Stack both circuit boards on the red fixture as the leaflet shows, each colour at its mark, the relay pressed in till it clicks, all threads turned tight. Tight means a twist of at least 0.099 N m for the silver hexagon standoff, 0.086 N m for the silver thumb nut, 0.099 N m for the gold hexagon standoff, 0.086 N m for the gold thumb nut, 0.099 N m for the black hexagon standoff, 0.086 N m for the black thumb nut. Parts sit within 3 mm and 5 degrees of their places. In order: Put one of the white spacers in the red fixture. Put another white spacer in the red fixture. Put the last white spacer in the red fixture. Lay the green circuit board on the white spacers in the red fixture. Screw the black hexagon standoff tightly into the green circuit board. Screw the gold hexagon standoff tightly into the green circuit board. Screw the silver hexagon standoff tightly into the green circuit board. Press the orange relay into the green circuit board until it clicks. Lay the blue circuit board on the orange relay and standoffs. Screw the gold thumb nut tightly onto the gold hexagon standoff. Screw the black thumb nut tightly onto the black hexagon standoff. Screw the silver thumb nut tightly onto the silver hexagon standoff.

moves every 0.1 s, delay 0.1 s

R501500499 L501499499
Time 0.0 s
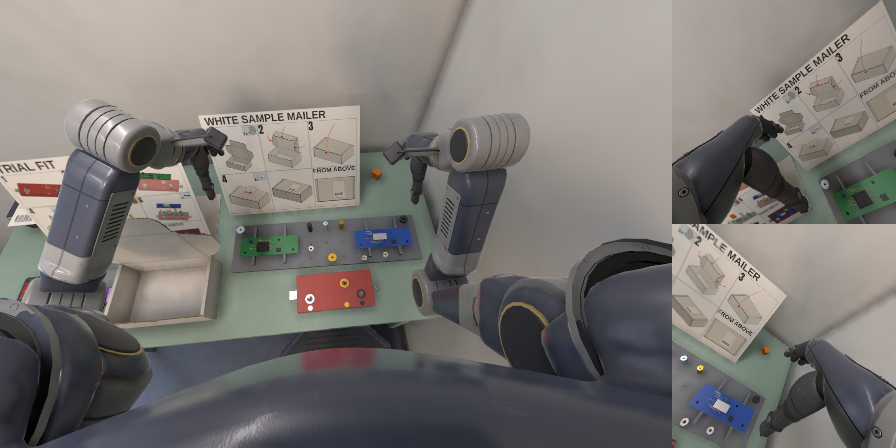C563 R539609337500600500491500600096t515488623i521606624m504606625r487607622l472604602e551626278 L434608339500600500509500400096t515512623i521394624m504394625r487393622l472396602e393603266

L501494499
L501487499
R500499499 L500479499
L500472499
L501472499
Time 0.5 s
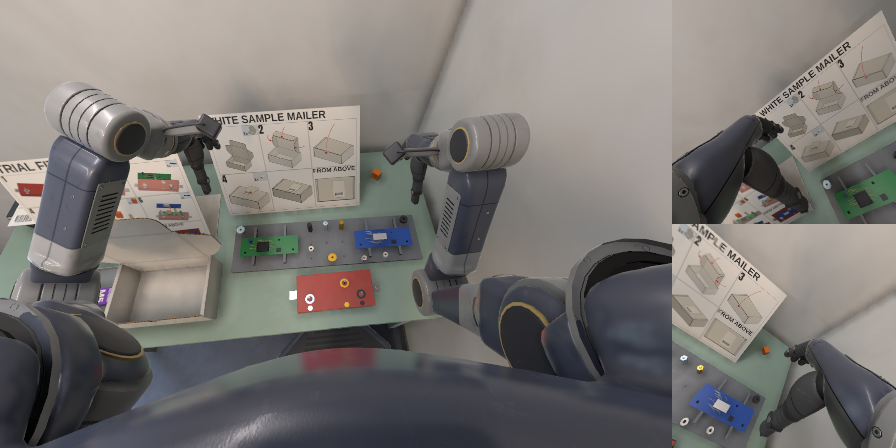C563 R539609337500600500491500600096t515488623i521606624m504606625r487607622l472604602e551626278 L433602339500600500509500400096t515512623i521394624m504394625r487393622l472396602e392600270

L501477499e492479512
L501485499e491482506
hold
hold
hold
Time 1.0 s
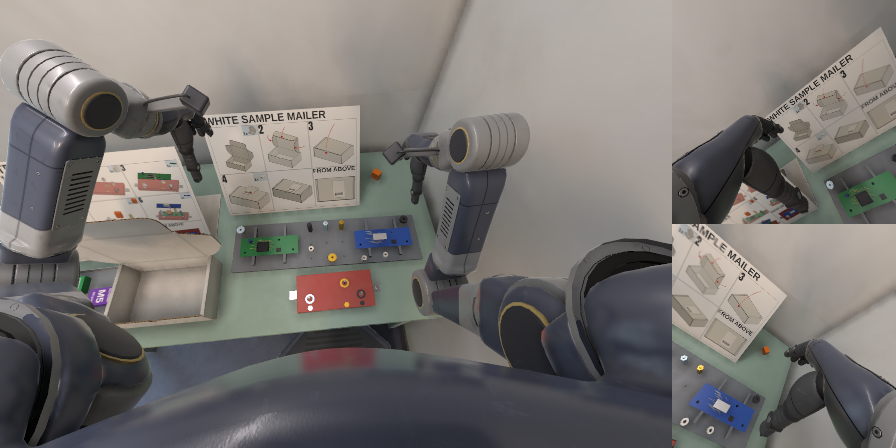C563 R539609337500600500491500600096t515488623i521606624m504606625r487607622l472604602e551626278 L434593339500600500509500400096t515512623i521394624m504394625r487393622l472396602e388591275

hold
hold
L500499498
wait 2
L501499499
R501497499 L501497499
R501492499e500492500 L501491499e500492501
R501488499e500487498 L501487499e500487500
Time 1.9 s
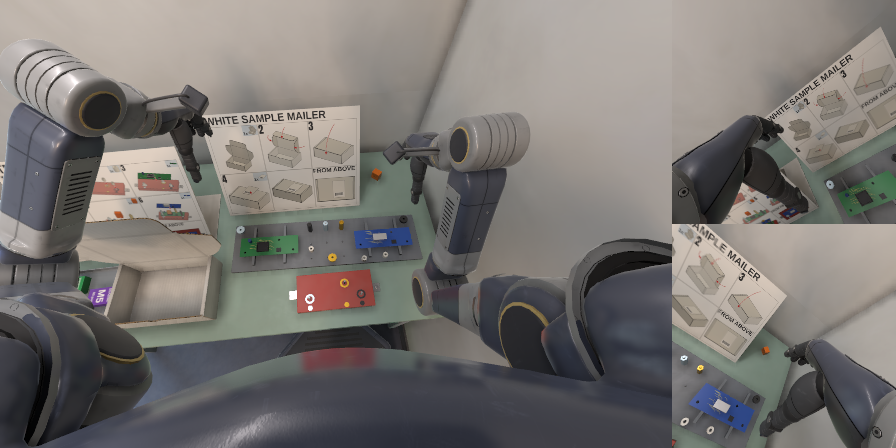C563 R539609337500600500491500600096t515488623i521606624m504606625r487607622l472604602e551626279 L434593339500600500509500400096t515512623i521394624m504394625r487393622l472396602e388591275

R501489499e500489497 L501489499e500489499
hold
hold
R500500499
hold
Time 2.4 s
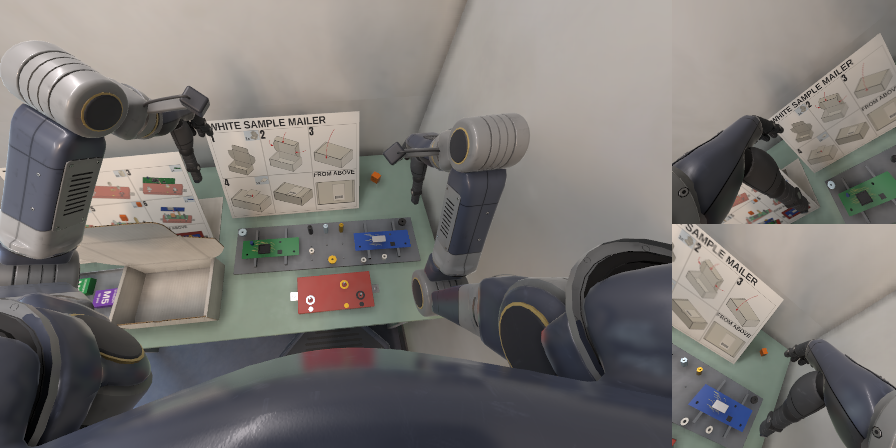C563 R540610337500600500491500600096t515488623i521606624m504606625r487607622l472604602e551626278 L434593339500600500509500400096t515512623i521394624m504394625r487393622l472396602e388591275

hold
B499501500
B493507500
B484517500
B475527501
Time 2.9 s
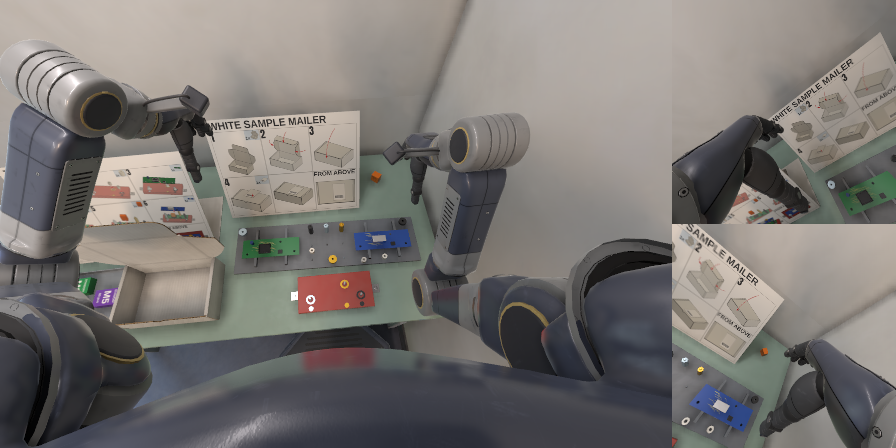C563 R539610337500600500491500600096t515488623i521606624m504606625r487607622l472604602e550626277 L434593339500600500509500400096t515512623i521394624m504394625r487393622l472396602e387591274

B467534501
B462540501
B459543501
L501500500 B459542501
B462539501
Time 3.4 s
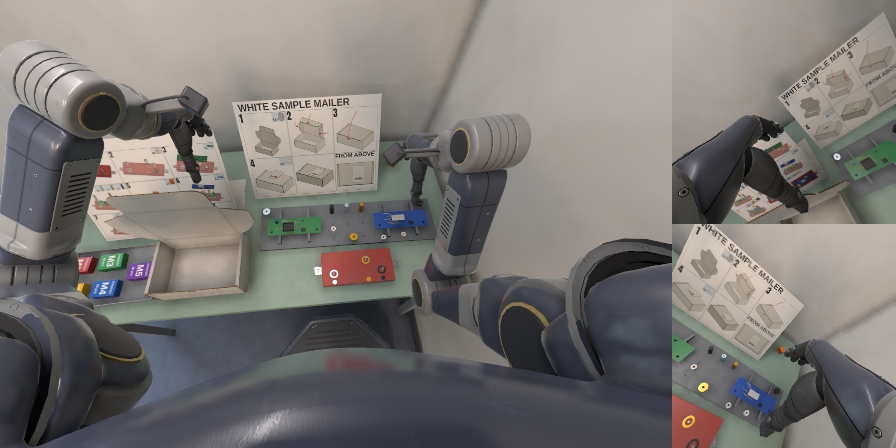C562 R539609336500600500491500600096t515488623i521606624m504606625r487607622l472604602e551626278 L434593338500600500509500400096t515512623i521394624m504394625r487393622l472396602e389591275

B468534501
B475526501
B484516500
B493507500
hold
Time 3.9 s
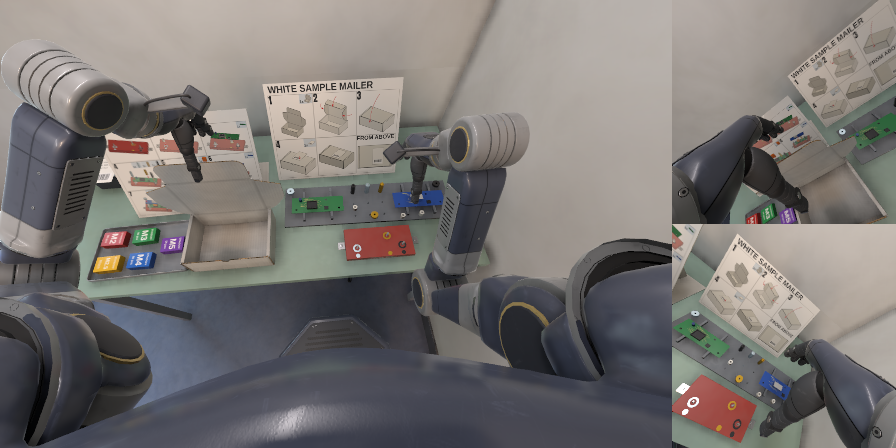C562 R540609338501600500491500600096t515488623i521606624m504606625r487607622l472604602e553626280 L434593339501600500509500400096t515512623i521394624m504394625r487393622l472396602e390591277

hold
hold
hold
hold
hold
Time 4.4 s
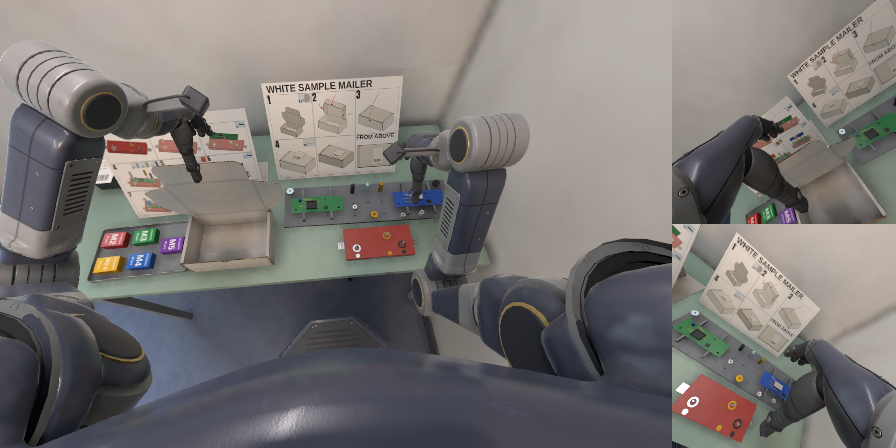C563 R539610337500600500491500600096t515488623i521606624m504606625r487607622l472604602e551626278 L434593339500600500509500400096t515512623i521394624m504394625r487393622l472396602e388591274

hold
hold
hold
Ri501500500r500492501l500499501
Ri502500500m501500500r500462496l502480507 L500499498
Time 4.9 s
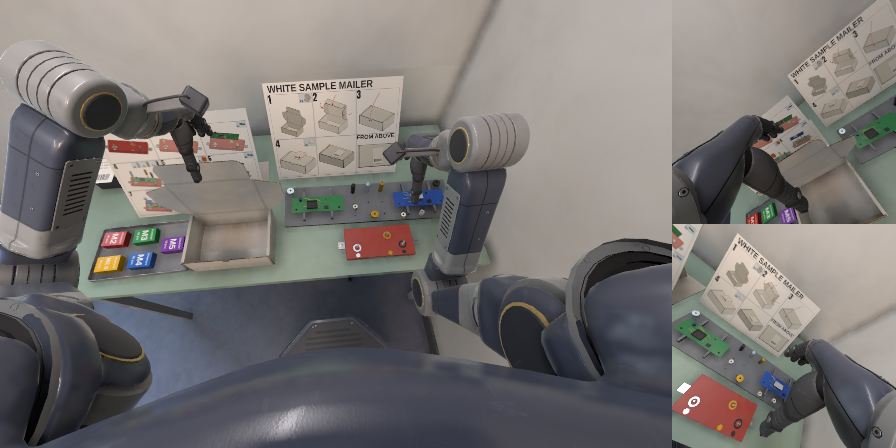C563 R539610337500600500491500600096t515488623i521606624m504606625r487607622l472604602e551626278 L434593339500600500509500400096t515512623i521394624m504394625r487393622l472396602e388591275

Rm502500500r502437471l505448498
Ri502500500m502500500r502447450l507438471
Rr502474451l505459452
Rr501495473l502486462
Rl500500483
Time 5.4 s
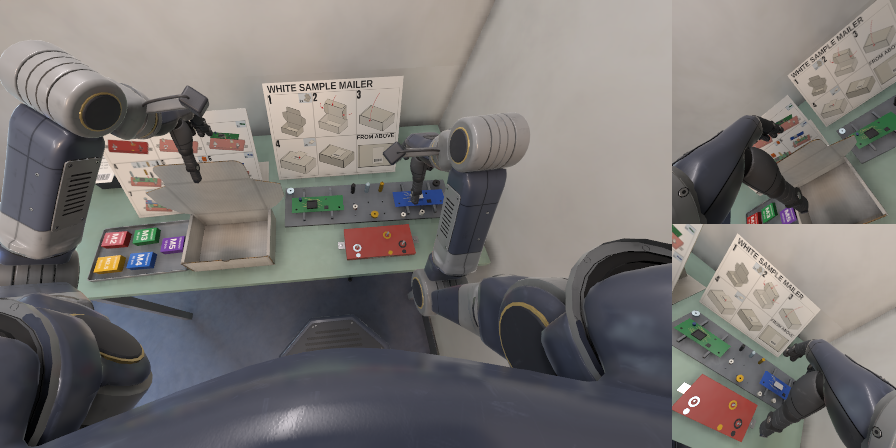C563 R539609337500600500491500600096t515488623i524605624m506606625r489540576l479538578e551626278 L434593339500600500509500400096t515512623i521394624m504394625r487393622l472396602e388591275

hold
R502503500500499500500r500501499l500501497
R504511502500496500500l501500498
R508525505500490500500t500508501i500489501m500492500l501500499
R512541510500481500500t500512501i500485501m500488500
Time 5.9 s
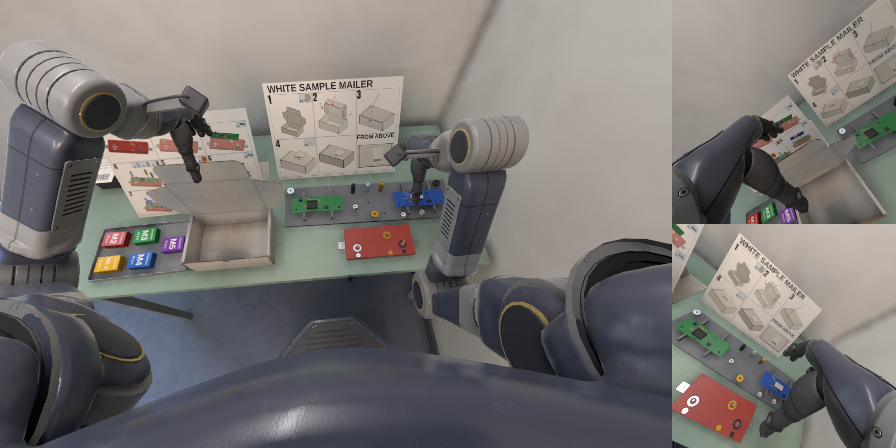C563 R540612337500600500488500599096t515488623i524605624m506606625r490540567l478539560e552627276 L434593339500600500509500400096t515512623i521394624m504394625r487393622l472396602e388591275

R515551513500474500500t500512501i500487500m500488500
R516554513501470501500t500512500i500489500m500488500
R516554513501467501500t500513500i500488500m500488500
R516554514501466500500t500513500i500488500m500488500
R516554514501468500500t500512500i500488500m500488500
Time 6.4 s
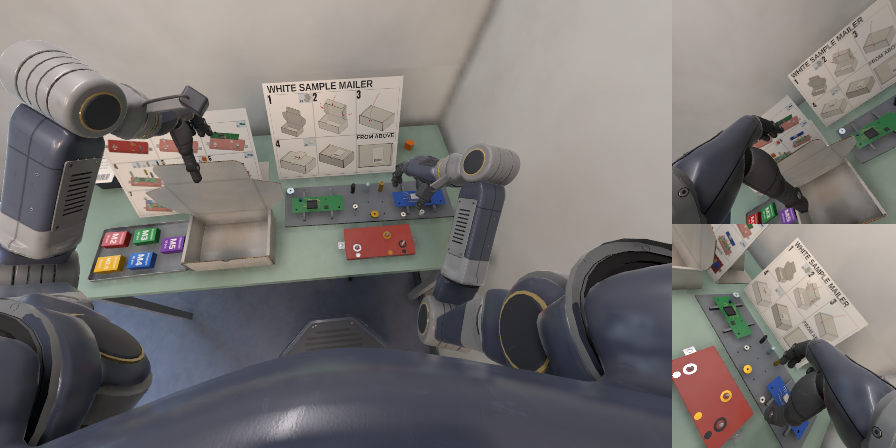C563 R546635343500600499448501586070t515504624i524587625m506590625r490540567l479539560e553630264 L434593339500600500509500400096t515512623i521394624m504394625r487393622l472396602e388591275

R515553514501472500500t500511500i500488500m500488500
R513545511501479500500t500510500i500495500m500488500
R508530506501487500500t500509500i500495500m500495500
R504516502501494500500t500503500m500495500
Rt500503500
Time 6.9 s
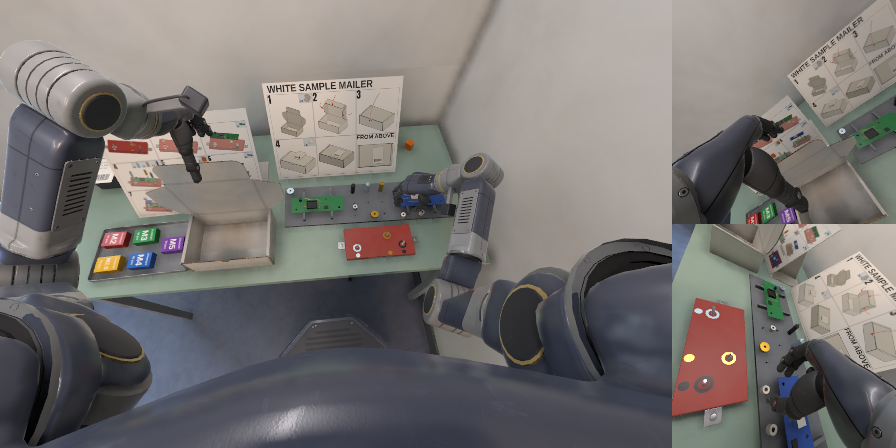C563 R554664351500600500412500548033t515523624i524570625m506570625r490540567l479539560e557628271 L434593338500600500509500400096t515512623i521394624m504394625r487393622l472396602e388591275

R500500499t500504499i499497499m500495499r500500499l500500499
Rt500502500i500499500m500499500l500501500
R500500499
Ri500501500
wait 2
R501499498
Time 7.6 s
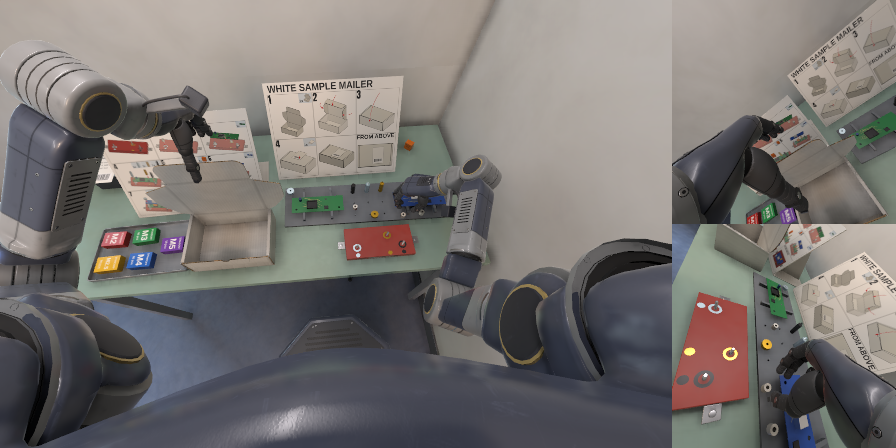C563 R555665351500600500412500547026t515526624i523568625m506567625r490540566l479540560e557628271 L434593339500600500509500400096t515512623i521394624m504394625r487393622l472396602e388591275

hold
Rl500499500
hold
R500501499
R500509499
R499518499
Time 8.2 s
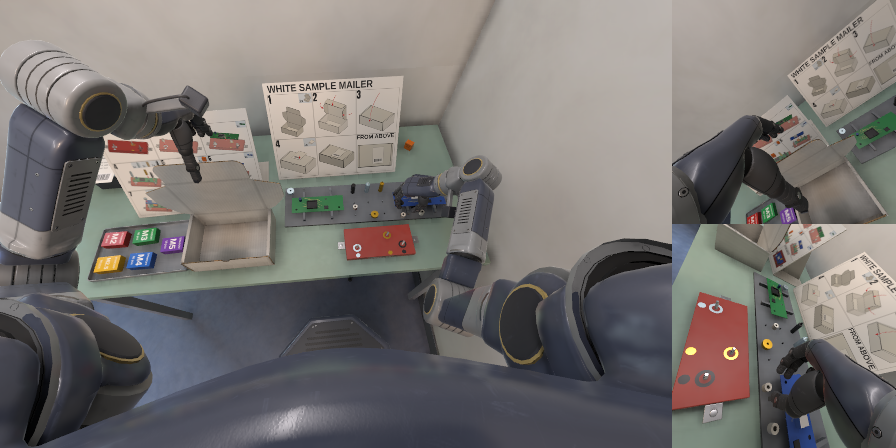C563 R555666351500600500412500547026t515526624i523568625m506567625r490540566l478539560e557628271 L434593339500600500509500400096t515512623i521394624m504394625r487393622l472396602e388591275

R500521499
R500520499t500505500i500497500m500496500
R500515498i500496500m500495500
R500510499500500500500t500505500m500495500
Rt500505500i500496500m500495500
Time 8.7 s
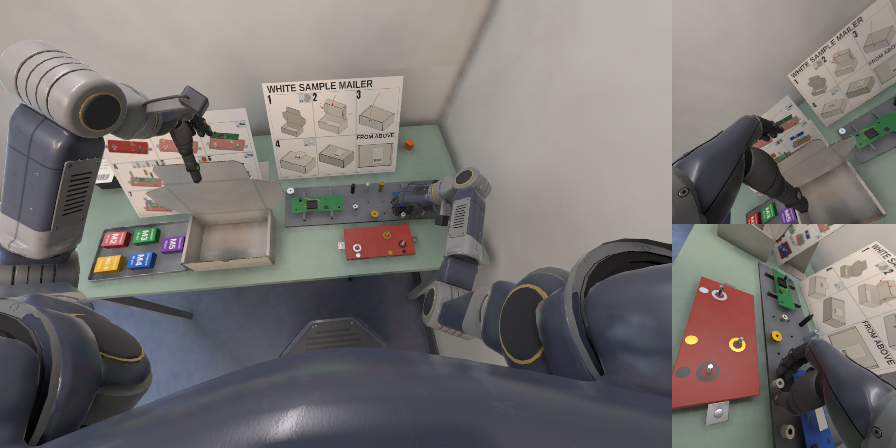C563 R554676350500600500412500547019t515530625i523565625m506564625r490540566l478539560e556629269 L434593339500600500509500400096t515512623i521394624m504394625r487393622l472396602e388591275

Rt500505500i500496500m500495500
Rt500505500i500496500m500495500
Rt500505500i500496500m500495500
Rt500500499i500496501m500494500
Rt500504499i500499500m500498499
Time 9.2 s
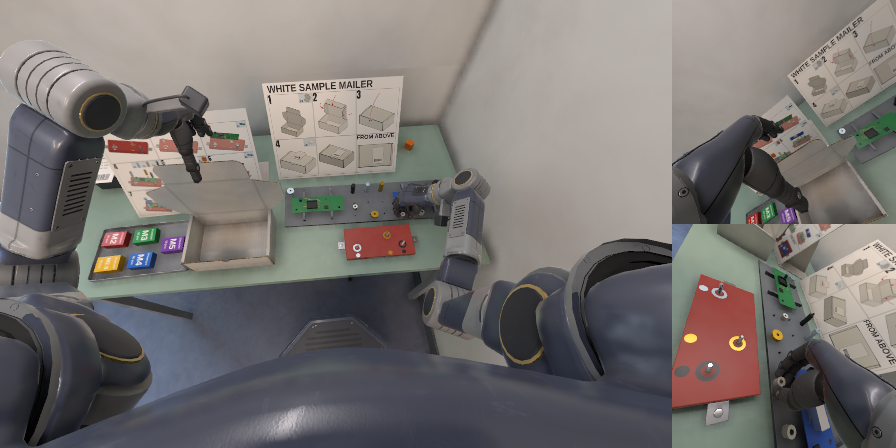C563 R555676351500600500412500547009t515535625i524560626m506557626r490540566l478539560e556629270 L434593339500600500509500400096t515512623i521394624m504394625r487393622l472396602e388591275

Rt501509497i499498499m500498498r500500499l500501498
Rt501513496i499498498m500498497r500500497l501500497
R500499498t500509497l501501497
R499494497i499495498m500496498r500500497l501501497
R497487495i499494498r500500497
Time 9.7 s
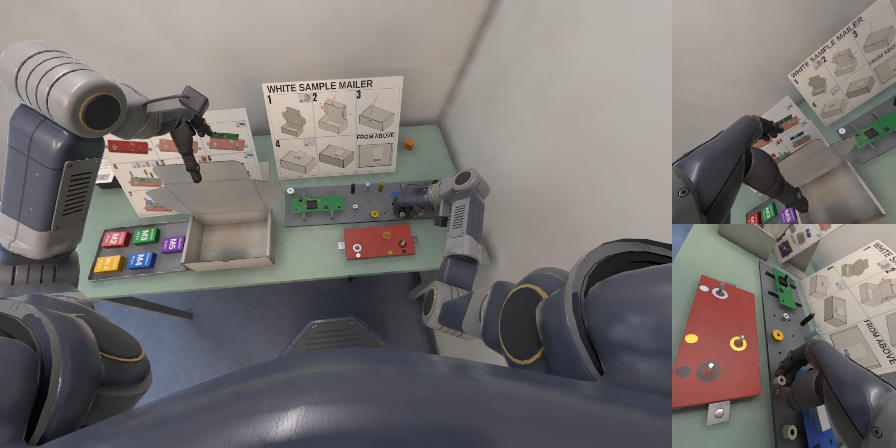C563 R554676350500600500412500547007t516537624i523561625m506557625r490540563l479539557e556629269 L434593339500600500509500400096t515512623i521394624m504394625r487393622l472396602e388591275

R488481485500501500500l500500498
R479479473500502500500t500508498m500496499r500500497l500500498
R474482467500502500500t500509498l500500498
R473487466500502500500t500510497i499494498m500495498r500501497l500501498
R480495474t500511496l500501498
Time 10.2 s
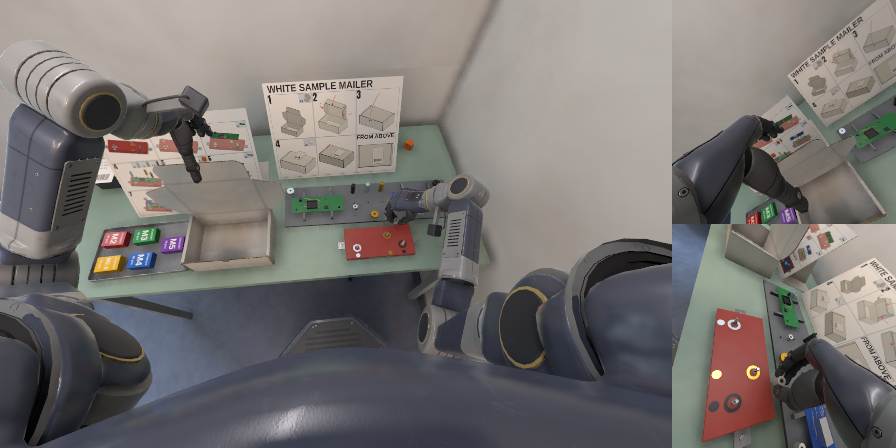C563 R545667339500600500413500549007t516537624i523560625m506557625r490540559l479540553e553631259 L434593339500600500509500400096t515512623i521394624m504394625r487393622l472396602e388591275

R488500485r500501498
R495501494r500501499l500501499
Rl500501499
R501500499
Ri499493498r499501499
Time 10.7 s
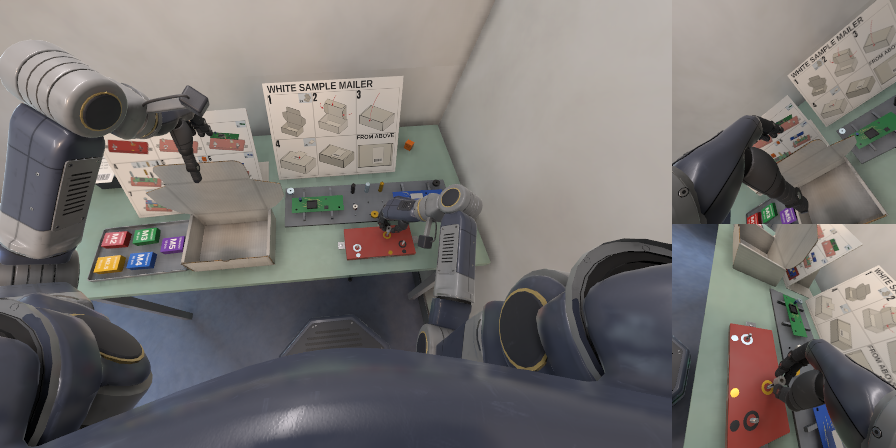C563 R540666333500600500413500550006t516537624i523560625m507556625r490542557l478542551e550631250 L434593339500600500509500400096t515512623i521394624m504394625r487393622l472396602e388591275

hold
hold
R501504499
R502508499
R502508499
R501506499
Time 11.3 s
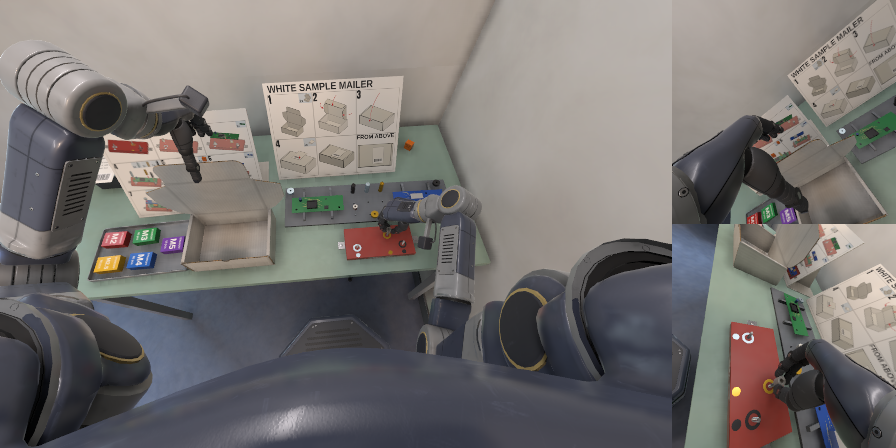C563 R540668333500600500413500550006t516537624i524560625m507556625r490542556l478542551e550631250 L434593339500600500509500400096t515512623i521394624m504394625r487393622l472396602e388591275

R500504499
hold
hold
hold
R501506499
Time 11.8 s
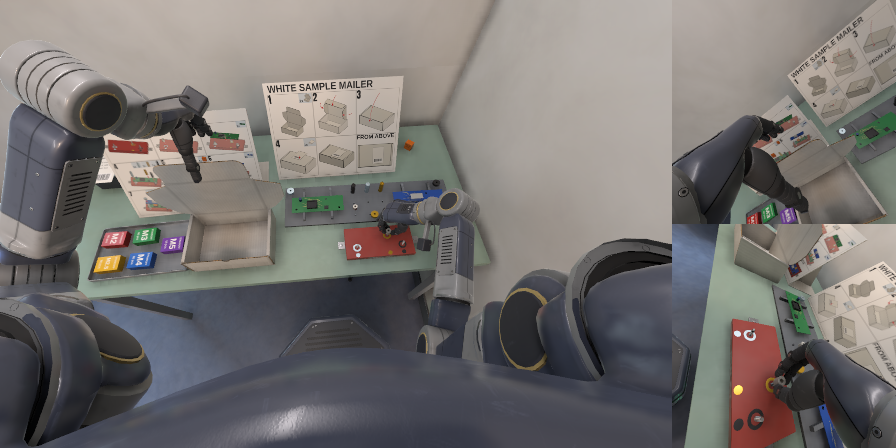C563 R540670333500600500413500550006t516537624i524560625m507556625r490542556l478542551e550631249 L434593339500600500509500400096t515512623i521394624m504394625r487393622l472396602e388591275

R501511499
R500510499
R500506499t500508498i499495499m500496499
Rt500503499i500498499m500499499
R501500499500501500500t500499500i500501500m500501500
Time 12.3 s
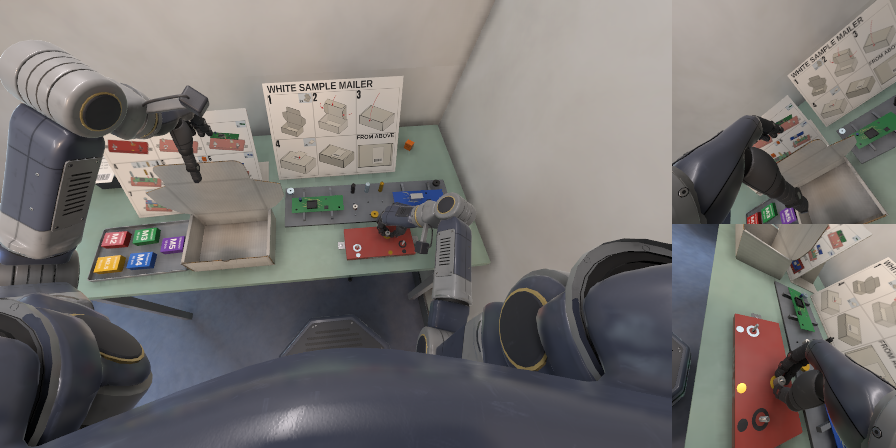C563 R540674333500600500413500550007t515536624i524560625m507557625r490542556l478542551e550631249 L434593339500600500509500400096t515512623i521394624m504394625r487393622l472396602e388591275

R501498500t500498500i500502500m500502500
R500496500500497500500t500497500i500504500m500503500
R499491501500485501500t500496500i500504500m500504500
R496485504500473501500m500505500r500499502l500499502
R486479515500471500500t500493500i500505500m500508500r500499504
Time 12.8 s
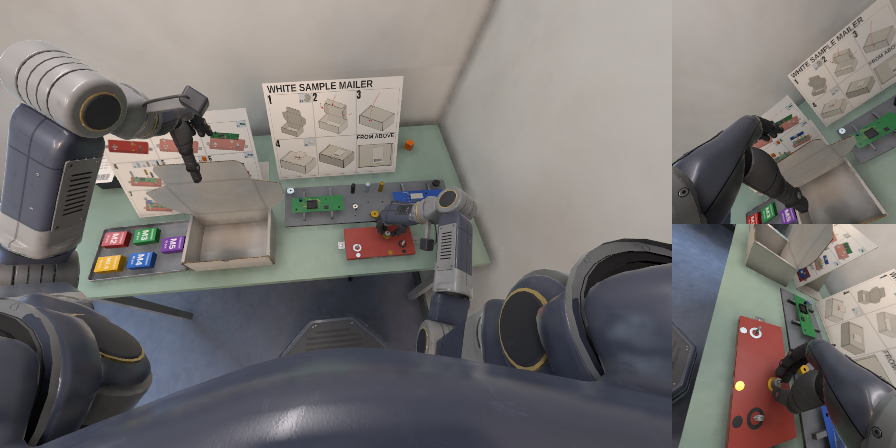C562 R540672334500600500407500537015t515532624i524564625m507561625r490542556l478542551e551631252 L434593339500600500509500400096t515512623i521394624m504394625r487393622l472396602e388591275

R475476525500475500500i500503500r501497505l501498506
R469480531500485500500r500499506l501499503
R466488533500495500500l501498504
R465495534r500501503l501499503
R467500533r500500502
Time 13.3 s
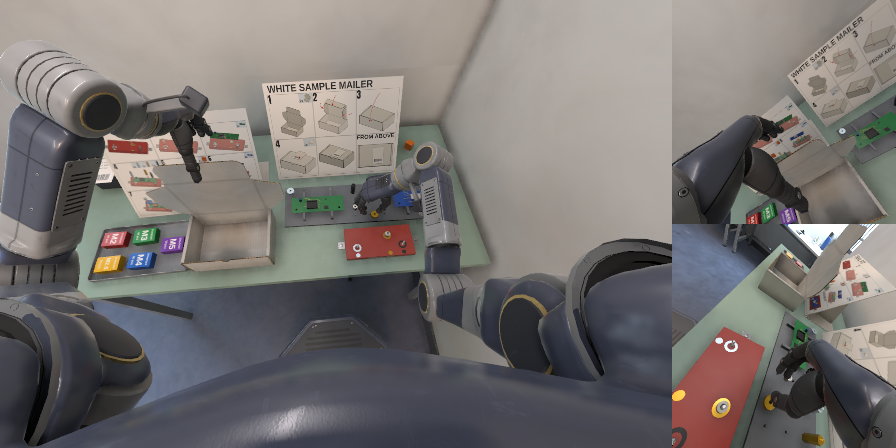C563 R525663349500600499400500507026t515526624i524568625m507568625r490540564l479539557e554627275 L434593339500600500509500400096t515512623i521394624m504394625r487393622l472396602e388591275

R476504524r500500502l500500502
R487507513
R495505505
hold
hold
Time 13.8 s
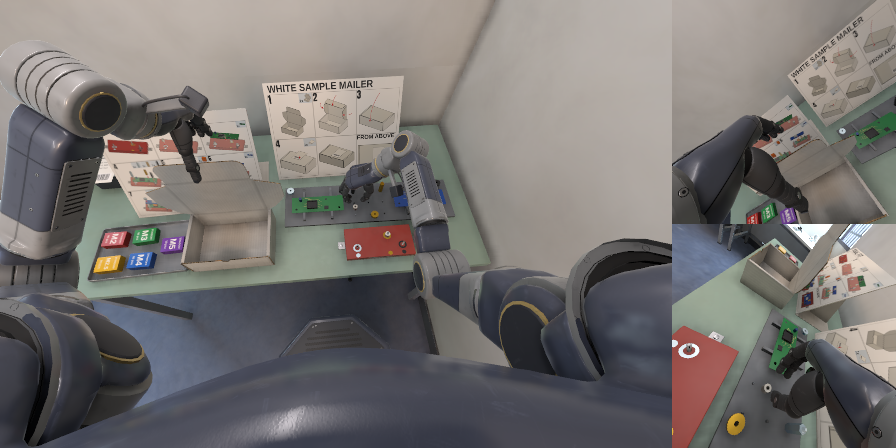C563 R516665358500600499400500507027t515526624i524568625m507568625r490540566l478539559e552623285 L434593338500600500509500400096t515512623i521394624m504394625r487393622l472396602e388591275

hold
R501510498
R501519498
R501522498
R501521499t500504500i500496500m500496500
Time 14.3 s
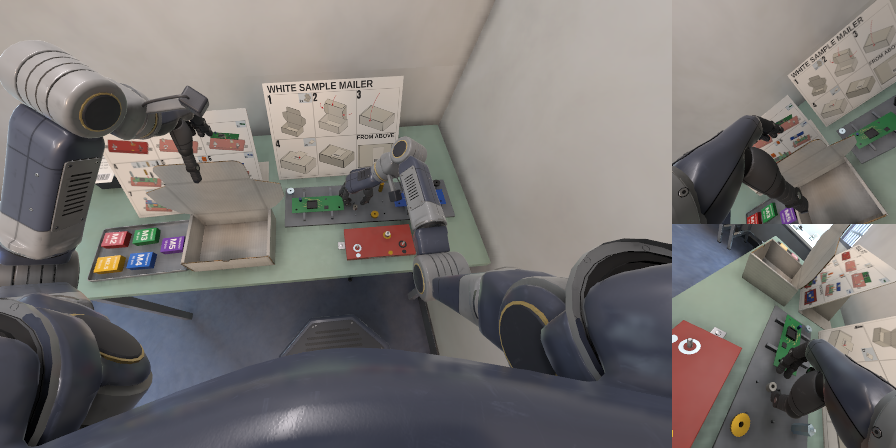C563 R516669358500600500400500507027t515526624i524568625m507568625r490540566l478539559e552624285 L434593338500600500509500400096t515512623i521394624m504394625r487393622l472396602e388591275

R501516499i500495500m500495500
R500509499t500504500i500495500m500495500
R500504499t500504500i500495500m500495500
Rt500504500i500495500m500495500
Ri500495500m500495500
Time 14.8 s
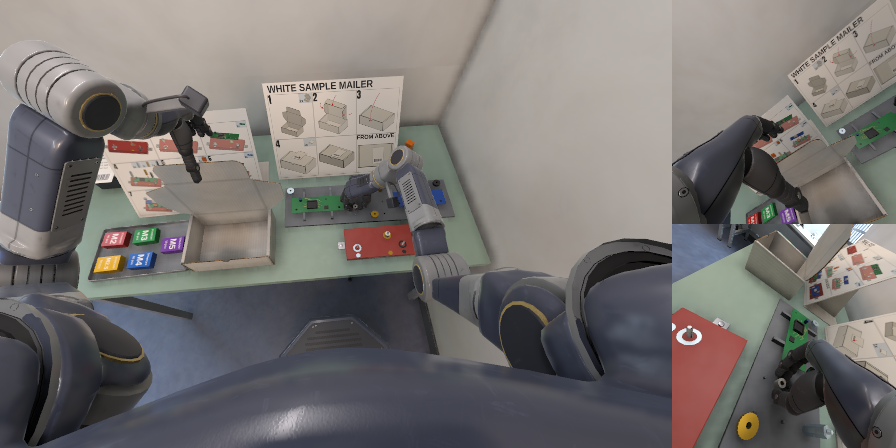C563 R516677358500600500400500507015t515531624i524561625m507561625r490540566l478539559e552624284 L434593338500600500509500400096t515512623i521394624m504394625r487393622l472396602e388591275

Rt500504500i500495500m500495500
Rt500504500i500494500m500495500
Rt499500500i500494500m500499500
Rt500504499i499498499m499498499
Rt500509497i499498498m499496498r500500498l501500499
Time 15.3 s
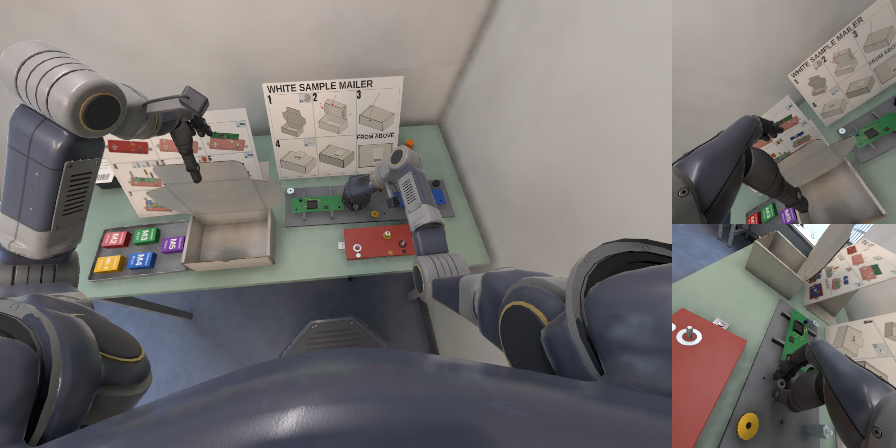C563 R516676358500600500400500507008t515532625i525555626m507557626r490540566l478539559e552624284 L434593339500600500509500400096t515512623i521394624m504394625r487393622l472396602e388591275

R501499499t501514496i498497498m499494497r500500497l501500497
R501493498i499496498
R501485494500501500500i499495498m500494497r500500497l501500497
R500479479500503500500i499494498r500500497l501501498
R500477463500506500500l501500498
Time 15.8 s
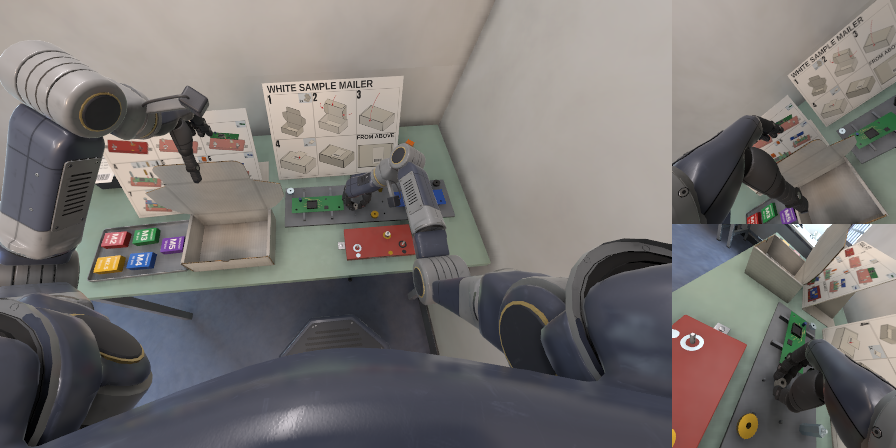C563 R516673357500600500400500508006t515535624i524555625m506556625r490540563l479539556e552624283 L434593338500600500509500400096t515512623i521394624m504394625r487393622l472396602e388591275

R501482454500508500500r500500497l500500498
R501489450500508500500
R501495449500508500500r500501497l500500498
R501499452500507500500
R500501464499505501500
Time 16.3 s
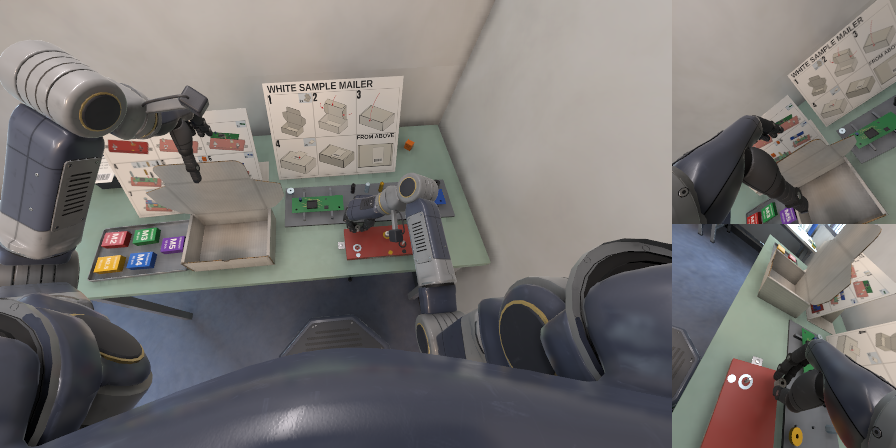C563 R516666331500600501403500523006t515535624i524555625m506556625r490540558l479539553e552631257 L434593339500600500509500400096t515512623i521394624m504394625r487393622l472396602e388591275

R500503478r500501499l500501499
R501503491
R501501497
Rr499501499l500501499
hold
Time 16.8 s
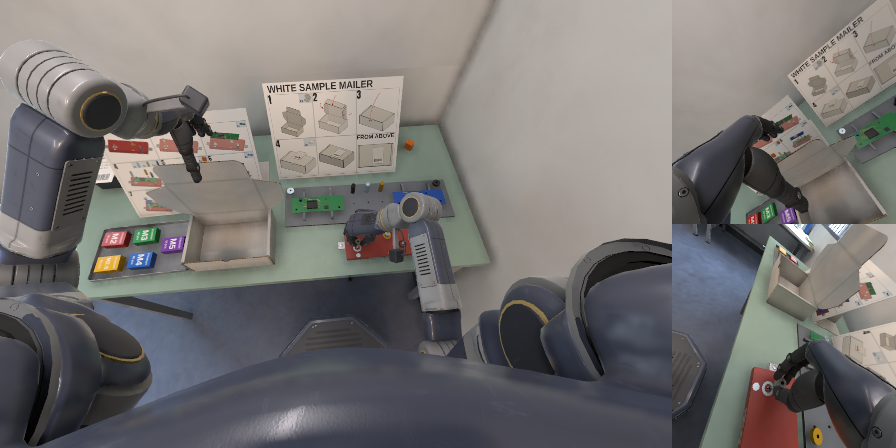C563 R516667322499600500403499526006t515535624i524555625m506556625r490541557l479540552e551631245 L434593339500600500509500400096t515512623i521394624m504394625r487393622l472396602e388591275

hold
R501503499500501499500
R501507500
R500508499
R500507499
hold
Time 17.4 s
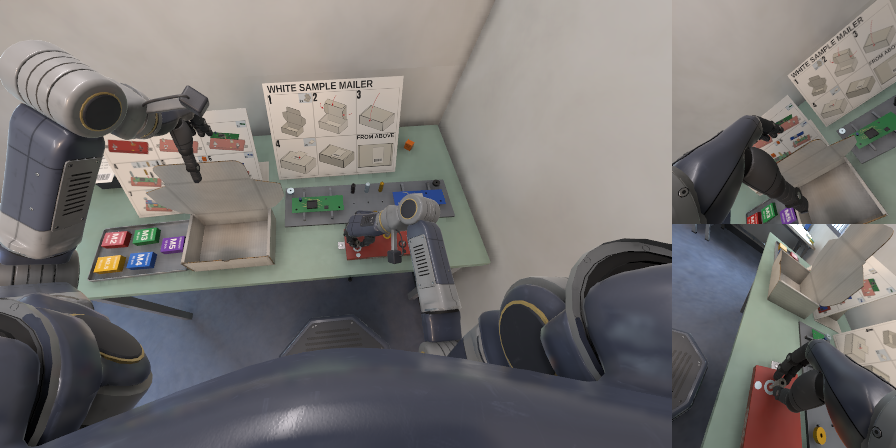C563 R516669322500600500404501527006t515535624i524555625m506556625r490542556l478541551e551631245 L434593339500600500509500400096t515512623i521394624m504394625r487393622l472396602e388591275

hold
hold
R501506499
R501512499
R500511499
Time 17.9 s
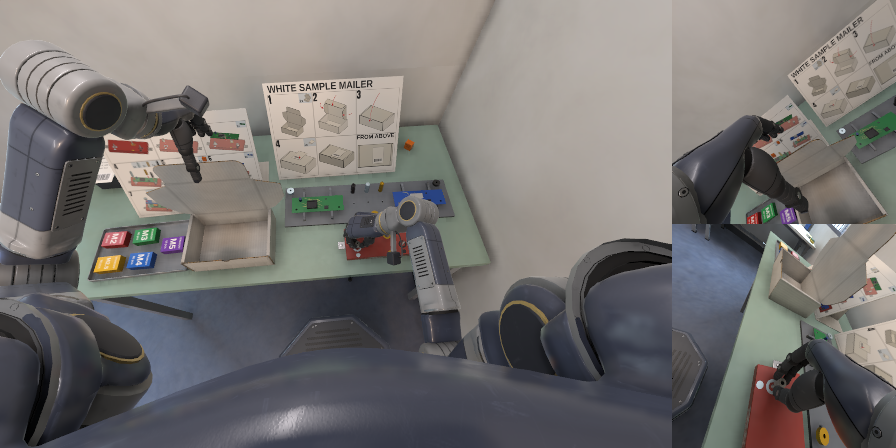C563 R516671322500600500404500527006t515535624i524555625m506556625r490542556l478541551e551631244 L434593339500600500509500400096t515512623i521394624m504394625r487393622l472396602e388591275

R500506499t500508498i499496499m500495498r500501499
Rt500503499i500499499m500498499r500501500
Rt500499500i500501500m500501500r500499500
R501498500t500498500i500502500m500502500r500499500
R501496500t500497500i500504500m500504500
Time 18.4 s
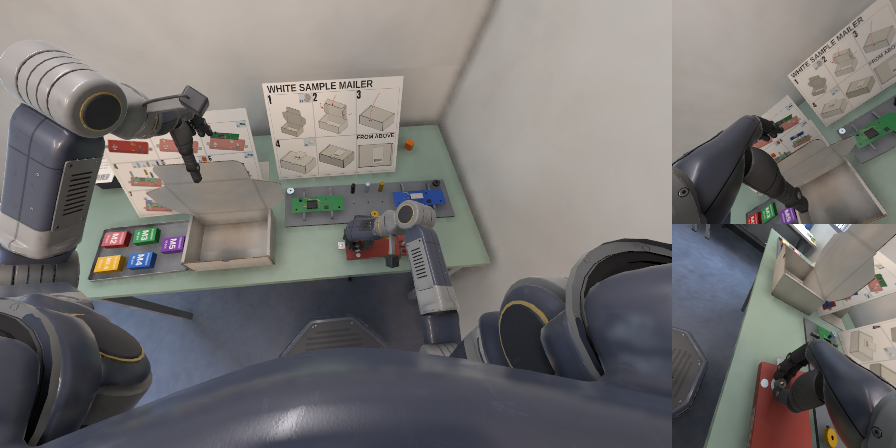C563 R516674322500600500404500527008t515533625i524556625m506557626r490542556l478541551e551630244 L434593339500600500509500400096t515512623i521394624m504394625r487393622l472396602e388591275

R502490500t500496500i500505500m500504500
R506484502501499500500t500497500i500505500m500504500r500499502l500499501
R520477510500498500500t500494500i500509500m500508500r500499506l500499503
R534473519500497500500t500496500l501498506
R543478524500496500500
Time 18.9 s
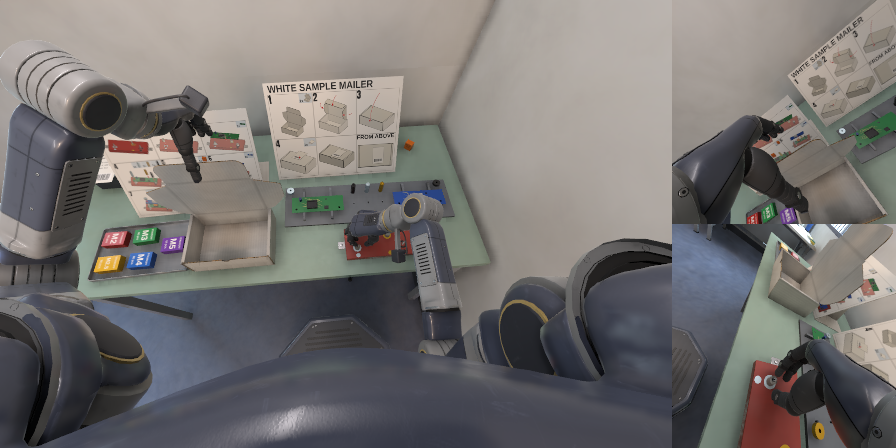C562 R520668324500600500403500525020t515528625i524563625m506563625r490541558l478540552e551631247 L434593339500600500509500400096t515512623i521394624m504394625r487393622l472396602e389591275

R546487525499495500500m500501500r500500502
R548492526499494500500r500500502l500500503
R548495526500494500500r500500502l500500502
R548499526500494500500r500500502
R548502527500495500500r500500502l500500501
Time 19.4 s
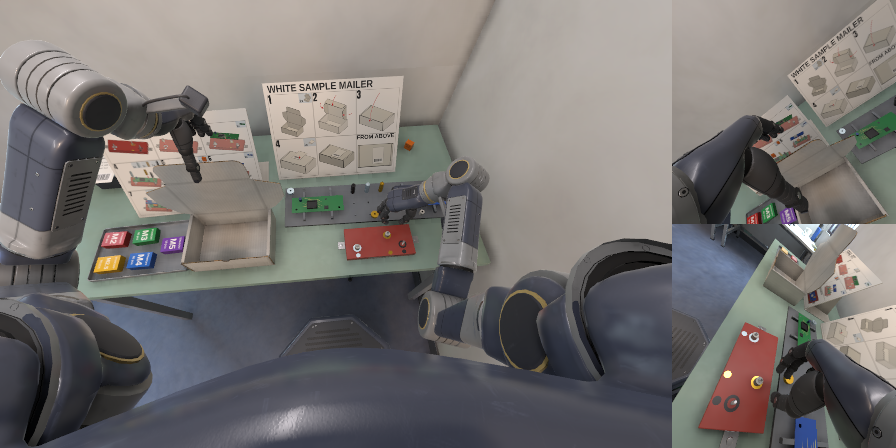C563 R545660338500600500401500516027t515525625i524568625m506568625r490541564l478539558e554629267 L434593339500600500509500400096t515512623i521394624m504394625r487393622l472396602e388591275

R548504527500496499500
R545507524501496499500
R533508517
R519508510500499499500
R507504503500499499500
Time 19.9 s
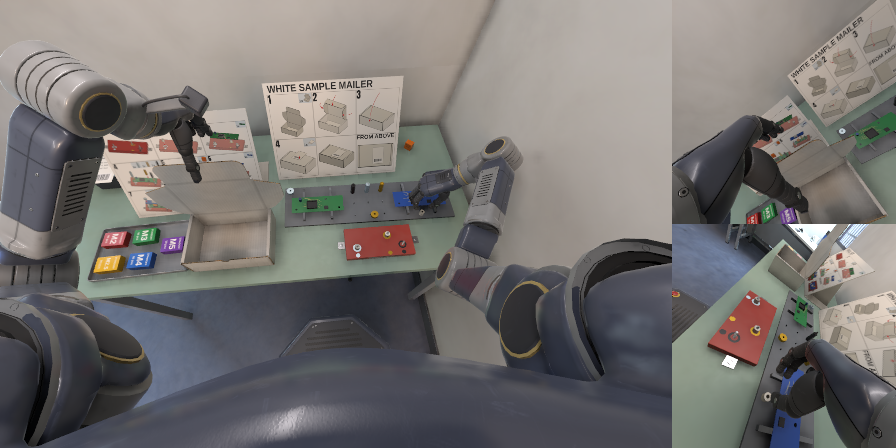C563 R568664352499600500400499508028t515525625i524568625m506568625r490541566l478539559e564622285 L434593338500600500509500400096t515512623i521394624m504394625r487393622l472396602e388591275

R501501500
hold
hold
R500509499
R500518499
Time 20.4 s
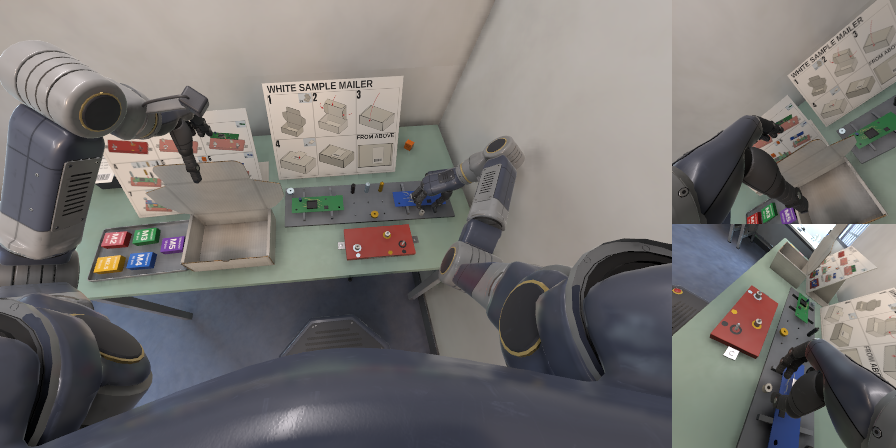C563 R570665353500600500400500507028t515525625i524568625m506568625r490541566l478539559e566621287 L434593338500600500509500400096t515512623i521394624m504394625r487393622l472396602e388591275

R500522499
R500521499t500505500i499496500m500495500
R500515499t500506500i499495500
R500509499t500506500m500494500
R500504499t500505500i500495500m500494500
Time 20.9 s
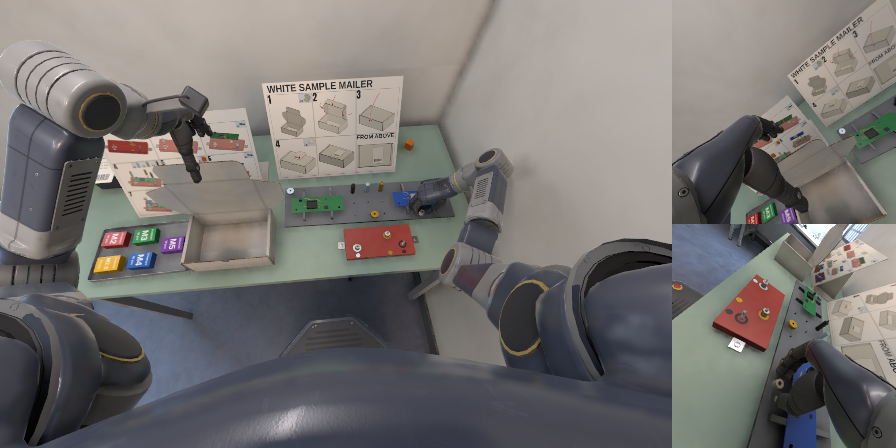C563 R570675353500600500400500507021t515529625i524565625m506564626r490541566l478539559e566621286 L434593338500600500509500400096t515512623i521394624m504394625r487393622l472396602e388591275

Rt500505500i500496500m500494500
Rt500505500i500495500m500494500
Rt500506500i500495500m500494500
Rt500501499i500495500m500499499
Rt500504499i500499500m500498499
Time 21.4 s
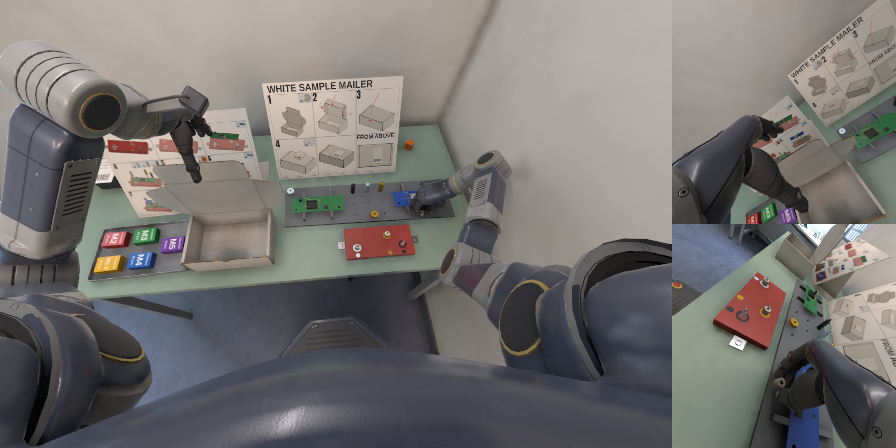C563 R570676353500600500400500507009t515534625i524559626m506557626r490541566l478539559e566621286 L434593338500600500509500400096t515512623i521394624m504394625r487393622l472396602e388591275

Rt501509497i499498499m500496498r500500499l501500499
Rt501514496i499497498m499494497r500500497l501501497
R500499499t501514496i499495498m499493497
R499493498r500500497
R497486495500501500500i499493497r500500497l501500498
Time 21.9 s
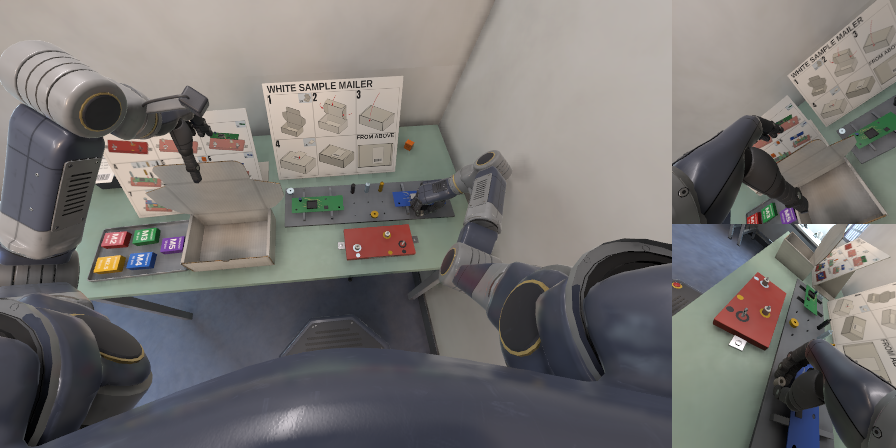C563 R570676353500600500400500507006t515536624i524559626m506556625r490541563l479540557e566621286 L434593338500600500509500400096t515512623i521394624m504394625r487393622l472396602e388591275

R489479484500504500500m500495498l501500498
R481476472500506501500r500500497l500500498
R476481464500507501500i498493498l500500498
R473489461500508500500r500501497l500500498
R472495459500508500500
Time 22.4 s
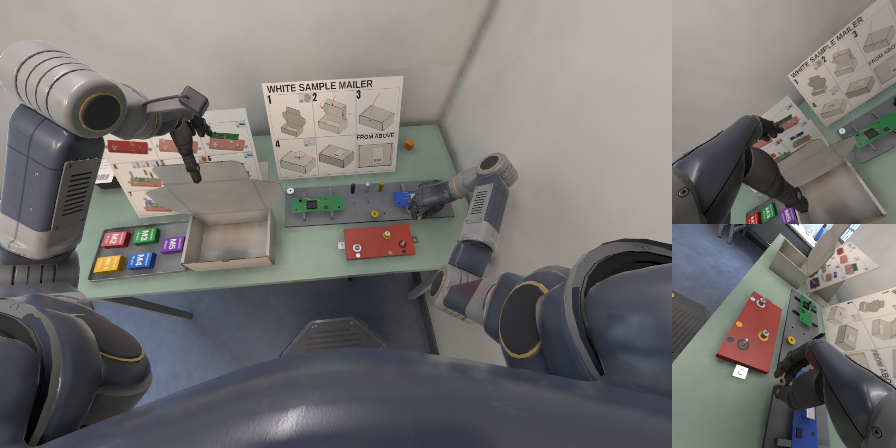C563 R563667342500600501401500515005t515536624i524559625m506555625r490540559l479540554e559627274 L434593338500600500509500400096t515512623i521394624m504394625r487393622l472396602e388591275

R474499461500508500500r500501498l500501498
R481502471499505501500
R489503483499502501500
R495503492r500501499l500501499
hold
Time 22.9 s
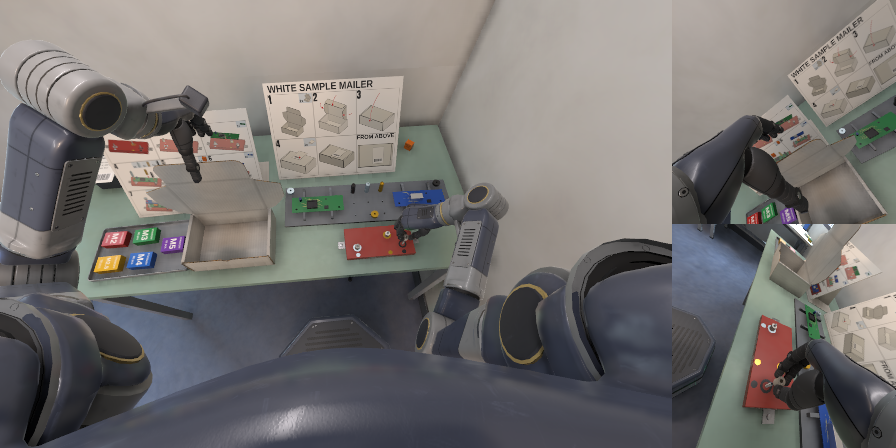C562 R551666326500600500403500526005t515536624i524559625m506555625r490542557l478541551e551631254 L434593339500600500509500400096t515512623i521394624m504394625r487393622l472396602e388591275

hold
hold
R502503500
R502507500
R502508500
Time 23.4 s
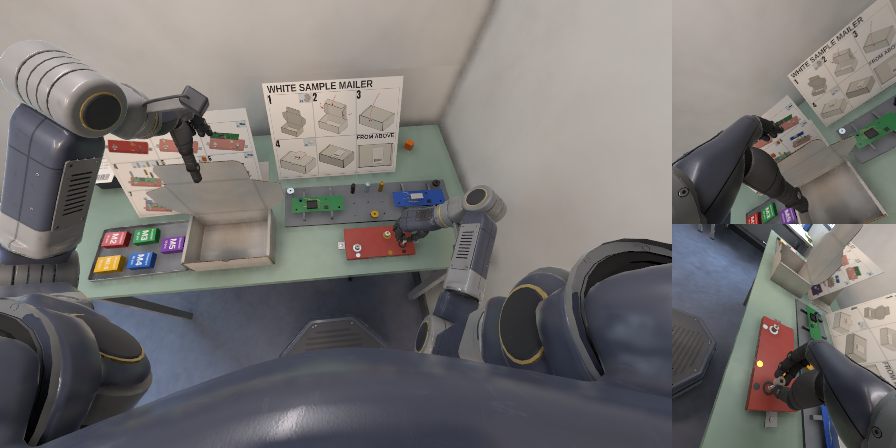C563 R551667325500600500403500526005t515536624i524559625m506555625r490542556l478542551e551631253 L434593339500600500509500400096t515512623i521394624m504394625r487393622l472396602e388591275

R501506499
R500503499
R500501499
hold
hold
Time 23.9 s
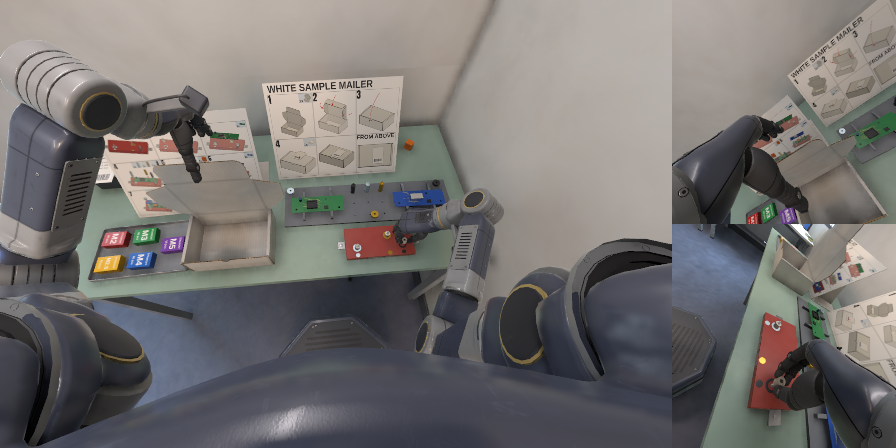C563 R551670325500600500403500526005t515536625i524559625m506555625r490542556l478542551e551631253 L434593339500600500509500400096t515512623i521394624m504394625r487393622l472396602e388591275

R500506499
R500512499
R500511499
R500506499t500509497i499494498m500497499
Rt500503499i500498499m500499499
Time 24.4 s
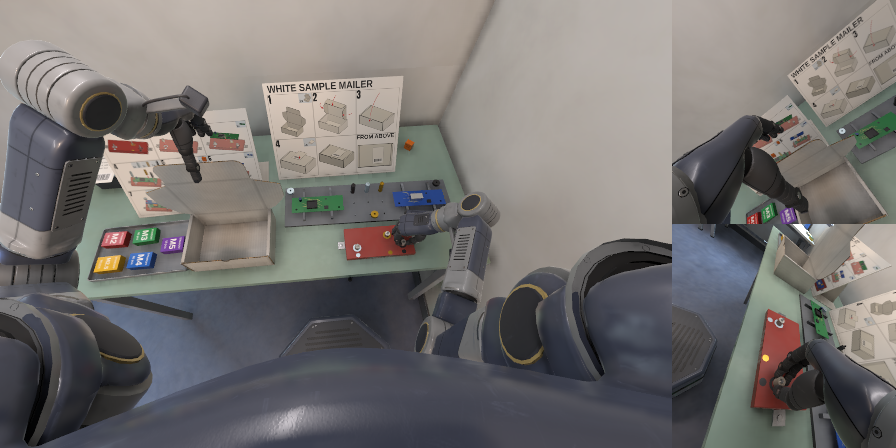C563 R551674325500600500403500526005t515536625i524558625m506555625r490542556l478542551e550631253 L434593339500600500509500400096t515512623i521394624m504394625r487393622l472396602e388591275

R500500500500501500500t500499500i500501500m500501500
R500498500t500498500i500503500m500502500
R501495499t500497500i500504500m500503500
R501486499t500496500i500504500m500504500
R500479499t500493500i500506500m500509500r500500503l500499504
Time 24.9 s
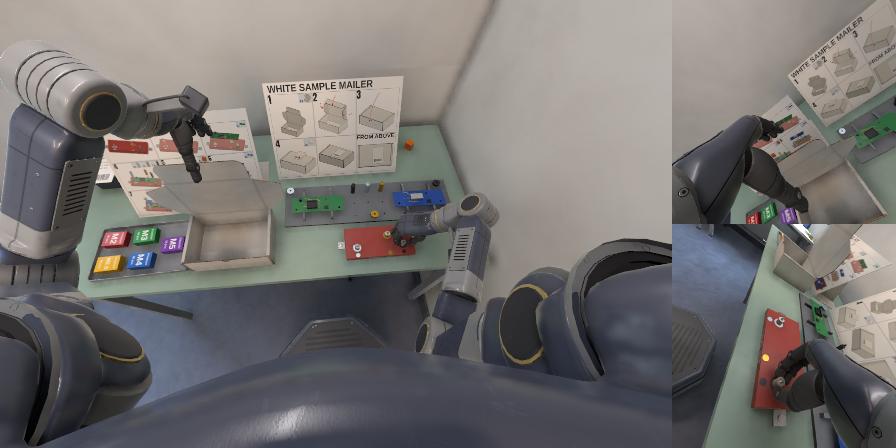C563 R551673325500600500404500527011t515533625i524561625m506557626r490542556l478542551e550631253 L434593339500600500509500400096t515512623i521394624m504394625r487393622l472396602e388591275

R500484499i500504500r500499504l500499503
Rt500497500r500498507l501498506
R501499499500499500500l500500503
Rr499500504l500500503
Rr500500502l500500502
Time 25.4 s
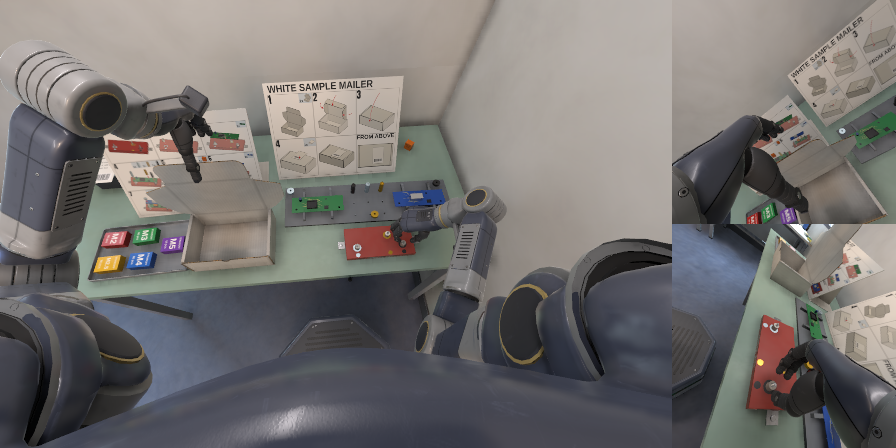C563 R551668325500600500404500526024t514527625i524566625m506566626r490540563l478540556e551631253 L434593339500600500509500400096t515512623i521394624m504394625r487393622l472396602e388591275

Rr500500502
Rt500496501i499506502m500496497
Rt500484502i497519503m499484486
Rt500471500i494531500m499477467l501500501
Rt501467498i495531497m501483457
Rt501475496i494520495m501493469
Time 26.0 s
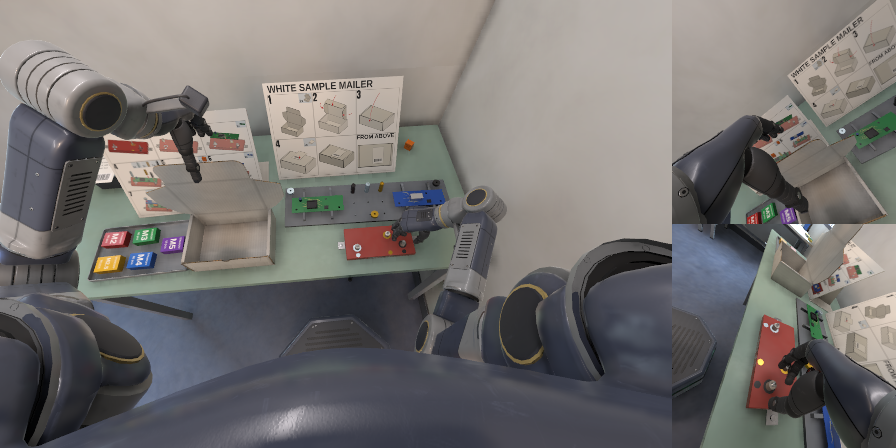C563 R551668325500600500403500526040t514512627i521585628m505550609r490540565l478540559e551631254 L434593339500600500509500400096t515512623i521394624m504394625r487393622l472396602e388591275

Ri496509497
Rm500500495
Rm500501495
hold
hold
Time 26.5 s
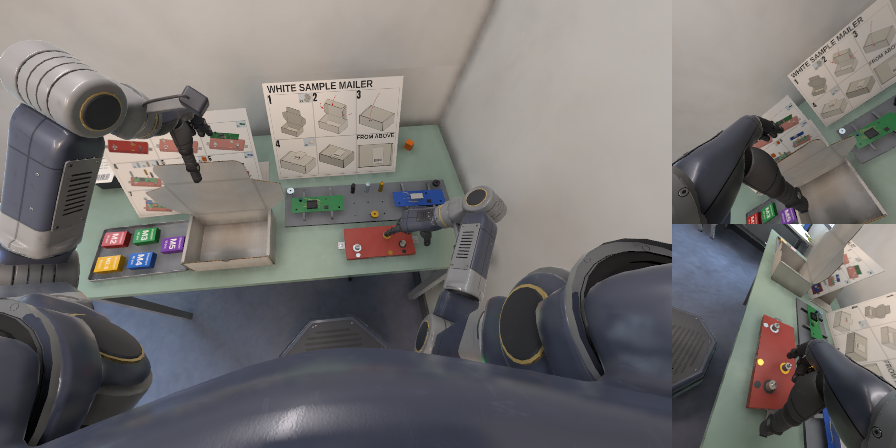C563 R551668325500600500403500526072t515488623i515606624m506543576r490540566l479540559e551631254 L434593339500600500509500400096t515512623i521394624m504394625r487393622l472396602e388591275

R493497503t500511502i500489502
R483495508t500516501i500482498
R466494516t500517497i500484496
R452494523500502500500t500512492i500487488
R445496526500511500500t500513483i501488485
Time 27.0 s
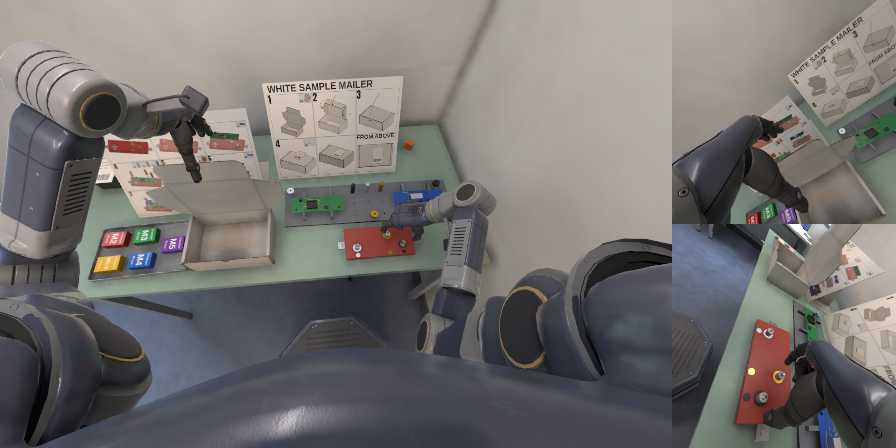C563 R543666330500600500403500526048t515503624i515588622m506544574r490540566l479540559e551631255 L434593339500600500509500400096t515512623i521394624m504394625r487393622l472396602e388591275

R444497527501521500500i501490488
R444497526501528500500t500505491i501497494
R445498526501533501500t500504497i500499499
R445499526501535501500t500501501i500498500
R444499527501535500500t500503500i501495499m500500498r500500499l500500499
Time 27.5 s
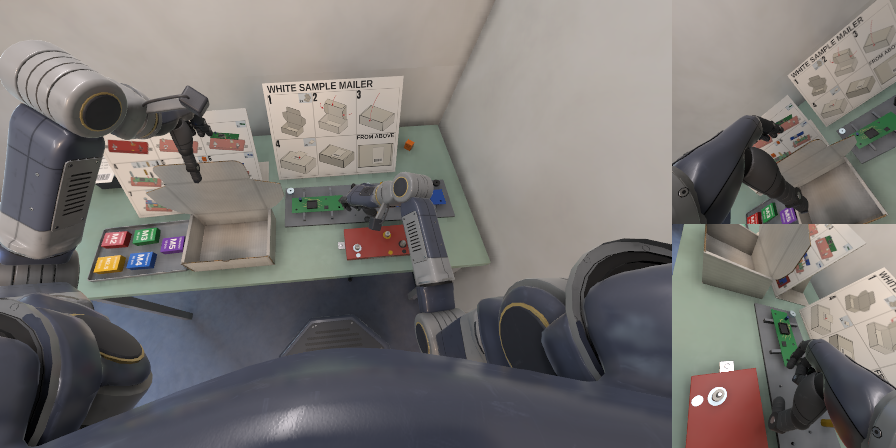C563 R513665344501600499421501562029t516516607i516576608m506544574r490540566l479540559e551631258 L434593339500600500509500400096t515512623i521394624m504394625r487393622l472396602e388591275

R445500527501534500500t500501499i500499500m500499500r500500501l500499500
R448501525502534500500t501502499i500501500m500500501
R460501519502534500500r500500501
R475501512502533501500
R489500506502522501500
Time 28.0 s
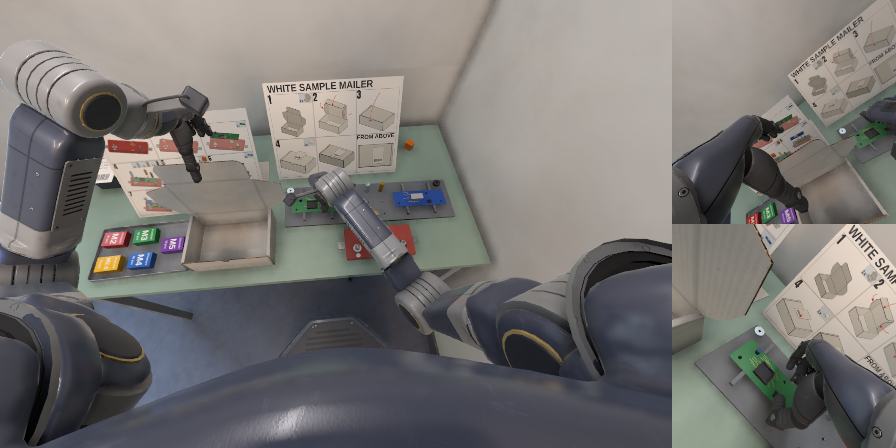C563 R485666358501600499474502596025t517519607i516574607m506544574r490540566l479539559e543627274 L434593339500600500509500400096t515512623i521394624m504394625r487393622l472396602e389591275

R497499501
R501499499501502500500
hold
hold
R501510500
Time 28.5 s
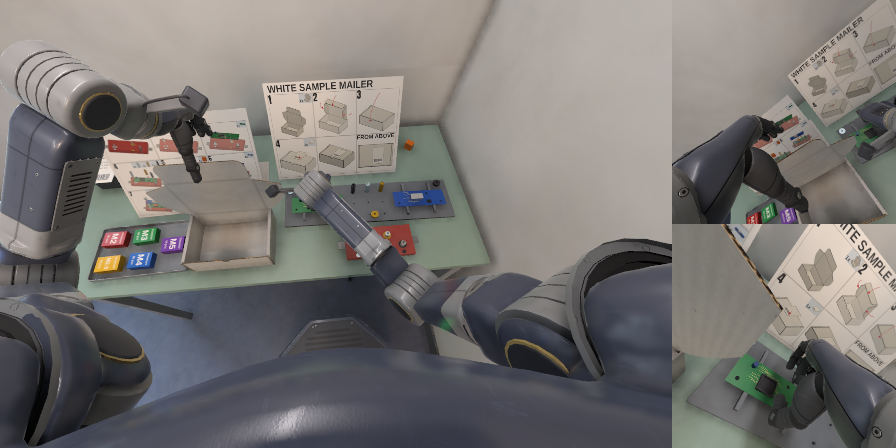C563 R482666360500600501494499600025t517519607i516575607m506544574r490540566l479539559e539626277 L434593338500600500509500400096t515512623i521394624m504394625r487393622l472396602e388591275

R502520500499500500500
R502524499
R502522499t500504500i500496500
R501516499i500495500
R501509499t500504500
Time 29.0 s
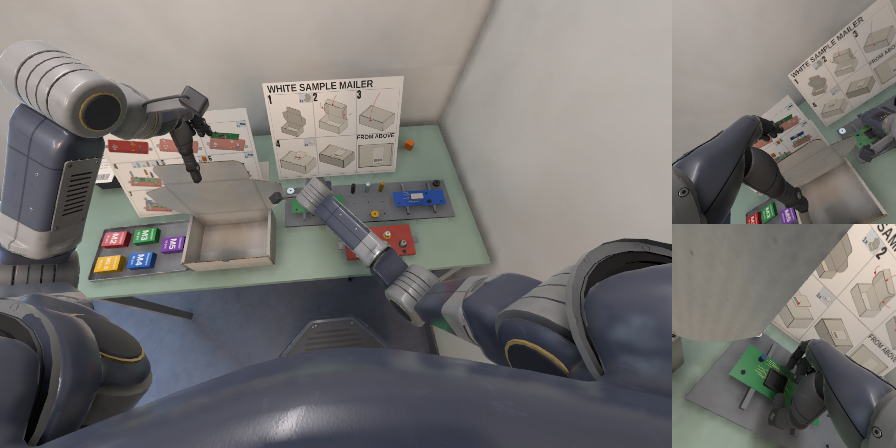C563 R483675360500600499494501600024t517520607i516574607m506544574r490540566l479539559e539626276 L434593339500600500509500400096t515512623i521394624m504394625r487393622l472396602e389591275

R500504499i500495500
R501501499t500503499i500495500
Rt500502500
Rt501503500i501495501
Rt500499500i500499500
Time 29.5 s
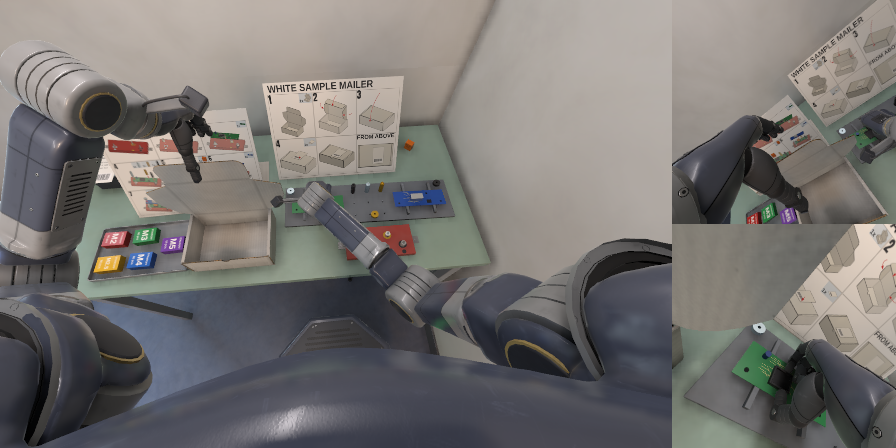C563 R482678360500600500494500600015t517525607i518566608m506544574r490540566l479539559e539626276 L434593339500600500509500400096t515512623i521394624m504394625r487393622l472396602e389591275

Rt500502499i500497499m500500498r500500498l500501499
R501499499t500505498i501496498m500500497r500500497l501500497
R501493499m500500497
R504484497t500506498i501493498m500500497r500500497l501500497
R515474490m500500497r500500497
R528470481m500500497r500500497l500500498
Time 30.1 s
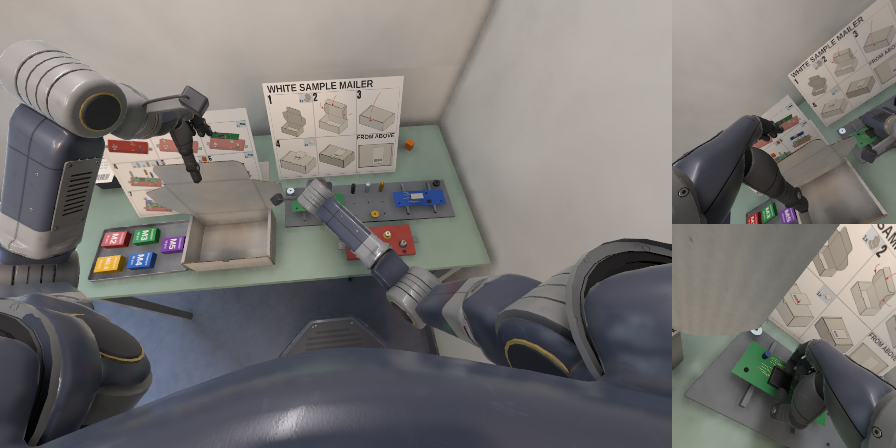C563 R483675359500600500494500600014t517526606i518566608m506544571r490540563l479539556e540626275 L434593338500600500509500400096t515512623i521394624m504394625r487393622l472396602e389591275

R538479475m500500497r500500497l500500498
R543490472500499500500
R545497470m500500497r500501497l500501498
R545499470
R545500470m500500497l500501498
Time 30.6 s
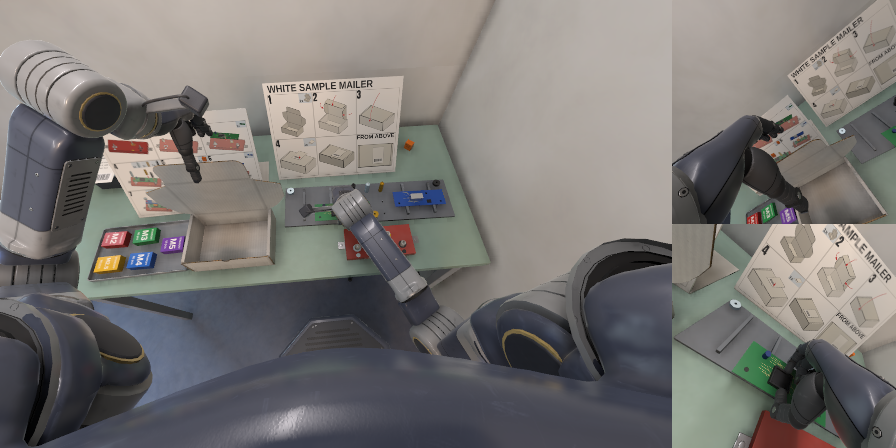C563 R505666344500600500493500600014t517526607i517566608m506544566r491541558l479540553e550631257 L434593339500600500509500400096t515512623i521394624m504394625r487393622l472396602e388591275

R545500470500499499500r499501498l500501499
R544502470
R542505472m500501499r499501499l500501499
R530508479
R517509488
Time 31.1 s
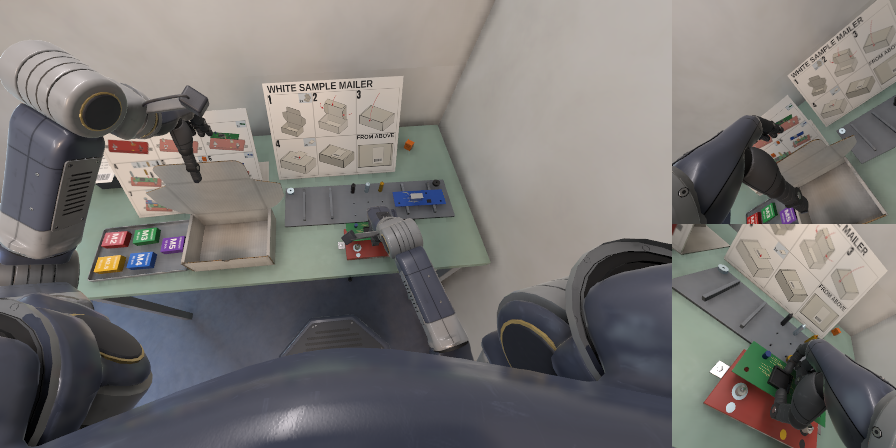C562 R528667329500600500492500600014t517526607i517566608m506545563r490542556l478541551e557628232 L434593339500600500509500400096t515512623i521394624m504394625r487393622l472396602e388591275

R507506495r500501499
hold
hold
hold
R500505499
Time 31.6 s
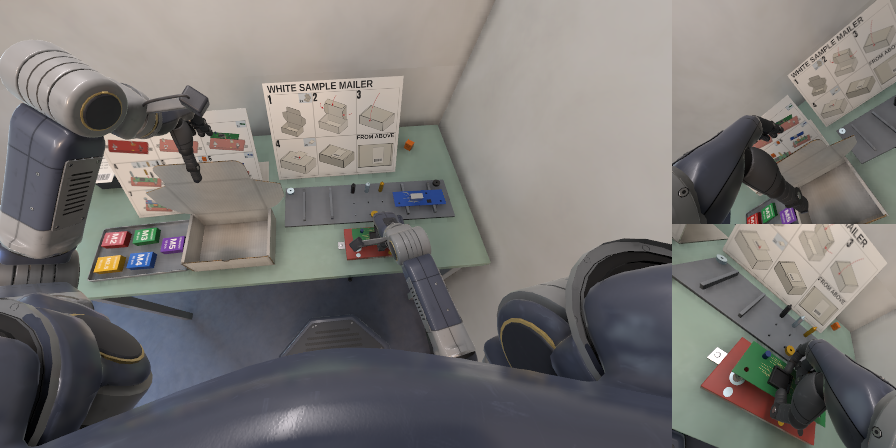C563 R531669327501600500492500600014t517526607i517566608m506545563r490543556l478542551e557626227 L434593339500600500509500400096t515512623i521394624m504394625r487393622l472396602e388591275

R500510498499499500500
R500509498
R500505500
R500504500
R501504499
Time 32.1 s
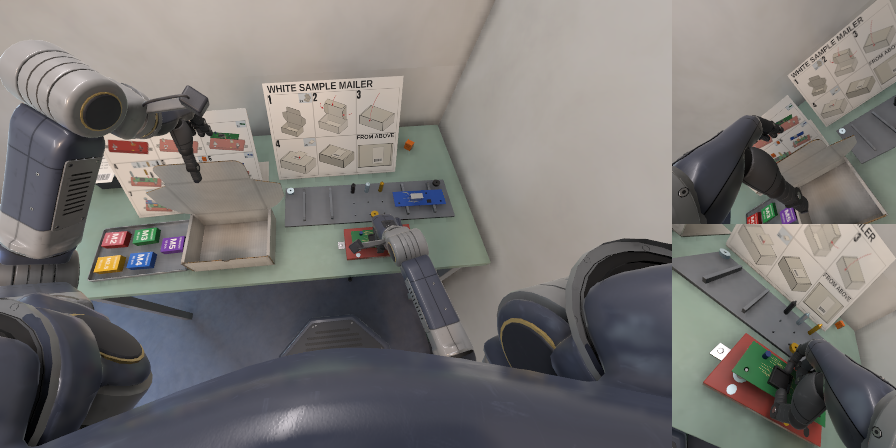C563 R530673327501600499491501600014t517526607i517566608m506545563r490543556l478542551e557626227 L434593339500600500509500400096t515512623i521394624m504394625r487393622l472396602e388591275

R501505499
R500505499
hold
hold
hold
R501501499t500503499i501496498
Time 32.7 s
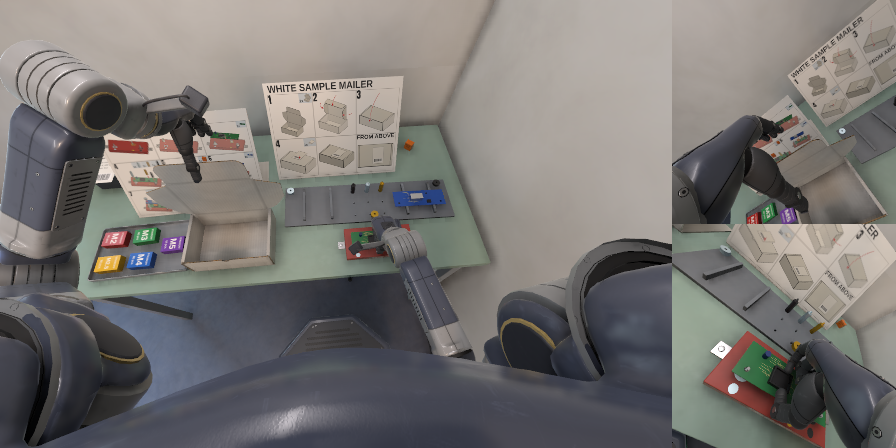C562 R530675327501600499491501600014t517526607i517566608m506545563r490543556l478542551e557626227 L434593339500600500509500400096t515512623i521394624m504394625r487393622l472396602e388591275

Rt500501500i500499500
R501499499t500498500i500502500
R500497499t500497500i500503500
R500494499t499496500i499504500
R501491499t499493500i499508500m500499503r500499502l500499501
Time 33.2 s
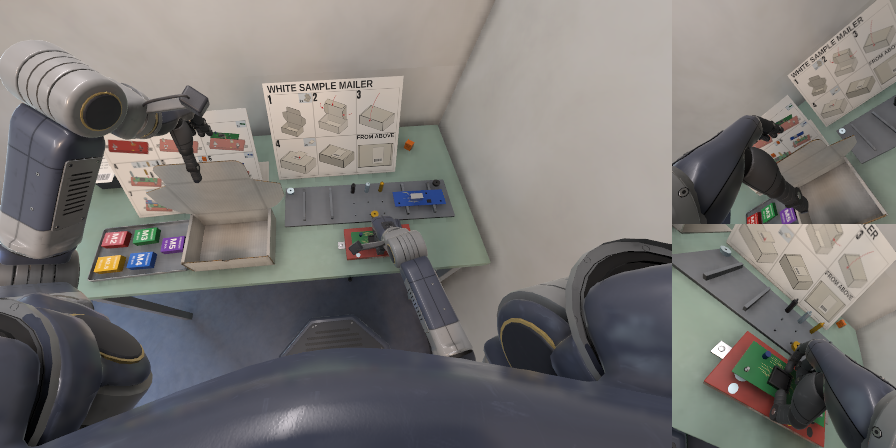C563 R530675327501600499491501600018t517524607i517568608m506545563r490543556l478542551e557626227 L434593339500600500509500400096t515512623i521394624m504394625r487393622l472396602e388591275

R501493499t499495500i499506500m500499506r500498506l501498505
Rm500500506r500499505l500499504
Rm500500506r500499503l501498504
Rm500500505r500500502l500499504
Rr500500502l500500501
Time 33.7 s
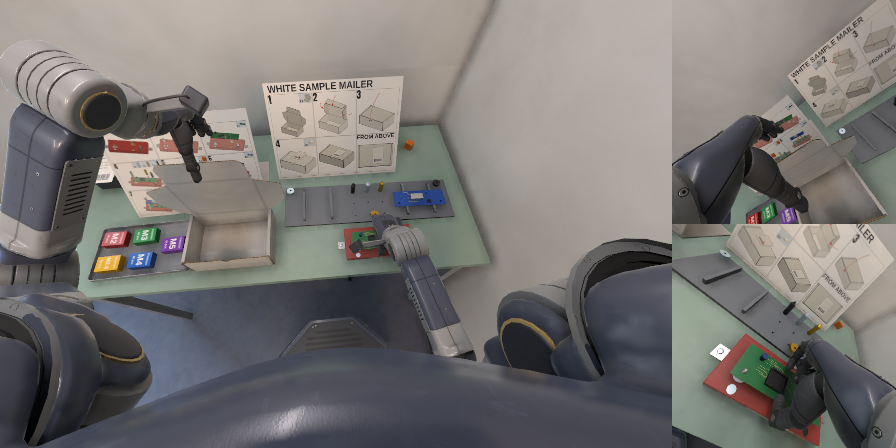C563 R531672327501600499491501600026t516518607i516575608m506544570r490541561l478540555e557626227 L434593339500600500509500400096t515512623i521394624m504394625r487393622l472396602e388591275

Rt501499503i500503505m500499506r500500502l500501500
Rt502491512i501513514m499504523r500500502
Rt502481517i503523516m499526544r500500502l501500501
Rt498473512i505524510m500552545r500500502
Rt498479504i505513503m501553527r500500502l500500502
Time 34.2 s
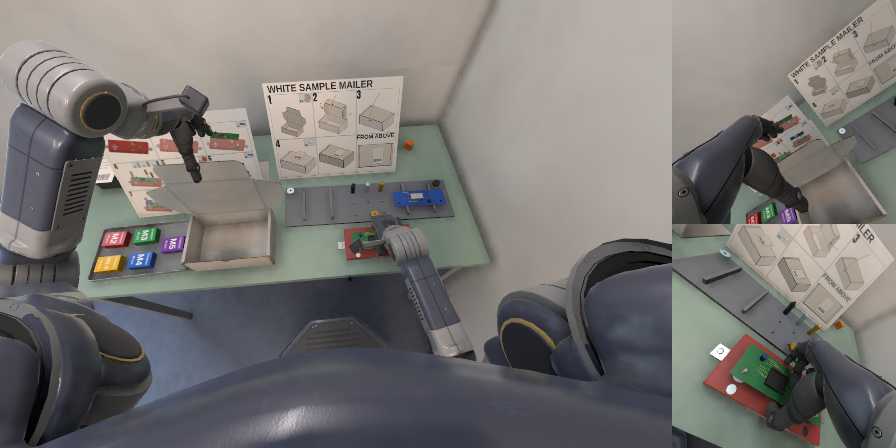C563 R531672327501600499491501600056t518505622i518595624m505556609r490541564l479539557e557626227 L434593339500600500509500400096t515512623i521394624m504394625r487393622l472396602e388591275

Rt498489499i505506499m501538511l500500502
Rt499496499i503503499m501522500
hold
Rm500506500
R500499500m500501500
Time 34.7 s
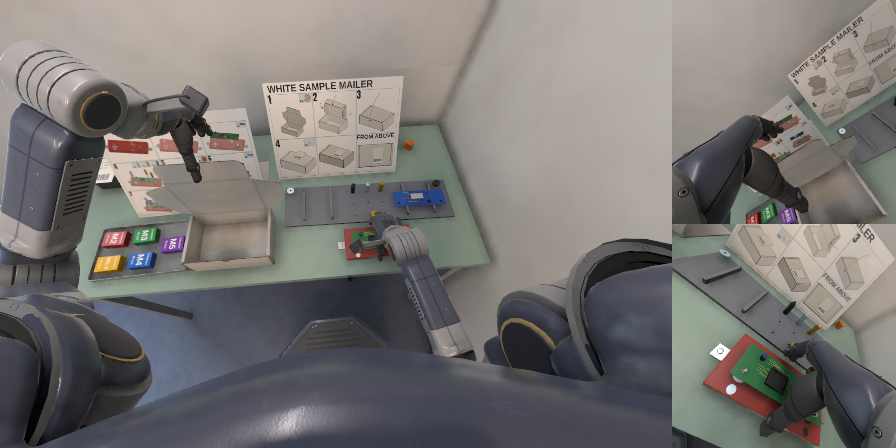C563 R531673327501600499491501600096t515488623i524606624m506606625r490541566l478539559e557626227 L434593339500600500509500400096t515512623i521394624m504394625r487393622l472396602e388591275

R499494503
R497489509t500503501i500494501m500496500
R492484523t500511501i500484501m500488500
R488481537t500511501i500485501m500487500
R485482545500501500500t500512500i500487500m500487500
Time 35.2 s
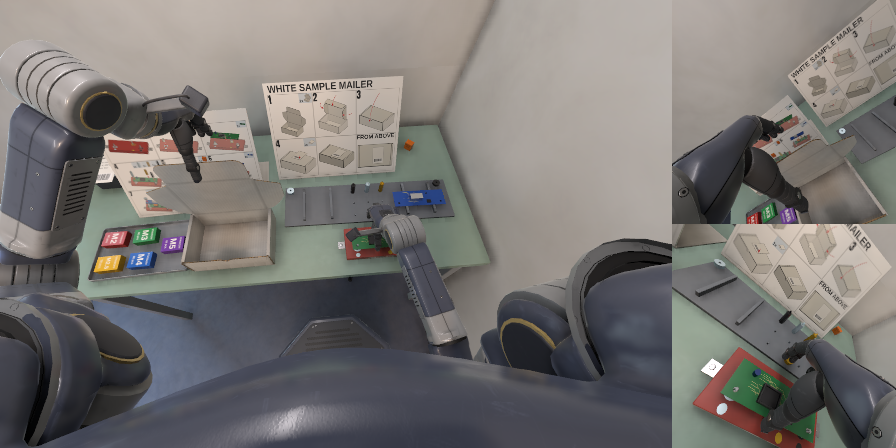C562 R528667335501600499491501600087t515495625i523595625m506599625r490541566l478539559e556628234 L434593339500600500509500400096t515512623i521394624m504394625r487393622l472396602e388591275

R484484547t500511500i500487500m500488500
R484486547501501501500t500513500i500487500m500488500
R484488547t500513500i500488500m500488500
R484489547t500511500i500488500m500488500
R485491546t500510500i500493500m500488500
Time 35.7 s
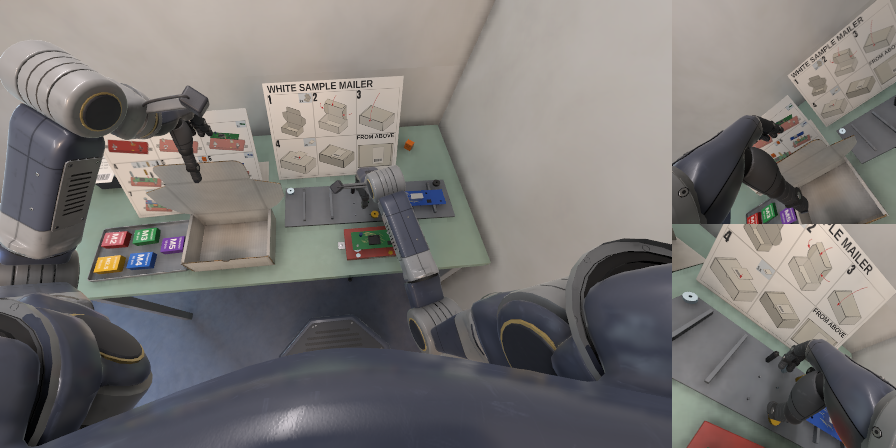C563 R519660361500600499492501600049t515513624i523575625m506580625r490541566l478539559e549630262 L434593339500600500509500400096t515512623i521394624m504394625r487393622l472396602e388591275

R489495535t500510500i500495500m500490500
R493498522t500509500i500497500m500495500
R497499509t500503500m500497500
R500499502i500499500m500499500
Rt501504499i500497499m500496499r500500499
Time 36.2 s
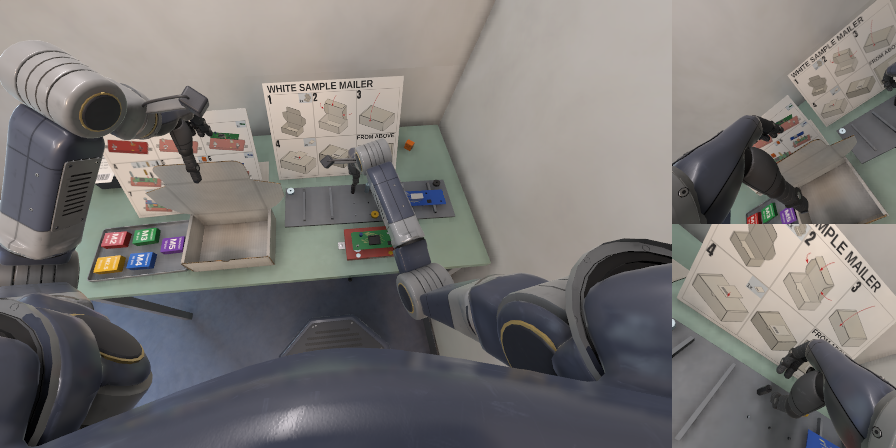C563 R514658375500600499492501600028t515525624i523568625m506568625r490541566l478539559e544626278 L434593338500600500509500400096t515512623i521394624m504394625r487393622l472396602e389591275

Rt500502500i500499500m500499500r500499500
Rt500506499i500498500m500498500r500500499l501500499
Rt500499501i500501501m500501501r500500501l501500500
R501503498t500499500i500501500
R502510497500501500500
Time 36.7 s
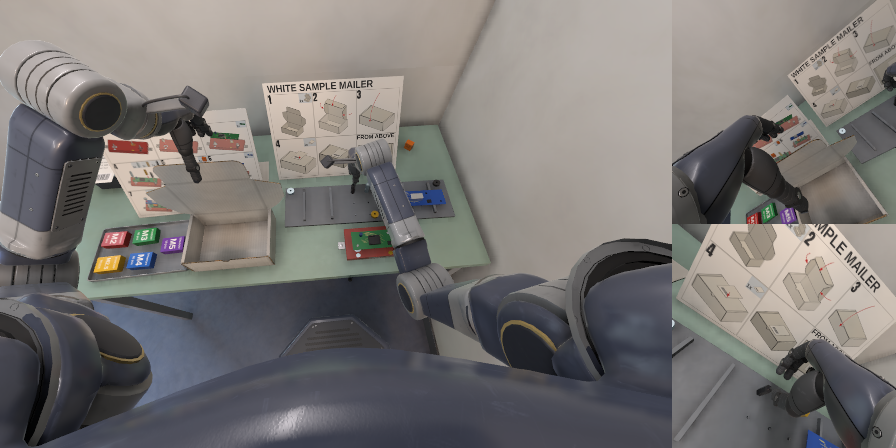C563 R514658375500600500492500600022t515529624i523566625m506566625r490540565l479539559e544626278 L434593338500600500509500400096t515512623i521394624m504394625r487393622l472396602e388591275

R502516497m500501500
R501518499
R500518499501500500500
R501518499
R501515499t500504500i500496500m500495500
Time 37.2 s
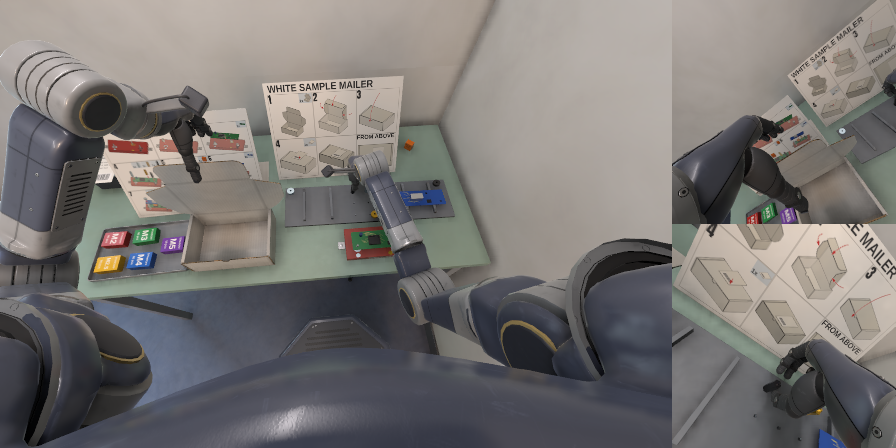C563 R515667374500600500493500600026t515526624i523567625m506567625r490540566l479539559e545627276 L434593338500600500509500400096t515512623i521394624m504394625r487393622l472396602e388591275

R501510499
R500507499t500504500i500496500m500495500
Rt500504500i500496500m500494500
Ri500496500m500495500
Rt500503500i500496500m500494500
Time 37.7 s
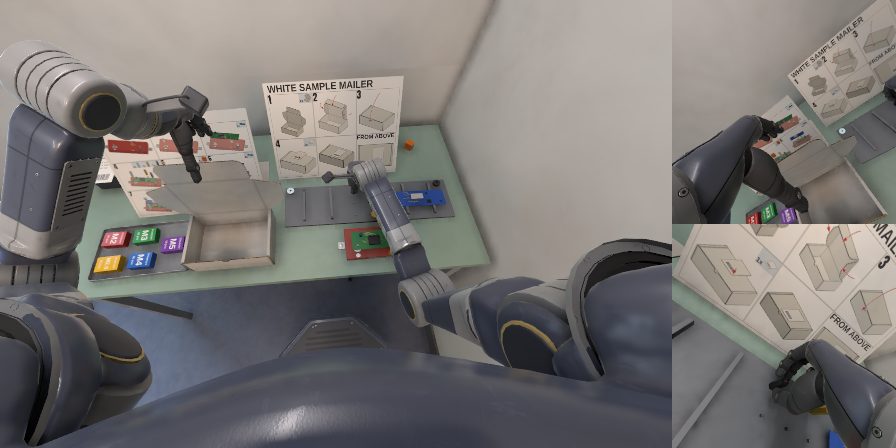C563 R515672374500600500493500600014t515532624i524562625m506560626r490540566l479539559e545627275 L434593338500600500509500400096t515512623i521394624m504394625r487393622l472396602e388591275

Rt500504500i500495500m500494500
Ri500495500m500494499
Rt500499500i500495500m500500499
Rt500504499i500499499m500498499r500500499
Rt501509497i499498498m500497498r500500497l500500498
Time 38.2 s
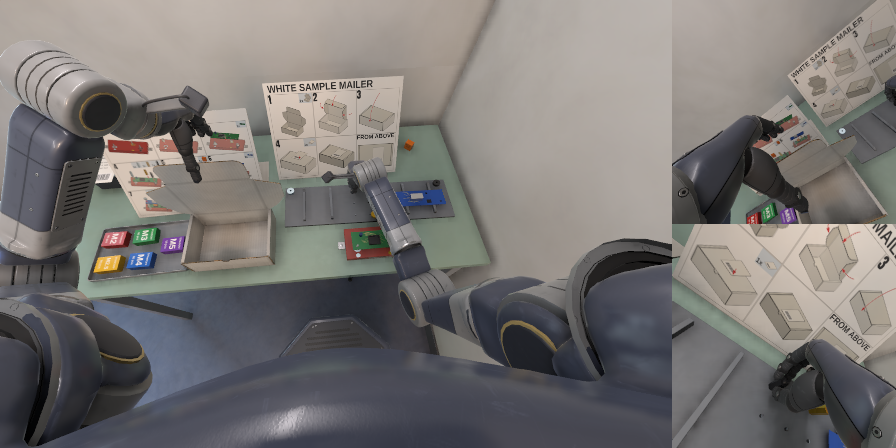C563 R515672374500600500493500600008t515533625i524556626m506555625r490540566l479539559e545627275 L434593338500600500509500400096t515512623i521394624m504394625r487393622l472396602e388591275

R501496499
R502489498i499496499m500496499r500500497l500500497
R507482491t500507498r500500497
R517477477m500496498r500500497l501501498
R526479465t500507498m500495498r500500497l501501498
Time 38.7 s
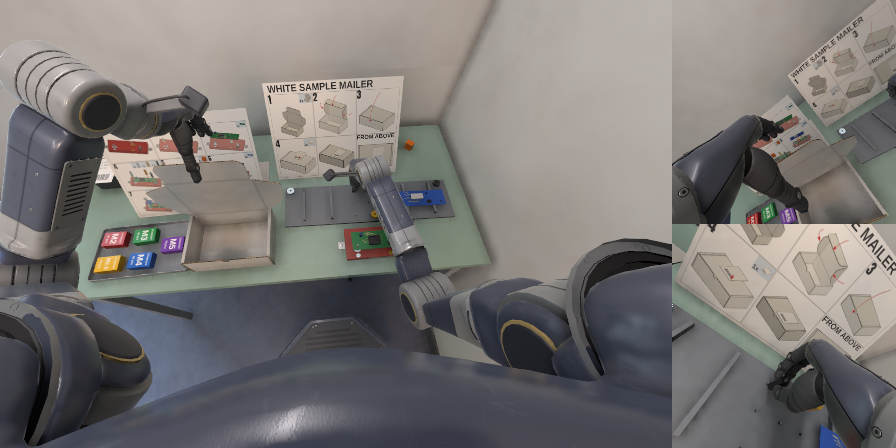C563 R517666371500600500493500600006t516535624i524557626m506554626r490540562l479540556e546628273 L434593338500600500509500400096t515512623i521394624m504394625r487393622l472396602e389591275

R531485459t500509497i499495498r500500497l500501498
R533491457t500510497i499494498m499495498l500500498
R533495456t500511497r500501497l500500498
R532498456499497500500m499495497l500501498
R532499456499491500500
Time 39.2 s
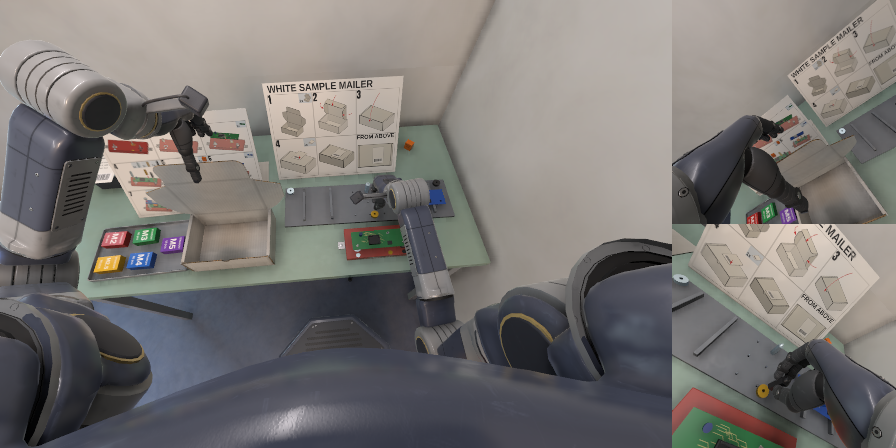C563 R533660349500600501493499600004t516536624i524557625m506554626r490541558l479541553e551631252 L434593339500600500509500400096t515512623i521394624m504394625r487393622l472396602e388591275

R533501456499483500500r499501499l500501499
R533503457499474500500
R528503463500468500500
R519503475500466500500r500502499
R511503486500472500500
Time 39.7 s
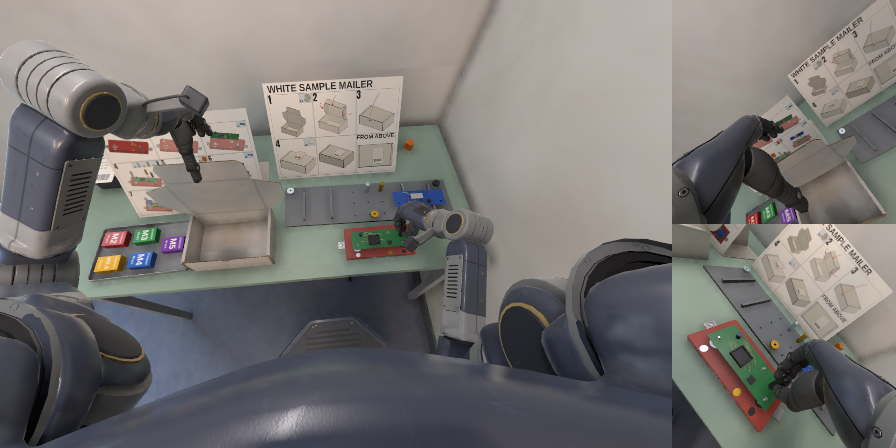C562 R549661328500600500452500588004t516536624i524557625m506554625r490542557l478542551e550628234 L434593339500600500509500400096t515512623i521394624m504394625r487393622l472396602e388591275

R505502495500485500500
Rt500508497m500496498
Rt500506498i499496498m500497499
hold
R500501499t500507498
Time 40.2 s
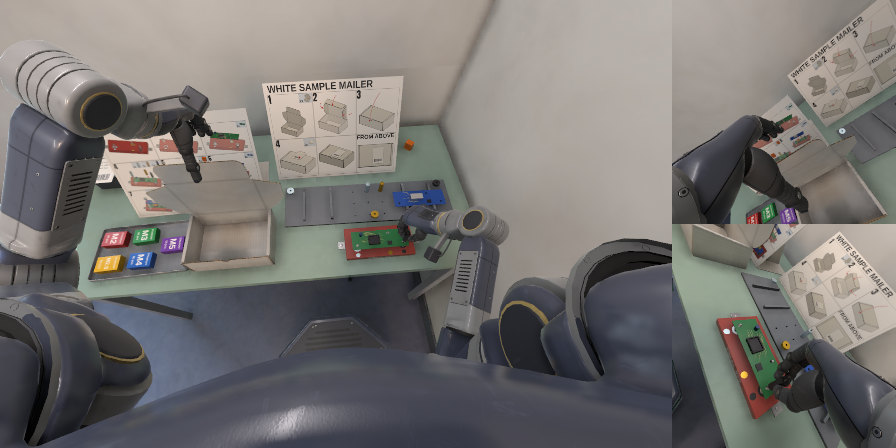C563 R551662326500600500435500576005t516536624i524557625m506554625r490543556l478542551e549629237 L434593339500600500509500400096t515512623i521394624m504394625r487393622l472396602e388591275

R501505498m500496498
R501507498
R501506499
R500504499
R500503499
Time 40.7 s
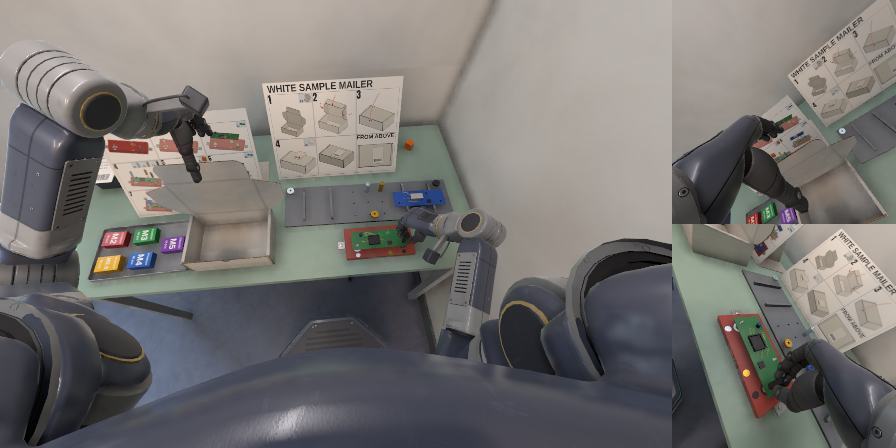C563 R551665325500600500436500576005t516536624i524557625m506554625r490543556l478542551e549629236 L434593339500600500509500400096t515512623i521394624m504394625r487393622l472396602e388591275

R500503499
R500501500t500509498
R499501500t500510497i498495499
Rt500512496m500496498
R499501498
R499501497t501513496i499495498
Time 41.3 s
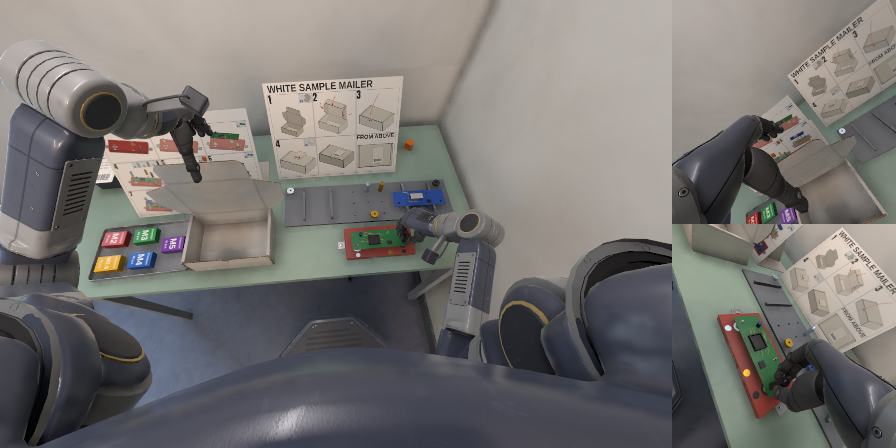C562 R551665326500600500436500576004t515535624i523556625m506553625r490543556l478542551e549629236 L434593339500600500509500400096t515512623i521394624m504394625r487393622l472396602e388591275

R500501497t501512496
R501501497i499494498
R502501498
R502501499499500500500
R501501500
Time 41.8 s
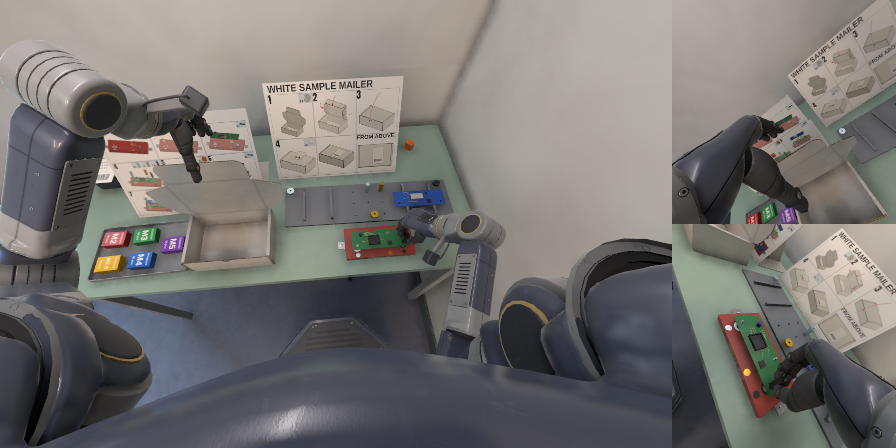C563 R551665325500600501435500576004t515536624i524557625m506554625r490543556l478542551e549629235 L434593339500600500509500400096t515512623i521394624m504394625r487393622l472396602e388591275

R500501500
R500501499500508500500
R500501499500525500500
R500502498499539500500
R500502498500543500500
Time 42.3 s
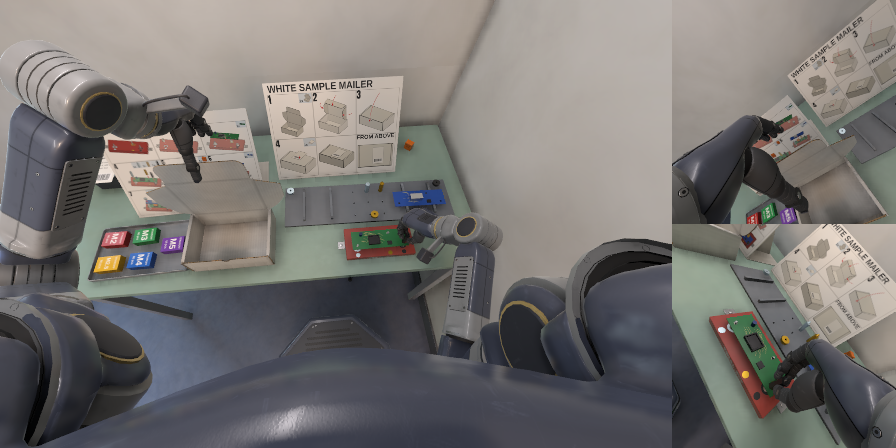C563 R551665325500600500449500586004t516536624i524556625m506554625r490543556l478542551e549628231 L434593339500600500509500400096t515512623i521394624m504394625r487393622l472396602e388591275

R500502498500543500500
R500502498500543500500
R499502498500543500500
R499502499500543500500
R500501499500537500500
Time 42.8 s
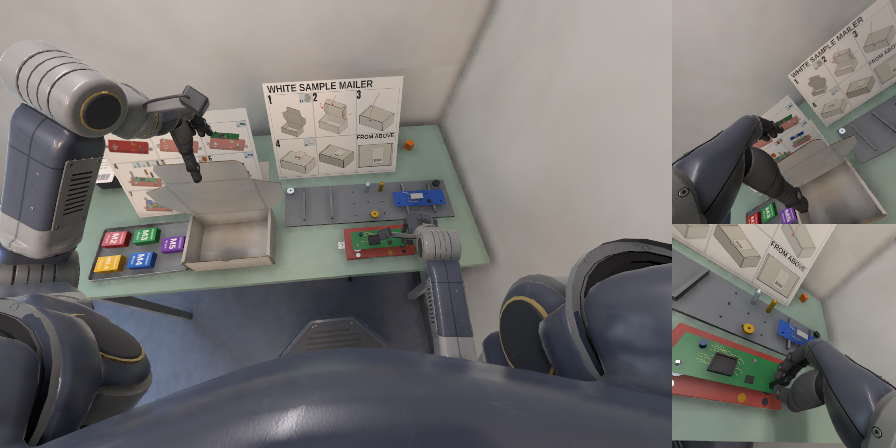C562 R551665325500600500527500596004t515536624i524556625m506554625r490543556l478542551e548625222 L434593339500600500509500400096t515512623i521394624m504394625r487393622l472396602e388591275

R500501499500520500500
R500501499500506500500
hold
hold
Rt500507498i499496498m500497499
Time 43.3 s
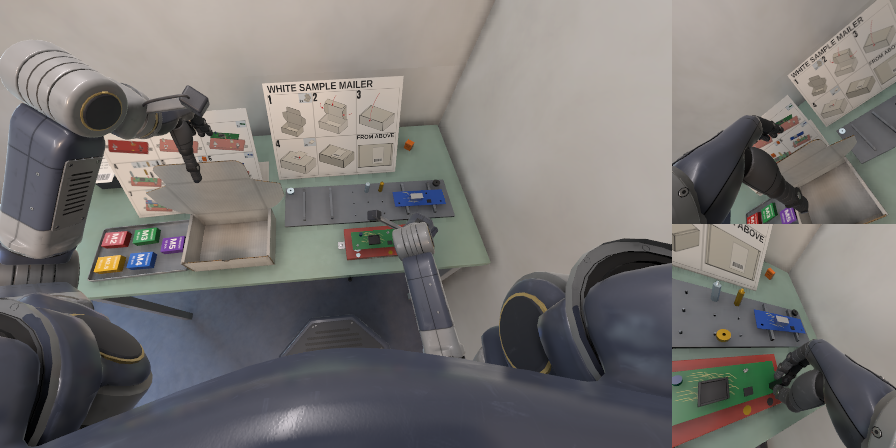C562 R551665325500600500558500582004t515536624i524556625m506554625r490543556l478542551e548626226 L434593339500600500509500400096t515512623i521394624m504394625r487393622l472396602e388591275

R500502499500497500500t500501500i500499500m500499500
R500506500500484500500t500499500i500501500m500501500
R500510500499470500500t500498500i500503500m500503500
R500508499500464501500t500497500i500504500m500505500
R502502500501465501500t500495500i500505500m500508500r500499501l500499501
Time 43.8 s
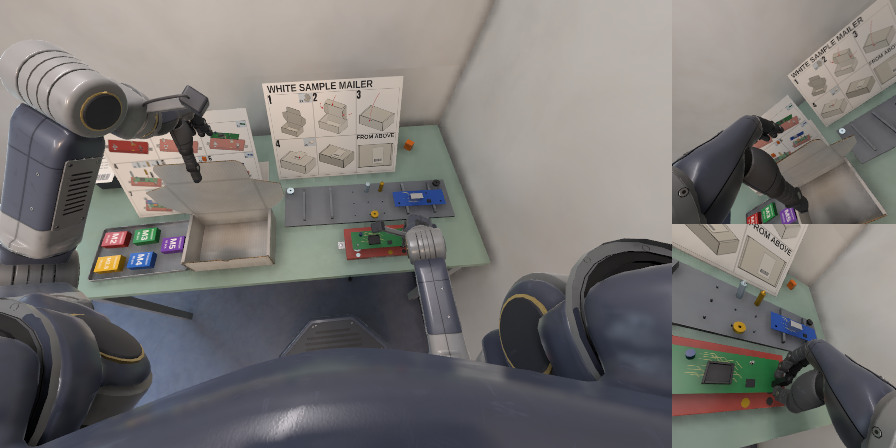C562 R551668325500600499530501595008t515534624i524559625m506556625r490543556l478542551e548625223 L434593339500600500509500400096t515512623i521394624m504394625r487393622l472396602e388591275

R513499499501478500500t500496500m500508500r500500503l500500503
R522499500t500499500r500499504l501498505
R509499504m500501500r500497505l500499503
R489499509r500498506l501498504
R474500508l501499504
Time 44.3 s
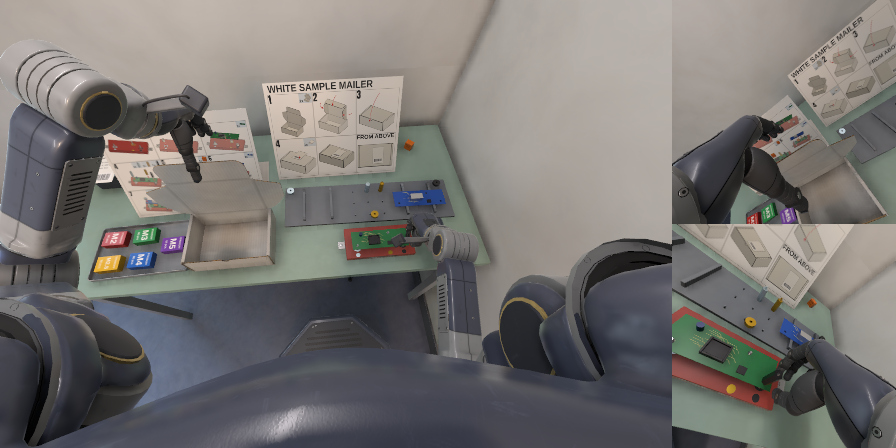C562 R555668327500600500505500600018t515531624i524563625m506564625r490541561l478540556e548625223 L434593339500600500509500400096t515512623i521394624m504394625r487393622l472396602e388591275

R469500501l501499503
R477499490r500500502l500500502
R494499482
R514499484
R528500492
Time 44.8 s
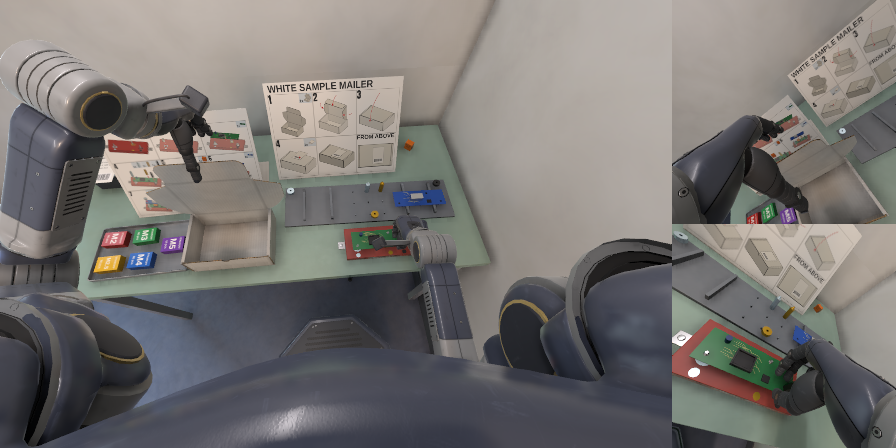C563 R546668324500600500505500600018t515531624i524563625m506563625r490540566l479539559e550624220 L434593339500600500509500400096t515512623i521394624m504394625r487393622l472396602e389591275

R533501502
R525501508m500493498
R509501511t500499500i498496499m500498500
R488500513
R474499508m500501500
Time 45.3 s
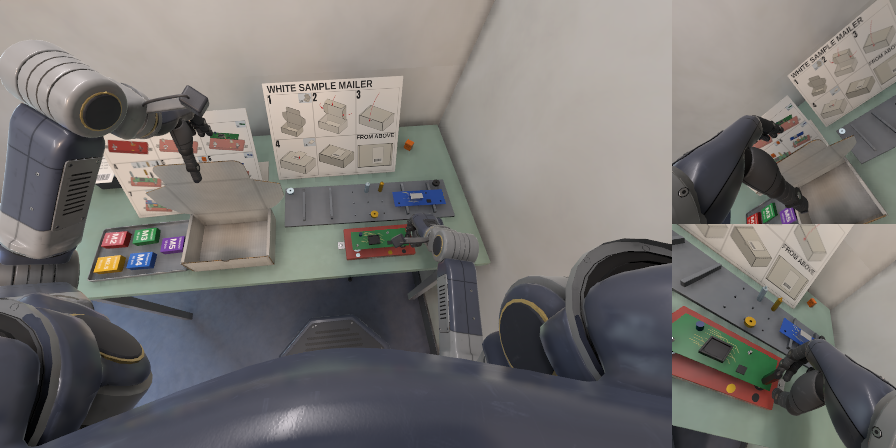C563 R556668326500600500505500600017t515531624i524563625m506562625r490540566l478539560e549625223 L434593339500600500509500400096t515512623i521394624m504394625r487393622l472396602e388591275

R469499500m500501500
R476499490t506504500
R494499482
R514500484
R528500492
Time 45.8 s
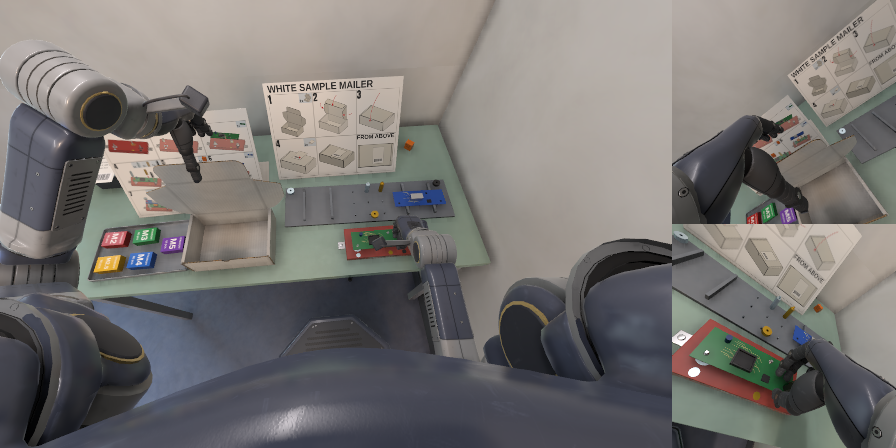C563 R546668323500600500505500600018t515530624i523563625m506564625r490540566l478539560e551624221 L434593339500600500509500400096t515512623i521394624m504394625r487393622l472396602e389591275

R533501502
R526501508m499493498
R509500511
R488500513t500499500i500499500m500499500
R473500508m500501500
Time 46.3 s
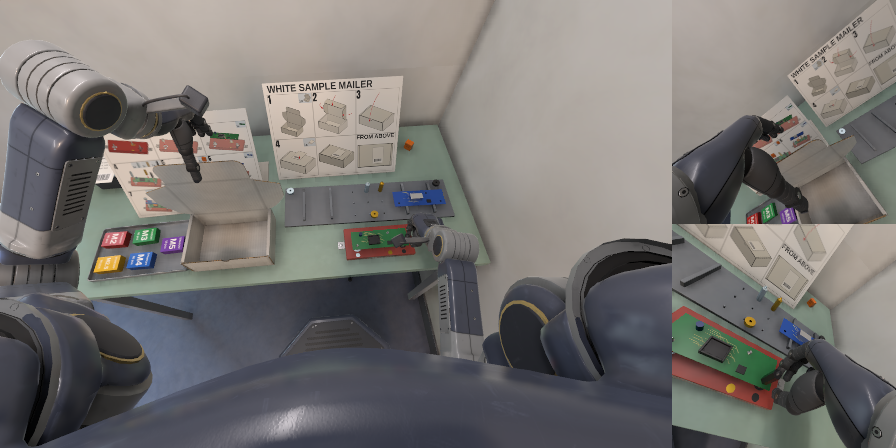C563 R555668327500600500505500600017t515531624i523563625m506563625r490540566l478539560e549625223 L434593339500600500509500400096t515512623i521394624m504394625r487393622l472396602e388591275

R469499501
R476499490t505503500
R494499482t503504499
R514500484t501502500
R528500492t500501500
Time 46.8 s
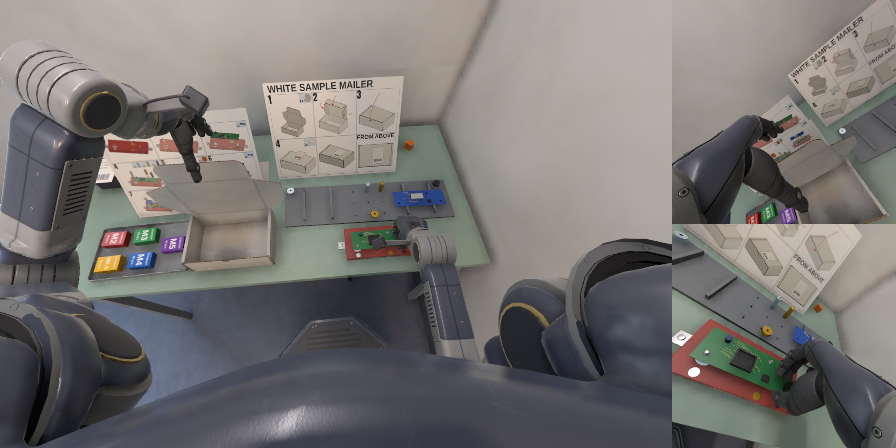C563 R546668323500600500505500600018t515530624i524563625m506564625r490540566l478539560e552624221 L434593339500600500509500400096t515512623i521394624m504394625r487393622l472396602e389591275

R533500501m500497500
R525501508m500493499
R508501512m500498500
R488500513
R474499508m500501500
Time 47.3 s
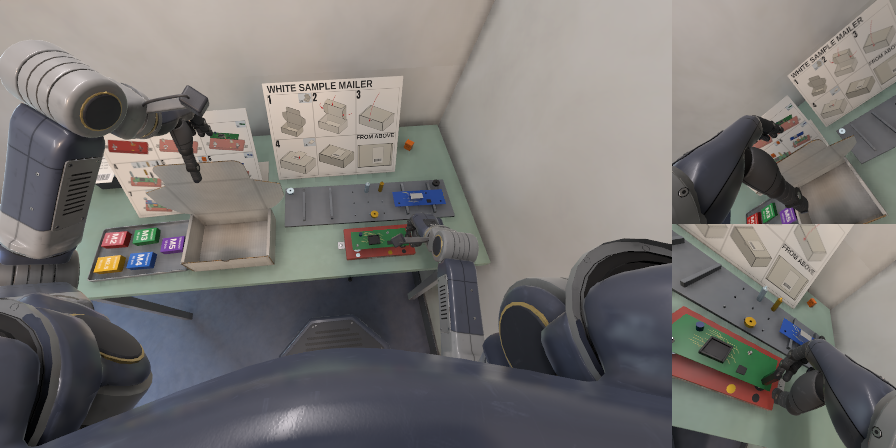C563 R555668327500600500505500600017t515531624i524563625m506563625r490540566l478539560e550625223 L434593339500600500509500400096t515512623i521394624m504394625r487393622l472396602e388591275

R469499500
R476499490t506503500
R494499482
R514500485
R528500492
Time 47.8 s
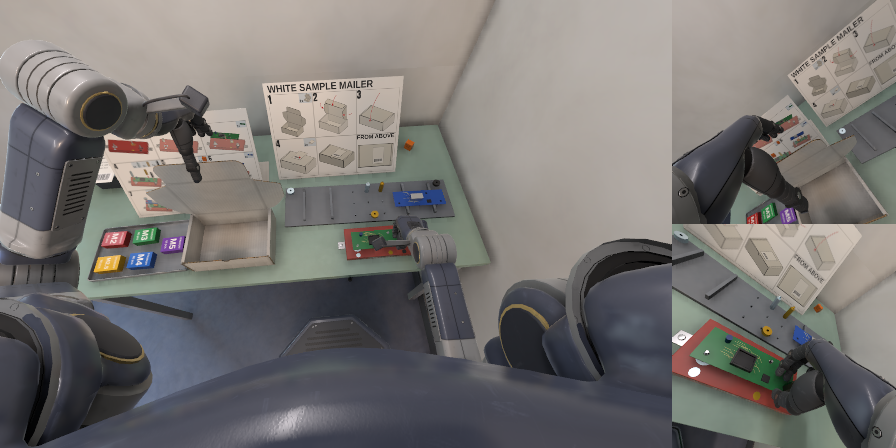C563 R546668323500600500505500600018t515530625i524563625m506564626r490540566l478539560e552624221 L434593339500600500509500400096t515512623i521394624m504394625r487393622l472396602e389591275

R533500501
R526501508m499493498
R508501512m500498499
R487500513
R473499508
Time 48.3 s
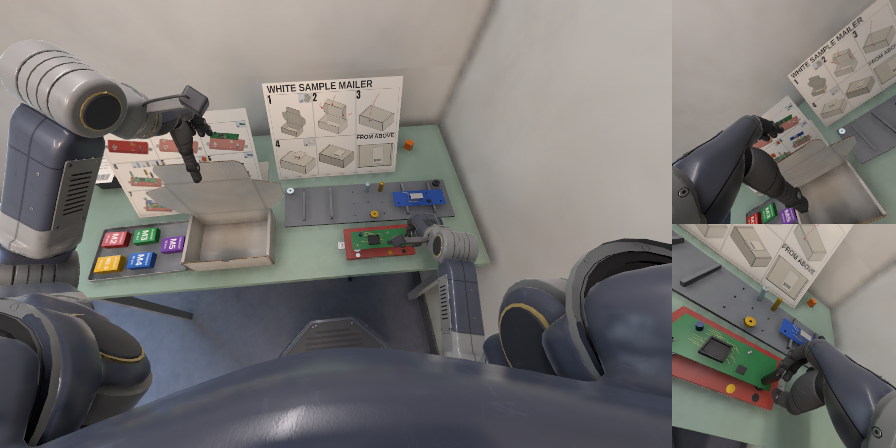C563 R555668327500600500505500600017t515530624i524563625m506563625r490540566l478539560e550625223 L434593339500600500509500400096t515512623i521394624m504394625r487393622l472396602e388591275

R469499500m500501500
R477499490
R494500482t503504499
R513499484t500501500
R528500492
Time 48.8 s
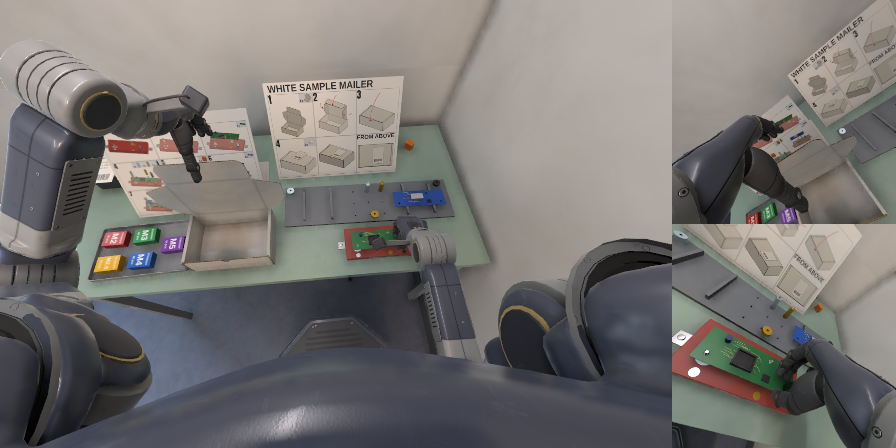C563 R546668323500600500505500600018t515531624i524563625m506564625r490540566l478539560e553624221 L434593339500600500509500400096t515512623i521394624m504394625r487393622l472396602e389591275

R533500502
R526501508m499493498
R509501512
R488500513m500499500
R474499508
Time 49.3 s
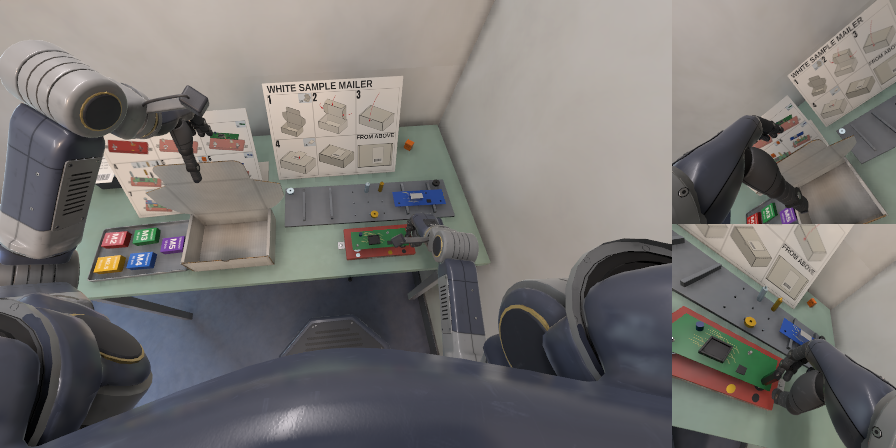C563 R555668327500600500505500600018t515530625i524563625m506563625r490540566l478539560e551625223 L434593339500600500509500400096t515512623i521394624m504394625r487393622l472396602e388591275

R469499500
R476499490t506503499
R493499482t505504499
R514499484t501501500
R529500492
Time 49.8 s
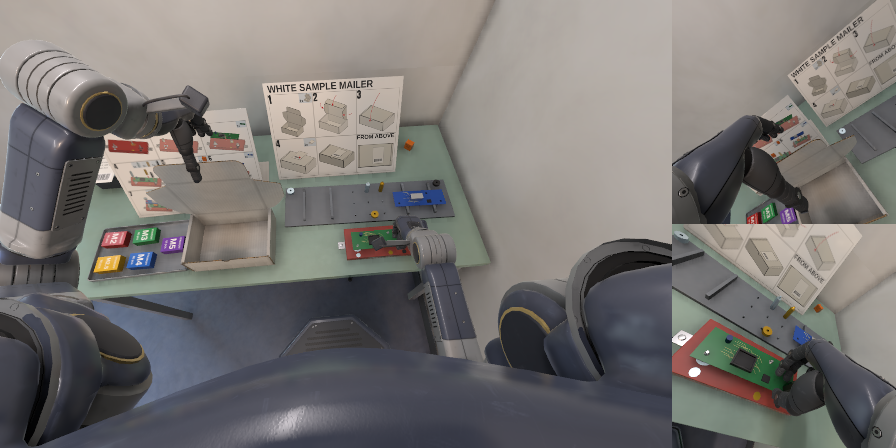C563 R546668323500600500505500600018t516530624i524563625m506563625r490540566l478539560e553624221 L434593339500600500509500400096t515512623i521394624m504394625r487393622l472396602e389591275

R534501502
R527501507
R517500505
hold
hold
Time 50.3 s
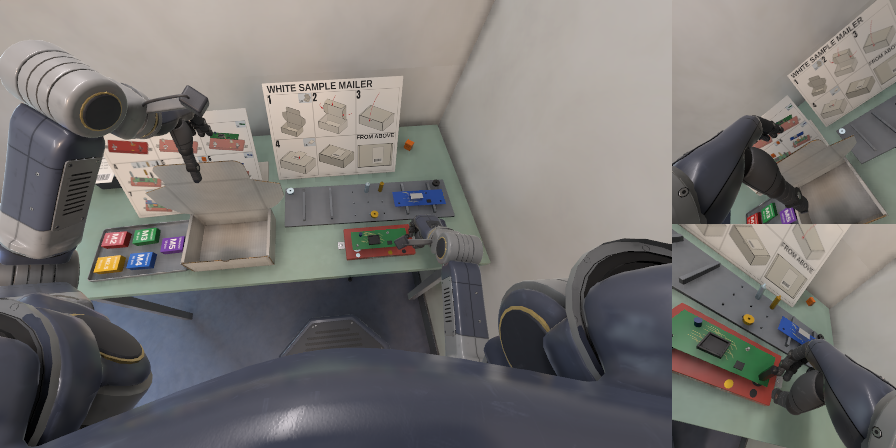C563 R558668325500600500505500600018t515530625i524563625m506563625r490540566l478539560e551624222 L434593339500600500509500400096t515512623i521394624m504394625r487393622l472396602e388591275

hold
R500500500
R499500501
R492500506
R483500510
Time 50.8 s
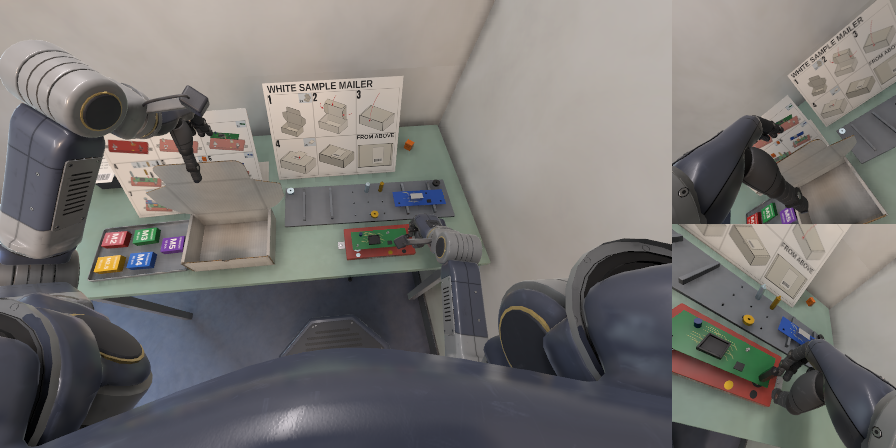C562 R557668325500600500505500600018t515530625i524563625m506563625r490540566l478539560e552625222 L434593339500600500509500400096t515512623i521394624m504394625r487393622l472396602e388591275

R473499507
R469499500
R477499490
R494500482t503504499
R514500484
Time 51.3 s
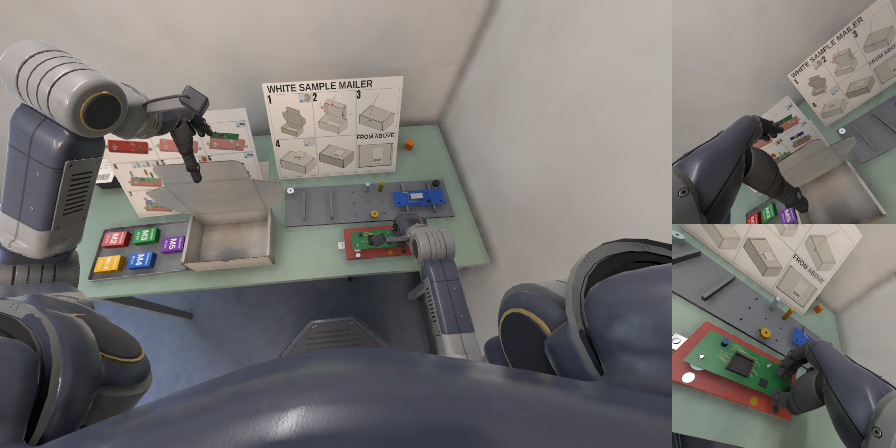C563 R545668325500600500505500600018t515530625i524563625m506563625r490540566l478539560e554625223 L434593339500600500509500400096t515512623i521394624m504394625r487393622l472396602e388591275

R528500492
R533500502
R526501508t500499500
R509501511
R488500512
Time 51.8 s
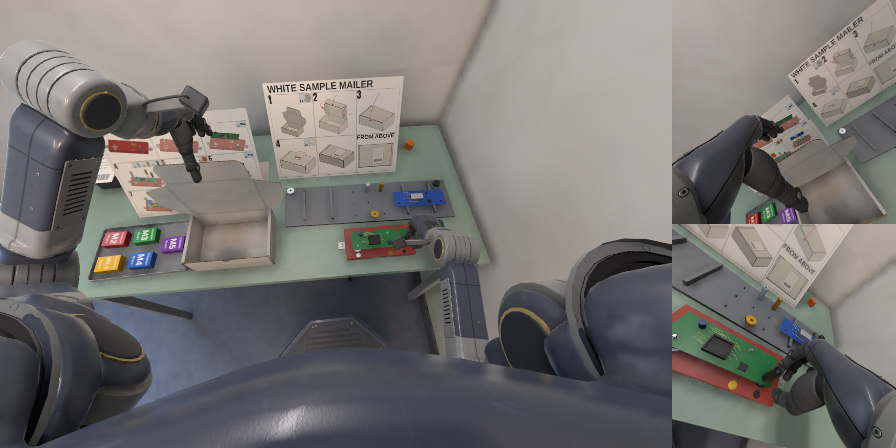C563 R557668325500600500505500600018t515531624i524563626m506563625r490540566l478539560e552624221 L434593339500600500509500400096t515512623i521394624m504394625r487393622l472396602e388591275

R473499508
R469499501
R476499490t506504500
R494499482
R514499484t501501500
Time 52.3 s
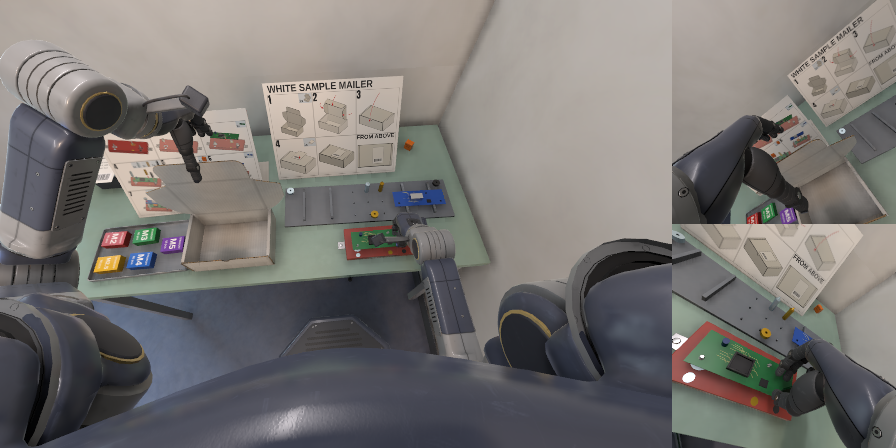C563 R545668325500600500505500600018t515530624i524563625m506563625r490540566l478539560e554625223 L434593339500600500509500400096t515512623i521394624m504394625r487393622l472396602e389591275

R529500492
R533501502t499500500
R526502508
R509501511
R488500512
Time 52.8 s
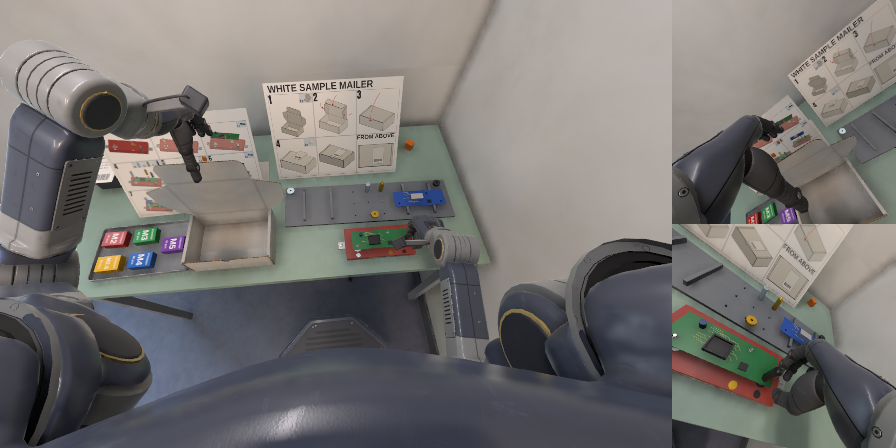C563 R557668325500600500505500600018t515530624i524563626m506563625r490540566l478539560e553624221 L434593339500600500509500400096t515512623i521394624m504394625r487393622l472396602e388591275

R473499508
R469499501
R477498491t505504500
R494499482
R514500484t501501500e505492484
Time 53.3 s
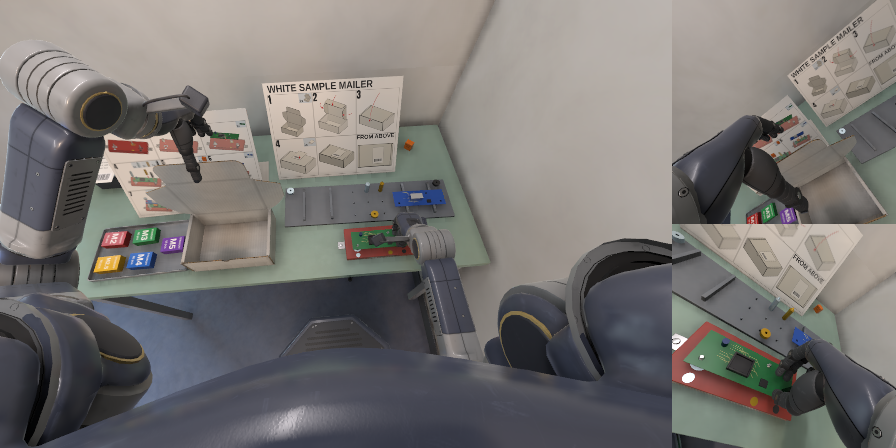C563 R545668325500600500505500600018t515530625i524563625m506563625r490540566l478539560e555625223 L434593339500600500509500400096t515512623i521394624m504394625r487393622l472396602e389591275

R529500492
R533501501m499497499
R525501507m499494498
R503500506m500499500
R482499503500497500500
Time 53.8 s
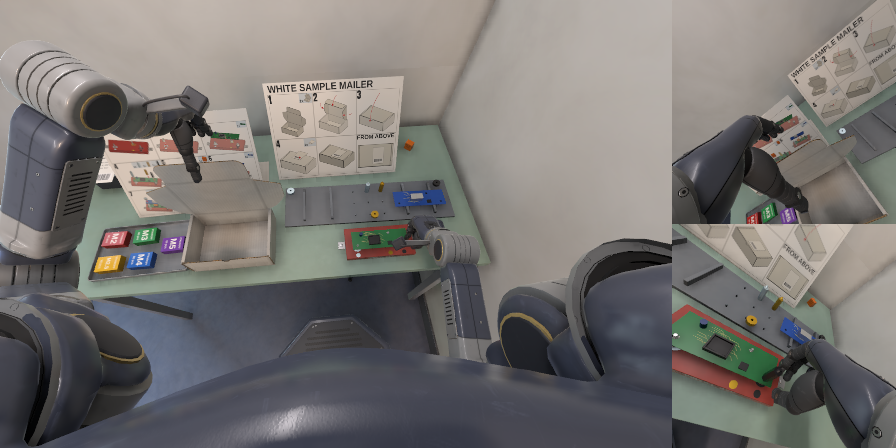C563 R556668325500600500505500600017t515531624i524563626m506563625r490540566l478539560e555624221 L434593339500600500509500400096t515512623i521394624m504394625r487393622l472396602e388591275

R483499500500482500500e508502505
R494500499500467500500e508504511
R500500500500459500500
R501499500500455500500
R501499500501457501500t500505500i500495500m500495500
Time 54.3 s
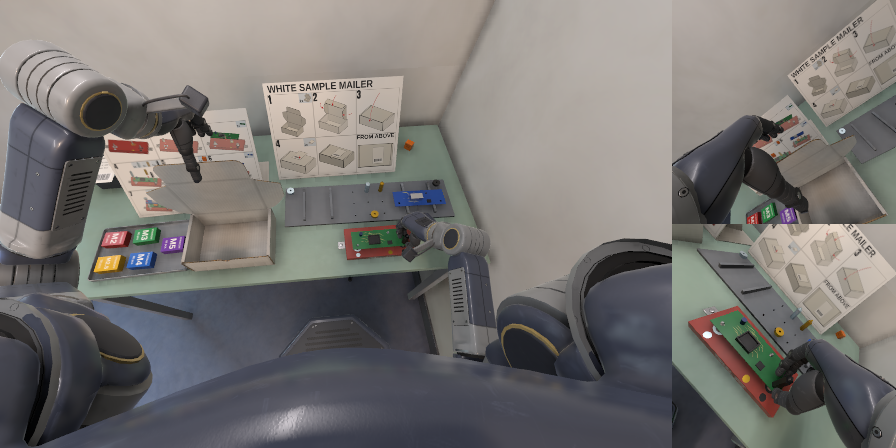C562 R551668325501600499456501590017t515531624i524563625m506563625r490540566l478539560e557626226 L434593339500600500509500400096t515512623i521394624m504394625r487393622l472396602e388591275

R500499500501474501500
Rt500505500i500495500m500494500
R500499499500499500500t500500499i500494500m500494500
R500499499500499500500i500494500m500494500
Ri500494499m500500499
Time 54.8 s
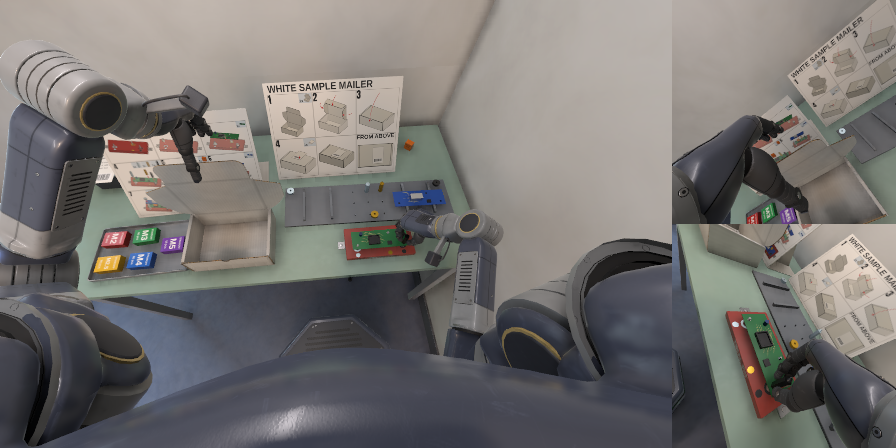C563 R551668325500600500430500571009t515533625i524557626m507557626r490540566l478539560e554629236 L434593339500600500509500400096t515512623i521394624m504394625r487393622l472396602e388591275

R501500499500504500500t500507499i499498499m500497498
R501500498500516500500t501515496i499496498m499494497r500500498l501500498
R501500498500527500500t501517495i498495498m499492497r500500497
R501500499500531500500i499494497l501500497
R501500499500532500500i498494497m499490495r500500497l501500497
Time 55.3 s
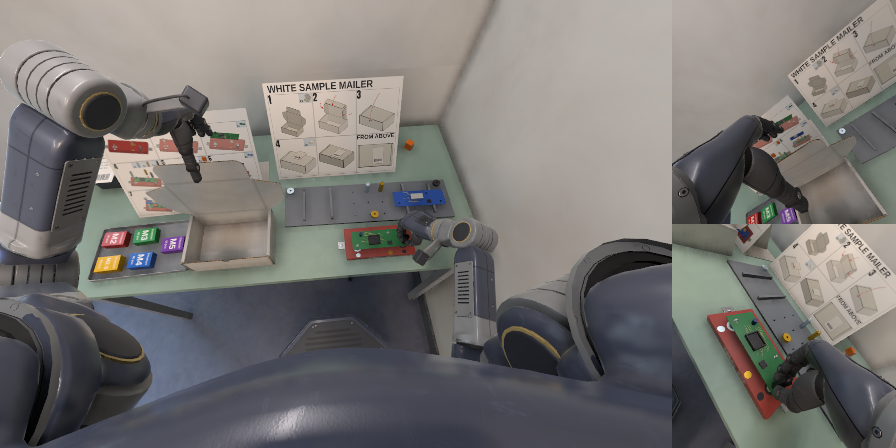C563 R551668325500600500451500587005t514535624i524554625m506557626r490540564l479539558e556627230 L434593339500600500509500400096t515512623i521394624m504394625r487393622l472396602e388591275

R501500499500532500500t503516495i498493497m500489494r500500497
R500499500500532500500t504513496i498494498m500490495r500500497l500500498
R500499500500532500500t505511497m500491496r500500497l500500498
R500499499500533500500m499492496l500500498
R501500499500533500500t506512496i499495498m499490495r500501497l500501498
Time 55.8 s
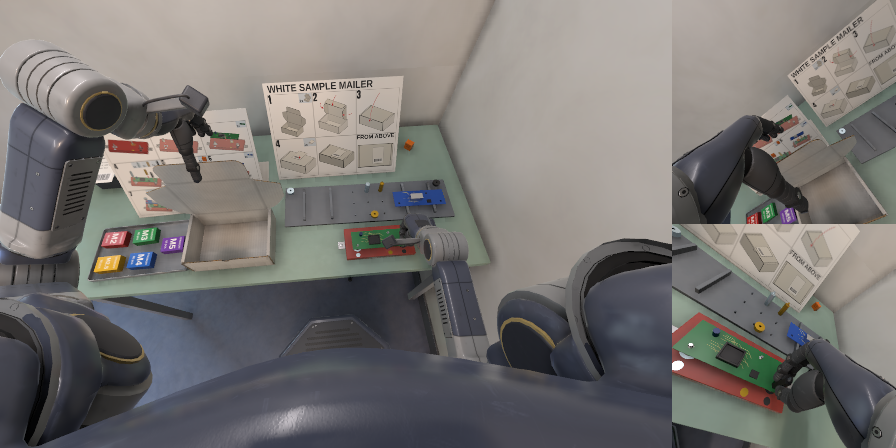C563 R551668325500600499510501600003t512537624i524553625m506557626r490540560l479539554e557624222 L434593339500600500509500400096t515512623i521394624m504394625r487393622l472396602e388591275

R501500500500532500500t506513496l500501498
R502499499500533500500t506512496
R502499500500530500500r500501499l500501499
R502499500500518499500t507511496l500501499
Rt508514495i498496498m500489494r499501499l500501499
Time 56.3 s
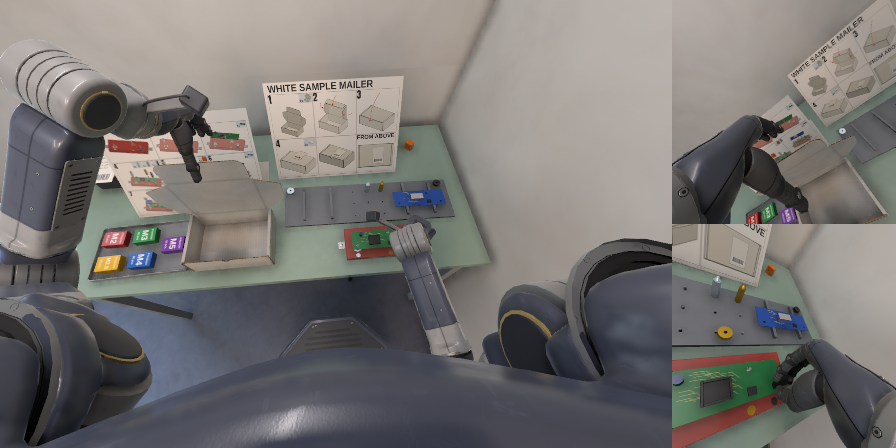C563 R551668325500600500559501581002t512537623i524552624m505557626r490541557l478540552e555627227 L434593339500600500509500400096t515512623i521394624m504394625r487393622l472396602e389591275

Rt509516495i498495498m500488494r499501499l500501499
Rt510518494i498494498m500487494
Rt507513496i498496498m500491495
Rt502503499i499499499m500497499
Rt500499500i500501500m499501500l500499500
R502498499t500497500i500502500m499502500
R502494499500497501500t501497500i500504500m499503500
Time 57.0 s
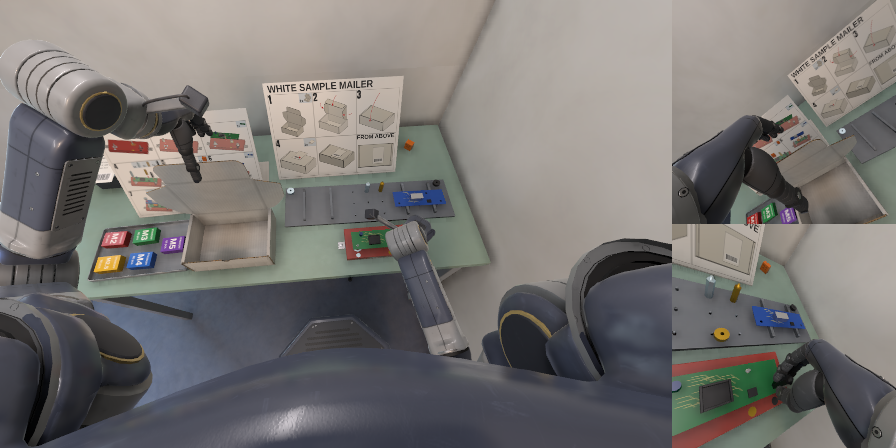C563 R551668325501600500563500578004t511536624i524552624m506558626r490542556l478542551e555627229 L434593339500600500509500400096t515512623i521394624m504394625r487393622l472396602e389591275

R502488499500484501500t501496500i500506500m500505499r500499501l501500501
R501479500500471501500t502491500i500512500m500508499r501497503l501500503
R500461504500466500500t503494500i499512500m501506499r500498506l501499503
R498449511501466500500t503497501i499508501l501498506
R493458527501468500500t502499501r500500504l500499504
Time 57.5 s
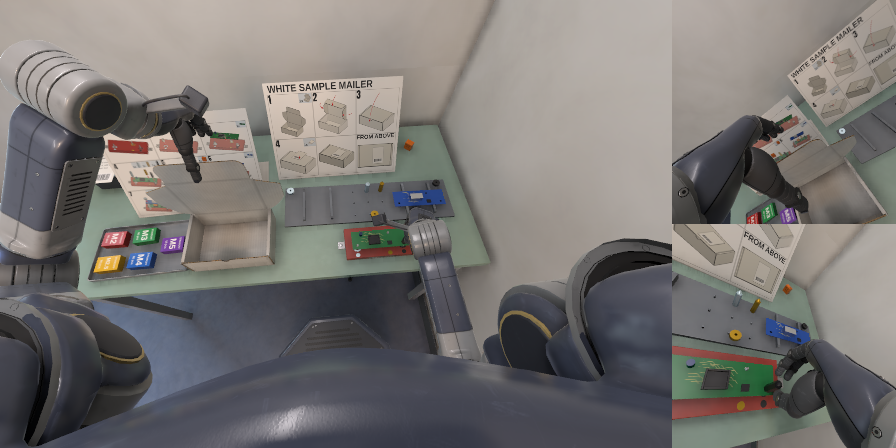C562 R551658326500600499532501595023t513527624i524565625m506566625r490540559l478541553e554626227 L434593339500600500509500400096t515512623i521394624m504394625r487393622l472396602e388591275

R490474542500472500500m500501500l500500503
R488488552500483500500i500499500r500500502l500500502
R487497557r500500502
R485504557r500500502
R486511556r500500502l501500501
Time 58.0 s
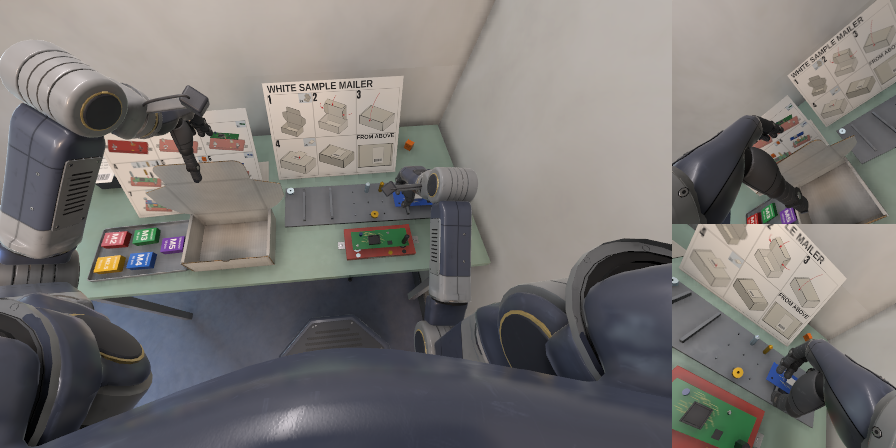C563 R546645346500600500493500600026t515526625i524568625m506567625r490540564l478539558e550631256 L434593339500600500509500400096t515512623i521394624m504394625r487393622l472396602e388591275

R487520553
R489527546
R493526528
R497520511
R499511502
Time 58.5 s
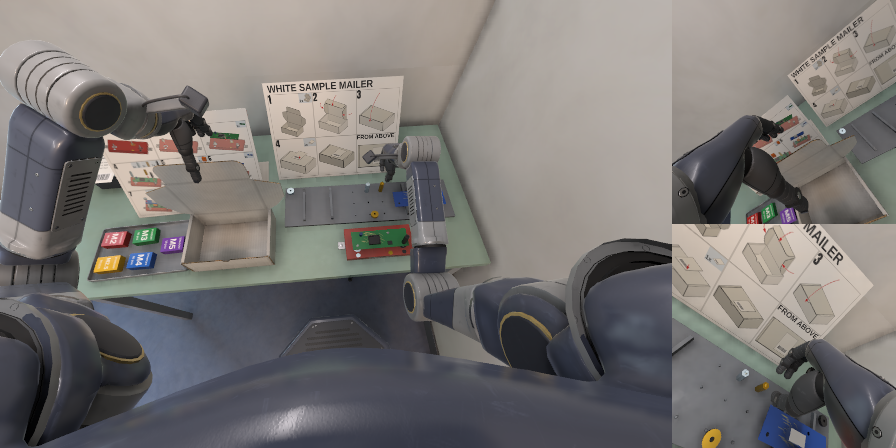C563 R539655375500600499493501600026t515526625i524567625m506567625r490540566l479539559e547627275 L434593338500600500509500400096t515512623i521394624m504394625r487393622l472396602e388591274

hold
hold
hold
R501508499
R502515499
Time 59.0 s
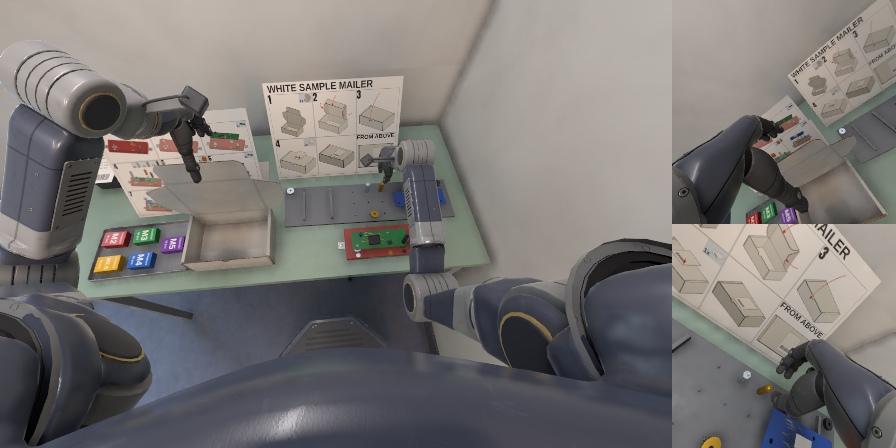C563 R538658376500600500493500600026t515526625i524567625m506567625r490540566l479539559e547627275 L434593338500600500509500400096t515512623i521394624m504394625r487393622l472396602e388591275

R502518498
R501517499
R500517499
R500517499t500505500i500496500m500497500
R501513499t500506500i500495500m500496500
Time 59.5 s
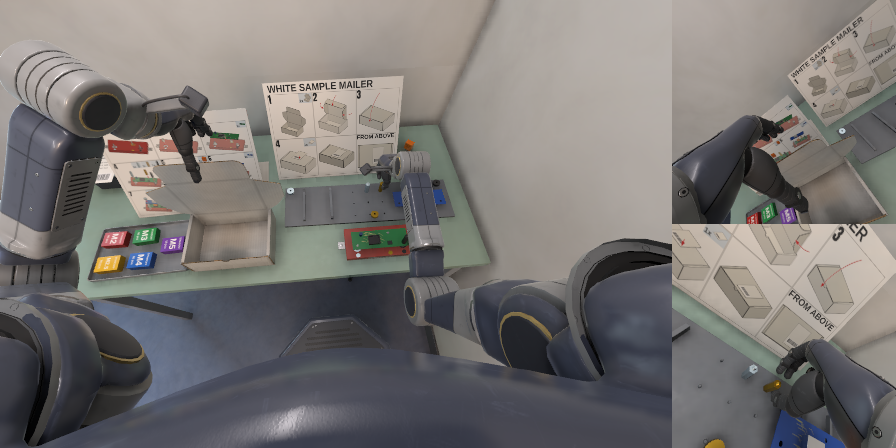C563 R538666376500600500493500600026t515526625i524567625m506567625r490540566l479539559e547628273 L434593338500600500509500400096t515512623i521394624m504394625r487393622l472396602e388591275

R501509499t500506500i500495500m500496500
Rt500505500i500495500m500496500
Rt500505500i500495500m500496500
Rt500505500i500495500m500496501
Rt500506500i500494500m500496501
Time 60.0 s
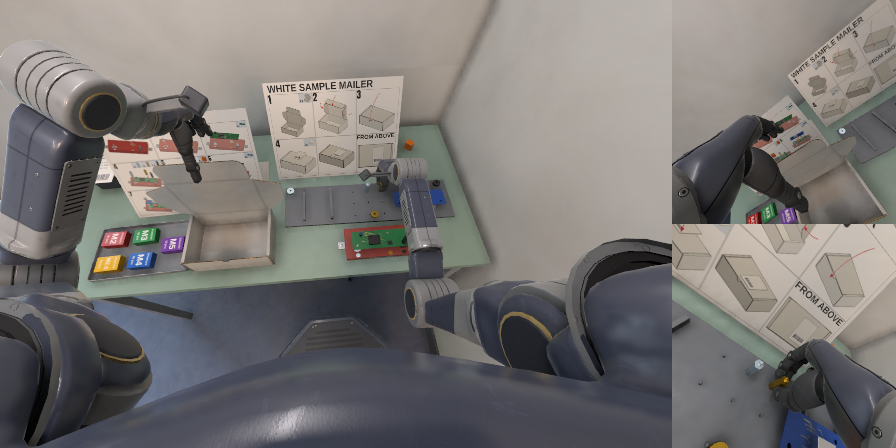C563 R538672376500600500493500600011t515534625i524560626m506562625r490540566l479539559e547628273 L434593338500600500509500400096t515512623i521394624m504394625r487393622l472396602e388591275

Rt500500499i500499499m500495500
Rt500502499i500498499m500498499
Rt501508497i499496498m500498498r500501499
Rt501513497i499495499m500497498r500500497l500500498
R500498499t501511497
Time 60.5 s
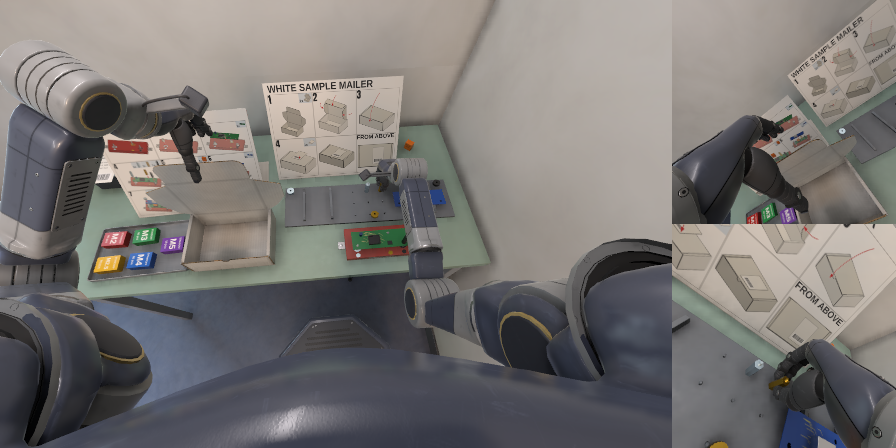C563 R538672376500600500493500600007t515536625i524557625m506558625r490540566l479539559e547628273 L434593338500600500509500400096t515512623i521394624m504394625r487393622l472396602e388591275

R500491497i499495499r500500497l501500497
R501484492m500496498r500500497
R501481473r500500497l501500498
R502481453500499500500r500500497l500500498
R502485443500494500500
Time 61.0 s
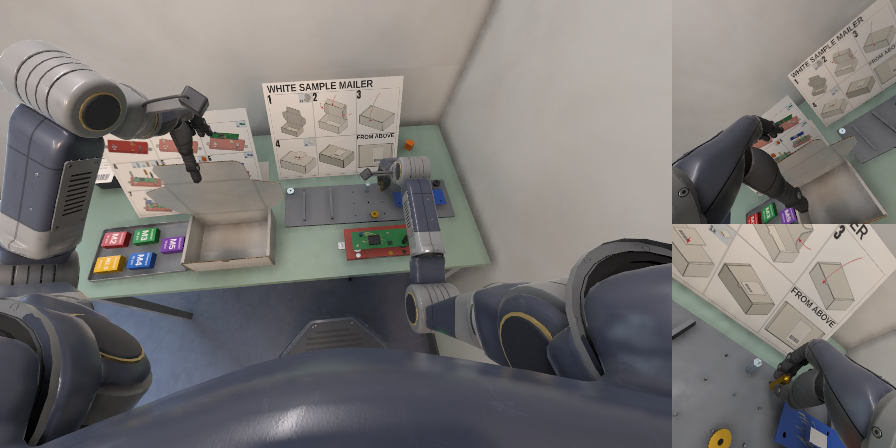C563 R539666370500600500493500600005t515538624i524557626m506558625r490540561l479539556e548629268 L434593338500600500509500400096t515512623i521394624m504394625r487393622l472396602e388591274

R502490440499487500500t501510497i498493498m500495499r500501497l500500498
R503495440499477500500t501512496i498493497m500495498l500501498
R503498443499469501500t502512496l500501498
R502500457499466501500r499501498
R501501474500467500500l500501499
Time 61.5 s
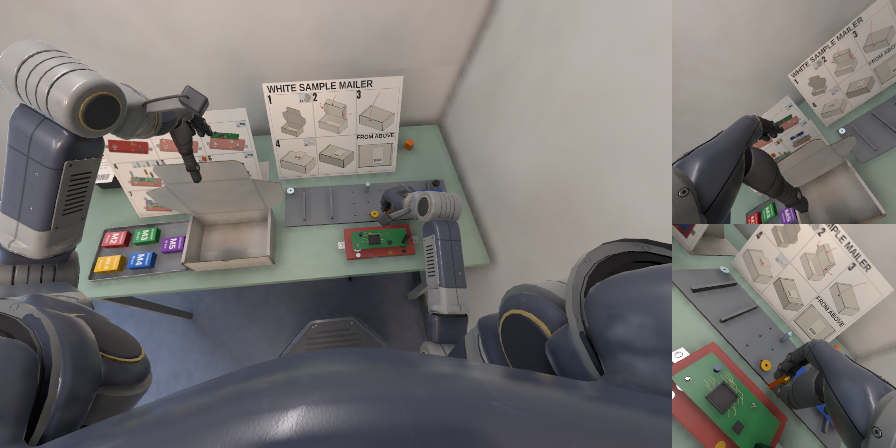C563 R539662340500600500462500593004t514538624i524557626m506558625r490541558l479540553e551630242 L434593339500600500509500400096t515512623i521394624m504394625r487393622l472396602e388591275

R501501489500479500500r500501499l500501499
R501501497
Rt502510497i499494498r500502499l500501499
R500499499500500501500t501509497i499495498m500496498
hold
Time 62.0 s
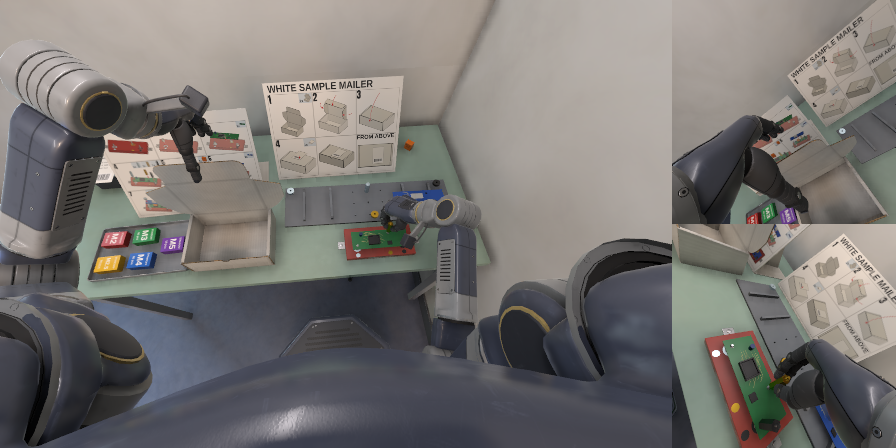C563 R540662333500600500435500576004t515538624i524557626m506558625r490542556l478541551e550630241 L434593339500600500509500400096t515512623i521394624m504394625r487393622l472396602e388591275

hold
R501504499
R502507499t502510497
R502507499
R501505499
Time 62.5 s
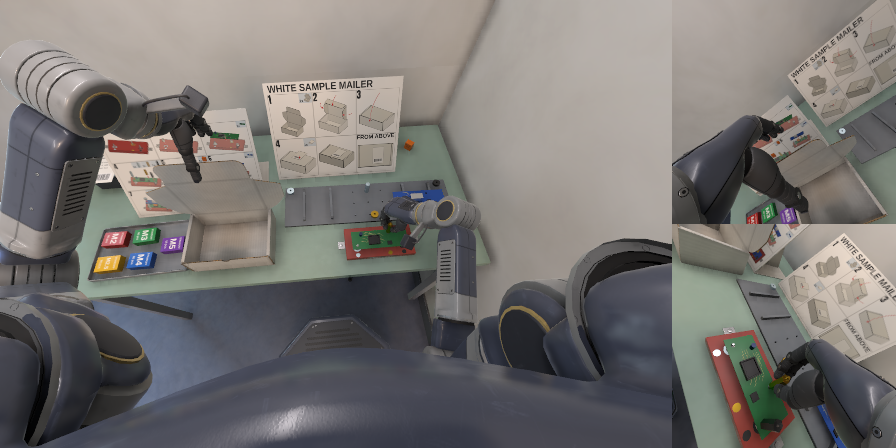C563 R540664333500600500435500576005t515538624i524557625m507558625r490543556l478542551e550630241 L434593339500600500509500400096t515512623i521394624m504394625r487393622l472396602e388591275

R500504499
R500503499
R500502500
R500502501t502513496i498494499m499496499
R499501501t502514495m499495498
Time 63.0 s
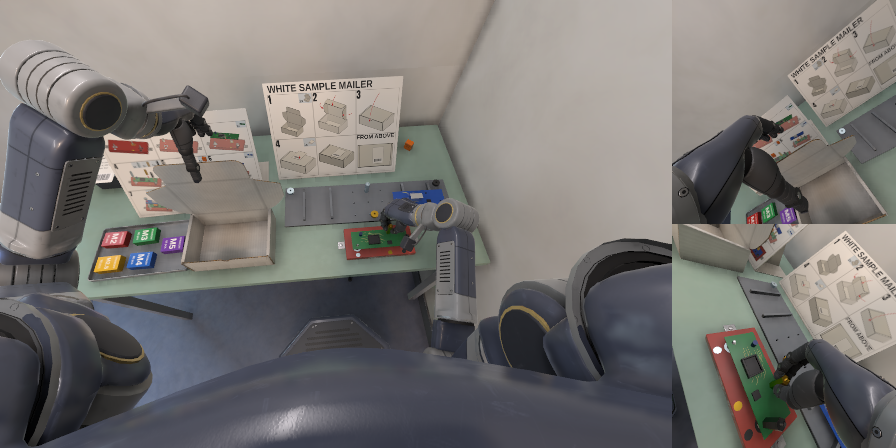C562 R540665333500600500435500576005t515537625i524557625m507557625r490543556l478542551e550630241 L434593339500600500509500400096t515512623i521394624m504394625r487393622l472396602e388591275

R498501500i498494498
R499502499t502515495
R500502498m500497499
R501501498
R502501498
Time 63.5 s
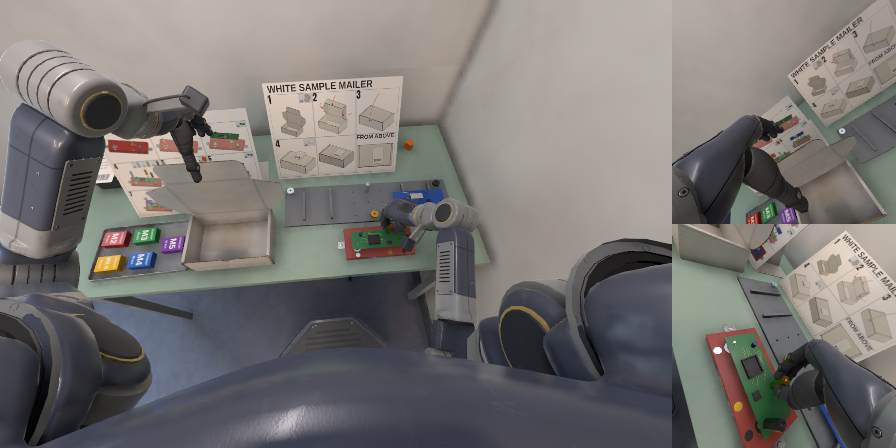C562 R540665333500600500435499576004t514537625i524556625m506556624r490543556l478542551e550630240 L434593339500600500509500400096t515512623i521394624m504394625r487393622l472396602e388591275

R502502500
hold
R501501501
R500501500500503499500
R500502500500518499500
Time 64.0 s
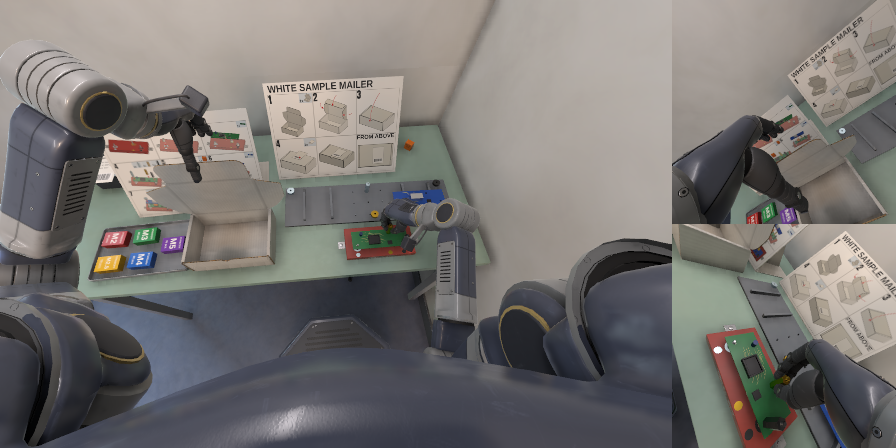C562 R540665333499600500435500576004t515538624i524557625m506557625r490543556l478542551e550630241 L434593339500600500509500400096t515512623i521394624m504394625r487393622l472396602e388591275

R500502500500535500500
R500502499500542500500
R500502499500542500500
R500502500500542500500
R500502500500542500500
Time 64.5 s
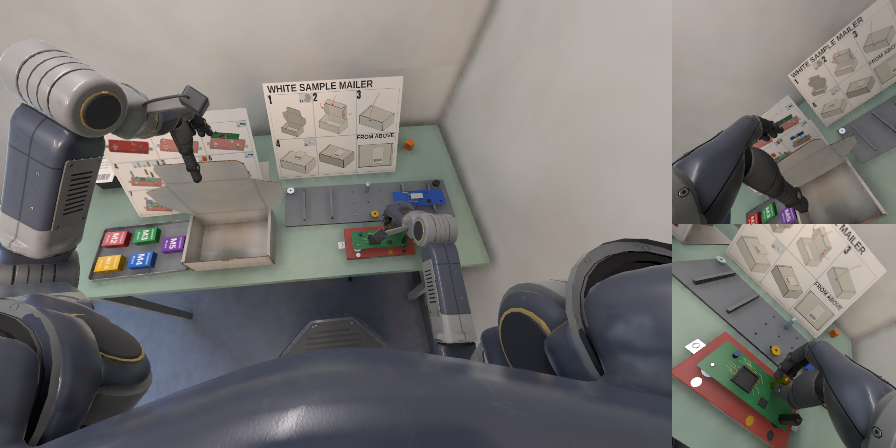C562 R540665333500600500488500599004t514538624i524557625m506557625r490543556l478542551e553628232 L434593339500600500509500400096t515512623i521394624m504394625r487393622l472396602e389591276

R500502500500542500500
R500501500500542500500
R501501500500530499500
R501501500500513499500
hold
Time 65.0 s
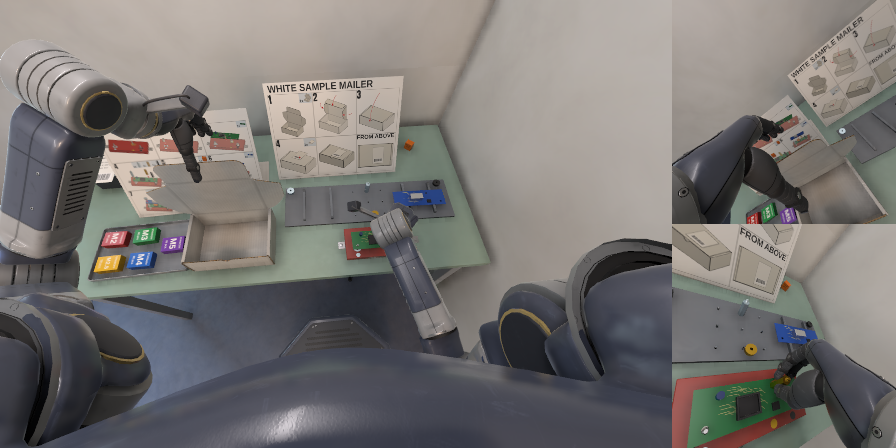C562 R539665333500600500556500583004t514538624i524557625m506557625r490543556l478542551e554630238 L434593339500600500509500400096t515512623i521394624m504394625r487393622l472396602e389591275

hold
hold
hold
Rt501509497i499496499m500497499
R502502500500497500500t500501500i500499500m500499500
R502506500500484500500t500499500i500501500m500501500
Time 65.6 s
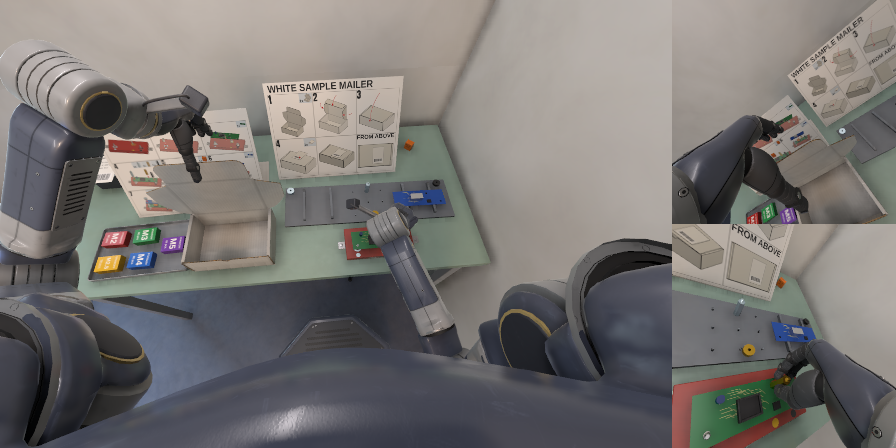C562 R539665333500600500557500582004t514538624i524557626m506557625r490543556l478542551e554630239 L434593339500600500509500400096t515512623i521394624m504394625r487393622l472396602e389591275

R502510500500470500500t500498500i500503500m500503500
R501507500500464501500t500497500i500504500m500505500
R503502500501466501500t500495499i500506500m500506500r500499501l500499501
R515499499501479500500t501495499i500504500m500505500r500499502
R524499499501492500500t501496499m501501500r500498506l500499504
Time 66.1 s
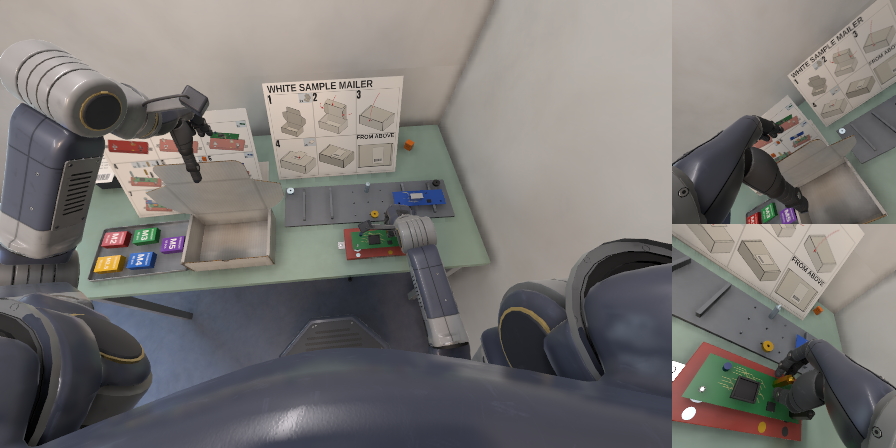C563 R540668333500600499511501599014t514533625i524561626m506562625r490543556l478542551e553628231 L434593339500600500509500400096t515512623i521394624m504394625r487393622l472396602e388591275

R509499505t501499500r500499504l501497505
R489500510500500500500r500497505l501498506
R474500508r500498503
R469500500r500499503l500501503
R477498490l500500502
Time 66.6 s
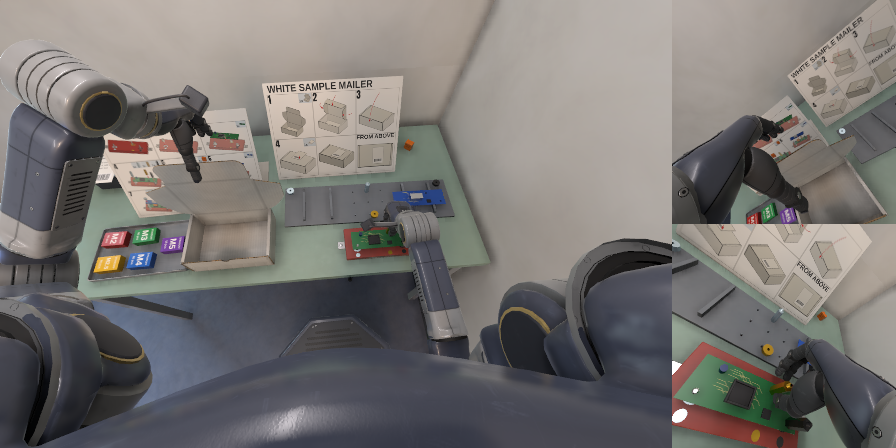C563 R538668336500600499504501600023t511525625i524563626m507563625r490539563l478539558e552629234 L434593339500600500509500400096t515512623i521394624m504394625r487393622l472396602e388591275

R494499482t503505500r500500502
R514500484t501502500r500501502
R528500492
R533501501
R526501508t500499500m499494498
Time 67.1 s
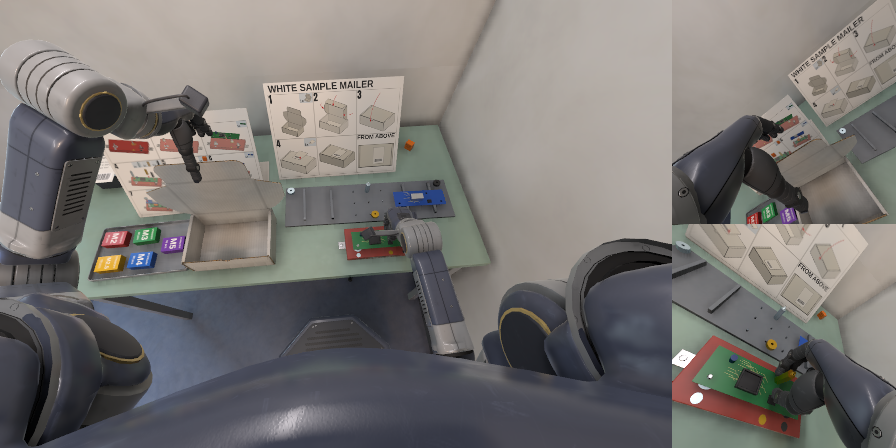C563 R541668330500600500504500600020t515531624i525566626m507566626r490540566l478539560e554627228 L434593339500600500509500400096t515512623i521394624m504394625r487393622l472396602e389591275

R508500512m499499500
R488500513
R474499508
R469499500
R476499490t505503500
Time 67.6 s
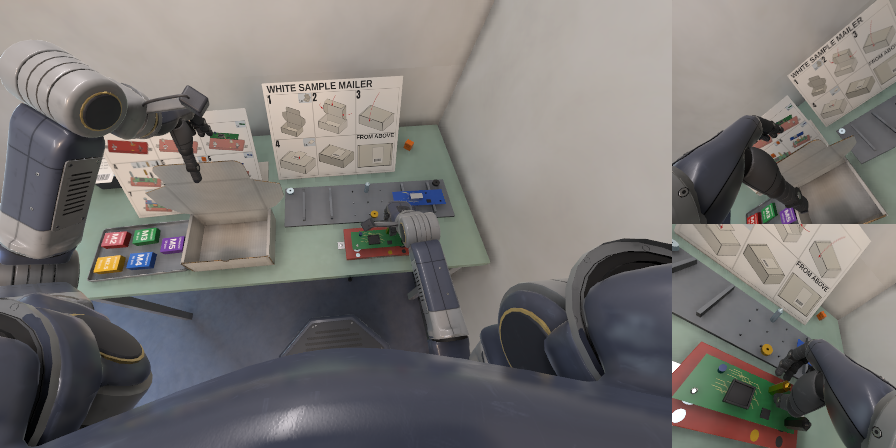C563 R538668335500600499505501600023t510525625i524563626m506563625r490540566l478539560e552629234 L434593339500600500509500400096t515512623i521394624m504394625r487393622l472396602e388591275

R493500482t504505500
R513500484t501502500
R528500492
R534500502m500498499
R526500508m500494498
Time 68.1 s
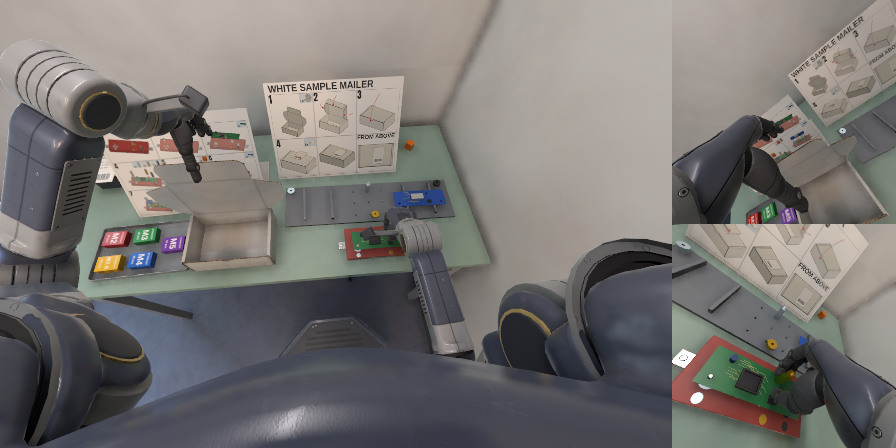C563 R540668330500600500504500600020t516531625i524564626m506568627r490540566l478539560e554627228 L434593339500600500509500400096t515512623i521394624m504394625r487393622l472396602e389591275

R508500512t499499500m500499500
R488500513
R474500508
R469500500
R476499490t506503500
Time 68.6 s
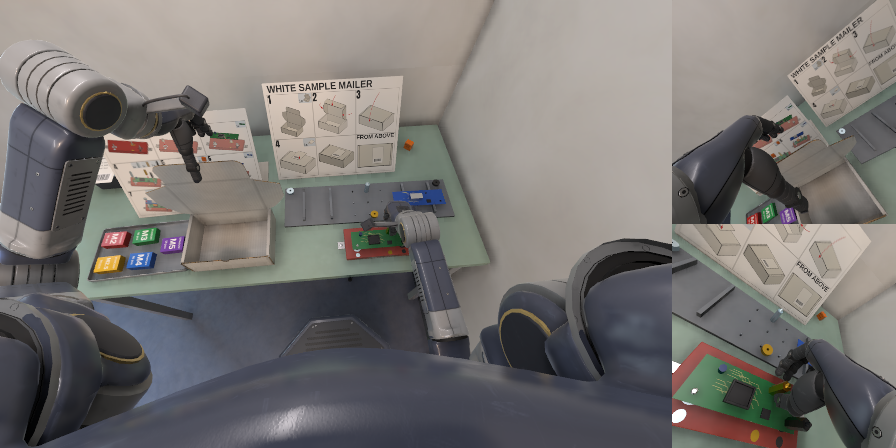C563 R538668335500600499505501600023t508525625i524563626m506563626r490540566l478539560e553629234 L434593339500600500509500400096t515512623i521394624m504394625r487393622l472396602e388591275

R493499482t505505499
R514500484t501502500
R529500492
R534500502m500498499
R525500508m500494498
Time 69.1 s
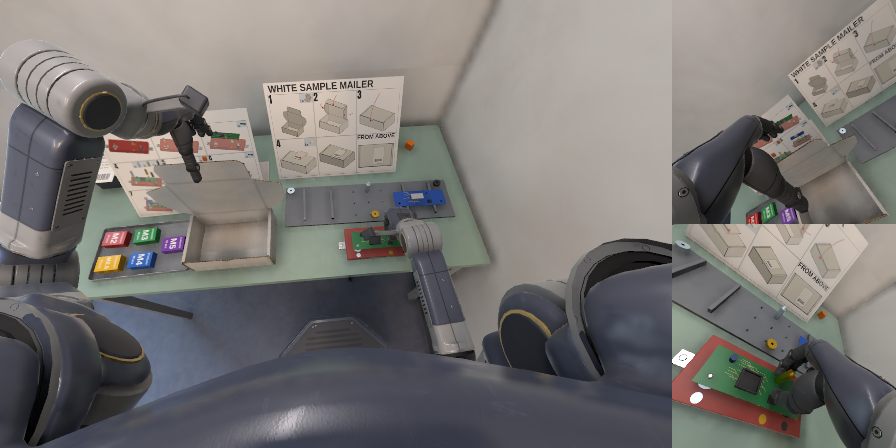C563 R541668330500600500504500600020t515531625i525567626m506566626r490540566l478539560e554627228 L434593339500600500509500400096t515512623i521394624m504394625r487393622l472396602e389591275

R508500512m500499499
R488500513
R473500508
R469500500
R476499490t507503500
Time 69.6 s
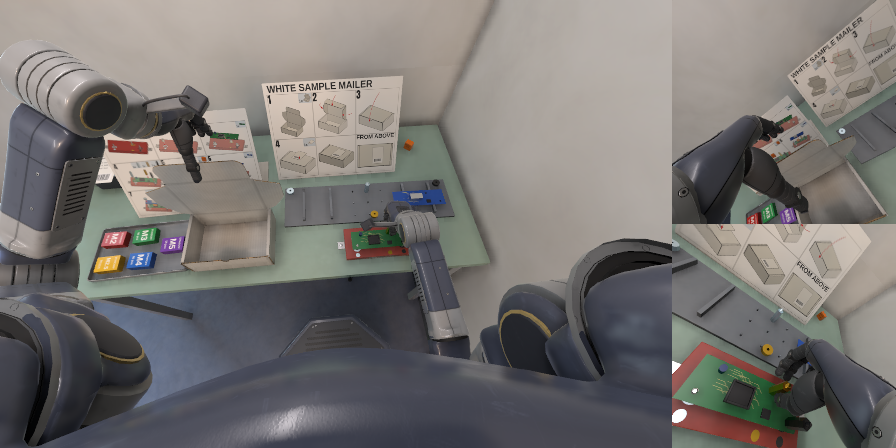C563 R538668335500600499505501600023t508526625i524563626m506563625r490540566l478539560e553629234 L434593339500600500509500400096t515512623i521394624m504394625r487393622l472396602e388591275

R494499483t505504499
R514499484t501501499
R529499492
R533500501
R525501508m499494499
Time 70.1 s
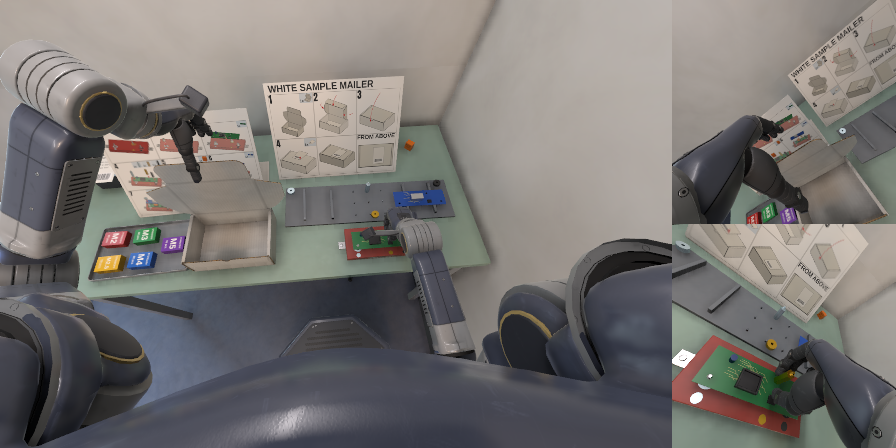C563 R541668330500600500504500600020t515531624i525566626m506566626r490540566l478539560e554627228 L434593339500600500509500400096t515512623i521394624m504394625r487393622l472396602e389591275

R508501512m500499500
R488500513
R474499508
R469499500
R476499490
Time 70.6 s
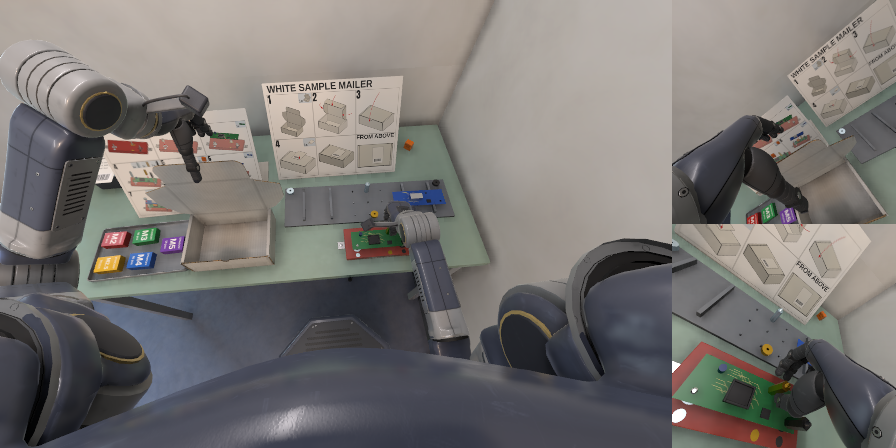C563 R538668335500600499505501600023t509526624i524563626m506563625r490540566l478539560e553629234 L434593339500600500509500400096t515512623i521394624m504394625r487393622l472396602e388591275

R493499483t505504500
R514500484t501501500
R529500492
R533500501
R525501508m499494498
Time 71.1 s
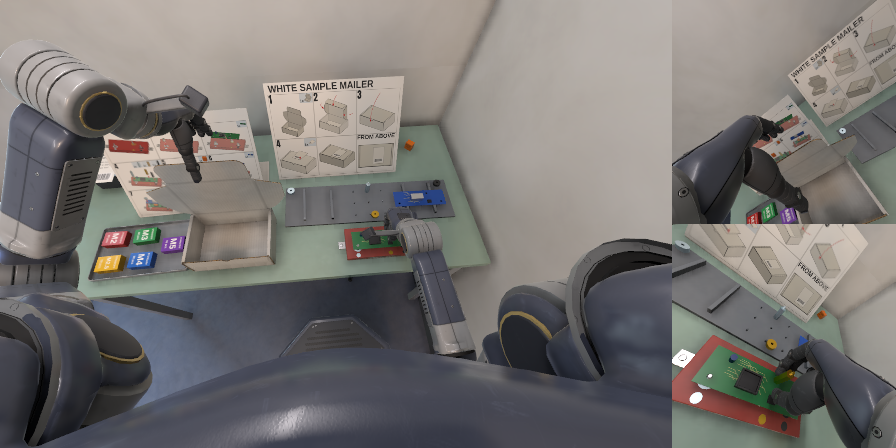C563 R541668330500600500504500600021t516530624i525566626m507566626r490540566l478539560e555627228 L434593339500600500509500400096t515512623i521394624m504394625r487393622l472396602e389591275

R508501512m500498500
R488499513
R473499508m500501500
R469500500
R476499490
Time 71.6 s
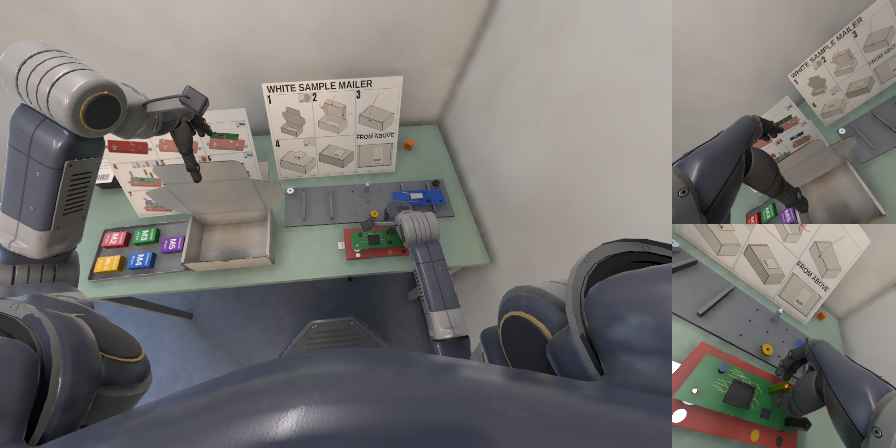C563 R538668335500600499505501600023t509525625i524563626m506563625r490540566l478539560e553629234 L434593339500600500509500400096t515512623i521394624m504394625r487393622l472396602e388591275

R494499482t504504500
R514500484t501501500
R529500493
R533500502
R526500507m500494499
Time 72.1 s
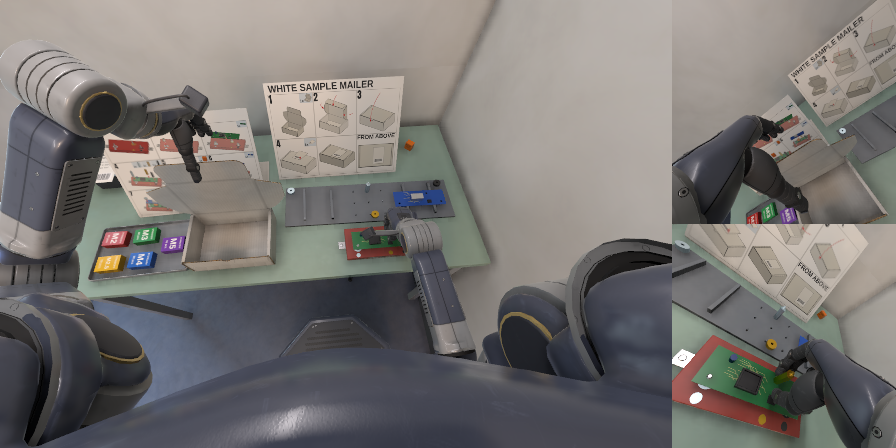C563 R540668330500600500504500600021t516530624i524564626m507568626r490540566l478539560e555627228 L434593339500600500509500400096t515512623i521394624m504394625r487393622l472396602e389591275

R517501505m500498500
R506500502
R501499500
Rm500501500
R499499500
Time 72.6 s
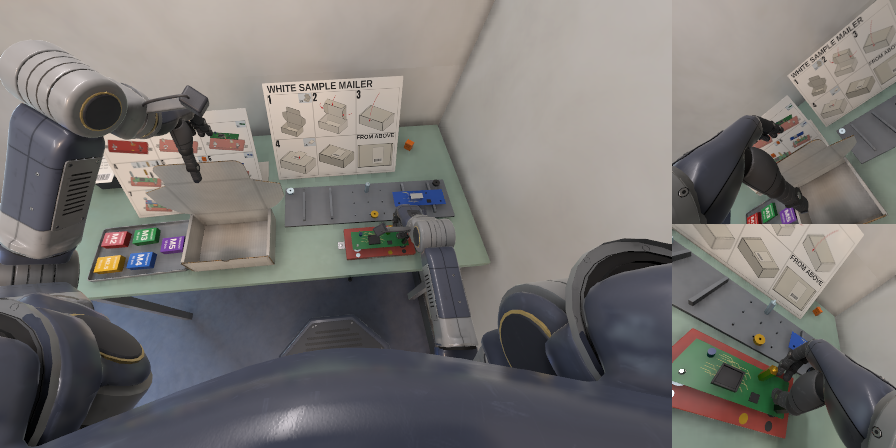C563 R547668333500600500505500600018t516530624i524563626m506563625r490540566l478539560e553627230 L434593339500600500509500400096t515512623i521394624m504394625r487393622l472396602e388591275

R492500505
R482500510
R473500508
R470500501
R476499490t506504500
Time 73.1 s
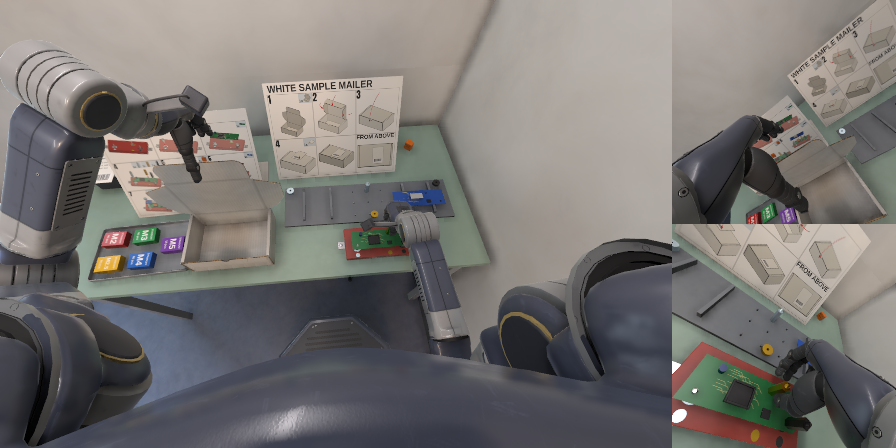C563 R538668336500600499505501600023t509525625i524563626m506564625r490540566l478539560e553629234 L434593339500600500509500400096t515512623i521394624m504394625r487393622l472396602e388591275

R493499482
R514500484
R529500492
R533500501
R525500508t499500500m499494498
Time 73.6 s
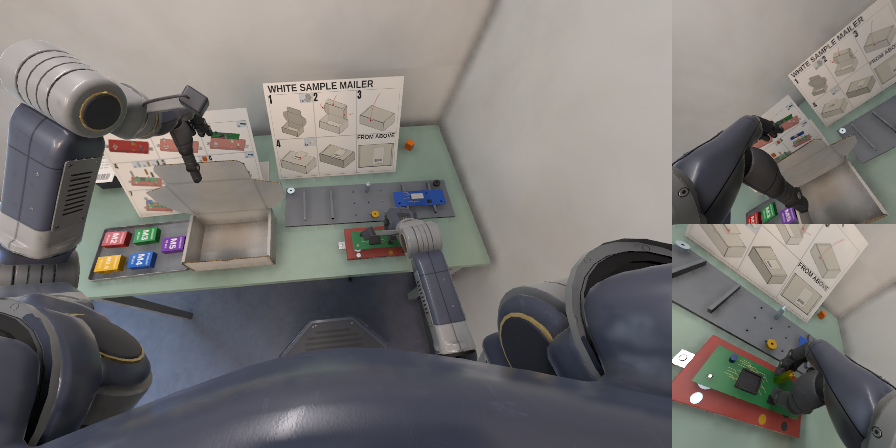C563 R541668330500600500504500600020t516531624i525566626m507566626r490540566l478539560e555627228 L434593339500600500509500400096t515512623i521394624m504394625r487393622l472396602e389591275

R508501512m500498500
R488500513
R474499508
R469499500
R476499490t507503500
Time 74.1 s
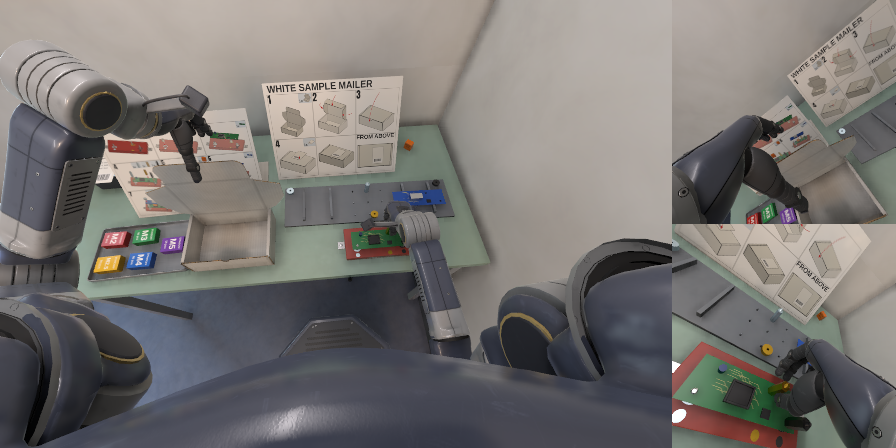C563 R540668336501600499505501600020t509528625i524563626m506563626r490540566l478539560e554629234 L434593339500600500509500400096t515512623i521394624m504394625r487393622l472396602e388591275

R493499483
R514500484
R529500492t500500499
R534500501t499500500
R525501508m499494498
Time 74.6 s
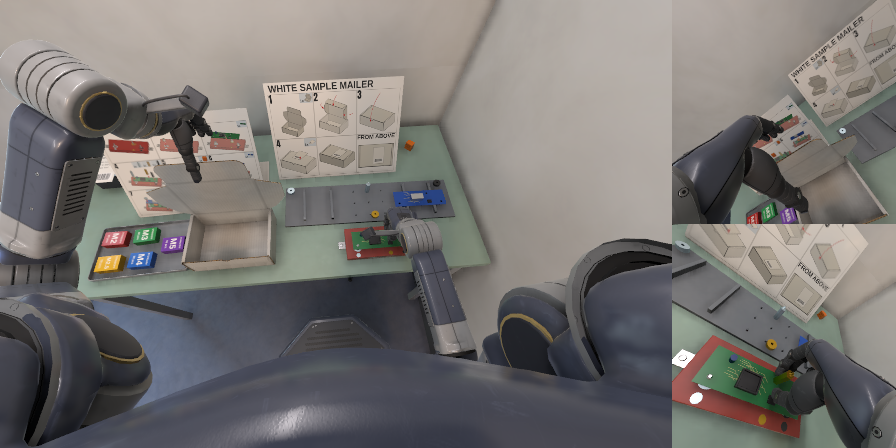C563 R541668330500600500504500600020t516531624i525566626m507565626r490540566l478539560e555627228 L434593339500600500509500400096t515512623i521394624m504394625r487393622l472396602e389591275

R508501512i498495499m500499499
R487500513
R473499508
R469499500i501500500
R477498490t505504499i501501500
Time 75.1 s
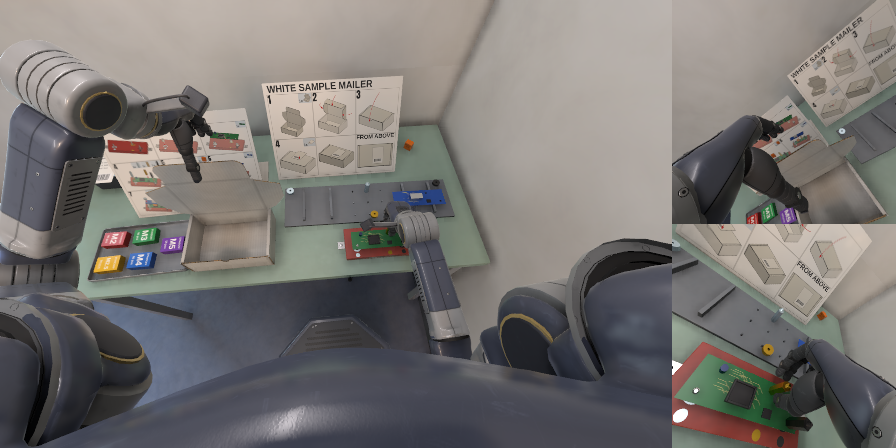C563 R538669335500600499505501600023t510525625i523563625m507563625r490540566l478539560e554629234 L434593339500600500509500400096t515512623i521394624m504394625r487393622l472396602e388591275

R494499482
R514500484t501501500
R529500492
R534501502
R525501507
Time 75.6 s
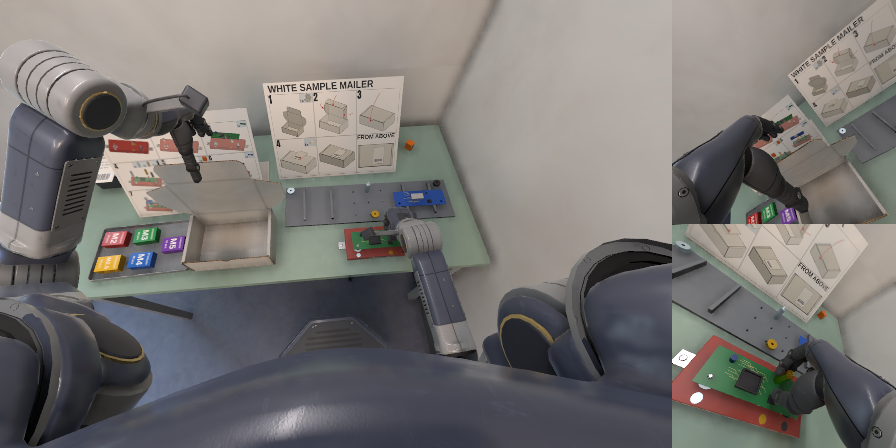C563 R541668330500600500504500600021t515530624i525567626m507566626r490540566l478539560e556627228 L434593339500600500509500400096t515512623i521394624m504394625r487393622l472396602e389591275

R503500506i498495499
R482499503500498500500
R483499501500483500500i500499500e506502507
R494499499500468500500
R500499499500460500500
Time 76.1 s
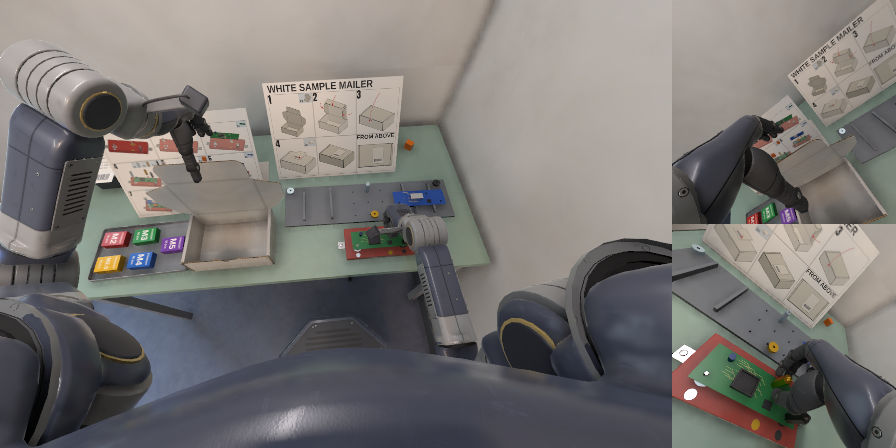C563 R540668333500600499487501599018t515530625i524563625m507563625r490540566l478539560e556628231 L434593339500600500509500400096t515512623i521394624m504394625r487393622l472396602e389591275

R502500500500458500500
R500499500501458501500t500503500i500497500m500498500
R500498500501471501500t500506500i500494500m500495500
hold
R501500499500498500500t500501500i500494500m500495500
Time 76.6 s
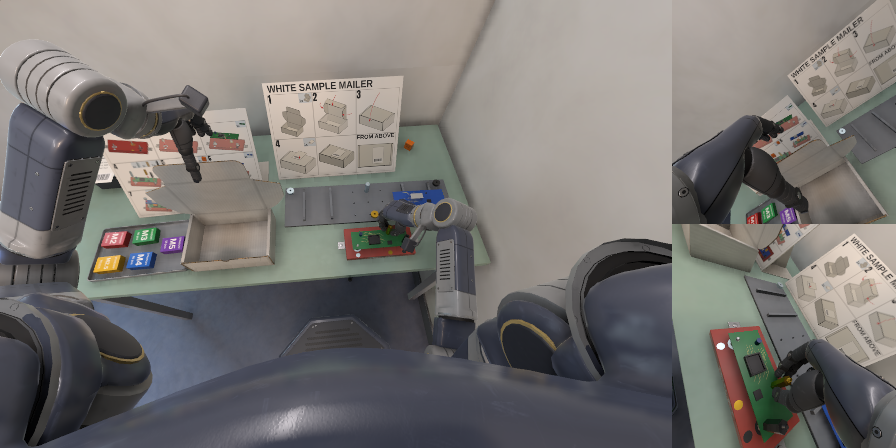C563 R540668333500600500431500572013t515532625i524560626m507561625r490540566l478539560e551630241 L434593339500600500509500400096t515512623i521394624m504394625r487393622l472396602e388591275

R500500499500499500500i500494500m500495500
Ri500494499m500495500
R501500499500501500500t500510497i499497498m499498498
R501500499500511500500t501518494i498495497m499496497r500500497l501501498
R501500499500524500500t502524491i497492496m499493495
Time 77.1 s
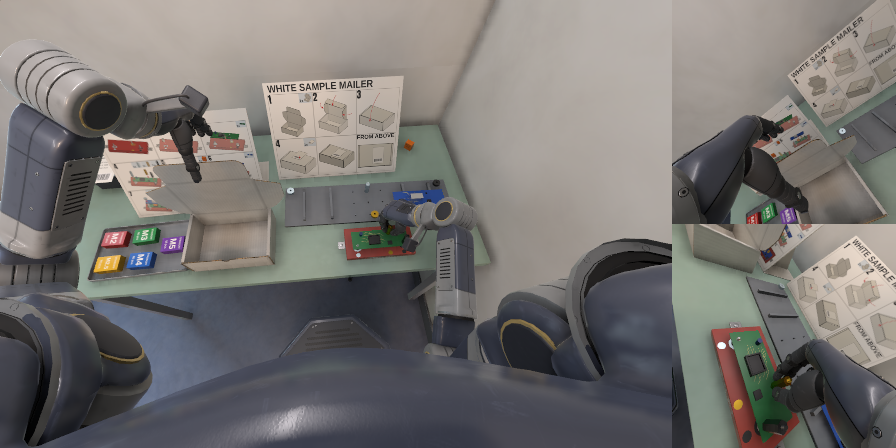C563 R540668333500600500431500573007t515534625i524555625m506556625r490540566l478539560e551630242 L434593339500600500509500400096t515512623i521394624m504394625r487393622l472396602e388591275

R500499499500531500500t502522492r500500497l501501497
R500499500501532500500t503520493m500492496r500500497
R500499500501532500500m500490496r500500497l500500498
R501499500500532500500t506519493r500500497l500500498
R501499500500533500500
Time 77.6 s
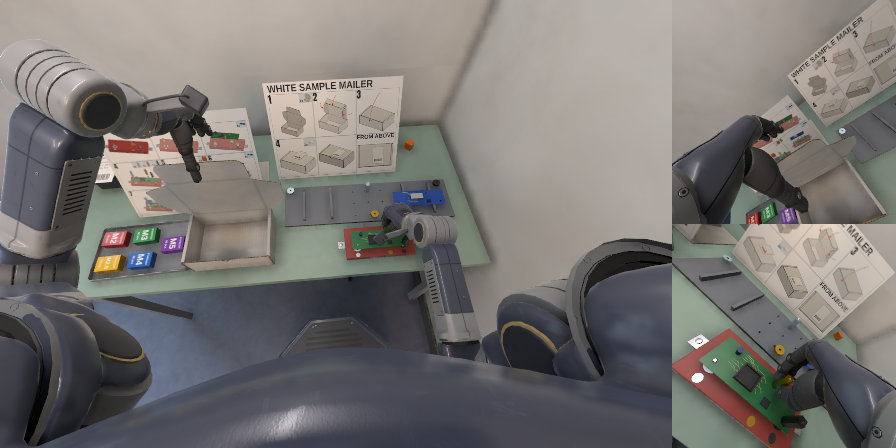C562 R540668333500600500482500598003t512537624i524554625m507557625r490540561l479540556e556628232 L434593339500600500509500400096t515512623i521394624m504394625r487393622l472396602e388591275

R501499500500533500500m499490495r500501497l500501498
R501499500500532500500
R501499500500533500500t509519493m499489495r500501498l500501498
R502499500500533500500
R502499500500532500500t511518493r499501498l500501498
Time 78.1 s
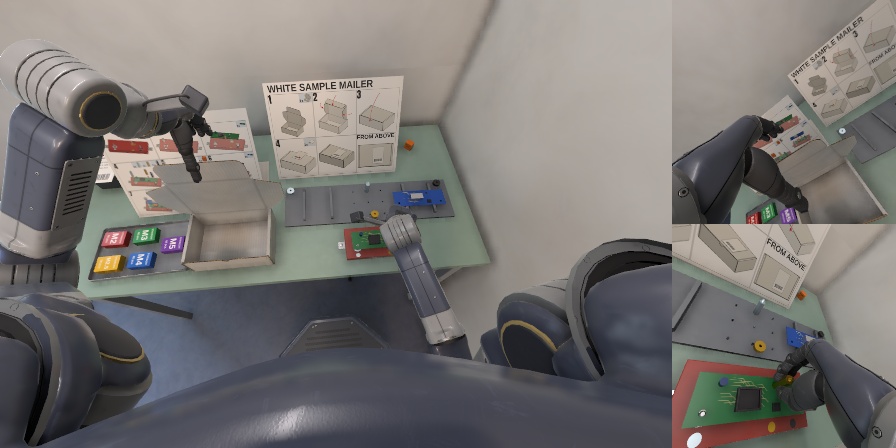C563 R539668333500600500542500591003t510538623i524553624m506558625r490541558l478541553e556629234 L434593339500600500509500400096t515512623i521394624m504394625r487393622l472396602e388591275

R502498500500522500500
hold
hold
R503499499500501500500t511516495i498495498m499490495r500501500
Rt505507498i499498499m499496498
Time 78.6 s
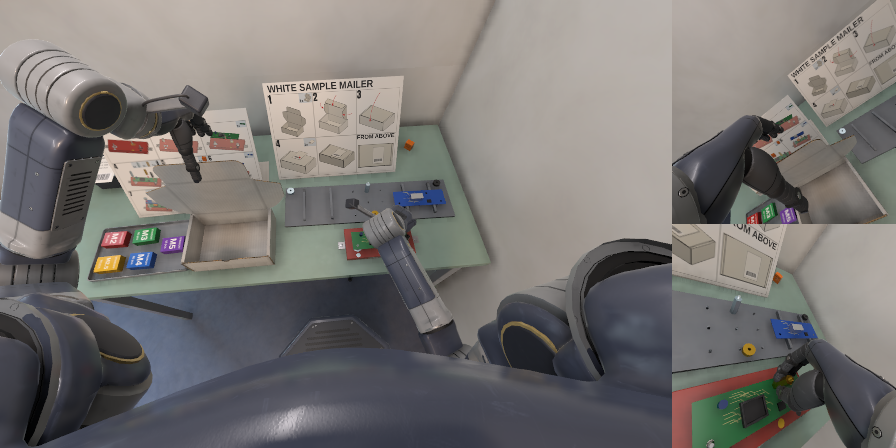C563 R539668333500600500563500578002t510538623i524552624m507558625r490542556l478542551e555630240 L434593339500600500509500400096t515512623i521394624m504394625r487393622l472396602e389591275

R503497500t500499500i500501500m500501500r500499500
R503495500499498500500t500498500i500502500m500502500r500499500
R503489499499486500500t500497500i500503500m501503500
R502481499499473501500t500498500i500503500m500504500
R500467502500466501500t503493500i501510500m500507500r500499502l501498502
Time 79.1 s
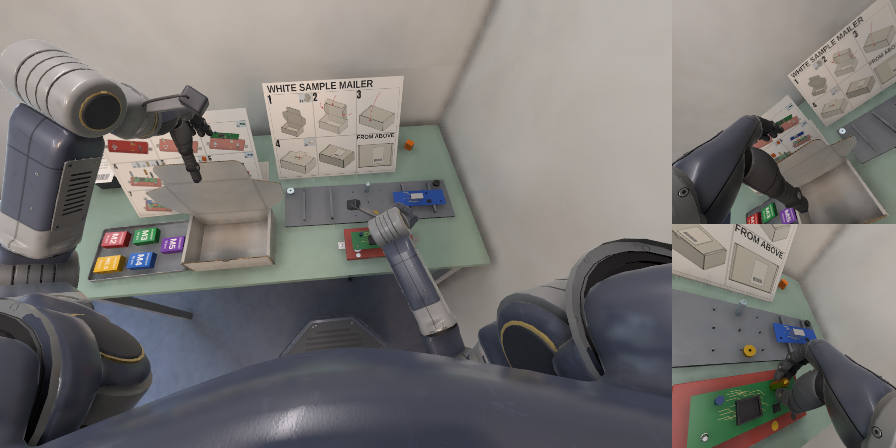C563 R540665333500600500551500586010t510533624i524556625m507560625r490541556l478542551e555630239 L434593339500600500509500400096t515512623i521394624m504394625r487393622l472396602e388591275

R498455507500466500500t503496500i500508500m500502500r500501504l500499502
R494456518500467500500t504495500i500509500m500504500r500499505l501498506
R491467530500471500500
R487483541500482500500r500500502l500500503
R485497548i500501501r500500502l500500502
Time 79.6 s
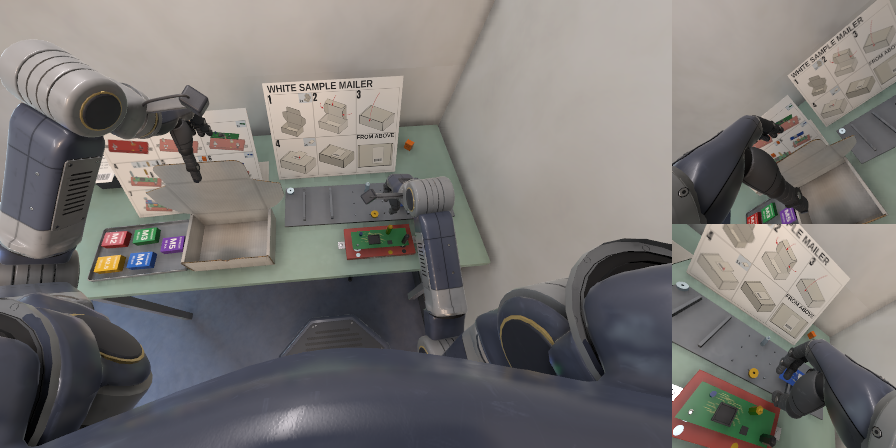C562 R536645344500600500496500600024t514527624i524567625m507567625r490540562l479540557e552631248 L434593339500600500509500400096t515512623i521394624m504394625r487393622l472396602e388591275

R485506550r500500502l500500502
R485511548r500500502l501499502
R485519545r500500502
R487526540r500500502
R492525526
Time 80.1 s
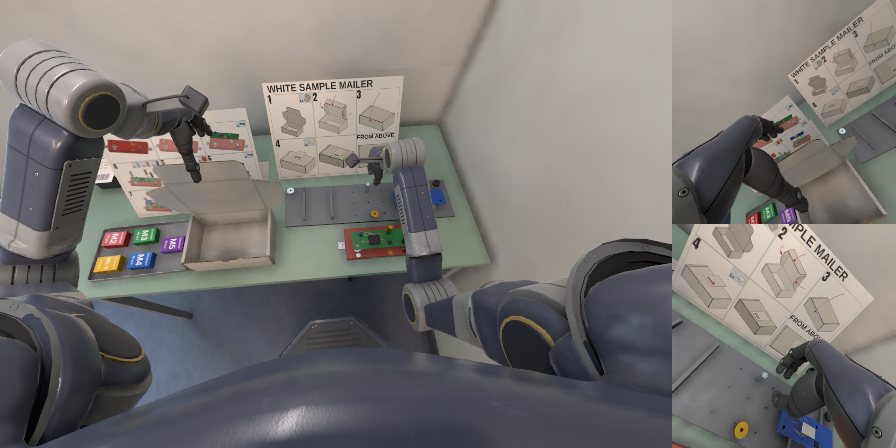C563 R528651370500600499493501600025t514527624i524568626m507567625r490540565l479539559e547628272 L434593339500600500509500400096t515512623i521394624m504394625r487393622l472396602e388591275

R497519511r500500501
R499511502
R500504498
hold
hold
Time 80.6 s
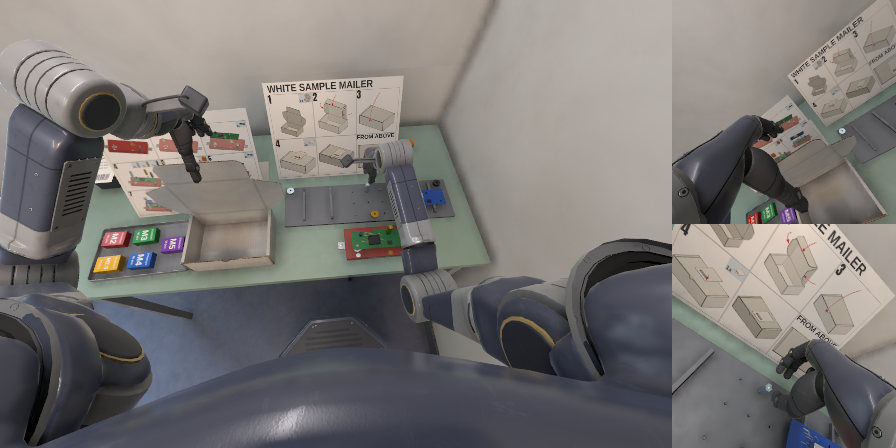C563 R526658375500600499493501600025t514527624i524568626m507567625r490540566l479539559e546627276 L434593338500600500509500400096t515512623i521394624m504394625r487393622l472396602e388591275

R501508499
R501515499
R501517500
R501517499501500500500
R501518499
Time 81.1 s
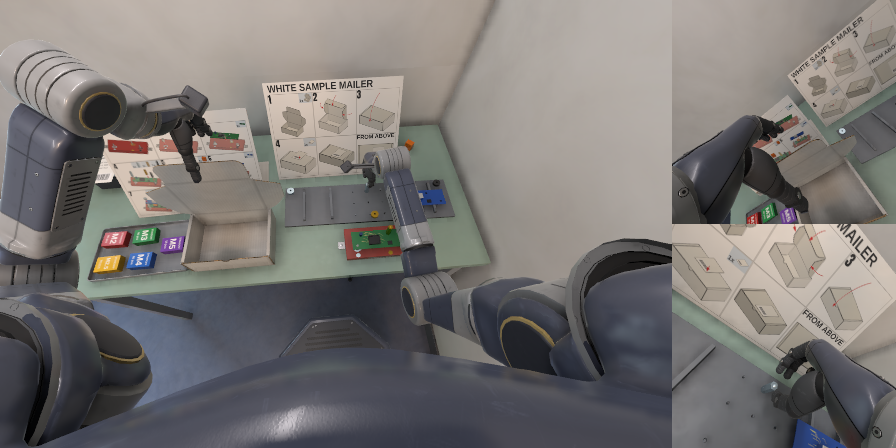C563 R526664375500600500493500600025t514527624i524568626m507567625r490540566l479539559e546627275 L434593338500600500509500400096t515512623i521394624m504394625r487393622l472396602e388591275

R500517499t501503501i500494500m500496500
R500513499m500495500
R500508499t501504500i500493500m500495500
R501504499t500505500i500493500m500495500
Rt500505500i500493500m500495500
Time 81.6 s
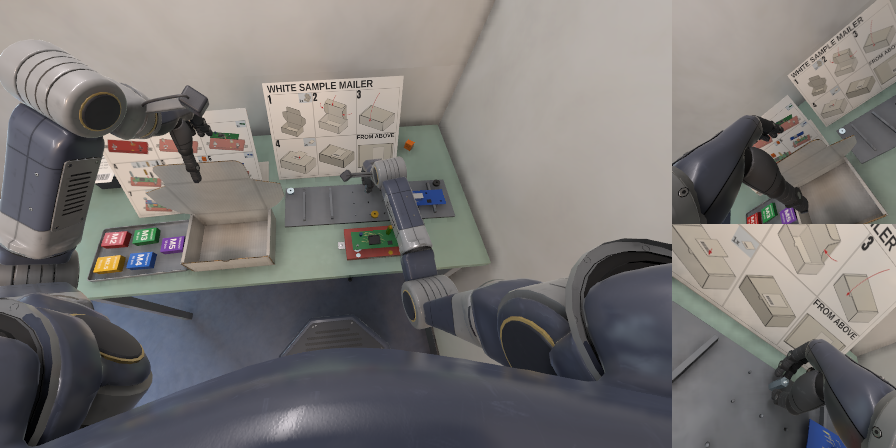C563 R526672375500600500493500600016t515530625i524561626m507562625r490540566l479539559e546628273 L434593338500600500509500400096t515512623i521394624m504394625r487393622l472396602e388591275

Rt500505500i499493500m500495500
Rt500505500i499493499m500495500
Rt500501500i499498499m500497500
Rt501506498i499496498m500498498
Rt501511496i499495498m499497497r500500498l500500498
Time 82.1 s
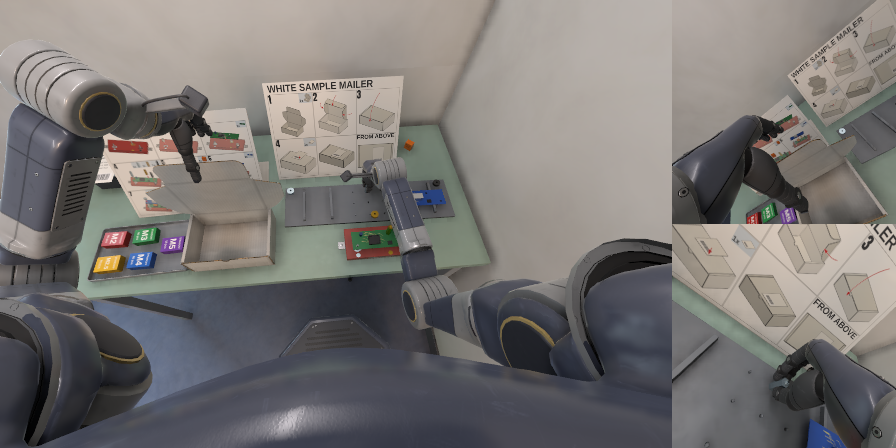C563 R527672375500600500493500600007t515533625i524554626m507557626r490540566l479539559e546628273 L434593338500600500509500400096t515512623i521394624m504394625r487393622l472396602e388591275

Rm499497498r500500497
R500498499t501509498l501500497
R500491497t501507498r500500497
R499484492r500500497l501501497
R495479475
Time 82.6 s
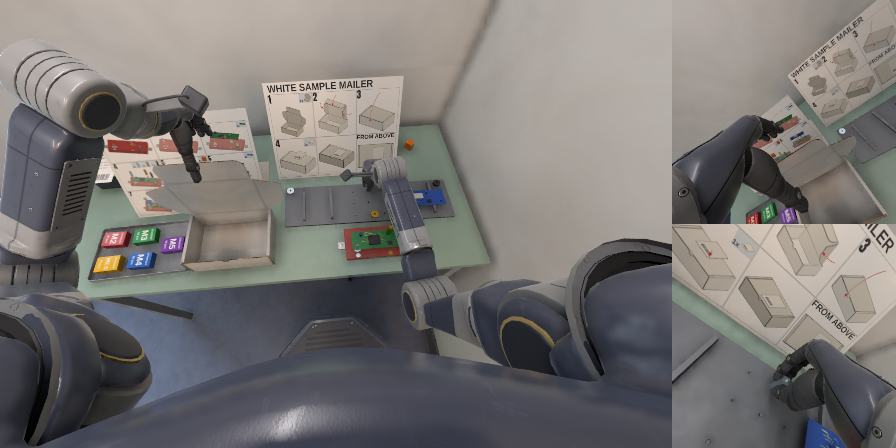C563 R526669374500600500493500600005t515536624i524554626m506557625r490540562l479539556e546628273 L434593338500600500509500400096t515512623i521394624m504394625r487393622l472396602e388591275

R492478456r500500497l500500498
R491481446t502508498i498494498l500500498
R490485443499499500500t502509497m500496498r500501497l500500498
R489490442499494500500t502510497i498493498l500501498
R489494442499487500500i498493497m500495498
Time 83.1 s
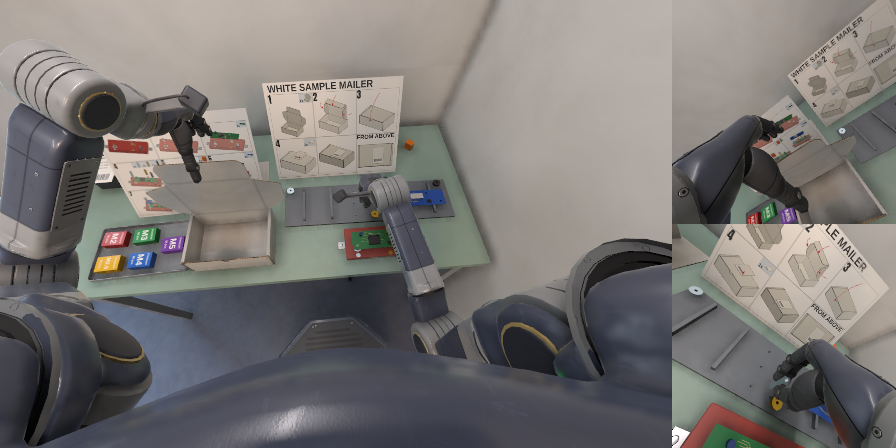C563 R521660350500600501492499600004t515536624i524554626m506556625r490541558l479540553e550631256 L434593339500600500509500400096t515512623i521394624m504394625r487393622l472396602e388591275

R489498442499477500500t502510497r499501499l500501499
R490502445500469500500l500501499
R493507460500466500500m500496498r500501499
R497510478500467500500
R499507492500479501500
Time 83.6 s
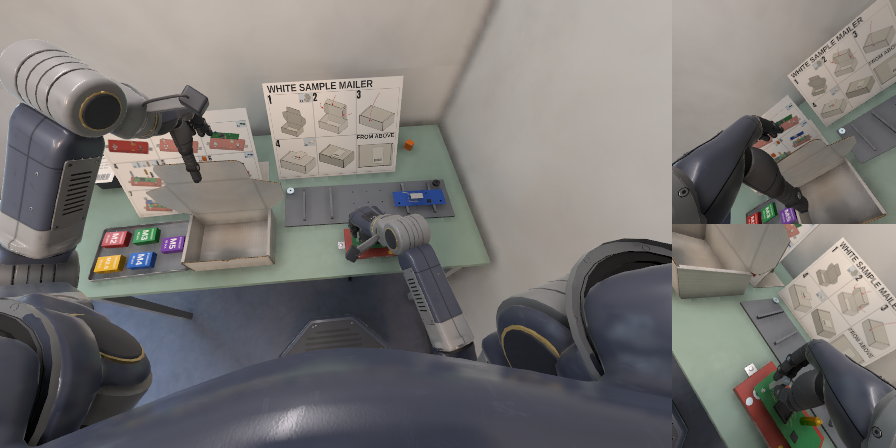C562 R516661324501600501445500584004t515536624i524554626m506556625r490542556l478541551e558628233 L434593339500600500509500400096t515512623i521394624m504394625r487393622l472396602e388591276

hold
Rt501509497i499494498m500497499r499501499
Rt501507498i499495498m500498499r499501500
hold
hold
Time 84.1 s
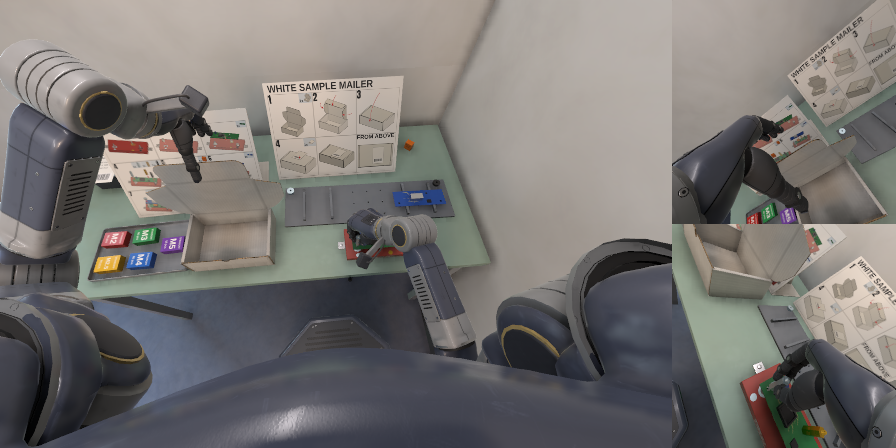C563 R516662322500600501435499576004t515536624i524554626m506556625r490543556l478541551e557628232 L434593339500600500509500400096t515512623i521394624m504394625r487393622l472396602e388591275

R502504499499500500500t501508498i498494498m500497499
R502507499
R501507499
R501505499m500496498
R501503499
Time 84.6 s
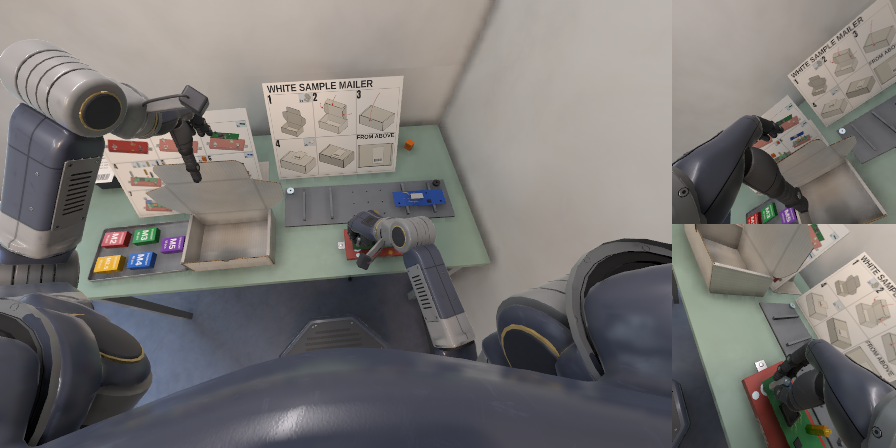C563 R516665322500600500435500576004t514536624i524554626m506557625r490543556l478541551e557628232 L434593339500600500509500400096t515512623i521394624m504394625r487393622l472396602e388591275

R501502499
R501502501t502510497
Rt502511496i498493497
R500501501t502513496m500496499
R499501500
R500501499m500497499
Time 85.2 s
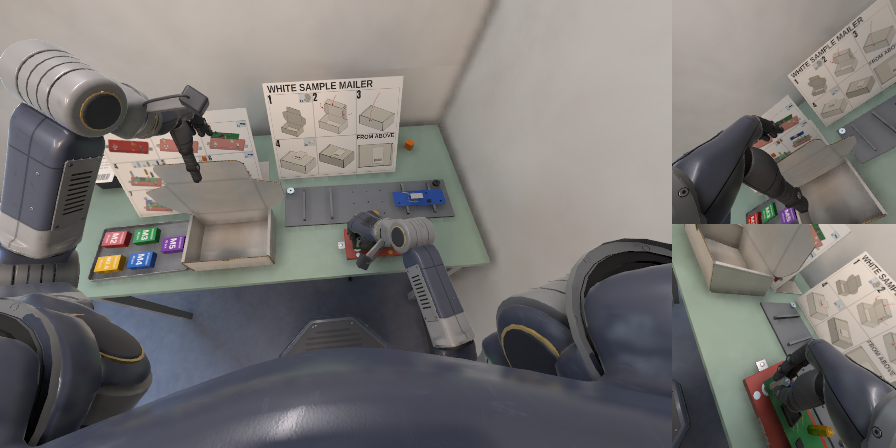C562 R516665323500600500435500576004t514535624i524553625m506556624r490543556l478541551e557628232 L434593339500600500509500400096t515512623i521394624m504394625r487393622l472396602e388591276

R501501498
R502501498
R503502498
R503502500
R502501501
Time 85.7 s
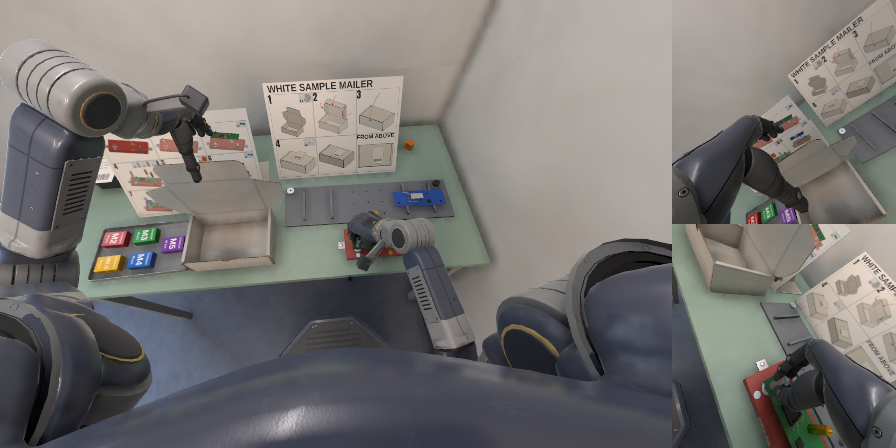C562 R516665322500600500435500576004t514536624i524554625m506556625r490543556l478541551e558628231 L434593339500600500509500400096t515512623i521394624m504394625r487393622l472396602e389591275

hold
R501501500500503499500
R501502500500518499500
R501502500500533500500
R501502499500540500500
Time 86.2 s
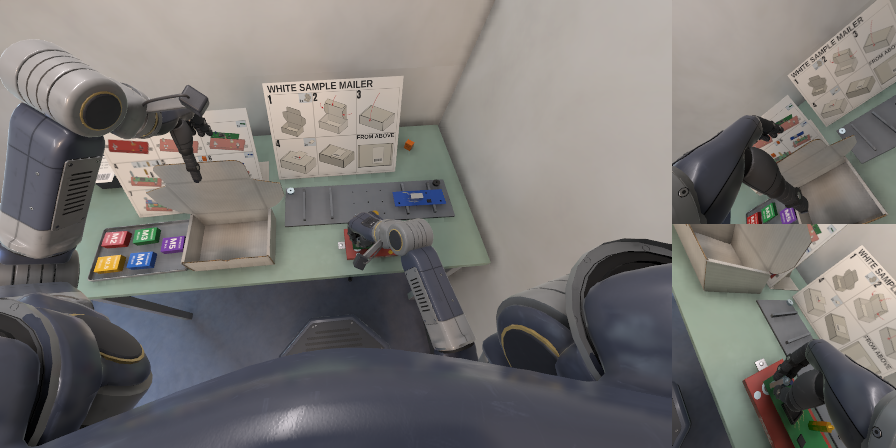C562 R516665322500600499439501579004t514536624i524554625m506556625r490543556l478541551e558627231 L434593339500600500509500400096t515512623i521394624m504394625r487393622l472396602e389591275

R501502499500542500500
R501502499500543499500
R501502500500543499500
R501501500500544500500
R501501499500543500500
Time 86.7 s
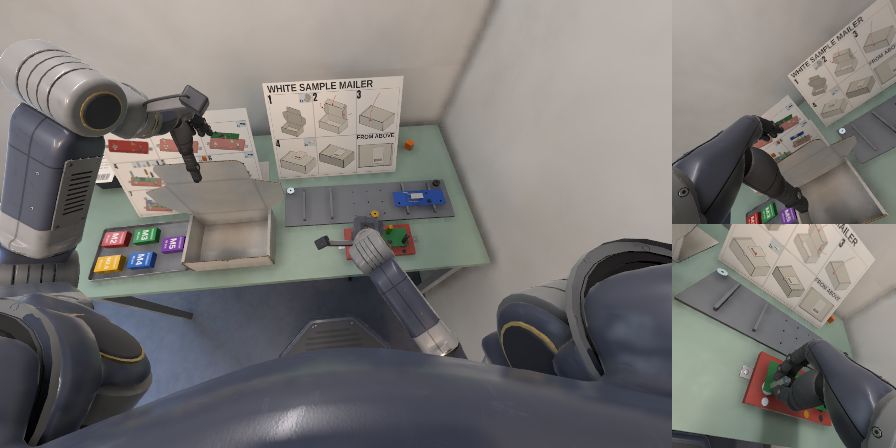C562 R516665322500600499518501598004t514536624i524554625m506556625r490543556l478541551e558628234 L434593339500600500509500400096t515512623i521394624m504394625r487393622l472396602e389591275

R501501499500530499500
R502501499500513499500
R502501499
hold
hold
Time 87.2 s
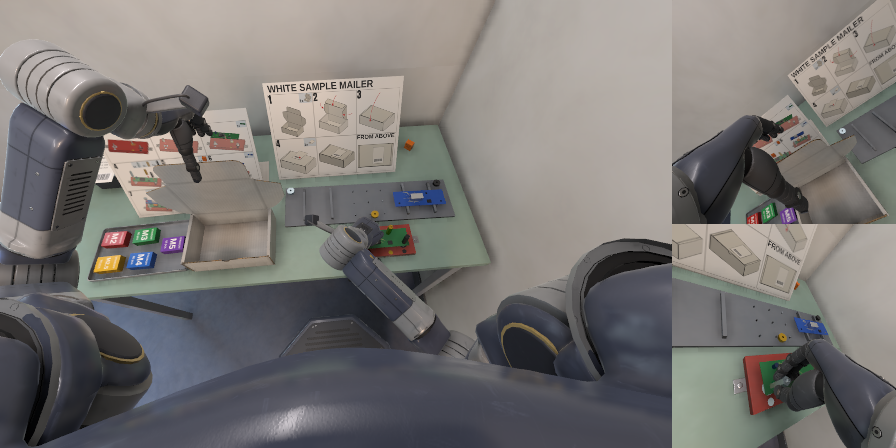C563 R516665322500600500558500581004t514536624i524554625m506556625r490543556l478541551e556631246 L434593339500600500509500400096t515512623i521394624m504394625r487393622l472396602e389591275

hold
Rt502507498i499495499m500497499
R502502499500497500500t500501500i500499500m500499500
R502505499500484500500t500499500i500501500m500501500
R501507499499470500500t500498500i500503500m500503500
R501505499500463500500t500497500i500504500m500505500
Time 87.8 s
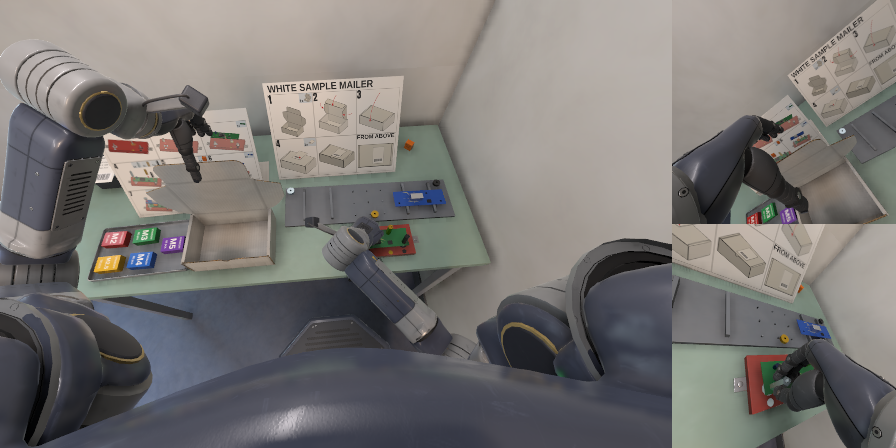C563 R516666322500600500549500587006t514535625i524555626m506556625r490543556l478541551e556630242 L434593339500600500509500400096t515512623i521394624m504394625r487393622l472396602e389591275

R503501499501465501500t500495499i500508499m500506500r500499501l500499501e508492472
R515499499501478501500m500505500r500498504l501498503
R523499500t501498500m500502500r500499503l501498505
R510500505i499501500r500499507l500499503
R489500510m501500500l500500502
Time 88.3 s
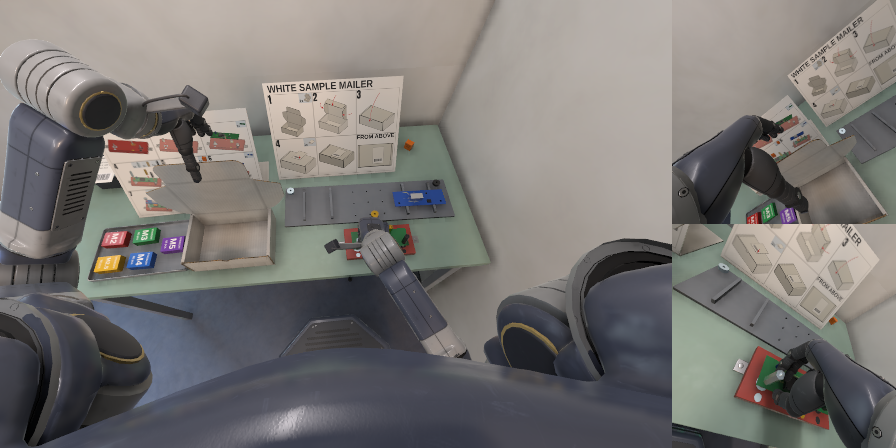C562 R521667322500600500505500600019t514530624i524563625m506564625r490541559l479539554e559626228 L434593339500600500509500400096t515512623i521394624m504394625r487393622l472396602e388591275

R474500507r500499505l500500502
R469500500r500500502
R477498490t505505499r500500502l501500502
R494499482r500500501l501500502
R514500484
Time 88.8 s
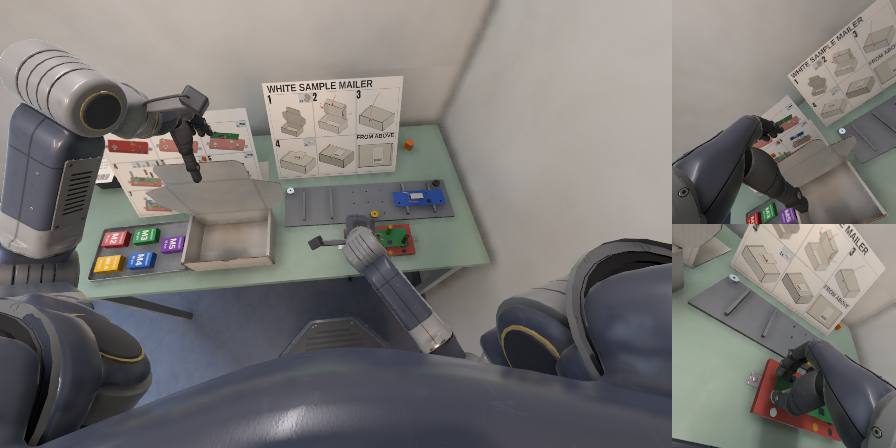C563 R511667323500600500505500600019t514529624i523563625m507563625r490540565l478539557e558629236 L434593339500600500509500400096t515512623i521394624m504394625r487393622l472396602e389591275

R529500492l500500502
R533500502t500500501m499498500l500500501
R525500508m499494499
R507500512m499498500
R487500513i500499500
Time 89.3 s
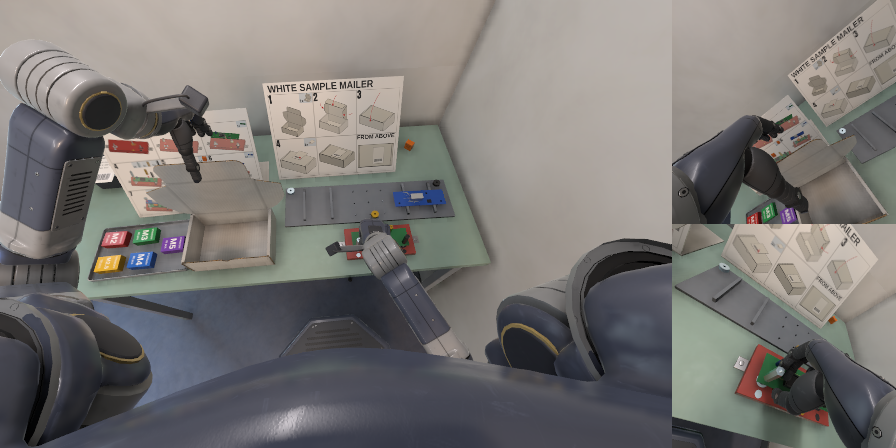C563 R521667321500600500505500600019t515531624i524565625m506564625r490540566l478539559e560626227 L434593339500600500509500400096t515512623i521394624m504394625r487393622l472396602e389591275

R474500508m500501500
R470500500
R476499489t506504499
R494499482t504505499
R514500484t501501499
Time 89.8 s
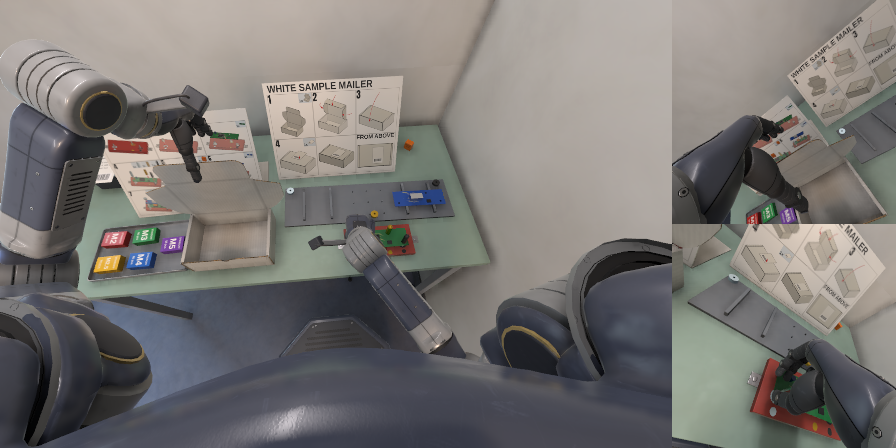C563 R511667323500600500505500600019t515530625i524563625m506564625r490540566l478539559e558629236 L434593339500600500509500400096t515512623i521394624m504394625r487393622l472396602e388591275

R529500492500500500500
R533500502
R525500508m499494498
R508501512m500498499
R487500513
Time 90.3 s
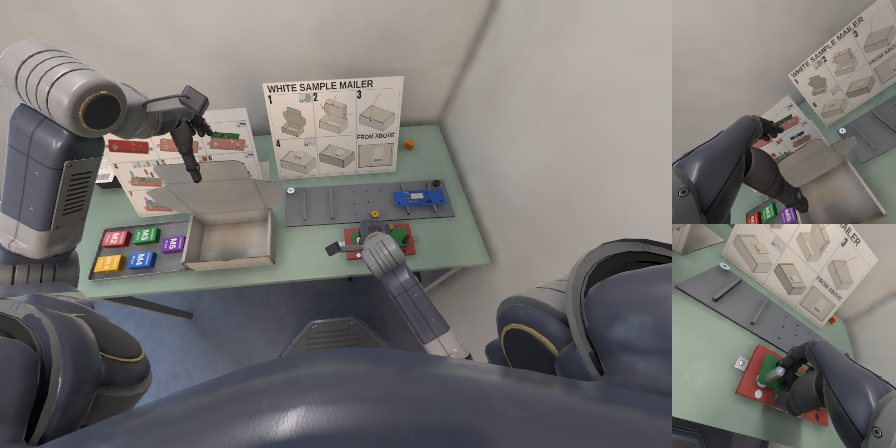C562 R522667321500600500505500600018t515531624i524564625m506564625r490540566l478539559e560626227 L434593339500600500509500400096t515512623i521394624m504394625r487393622l472396602e389591275

R474500508
R470499500
R476499490
R493500482t504504500
R514500484t501501500
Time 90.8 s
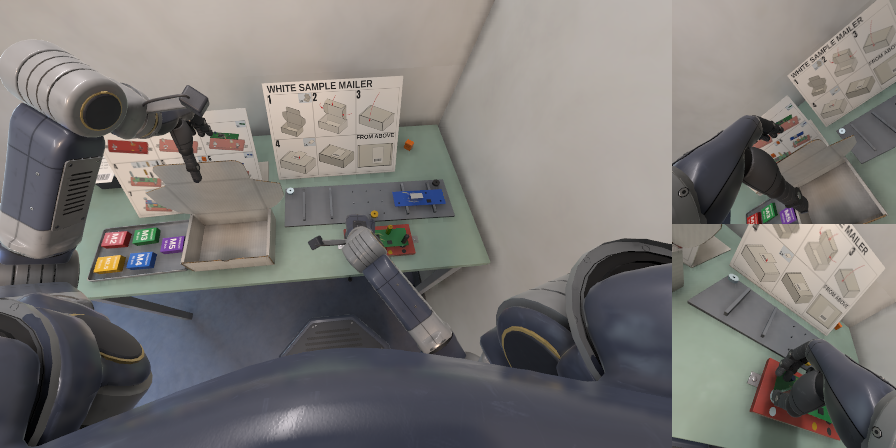C563 R511667323500600500505500600018t515529624i524563625m506563625r490540566l478539559e558629236 L434593339500600500509500400096t515512623i521394624m504394625r487393622l472396602e388591275

R529499492
R534500502t499500500m499498500
R526501508m499494499
R508501512m500499500
R487499513
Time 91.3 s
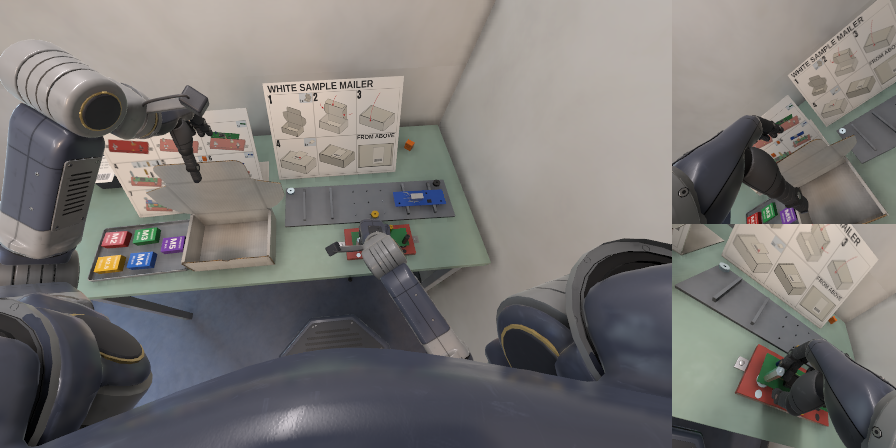C562 R522667322500600500505500600018t515530624i524564625m506563625r490540566l478539559e560626228 L434593339500600500509500400096t515512623i521394624m504394625r487393622l472396602e388591275

R473499508
R470500500
R477499490t507504500
R494499482
R514500484t501501500
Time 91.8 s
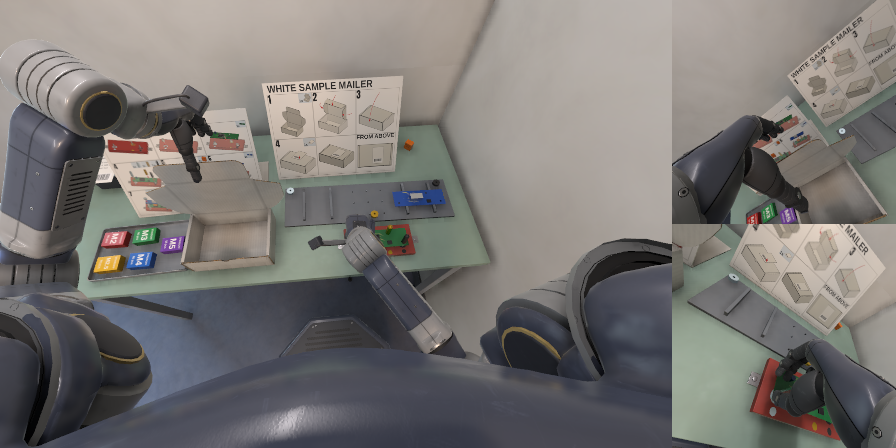C563 R511667323500600500505500600019t514529624i524563625m506563625r490540566l478539559e559629236 L434593339500600500509500400096t515512623i521394624m504394625r487393622l472396602e388591275

R528500492
R533500502
R526501508m499494498
R508501511m500498499
R488500513m500499500
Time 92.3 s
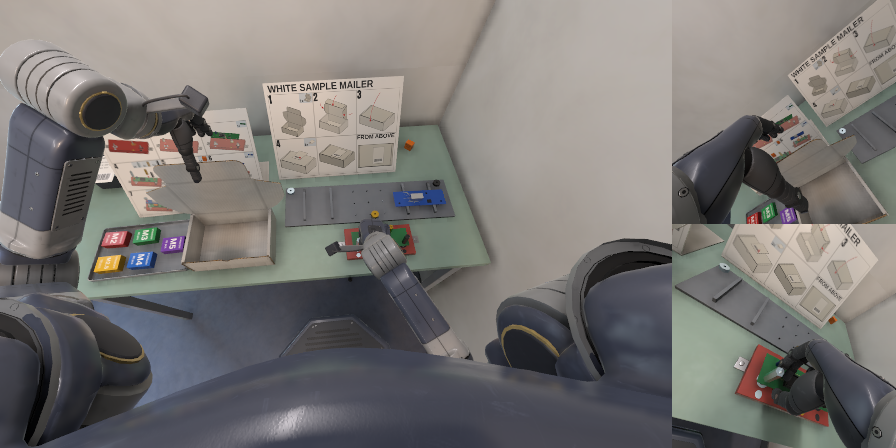C563 R521667322500600500505500600018t515530624i524564625m506563625r490540566l478539559e560626228 L434593339500600500509500400096t515512623i521394624m504394625r487393622l472396602e388591275

R474499508m500501500
R470499501
R476499490
R494499482t504505499
R514500484t501501500
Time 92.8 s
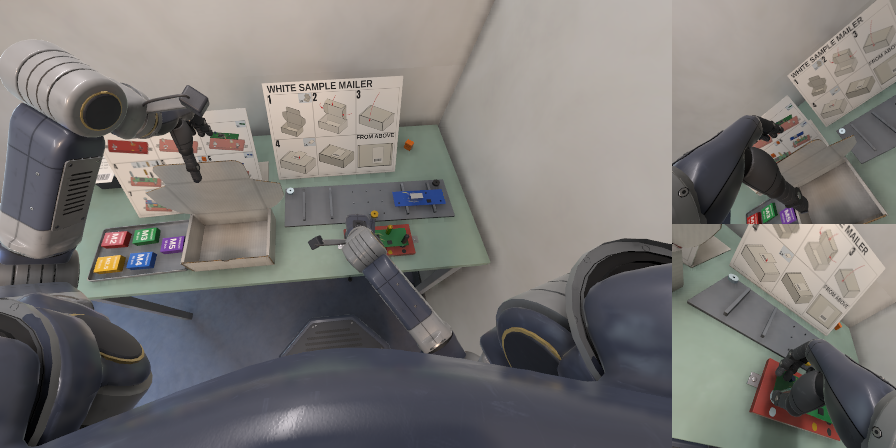C563 R511667323500600500505500600019t514529625i524563625m506564625r490540566l478539559e559629236 L434593339500600500509500400096t515512623i521394624m504394625r487393622l472396602e388591275

R528500492
R533500501
R526500508m499494499
R508501512m500498500
R488500513
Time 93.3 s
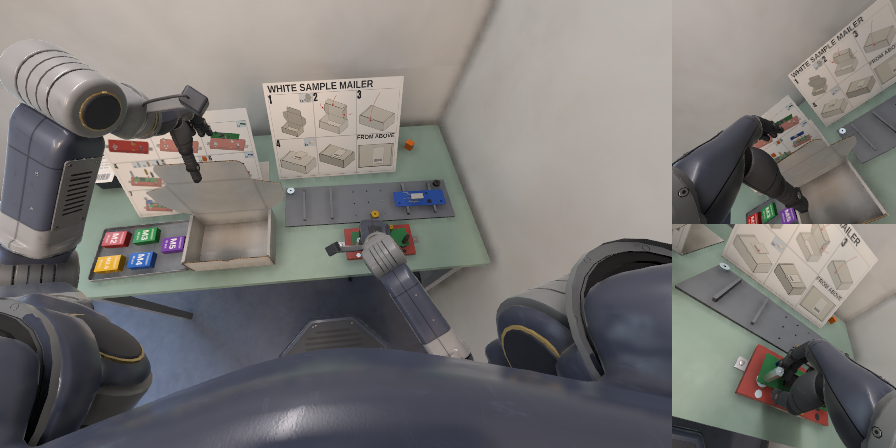C562 R522667321500600500505500600019t515530625i524564625m506564625r490540566l478539559e560626228 L434593339500600500509500400096t515512623i521394624m504394625r487393622l472396602e389591275

R473500508
R469500501
R477499490t506504500
R495499482
R514499484
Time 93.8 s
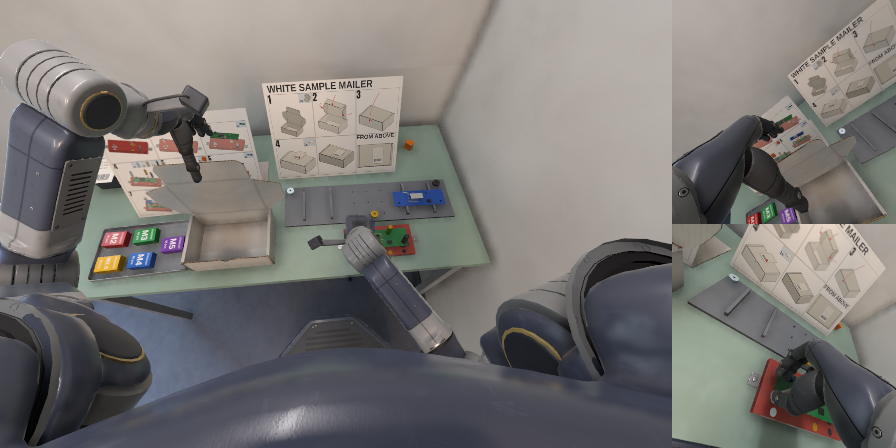C563 R511667324500600500505500600019t515529625i524563625m506563625r490540566l478539559e559629236 L434593339500600500509500400096t515512623i521394624m504394625r487393622l472396602e389591275

R528499492
R533501501m499498499
R527501506m499495498
R517501505
R506499503
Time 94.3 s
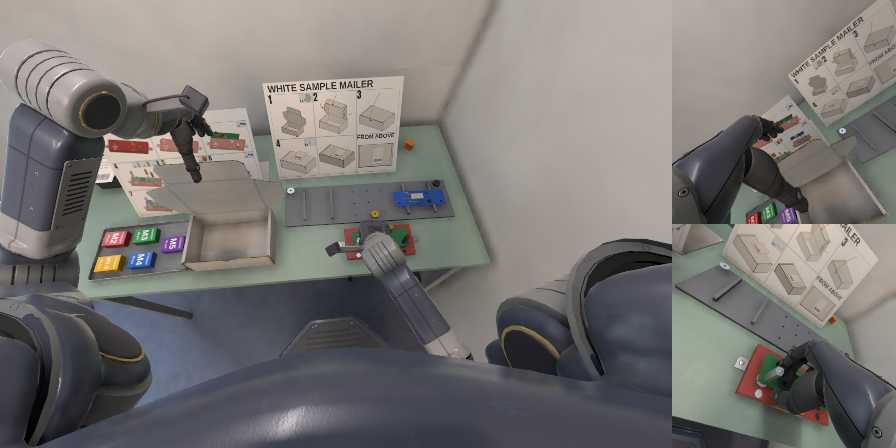C563 R522667321500600500505500600018t515530625i524564625m506563625r490540566l478539559e560626227 L434593339500600500509500400096t515512623i521394624m504394625r487393622l472396602e389591275

hold
hold
R492500505
R482500510
R473500508
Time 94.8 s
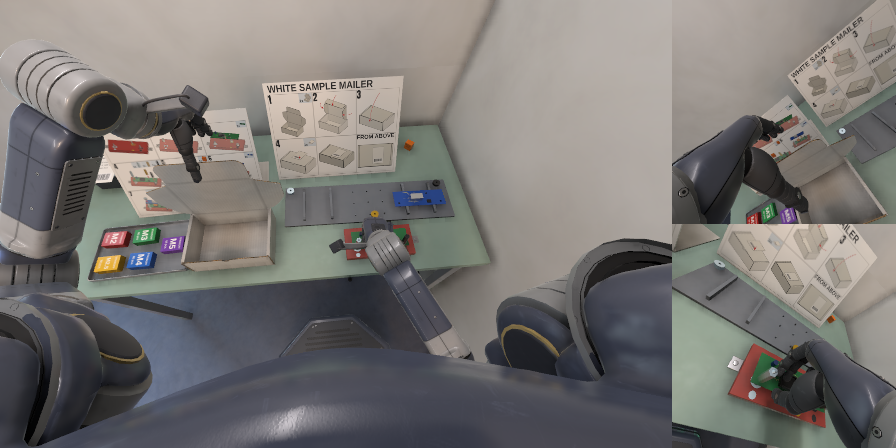C562 R522667323500600500505500600018t515530625i524563625m506563625r490540566l478539559e560627229 L434593339500600500509500400096t515512623i521394624m504394625r487393622l472396602e388591275

R470500501
R476499490
R493499482t504505499
R514500484t501501499
R529500492
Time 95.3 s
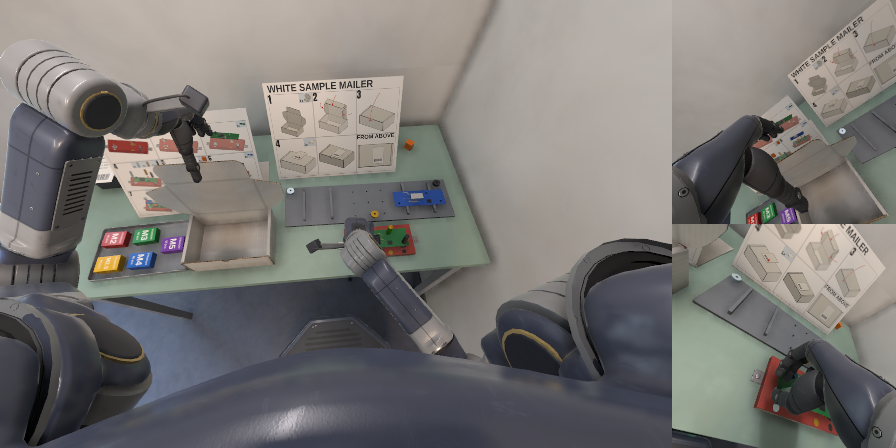C563 R511667321500600500505500600018t515530625i524563625m506563625r490540566l478539559e560628235 L434593339500600500509500400096t515512623i521394624m504394625r487393622l472396602e389591275

R534500501
R525500507
R508501512m500499500
R488500514
R474499508
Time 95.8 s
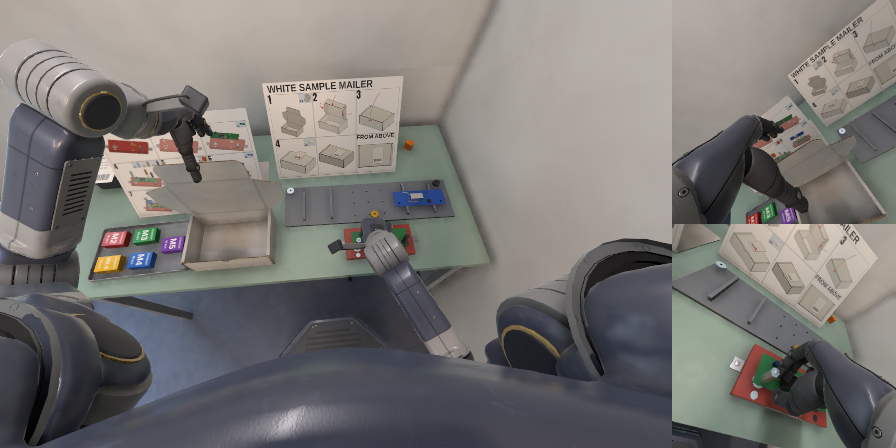C562 R521667323500600500505500600018t516530624i524563625m506563625r490540566l478539559e559627229 L434593339500600500509500400096t515512623i521394624m504394625r487393622l472396602e388591275

R469499500
R476499489
R494500482t504505500
R514500484t501501500
R529499492e509492479
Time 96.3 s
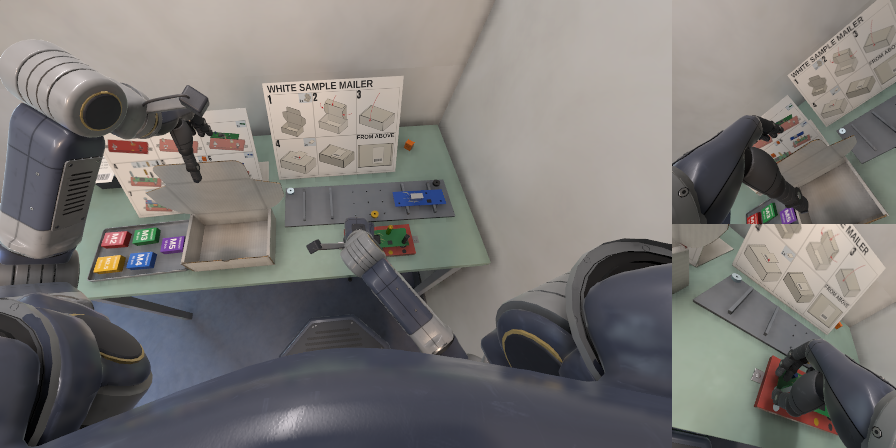C563 R511668321500600500505500600018t515530624i524563625m506563625r490540566l478539559e560628234 L434593339500600500509500400096t515512623i521394624m504394625r487393622l472396602e389591275

R534500502t499500500
R525501508m499494498
R508501512m500499499
R488500513
R474499508m500501500
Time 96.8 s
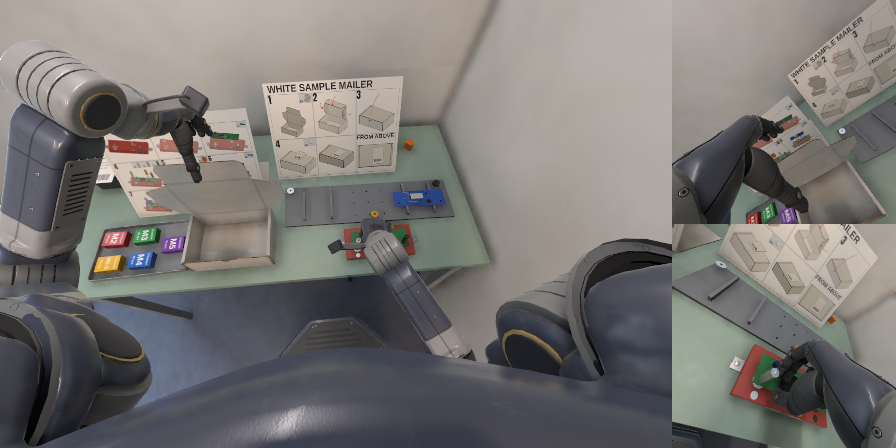C562 R521668323500600500505500600017t515530624i524563625m506563625r490540566l478539559e560627230 L434593339500600500509500400096t515512623i521394624m504394625r487393622l472396602e388591275

R469499500
R477499490t505504500
R494499482
R514499484
R528500492
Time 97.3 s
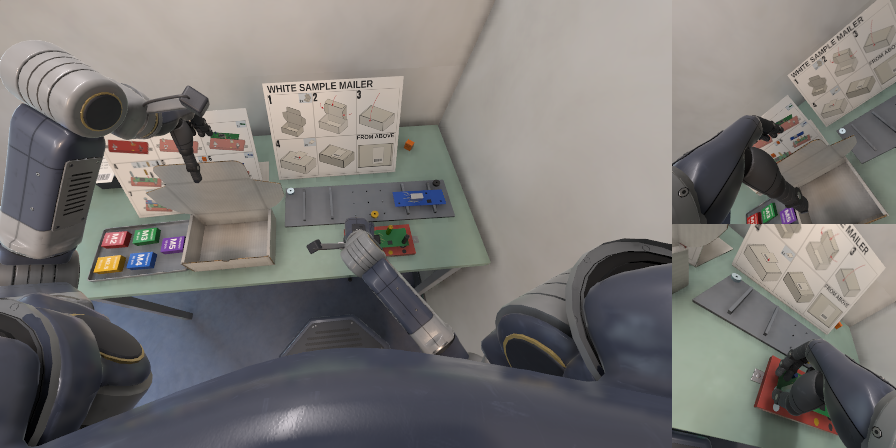C563 R511668321501600500505500600018t515530624i524563625m506563625r490540566l478539559e561628235 L434593339500600500509500400096t515512623i521394624m504394625r487393622l472396602e389591275

R532501501
R525501507m500495499
R503501506
R483501503500497500500
R483502501500480500500e506502509
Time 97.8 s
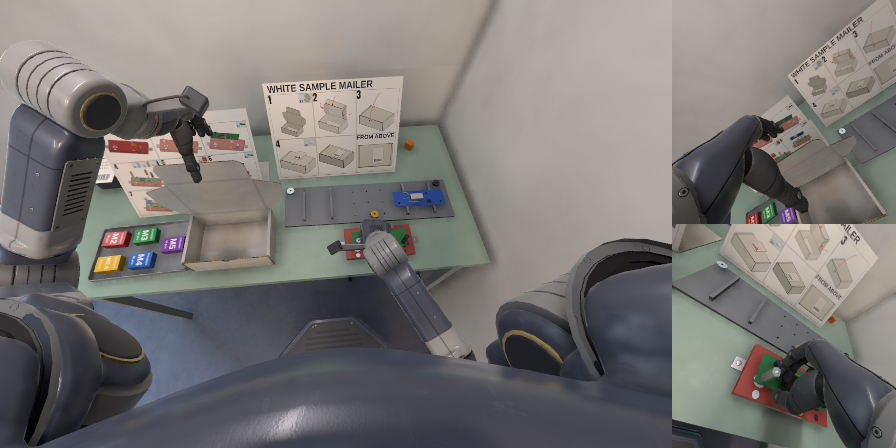C562 R520668322500600500505500600018t515531625i524563625m506563625r490540566l478539559e561627230 L434593339500600500509500400096t515512623i521394624m504394625r487393622l472396602e388591275

R493501499499462500500m500501500e516499503
R501499499500454500500e518498505
R503498500501454501500e515500512
R501498500501462501500t500505500i500496500m500495500e508502515
R500498500501479501500m500495500
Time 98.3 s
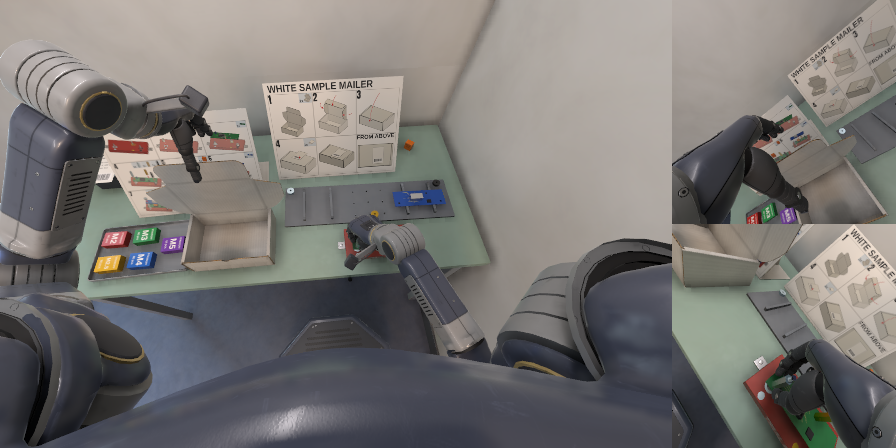C562 R516668322501600499444501583018t515531625i524563625m506564625r490540566l478539559e568627234 L434593339500600500509500400096t515512623i521394624m504394625r487393622l472396602e388591275

R500499500t500505500i500495500m500495500
Rt500501500i500495500m500495500
R500500499500500500500i500495500m500495500
Rt500500499i500495500m500499500
R501500499500505500500t500503499i500497500m500499499
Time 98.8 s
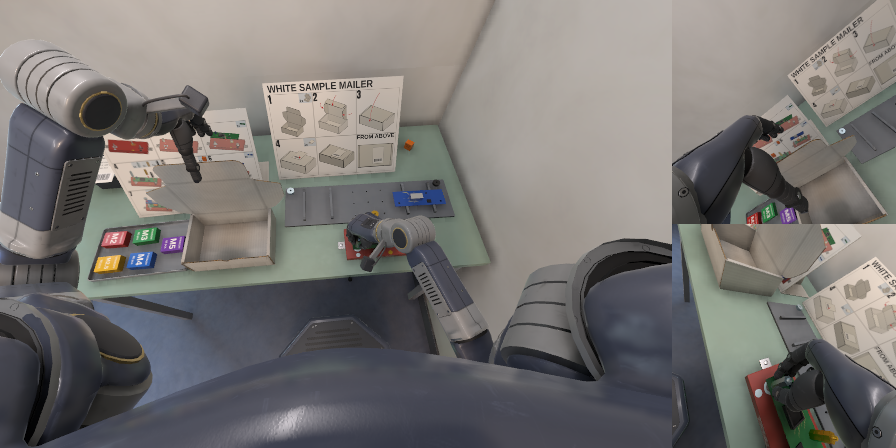C562 R516668322500600500429500571009t515533625i524556626m506557626r490540566l478539559e568627236 L434593339500600500509500400096t515512623i521394624m504394625r487393622l472396602e388591275

R501500499500518500500t500510497i499497499m500496498r500500499
R501500499500528500500t501517495i498495497m499493497r500500497l501500497
R501500499500532500500t502518494i498494497m499491496
R501500499501532500500t503518494i498493497m499490496r500500497
R500499500501532500500t504518493i498491496m500490495r500500497l501501497
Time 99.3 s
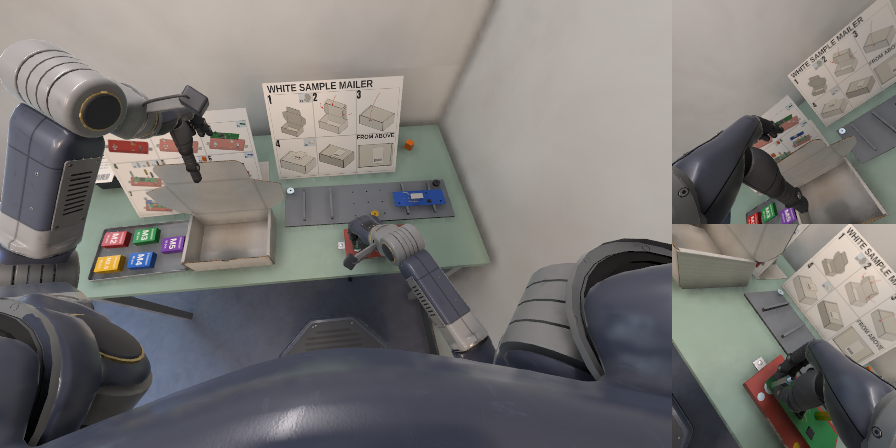C563 R516668322500600499453501588005t514536624i523555625m506557625r490540564l479539558e570626234 L434593339500600500509500400096t515512623i521394624m504394625r487393622l472396602e388591275

R501499501500533500500t505518494
R501499501500533500500t506518493r500500497
R501499500500532500500m499489495r500501497l500500498
R501499500500532500500
R501499500500533500500t507519493r500501497l500500498
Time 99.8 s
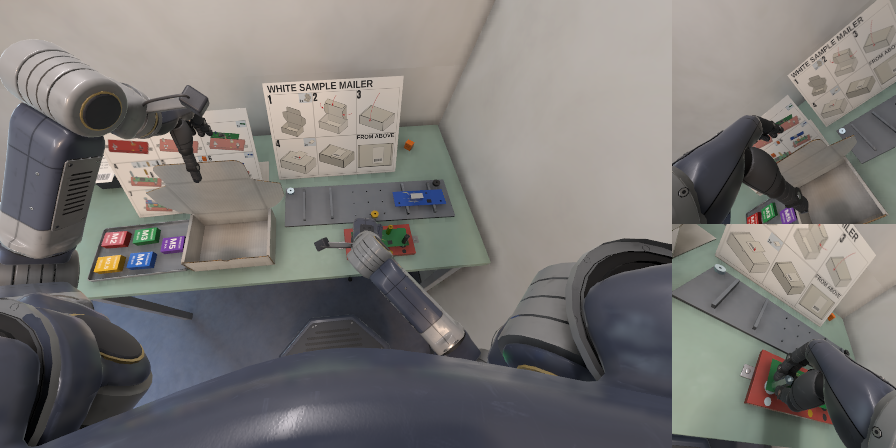C562 R516668322500600500518500598003t512537624i524554625m506556625r490540560l479540554e565628239 L434593339500600500509500400096t515512623i521394624m504394625r487393622l472396602e389591275

R502499500500533500500
R502499500500528500500t509518493m499489494r500501498l500501499
R502499500499515500500
Rt511519493m500488494r500501499l500501499
hold
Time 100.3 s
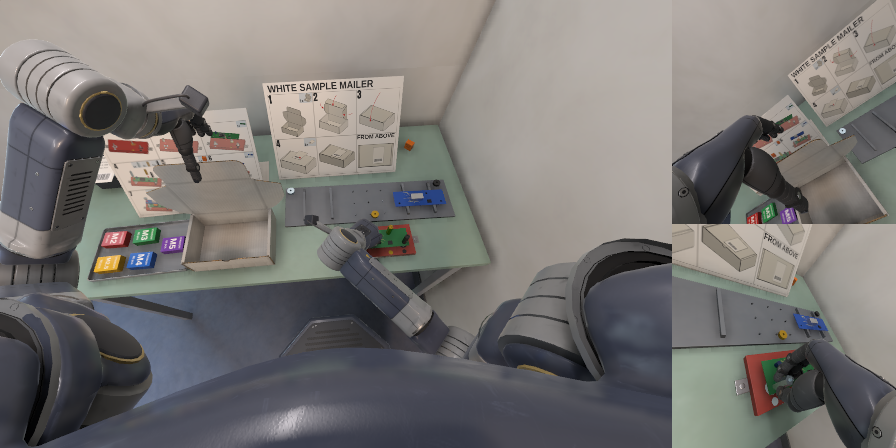C563 R516668322500600500562500578002t510537623i524552624m505556625r490542557l478541552e556631248 L434593339500600500509500400096t515512623i521394624m504394625r487393622l472396602e389591275

hold
R502499499500501500500t507511497i499496499m499493497
Rt501502500i499499500m499499500
R502497500t500499500i500501500m499501500
R502495499499497500500t500498500i500503500m500502500
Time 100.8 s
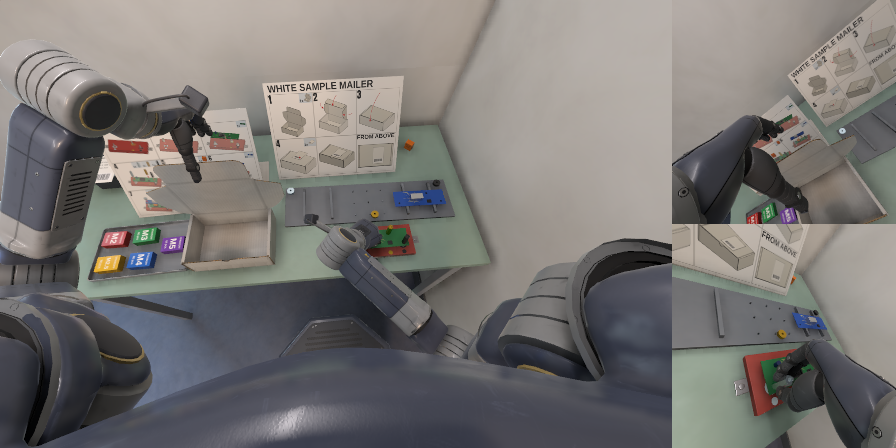C563 R516668322501600500563499577003t510536624i524553625m506557626r490542556l478541551e556631248 L434593339500600500509500400096t515512623i521394624m504394625r487393622l472396602e389591275

R502489499499485500500t500497499i500504499m500503499
R502481499500473501500t501495500i500506500m500507500r500499502l500499501
R504465502500467501500t504492500i500510500m500508500r500497503l500499503
R506451506500465500500t504496501i500507501m501504500r500499506
R510447514500465500500t503490501i499512501m501509500l501499506
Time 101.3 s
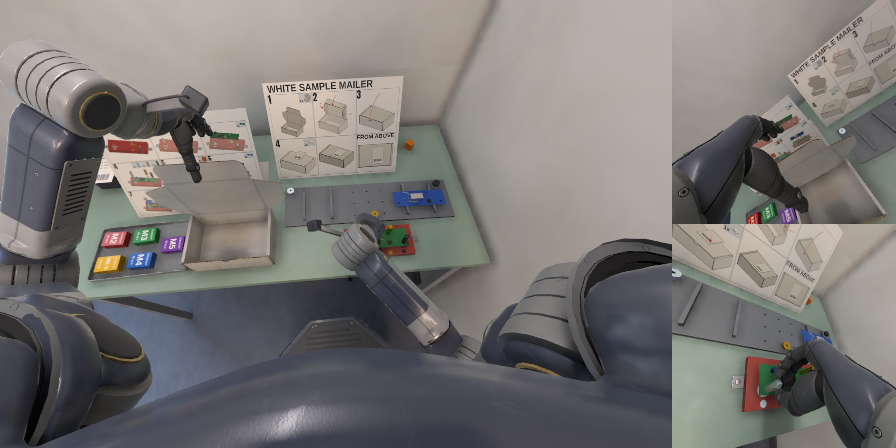C563 R517659323500600500533500594017t511530624i524561625m506564626r490541558l478540552e560630243 L434593339500600500509500400096t515512623i521394624m504394625r487393622l472396602e388591275

R516452522500466500500i499510501m500509500r500499503
R523466531500466500500t501493500m500508500r500500502l500500503
R529482539500467500500i500503500r500500502l500500502
R533493543500469500500r500500502e469498547
R534498545501472500500r500500502e473493555
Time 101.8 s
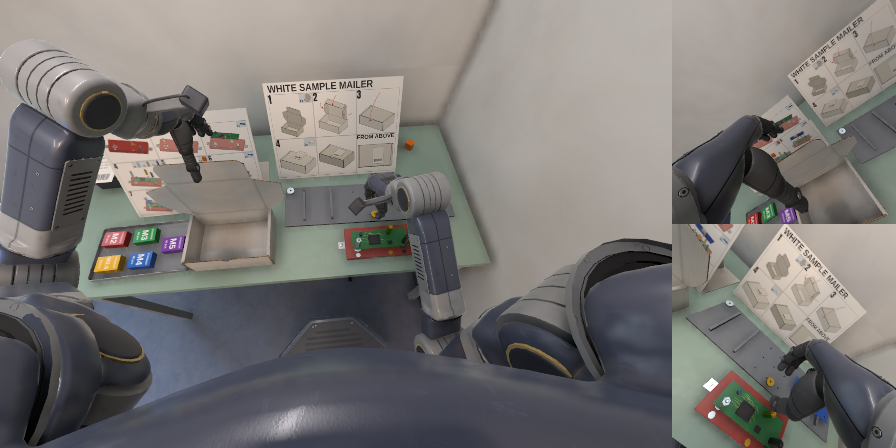C562 R527638337500600499471501596039t514520625i523574626m506574625r490540564l478540558e549631253 L434593339500600500509500400096t515512623i521394624m504394625r487393622l472396602e389591275

R534502546501482500500
R533505544501493500500l500500501
R525507532
R515507518
R507505508
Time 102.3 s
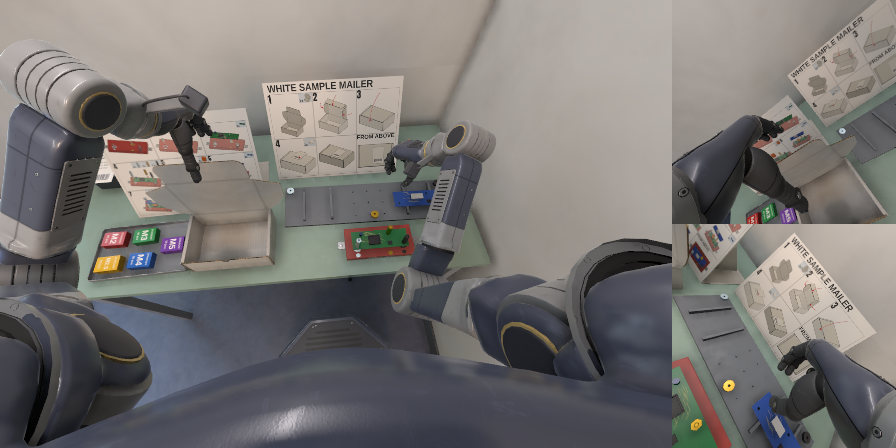C563 R543639359499600499446500584040t515520624i524574626m506574625r490540565l479539559e541626277 L434593338500600500509500400096t515512623i521394624m504394625r487393622l472396602e388591275

hold
hold
hold
B502498500
B511492500
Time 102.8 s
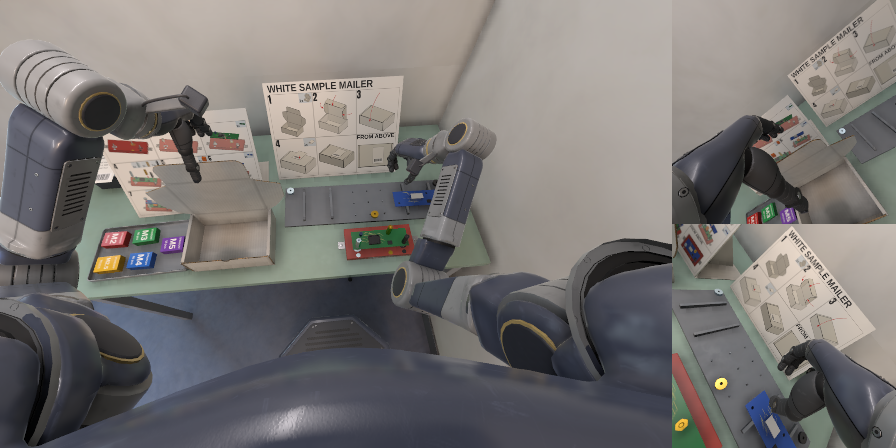C563 R545640363500600500446500584040t515520624i524574626m506574625r490540566l478539560e541625279 L434593338500600500509500400096t515512623i521394624m504394625r487393622l472396602e388591275

B523483500
B534475500
B541469500
B545467500
B545467500
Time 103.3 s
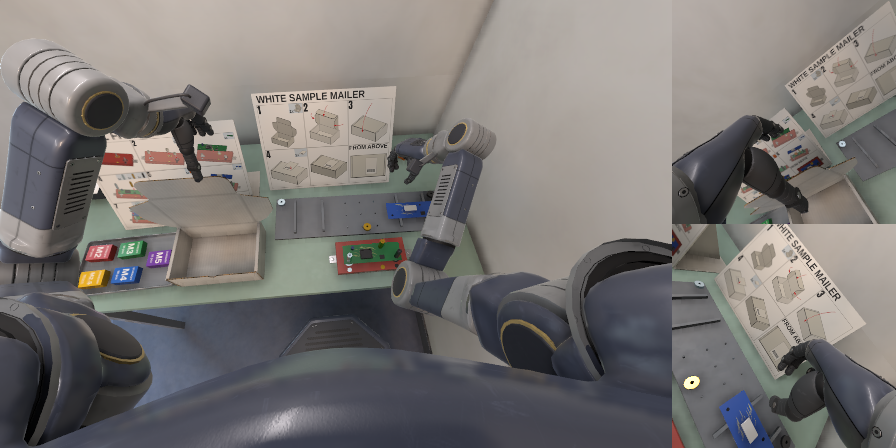C562 R546640363500600500446500584040t515520624i524574626m506574625r490540566l478539560e542625280 L434593339500600500509500400096t515512623i521394624m504394625r487393622l472396602e389591276

B540470500
B532476500
B521484500
B510493500
hold
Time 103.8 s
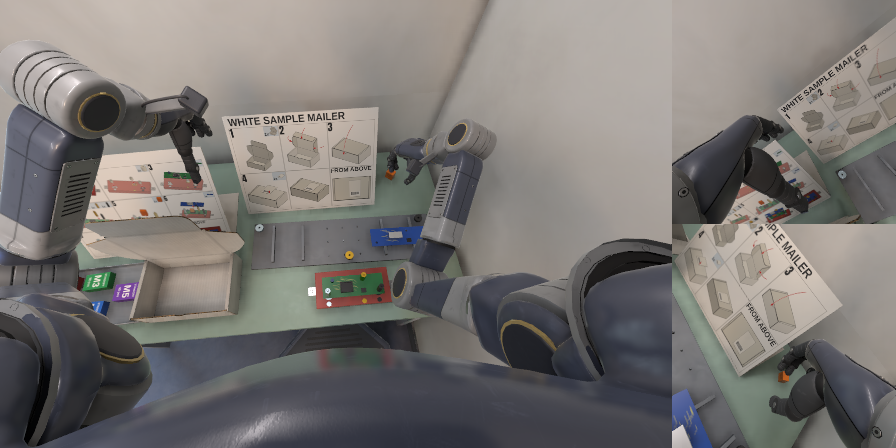C563 R545641362500600500446500584040t515520624i524574626m506574625r490540566l478539560e541625278 L433593338500600499509499400096t515512623i521394624m504394625r487393622l472396602e388591274

hold
hold
hold
hold
hold
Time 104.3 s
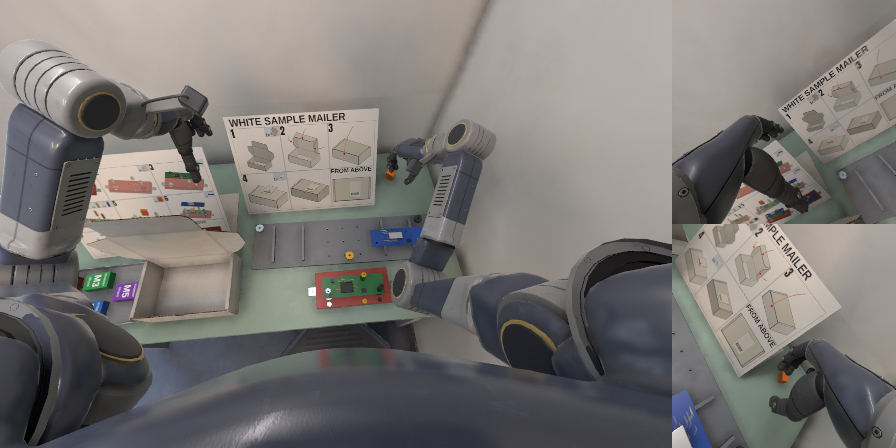C562 R545640363500600500446500584040t515520624i524574626m506574625r490540566l478539560e542625279 L434593339500600500509500400096t515512623i521394624m504394625r487393622l472396602e389591275

hold
hold
hold
R501505506500498500500
R502512516500496500500
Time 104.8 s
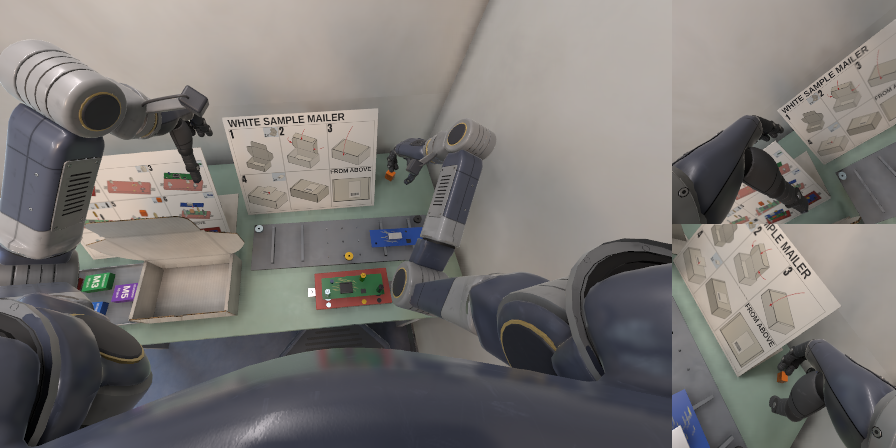C563 R545640363500600500446500584040t515520624i524574626m506574625r490540566l478539560e541625279 L434593338500600500509500400096t515512623i521394624m504394625r487393622l472396602e388591275

R503522531500490500500
R504530541500484500500
R505531542501483500500
R505529538501485500500
R504525531501488500500
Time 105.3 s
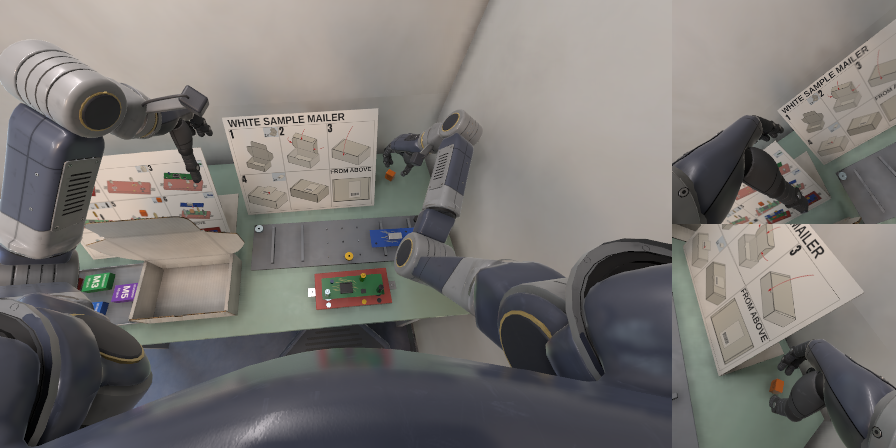C563 R547653380500600499429501571040t515520624i524574626m506574625r490540566l478539560e544618293 L434593339500600500509500400096t515512623i521394624m504394625r487393622l472396602e388591275

R503519522502492500500
R502512512502496500500
R501505505501498500500
hold
R500499499
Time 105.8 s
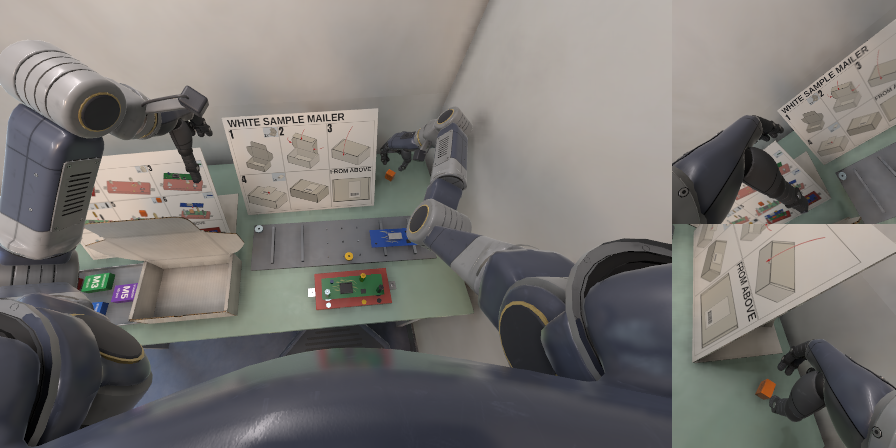C563 R548663391500600500420500560040t515520624i524574626m506574625r490540566l478539560e549609305 L434593338500600500509500400096t515512623i521394624m504394625r487393622l472396602e388591275

hold
R500503499500501500500
R500513499500502500500
R501521499500503500500
R501524499
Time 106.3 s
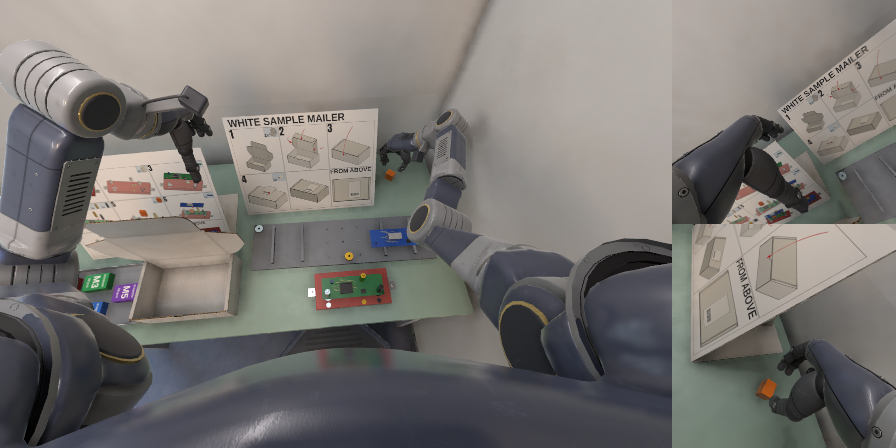C563 R548665391500600500421500561040t515520624i524574626m506574625r490540566l478539560e550610304 L434593338500600500509500400096t515512623i521394624m504394625r487393622l472396602e388591275

R501521499t500505500i500494500m500495500
R500514499
R500507500t500505500i500494500m500495500
Rt500504500i500494500m500494500
R500500499t500504500i500494500m500495500
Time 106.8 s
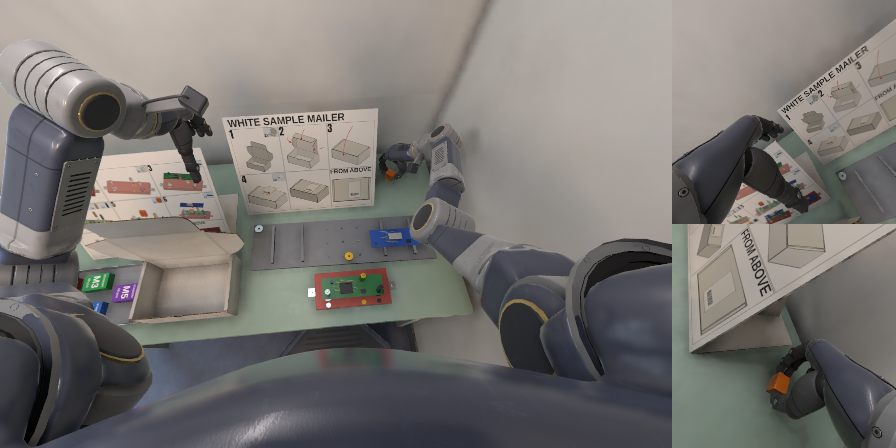C563 R548675391500600500422500563030t515524624i524568626m506570625r490540566l478539560e551609305 L434593338500600500509500400096t515512623i521394624m504394625r487393622l472396602e388591275

Rt500504500i500494500m500494500
Rt501502499i500498499m500499499
Rt501507498i499497498m500498498r500500499l500500499
Rt501512497i499495498m500496498r500500497l501500497
R500496498t501513497m500495498
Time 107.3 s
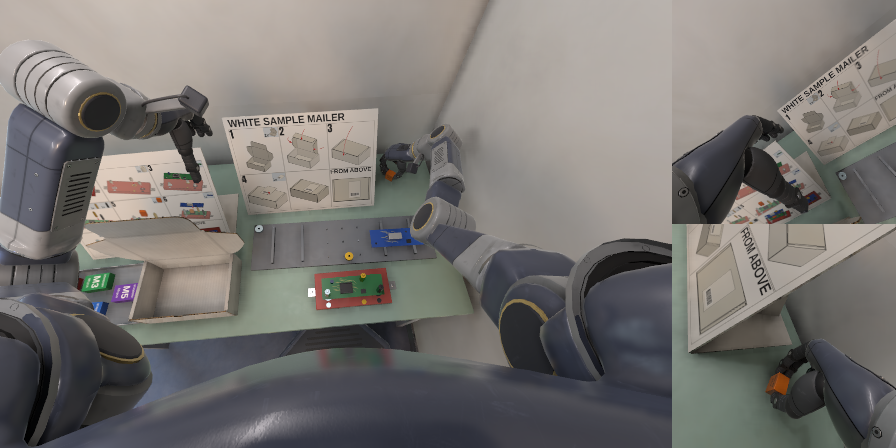C563 R548675391500600500422500563025t515525624i524565625m506566625r490540565l478539560e551609305 L434593338500600500509500400096t515512623i521394624m504394625r487393622l472396602e388591275

R500488496i499494499r500500497
R499480489500499500500r500500497l501500498
R496472474500497500500i499493498l500500498
R494468461500495500500r500500497l500500498
R493468452500492500500r500500497l500500498
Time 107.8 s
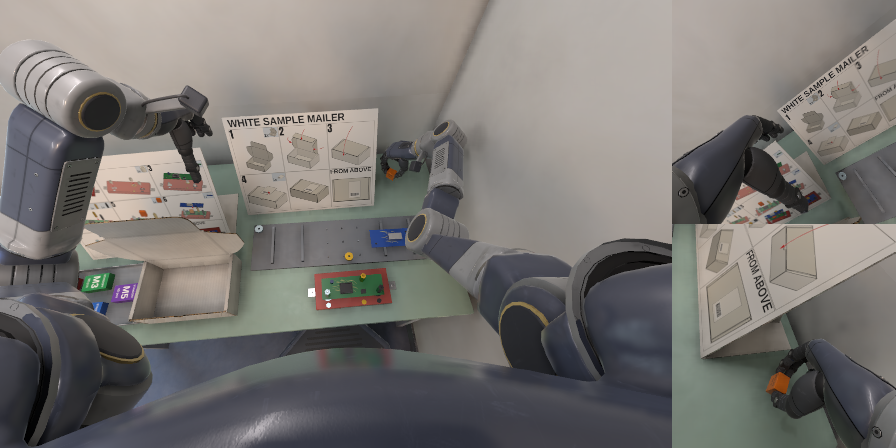C563 R547667386500600500421500561024t515526624i523565626m507565625r491540561l479540556e548614299 L434593338500600500509500400096t515512623i521394624m504394625r487393622l472396602e388591274

R493471447500491501500
R492474444499490501500r499501498l500501498e494517468
R492477443499490500500e495514468
R492479442499491500500
R492482444498492500500r500501499l500501498
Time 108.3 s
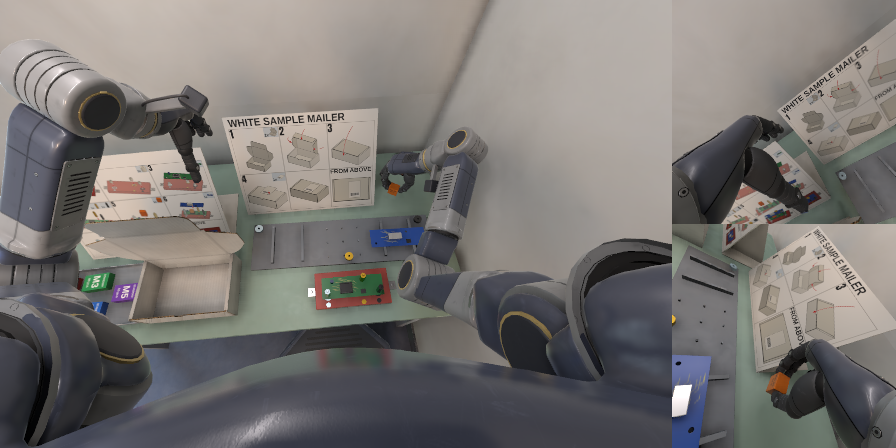C563 R543652358500600502412500547023t515526624i524564625m507565625r490540558l479540553e544625280 L434593338500600500509500400096t515512623i521394624m504394625r487393622l472396602e388591275

R494488457498494500500
R496494473499497501500
R499498487499499501500r500502499
hold
hold
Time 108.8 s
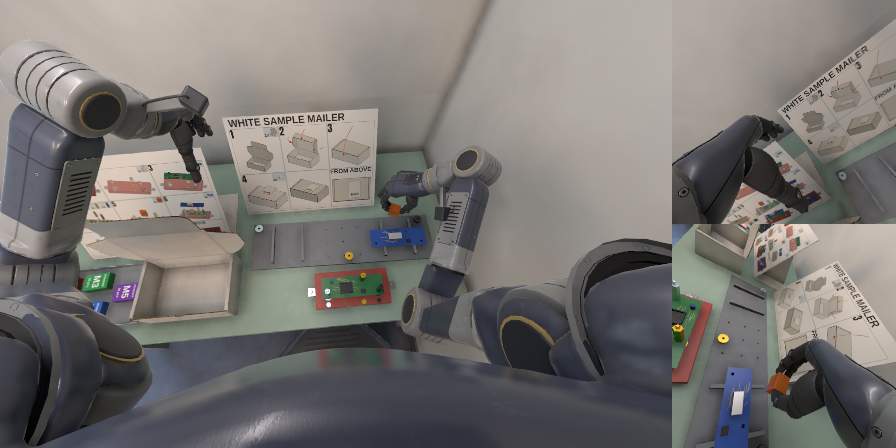C563 R540646339500600501408500540023t515526624i524564625m507565625r490542556l478541551e545629267 L434593339500600500509500400096t515512623i521394624m504394625r487393622l472396602e388591275

hold
hold
B494506499
B483516499
B472526498
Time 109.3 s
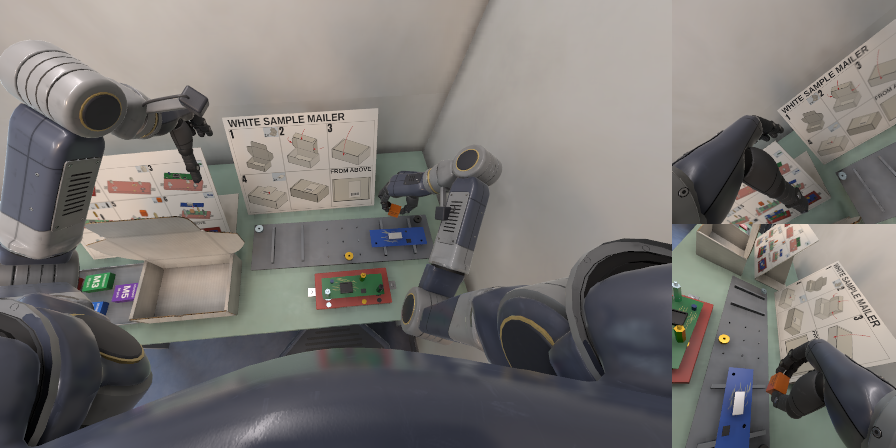C563 R539647338500600500408500540023t515526624i524564625m507565625r490543556l478541551e545629266 L433593338500600500509500400096t515512623i521394624m504394625r487393622l472396602e388591274

B464533498
B460537497
B461536497
R501501502 B466532497
B475524498
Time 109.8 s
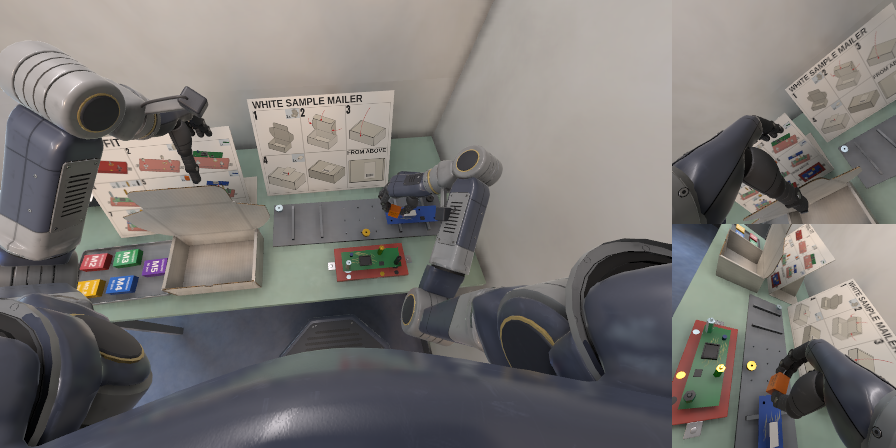C562 R540646339500600500408500540023t515526624i524564625m507565625r490543556l478541551e546629268 L434593339500600500509500400096t515512623i521394624m504394625r487393622l472396602e389591276

B486513499
hold
hold
hold
hold
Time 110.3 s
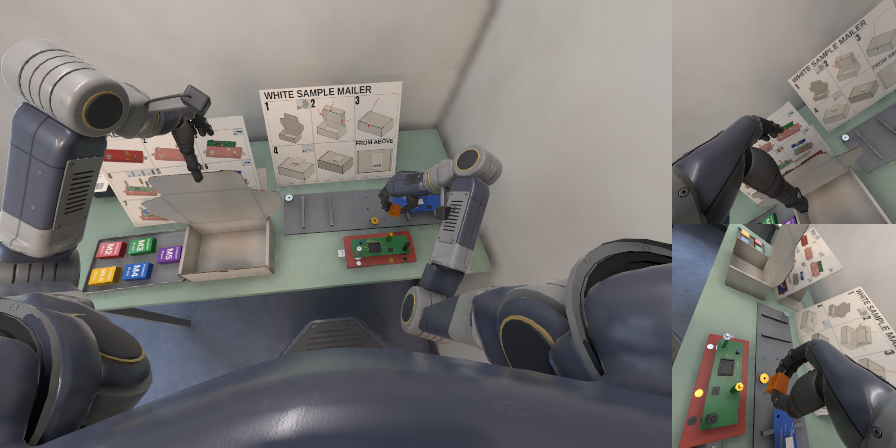C562 R540646339500600500408500540023t515526624i524564625m507565625r490543556l478541551e546629268 L434593339500600500509500400096t515512623i521394624m504394625r487393622l472396602e389591276

hold
hold
hold
hold
hold
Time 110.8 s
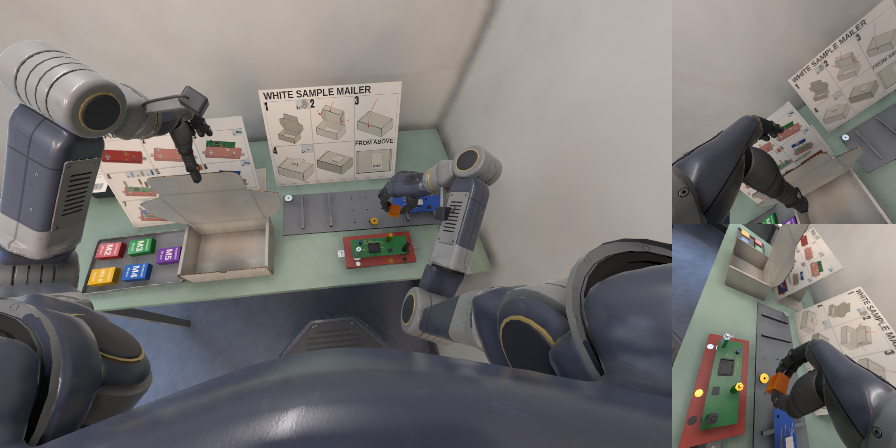C562 R540646338500600500408500540023t515526624i524564625m507565625r490543556l478541551e546629267 L434593339500600500509500400096t515512623i521394624m504394625r487393622l472396602e389591275

hold
R497499493500497500500
R492501486500493500500
R484508475500484500500
R477517465500474500500
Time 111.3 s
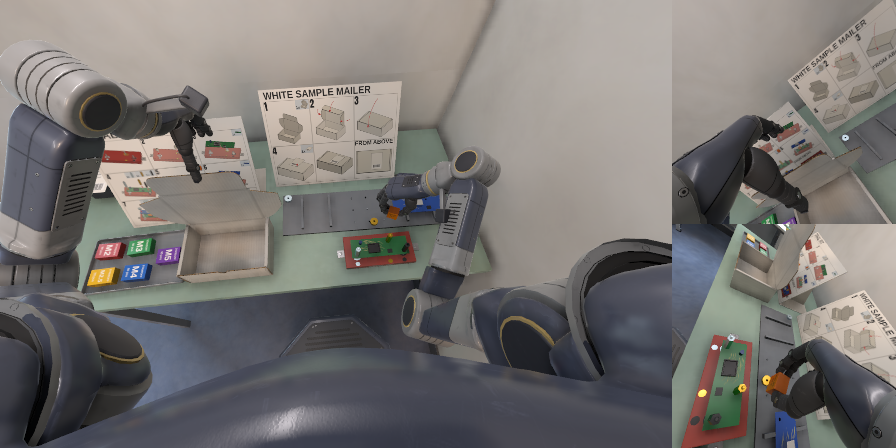C563 R538647336500600500406500535023t515526624i524564625m507565625r490543556l478541551e546630265 L434593339500600500509500400096t515512623i521394624m504394625r487393622l472396602e388591275

R476527464500471500500
R481532470500475500500
R489528482500484501500
R496520492500493501500
R499510498
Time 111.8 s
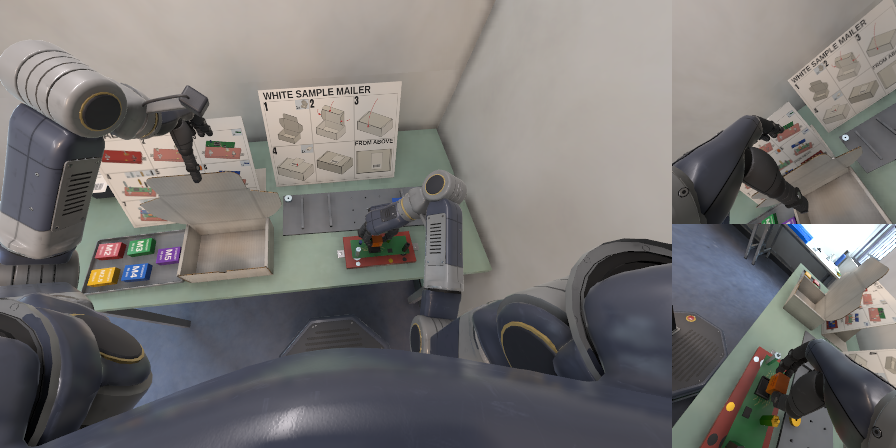C563 R528660321500600500400500492023t515526624i524564625m507565625r490543556l478541551e548631255 L434593339500600500509500400096t515512623i521394624m504394625r487393622l472396602e388591275

hold
R501499499t503512497m499496499
R501499499500500500500
hold
R502501499501501501500
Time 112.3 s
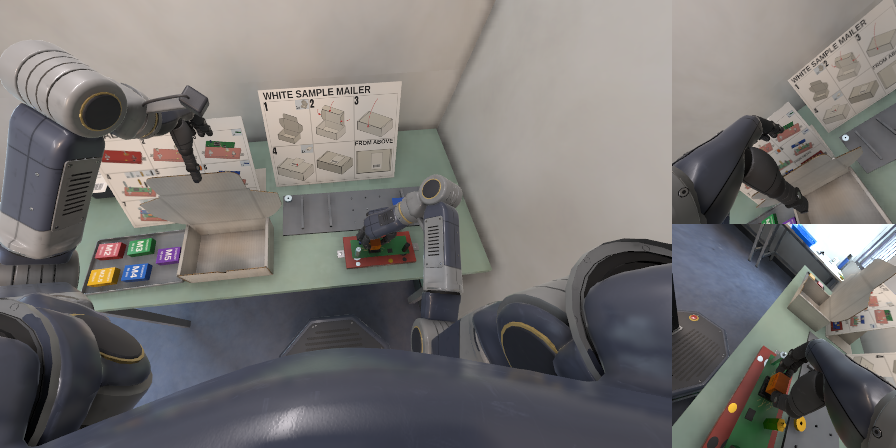C563 R527663320500600500400500490024t515527624i524565625m506565625r490543556l478541551e549631254 L434593339500600500509500400096t515512623i521394624m504394625r487393622l472396602e388591275

R503503498502503501500
R502504498t501511498
R501504499
R500504499
R500503499
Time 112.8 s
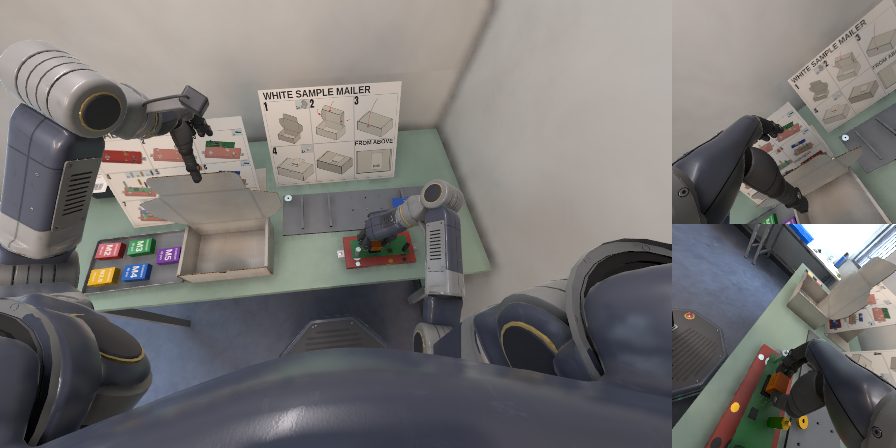C563 R528664320499600502400499493024t516526624i524565625m506565625r490543556l478541551e549631252 L434593339500600500509500400096t515512623i521394624m504394625r487393622l472396602e388591275

R501503499
R501503499
hold
hold
R501500499t501514496i499492498m500495498
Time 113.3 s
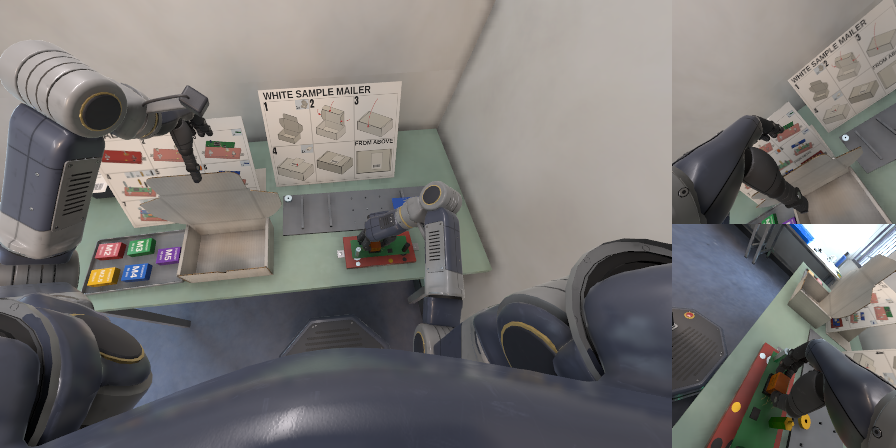C563 R528666320499600502400499493024t515526624i523565625m506565625r490543556l478541551e549631251 L434593339500600500509500400096t515512623i521394624m504394625r487393622l472396602e388591275

R501501499t502521493i499489497m500491497
R501503499t502522493i499488497
R501504499t502523493i499487496m500489496
R501506499t502522493i498487496
R501508499
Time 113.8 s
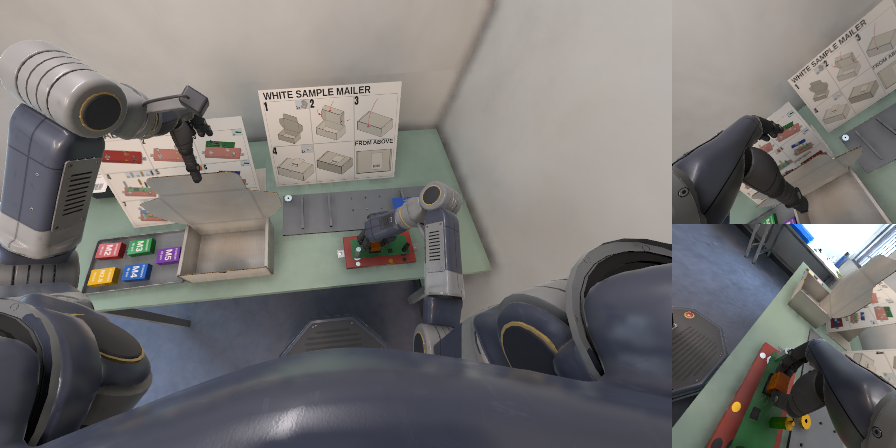C562 R528667320499600502400499493022t515528624i524565626m506565625r490543556l478541551e549631251 L434593339500600500509500400096t515512623i521394624m504394625r487393622l472396602e388591275

R501508499
R501508499
hold
hold
R501504499
R501500499
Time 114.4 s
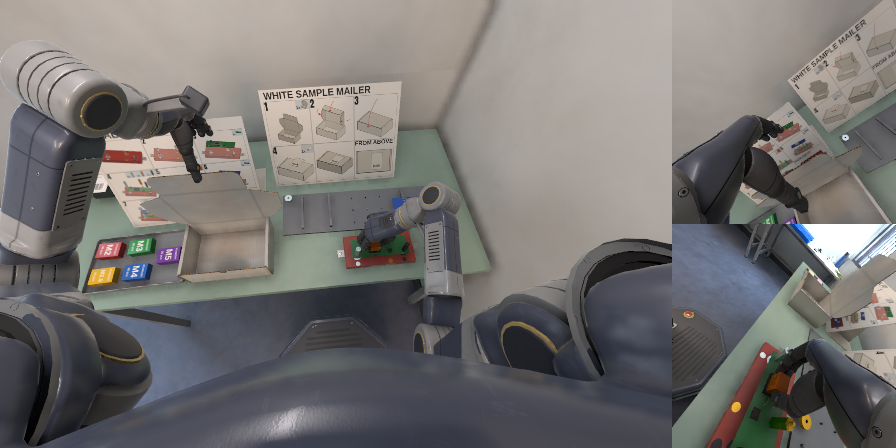C562 R528667321499600502400499493022t514527624i524564625m507565625r490543556l478541551e549631252 L434593339500600500509500400096t515512623i521394624m504394625r487393622l472396602e389591275

R501499499
R501497499
R501496498
R501495499
R501495499
hold
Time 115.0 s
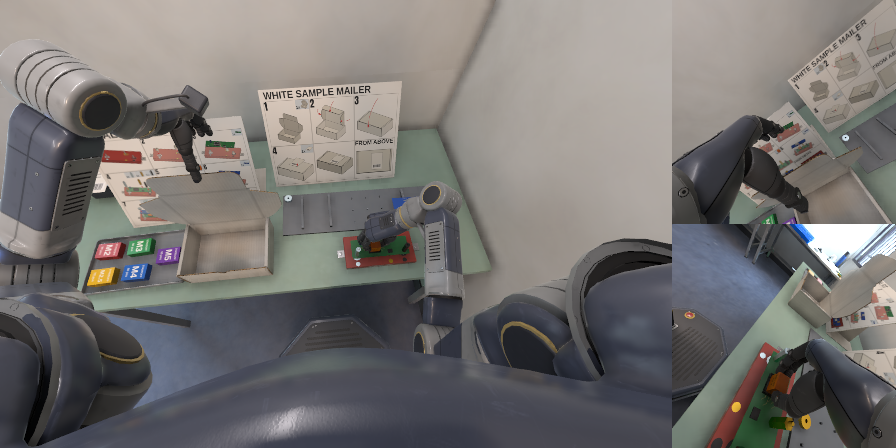C563 R528666320499600502400499493023t514527624i524565626m507566625r490543556l478541551e549631251 L434593339500600500509500400096t515512623i521394624m504394625r487393622l472396602e388591275

hold
R501497499
R501499499t502517495i499490497m499491496
Rt501506499i500497499m500497499
Rt500499500i500501500m500501500
R501497499t500498500i500502500m500502500
R501495499t500497500i500503500m500503500
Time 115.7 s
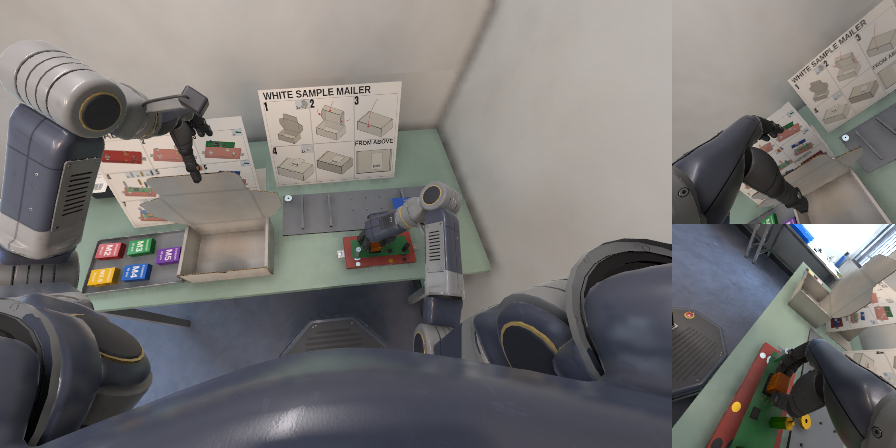C563 R528667320499600502400499493025t514526624i524566626m507567626r490543556l478541551e549631251 L434593339500600500509500400096t515512623i521394624m504394625r487393622l472396602e388591275

R501490500t500496500i500504500m500504500
R503484502500503500500t500498500m500503500r500499502l500499501
R510475510500513500500t501499500m500501500l501498503
R519469519500523500500r500498506l501498505
R527475528499532500500r500499504
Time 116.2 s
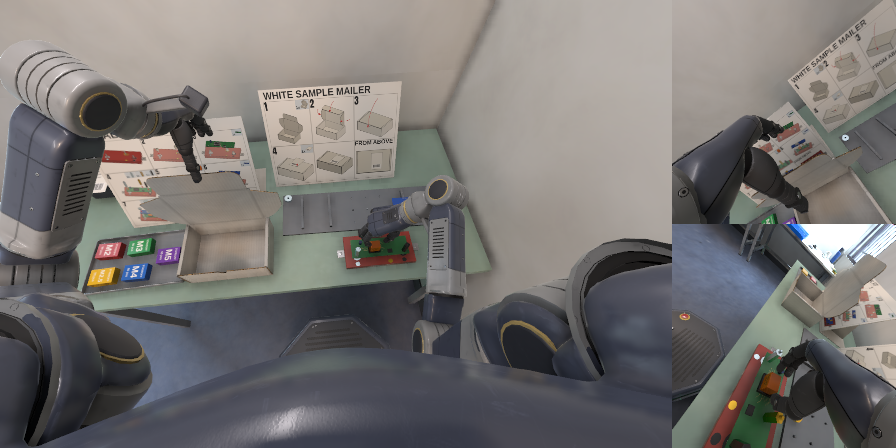C563 R530659322500600502400499501033t514523624i524571626m507571626r490542557l478540552e549631253 L434593339500600500509500400096t515512623i521394624m504394625r487393622l472396602e388591275

R532486533499539500500
R535495536500541500500r500500502l500500502
R536501536500541500500
R535505536500540500500r500500502l500500502
R534509536500539500500r500500502l500500502
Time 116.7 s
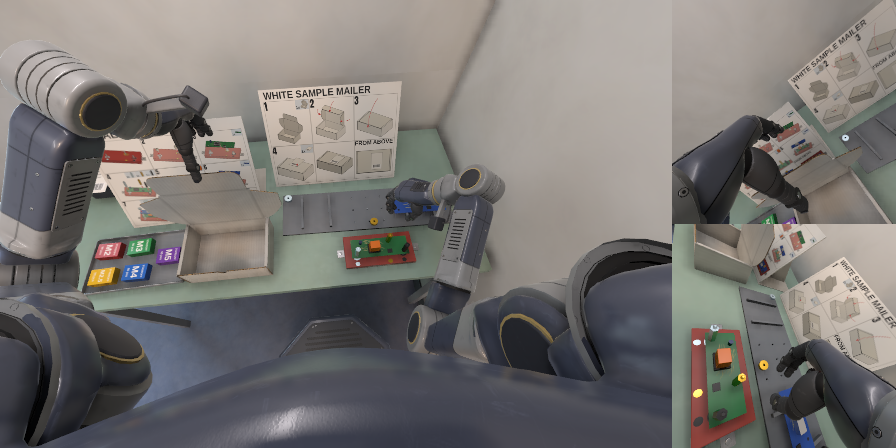C563 R547652340500600500425500566033t515523624i524571626m506571626r490541563l479539557e547631259 L434593339500600500509500400096t515512623i521394624m504394625r487393622l472396602e388591275

R534512535500537500500
R533514533501534499500r500500502l500500502
R524512524501529499500
R513509514501522499500r500499501
R506505506501512499500
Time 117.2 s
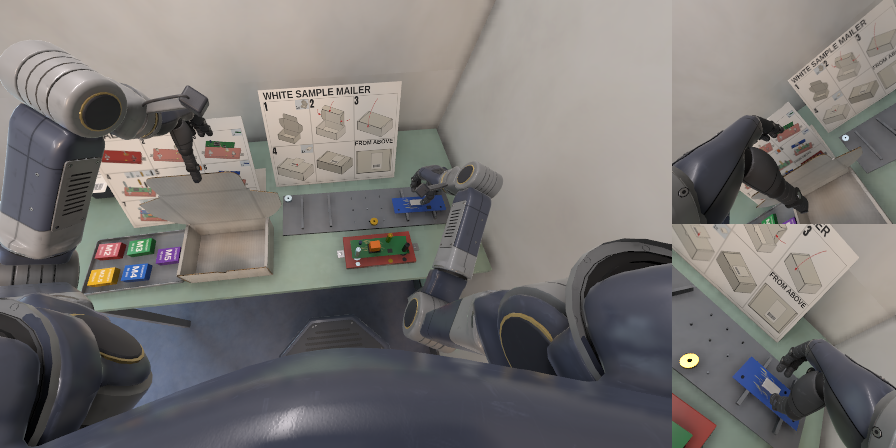C563 R564658358499600499481500598033t515523624i524571626m506571626r490541565l478539560e546630264 L434593339500600500509500400096t515512623i521394624m504394625r487393622l472396602e388591275

hold
hold
R500500499500500500500
R500501499
R500507499
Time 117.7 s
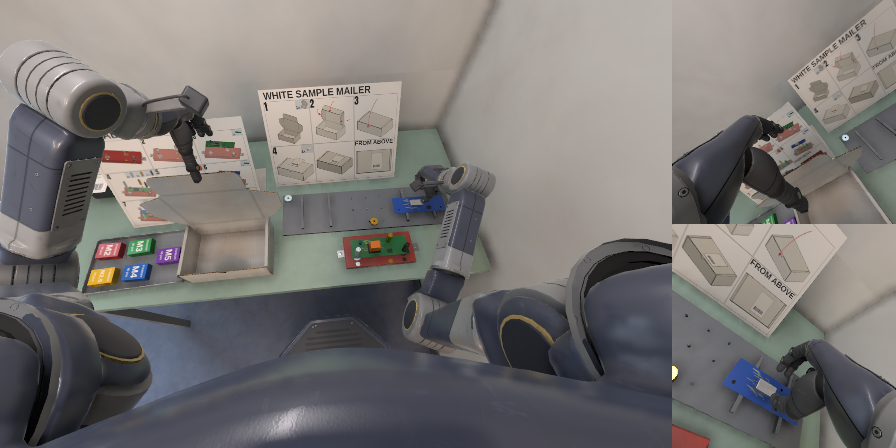C563 R565660360500600500492500600033t515523624i524571626m506571626r490540566l478539560e546630264 L434593339500600500509500400096t515512623i521394624m504394625r487393622l472396602e388591275

R500514499
R500517499
R500517499
R500517499
R500516499t500504500i500494499m500495499
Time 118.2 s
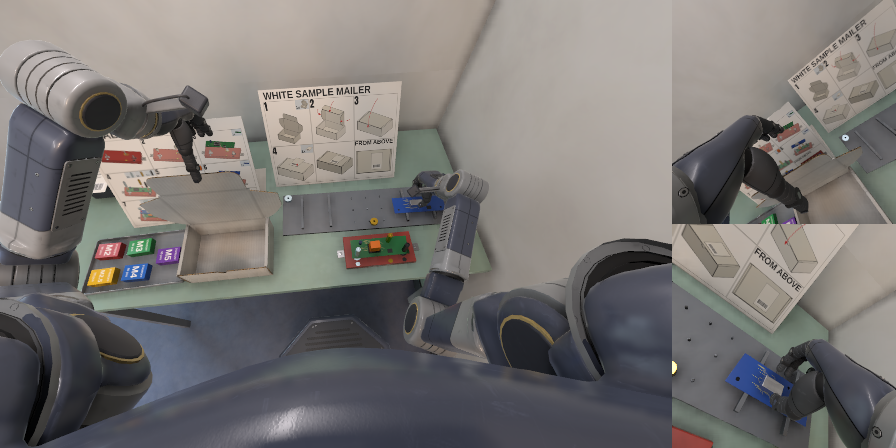C563 R565667360500600500492500600033t515523624i524571626m506571626r490540566l478539560e546630262 L434593339500600500509500400096t515512623i521394624m504394625r487393622l472396602e388591275

R500512499t500505500i500493499m500494499
R501508499m500494500
R501504499t500504500i499496500m500495500
R500501500500501500500t500504500i500496500m500496500
Rt500504500m500495500
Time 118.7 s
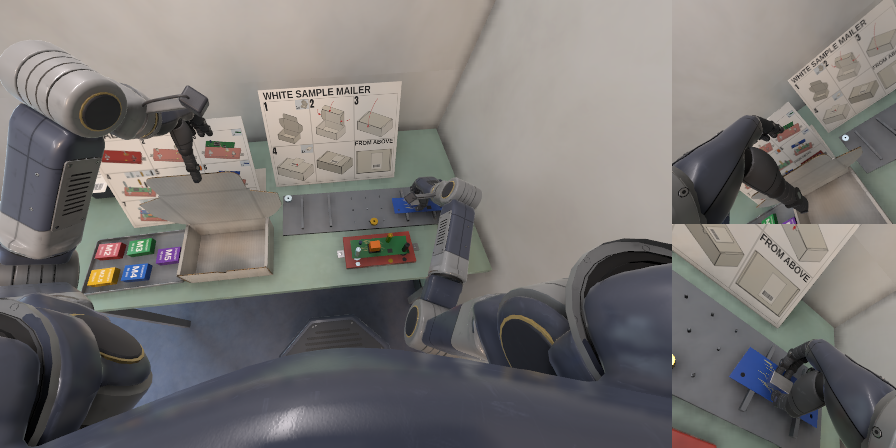C563 R565673359500600500492500600022t515527624i524564625m506565625r490540566l478539560e547630261 L434593339500600500509500400096t515512623i521394624m504394625r487393622l472396602e388591275

Rt500499500i500496500m500495500
Rt500503499i499500500m500499499
Rt501508498i499498499m500498498r500500499l501500498
R501498498t501514497i499497499m499497498r500500497
R500491497t501512497l501500497
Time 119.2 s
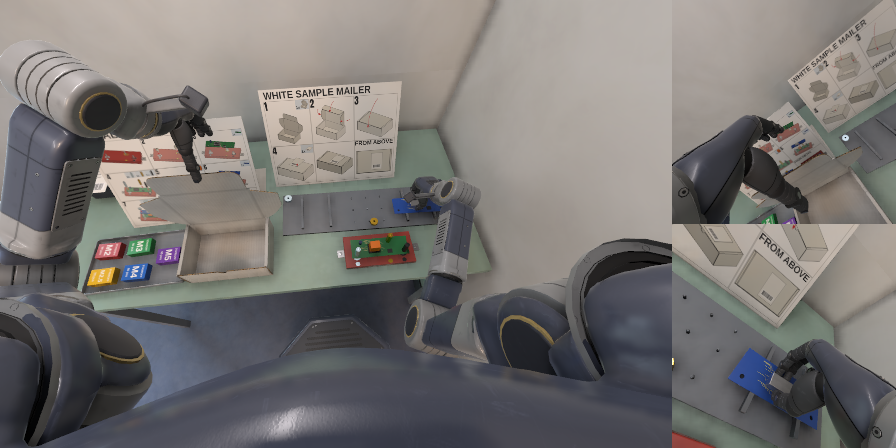C563 R565673360500600500493500600018t515528624i524561625m507561625r490540566l478539560e547630261 L434593339500600500509500400096t515512623i521394624m504394625r487393622l472396602e388591275

R496483494i499494498m499494498r500500497
R484474483r500500497l501500497
R473468471r500500497
R466470462500499500500r500500497l500500498
R463476459t500511497m500495498r500500497l500500498
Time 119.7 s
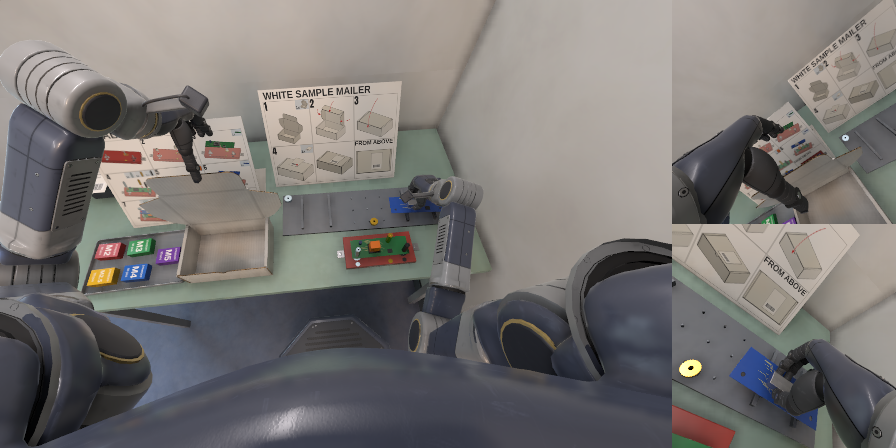C563 R559662353500600500493500600016t515531624i523561625m506561625r491540561l479539555e548631253 L434593338500600500509500400096t515512623i521394624m504394625r487393622l472396602e388591275

R461481458499499500500
R461485457r499501498l500501498
R460490457e527491469
R462496459500499500500e528490474
R473503470r500501499l500501499
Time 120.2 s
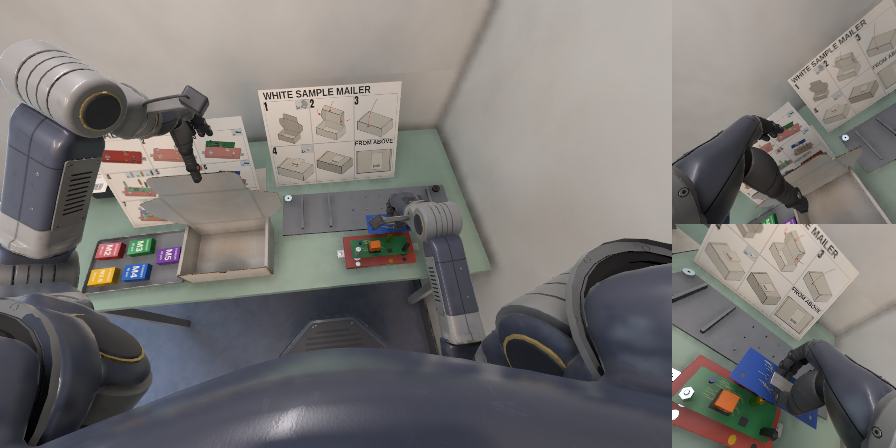C563 R540653332501600500492500600015t515531624i523561625m506561625r490540558l479540553e559628233 L434593339500600500509500400096t515512623i521394624m504394625r487393622l472396602e388591275

R486508483
R494506493499500501500
Rr500502499l500501499
R500500499
hold
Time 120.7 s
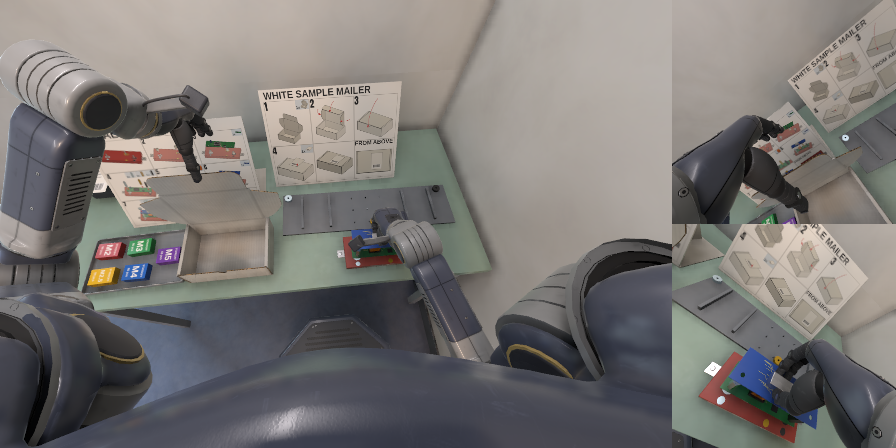C563 R529655322500600500491500600015t515531624i523561625m506561625r490542556l478541551e565625228 L434593339500600500509500400096t515512623i521394624m504394625r487393622l472396602e388591275

hold
R501503498500498500500
R502506497
R502506498500499499500
R501504499
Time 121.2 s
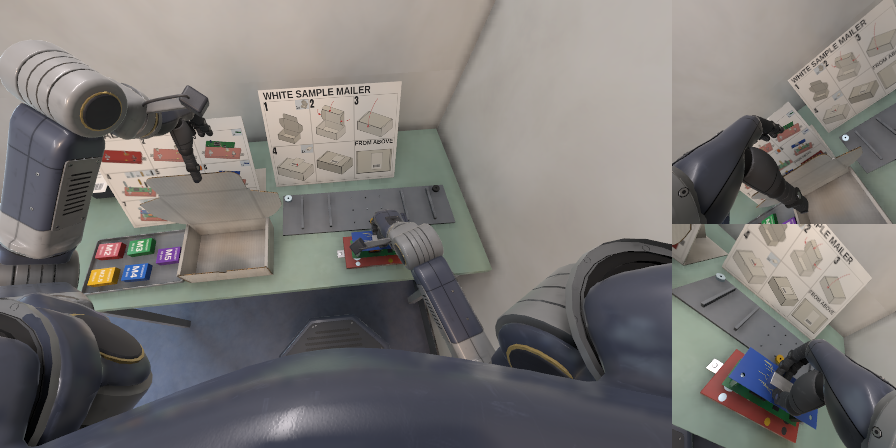C563 R529657321500600499489501599015t515531624i523561625m506561625r490543556l478542551e566625227 L434593339500600500509500400096t515512623i521394624m504394625r487393622l472396602e388591275

R500504499
R500505499
R501505499
R501504499
R501502499
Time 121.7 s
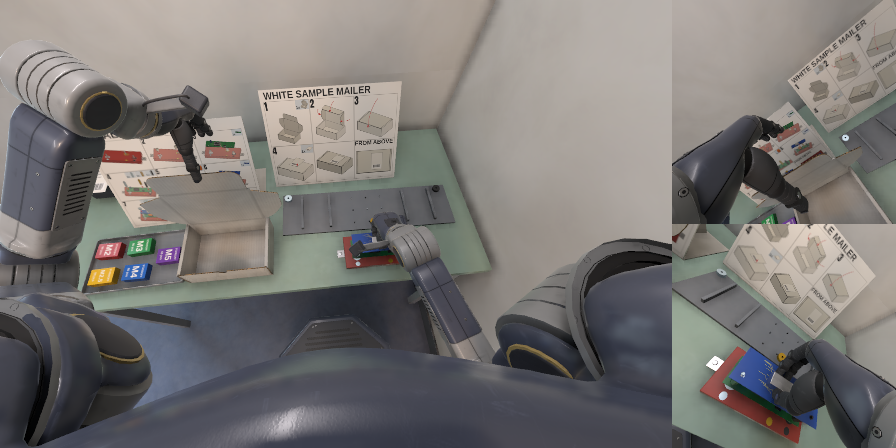C563 R530659321501600500489501599015t515531624i523561625m506561625r490543556l478542551e566625226 L434593339500600500509500400096t515512623i521394624m504394625r487393622l472396602e388591275

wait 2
Rt500506499i500498500m500497499
Rt499500500i500499500m500499500
R500499499t500498500i500501500m500502500
R500497499t500497500i500503500m500503500
R501489500t500497500i500504500m500504500
R501482505500502501500t500501500i500500499m500499500
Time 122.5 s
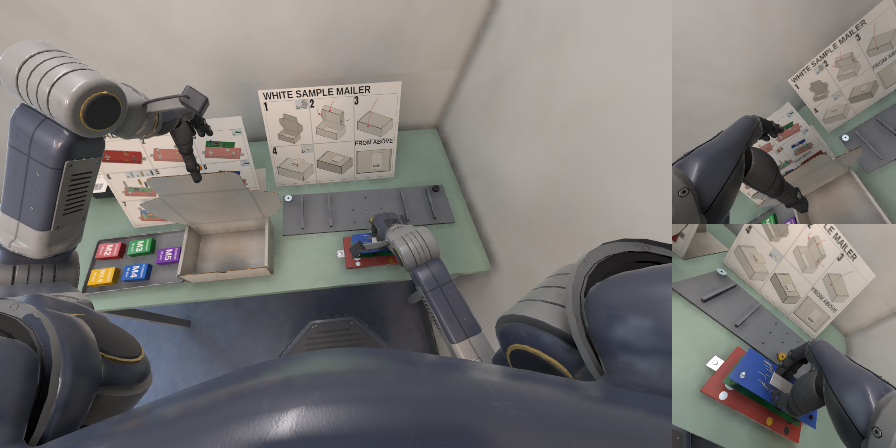C563 R530659321501600499489501599021t515528624i523563625m506564625r490543556l478542551e566625226 L434593339500600500509500400096t515512623i521394624m504394625r487393622l472396602e388591275

R501483523500508501500t500494500i500507500m500507500r500498503l500499501
R501489541500514500500m500507500r500498506l501498505
R502509548500516500500r500499505l500498504
R502528544501515500500r500500503l501498504
R501530528501510500500t501500500i500501500r500500502l501499504
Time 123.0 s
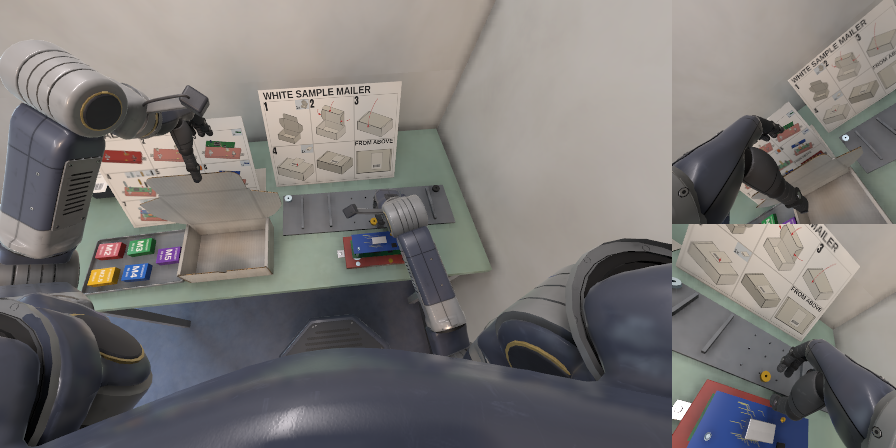C563 R530657339500600499509501600034t514522624i523571625m506571625r490541561l478540555e556630242 L434593339500600500509500400096t515512623i521394624m504394625r487393622l472396602e389591275

R501521511501505500500r500500502l501500504
R501511502r500500502
Rr500500502
Rr500500502
hold
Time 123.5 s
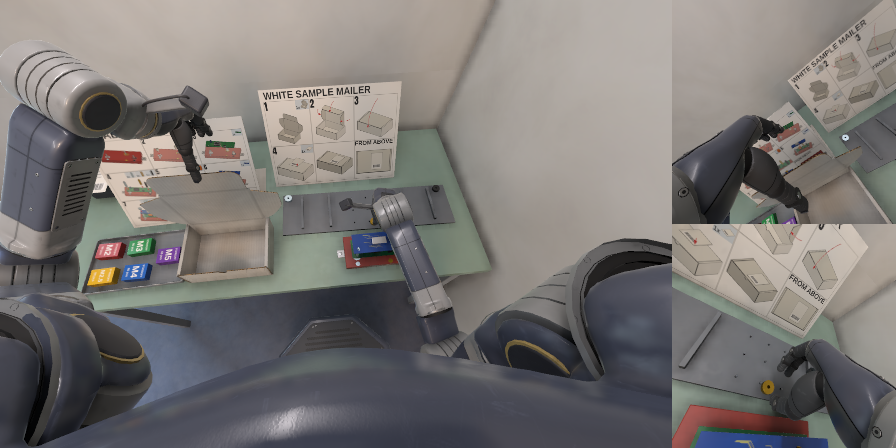C562 R530665344500600500516500599035t515522624i524572625m506571625r490541564l479539559e553631246 L434593339500600500509500400096t515512623i521394624m504394625r487393622l472396602e388591275

R501501500r500499501
R501509500r500499501
R502518501
R501522500
R501521499t500505500i500496500m500495500
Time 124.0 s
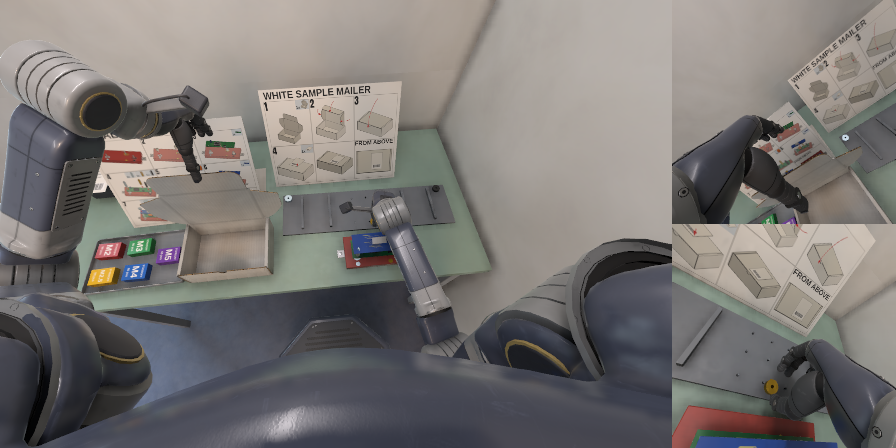C563 R531670345500600500516500599035t515522624i524572625m506572625r490540566l479539559e553631246 L434593339500600500509500400096t515512623i521394624m504394625r487393622l472396602e388591275

R501516499
R501510499t500505500i500495500m500495500
Rt500505500i500495500m500495500
R500501499t500504500i500495500m500495500
Rt500505500i500495500m500495500
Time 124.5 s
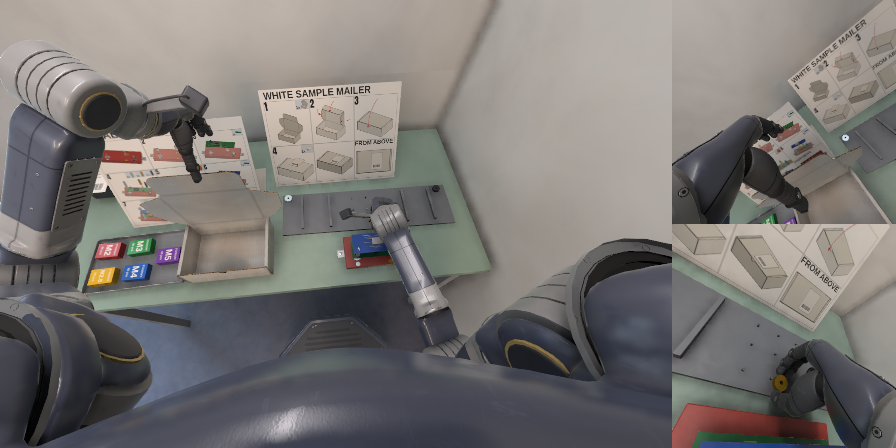C563 R531676345500600500516500599021t515528625i524565625m506565626r490540566l479539559e554631245 L434593339500600500509500400096t515512623i521394624m504394625r487393622l472396602e388591275

Rt499500500i500497500m500499500
Rt500505499i500499500m500498499
Rt501509497i499497499m500496498r500501498l500500498
R501498499t502513496i499496498m500495497r500500497
R501491499500499500500l501500497
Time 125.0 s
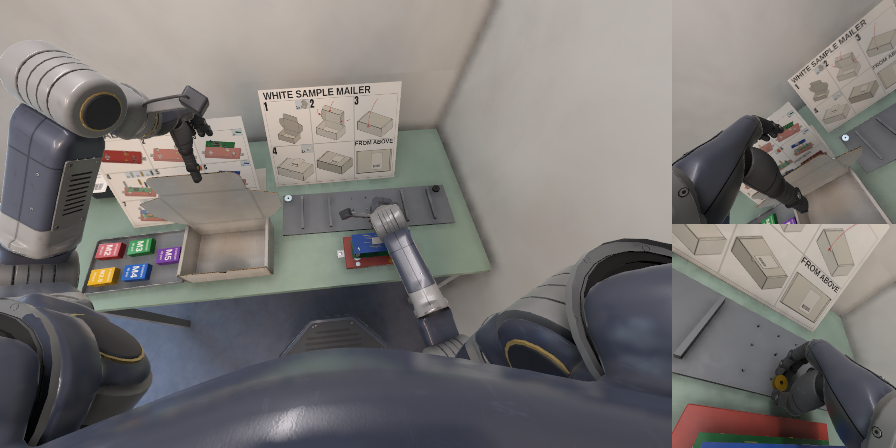C563 R530676345500600500516500599018t515530624i524563626m506563625r490540565l479539558e554631245 L434593339500600500509500400096t515512623i521394624m504394625r487393622l472396602e388591275

R502481497500494500500t501512497i499494498m500494498r500500497
R505467490500481500500t500511497r500500497l501500498
R508457483500468500500m500493498l500500498
R514457473500460501500r500500497l500500498
R519463461500457501500
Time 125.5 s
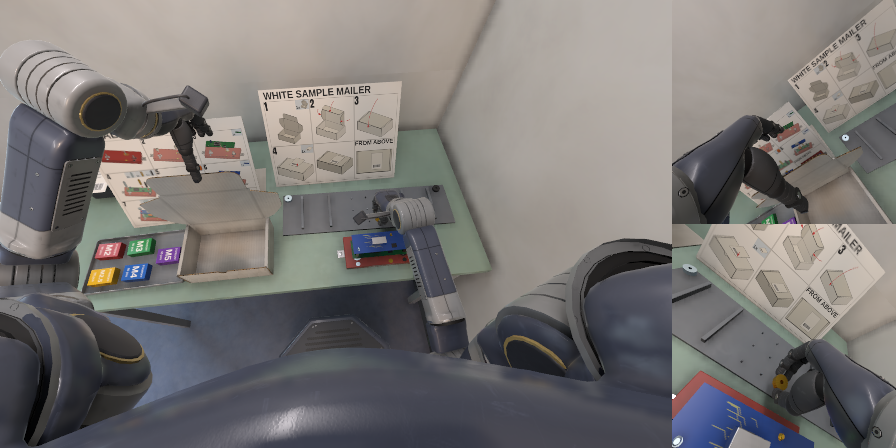C563 R533661339500600500482500598017t515531624i523563625m506563625r491540561l479539555e555630241 L434593339500600500509500400096t515512623i521394624m504394625r487393622l472396602e388591275

R517479463500458500500t501511497r500501497l500501498
R510499476500461500500
R505507489500473501500
R502504497500488501500r499501499l500501498
hold
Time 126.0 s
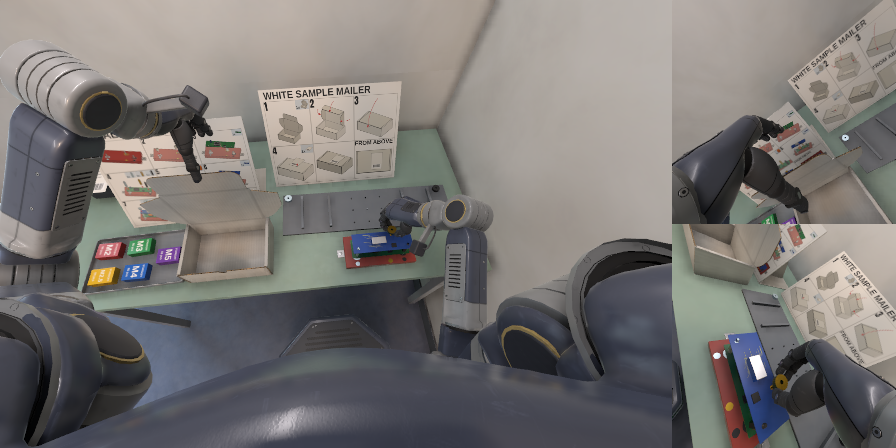C563 R539656327500600501427499568017t515531624i523563625m506563625r491541558l479540552e553630239 L434593339500600500509500400096t515512623i521394624m504394625r487393622l472396602e388591275

hold
Rr500501499
hold
R501501499
R501504499t502512496i499493498r500501499l500501500
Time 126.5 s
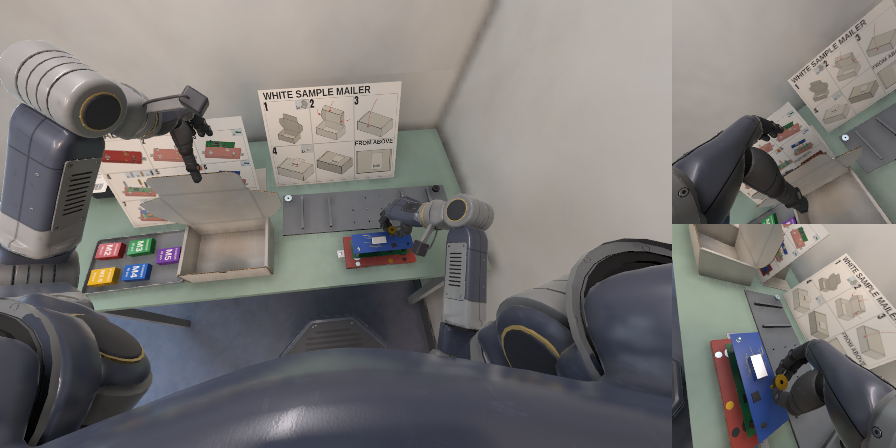C563 R539656327500600500426499568017t515531624i523563625m506563625r490542556l479541551e553630240 L434593339500600500509500400096t515512623i521394624m504394625r487393622l472396602e388591275

R501507499499501500500
R501507499
R501505499t501513497
R500503499
R500503499
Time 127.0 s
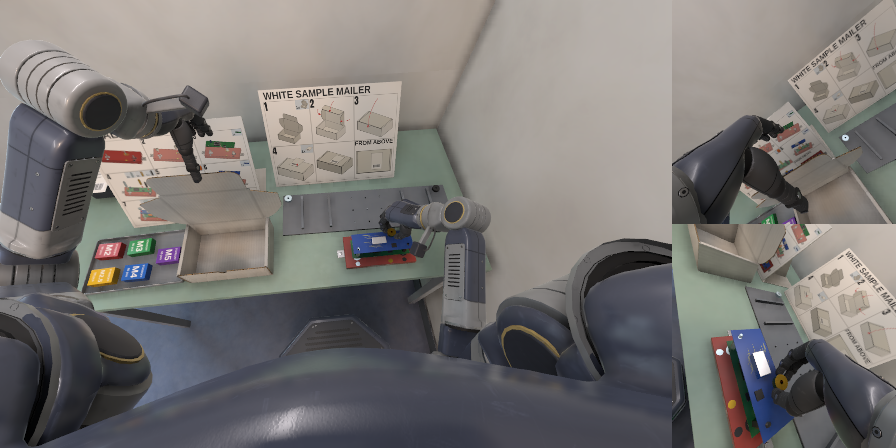C563 R539659326500600499427500568017t516530624i524563625m506562625r490543556l478542551e553630239 L434593339500600500509500400096t515512623i521394624m504394625r487393622l472396602e388591275

R500502500
R500501501
R499501500
R499501499
R500501498
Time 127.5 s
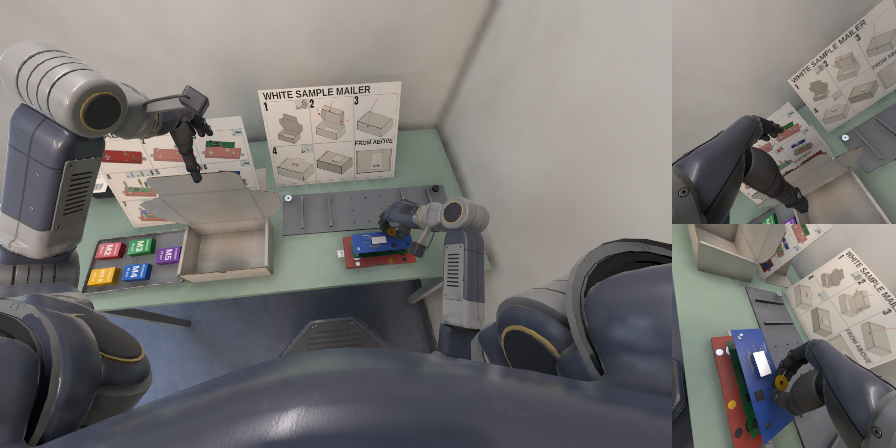C562 R539659327500600500427500568017t516529625i523562625m506561625r490543556l478542551e553630239 L434593339500600500509500400096t515512623i521394624m504394625r487393622l472396602e388591275

R500501497i500495499
R501501497
R502501498
R502501499
R502501500
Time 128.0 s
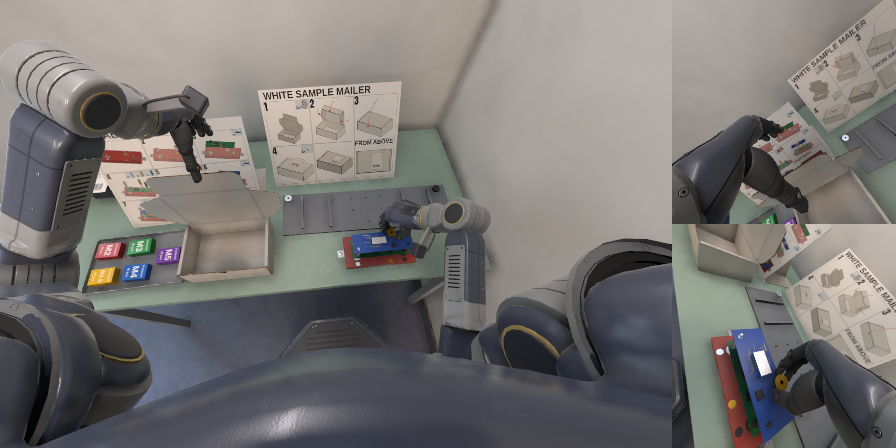C563 R539659326500600500427500568017t515530624i524563625m506562625r490543556l478542551e553630238 L434593339500600500509500400096t515512623i521394624m504394625r487393622l472396602e388591275

R501501500
R500501499500504500500
R500502499500520499500
R500502498500536499500
R500501498500542500500e518490472
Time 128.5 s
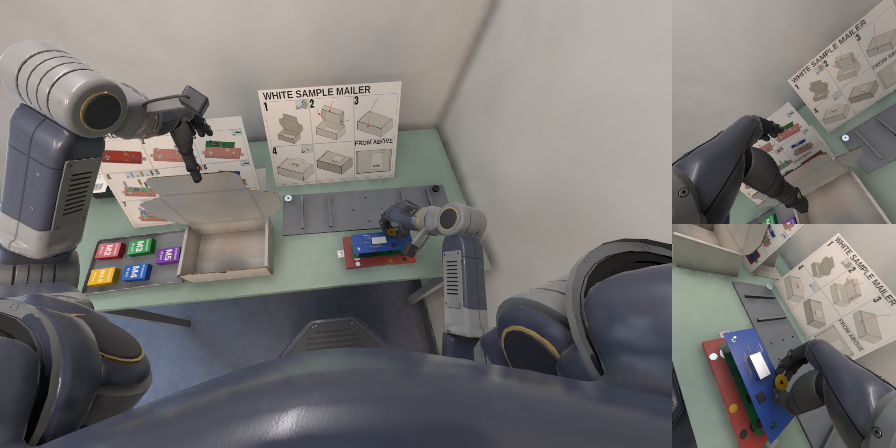C563 R539659327501600499442501582017t515530624i525562625m506562625r490543556l478542551e554629235 L434593339500600500509500400096t515512623i521394624m504394625r487393622l472396602e388591275

R500501498500543500500
R500502499500544500500
R500502499500544500500
R500501499501544500500
R500501499501540499500
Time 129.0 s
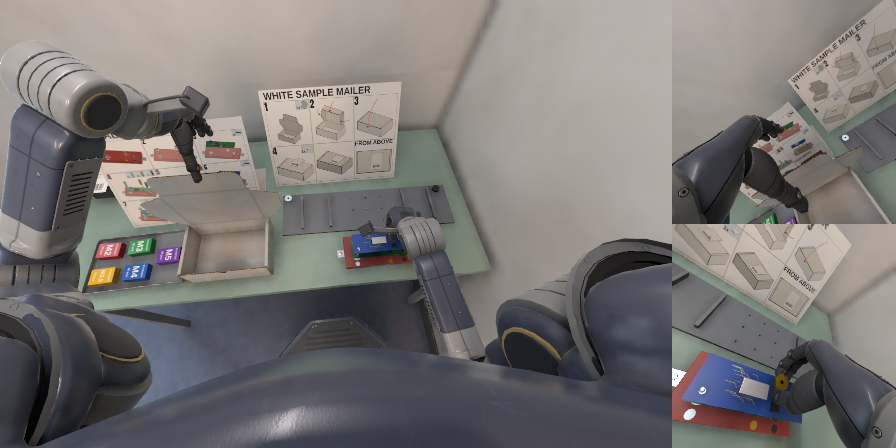C562 R539659326500600499520501598017t515530624i525562625m506562625r490543556l478542551e559626228 L434593339500600500509500400096t515512623i521394624m504394625r487393622l472396602e388591275

R500501499500524499500
R501501499500509500500
R501501499t503513496i498494498
hold
hold
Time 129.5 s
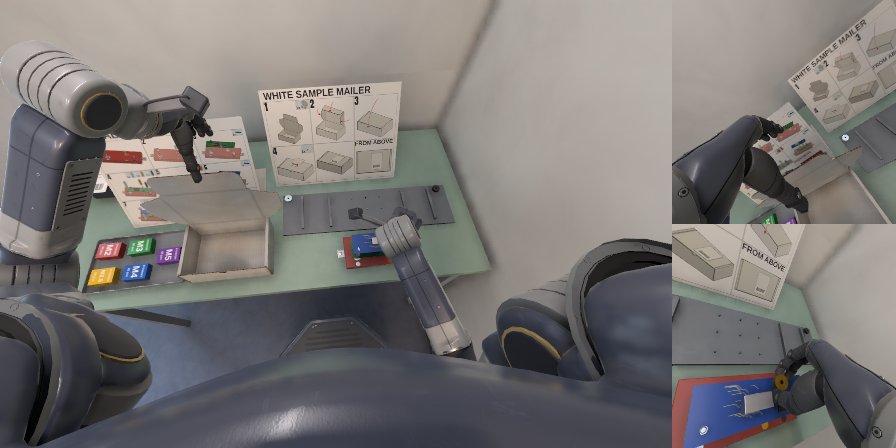C562 R539659326500600500548500588017t515530624i524562625m506562625r490543556l478542551e558628233 L434593339500600500509500400096t515512623i521394624m504394625r487393622l472396602e388591275

hold
Rt502509498i499496499m500496499
R501501499500496500500t501503500i500499500m500499500
R500501499499480500500t500499500i500501500m500501500
R500502499499464500500t500498500i500502500m500502500
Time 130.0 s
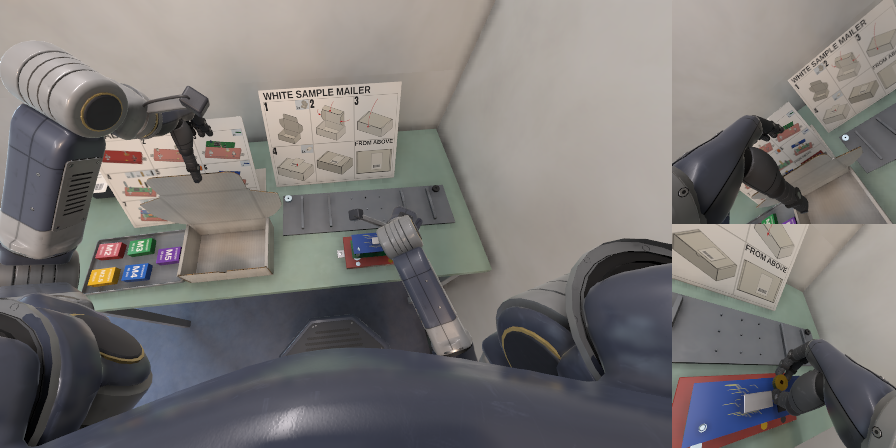C562 R539659326500600500546500589018t516530625i524563625m506562625r490543556l478542551e558628233 L434593339500600500509500400096t515512623i521394624m504394625r487393622l472396602e388591275

R500501499500456501500t500497500i500503500m500504500
R501500499501456501500t500497500i500503500e504498494
R501499499501456500500
R501499500501457500500t500501500i500499500m500499500
R509499506501471501500m500499500r500500501
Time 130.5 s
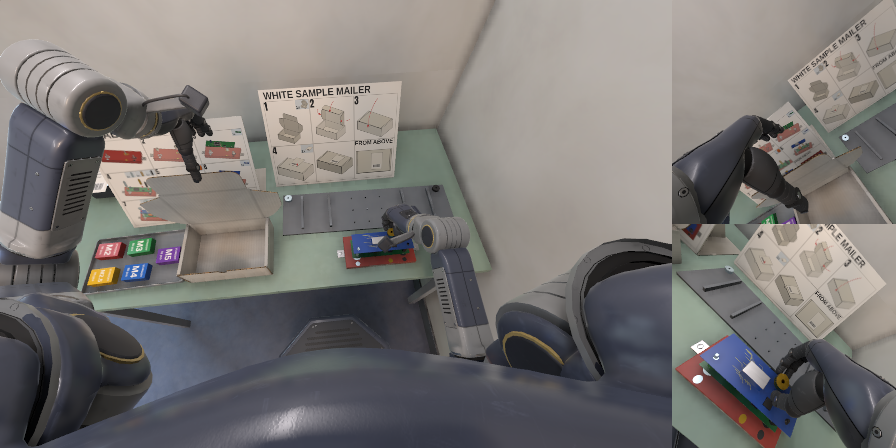C562 R539660326501600499464501593026t516526625i524567625m506567626r490543556l478542551e560626228 L434593339500600500509500400096t515512623i521394624m504394625r487393622l472396602e388591275

R517498511501488501500r500499502l500499501
R507499508t499500500r500498506l501498505
R489500502r500499505l500498504
R478500493r500499503l501498506
R474499485r500500502
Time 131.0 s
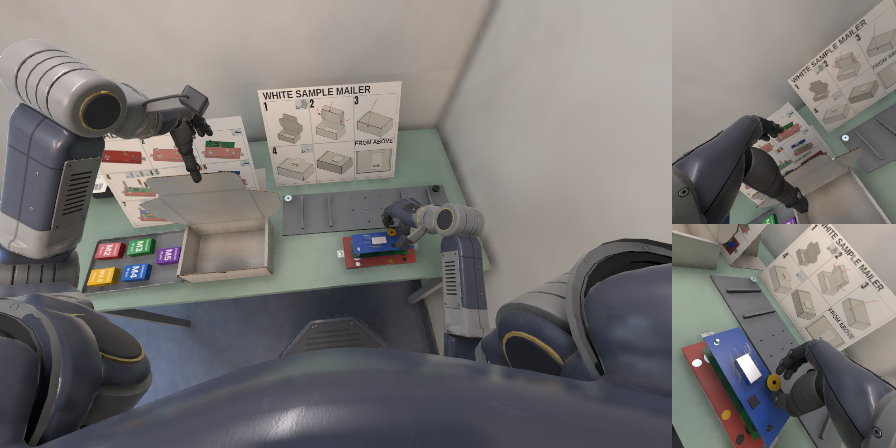C563 R540660329500600500447500585025t512525625i524565625m506566626r490541561l478540555e556629235 L434593339500600500509500400096t515512623i521394624m504394625r487393622l472396602e388591275

R483499481t505505500r500500502
R500499482t504507499r500500502
R516500492t501502500i500501500r500500502l500500501
R525500506t500499500r500500502
R525501516
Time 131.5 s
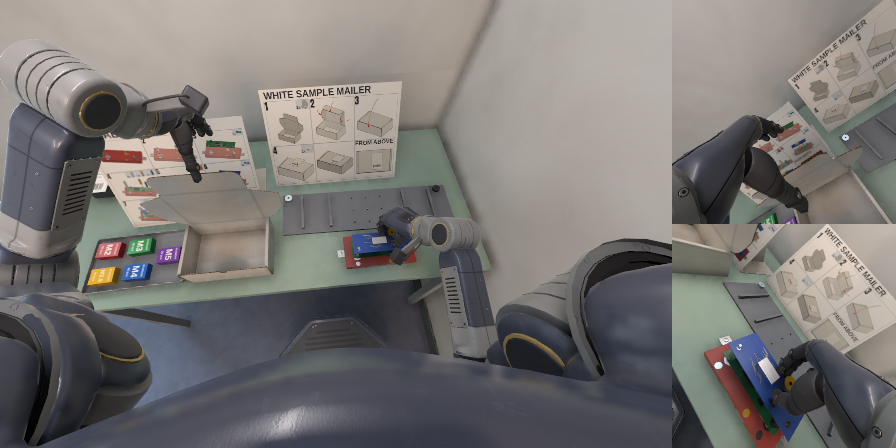C562 R538659324500600500447499585025t516529624i524566625m507572627r490541564l479539559e560626228 L434593339500600500509500400096t515512623i521394624m504394625r487393622l472396602e389591275

R519501518m499493498r500499501
R504501513i499495499m500498499
R486500504
R476499493i500499500m500501500r500500501
R474499485
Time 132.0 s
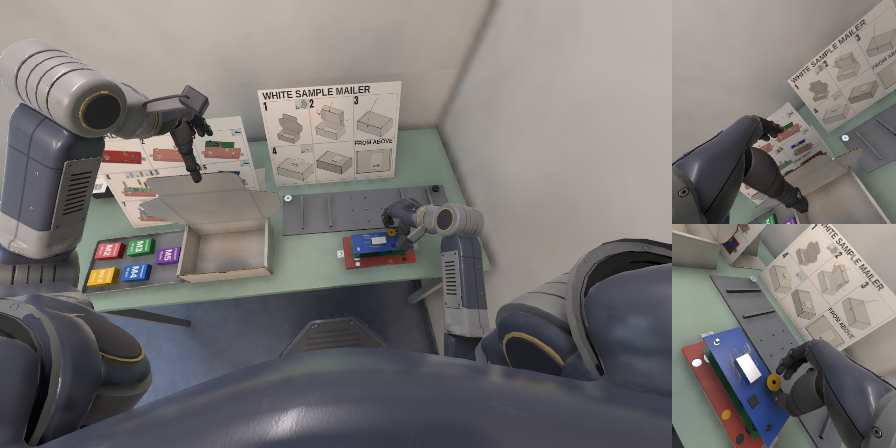C563 R540660329500600500448500585025t513526625i524565625m506565625r490540565l479539559e556629235 L434593339500600500509500400096t515512623i521394624m504394625r487393622l472396602e388591275

R483499481
R500499482t504506499
R516500493t501502500
R525500506t500499500
R525501516
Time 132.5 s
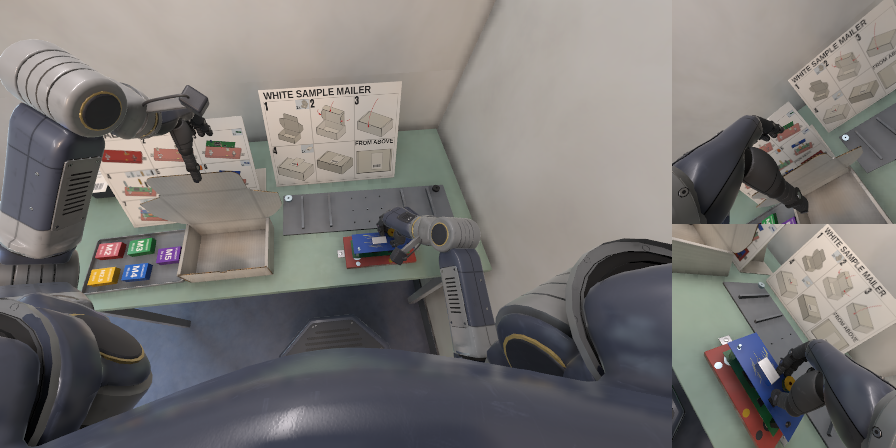C562 R538659324500600500447500585025t516529624i524566625m507572627r490540566l479539559e560626228 L434593339500600500509500400096t515512623i521394624m504394625r487393622l472396602e389591275

R519501518t499499500m499493498
R504501513
R486500504m500499500
R476499493l500500501
R474499485m500501500
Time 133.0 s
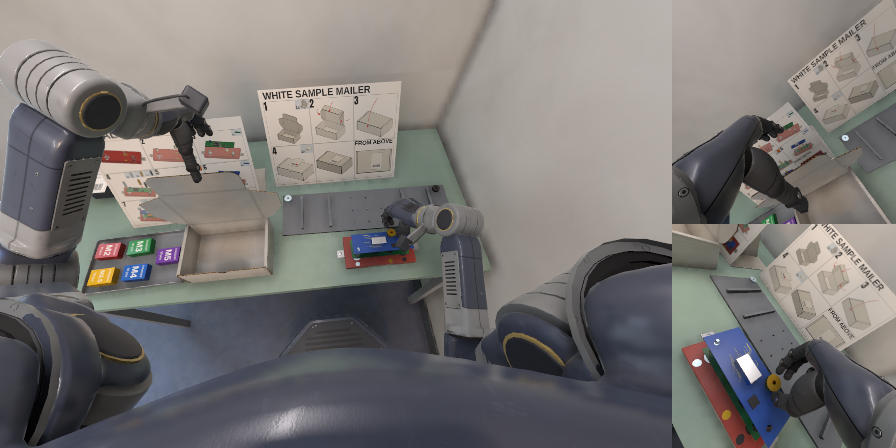C563 R541660329500600500447500585023t515527624i524566625m506565625r490540566l479539559e556629235 L434593339500600500509500400096t515512623i521394624m504394625r487393622l472396602e388591275

R483499481t505505500
R500499482t504507499e513492482
R516500493t501502500
R526500507
R526501516t499498500
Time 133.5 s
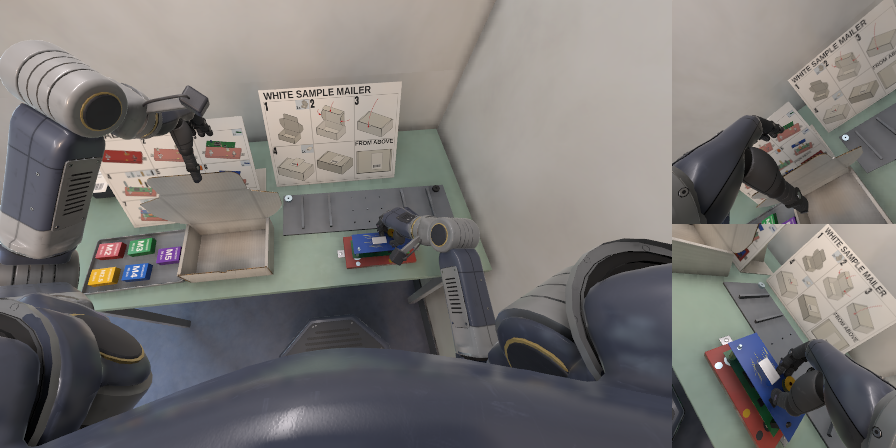C562 R538659324500600500447499585024t516529624i524566625m507571626r490540566l479539560e562626228 L434593339500600500509500400096t515512623i521394624m504394625r487393622l472396602e389591275

R518501518m500493499
R503501512t499499500m500498500
R487500504
R477499494
R474499485
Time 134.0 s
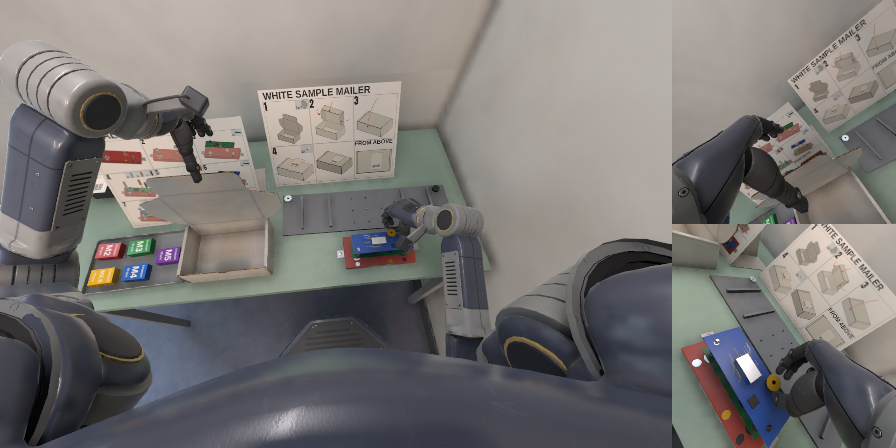C563 R540660329500600500448500585025t513525625i524566625m506566625r490540566l479539560e557629235 L434593339500600500509500400096t515512623i521394624m504394625r487393622l472396602e388591275

R483499481t505505500
R500499482t504507499
R516500493t501502500
R526500506
R526501516t499498500
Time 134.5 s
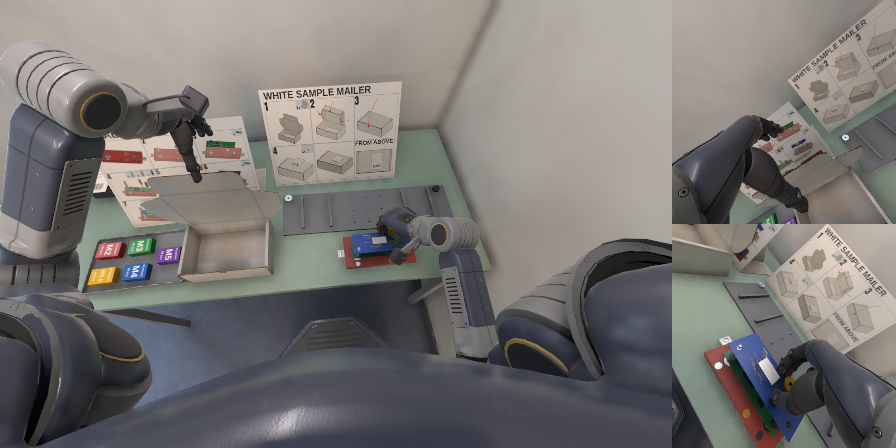C562 R538659324500600500447499585024t516529624i524566625m507571627r490540566l479539560e562626228 L434593339500600500509500400096t515512623i521394624m504394625r487393622l472396602e389591275

R519501518t499498500m500493498
R504501513t499499500m500498499
R486500504
R476499493m500501500
R474499484
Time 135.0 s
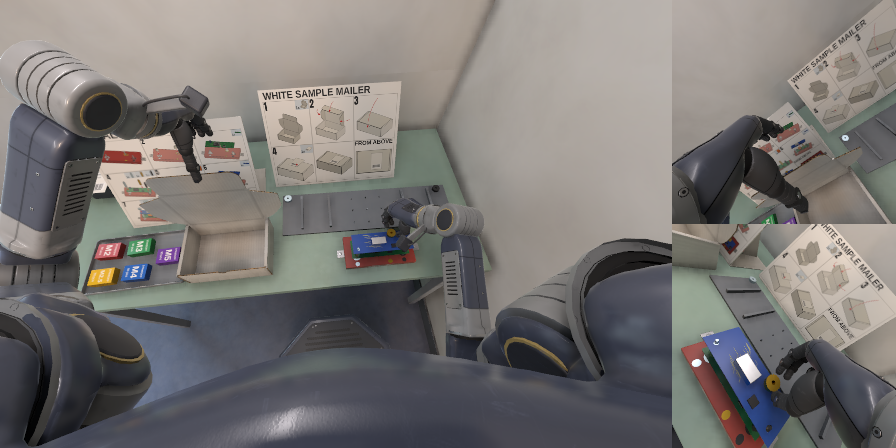C563 R541660330500600500447500585023t515527625i524566625m506565625r490540566l479539560e557629235 L434593339500600500509500400096t515512623i521394624m504394625r487393622l472396602e388591275

R483499481t505505500
R500499483t504507499
R516500493t501502499
R526500507
R526501516t498498500
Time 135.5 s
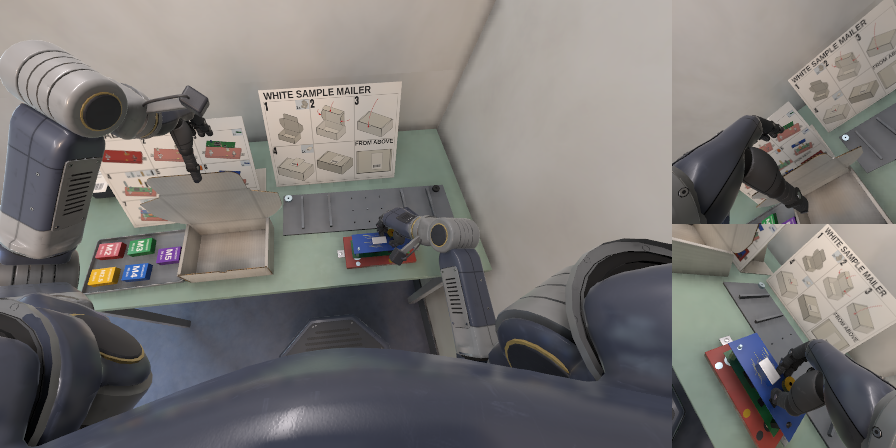C562 R538659324500600500447499585024t516529624i524566625m507572626r490540566l479539560e562626228 L434593339500600500509500400096t515512623i521394624m504394625r487393622l472396602e389591275

R518501518m499493499
R504500513
R487499504m500499500
R476499493m500501500
R474499484
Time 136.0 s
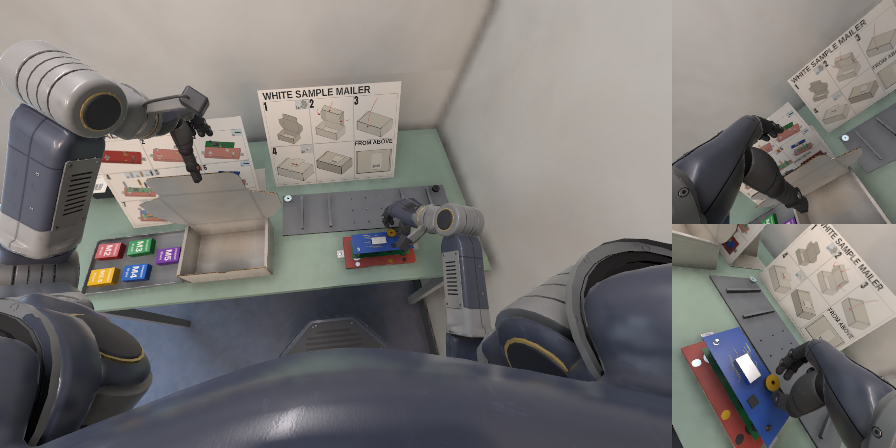C563 R540660329500600500448500585025t512526624i524566625m506565625r490540566l479539560e557629235 L434593339500600500509500400096t515512623i521394624m504394625r487393622l472396602e388591275

R483499481e517493484
R500499483t504506500
R516500493t501501500
R525501507
R525501516t499499500m500496499
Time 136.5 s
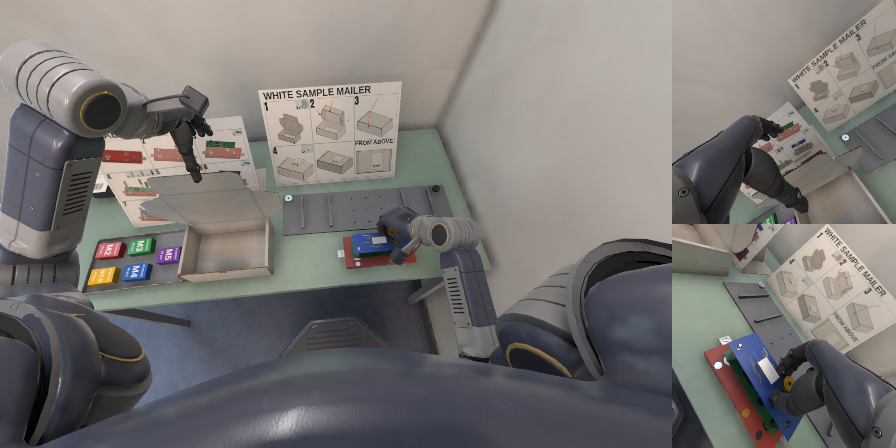C562 R537659323500600500447500585024t516528624i524566625m507570626r490540566l479539560e563626228 L434593339500600500509500400096t515512623i521394624m504394625r487393622l472396602e389591275

R519501518m500493498
R512501512m500498499
R504500504
hold
hold
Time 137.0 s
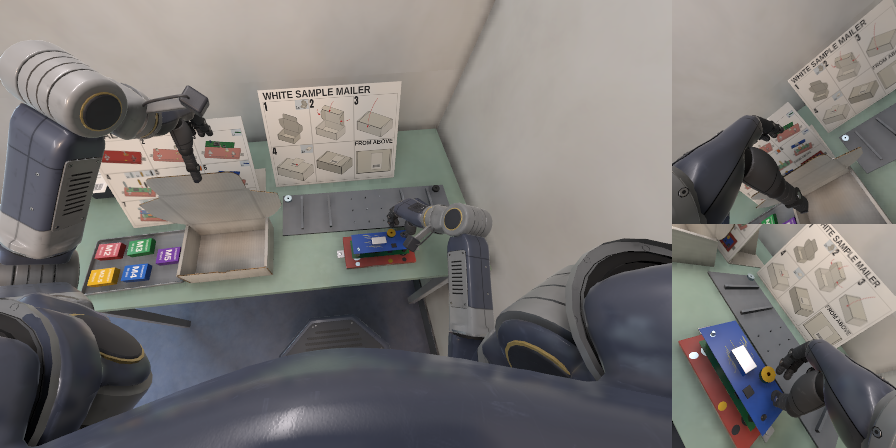C563 R544660330500600500447500585023t515527624i524566625m506566625r490540566l479539560e557629235 L434593339500600500509500400096t515512623i521394624m504394625r487393622l472396602e388591275

R490499499
R480500498
R475500492
R475499484
R486499481t505506500
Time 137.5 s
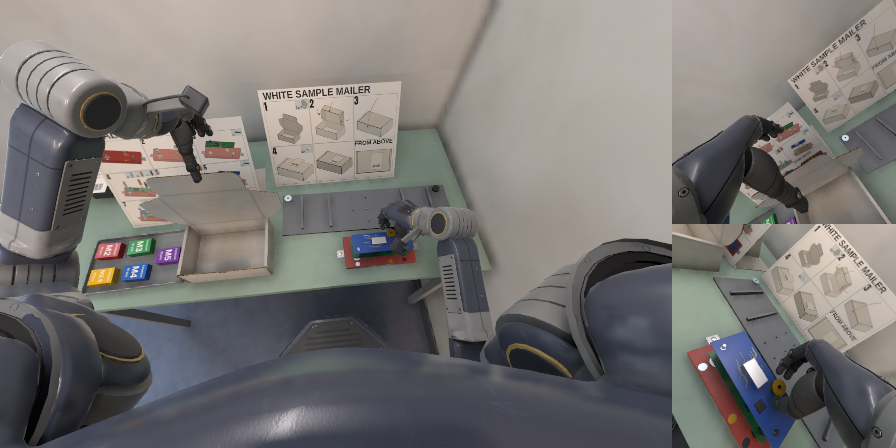C563 R536660327500600500448500585029t511521625i524566625m506566625r490540566l479539560e559628233 L434593339500600500509500400096t515512623i521394624m504394625r487393622l472396602e388591275

R504499483t503506499
R518499495t501502500
R526500509t500498500
R525501517m499495499
R516501518m499494499
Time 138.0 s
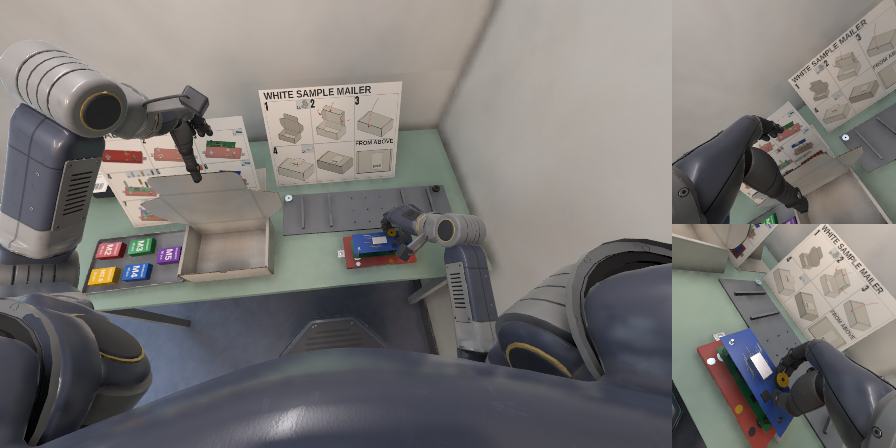C562 R541659326500600500447500585026t515528624i525570626m506569626r490540566l479539560e562627229 L434593339500600500509500400096t515512623i521394624m504394625r487393622l472396602e389591275

R500501511
R484500502m501500500
R475499491m500501500
R475499483m500501500
R486499481
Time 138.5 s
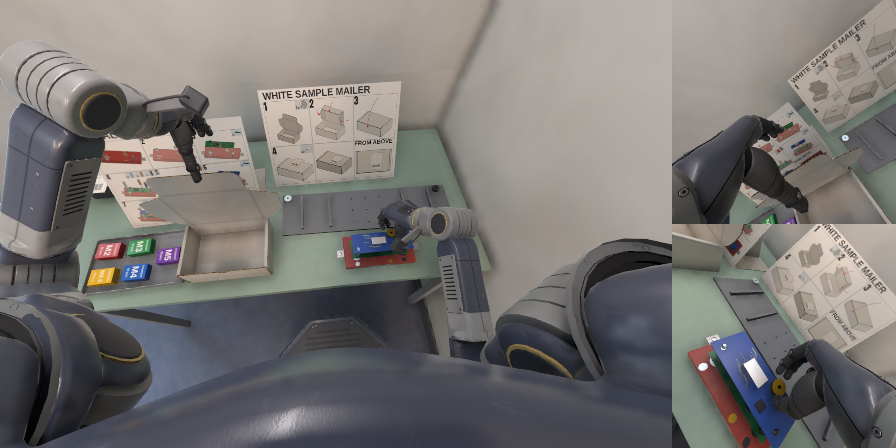C563 R536660327500600500447500585029t512522625i524566625m506566625r490540566l479539560e559628233 L434593339500600500509500400096t515512623i521394624m504394625r487393622l472396602e388591275

R504499484t502505500e514493485
R518500496t500501500
R526501509
R525501517m500495499
R516501517m500494498
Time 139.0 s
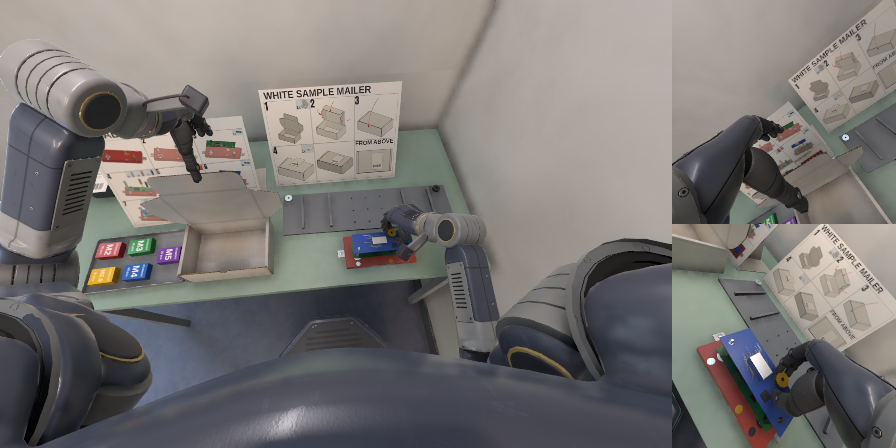C562 R541659326500600500447500585026t515528624i525570626m506569626r490540566l479539560e563626230 L434593339500600500509500400096t515512623i521394624m504394625r487393622l472396602e389591275

R500500511m500498500
R484500502
R475499491m500501500
R475499483m500501500
R486499481t505505500
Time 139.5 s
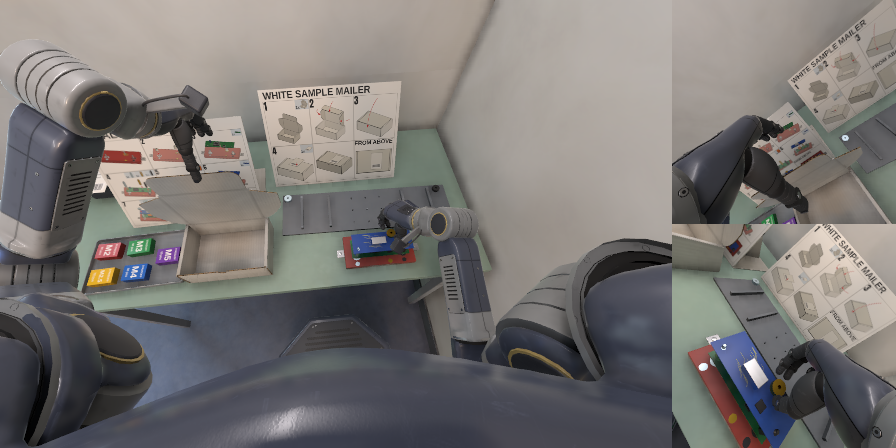C563 R536660327500600500447501585028t511522625i524566625m506566625r490540566l479539560e560628233 L434593339500600500509500400096t515512623i521394624m504394625r487393622l472396602e388591275

R504499484t503505499
R518500496t501501500
R526501509
R525501517m499495499
R516501518t499499500m499493498
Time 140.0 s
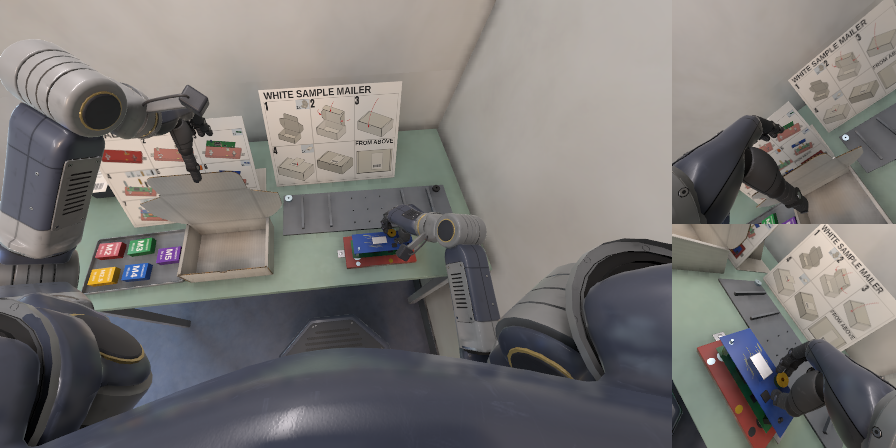C562 R541659326500600500447500585026t516528624i525570626m507569626r490540566l479539560e563626230 L434593339500600500509500400096t515512623i521394624m504394625r487393622l472396602e389591275

R500501511m500498499
R484500502
R475499491m500501500
R475498483
R486499481t505506500
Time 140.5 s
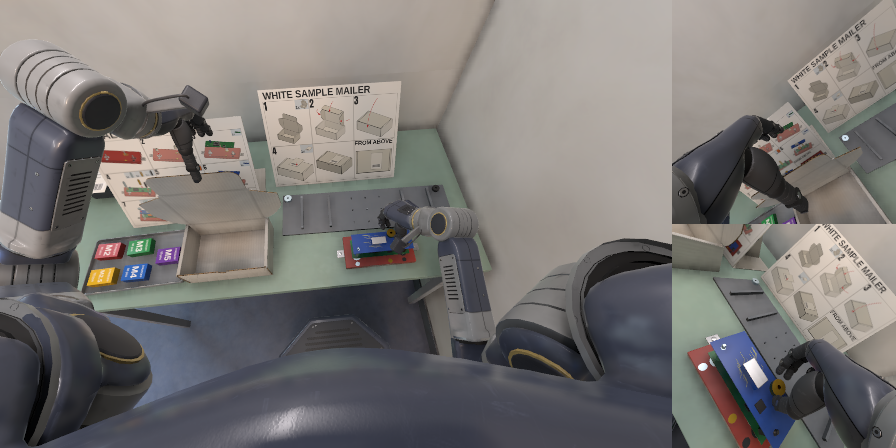C563 R536660327500600500447501585029t511522625i524566625m506566625r490540566l479539560e560628233 L434593339500600500509500400096t515512623i521394624m504394625r487393622l472396602e388591275

R504500484
R518500496t501501500
R524500507t500496500i500502500m500502500e495503506
R515502510t499495500
R499502506t499495500m500496499
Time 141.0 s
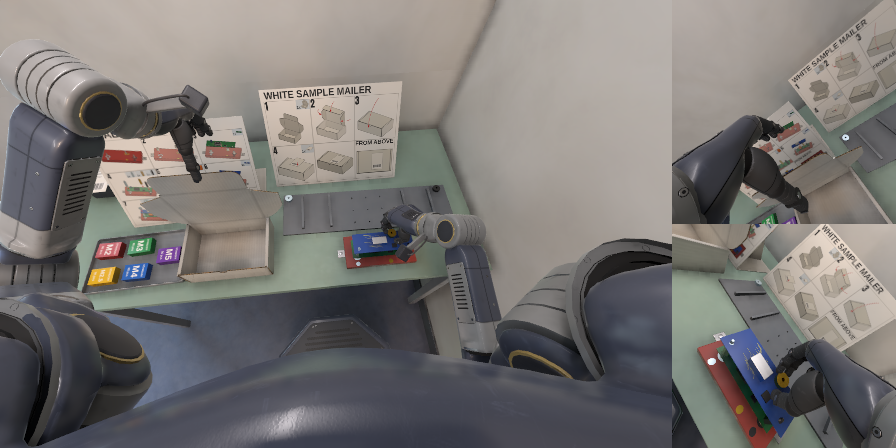C563 R540659325500600500447500585027t516528624i525569626m506570626r490540566l479539560e565626229 L434593339500600500509500400096t515512623i521394624m504394625r487393622l472396602e389591275

R496501503500495500500t499498500
R498499500500490500500t499504500i499495500m500496500
R499499500500492500500t500505500i500494500m500495500
Ri500494500m500495500
R500500499i500494500m500495500
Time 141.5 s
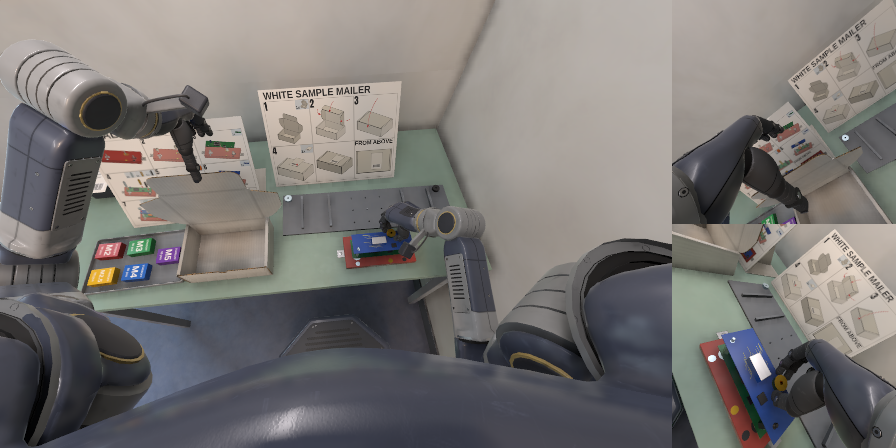C563 R539660326500600500439500580022t515528624i524565626m506565625r490540566l479539560e562628233 L434593339500600500509500400096t515512623i521394624m504394625r487393622l472396602e388591275

R501500499500502500500t500501500i500498500m500499500
R501500499500514500500t501507498i499496498m500497498r500500499l500500499
R501500498500526500500t502515496i498493497m500495497r500500497l501500497
R501500498501531500500t502517495i498492497m500493497
R501500499501532500500m499492497r500500497l501501497
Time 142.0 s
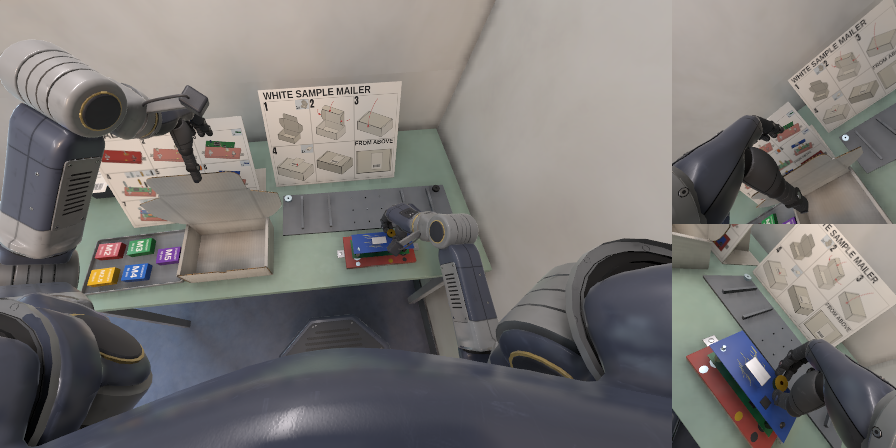C563 R539660326500600499461501592018t514530624i524562625m506563625r490540564l479539558e564626230 L434593339500600500509500400096t515512623i521394624m504394625r487393622l472396602e388591275

R501499500500532500500t504516495i499491497r500500497l501500497
R501499500500533500500m499491496
R501499500500533500500i498490497r500500497l500500498
R501499500500532500500t505516495r499500497l500500498
R501499500500532500500m500491497l500500498
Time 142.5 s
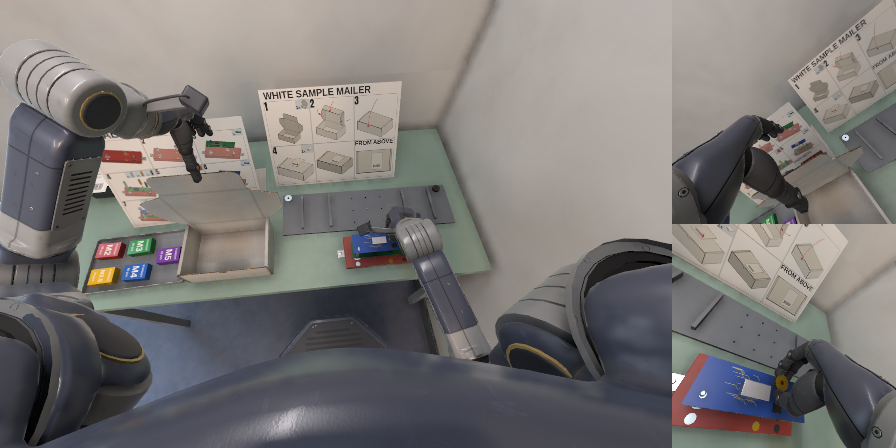C563 R539660326500600500521500598016t513531624i524561625m506563625r491540560l479539554e564626229 L434593339500600500509500400096t515512623i521394624m504394625r487393622l472396602e388591275

R502499499500531499500t506517495r500501497l500501498
R502499499500520499500
hold
hold
Rt506513496i498494498m500493497r499501499l500501499
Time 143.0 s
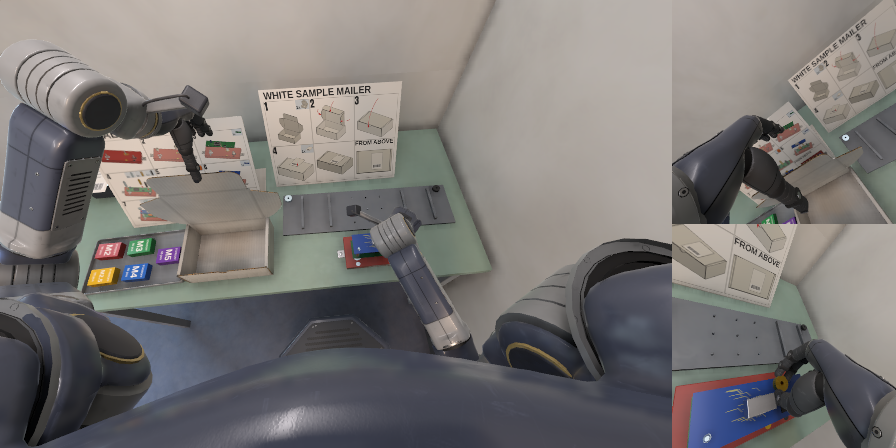C563 R539660326500600500553500585016t512530624i524561625m506563625r491541557l479540552e561628236 L434593339500600500509500400096t515512623i521394624m504394625r487393622l472396602e389591275

Rt502504499i499498499m500497499r500501500l500501500
R501498499t500499500i500501500m500501500r500499500l500500501
R502496499500498500500t500498500i500502500m500502500r500499501l500499501
R504491502500486501500t500497500i500503500m500503500
R509488507500473501500t500501500i500499500m500501500
R519490519500468500500t500496500i500505500m500505500
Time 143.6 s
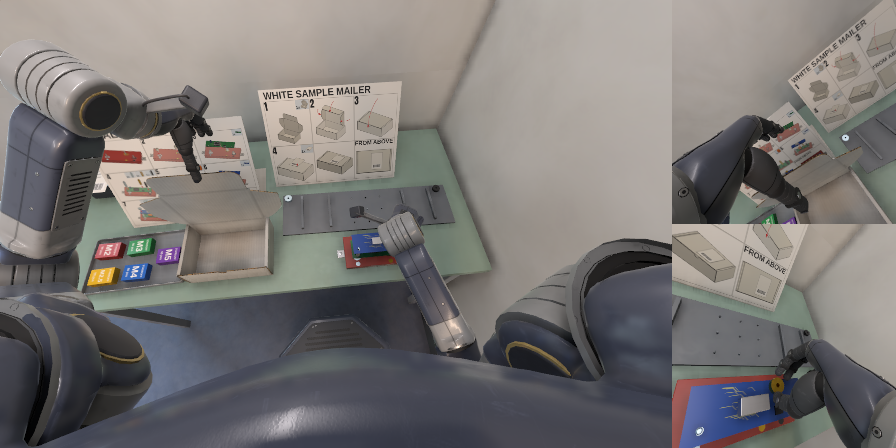C563 R540657327500600499541501591023t511527624i524564625m506565625r490540558l478540552e561628235 L434593339500600500509500400096t515512623i521394624m504394625r487393622l472396602e388591275

R530493531500469500500t502495500i500508500m500506500r500500503l501499503
R536497538501473500500t503495500r500499504l501499504
R539501541501478500500l500499503
R541505541501486500500r500501504l500500502
R540507541r500501504l500500502e478498557
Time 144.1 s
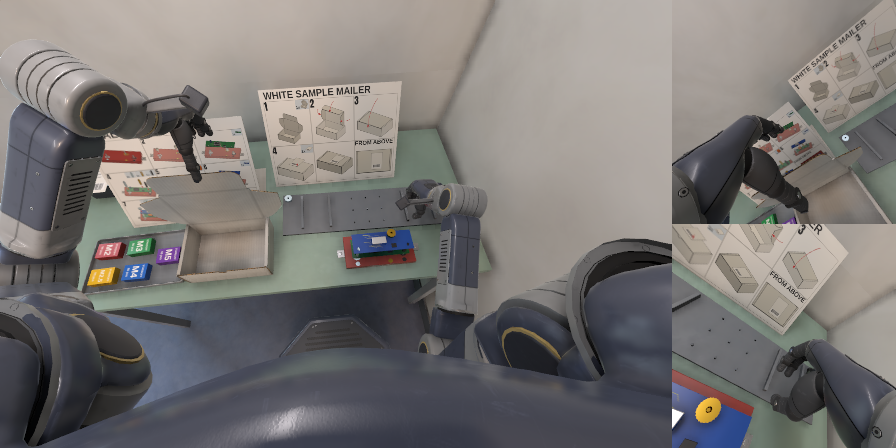C563 R555655344500600499495501600034t514522624i524571625m506571625r490540561l479539556e550631246 L434593339500600500509500400096t515512623i521394624m504394625r487393622l472396602e388591275

R540509540
R539511540r500500502l500500502
R540512540
R539513540r500500501l501500502
R531512531
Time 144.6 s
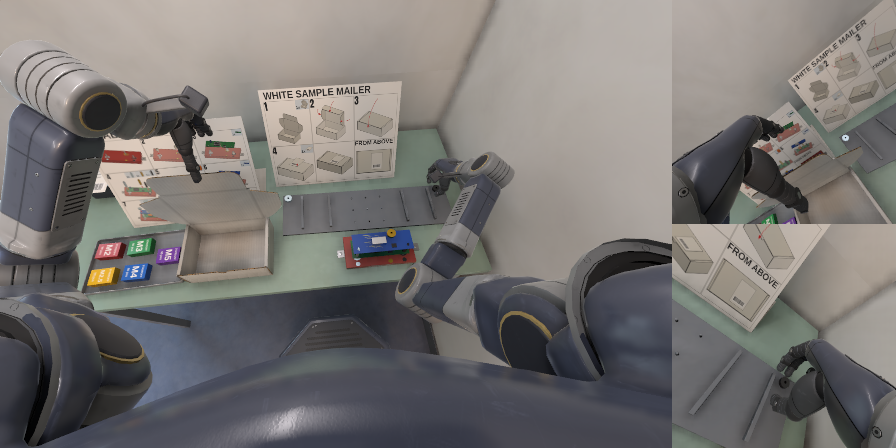C563 R579661369499600500490500600034t514522624i524572625m506572625r490540565l478539559e544626277 L434593339500600500509500400096t515512623i521394624m504394625r487393622l472396602e388591275

R520509519
R510505508
hold
R500500499
hold
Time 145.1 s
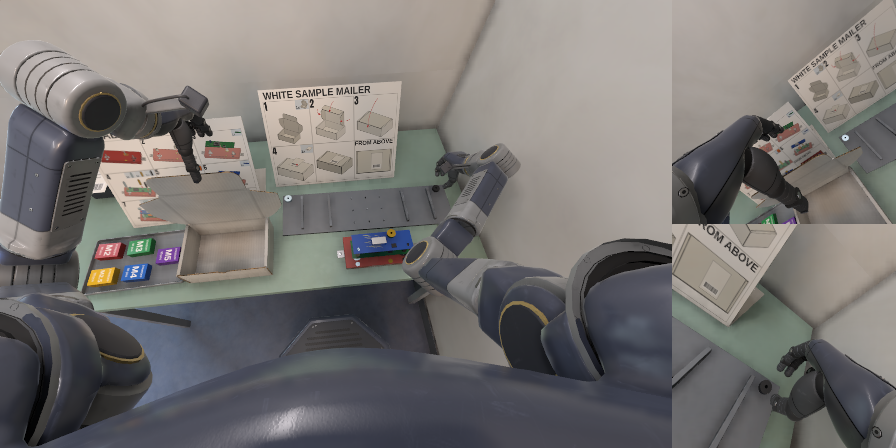C563 R587665377500600500490500600034t514522624i524572625m506572625r490540566l479539560e548621289 L434593338500600500509500400096t515512623i521394624m504394625r487393622l472396602e388591275

hold
R498507499
R497516499
R497521499
R499521499t501501501i499498500m500498500
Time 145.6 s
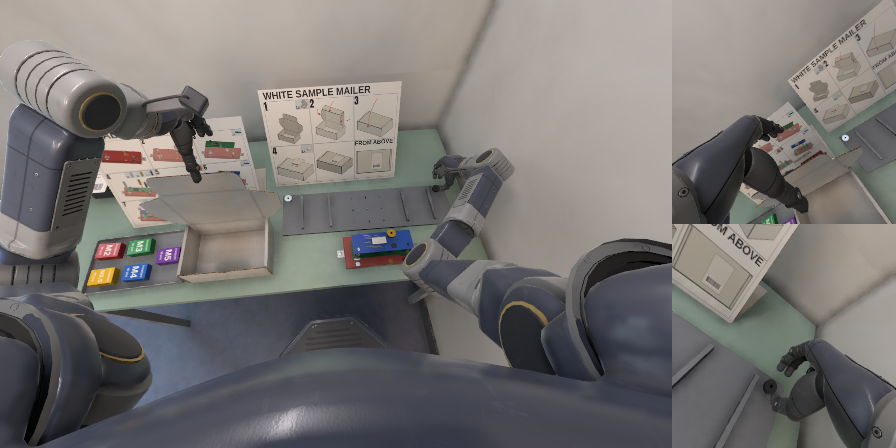C563 R586670377500600500490500600034t514522624i524572625m506572625r490540566l479539560e548622288 L434593338500600500509500400096t515512623i521394624m504394625r487393622l472396602e388591275

R500517499t501504501i499495500m500495500
R500511499m500495500
R500506499t500506500i500495500m500495500
Rt500506500i500495500m500495500
Rt500506500i500495500m500495500
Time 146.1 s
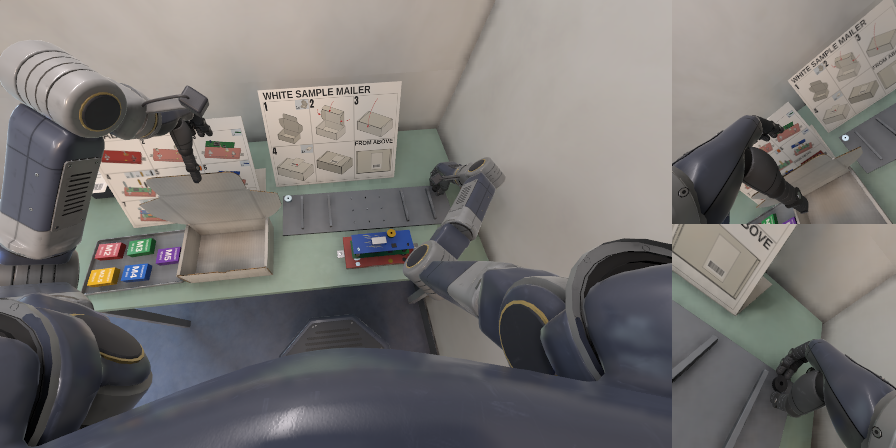C563 R586676377500600500490500600025t515526625i523566625m506566625r490540566l479539560e548622287 L434593338500600500509500400096t515512623i521394624m504394625r487393622l472396602e388591275

Rt500506500i500495500m500495500
Rt500502499i500494500m500499500
Rt500507498i500498499m500498499
Rt501512497i499497499m500496498r500500498l500500498
R500494497t501516496i499496498m500494497r500500497l500500497
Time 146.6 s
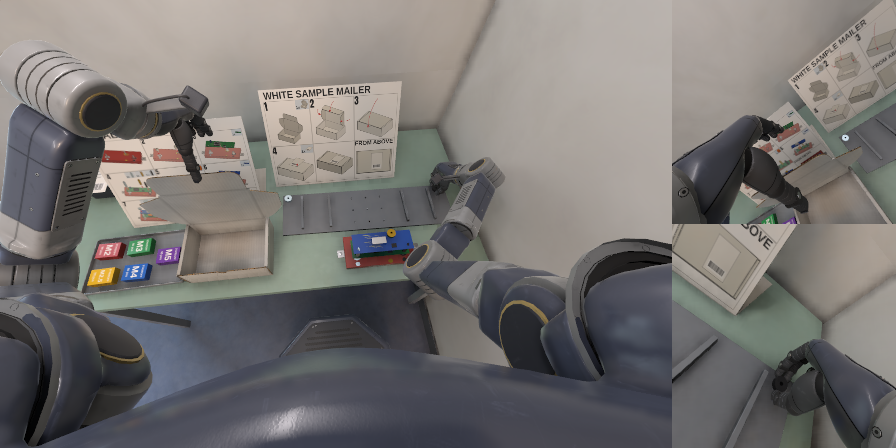C563 R586676377500600500490500600019t515528625i524562626m506562626r490540566l479539560e549622288 L434593339500600500509500400096t515512623i521394624m504394625r487393622l472396602e388591275

R498486495t501514496
R491476485500496500500i499494498r500500497l501500497
R482468469500491500500r500500497
R474468458500487500500l501501498
R470475452500484500500t501512497r500500497l500500498
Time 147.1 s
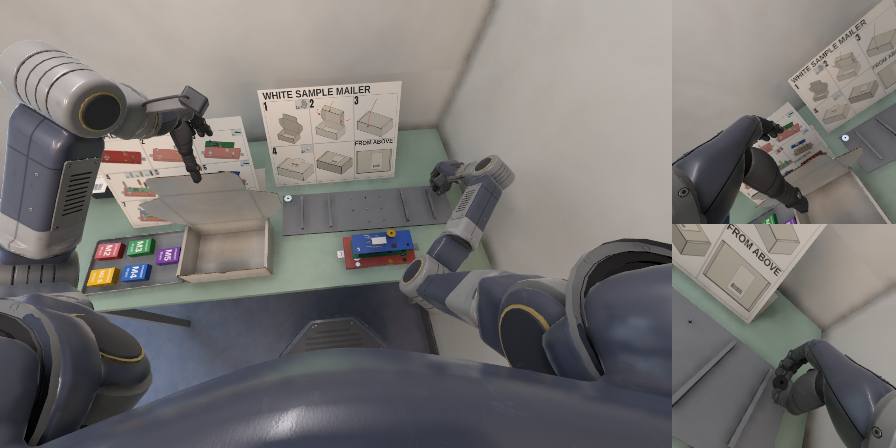C563 R580665367501600500482500598017t515530624i524562626m506563625r491540561l479539555e546625281 L434593338500600500509500400096t515512623i521394624m504394625r487393622l472396602e388591275

R469482449499483501500
R469486449499482501500r499500497l500500498
R469489449499481501500
R469492448499481501500
R468494447499483501500r500501499l500501499
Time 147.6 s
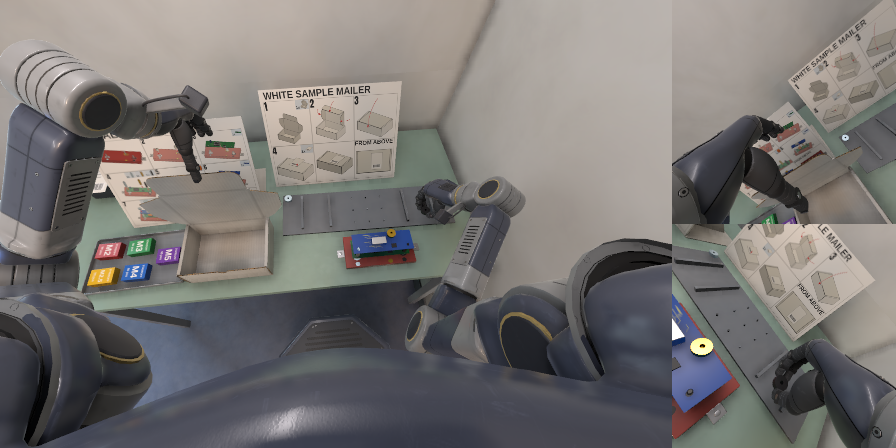C563 R563657341501600500451500587017t515530625i524562626m506563625r490540558l479540553e547631257 L434593339500600500509500400096t515512623i521394624m504394625r487393622l472396602e388591275

R468495447500485501500
R474498457500489501500
R484501472499494501500r500501499l500501499
R492501486
hold
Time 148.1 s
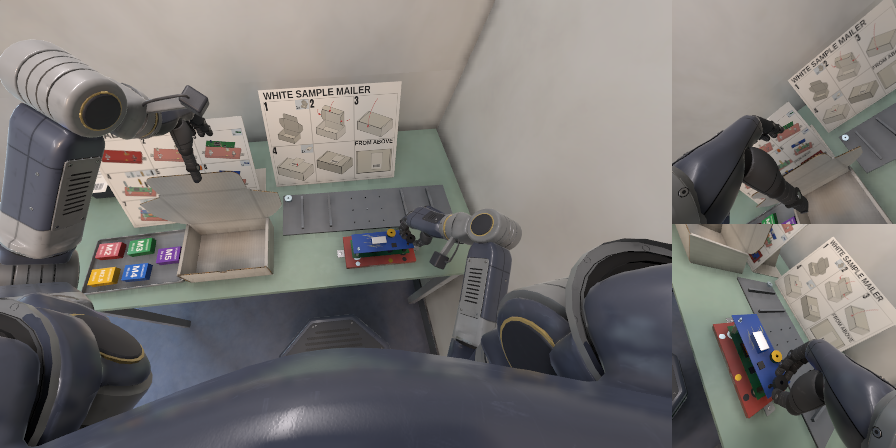C562 R550655320501600500435500576017t515530625i524562626m506563625r490541557l478541551e553628233 L434593339500600500509500400096t515512623i521394624m504394625r487393622l472396602e388591276

Rr500501499
R500500499
hold
R501503499t502513496r499501500
R501506499500499500500i499493497
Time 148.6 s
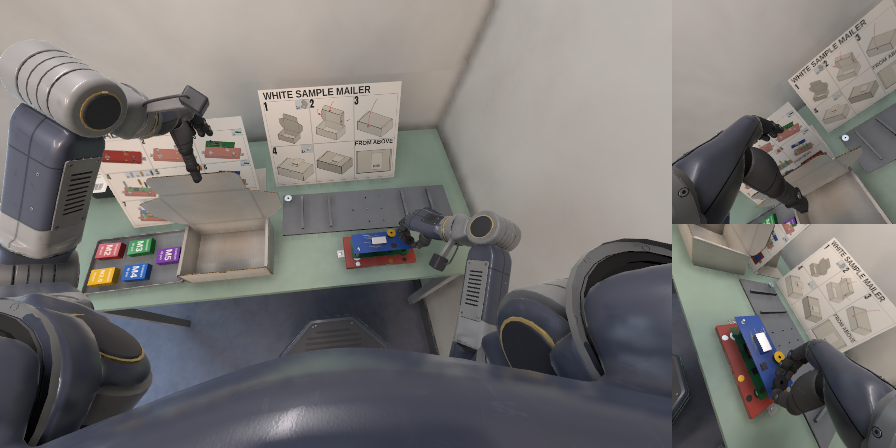C563 R550656319500600500435500576017t515530625i524562626m506563625r490542556l478542551e553628231 L434593339500600500509500400096t515512623i521394624m504394625r487393622l472396602e388591275

R501507499
R501505499i499493498e504499497
R500504499
R500503499
R500502500
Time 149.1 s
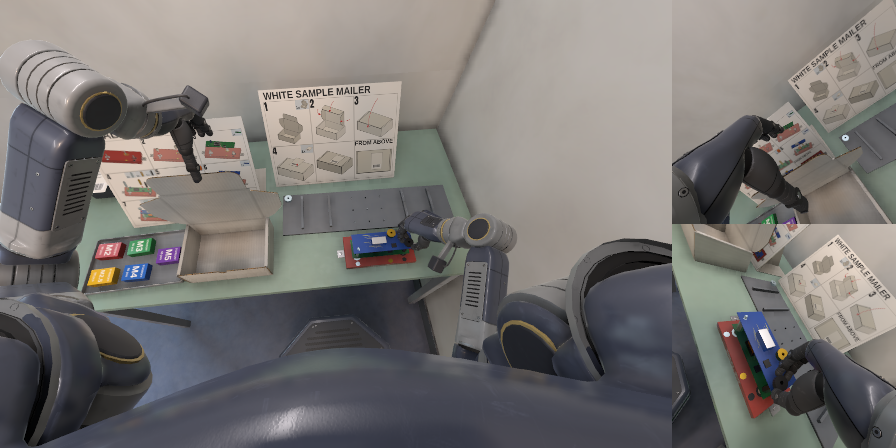C563 R550659319500600499434500575017t516530624i524562625m506562625r489543556l478542551e554627230 L434593339500600500509500400096t515512623i521394624m504394625r487393622l472396602e388591275

R500501501
hold
R499501499
R499501498
R500501497
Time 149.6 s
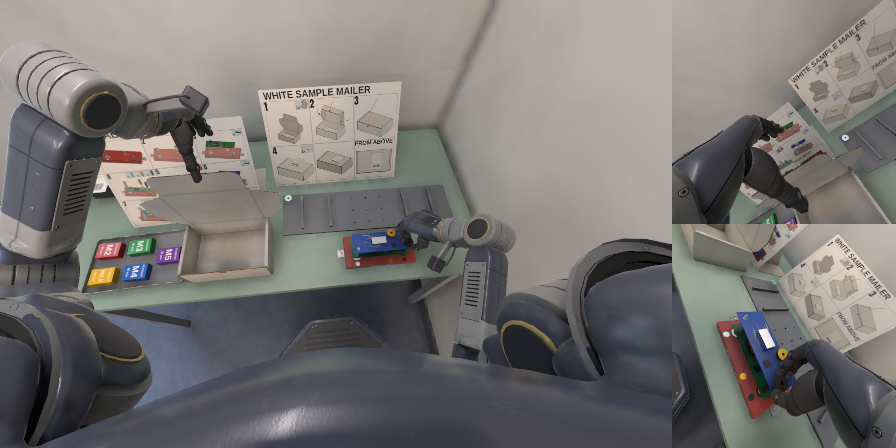C562 R550659319500600500434500575017t516529624i524561625m506562625r489543556l478542551e554627230 L434593339500600500509500400096t515512623i521394624m504394625r487393622l472396602e388591275

R501501497
R502501497500500500500
R502501499
R502501500
hold
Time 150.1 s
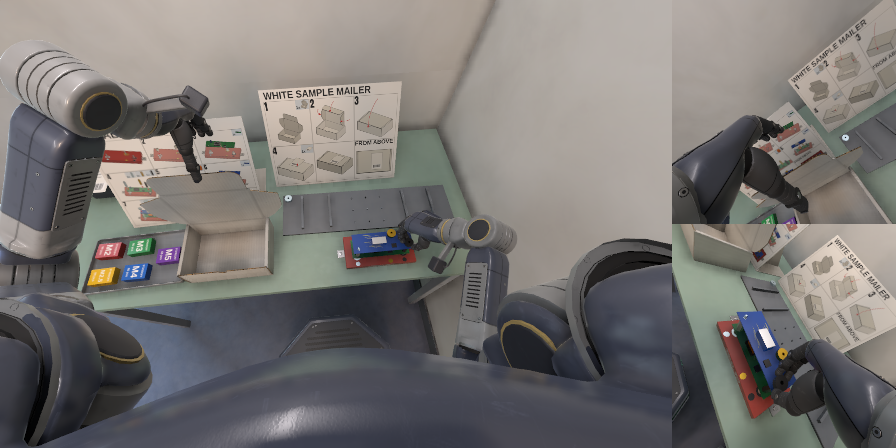C563 R550659319500600500434500575017t516530624i524562625m506562625r489543556l478542551e554627229 L434593339500600500509500400096t515512623i521394624m504394625r487393622l472396602e388591275

R500501499500501500500
R500501499500513500500
R501501499500531500500
R501501499500541500500
R500501498500544500500
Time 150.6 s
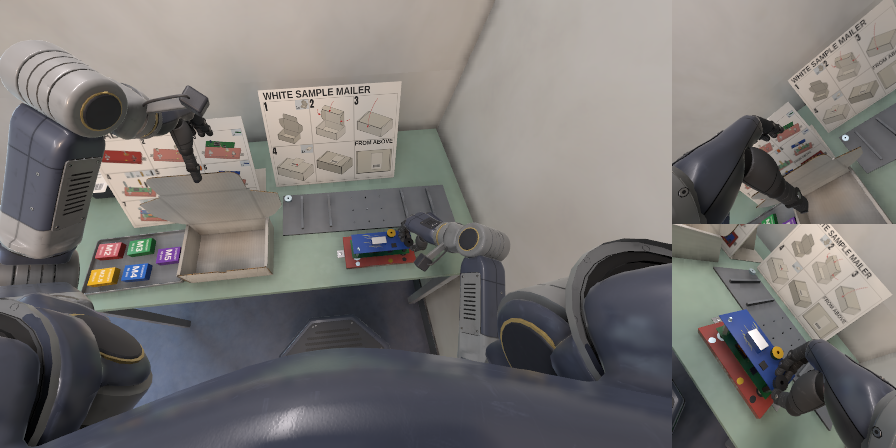C562 R550659319500600500459500591017t516530624i524562625m506562625r489543556l478542551e555625224 L434593339500600500509500400096t515512623i521394624m504394625r487393622l472396602e388591275

R500501498500544500500
R500501499500544500500
R500501499500544500500
R500501499500543500500
R501501499500531499500
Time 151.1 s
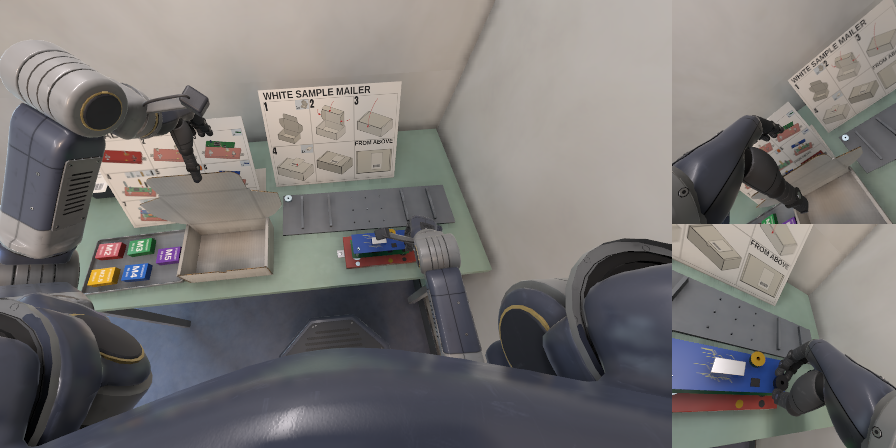C562 R550659319499600500539501592017t515530624i524562625m506563625r489543556l478542551e553622218 L434593339500600500509500400096t515512623i521394624m504394625r487393622l472396602e388591275

R501500499500514499500
hold
hold
R501501499t501509498i499496499m500496499
R501501499500497500500t500502500i500499500m500499500
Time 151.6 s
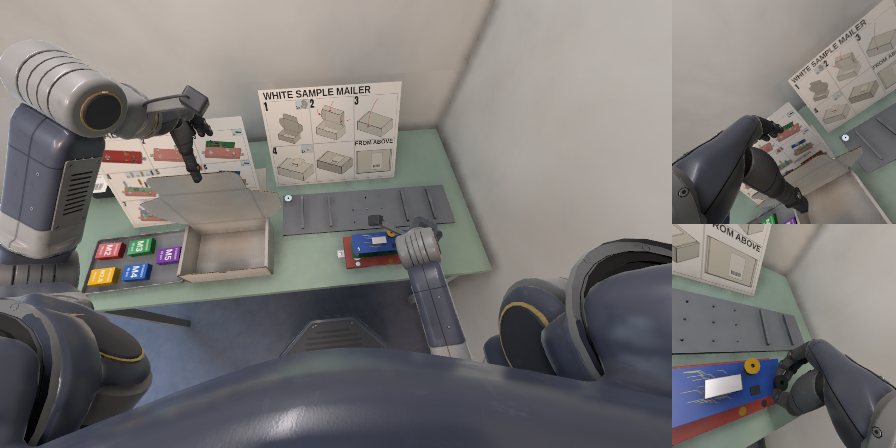C562 R550659319500600500556500583017t515530624i524562625m507563625r489543556l478542551e552624221 L434593339500600500509500400096t515512623i521394624m504394625r487393622l472396602e388591275

R500501499500481500500t500499500i500501500m500501500
R500502499499465500500t500498500i500502500m500503500
R500501498500458501500t500497500i500504500m500504500
R501500499501456501500t500497500
R501499499501456500500
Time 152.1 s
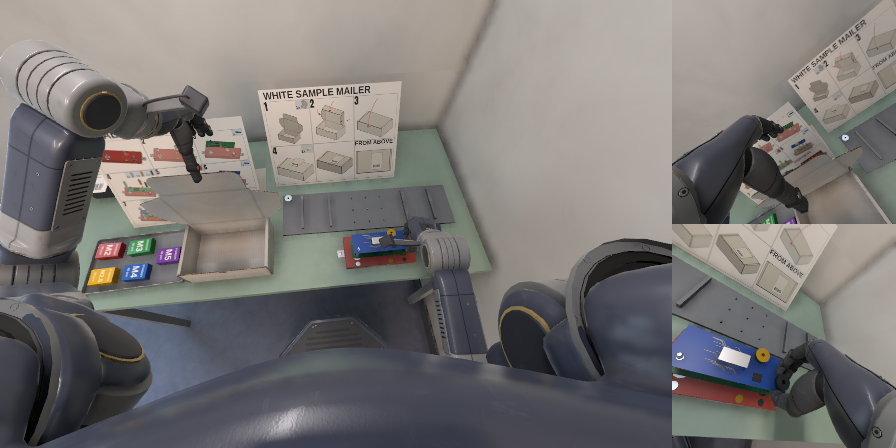C562 R550660319500600499508501600024t515527624i524565626m507567625r489543556l478542551e553622217 L434593339500600500509500400096t515512623i521394624m504394625r487393622l472396602e388591275

R501499500501456500500
R501499500501456500500i500501500
R501499501501459501500t500502500i500499500m500499500r500500503l501498503
R509499508500475501500r500499504l501498505
R514499514500491500500r501496505l500499504
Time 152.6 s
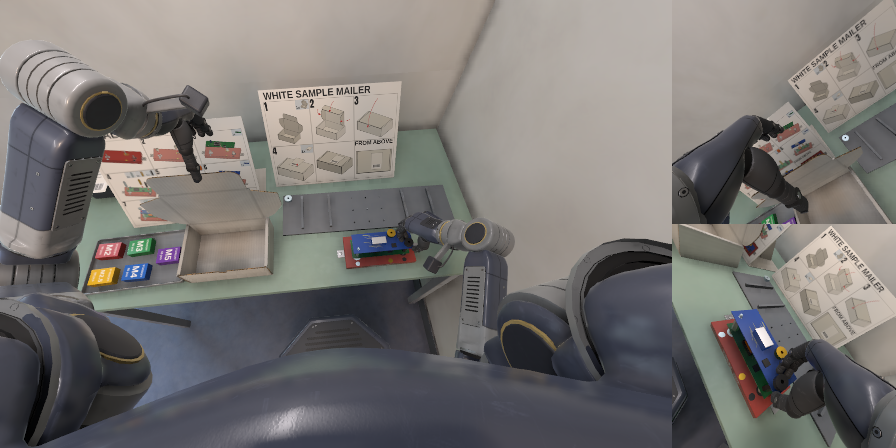C563 R551660320500600500436500577025t515526624i524566626m507567625r490543558l478540553e555627227 L434593339500600500509500400096t515512623i521394624m504394625r487393622l472396602e388591275

R502499508r500498505l500500502
R486500498r500499505l500500502
R478500487
R479499479l500500502
R490499478t506506500r500500501
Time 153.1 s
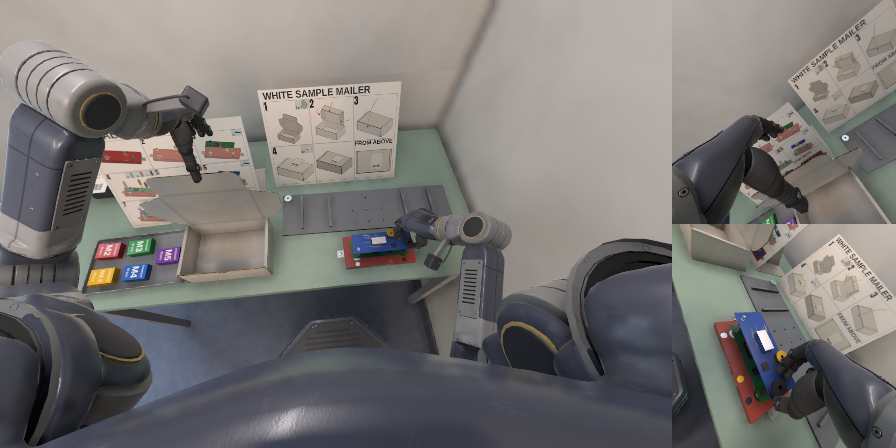C563 R547660319500600500433501575029t511522625i524566626m506566625r490540565l478540557e554628231 L434593339500600500509500400096t515512623i521394624m504394625r487393622l472396602e388591275

R505500484t504506499l501500502
R517501496t501502500
R523502509i500489498
R521501517t499499500i499487497
R512500519i499495499m499495499
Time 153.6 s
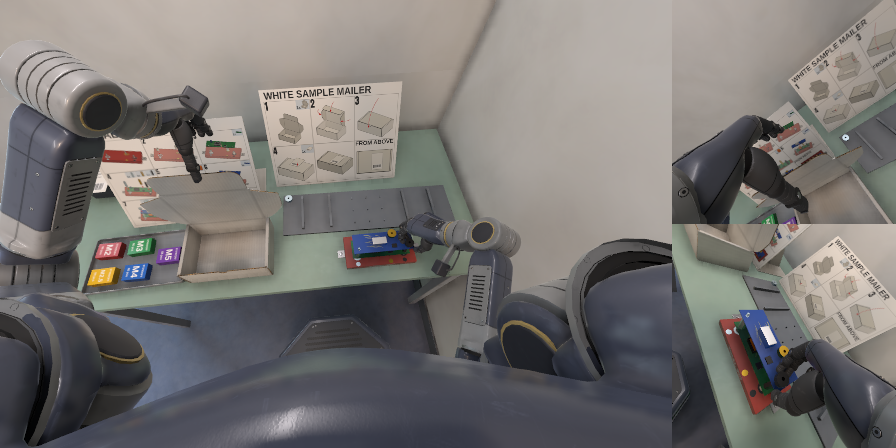C563 R553659319500600500433500575025t516528625i525570626m507568626r490540566l479540559e555627228 L434593339500600500509500400096t515512623i521394624m504394625r487393622l472396602e389591275

R498500510i499494499m500499500
R484500499
R477499487i500502500
R478499479
R490499479t505506500
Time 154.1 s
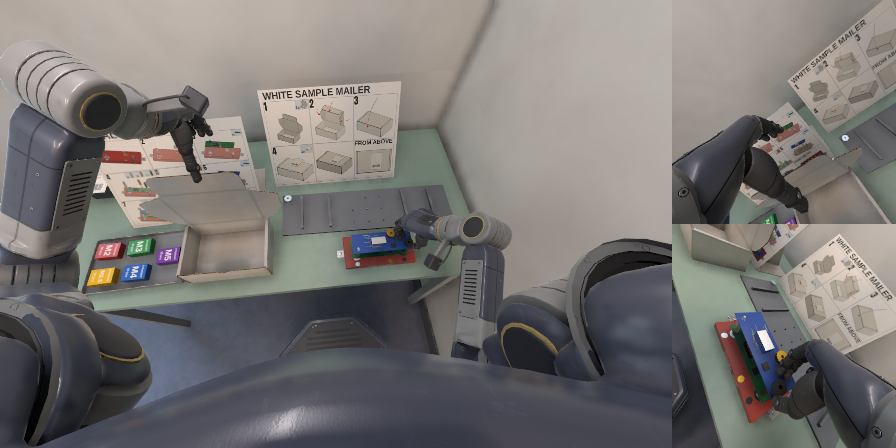C563 R547659319501600500433501575028t512522625i524564625m507566626r490540566l479540559e554628231 L434593339500600500509500400096t515512623i521394624m504394625r487393622l472396602e388591275

R506500484t503505499
R518501499t501501500
R523501513
R521501521
R513500520m499494498
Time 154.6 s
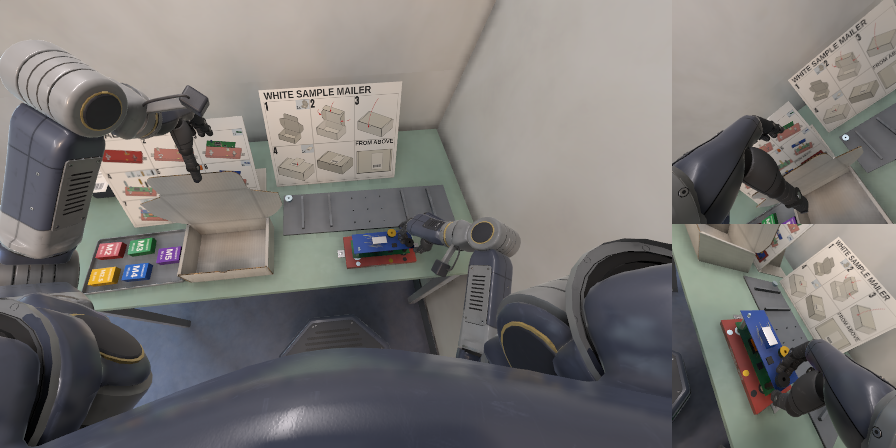C562 R553659319500600500433500574026t516528625i524570626m507569626r490540566l479540559e555627228 L434593339500600500509500400096t515512623i521394624m504394625r487393622l472396602e389591275

R498500510i499496500
R483499499m500500499
R477499487m500501500
R478499479
R490499479t504506499
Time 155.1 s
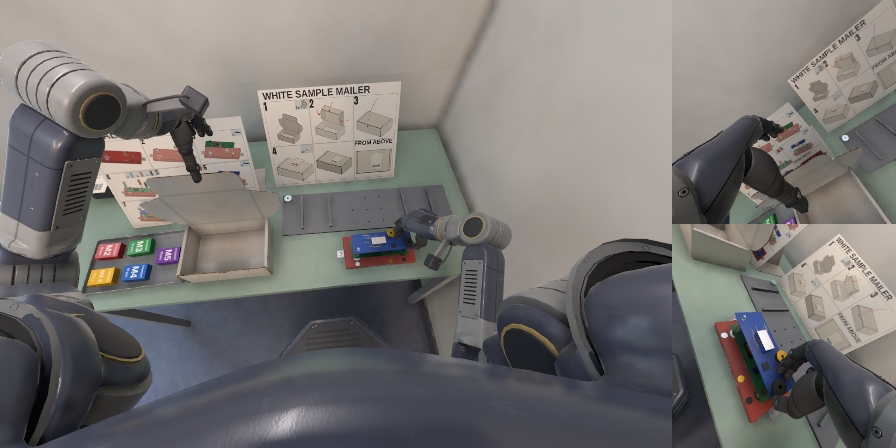C563 R547660319501600500434501575029t512522625i523566626m506566625r490540566l479540559e555628231 L434593339500600500509500400096t515512623i521394624m504394625r487393622l472396602e388591275

R506500485t502505499
R518501497t500501499
R524502509i501489498
R521501517t500499500i500488497
R512500519i500495499m500495499
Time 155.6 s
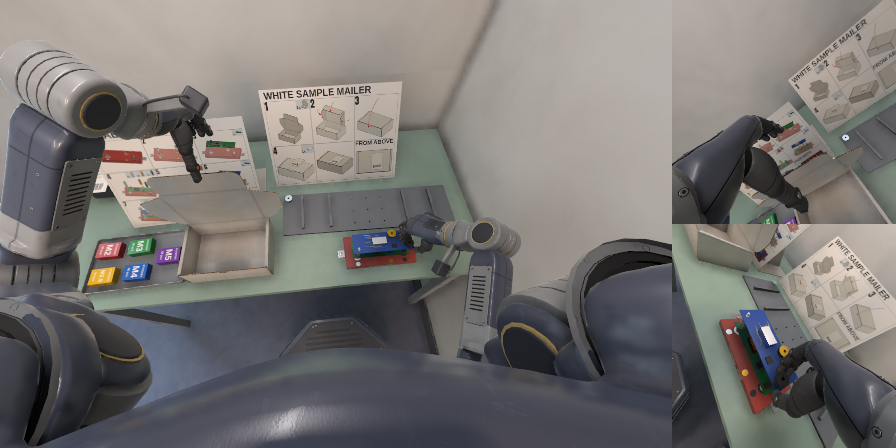C563 R553659319500600500433500575026t515528624i525570626m506568626r490540566l479540559e556627228 L434593339500600500509500400096t515512623i521394624m504394625r487393622l472396602e389591275

R498500511m500498500
R484500500
R477499487i500501500
R478499479i500502500m500501500e517490471
R490499479t505506500
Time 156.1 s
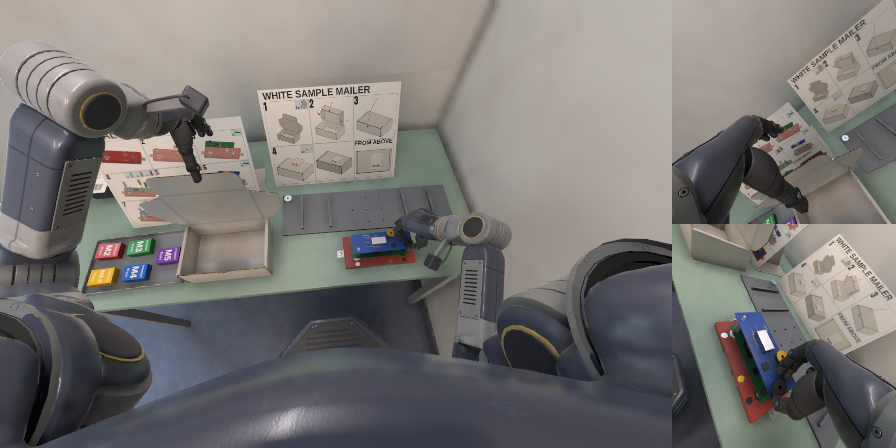C563 R547660319501600500434501575028t512522625i524565625m506565625r490540566l479540559e555628230 L434593339500600500509500400096t515512623i521394624m504394625r487393622l472396602e388591275

R506500484t502505500
R517501496t500502500i500494499
R524501509i500488498
R521501517t500499500i500486498
R512501519t500499500i500495499m500495499
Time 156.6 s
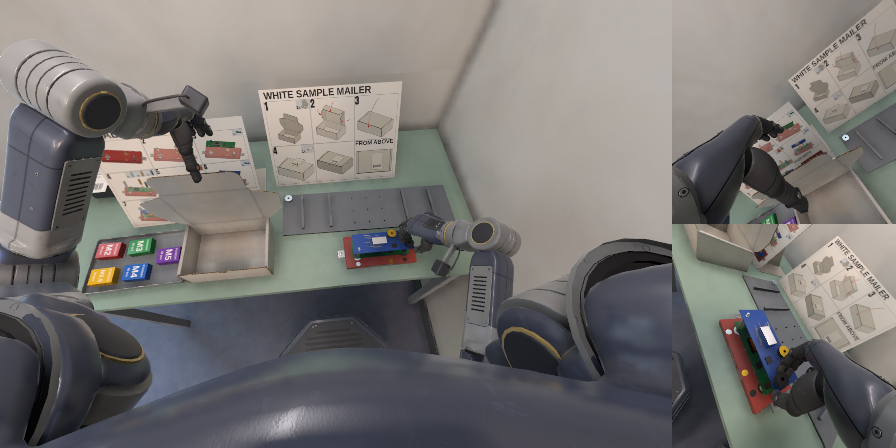C563 R552659318500600500434500575026t515528624i524569626m507570626r490540566l479540559e557626227 L434593339500600500509500400096t515512623i521394624m504394625r487393622l472396602e389591275

R498500511i499494499m500498500
R484499499
R478499487i500501500m500501500
R478499479i500502501
R490499479t505506500
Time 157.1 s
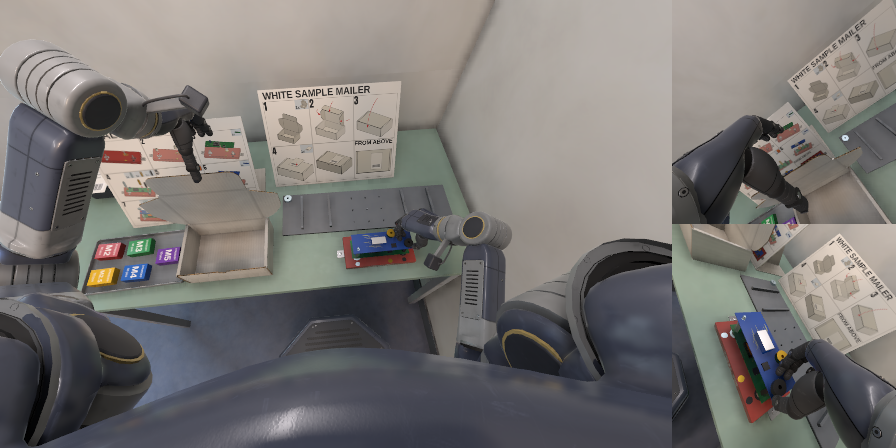C563 R547659319501600500434501575028t512522625i524564625m507566625r490540566l479540559e556627230 L434593339500600500509500400096t515512623i521394624m504394625r487393622l472396602e388591275

R506500484t502505499
R518501496t500501500i500494498
R524502509i500488497
R521502517i500487497m499497499
R512500519i500495499m499495499
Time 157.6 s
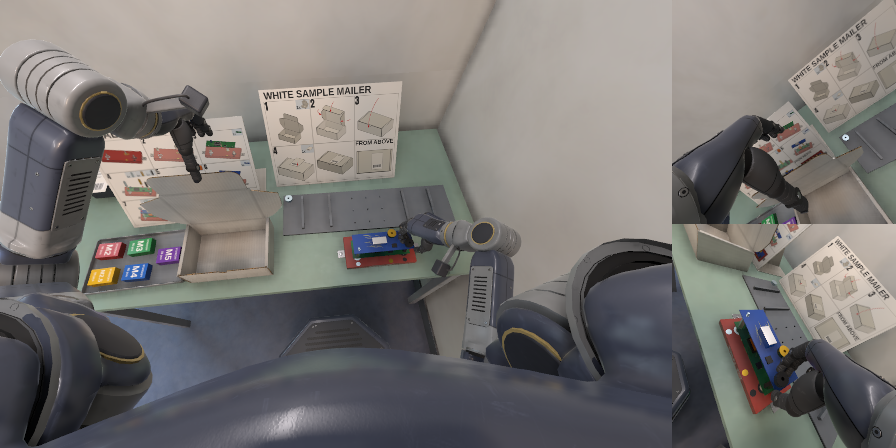C563 R553659319500600500433500575027t515527625i525570626m507568626r490540566l479540559e557626227 L434593339500600500509500400096t515512623i521394624m504394625r487393622l472396602e389591275

R498500511i499494499
R483499499
R477499487i500501501m500501500
R478499480i500502501
R490499479t505506499
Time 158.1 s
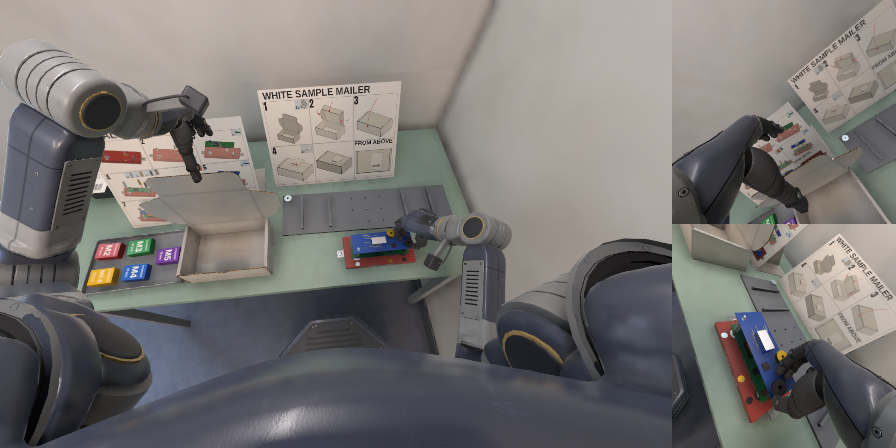C563 R547659319501600500434501575028t512522625i524565625m506566625r490540566l479540559e557627230 L434593339500600500509500400096t515512623i521394624m504394625r487393622l472396602e388591275

R506500484
R518501496
R524501509t500500501i500489498
R521501517t500499500i500487497m500497499
R513501520i500495498m500495499
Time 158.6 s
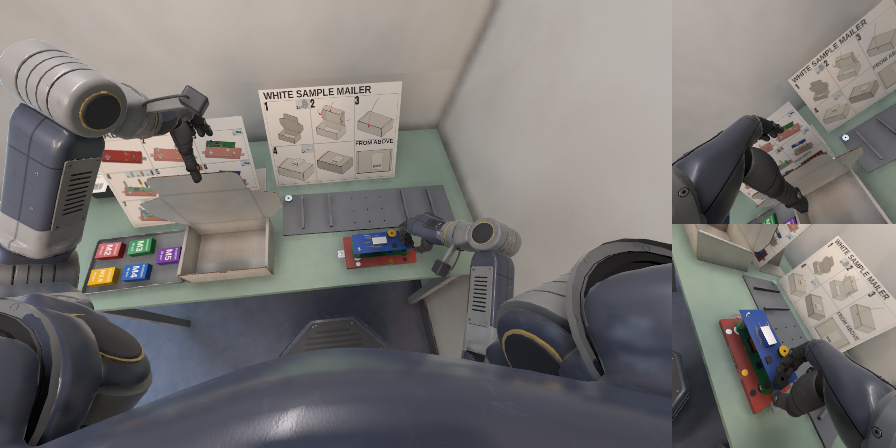C563 R553659319500600500433500575026t515528625i525570626m506568626r490540566l479540559e558626227 L434593339500600500509500400096t515512623i521394624m504394625r487393622l472396602e389591275

R508501513i499493499m500498500
Ri499498500
Ri500501501m500501500
Ri500503500
R499499499
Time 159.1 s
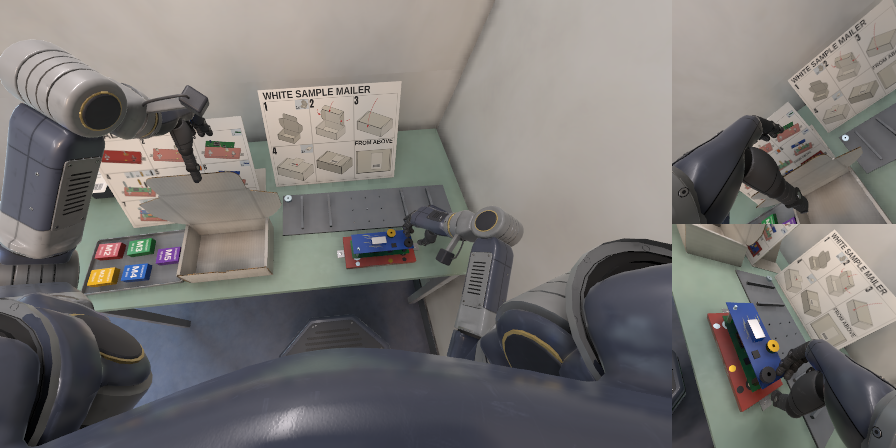C563 R555660323500600500434500575023t515527624i524564625m506566625r490540566l479540559e554629236 L434593339500600500509500400096t515512623i521394624m504394625r487393622l472396602e388591275

R490499498i500501500
R481500495
R478500486e517492477
R478499479
R489499479t505506500
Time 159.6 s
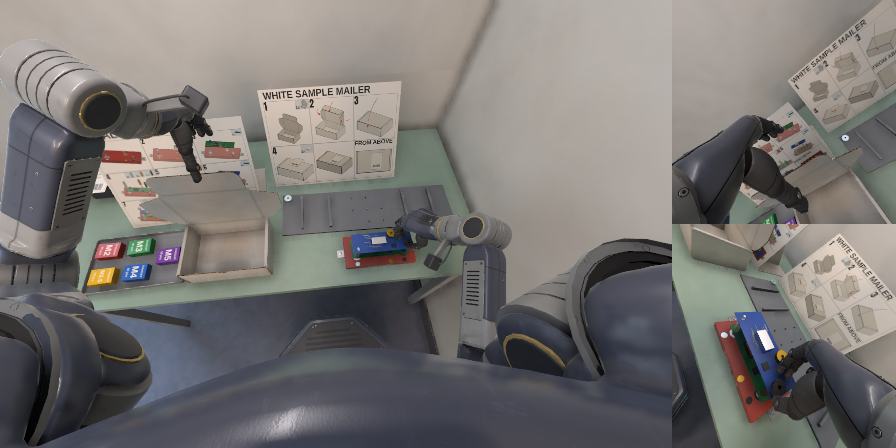C563 R547660319501600500433501575029t512522625i524566625m506567625r490540566l479540559e557627230 L434593339500600500509500400096t515512623i521394624m504394625r487393622l472396602e388591275

R506500484t502505500
R518501496t500502500
R524502509i500488498
R521501517t500499500i500486498m500497500
R512500519i499494499m500495499
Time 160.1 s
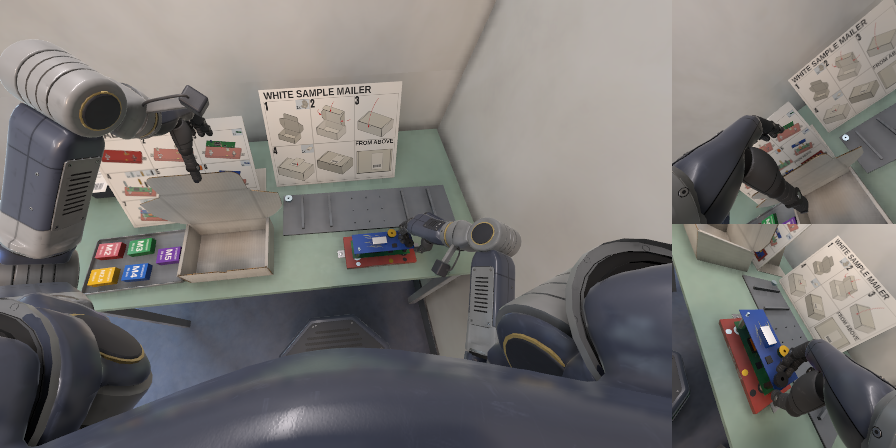C563 R553659319500600500434500575026t515528624i525570626m506568626r490540566l479540559e559626227 L434593339500600500509500400096t515512623i521394624m504394625r487393622l472396602e389591275

R498500511m500499500
R483500499
R477500487i500502500
R478499479
R490499479t505506500
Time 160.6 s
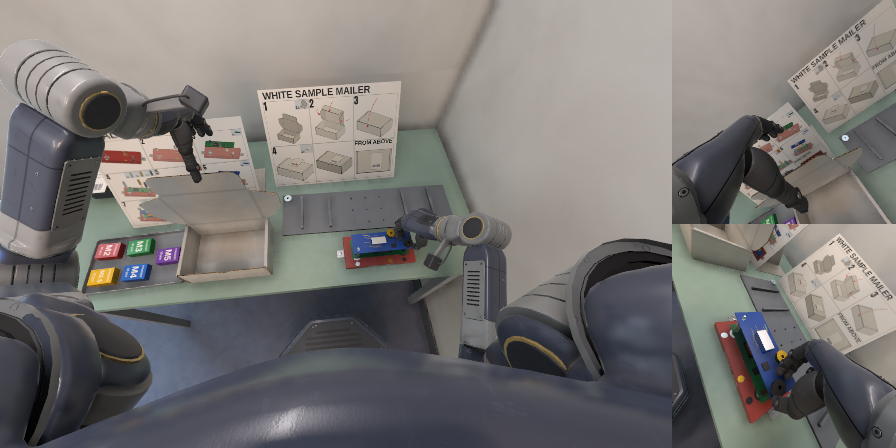C563 R547660319501600500434501575028t512522625i523564625m506566625r490540566l479540559e558627230 L434593339500600500509500400096t515512623i521394624m504394625r487393622l472396602e388591275

R506500484t502505499i500501500
R518501496t500502500i501494499
R524502509i500488499
R521501517i500487498m500497499
R512500519i500495499m500495498
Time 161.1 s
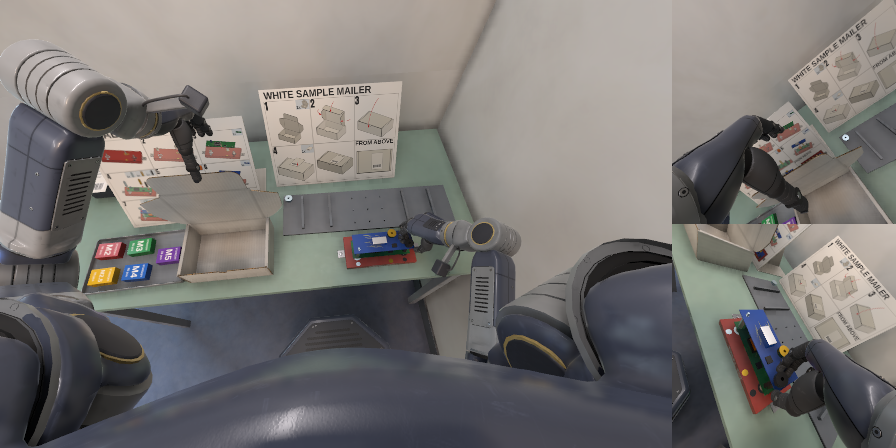C563 R553659319500600500433500575026t515528625i524570626m506568626r490540566l479540559e560626227 L434593339500600500509500400096t515512623i521394624m504394625r487393622l472396602e389591275

R498500511i499494499m500499500
R483500499
R477499487i500501500
R478499479i500502500
R490499479t506506499e517488475
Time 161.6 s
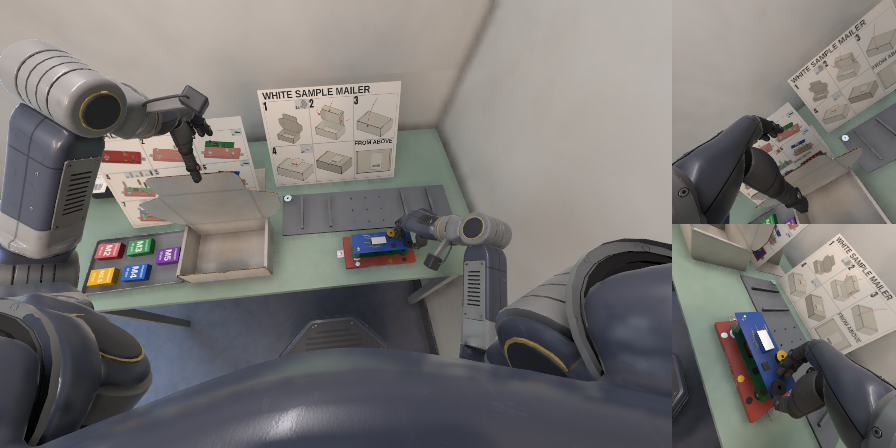C563 R547659319501600500434501575028t511522625i524564625m506566626r490540566l479540559e559627230 L434593339500600500509500400096t515512623i521394624m504394625r487393622l472396602e388591275

R506500484m500501500
R518501496t501501500
R524502509t499499500i500488498
R521501517t499499500i500486498m500497499
R512500519i500494499m500495499
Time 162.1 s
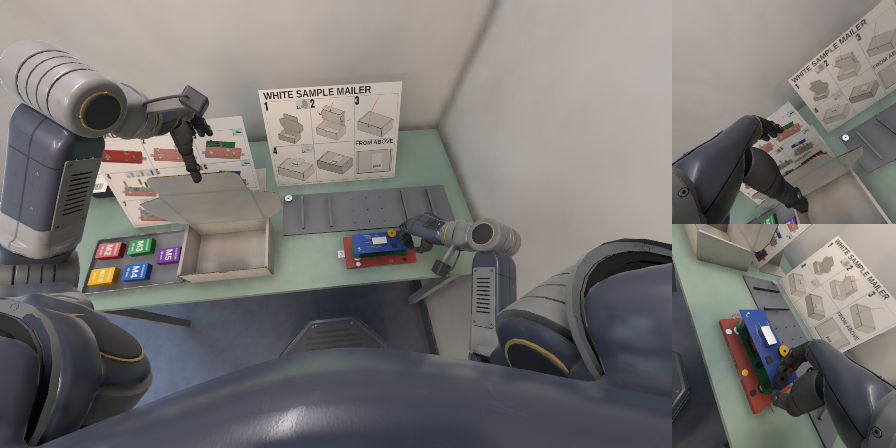C563 R553659319500600500433500575026t515528624i524570626m506568626r490540566l479540559e561626226 L434593339500600500509500400096t515512623i521394624m504394625r487393622l472396602e389591275

R498500511m500499500
R483500499i499498499
R477500487i500502500
R478499479
R490499479t505506500
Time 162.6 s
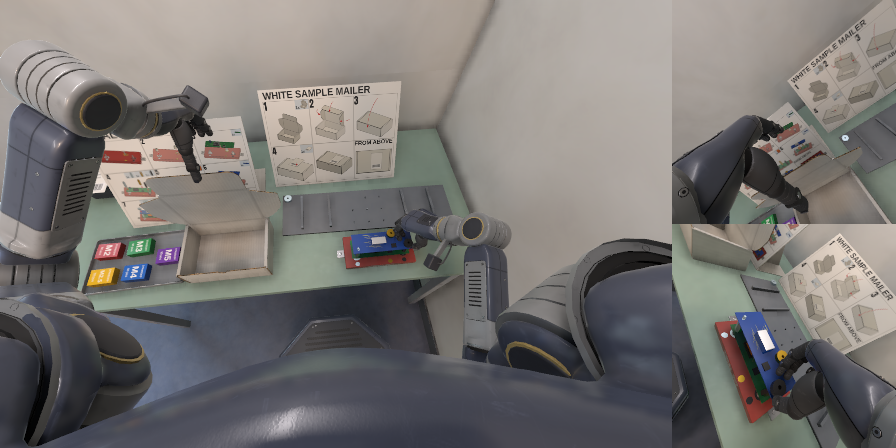C563 R547660319501600500434501575028t511522625i524564625m506566626r490540566l479540559e560627229 L434593339500600500509500400096t515512623i521394624m504394625r487393622l472396602e388591275

R506500484t503506499
R517501496t501502500
R522501507t500498500m500502500
R512501509i499489498
R497501505i499497499m500497498
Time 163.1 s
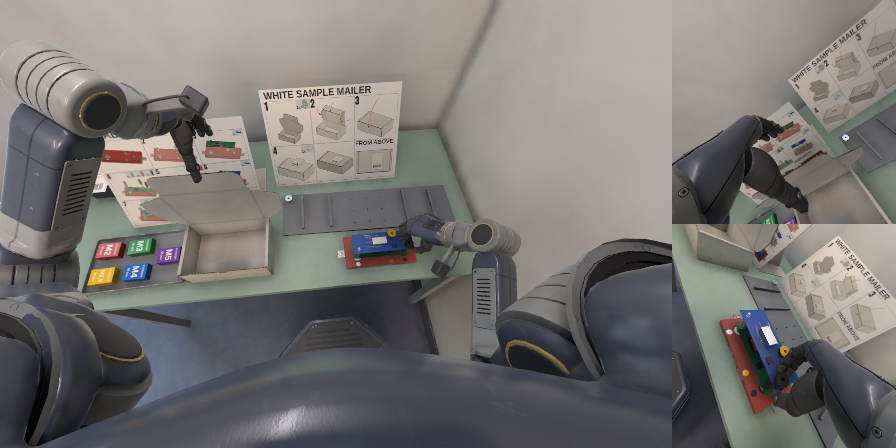C563 R552659318500600500434500575027t515527624i525569626m506570626r490540566l479540559e562625226 L434593339500600500509500400096t515512623i521394624m504394625r487393622l472396602e389591275

R495501502
Rt500504500i499500500m500495500
Rt500505500i500502501
Rt500505500m500496500
Rt500499500m500495500
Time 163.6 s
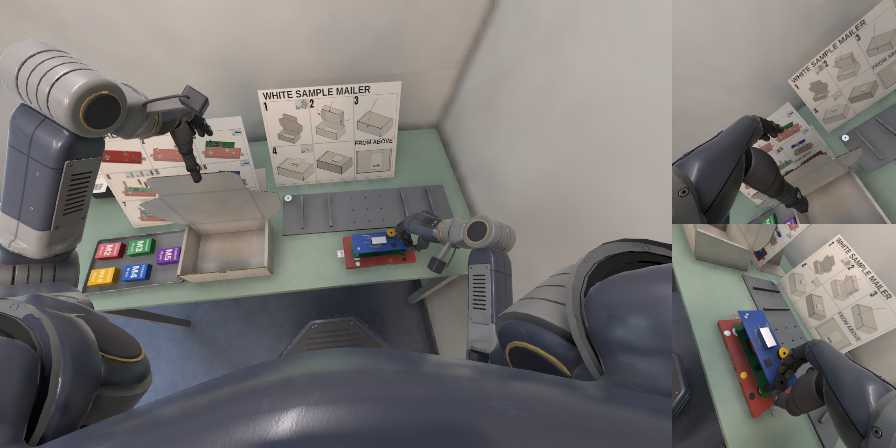C563 R550660319500600500434500575022t515529625i523567625m506564625r490540566l479540559e561626228 L434593339500600500509500400096t515512623i521394624m504394625r487393622l472396602e388591275

R500499499500502500500t500504499i500498499m500498499
R500499499500513500500t501511497i500495499m500495498r500500498l500500499
R500500499500526500500t502518495i499492498m499493497r500500497l500500497
R500500499501531500500
R500499499501532500500t503518494m499492496r500500497l501501498
R499499499500533500500t504518494i499494498m500492496r500500497l501501498
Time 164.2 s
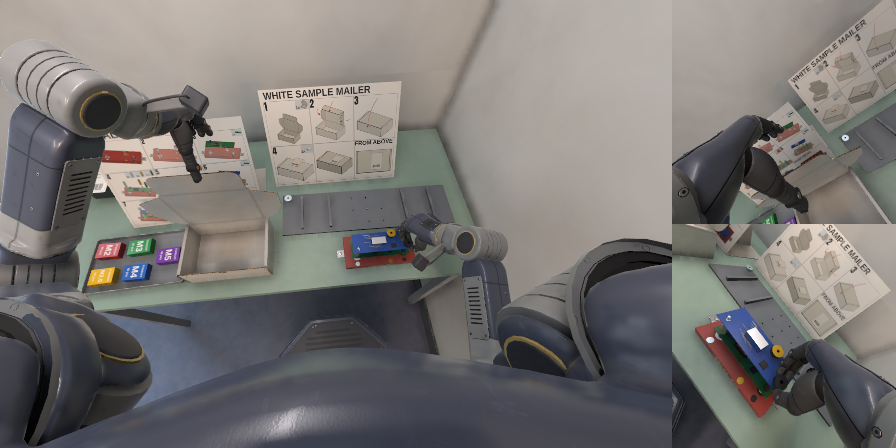C562 R550660319500600500460500592017t513531624i523564625m506562625r490540563l478540557e563623220 L434593339500600500509500400096t515512623i521394624m504394625r487393622l472396602e388591275

R499500500500533500500l501501498
R499499500500532500500t505517495i499493498r500500497l500500498
R500499500501532500500
R500499500501532500500t506517495r500501497l500500498
R501499500500530500500
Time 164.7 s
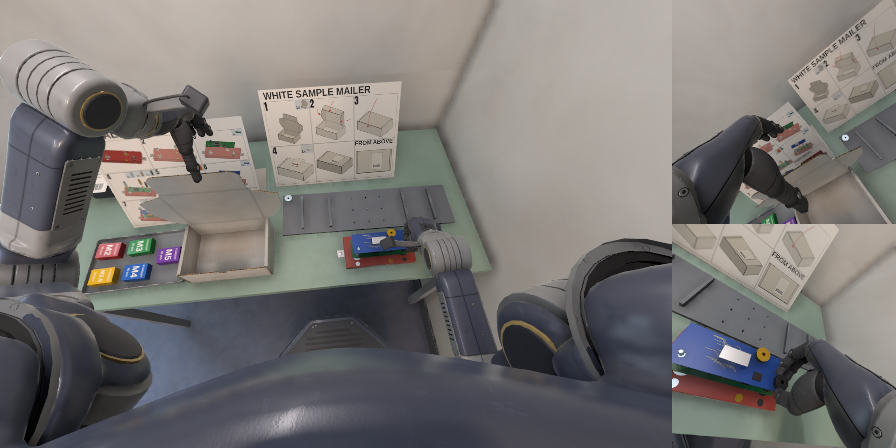C562 R550660319500600499514501599017t512532624i523563624m506563625r490540560l479541554e559621217 L434593339500600500509500400096t515512623i521394624m504394625r487393622l472396602e388591275

R502499500500520500500
Rt507515496i499496499r500501499l500501498
R501499500t508517494i499495498m500490496r500501499
hold
Rt506513496i499496499m499493497
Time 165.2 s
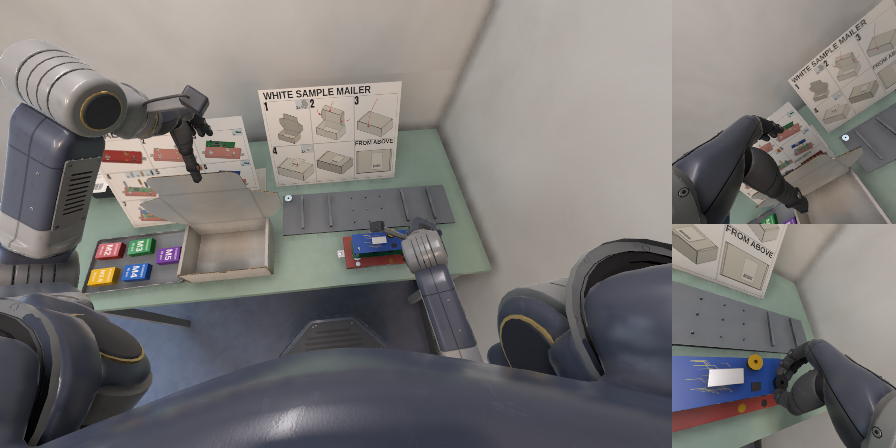C562 R550660319500600500547500588017t513531624i524563624m507563625r490542557l478542551e557623220 L434593339500600500509500400096t515512623i521394624m504394625r487393622l472396602e388591275

Rt501505499i500499500m499497499
R501499500500497500500t499499500i500501500m500501500l500500501
R501500499500480500500t500498500i500502500m500502500
R500501498499463500500t500498500i500504500m500504500e510493488
R501500498500456500500
R501500499501455501500
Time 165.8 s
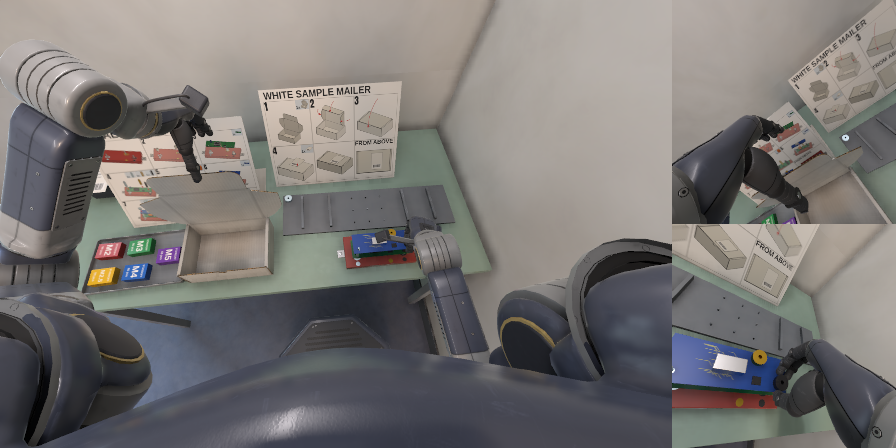C562 R550660319500600499520501598022t513528624i524565624m506565625r490542557l478542552e559622217 L434593339500600500509500400096t515512623i521394624m504394625r487393622l472396602e389591275

R501500499500455500500t500498500i500499500r500499502l500499501
R500499500500457500500t503505500i500499501m500497500r500499509l501497508
R499499500501473501500i500498501m500496500r500499509
Ri500497500m500496500l501499506
R500499499500498500500t501500500i500495500m500496500
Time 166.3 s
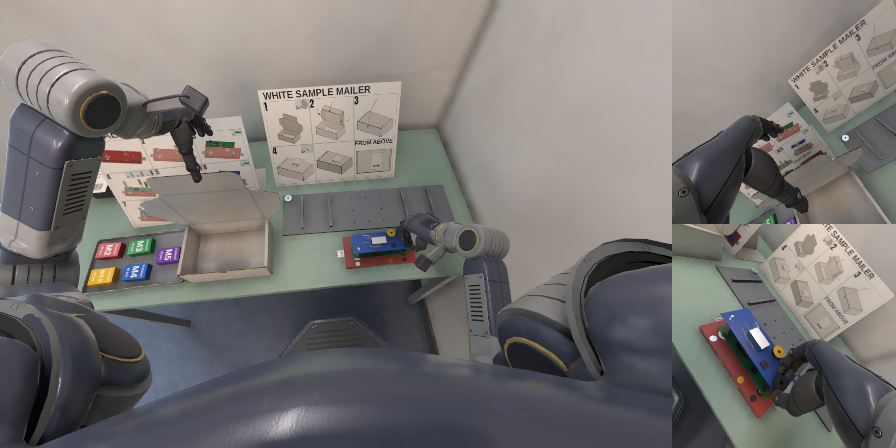C563 R550660319500600500449500586022t514529625i524566625m506565625r490540564l479539558e563624223 L434593339500600500509500400096t515512623i521394624m504394625r487393622l472396602e388591275

R500499499500502500500i500495500m500496500
R500500499500514500500t501505499i499500500m500499500
R500500499500526500500t502514497i499498499m500497499r500500498l500500498
R500500498500531500500t503520494i499495498m500494497r500500497
R500500499500532500500t503521493i499492497m500492496l501500497
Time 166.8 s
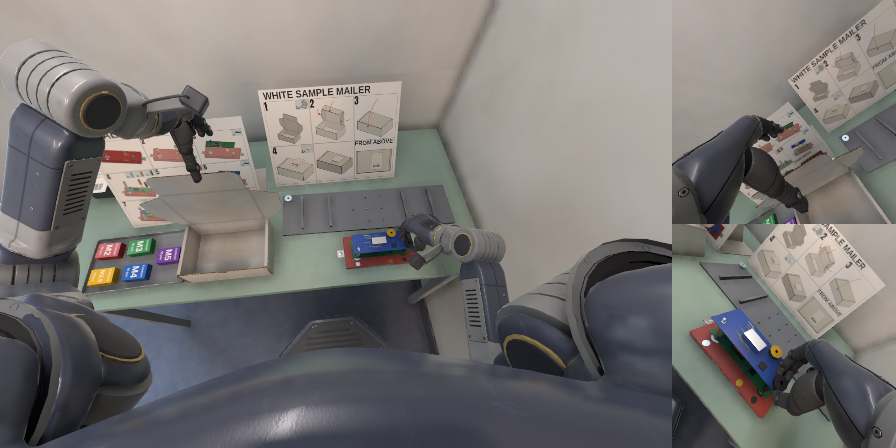C563 R550660319500600499466501594019t514529625i523564625m506563626r490540566l479539559e563622220 L434593339500600500509500400096t515512623i521394624m504394625r487393622l472396602e388591275

R500500500500532500500i499491497m500490496r500500497l501501497
R500499500501532500500t505516496i499493498m500491497r500500497
R501499500500533500500t508518495i498493498m499490496r500500497l500500498
R501499500500533500500t510519494m499488495r500500497l500500498
R500499500501533500500t511519494i498492498m499490496l500500498
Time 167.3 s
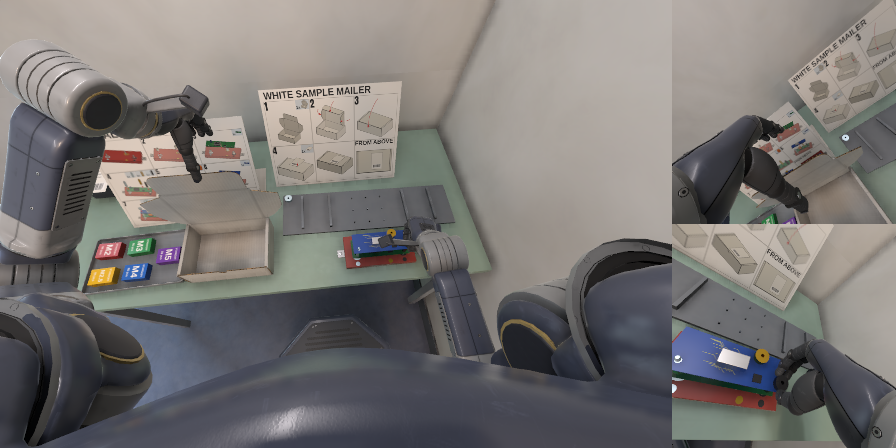C562 R550660319500600500525500597016t509532624i524562625m507563625r490540561l479540555e559622217 L434593339500600500509500400096t515512623i521394624m504394625r487393622l472396602e388591275

R499499500500530500500t512519494r500501497l500501498
R499499500500519500500
Rt513519494i498490496m500494497l500501498
Rm500496498r499501499
hold
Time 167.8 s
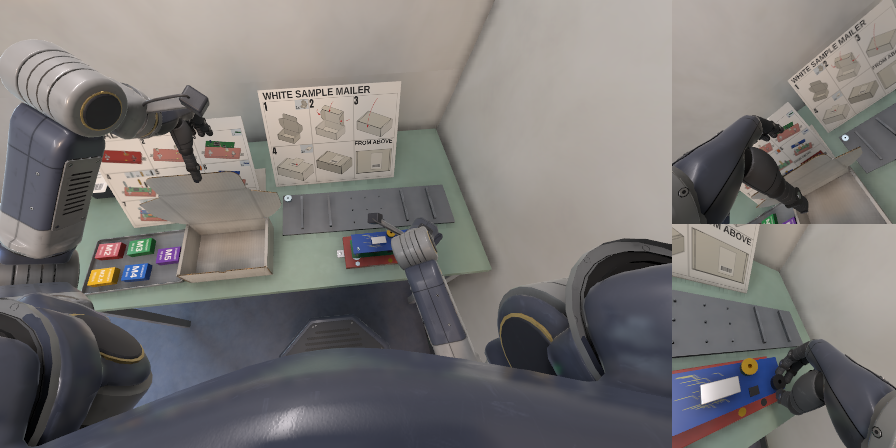C562 R551660319501600500562499578013t509533624i524563625m506559624r490541557l479541552e556625223 L434593339500600500509500400096t515512623i521394624m504394625r487393622l472396602e388591275

Rt510514496i498492498m500497499r500501499
Rt504505499i499497499m500499499r501500500
R497499501500500501500t500499500i500501500m500501500
R498498501t500498500i500502500m500502500r500499501l500500501
R497496501500497500500t501497500i500503500m500503500
R495490502500485500500t501497500i500504500m500503500
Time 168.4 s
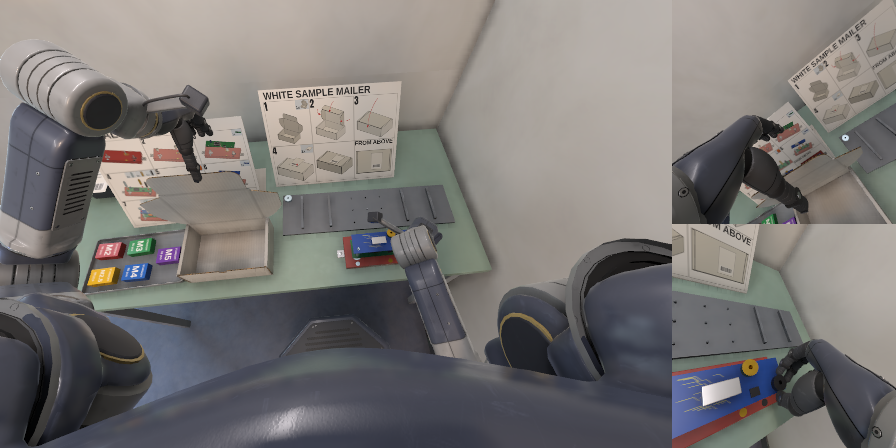C562 R550659319500600500562500578019t508530624i524565625m506562624r491541557l478541552e556625224 L434593339500600500509500400096t515512623i521394624m504394625r487393622l472396602e388591275

R489484505500472501500t503496500m500504500r500500502l500500502
R473483513500466500500t504493500i500505500m500508500r500500504
R456486522500465500500t505494500m500507501r500499503l501497503
R447492527500466500500l501498504
R445498529500466500500r500500502
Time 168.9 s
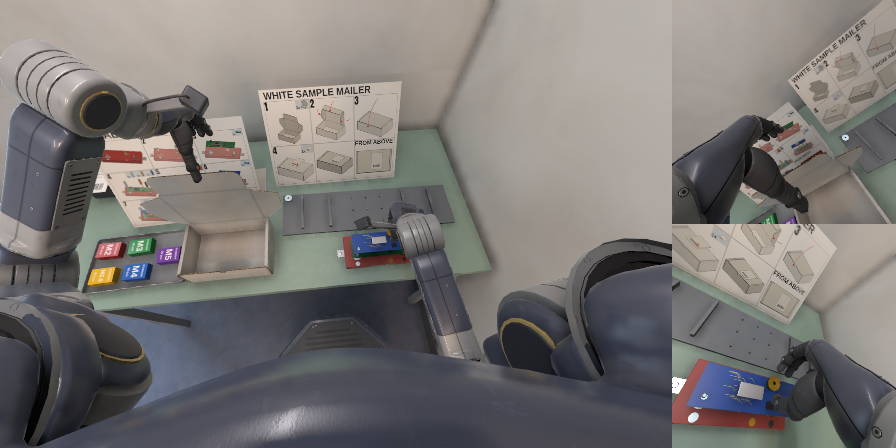C562 R535652327500600500512500599034t513522624i524571625m506571625r491540561l479539555e557627229 L434593339500600500509500400096t515512623i521394624m504394625r487393622l472396602e388591275

R444502528500466501500r500500502
R445504528500466501500l500500502
R445506528500465501500r499500502
R445508528500465501500l500500502
R445510528501466501500r500500502
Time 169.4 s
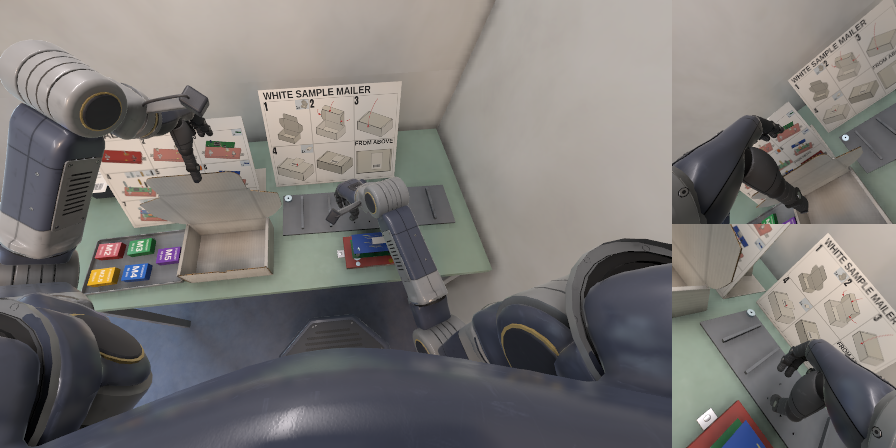C563 R505654343501600499449501586035t514522624i524572625m506571625r490540564l479539558e551631254 L434593339500600500509500400096t515512623i521394624m504394625r487393622l472396602e388591275

R445510528501466501500r500500502
R446511528500466501500t501500500
R447512527500467501500
R450512525500474501500
R454512524500482501500
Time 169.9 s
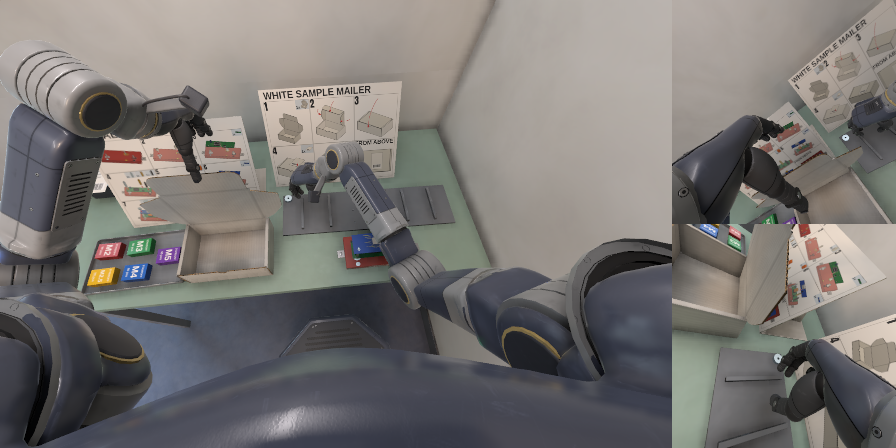C563 R475660358501600500408501539035t515522624i524572625m506571625r490540566l479539560e541623283 L434593338500600500509500400096t515512623i521394624m504394625r487393622l472396602e389591275

R463510519501489501500
R475508512
R488506505
R497503501
hold
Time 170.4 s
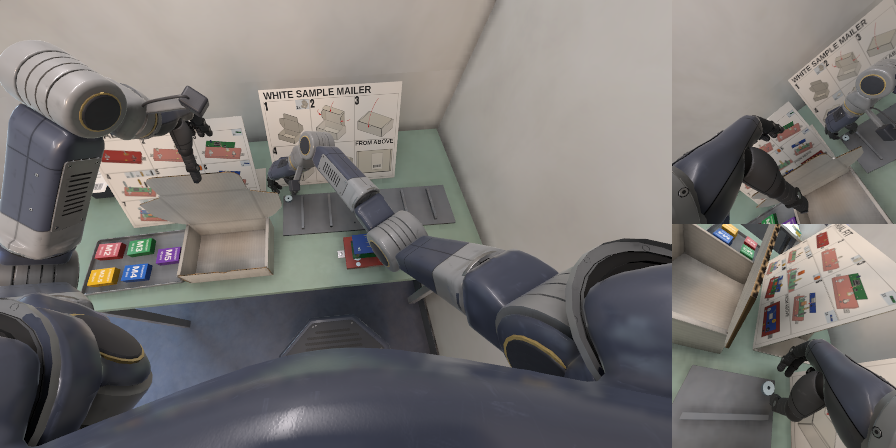C563 R460665366501600500403501526035t515522624i524572625m506571625r490540566l479539560e530611298 L434593338500600500509500400096t515512623i521394624m504394625r487393622l472396602e389591275

hold
hold
hold
R501509499
R501518499499500500500
R501521499
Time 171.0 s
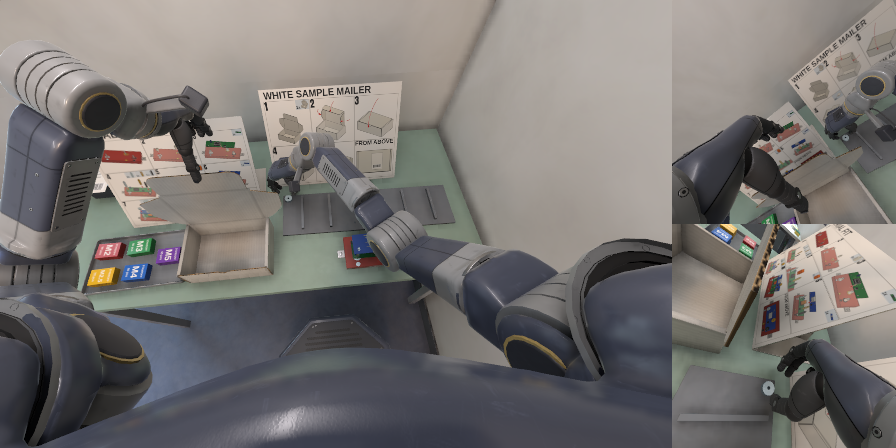C563 R460667366500600500404500527035t515522624i524572625m506571625r490540566l479539560e529611298 L434593338500600500509500400096t515512623i521394624m504394625r487393622l472396602e389591275

R501520500t500503500i500497500m500496500
R501515499t500504500i500496500m500495500
R501508499i500496500
R501504499t500503500i500496500m500495500
Rt500503500i500496500m500495500
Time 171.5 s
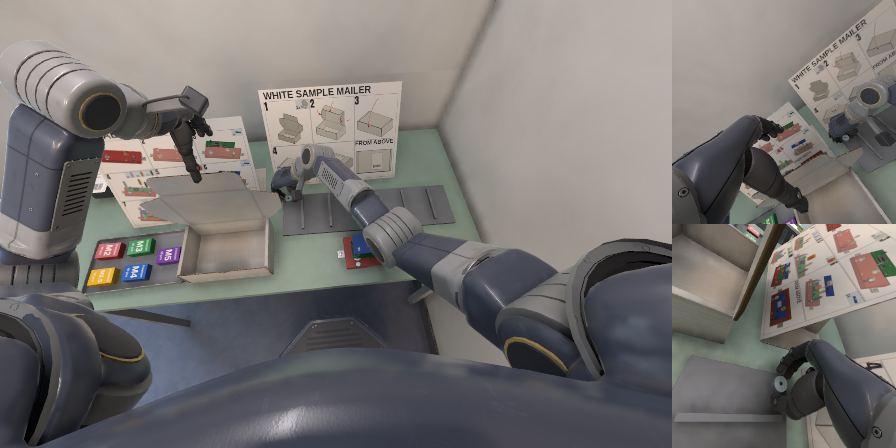C563 R460676366500600499404501526028t515525624i524568625m506567625r490540566l479539560e527609299 L434593338500600500509500400096t515512623i521394624m504394625r487393622l472396602e389591275

Ri500496500m500495500
Rt500503500i500496500m500495500
Rt500500501i500496500m501500500
Rt500499500i500496500
R502498498i500495500m500501500
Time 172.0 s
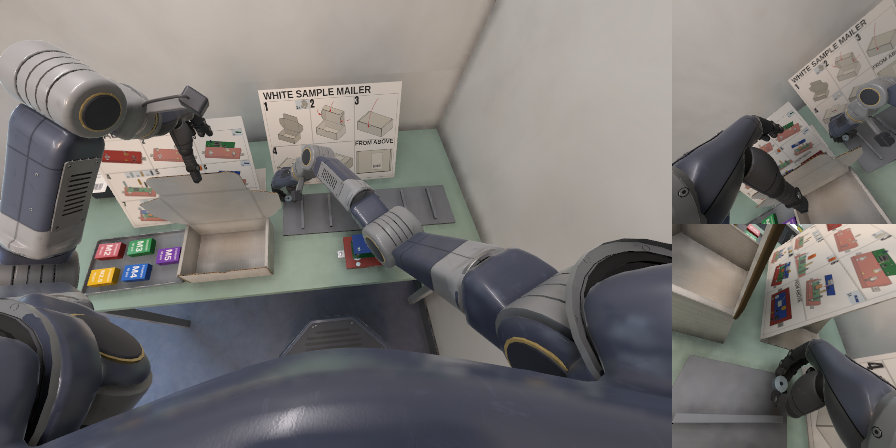C563 R460676366500600500404500526020t515527624i524563625m506562626r490540566l479539560e527609300 L434593338500600500509500400096t515512623i521394624m504394625r487393622l472396602e389591275

R503492497t500504499i500499499m500497499
R505484496500501501500t501510498i499499499m500495499r500500498l500501498
R513478488500503501500m500496499r500500497l501500497
R522475480500505500500i499498500l501500497
R529475474500507500500t500509498i500496499m499495498r500500497l501501497
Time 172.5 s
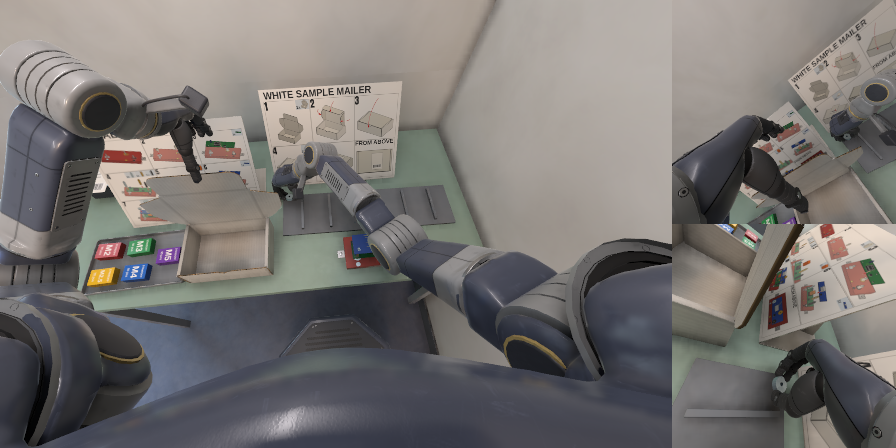C563 R463671364500600500404500528018t516528624i523561625m507562626r490540564l479539558e532614295 L434593338500600500509500400096t515512623i521394624m504394625r487393622l472396602e389591275

R534477468500509500500t500510498m499494498r500500497l501501498
R539482464500511499500t500511497i499495498m500493497l500500498
R541486463499512499500r500500497l500500498
R542488462499512500500l500500498
R542490462499512500500r500501497l500501498
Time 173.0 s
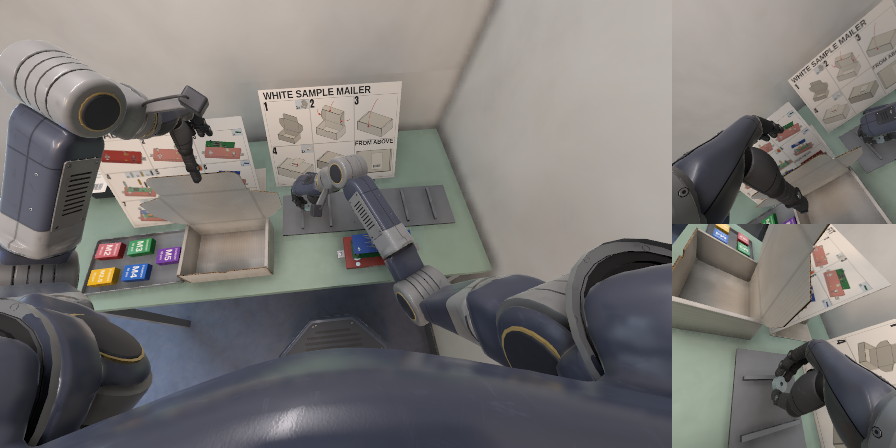C563 R479660349500600501410500543017t515529624i524561625m506561625r490540561l479540555e544628274 L434593338500600500509500400096t515512623i521394624m504394625r487393622l472396602e388591275

R542492462499513500500
R542494462499512499500
R543495462499511499500r500501499l500501499
R543497462500510499500
R537499466500507500500
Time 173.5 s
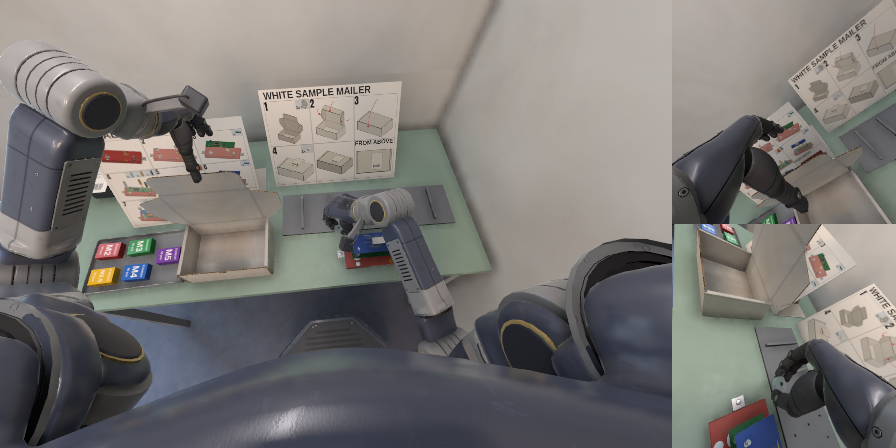C563 R504656327499600500424500564017t515528624i523561625m507561625r490541557l478541552e553631245 L434593339500600500509500400096t515512623i521394624m504394625r487393622l472396602e388591275

R526501477499504500500r499501499
R514502487499502499500
R506501495
hold
hold
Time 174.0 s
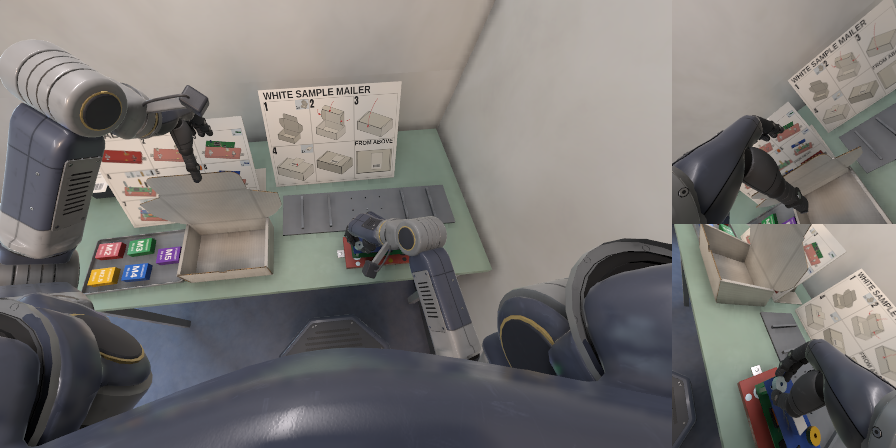C562 R515656316500600500429500570018t515528624i523561625m507561625r489542556l478542551e556627229 L434593339500600500509500400096t515512623i521394624m504394625r487393622l472396602e388591275

hold
R500504499t500512497r500501499l500500499
R500507498m499493497
R500507498
R500505499
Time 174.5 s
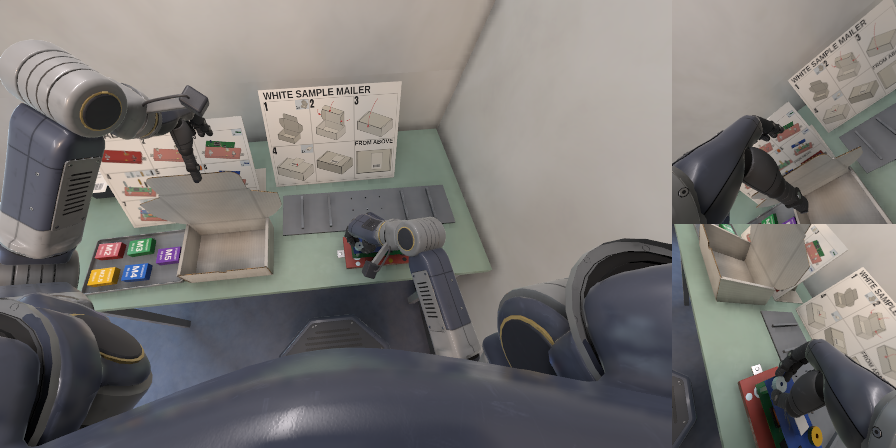C563 R515657316500600500429500570017t515529624i523561625m507561625r490543556l478542551e556627228 L434593339500600500509500400096t515512623i521394624m504394625r487393622l472396602e388591275

R501504500
R501503500501501500500
hold
R501502501
R500502501
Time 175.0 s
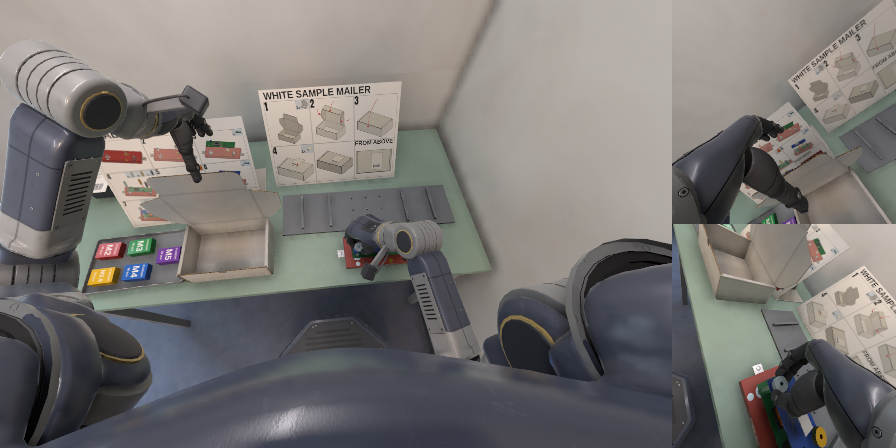C562 R515659316500600500429500571017t515529624i523561625m506560625r490543555l478542551e556627228 L434593339500600500509500400096t515512623i521394624m504394625r487393622l472396602e388591275

R499502499
R500502498
R501502497
R502502497
R503502498
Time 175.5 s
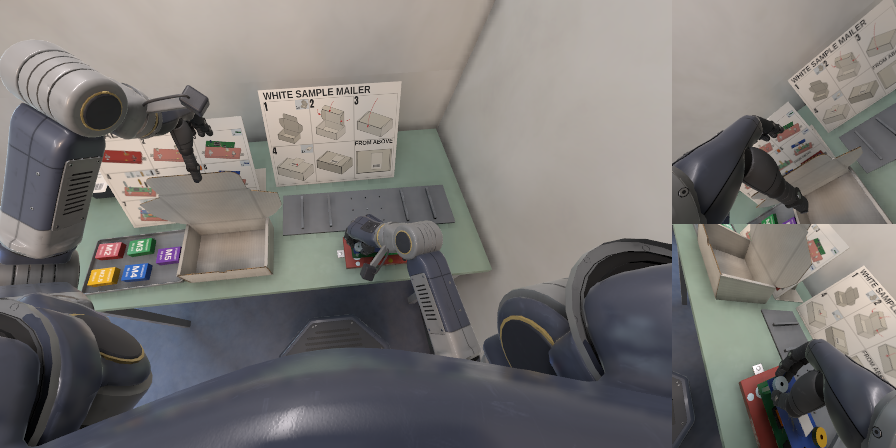C562 R515659316500600501429500571017t515528624i523560625m506560624r490543555l478542551e556626227 L434593339500600500509500400096t515512623i521394624m504394625r487393622l472396602e388591275

R503502499
R503502500
R502502500
R501502500499503500500
R501502499499518500500
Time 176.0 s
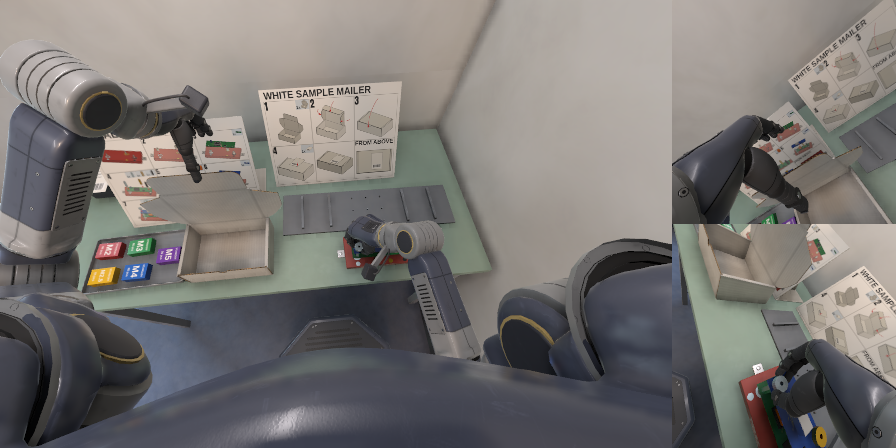C562 R515659316500600500429500571017t515529624i523561625m506561625r490543555l478542551e556626228 L434593339500600500509500400096t515512623i521394624m504394625r487393622l472396602e389591275

R501502499500535500500
R501502499500542500500
R501502499500544500500e502499498
R501502499500544500500
R501502499500544500500
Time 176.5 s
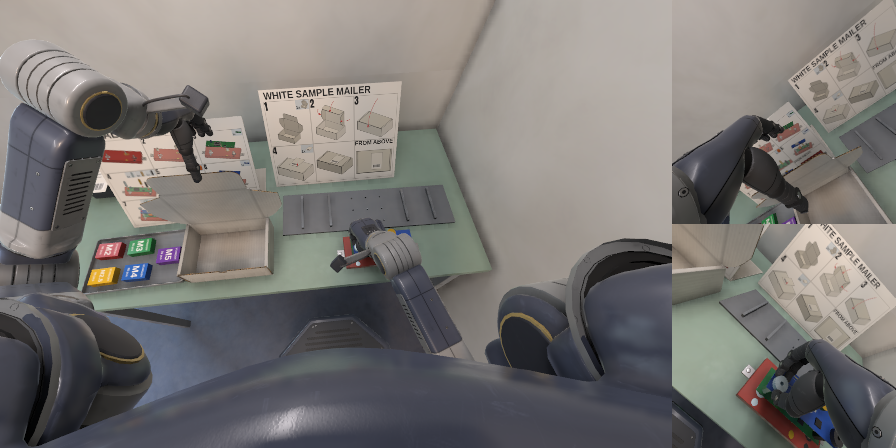C562 R515659316500600500481500598017t515529624i523561625m506561625r490543555l478542551e557625224 L434593339500600500509500400096t515512623i521394624m504394625r487393622l472396602e389591275

R501502499500544500500
R501502499500541500500
R501502499500526499500
R501501499499510499500
R501501499499503500500
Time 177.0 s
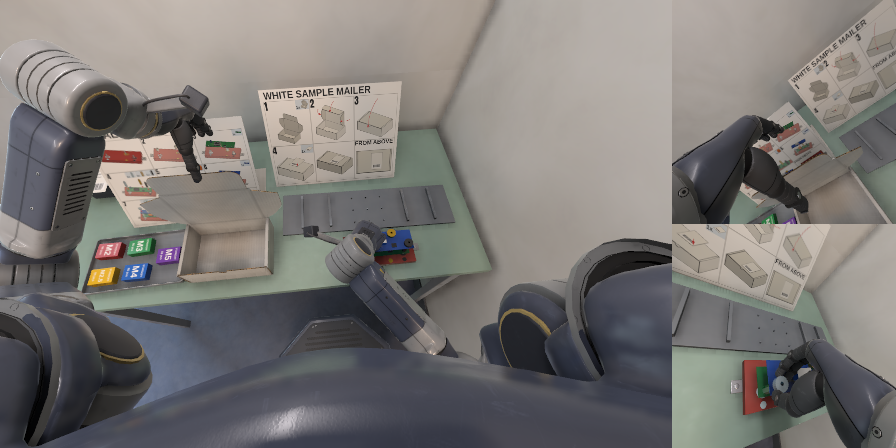C562 R516659316500600501549500587017t514529624i523561625m506561625r490543555l478542551e556629238 L434593339500600500509500400096t515512623i521394624m504394625r487393622l472396602e389591275

hold
hold
hold
Rt500506499i500498500m500497499
R501502498500496500500t501500500i500500501m500499500
R501502498500478500500t500499500i500502500m500501500
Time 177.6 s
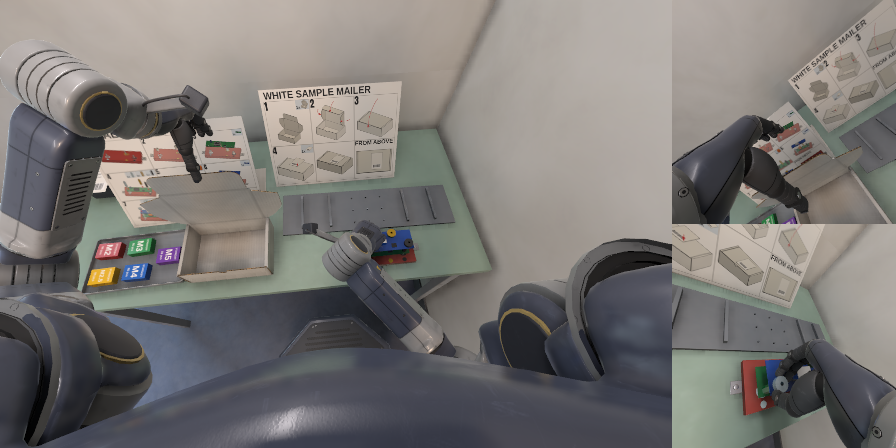C562 R516659316500600500551500586017t514528624i523561625m506561625r490543555l478542551e556630239 L434593339500600500509500400096t515512623i521394624m504394625r487393622l472396602e389591275

R500501498500460501500t500497500i500503500m500503500
R500500498500454501500i500503499m500503500
R501499498501454500500
R501499499501455500500
R501499500501456501500
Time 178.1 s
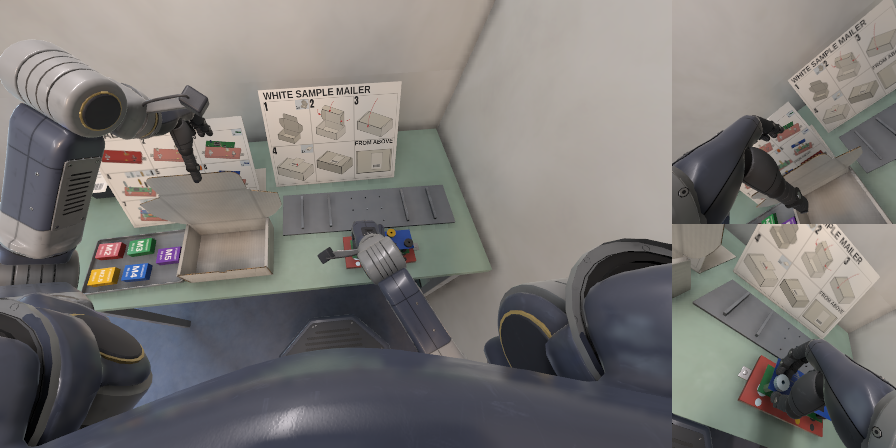C562 R515660315500600499488501599024t515525624i524565625m506565625r490543555l478542551e557625224 L434593339500600500509500400096t515512623i521394624m504394625r487393622l472396602e388591275

R505499503501464501500t500502500i500501501m501501500r500498508l501498507
R515499510501481501500
R513499511
R496499505
R481499495r500500502l500500502
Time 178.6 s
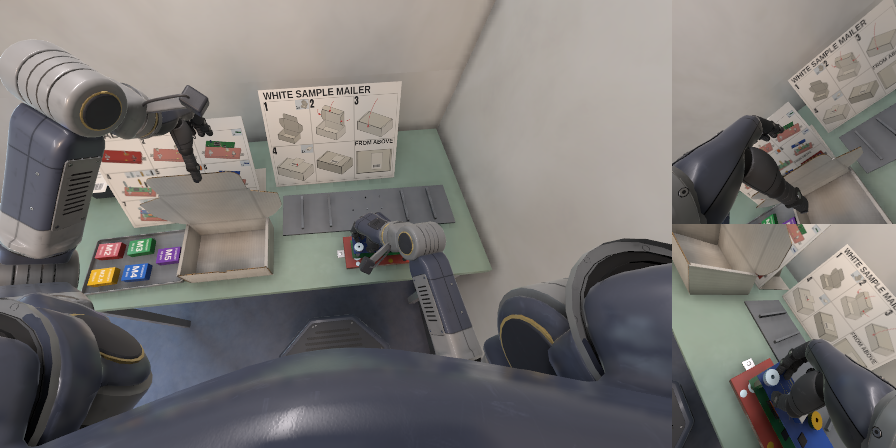C563 R519659319499600500441500581024t515527624i524566626m507566625r490541563l478540557e556626227 L434593339500600500509500400096t515512623i521394624m504394625r487393622l472396602e388591275

R476500486
R480500480t504503500
R494499480t506508500r500499501
R511499488t502504500
R522500503t500501500r500499501
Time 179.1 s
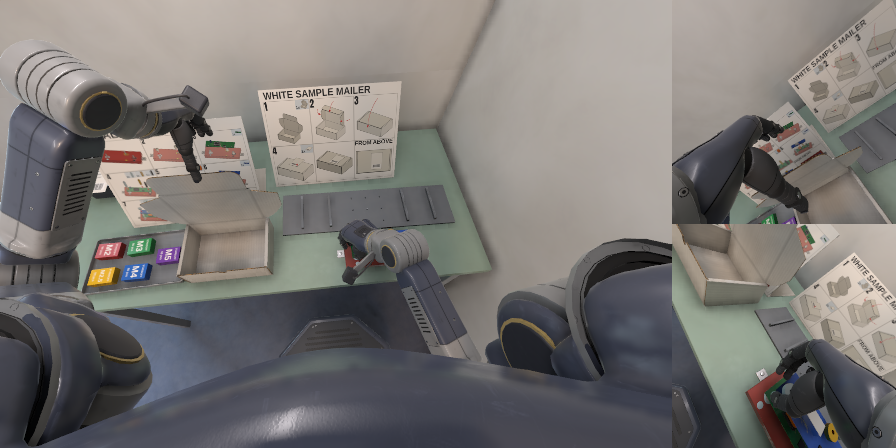C562 R511659312500600500442500581024t515527625i524566626m507566625r490541565l478539559e559625224 L434593339500600500509500400096t515512623i521394624m504394625r487393622l472396602e388591275

R525500515
R521501520
R509501516i499496499m499496499
R492500507
R480499496m499500500
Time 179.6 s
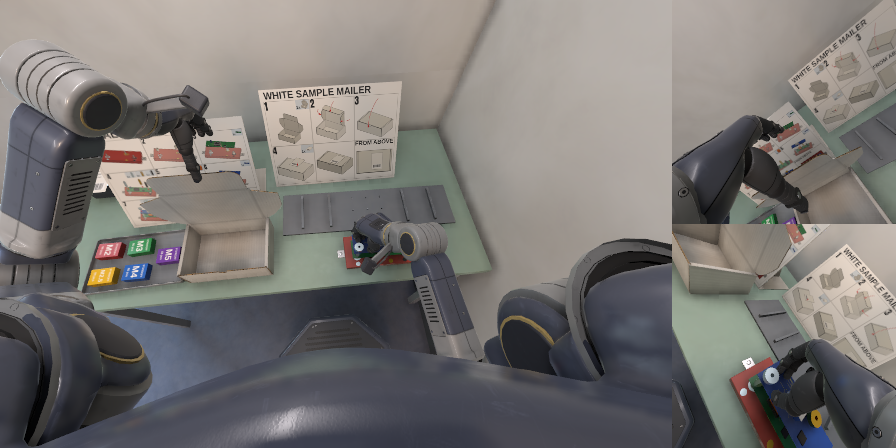C563 R520659319499600499442500581023t515528625i524567626m507566625r490540566l478539559e556626226 L434593339500600500509500400096t515512623i521394624m504394625r487393622l472396602e388591275

R475499486m500501500
R479499480
R494499480501500500500t506507499
R511500488t502503499
R522500503t500501500
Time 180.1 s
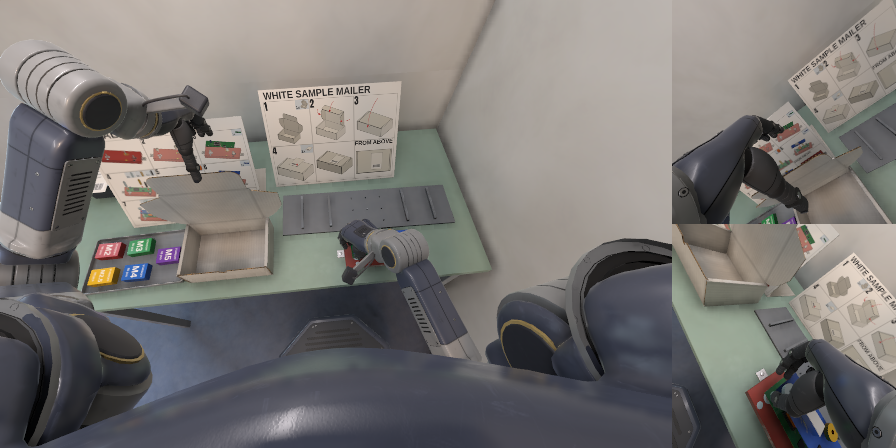C562 R511659314500600500442500581025t514526625i523566625m506566625r490540566l478539559e559625224 L434593339500600500509500400096t515512623i521394624m504394625r487393622l472396602e388591275

R525500515m500498500
R521501520
R510501517m500495499
R493500507m500499500
R480499496
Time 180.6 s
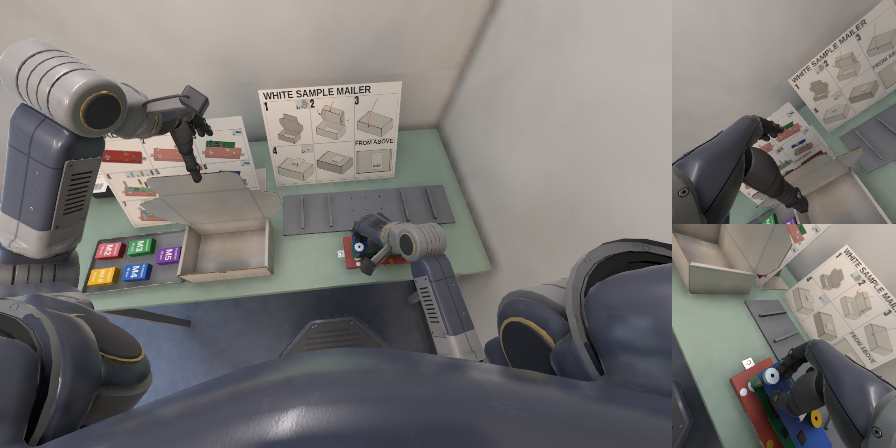C563 R520659319500600500442500581023t515528625i524566625m506566625r490540566l478539559e557626226 L434593339500600500509500400096t515512623i521394624m504394625r487393622l472396602e388591275

R475499486m500501500
R479499480
R494499480t506507499
R511500489t502503499
R522500503
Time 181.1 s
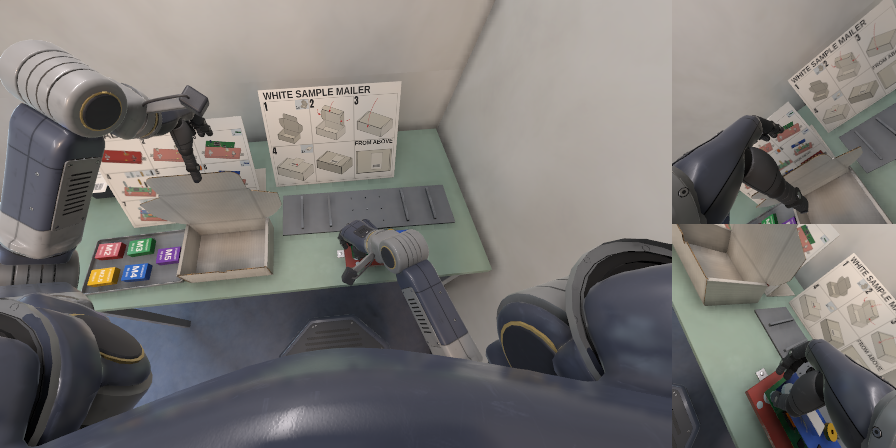C562 R511659312500600500442500581024t515527625i523566625m506566625r490540566l478539559e560625224 L434593339500600500509500400096t515512623i521394624m504394625r487393622l472396602e389591275

R525500515t499499500
R521501520m499493498
R510501517
R492500507m500499500
R479499496
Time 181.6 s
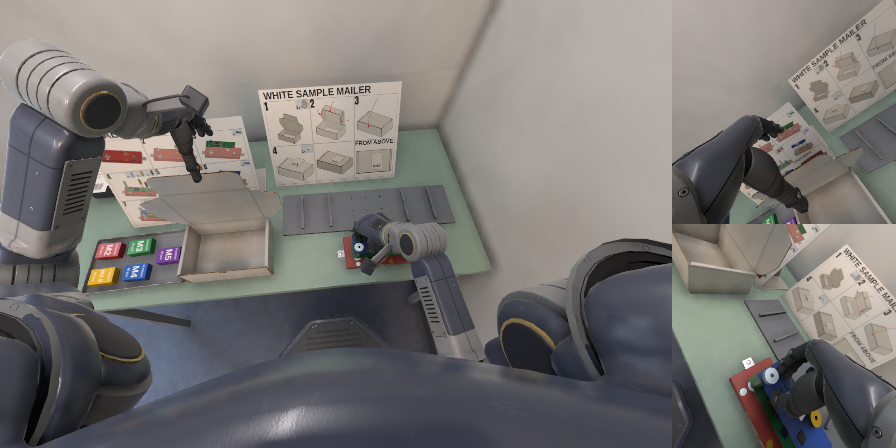C563 R520659319500600500442500581023t515528624i524566625m506566625r490540566l478539559e557626227 L434593339500600500509500400096t515512623i521394624m504394625r487393622l472396602e388591275

R475499486
R480499480t504503500
R494499480t506508499
R511500488
R523500503t500501500
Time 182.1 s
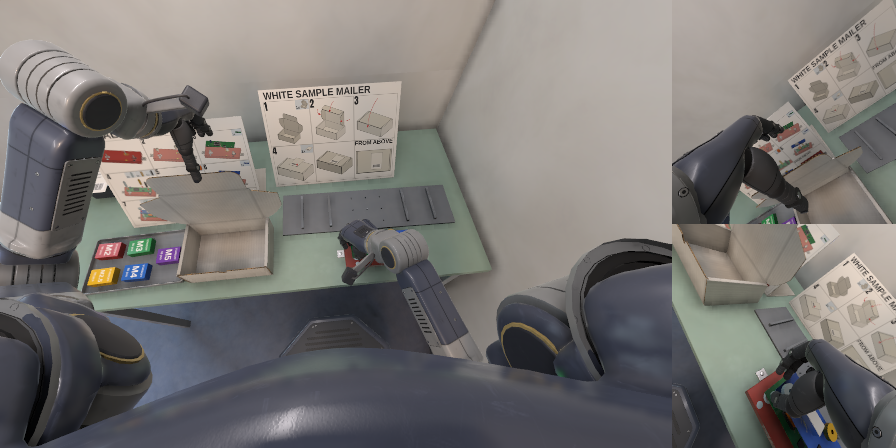C562 R511659313500600500442500581025t514526625i524566625m506566625r490540566l478539559e560625224 L434593339500600500509500400096t515512623i521394624m504394625r487393622l472396602e388591275

R526500515
R521501520m499493498
R509501517
R492500507
R480499496m500501500
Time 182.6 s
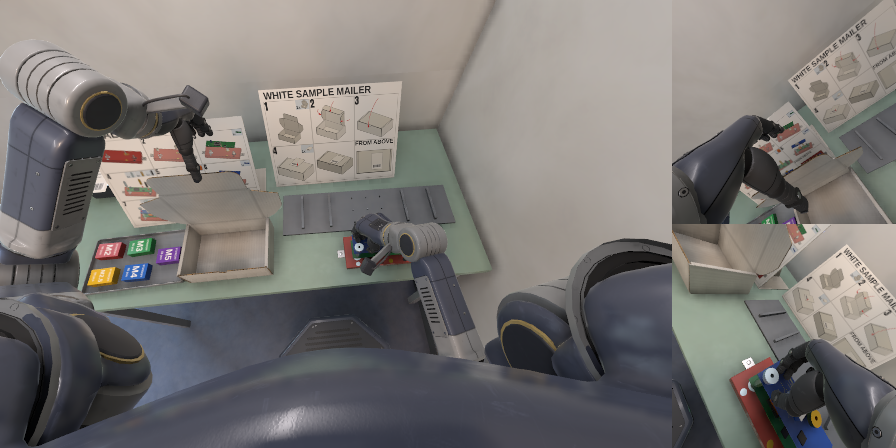C563 R520659319500600500442500581023t515528624i524566625m506566625r490540566l478539559e557626227 L434593339500600500509500400096t515512623i521394624m504394625r487393622l472396602e388591275

R475499486m500501500
R480499480
R494499480t506507499
R511500489
R522500503t500501500
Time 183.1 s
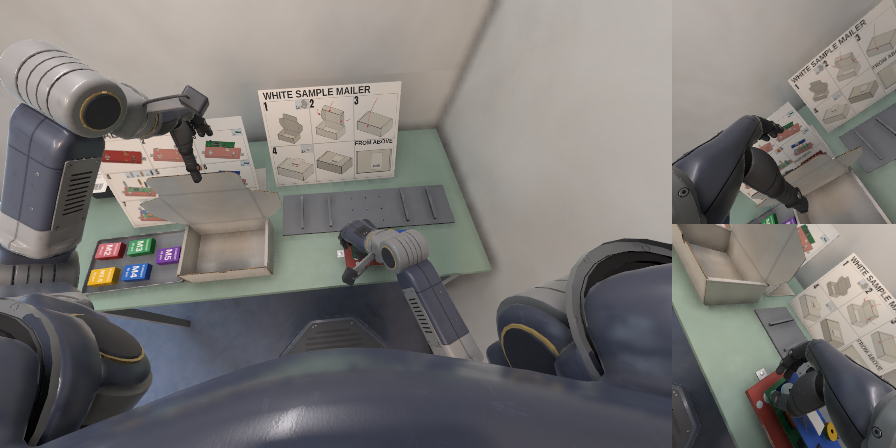C562 R511659312500600500442500581024t515527624i523566625m506566625r490540566l478539559e561625224 L434593339500600500509500400096t515512623i521394624m504394625r487393622l472396602e389591275

R525500515t499500500
R521501520t499499500m499493498
R510501517
R492500507m500499500
R479499496
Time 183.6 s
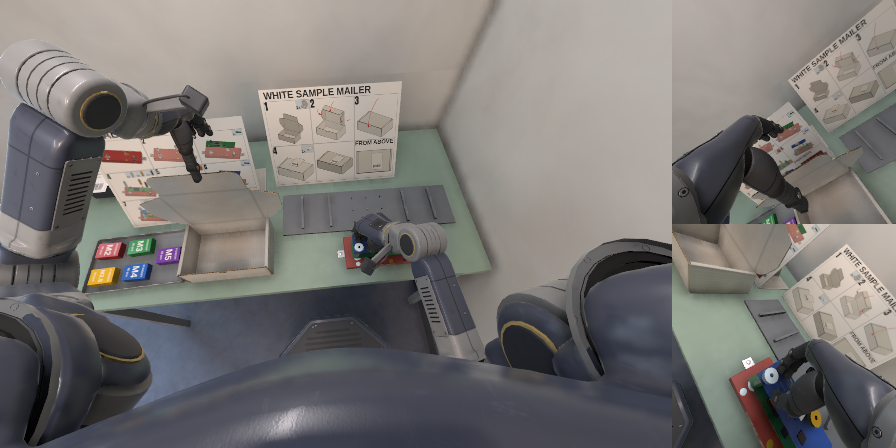C563 R520659318500600500442500581024t515528624i524567626m506566625r490540566l478539559e558626227 L434593339500600500509500400096t515512623i521394624m504394625r487393622l472396602e389591275

R475499486
R480499480
R494499480t506508500
R511500488t502504500
R522500503t500501500
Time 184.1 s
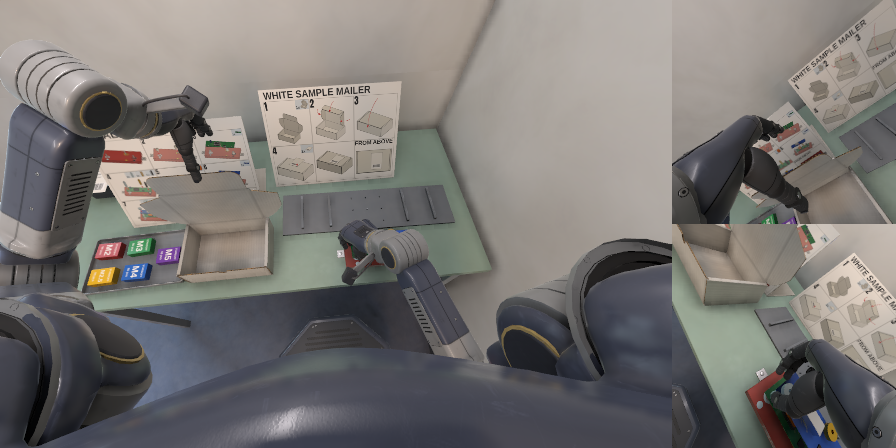C562 R511659312500600500442500581024t515527624i524566625m506566625r490540566l478539559e561625224 L434593339500600500509500400096t515512623i521394624m504394625r487393622l472396602e389591275

R525500515
R521501520
R515501517m499496499
R507500509m500499500
hold
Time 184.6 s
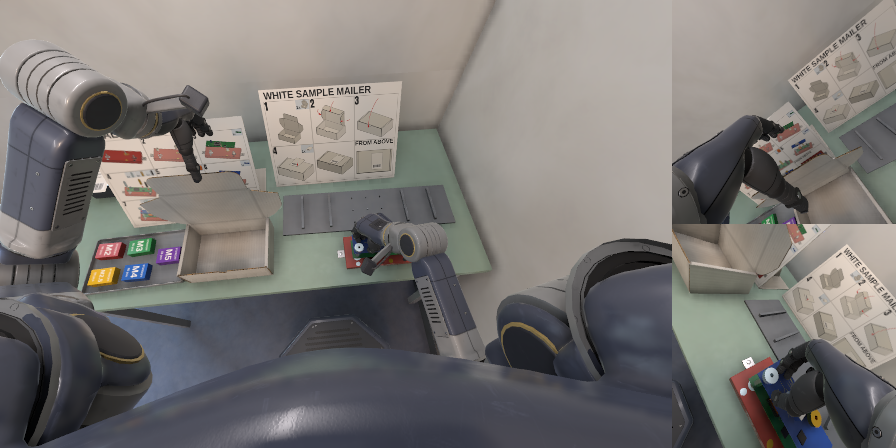C563 R520659319500600500442500581023t515528624i524566625m506566625r490540566l478539559e558626227 L434593339500600500509500400096t515512623i521394624m504394625r487393622l472396602e388591275

hold
hold
R490500498
R480500496
R476499489
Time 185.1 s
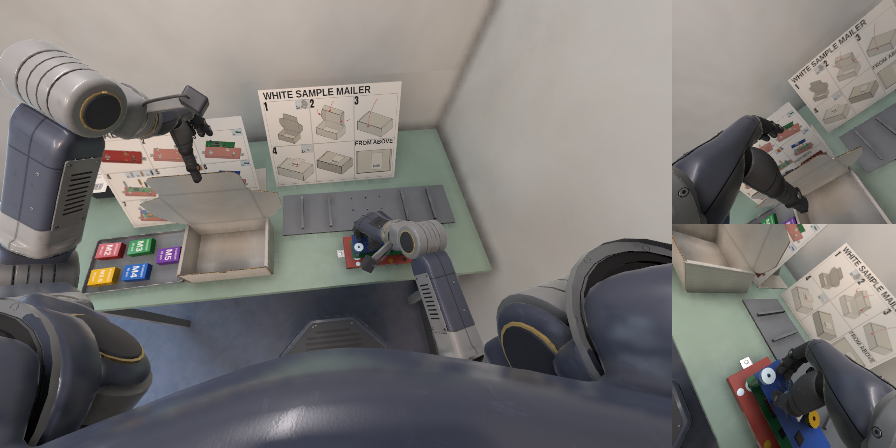C562 R520659319500600500442500581023t515528624i523566625m506566625r490540566l478539559e558626228 L434593339500600500509500400096t515512623i521394624m504394625r487393622l472396602e388591275

R477499482
R487499480t506506500
R504499484t504506499
R518500496t501501500
R525500510
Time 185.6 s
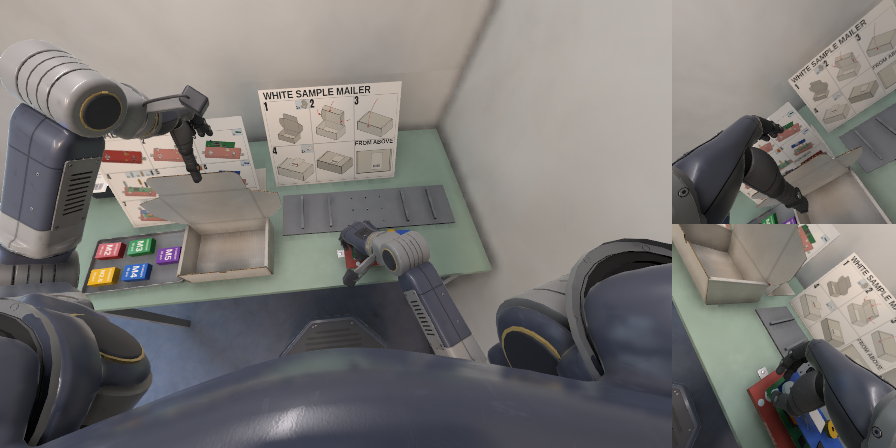C562 R511659312500600500442500581023t515527625i523566625m506566625r490540566l478539559e562624224 L434593339500600500509500400096t515512623i521394624m504394625r487393622l472396602e389591275

R524501519
R516501520m499493498
R499500511m500498499
R484499500
R476499489m500501500
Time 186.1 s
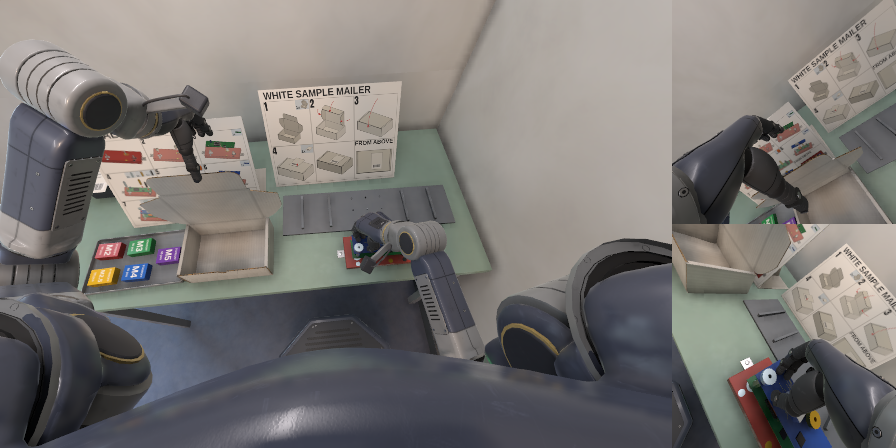C563 R519659319500600500442500581023t515528625i524566625m506565625r490540566l478539559e558626228 L434593339500600500509500400096t515512623i521394624m504394625r487393622l472396602e388591275

R476500482
R488499480t505506499
R505499485t502505499
R519500497t500501500
R525500511
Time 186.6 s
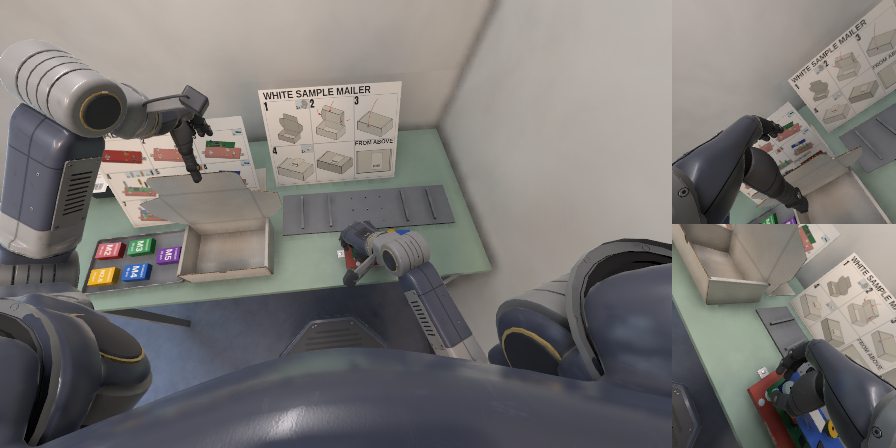C562 R512659312500600500442500581023t515528624i523566625m506566625r490540566l478539559e562624224 L434593339500600500509500400096t515512623i521394624m504394625r487393622l472396602e389591275

R523501519
R515501519m499493499
R499500511m500498500
R484499501
R476499489m500501500
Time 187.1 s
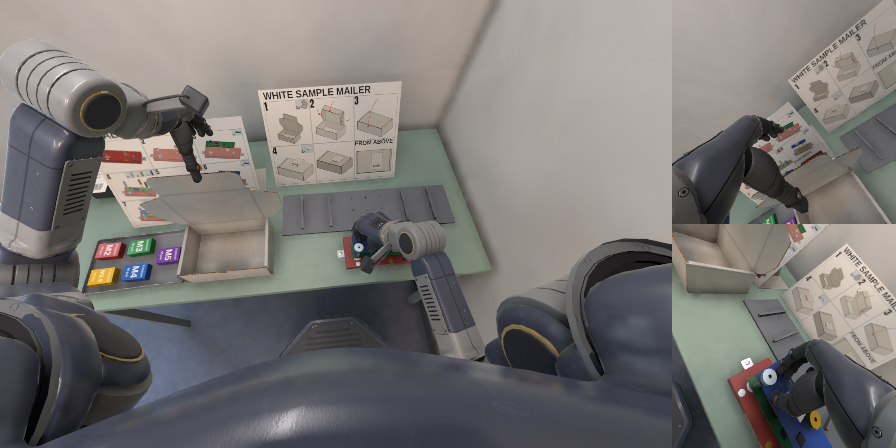C563 R519659319500600500442500581023t515527625i524566625m506565625r490540566l478539559e559626228 L434593339500600500509500400096t515512623i521394624m504394625r487393622l472396602e388591275

R476500481
R488499480t506506499
R505499484t504506499
R518500497t501501500
R525500511
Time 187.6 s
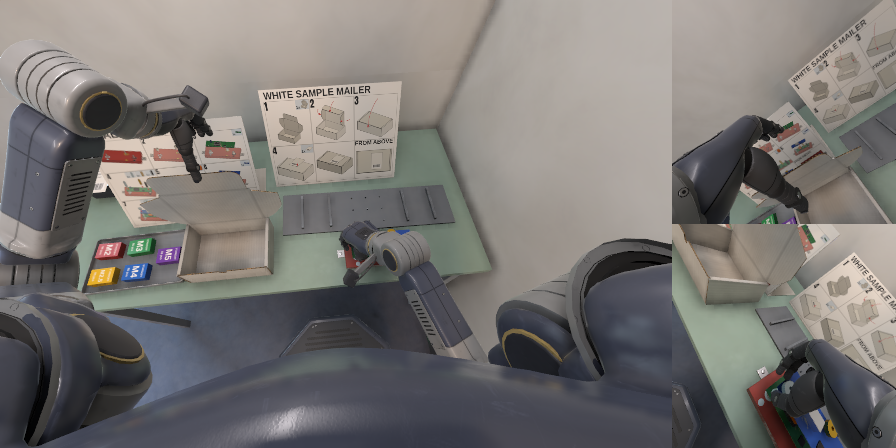C562 R512659312500600500442500581023t516528624i523566625m506566626r490540566l478539559e563624224 L434593339500600500509500400096t515512623i521394624m504394625r487393622l472396602e389591275

R524501519t499499500
R516501520m500493498
R499500511m500498499
R484499500
R476499489m500501500
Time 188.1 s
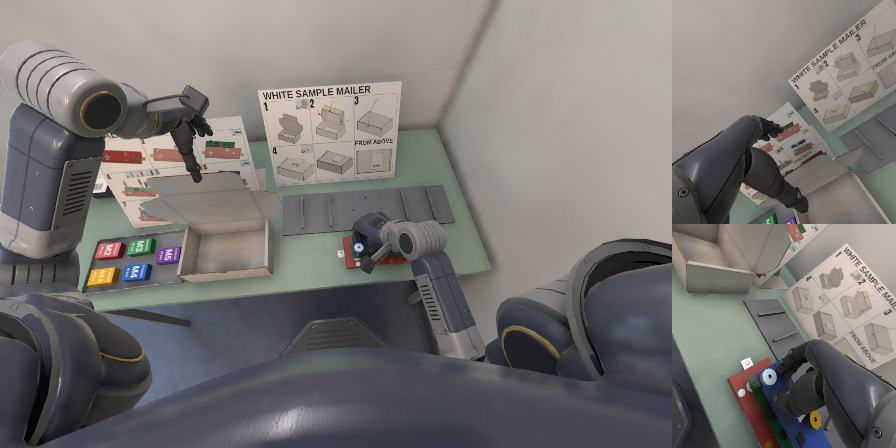C563 R519659319500600500442500581023t515527624i524566625m506565625r490540566l478539559e559626228 L434593339500600500509500400096t515512623i521394624m504394625r487393622l472396602e388591275

R476499482
R488499480t505506499e512495490
R505500484t503505499
R519500497t501501500
R523500510t500498500i500502500m500502500
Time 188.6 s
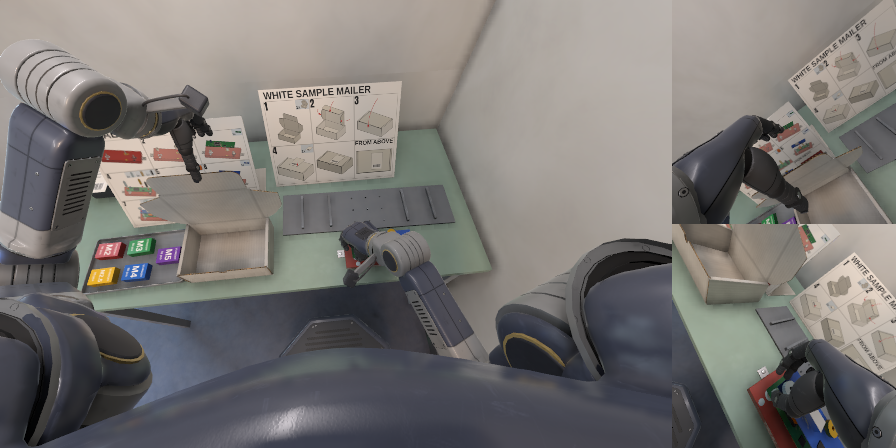C562 R512659312500600500442500581023t515528624i523566625m506566625r490540566l478539559e564624224 L434593339500600500509500400096t515512623i521394624m504394625r487393622l472396602e389591275

R513501512m499497499
R499501507m499495498
R495500502m500498500
Rt500503500i500495500m500496500
Ri500495500m500496500
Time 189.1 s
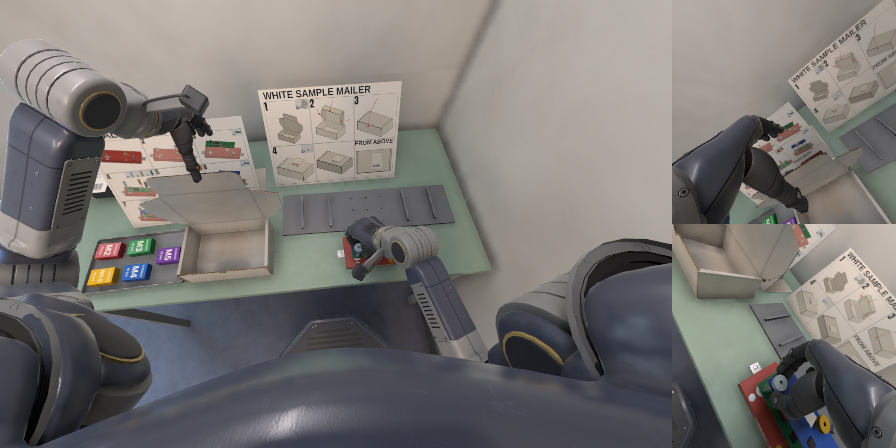C563 R515659315500600500442500581027t515526624i524568625m506568625r490540566l478539559e562625226 L434593339500600500509500400096t515512623i521394624m504394625r487393622l472396602e388591275

Rt500503500i500495500m500495500
Rt500503500i500495500m500495500
R501500500500502500500t500499500i500495500m500498500
R501500499500514500500t500503499i500498499
R501500499500526500500t501511497i499496498m500496498r500501498l501500498
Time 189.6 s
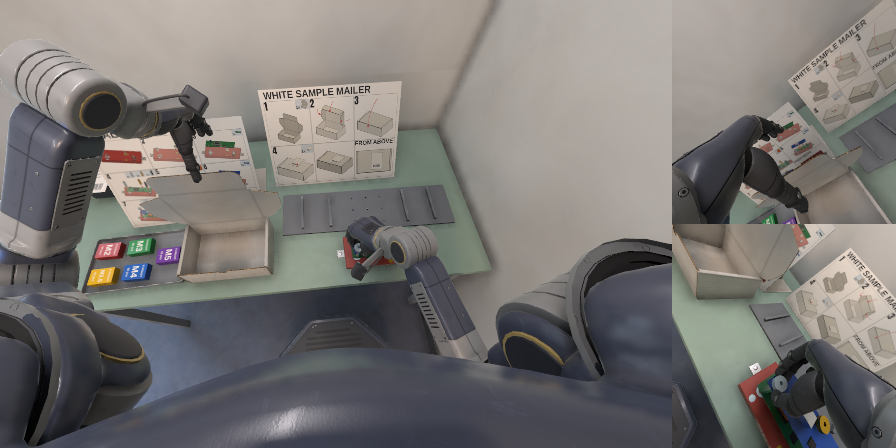C563 R515659316500600500443500582019t515528624i524562626m506563626r490540566l478539559e562625226 L434593339500600500509500400096t515512623i521394624m504394625r487393622l472396602e388591275

R501500499500531500500t501517495i498494497m500493496r500500497
R501500499500532500500t502512497i499495498m500494497l501501497
R501500500500533500500r500500497
R502499500500533500500t505510498r500500497l501500498
R502499500500532500500m499492497l500500498
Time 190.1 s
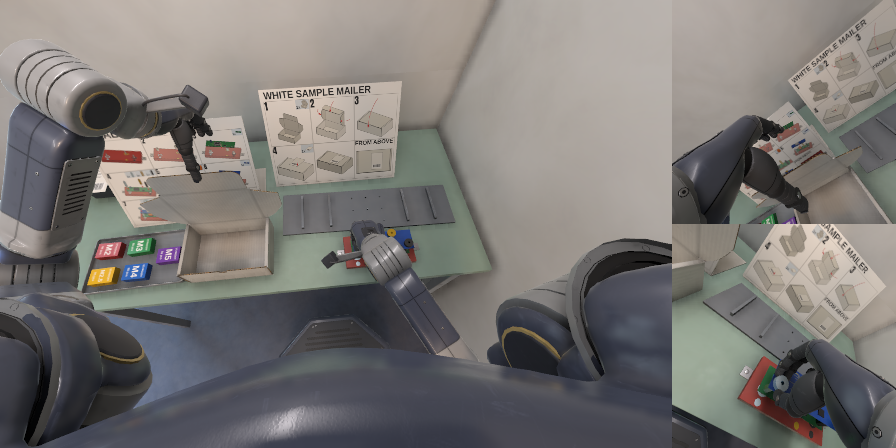C562 R515660316500600500494500600018t513530623i524561625m507564625r490540563l479540556e562626227 L434593339500600500509500400096t515512623i521394624m504394625r487393622l472396602e389591275

R501499499500532500500m499494498r500500497l500500498
R501499499500533500500
R501500500500530500500t505512497i498494499m500493498r500501497l500501498
R501500500500519500500t506514496i498493498m500492497l500501498
Rt507516495i498492497r500501498l500501498
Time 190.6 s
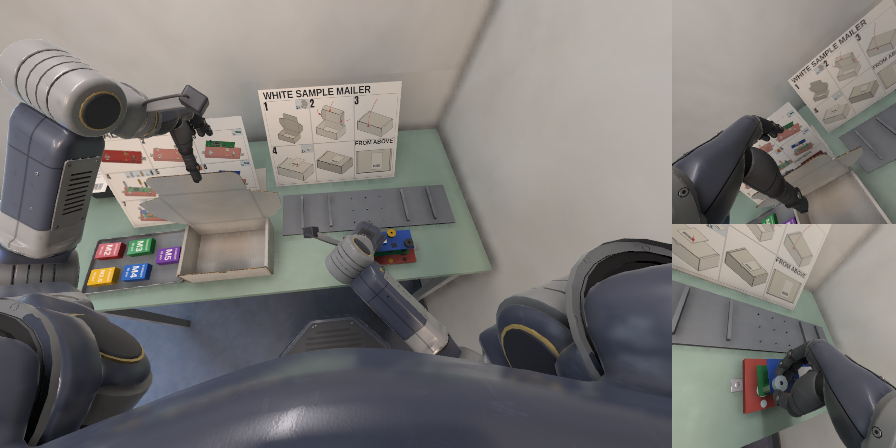C563 R516660315500600500551500586017t513530624i524562625m506562625r490540559l478541553e558630240 L434593339500600500509500400096t515512623i521394624m504394625r487393622l472396602e389591275

Rt507517495i498491497r500501498
hold
Rt506513496i499494498m500495498
Rt502504499i500498499m500498499r500500501
R500500500500496500500t500499500i500501500m500501500
R499500499500477501500t500498500i500502500m500502500
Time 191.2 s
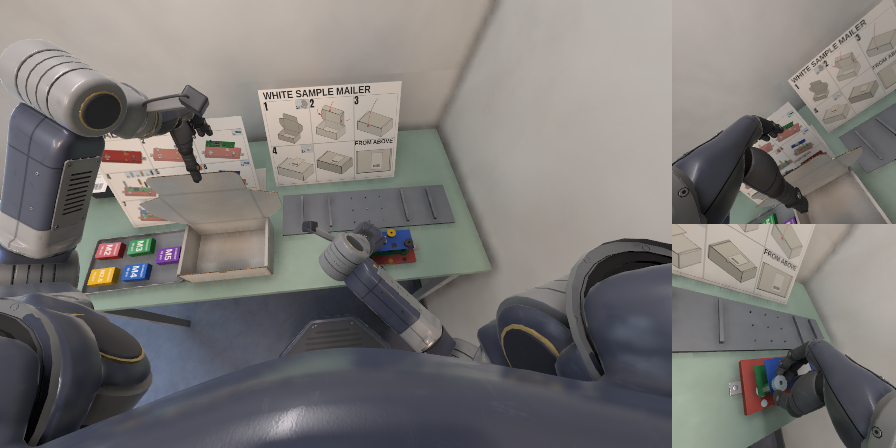C562 R516660316500600500556500583017t512529624i524562625m506561625r490541556l478542551e557630242 L434593339500600500509500400096t515512623i521394624m504394625r487393622l472396602e388591275

R499500499500457501500t501497500i500504500m500504500
R500500498500452500500
R501499498501454500500t500499500
R501499499501455501500e510493485
R501499500501456501500
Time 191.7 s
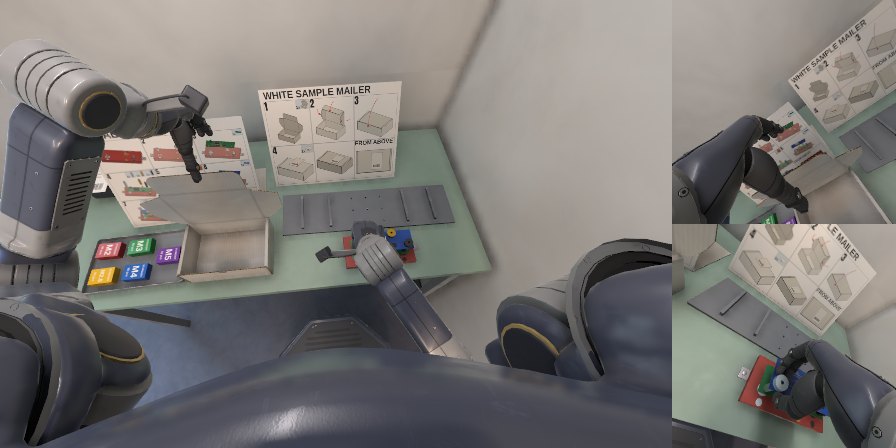C562 R515660315500600499492501600025t512526624i524566625m506566625r490541557l478542551e561626226 L434593339500600500509500400096t515512623i521394624m504394625r487393622l472396602e388591275

R501499500501461501500t503505501i500497501m500496501r500499509l501497508
R501499500501477501500e502501506
Rt502505500i500496500m500496500
Rt501500500i499494500m500499500
R500500499500503500500t501504499i499498499m500498499
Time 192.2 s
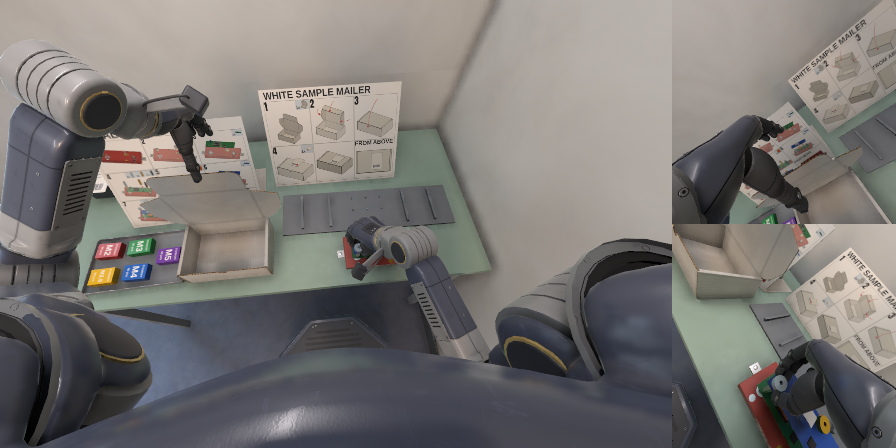C563 R515660316500600500442500581020t514528625i524564626m506563626r490540566l479539559e563625227 L434593339500600500509500400096t515512623i521394624m504394625r487393622l472396602e388591275

R500500499500515500500t501511497i499495498m500495498r500500499l500501499
R501500499500527500500t502518495i499493497m500492497r500500497l501500498
R500499499500531500500t503516496l501500497
R500499499500532500500r500500497l501500497
R501499500500533500500r500500497
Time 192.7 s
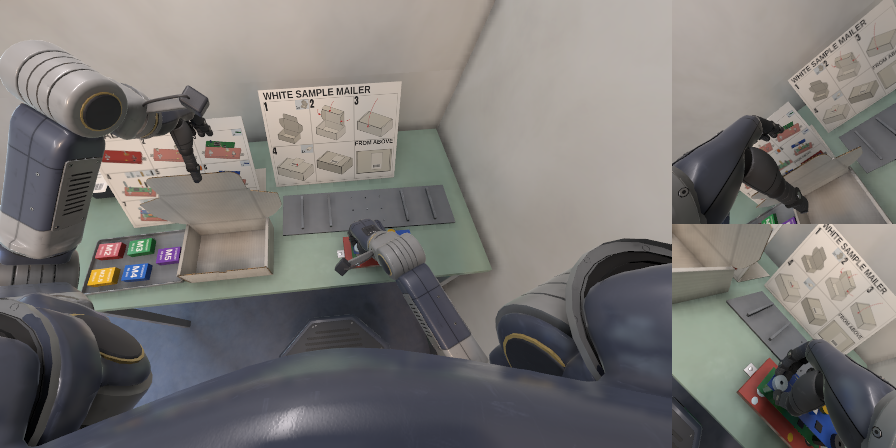C562 R515660316500600500466500594017t513530624i524562625m506562625r490540564l479539558e564625226 L434593339500600500509500400096t515512623i521394624m504394625r487393622l472396602e388591275

R501500500500533500500t506514496m499491496r500500497l500500498
R501500499500532500500t508516495i498494498m499489495r500500497l500500498
R500499499500532500500t509518495i498492498r500500497l500500498
R499499500500533500500t510519494i498491497l500501498
R499499500500530500500i498490497r500501498l500501498
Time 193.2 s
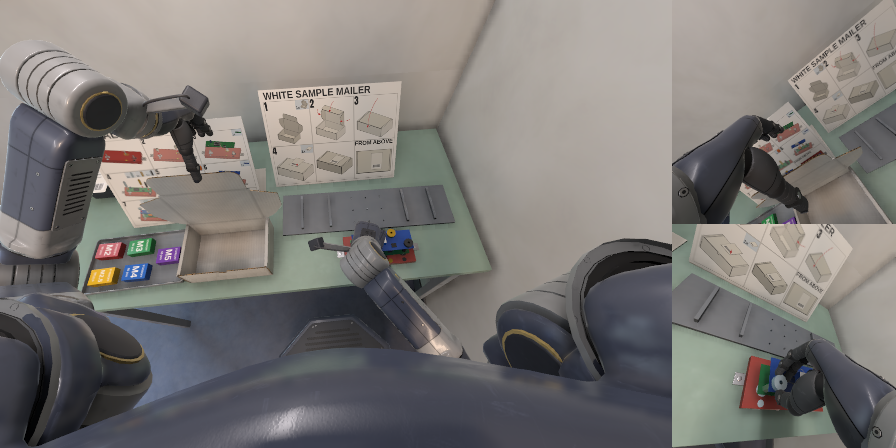C562 R516660315500600500525500597016t510531624i524562625m506561625r490540560l479539554e560628234 L434593339500600500509500400096t515512623i521394624m504394625r487393622l472396602e388591275

R500499500500517500500t511519494r500501498
R500499500500506500500
Rr499501499l500501499
hold
Rt507514496i498493498m500494498r500501499
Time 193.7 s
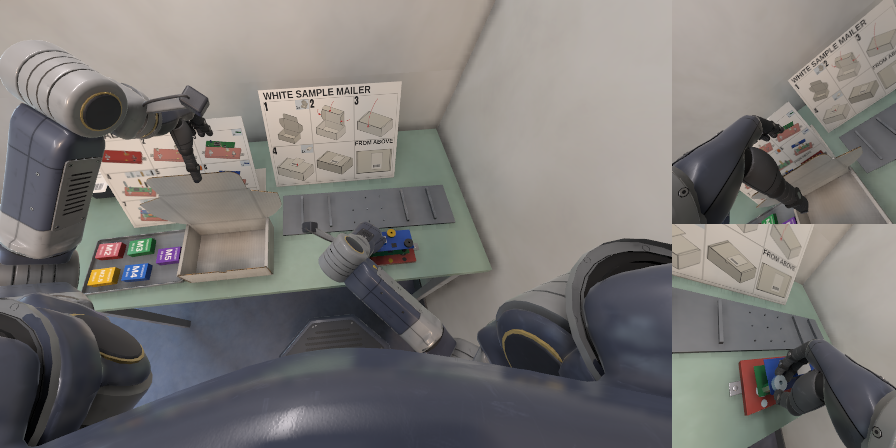C562 R516660316500600501557499582016t512531624i524562625m506561625r490541557l479540552e557630243 L434593339500600500509500400096t515512623i521394624m504394625r487393622l472396602e388591275

R499500500t502504499i499498499m500499499r501500500l500499500
Rt500499500i500501500m500501500
R499498500t500498500i500502500m500503500l500499501
R500496500499499500500t501497500i500503500m500504500
R500491499499497500500t501496500i500505500m500505500r500499501
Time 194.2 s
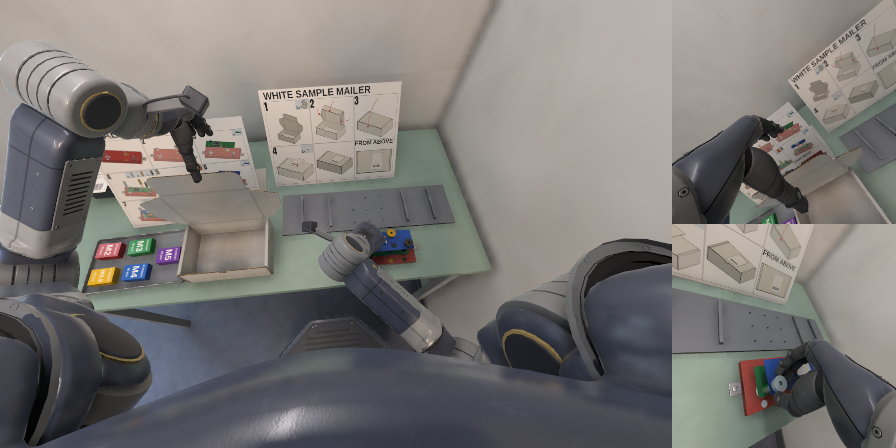C563 R516659316500600501557499582020t511528624i524563625m506563625r491541557l478540551e557630243 L434593339500600500509500400096t515512623i521394624m504394625r487393622l472396602e388591275

R501485498500494501500t502494500i500507500m500507500r500498503l501499502
R505473497500487500500t503496500i500505500r499499506l501499505
R509463496500480500500t503497500i500503500m500504500r499500504l500500504
R511459495500477500500t502494500i500507500m500507500r499500503l500500503
R511462495500479500500r500500502l500500502
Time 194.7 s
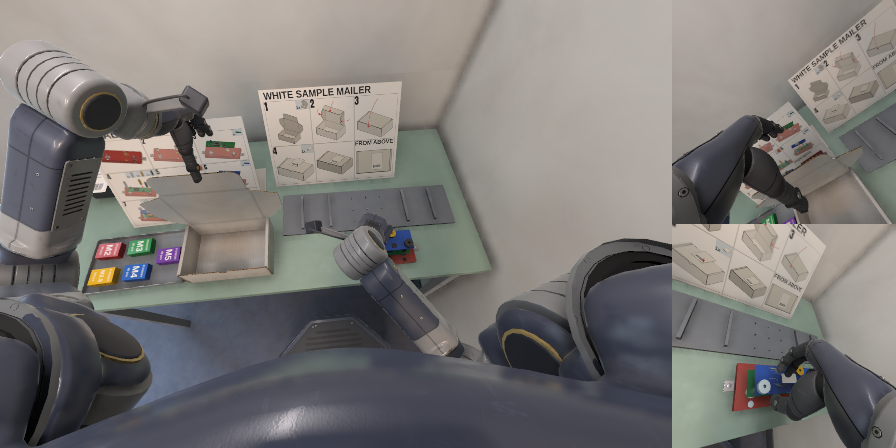C563 R517648315500600500540500592033t514522624i524571625m506571625r490540562l479539556e558630240 L434593339500600500509500400096t515512623i521394624m504394625r487393622l472396602e389591275

R508473497500486500500r500500502
R505485498500493500500r500500502l500500502
R503493499500497500500r500500502
Rr500500502
Rl501500501
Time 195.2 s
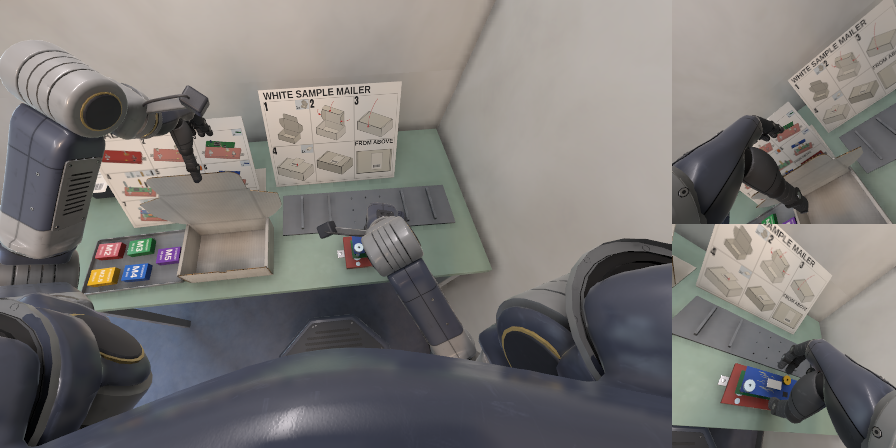C563 R521635314500600500518500598045t515517624i524577625m506577625r490540565l478539559e558629239 L434593339500600500509500400096t515512623i521394624m504394625r487393622l472396602e389591275

hold
hold
hold
hold
hold
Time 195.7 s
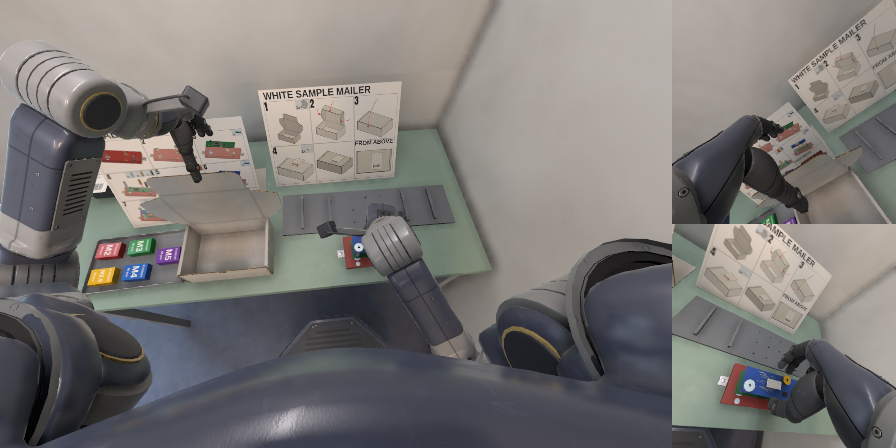C563 R521635314500600500518500598045t515517624i524577625m506577625r490540566l479539560e558629239 L434593339500600500509500400096t515512623i521394624m504394625r487393622l472396602e388591275

hold
hold
hold
hold
hold
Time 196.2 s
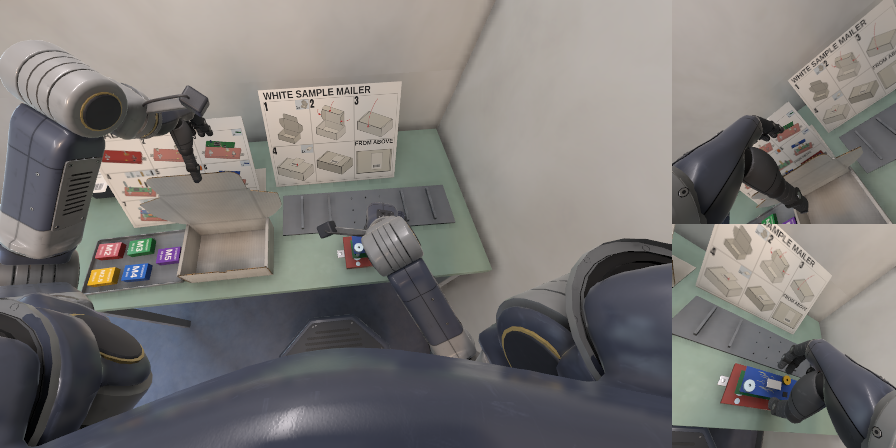C563 R521635314500600500518500598045t515517624i524577625m506577625r490540566l479539560e558629239 L434593339500600500509500400096t515512623i521394624m504394625r487393622l472396602e388591275

done
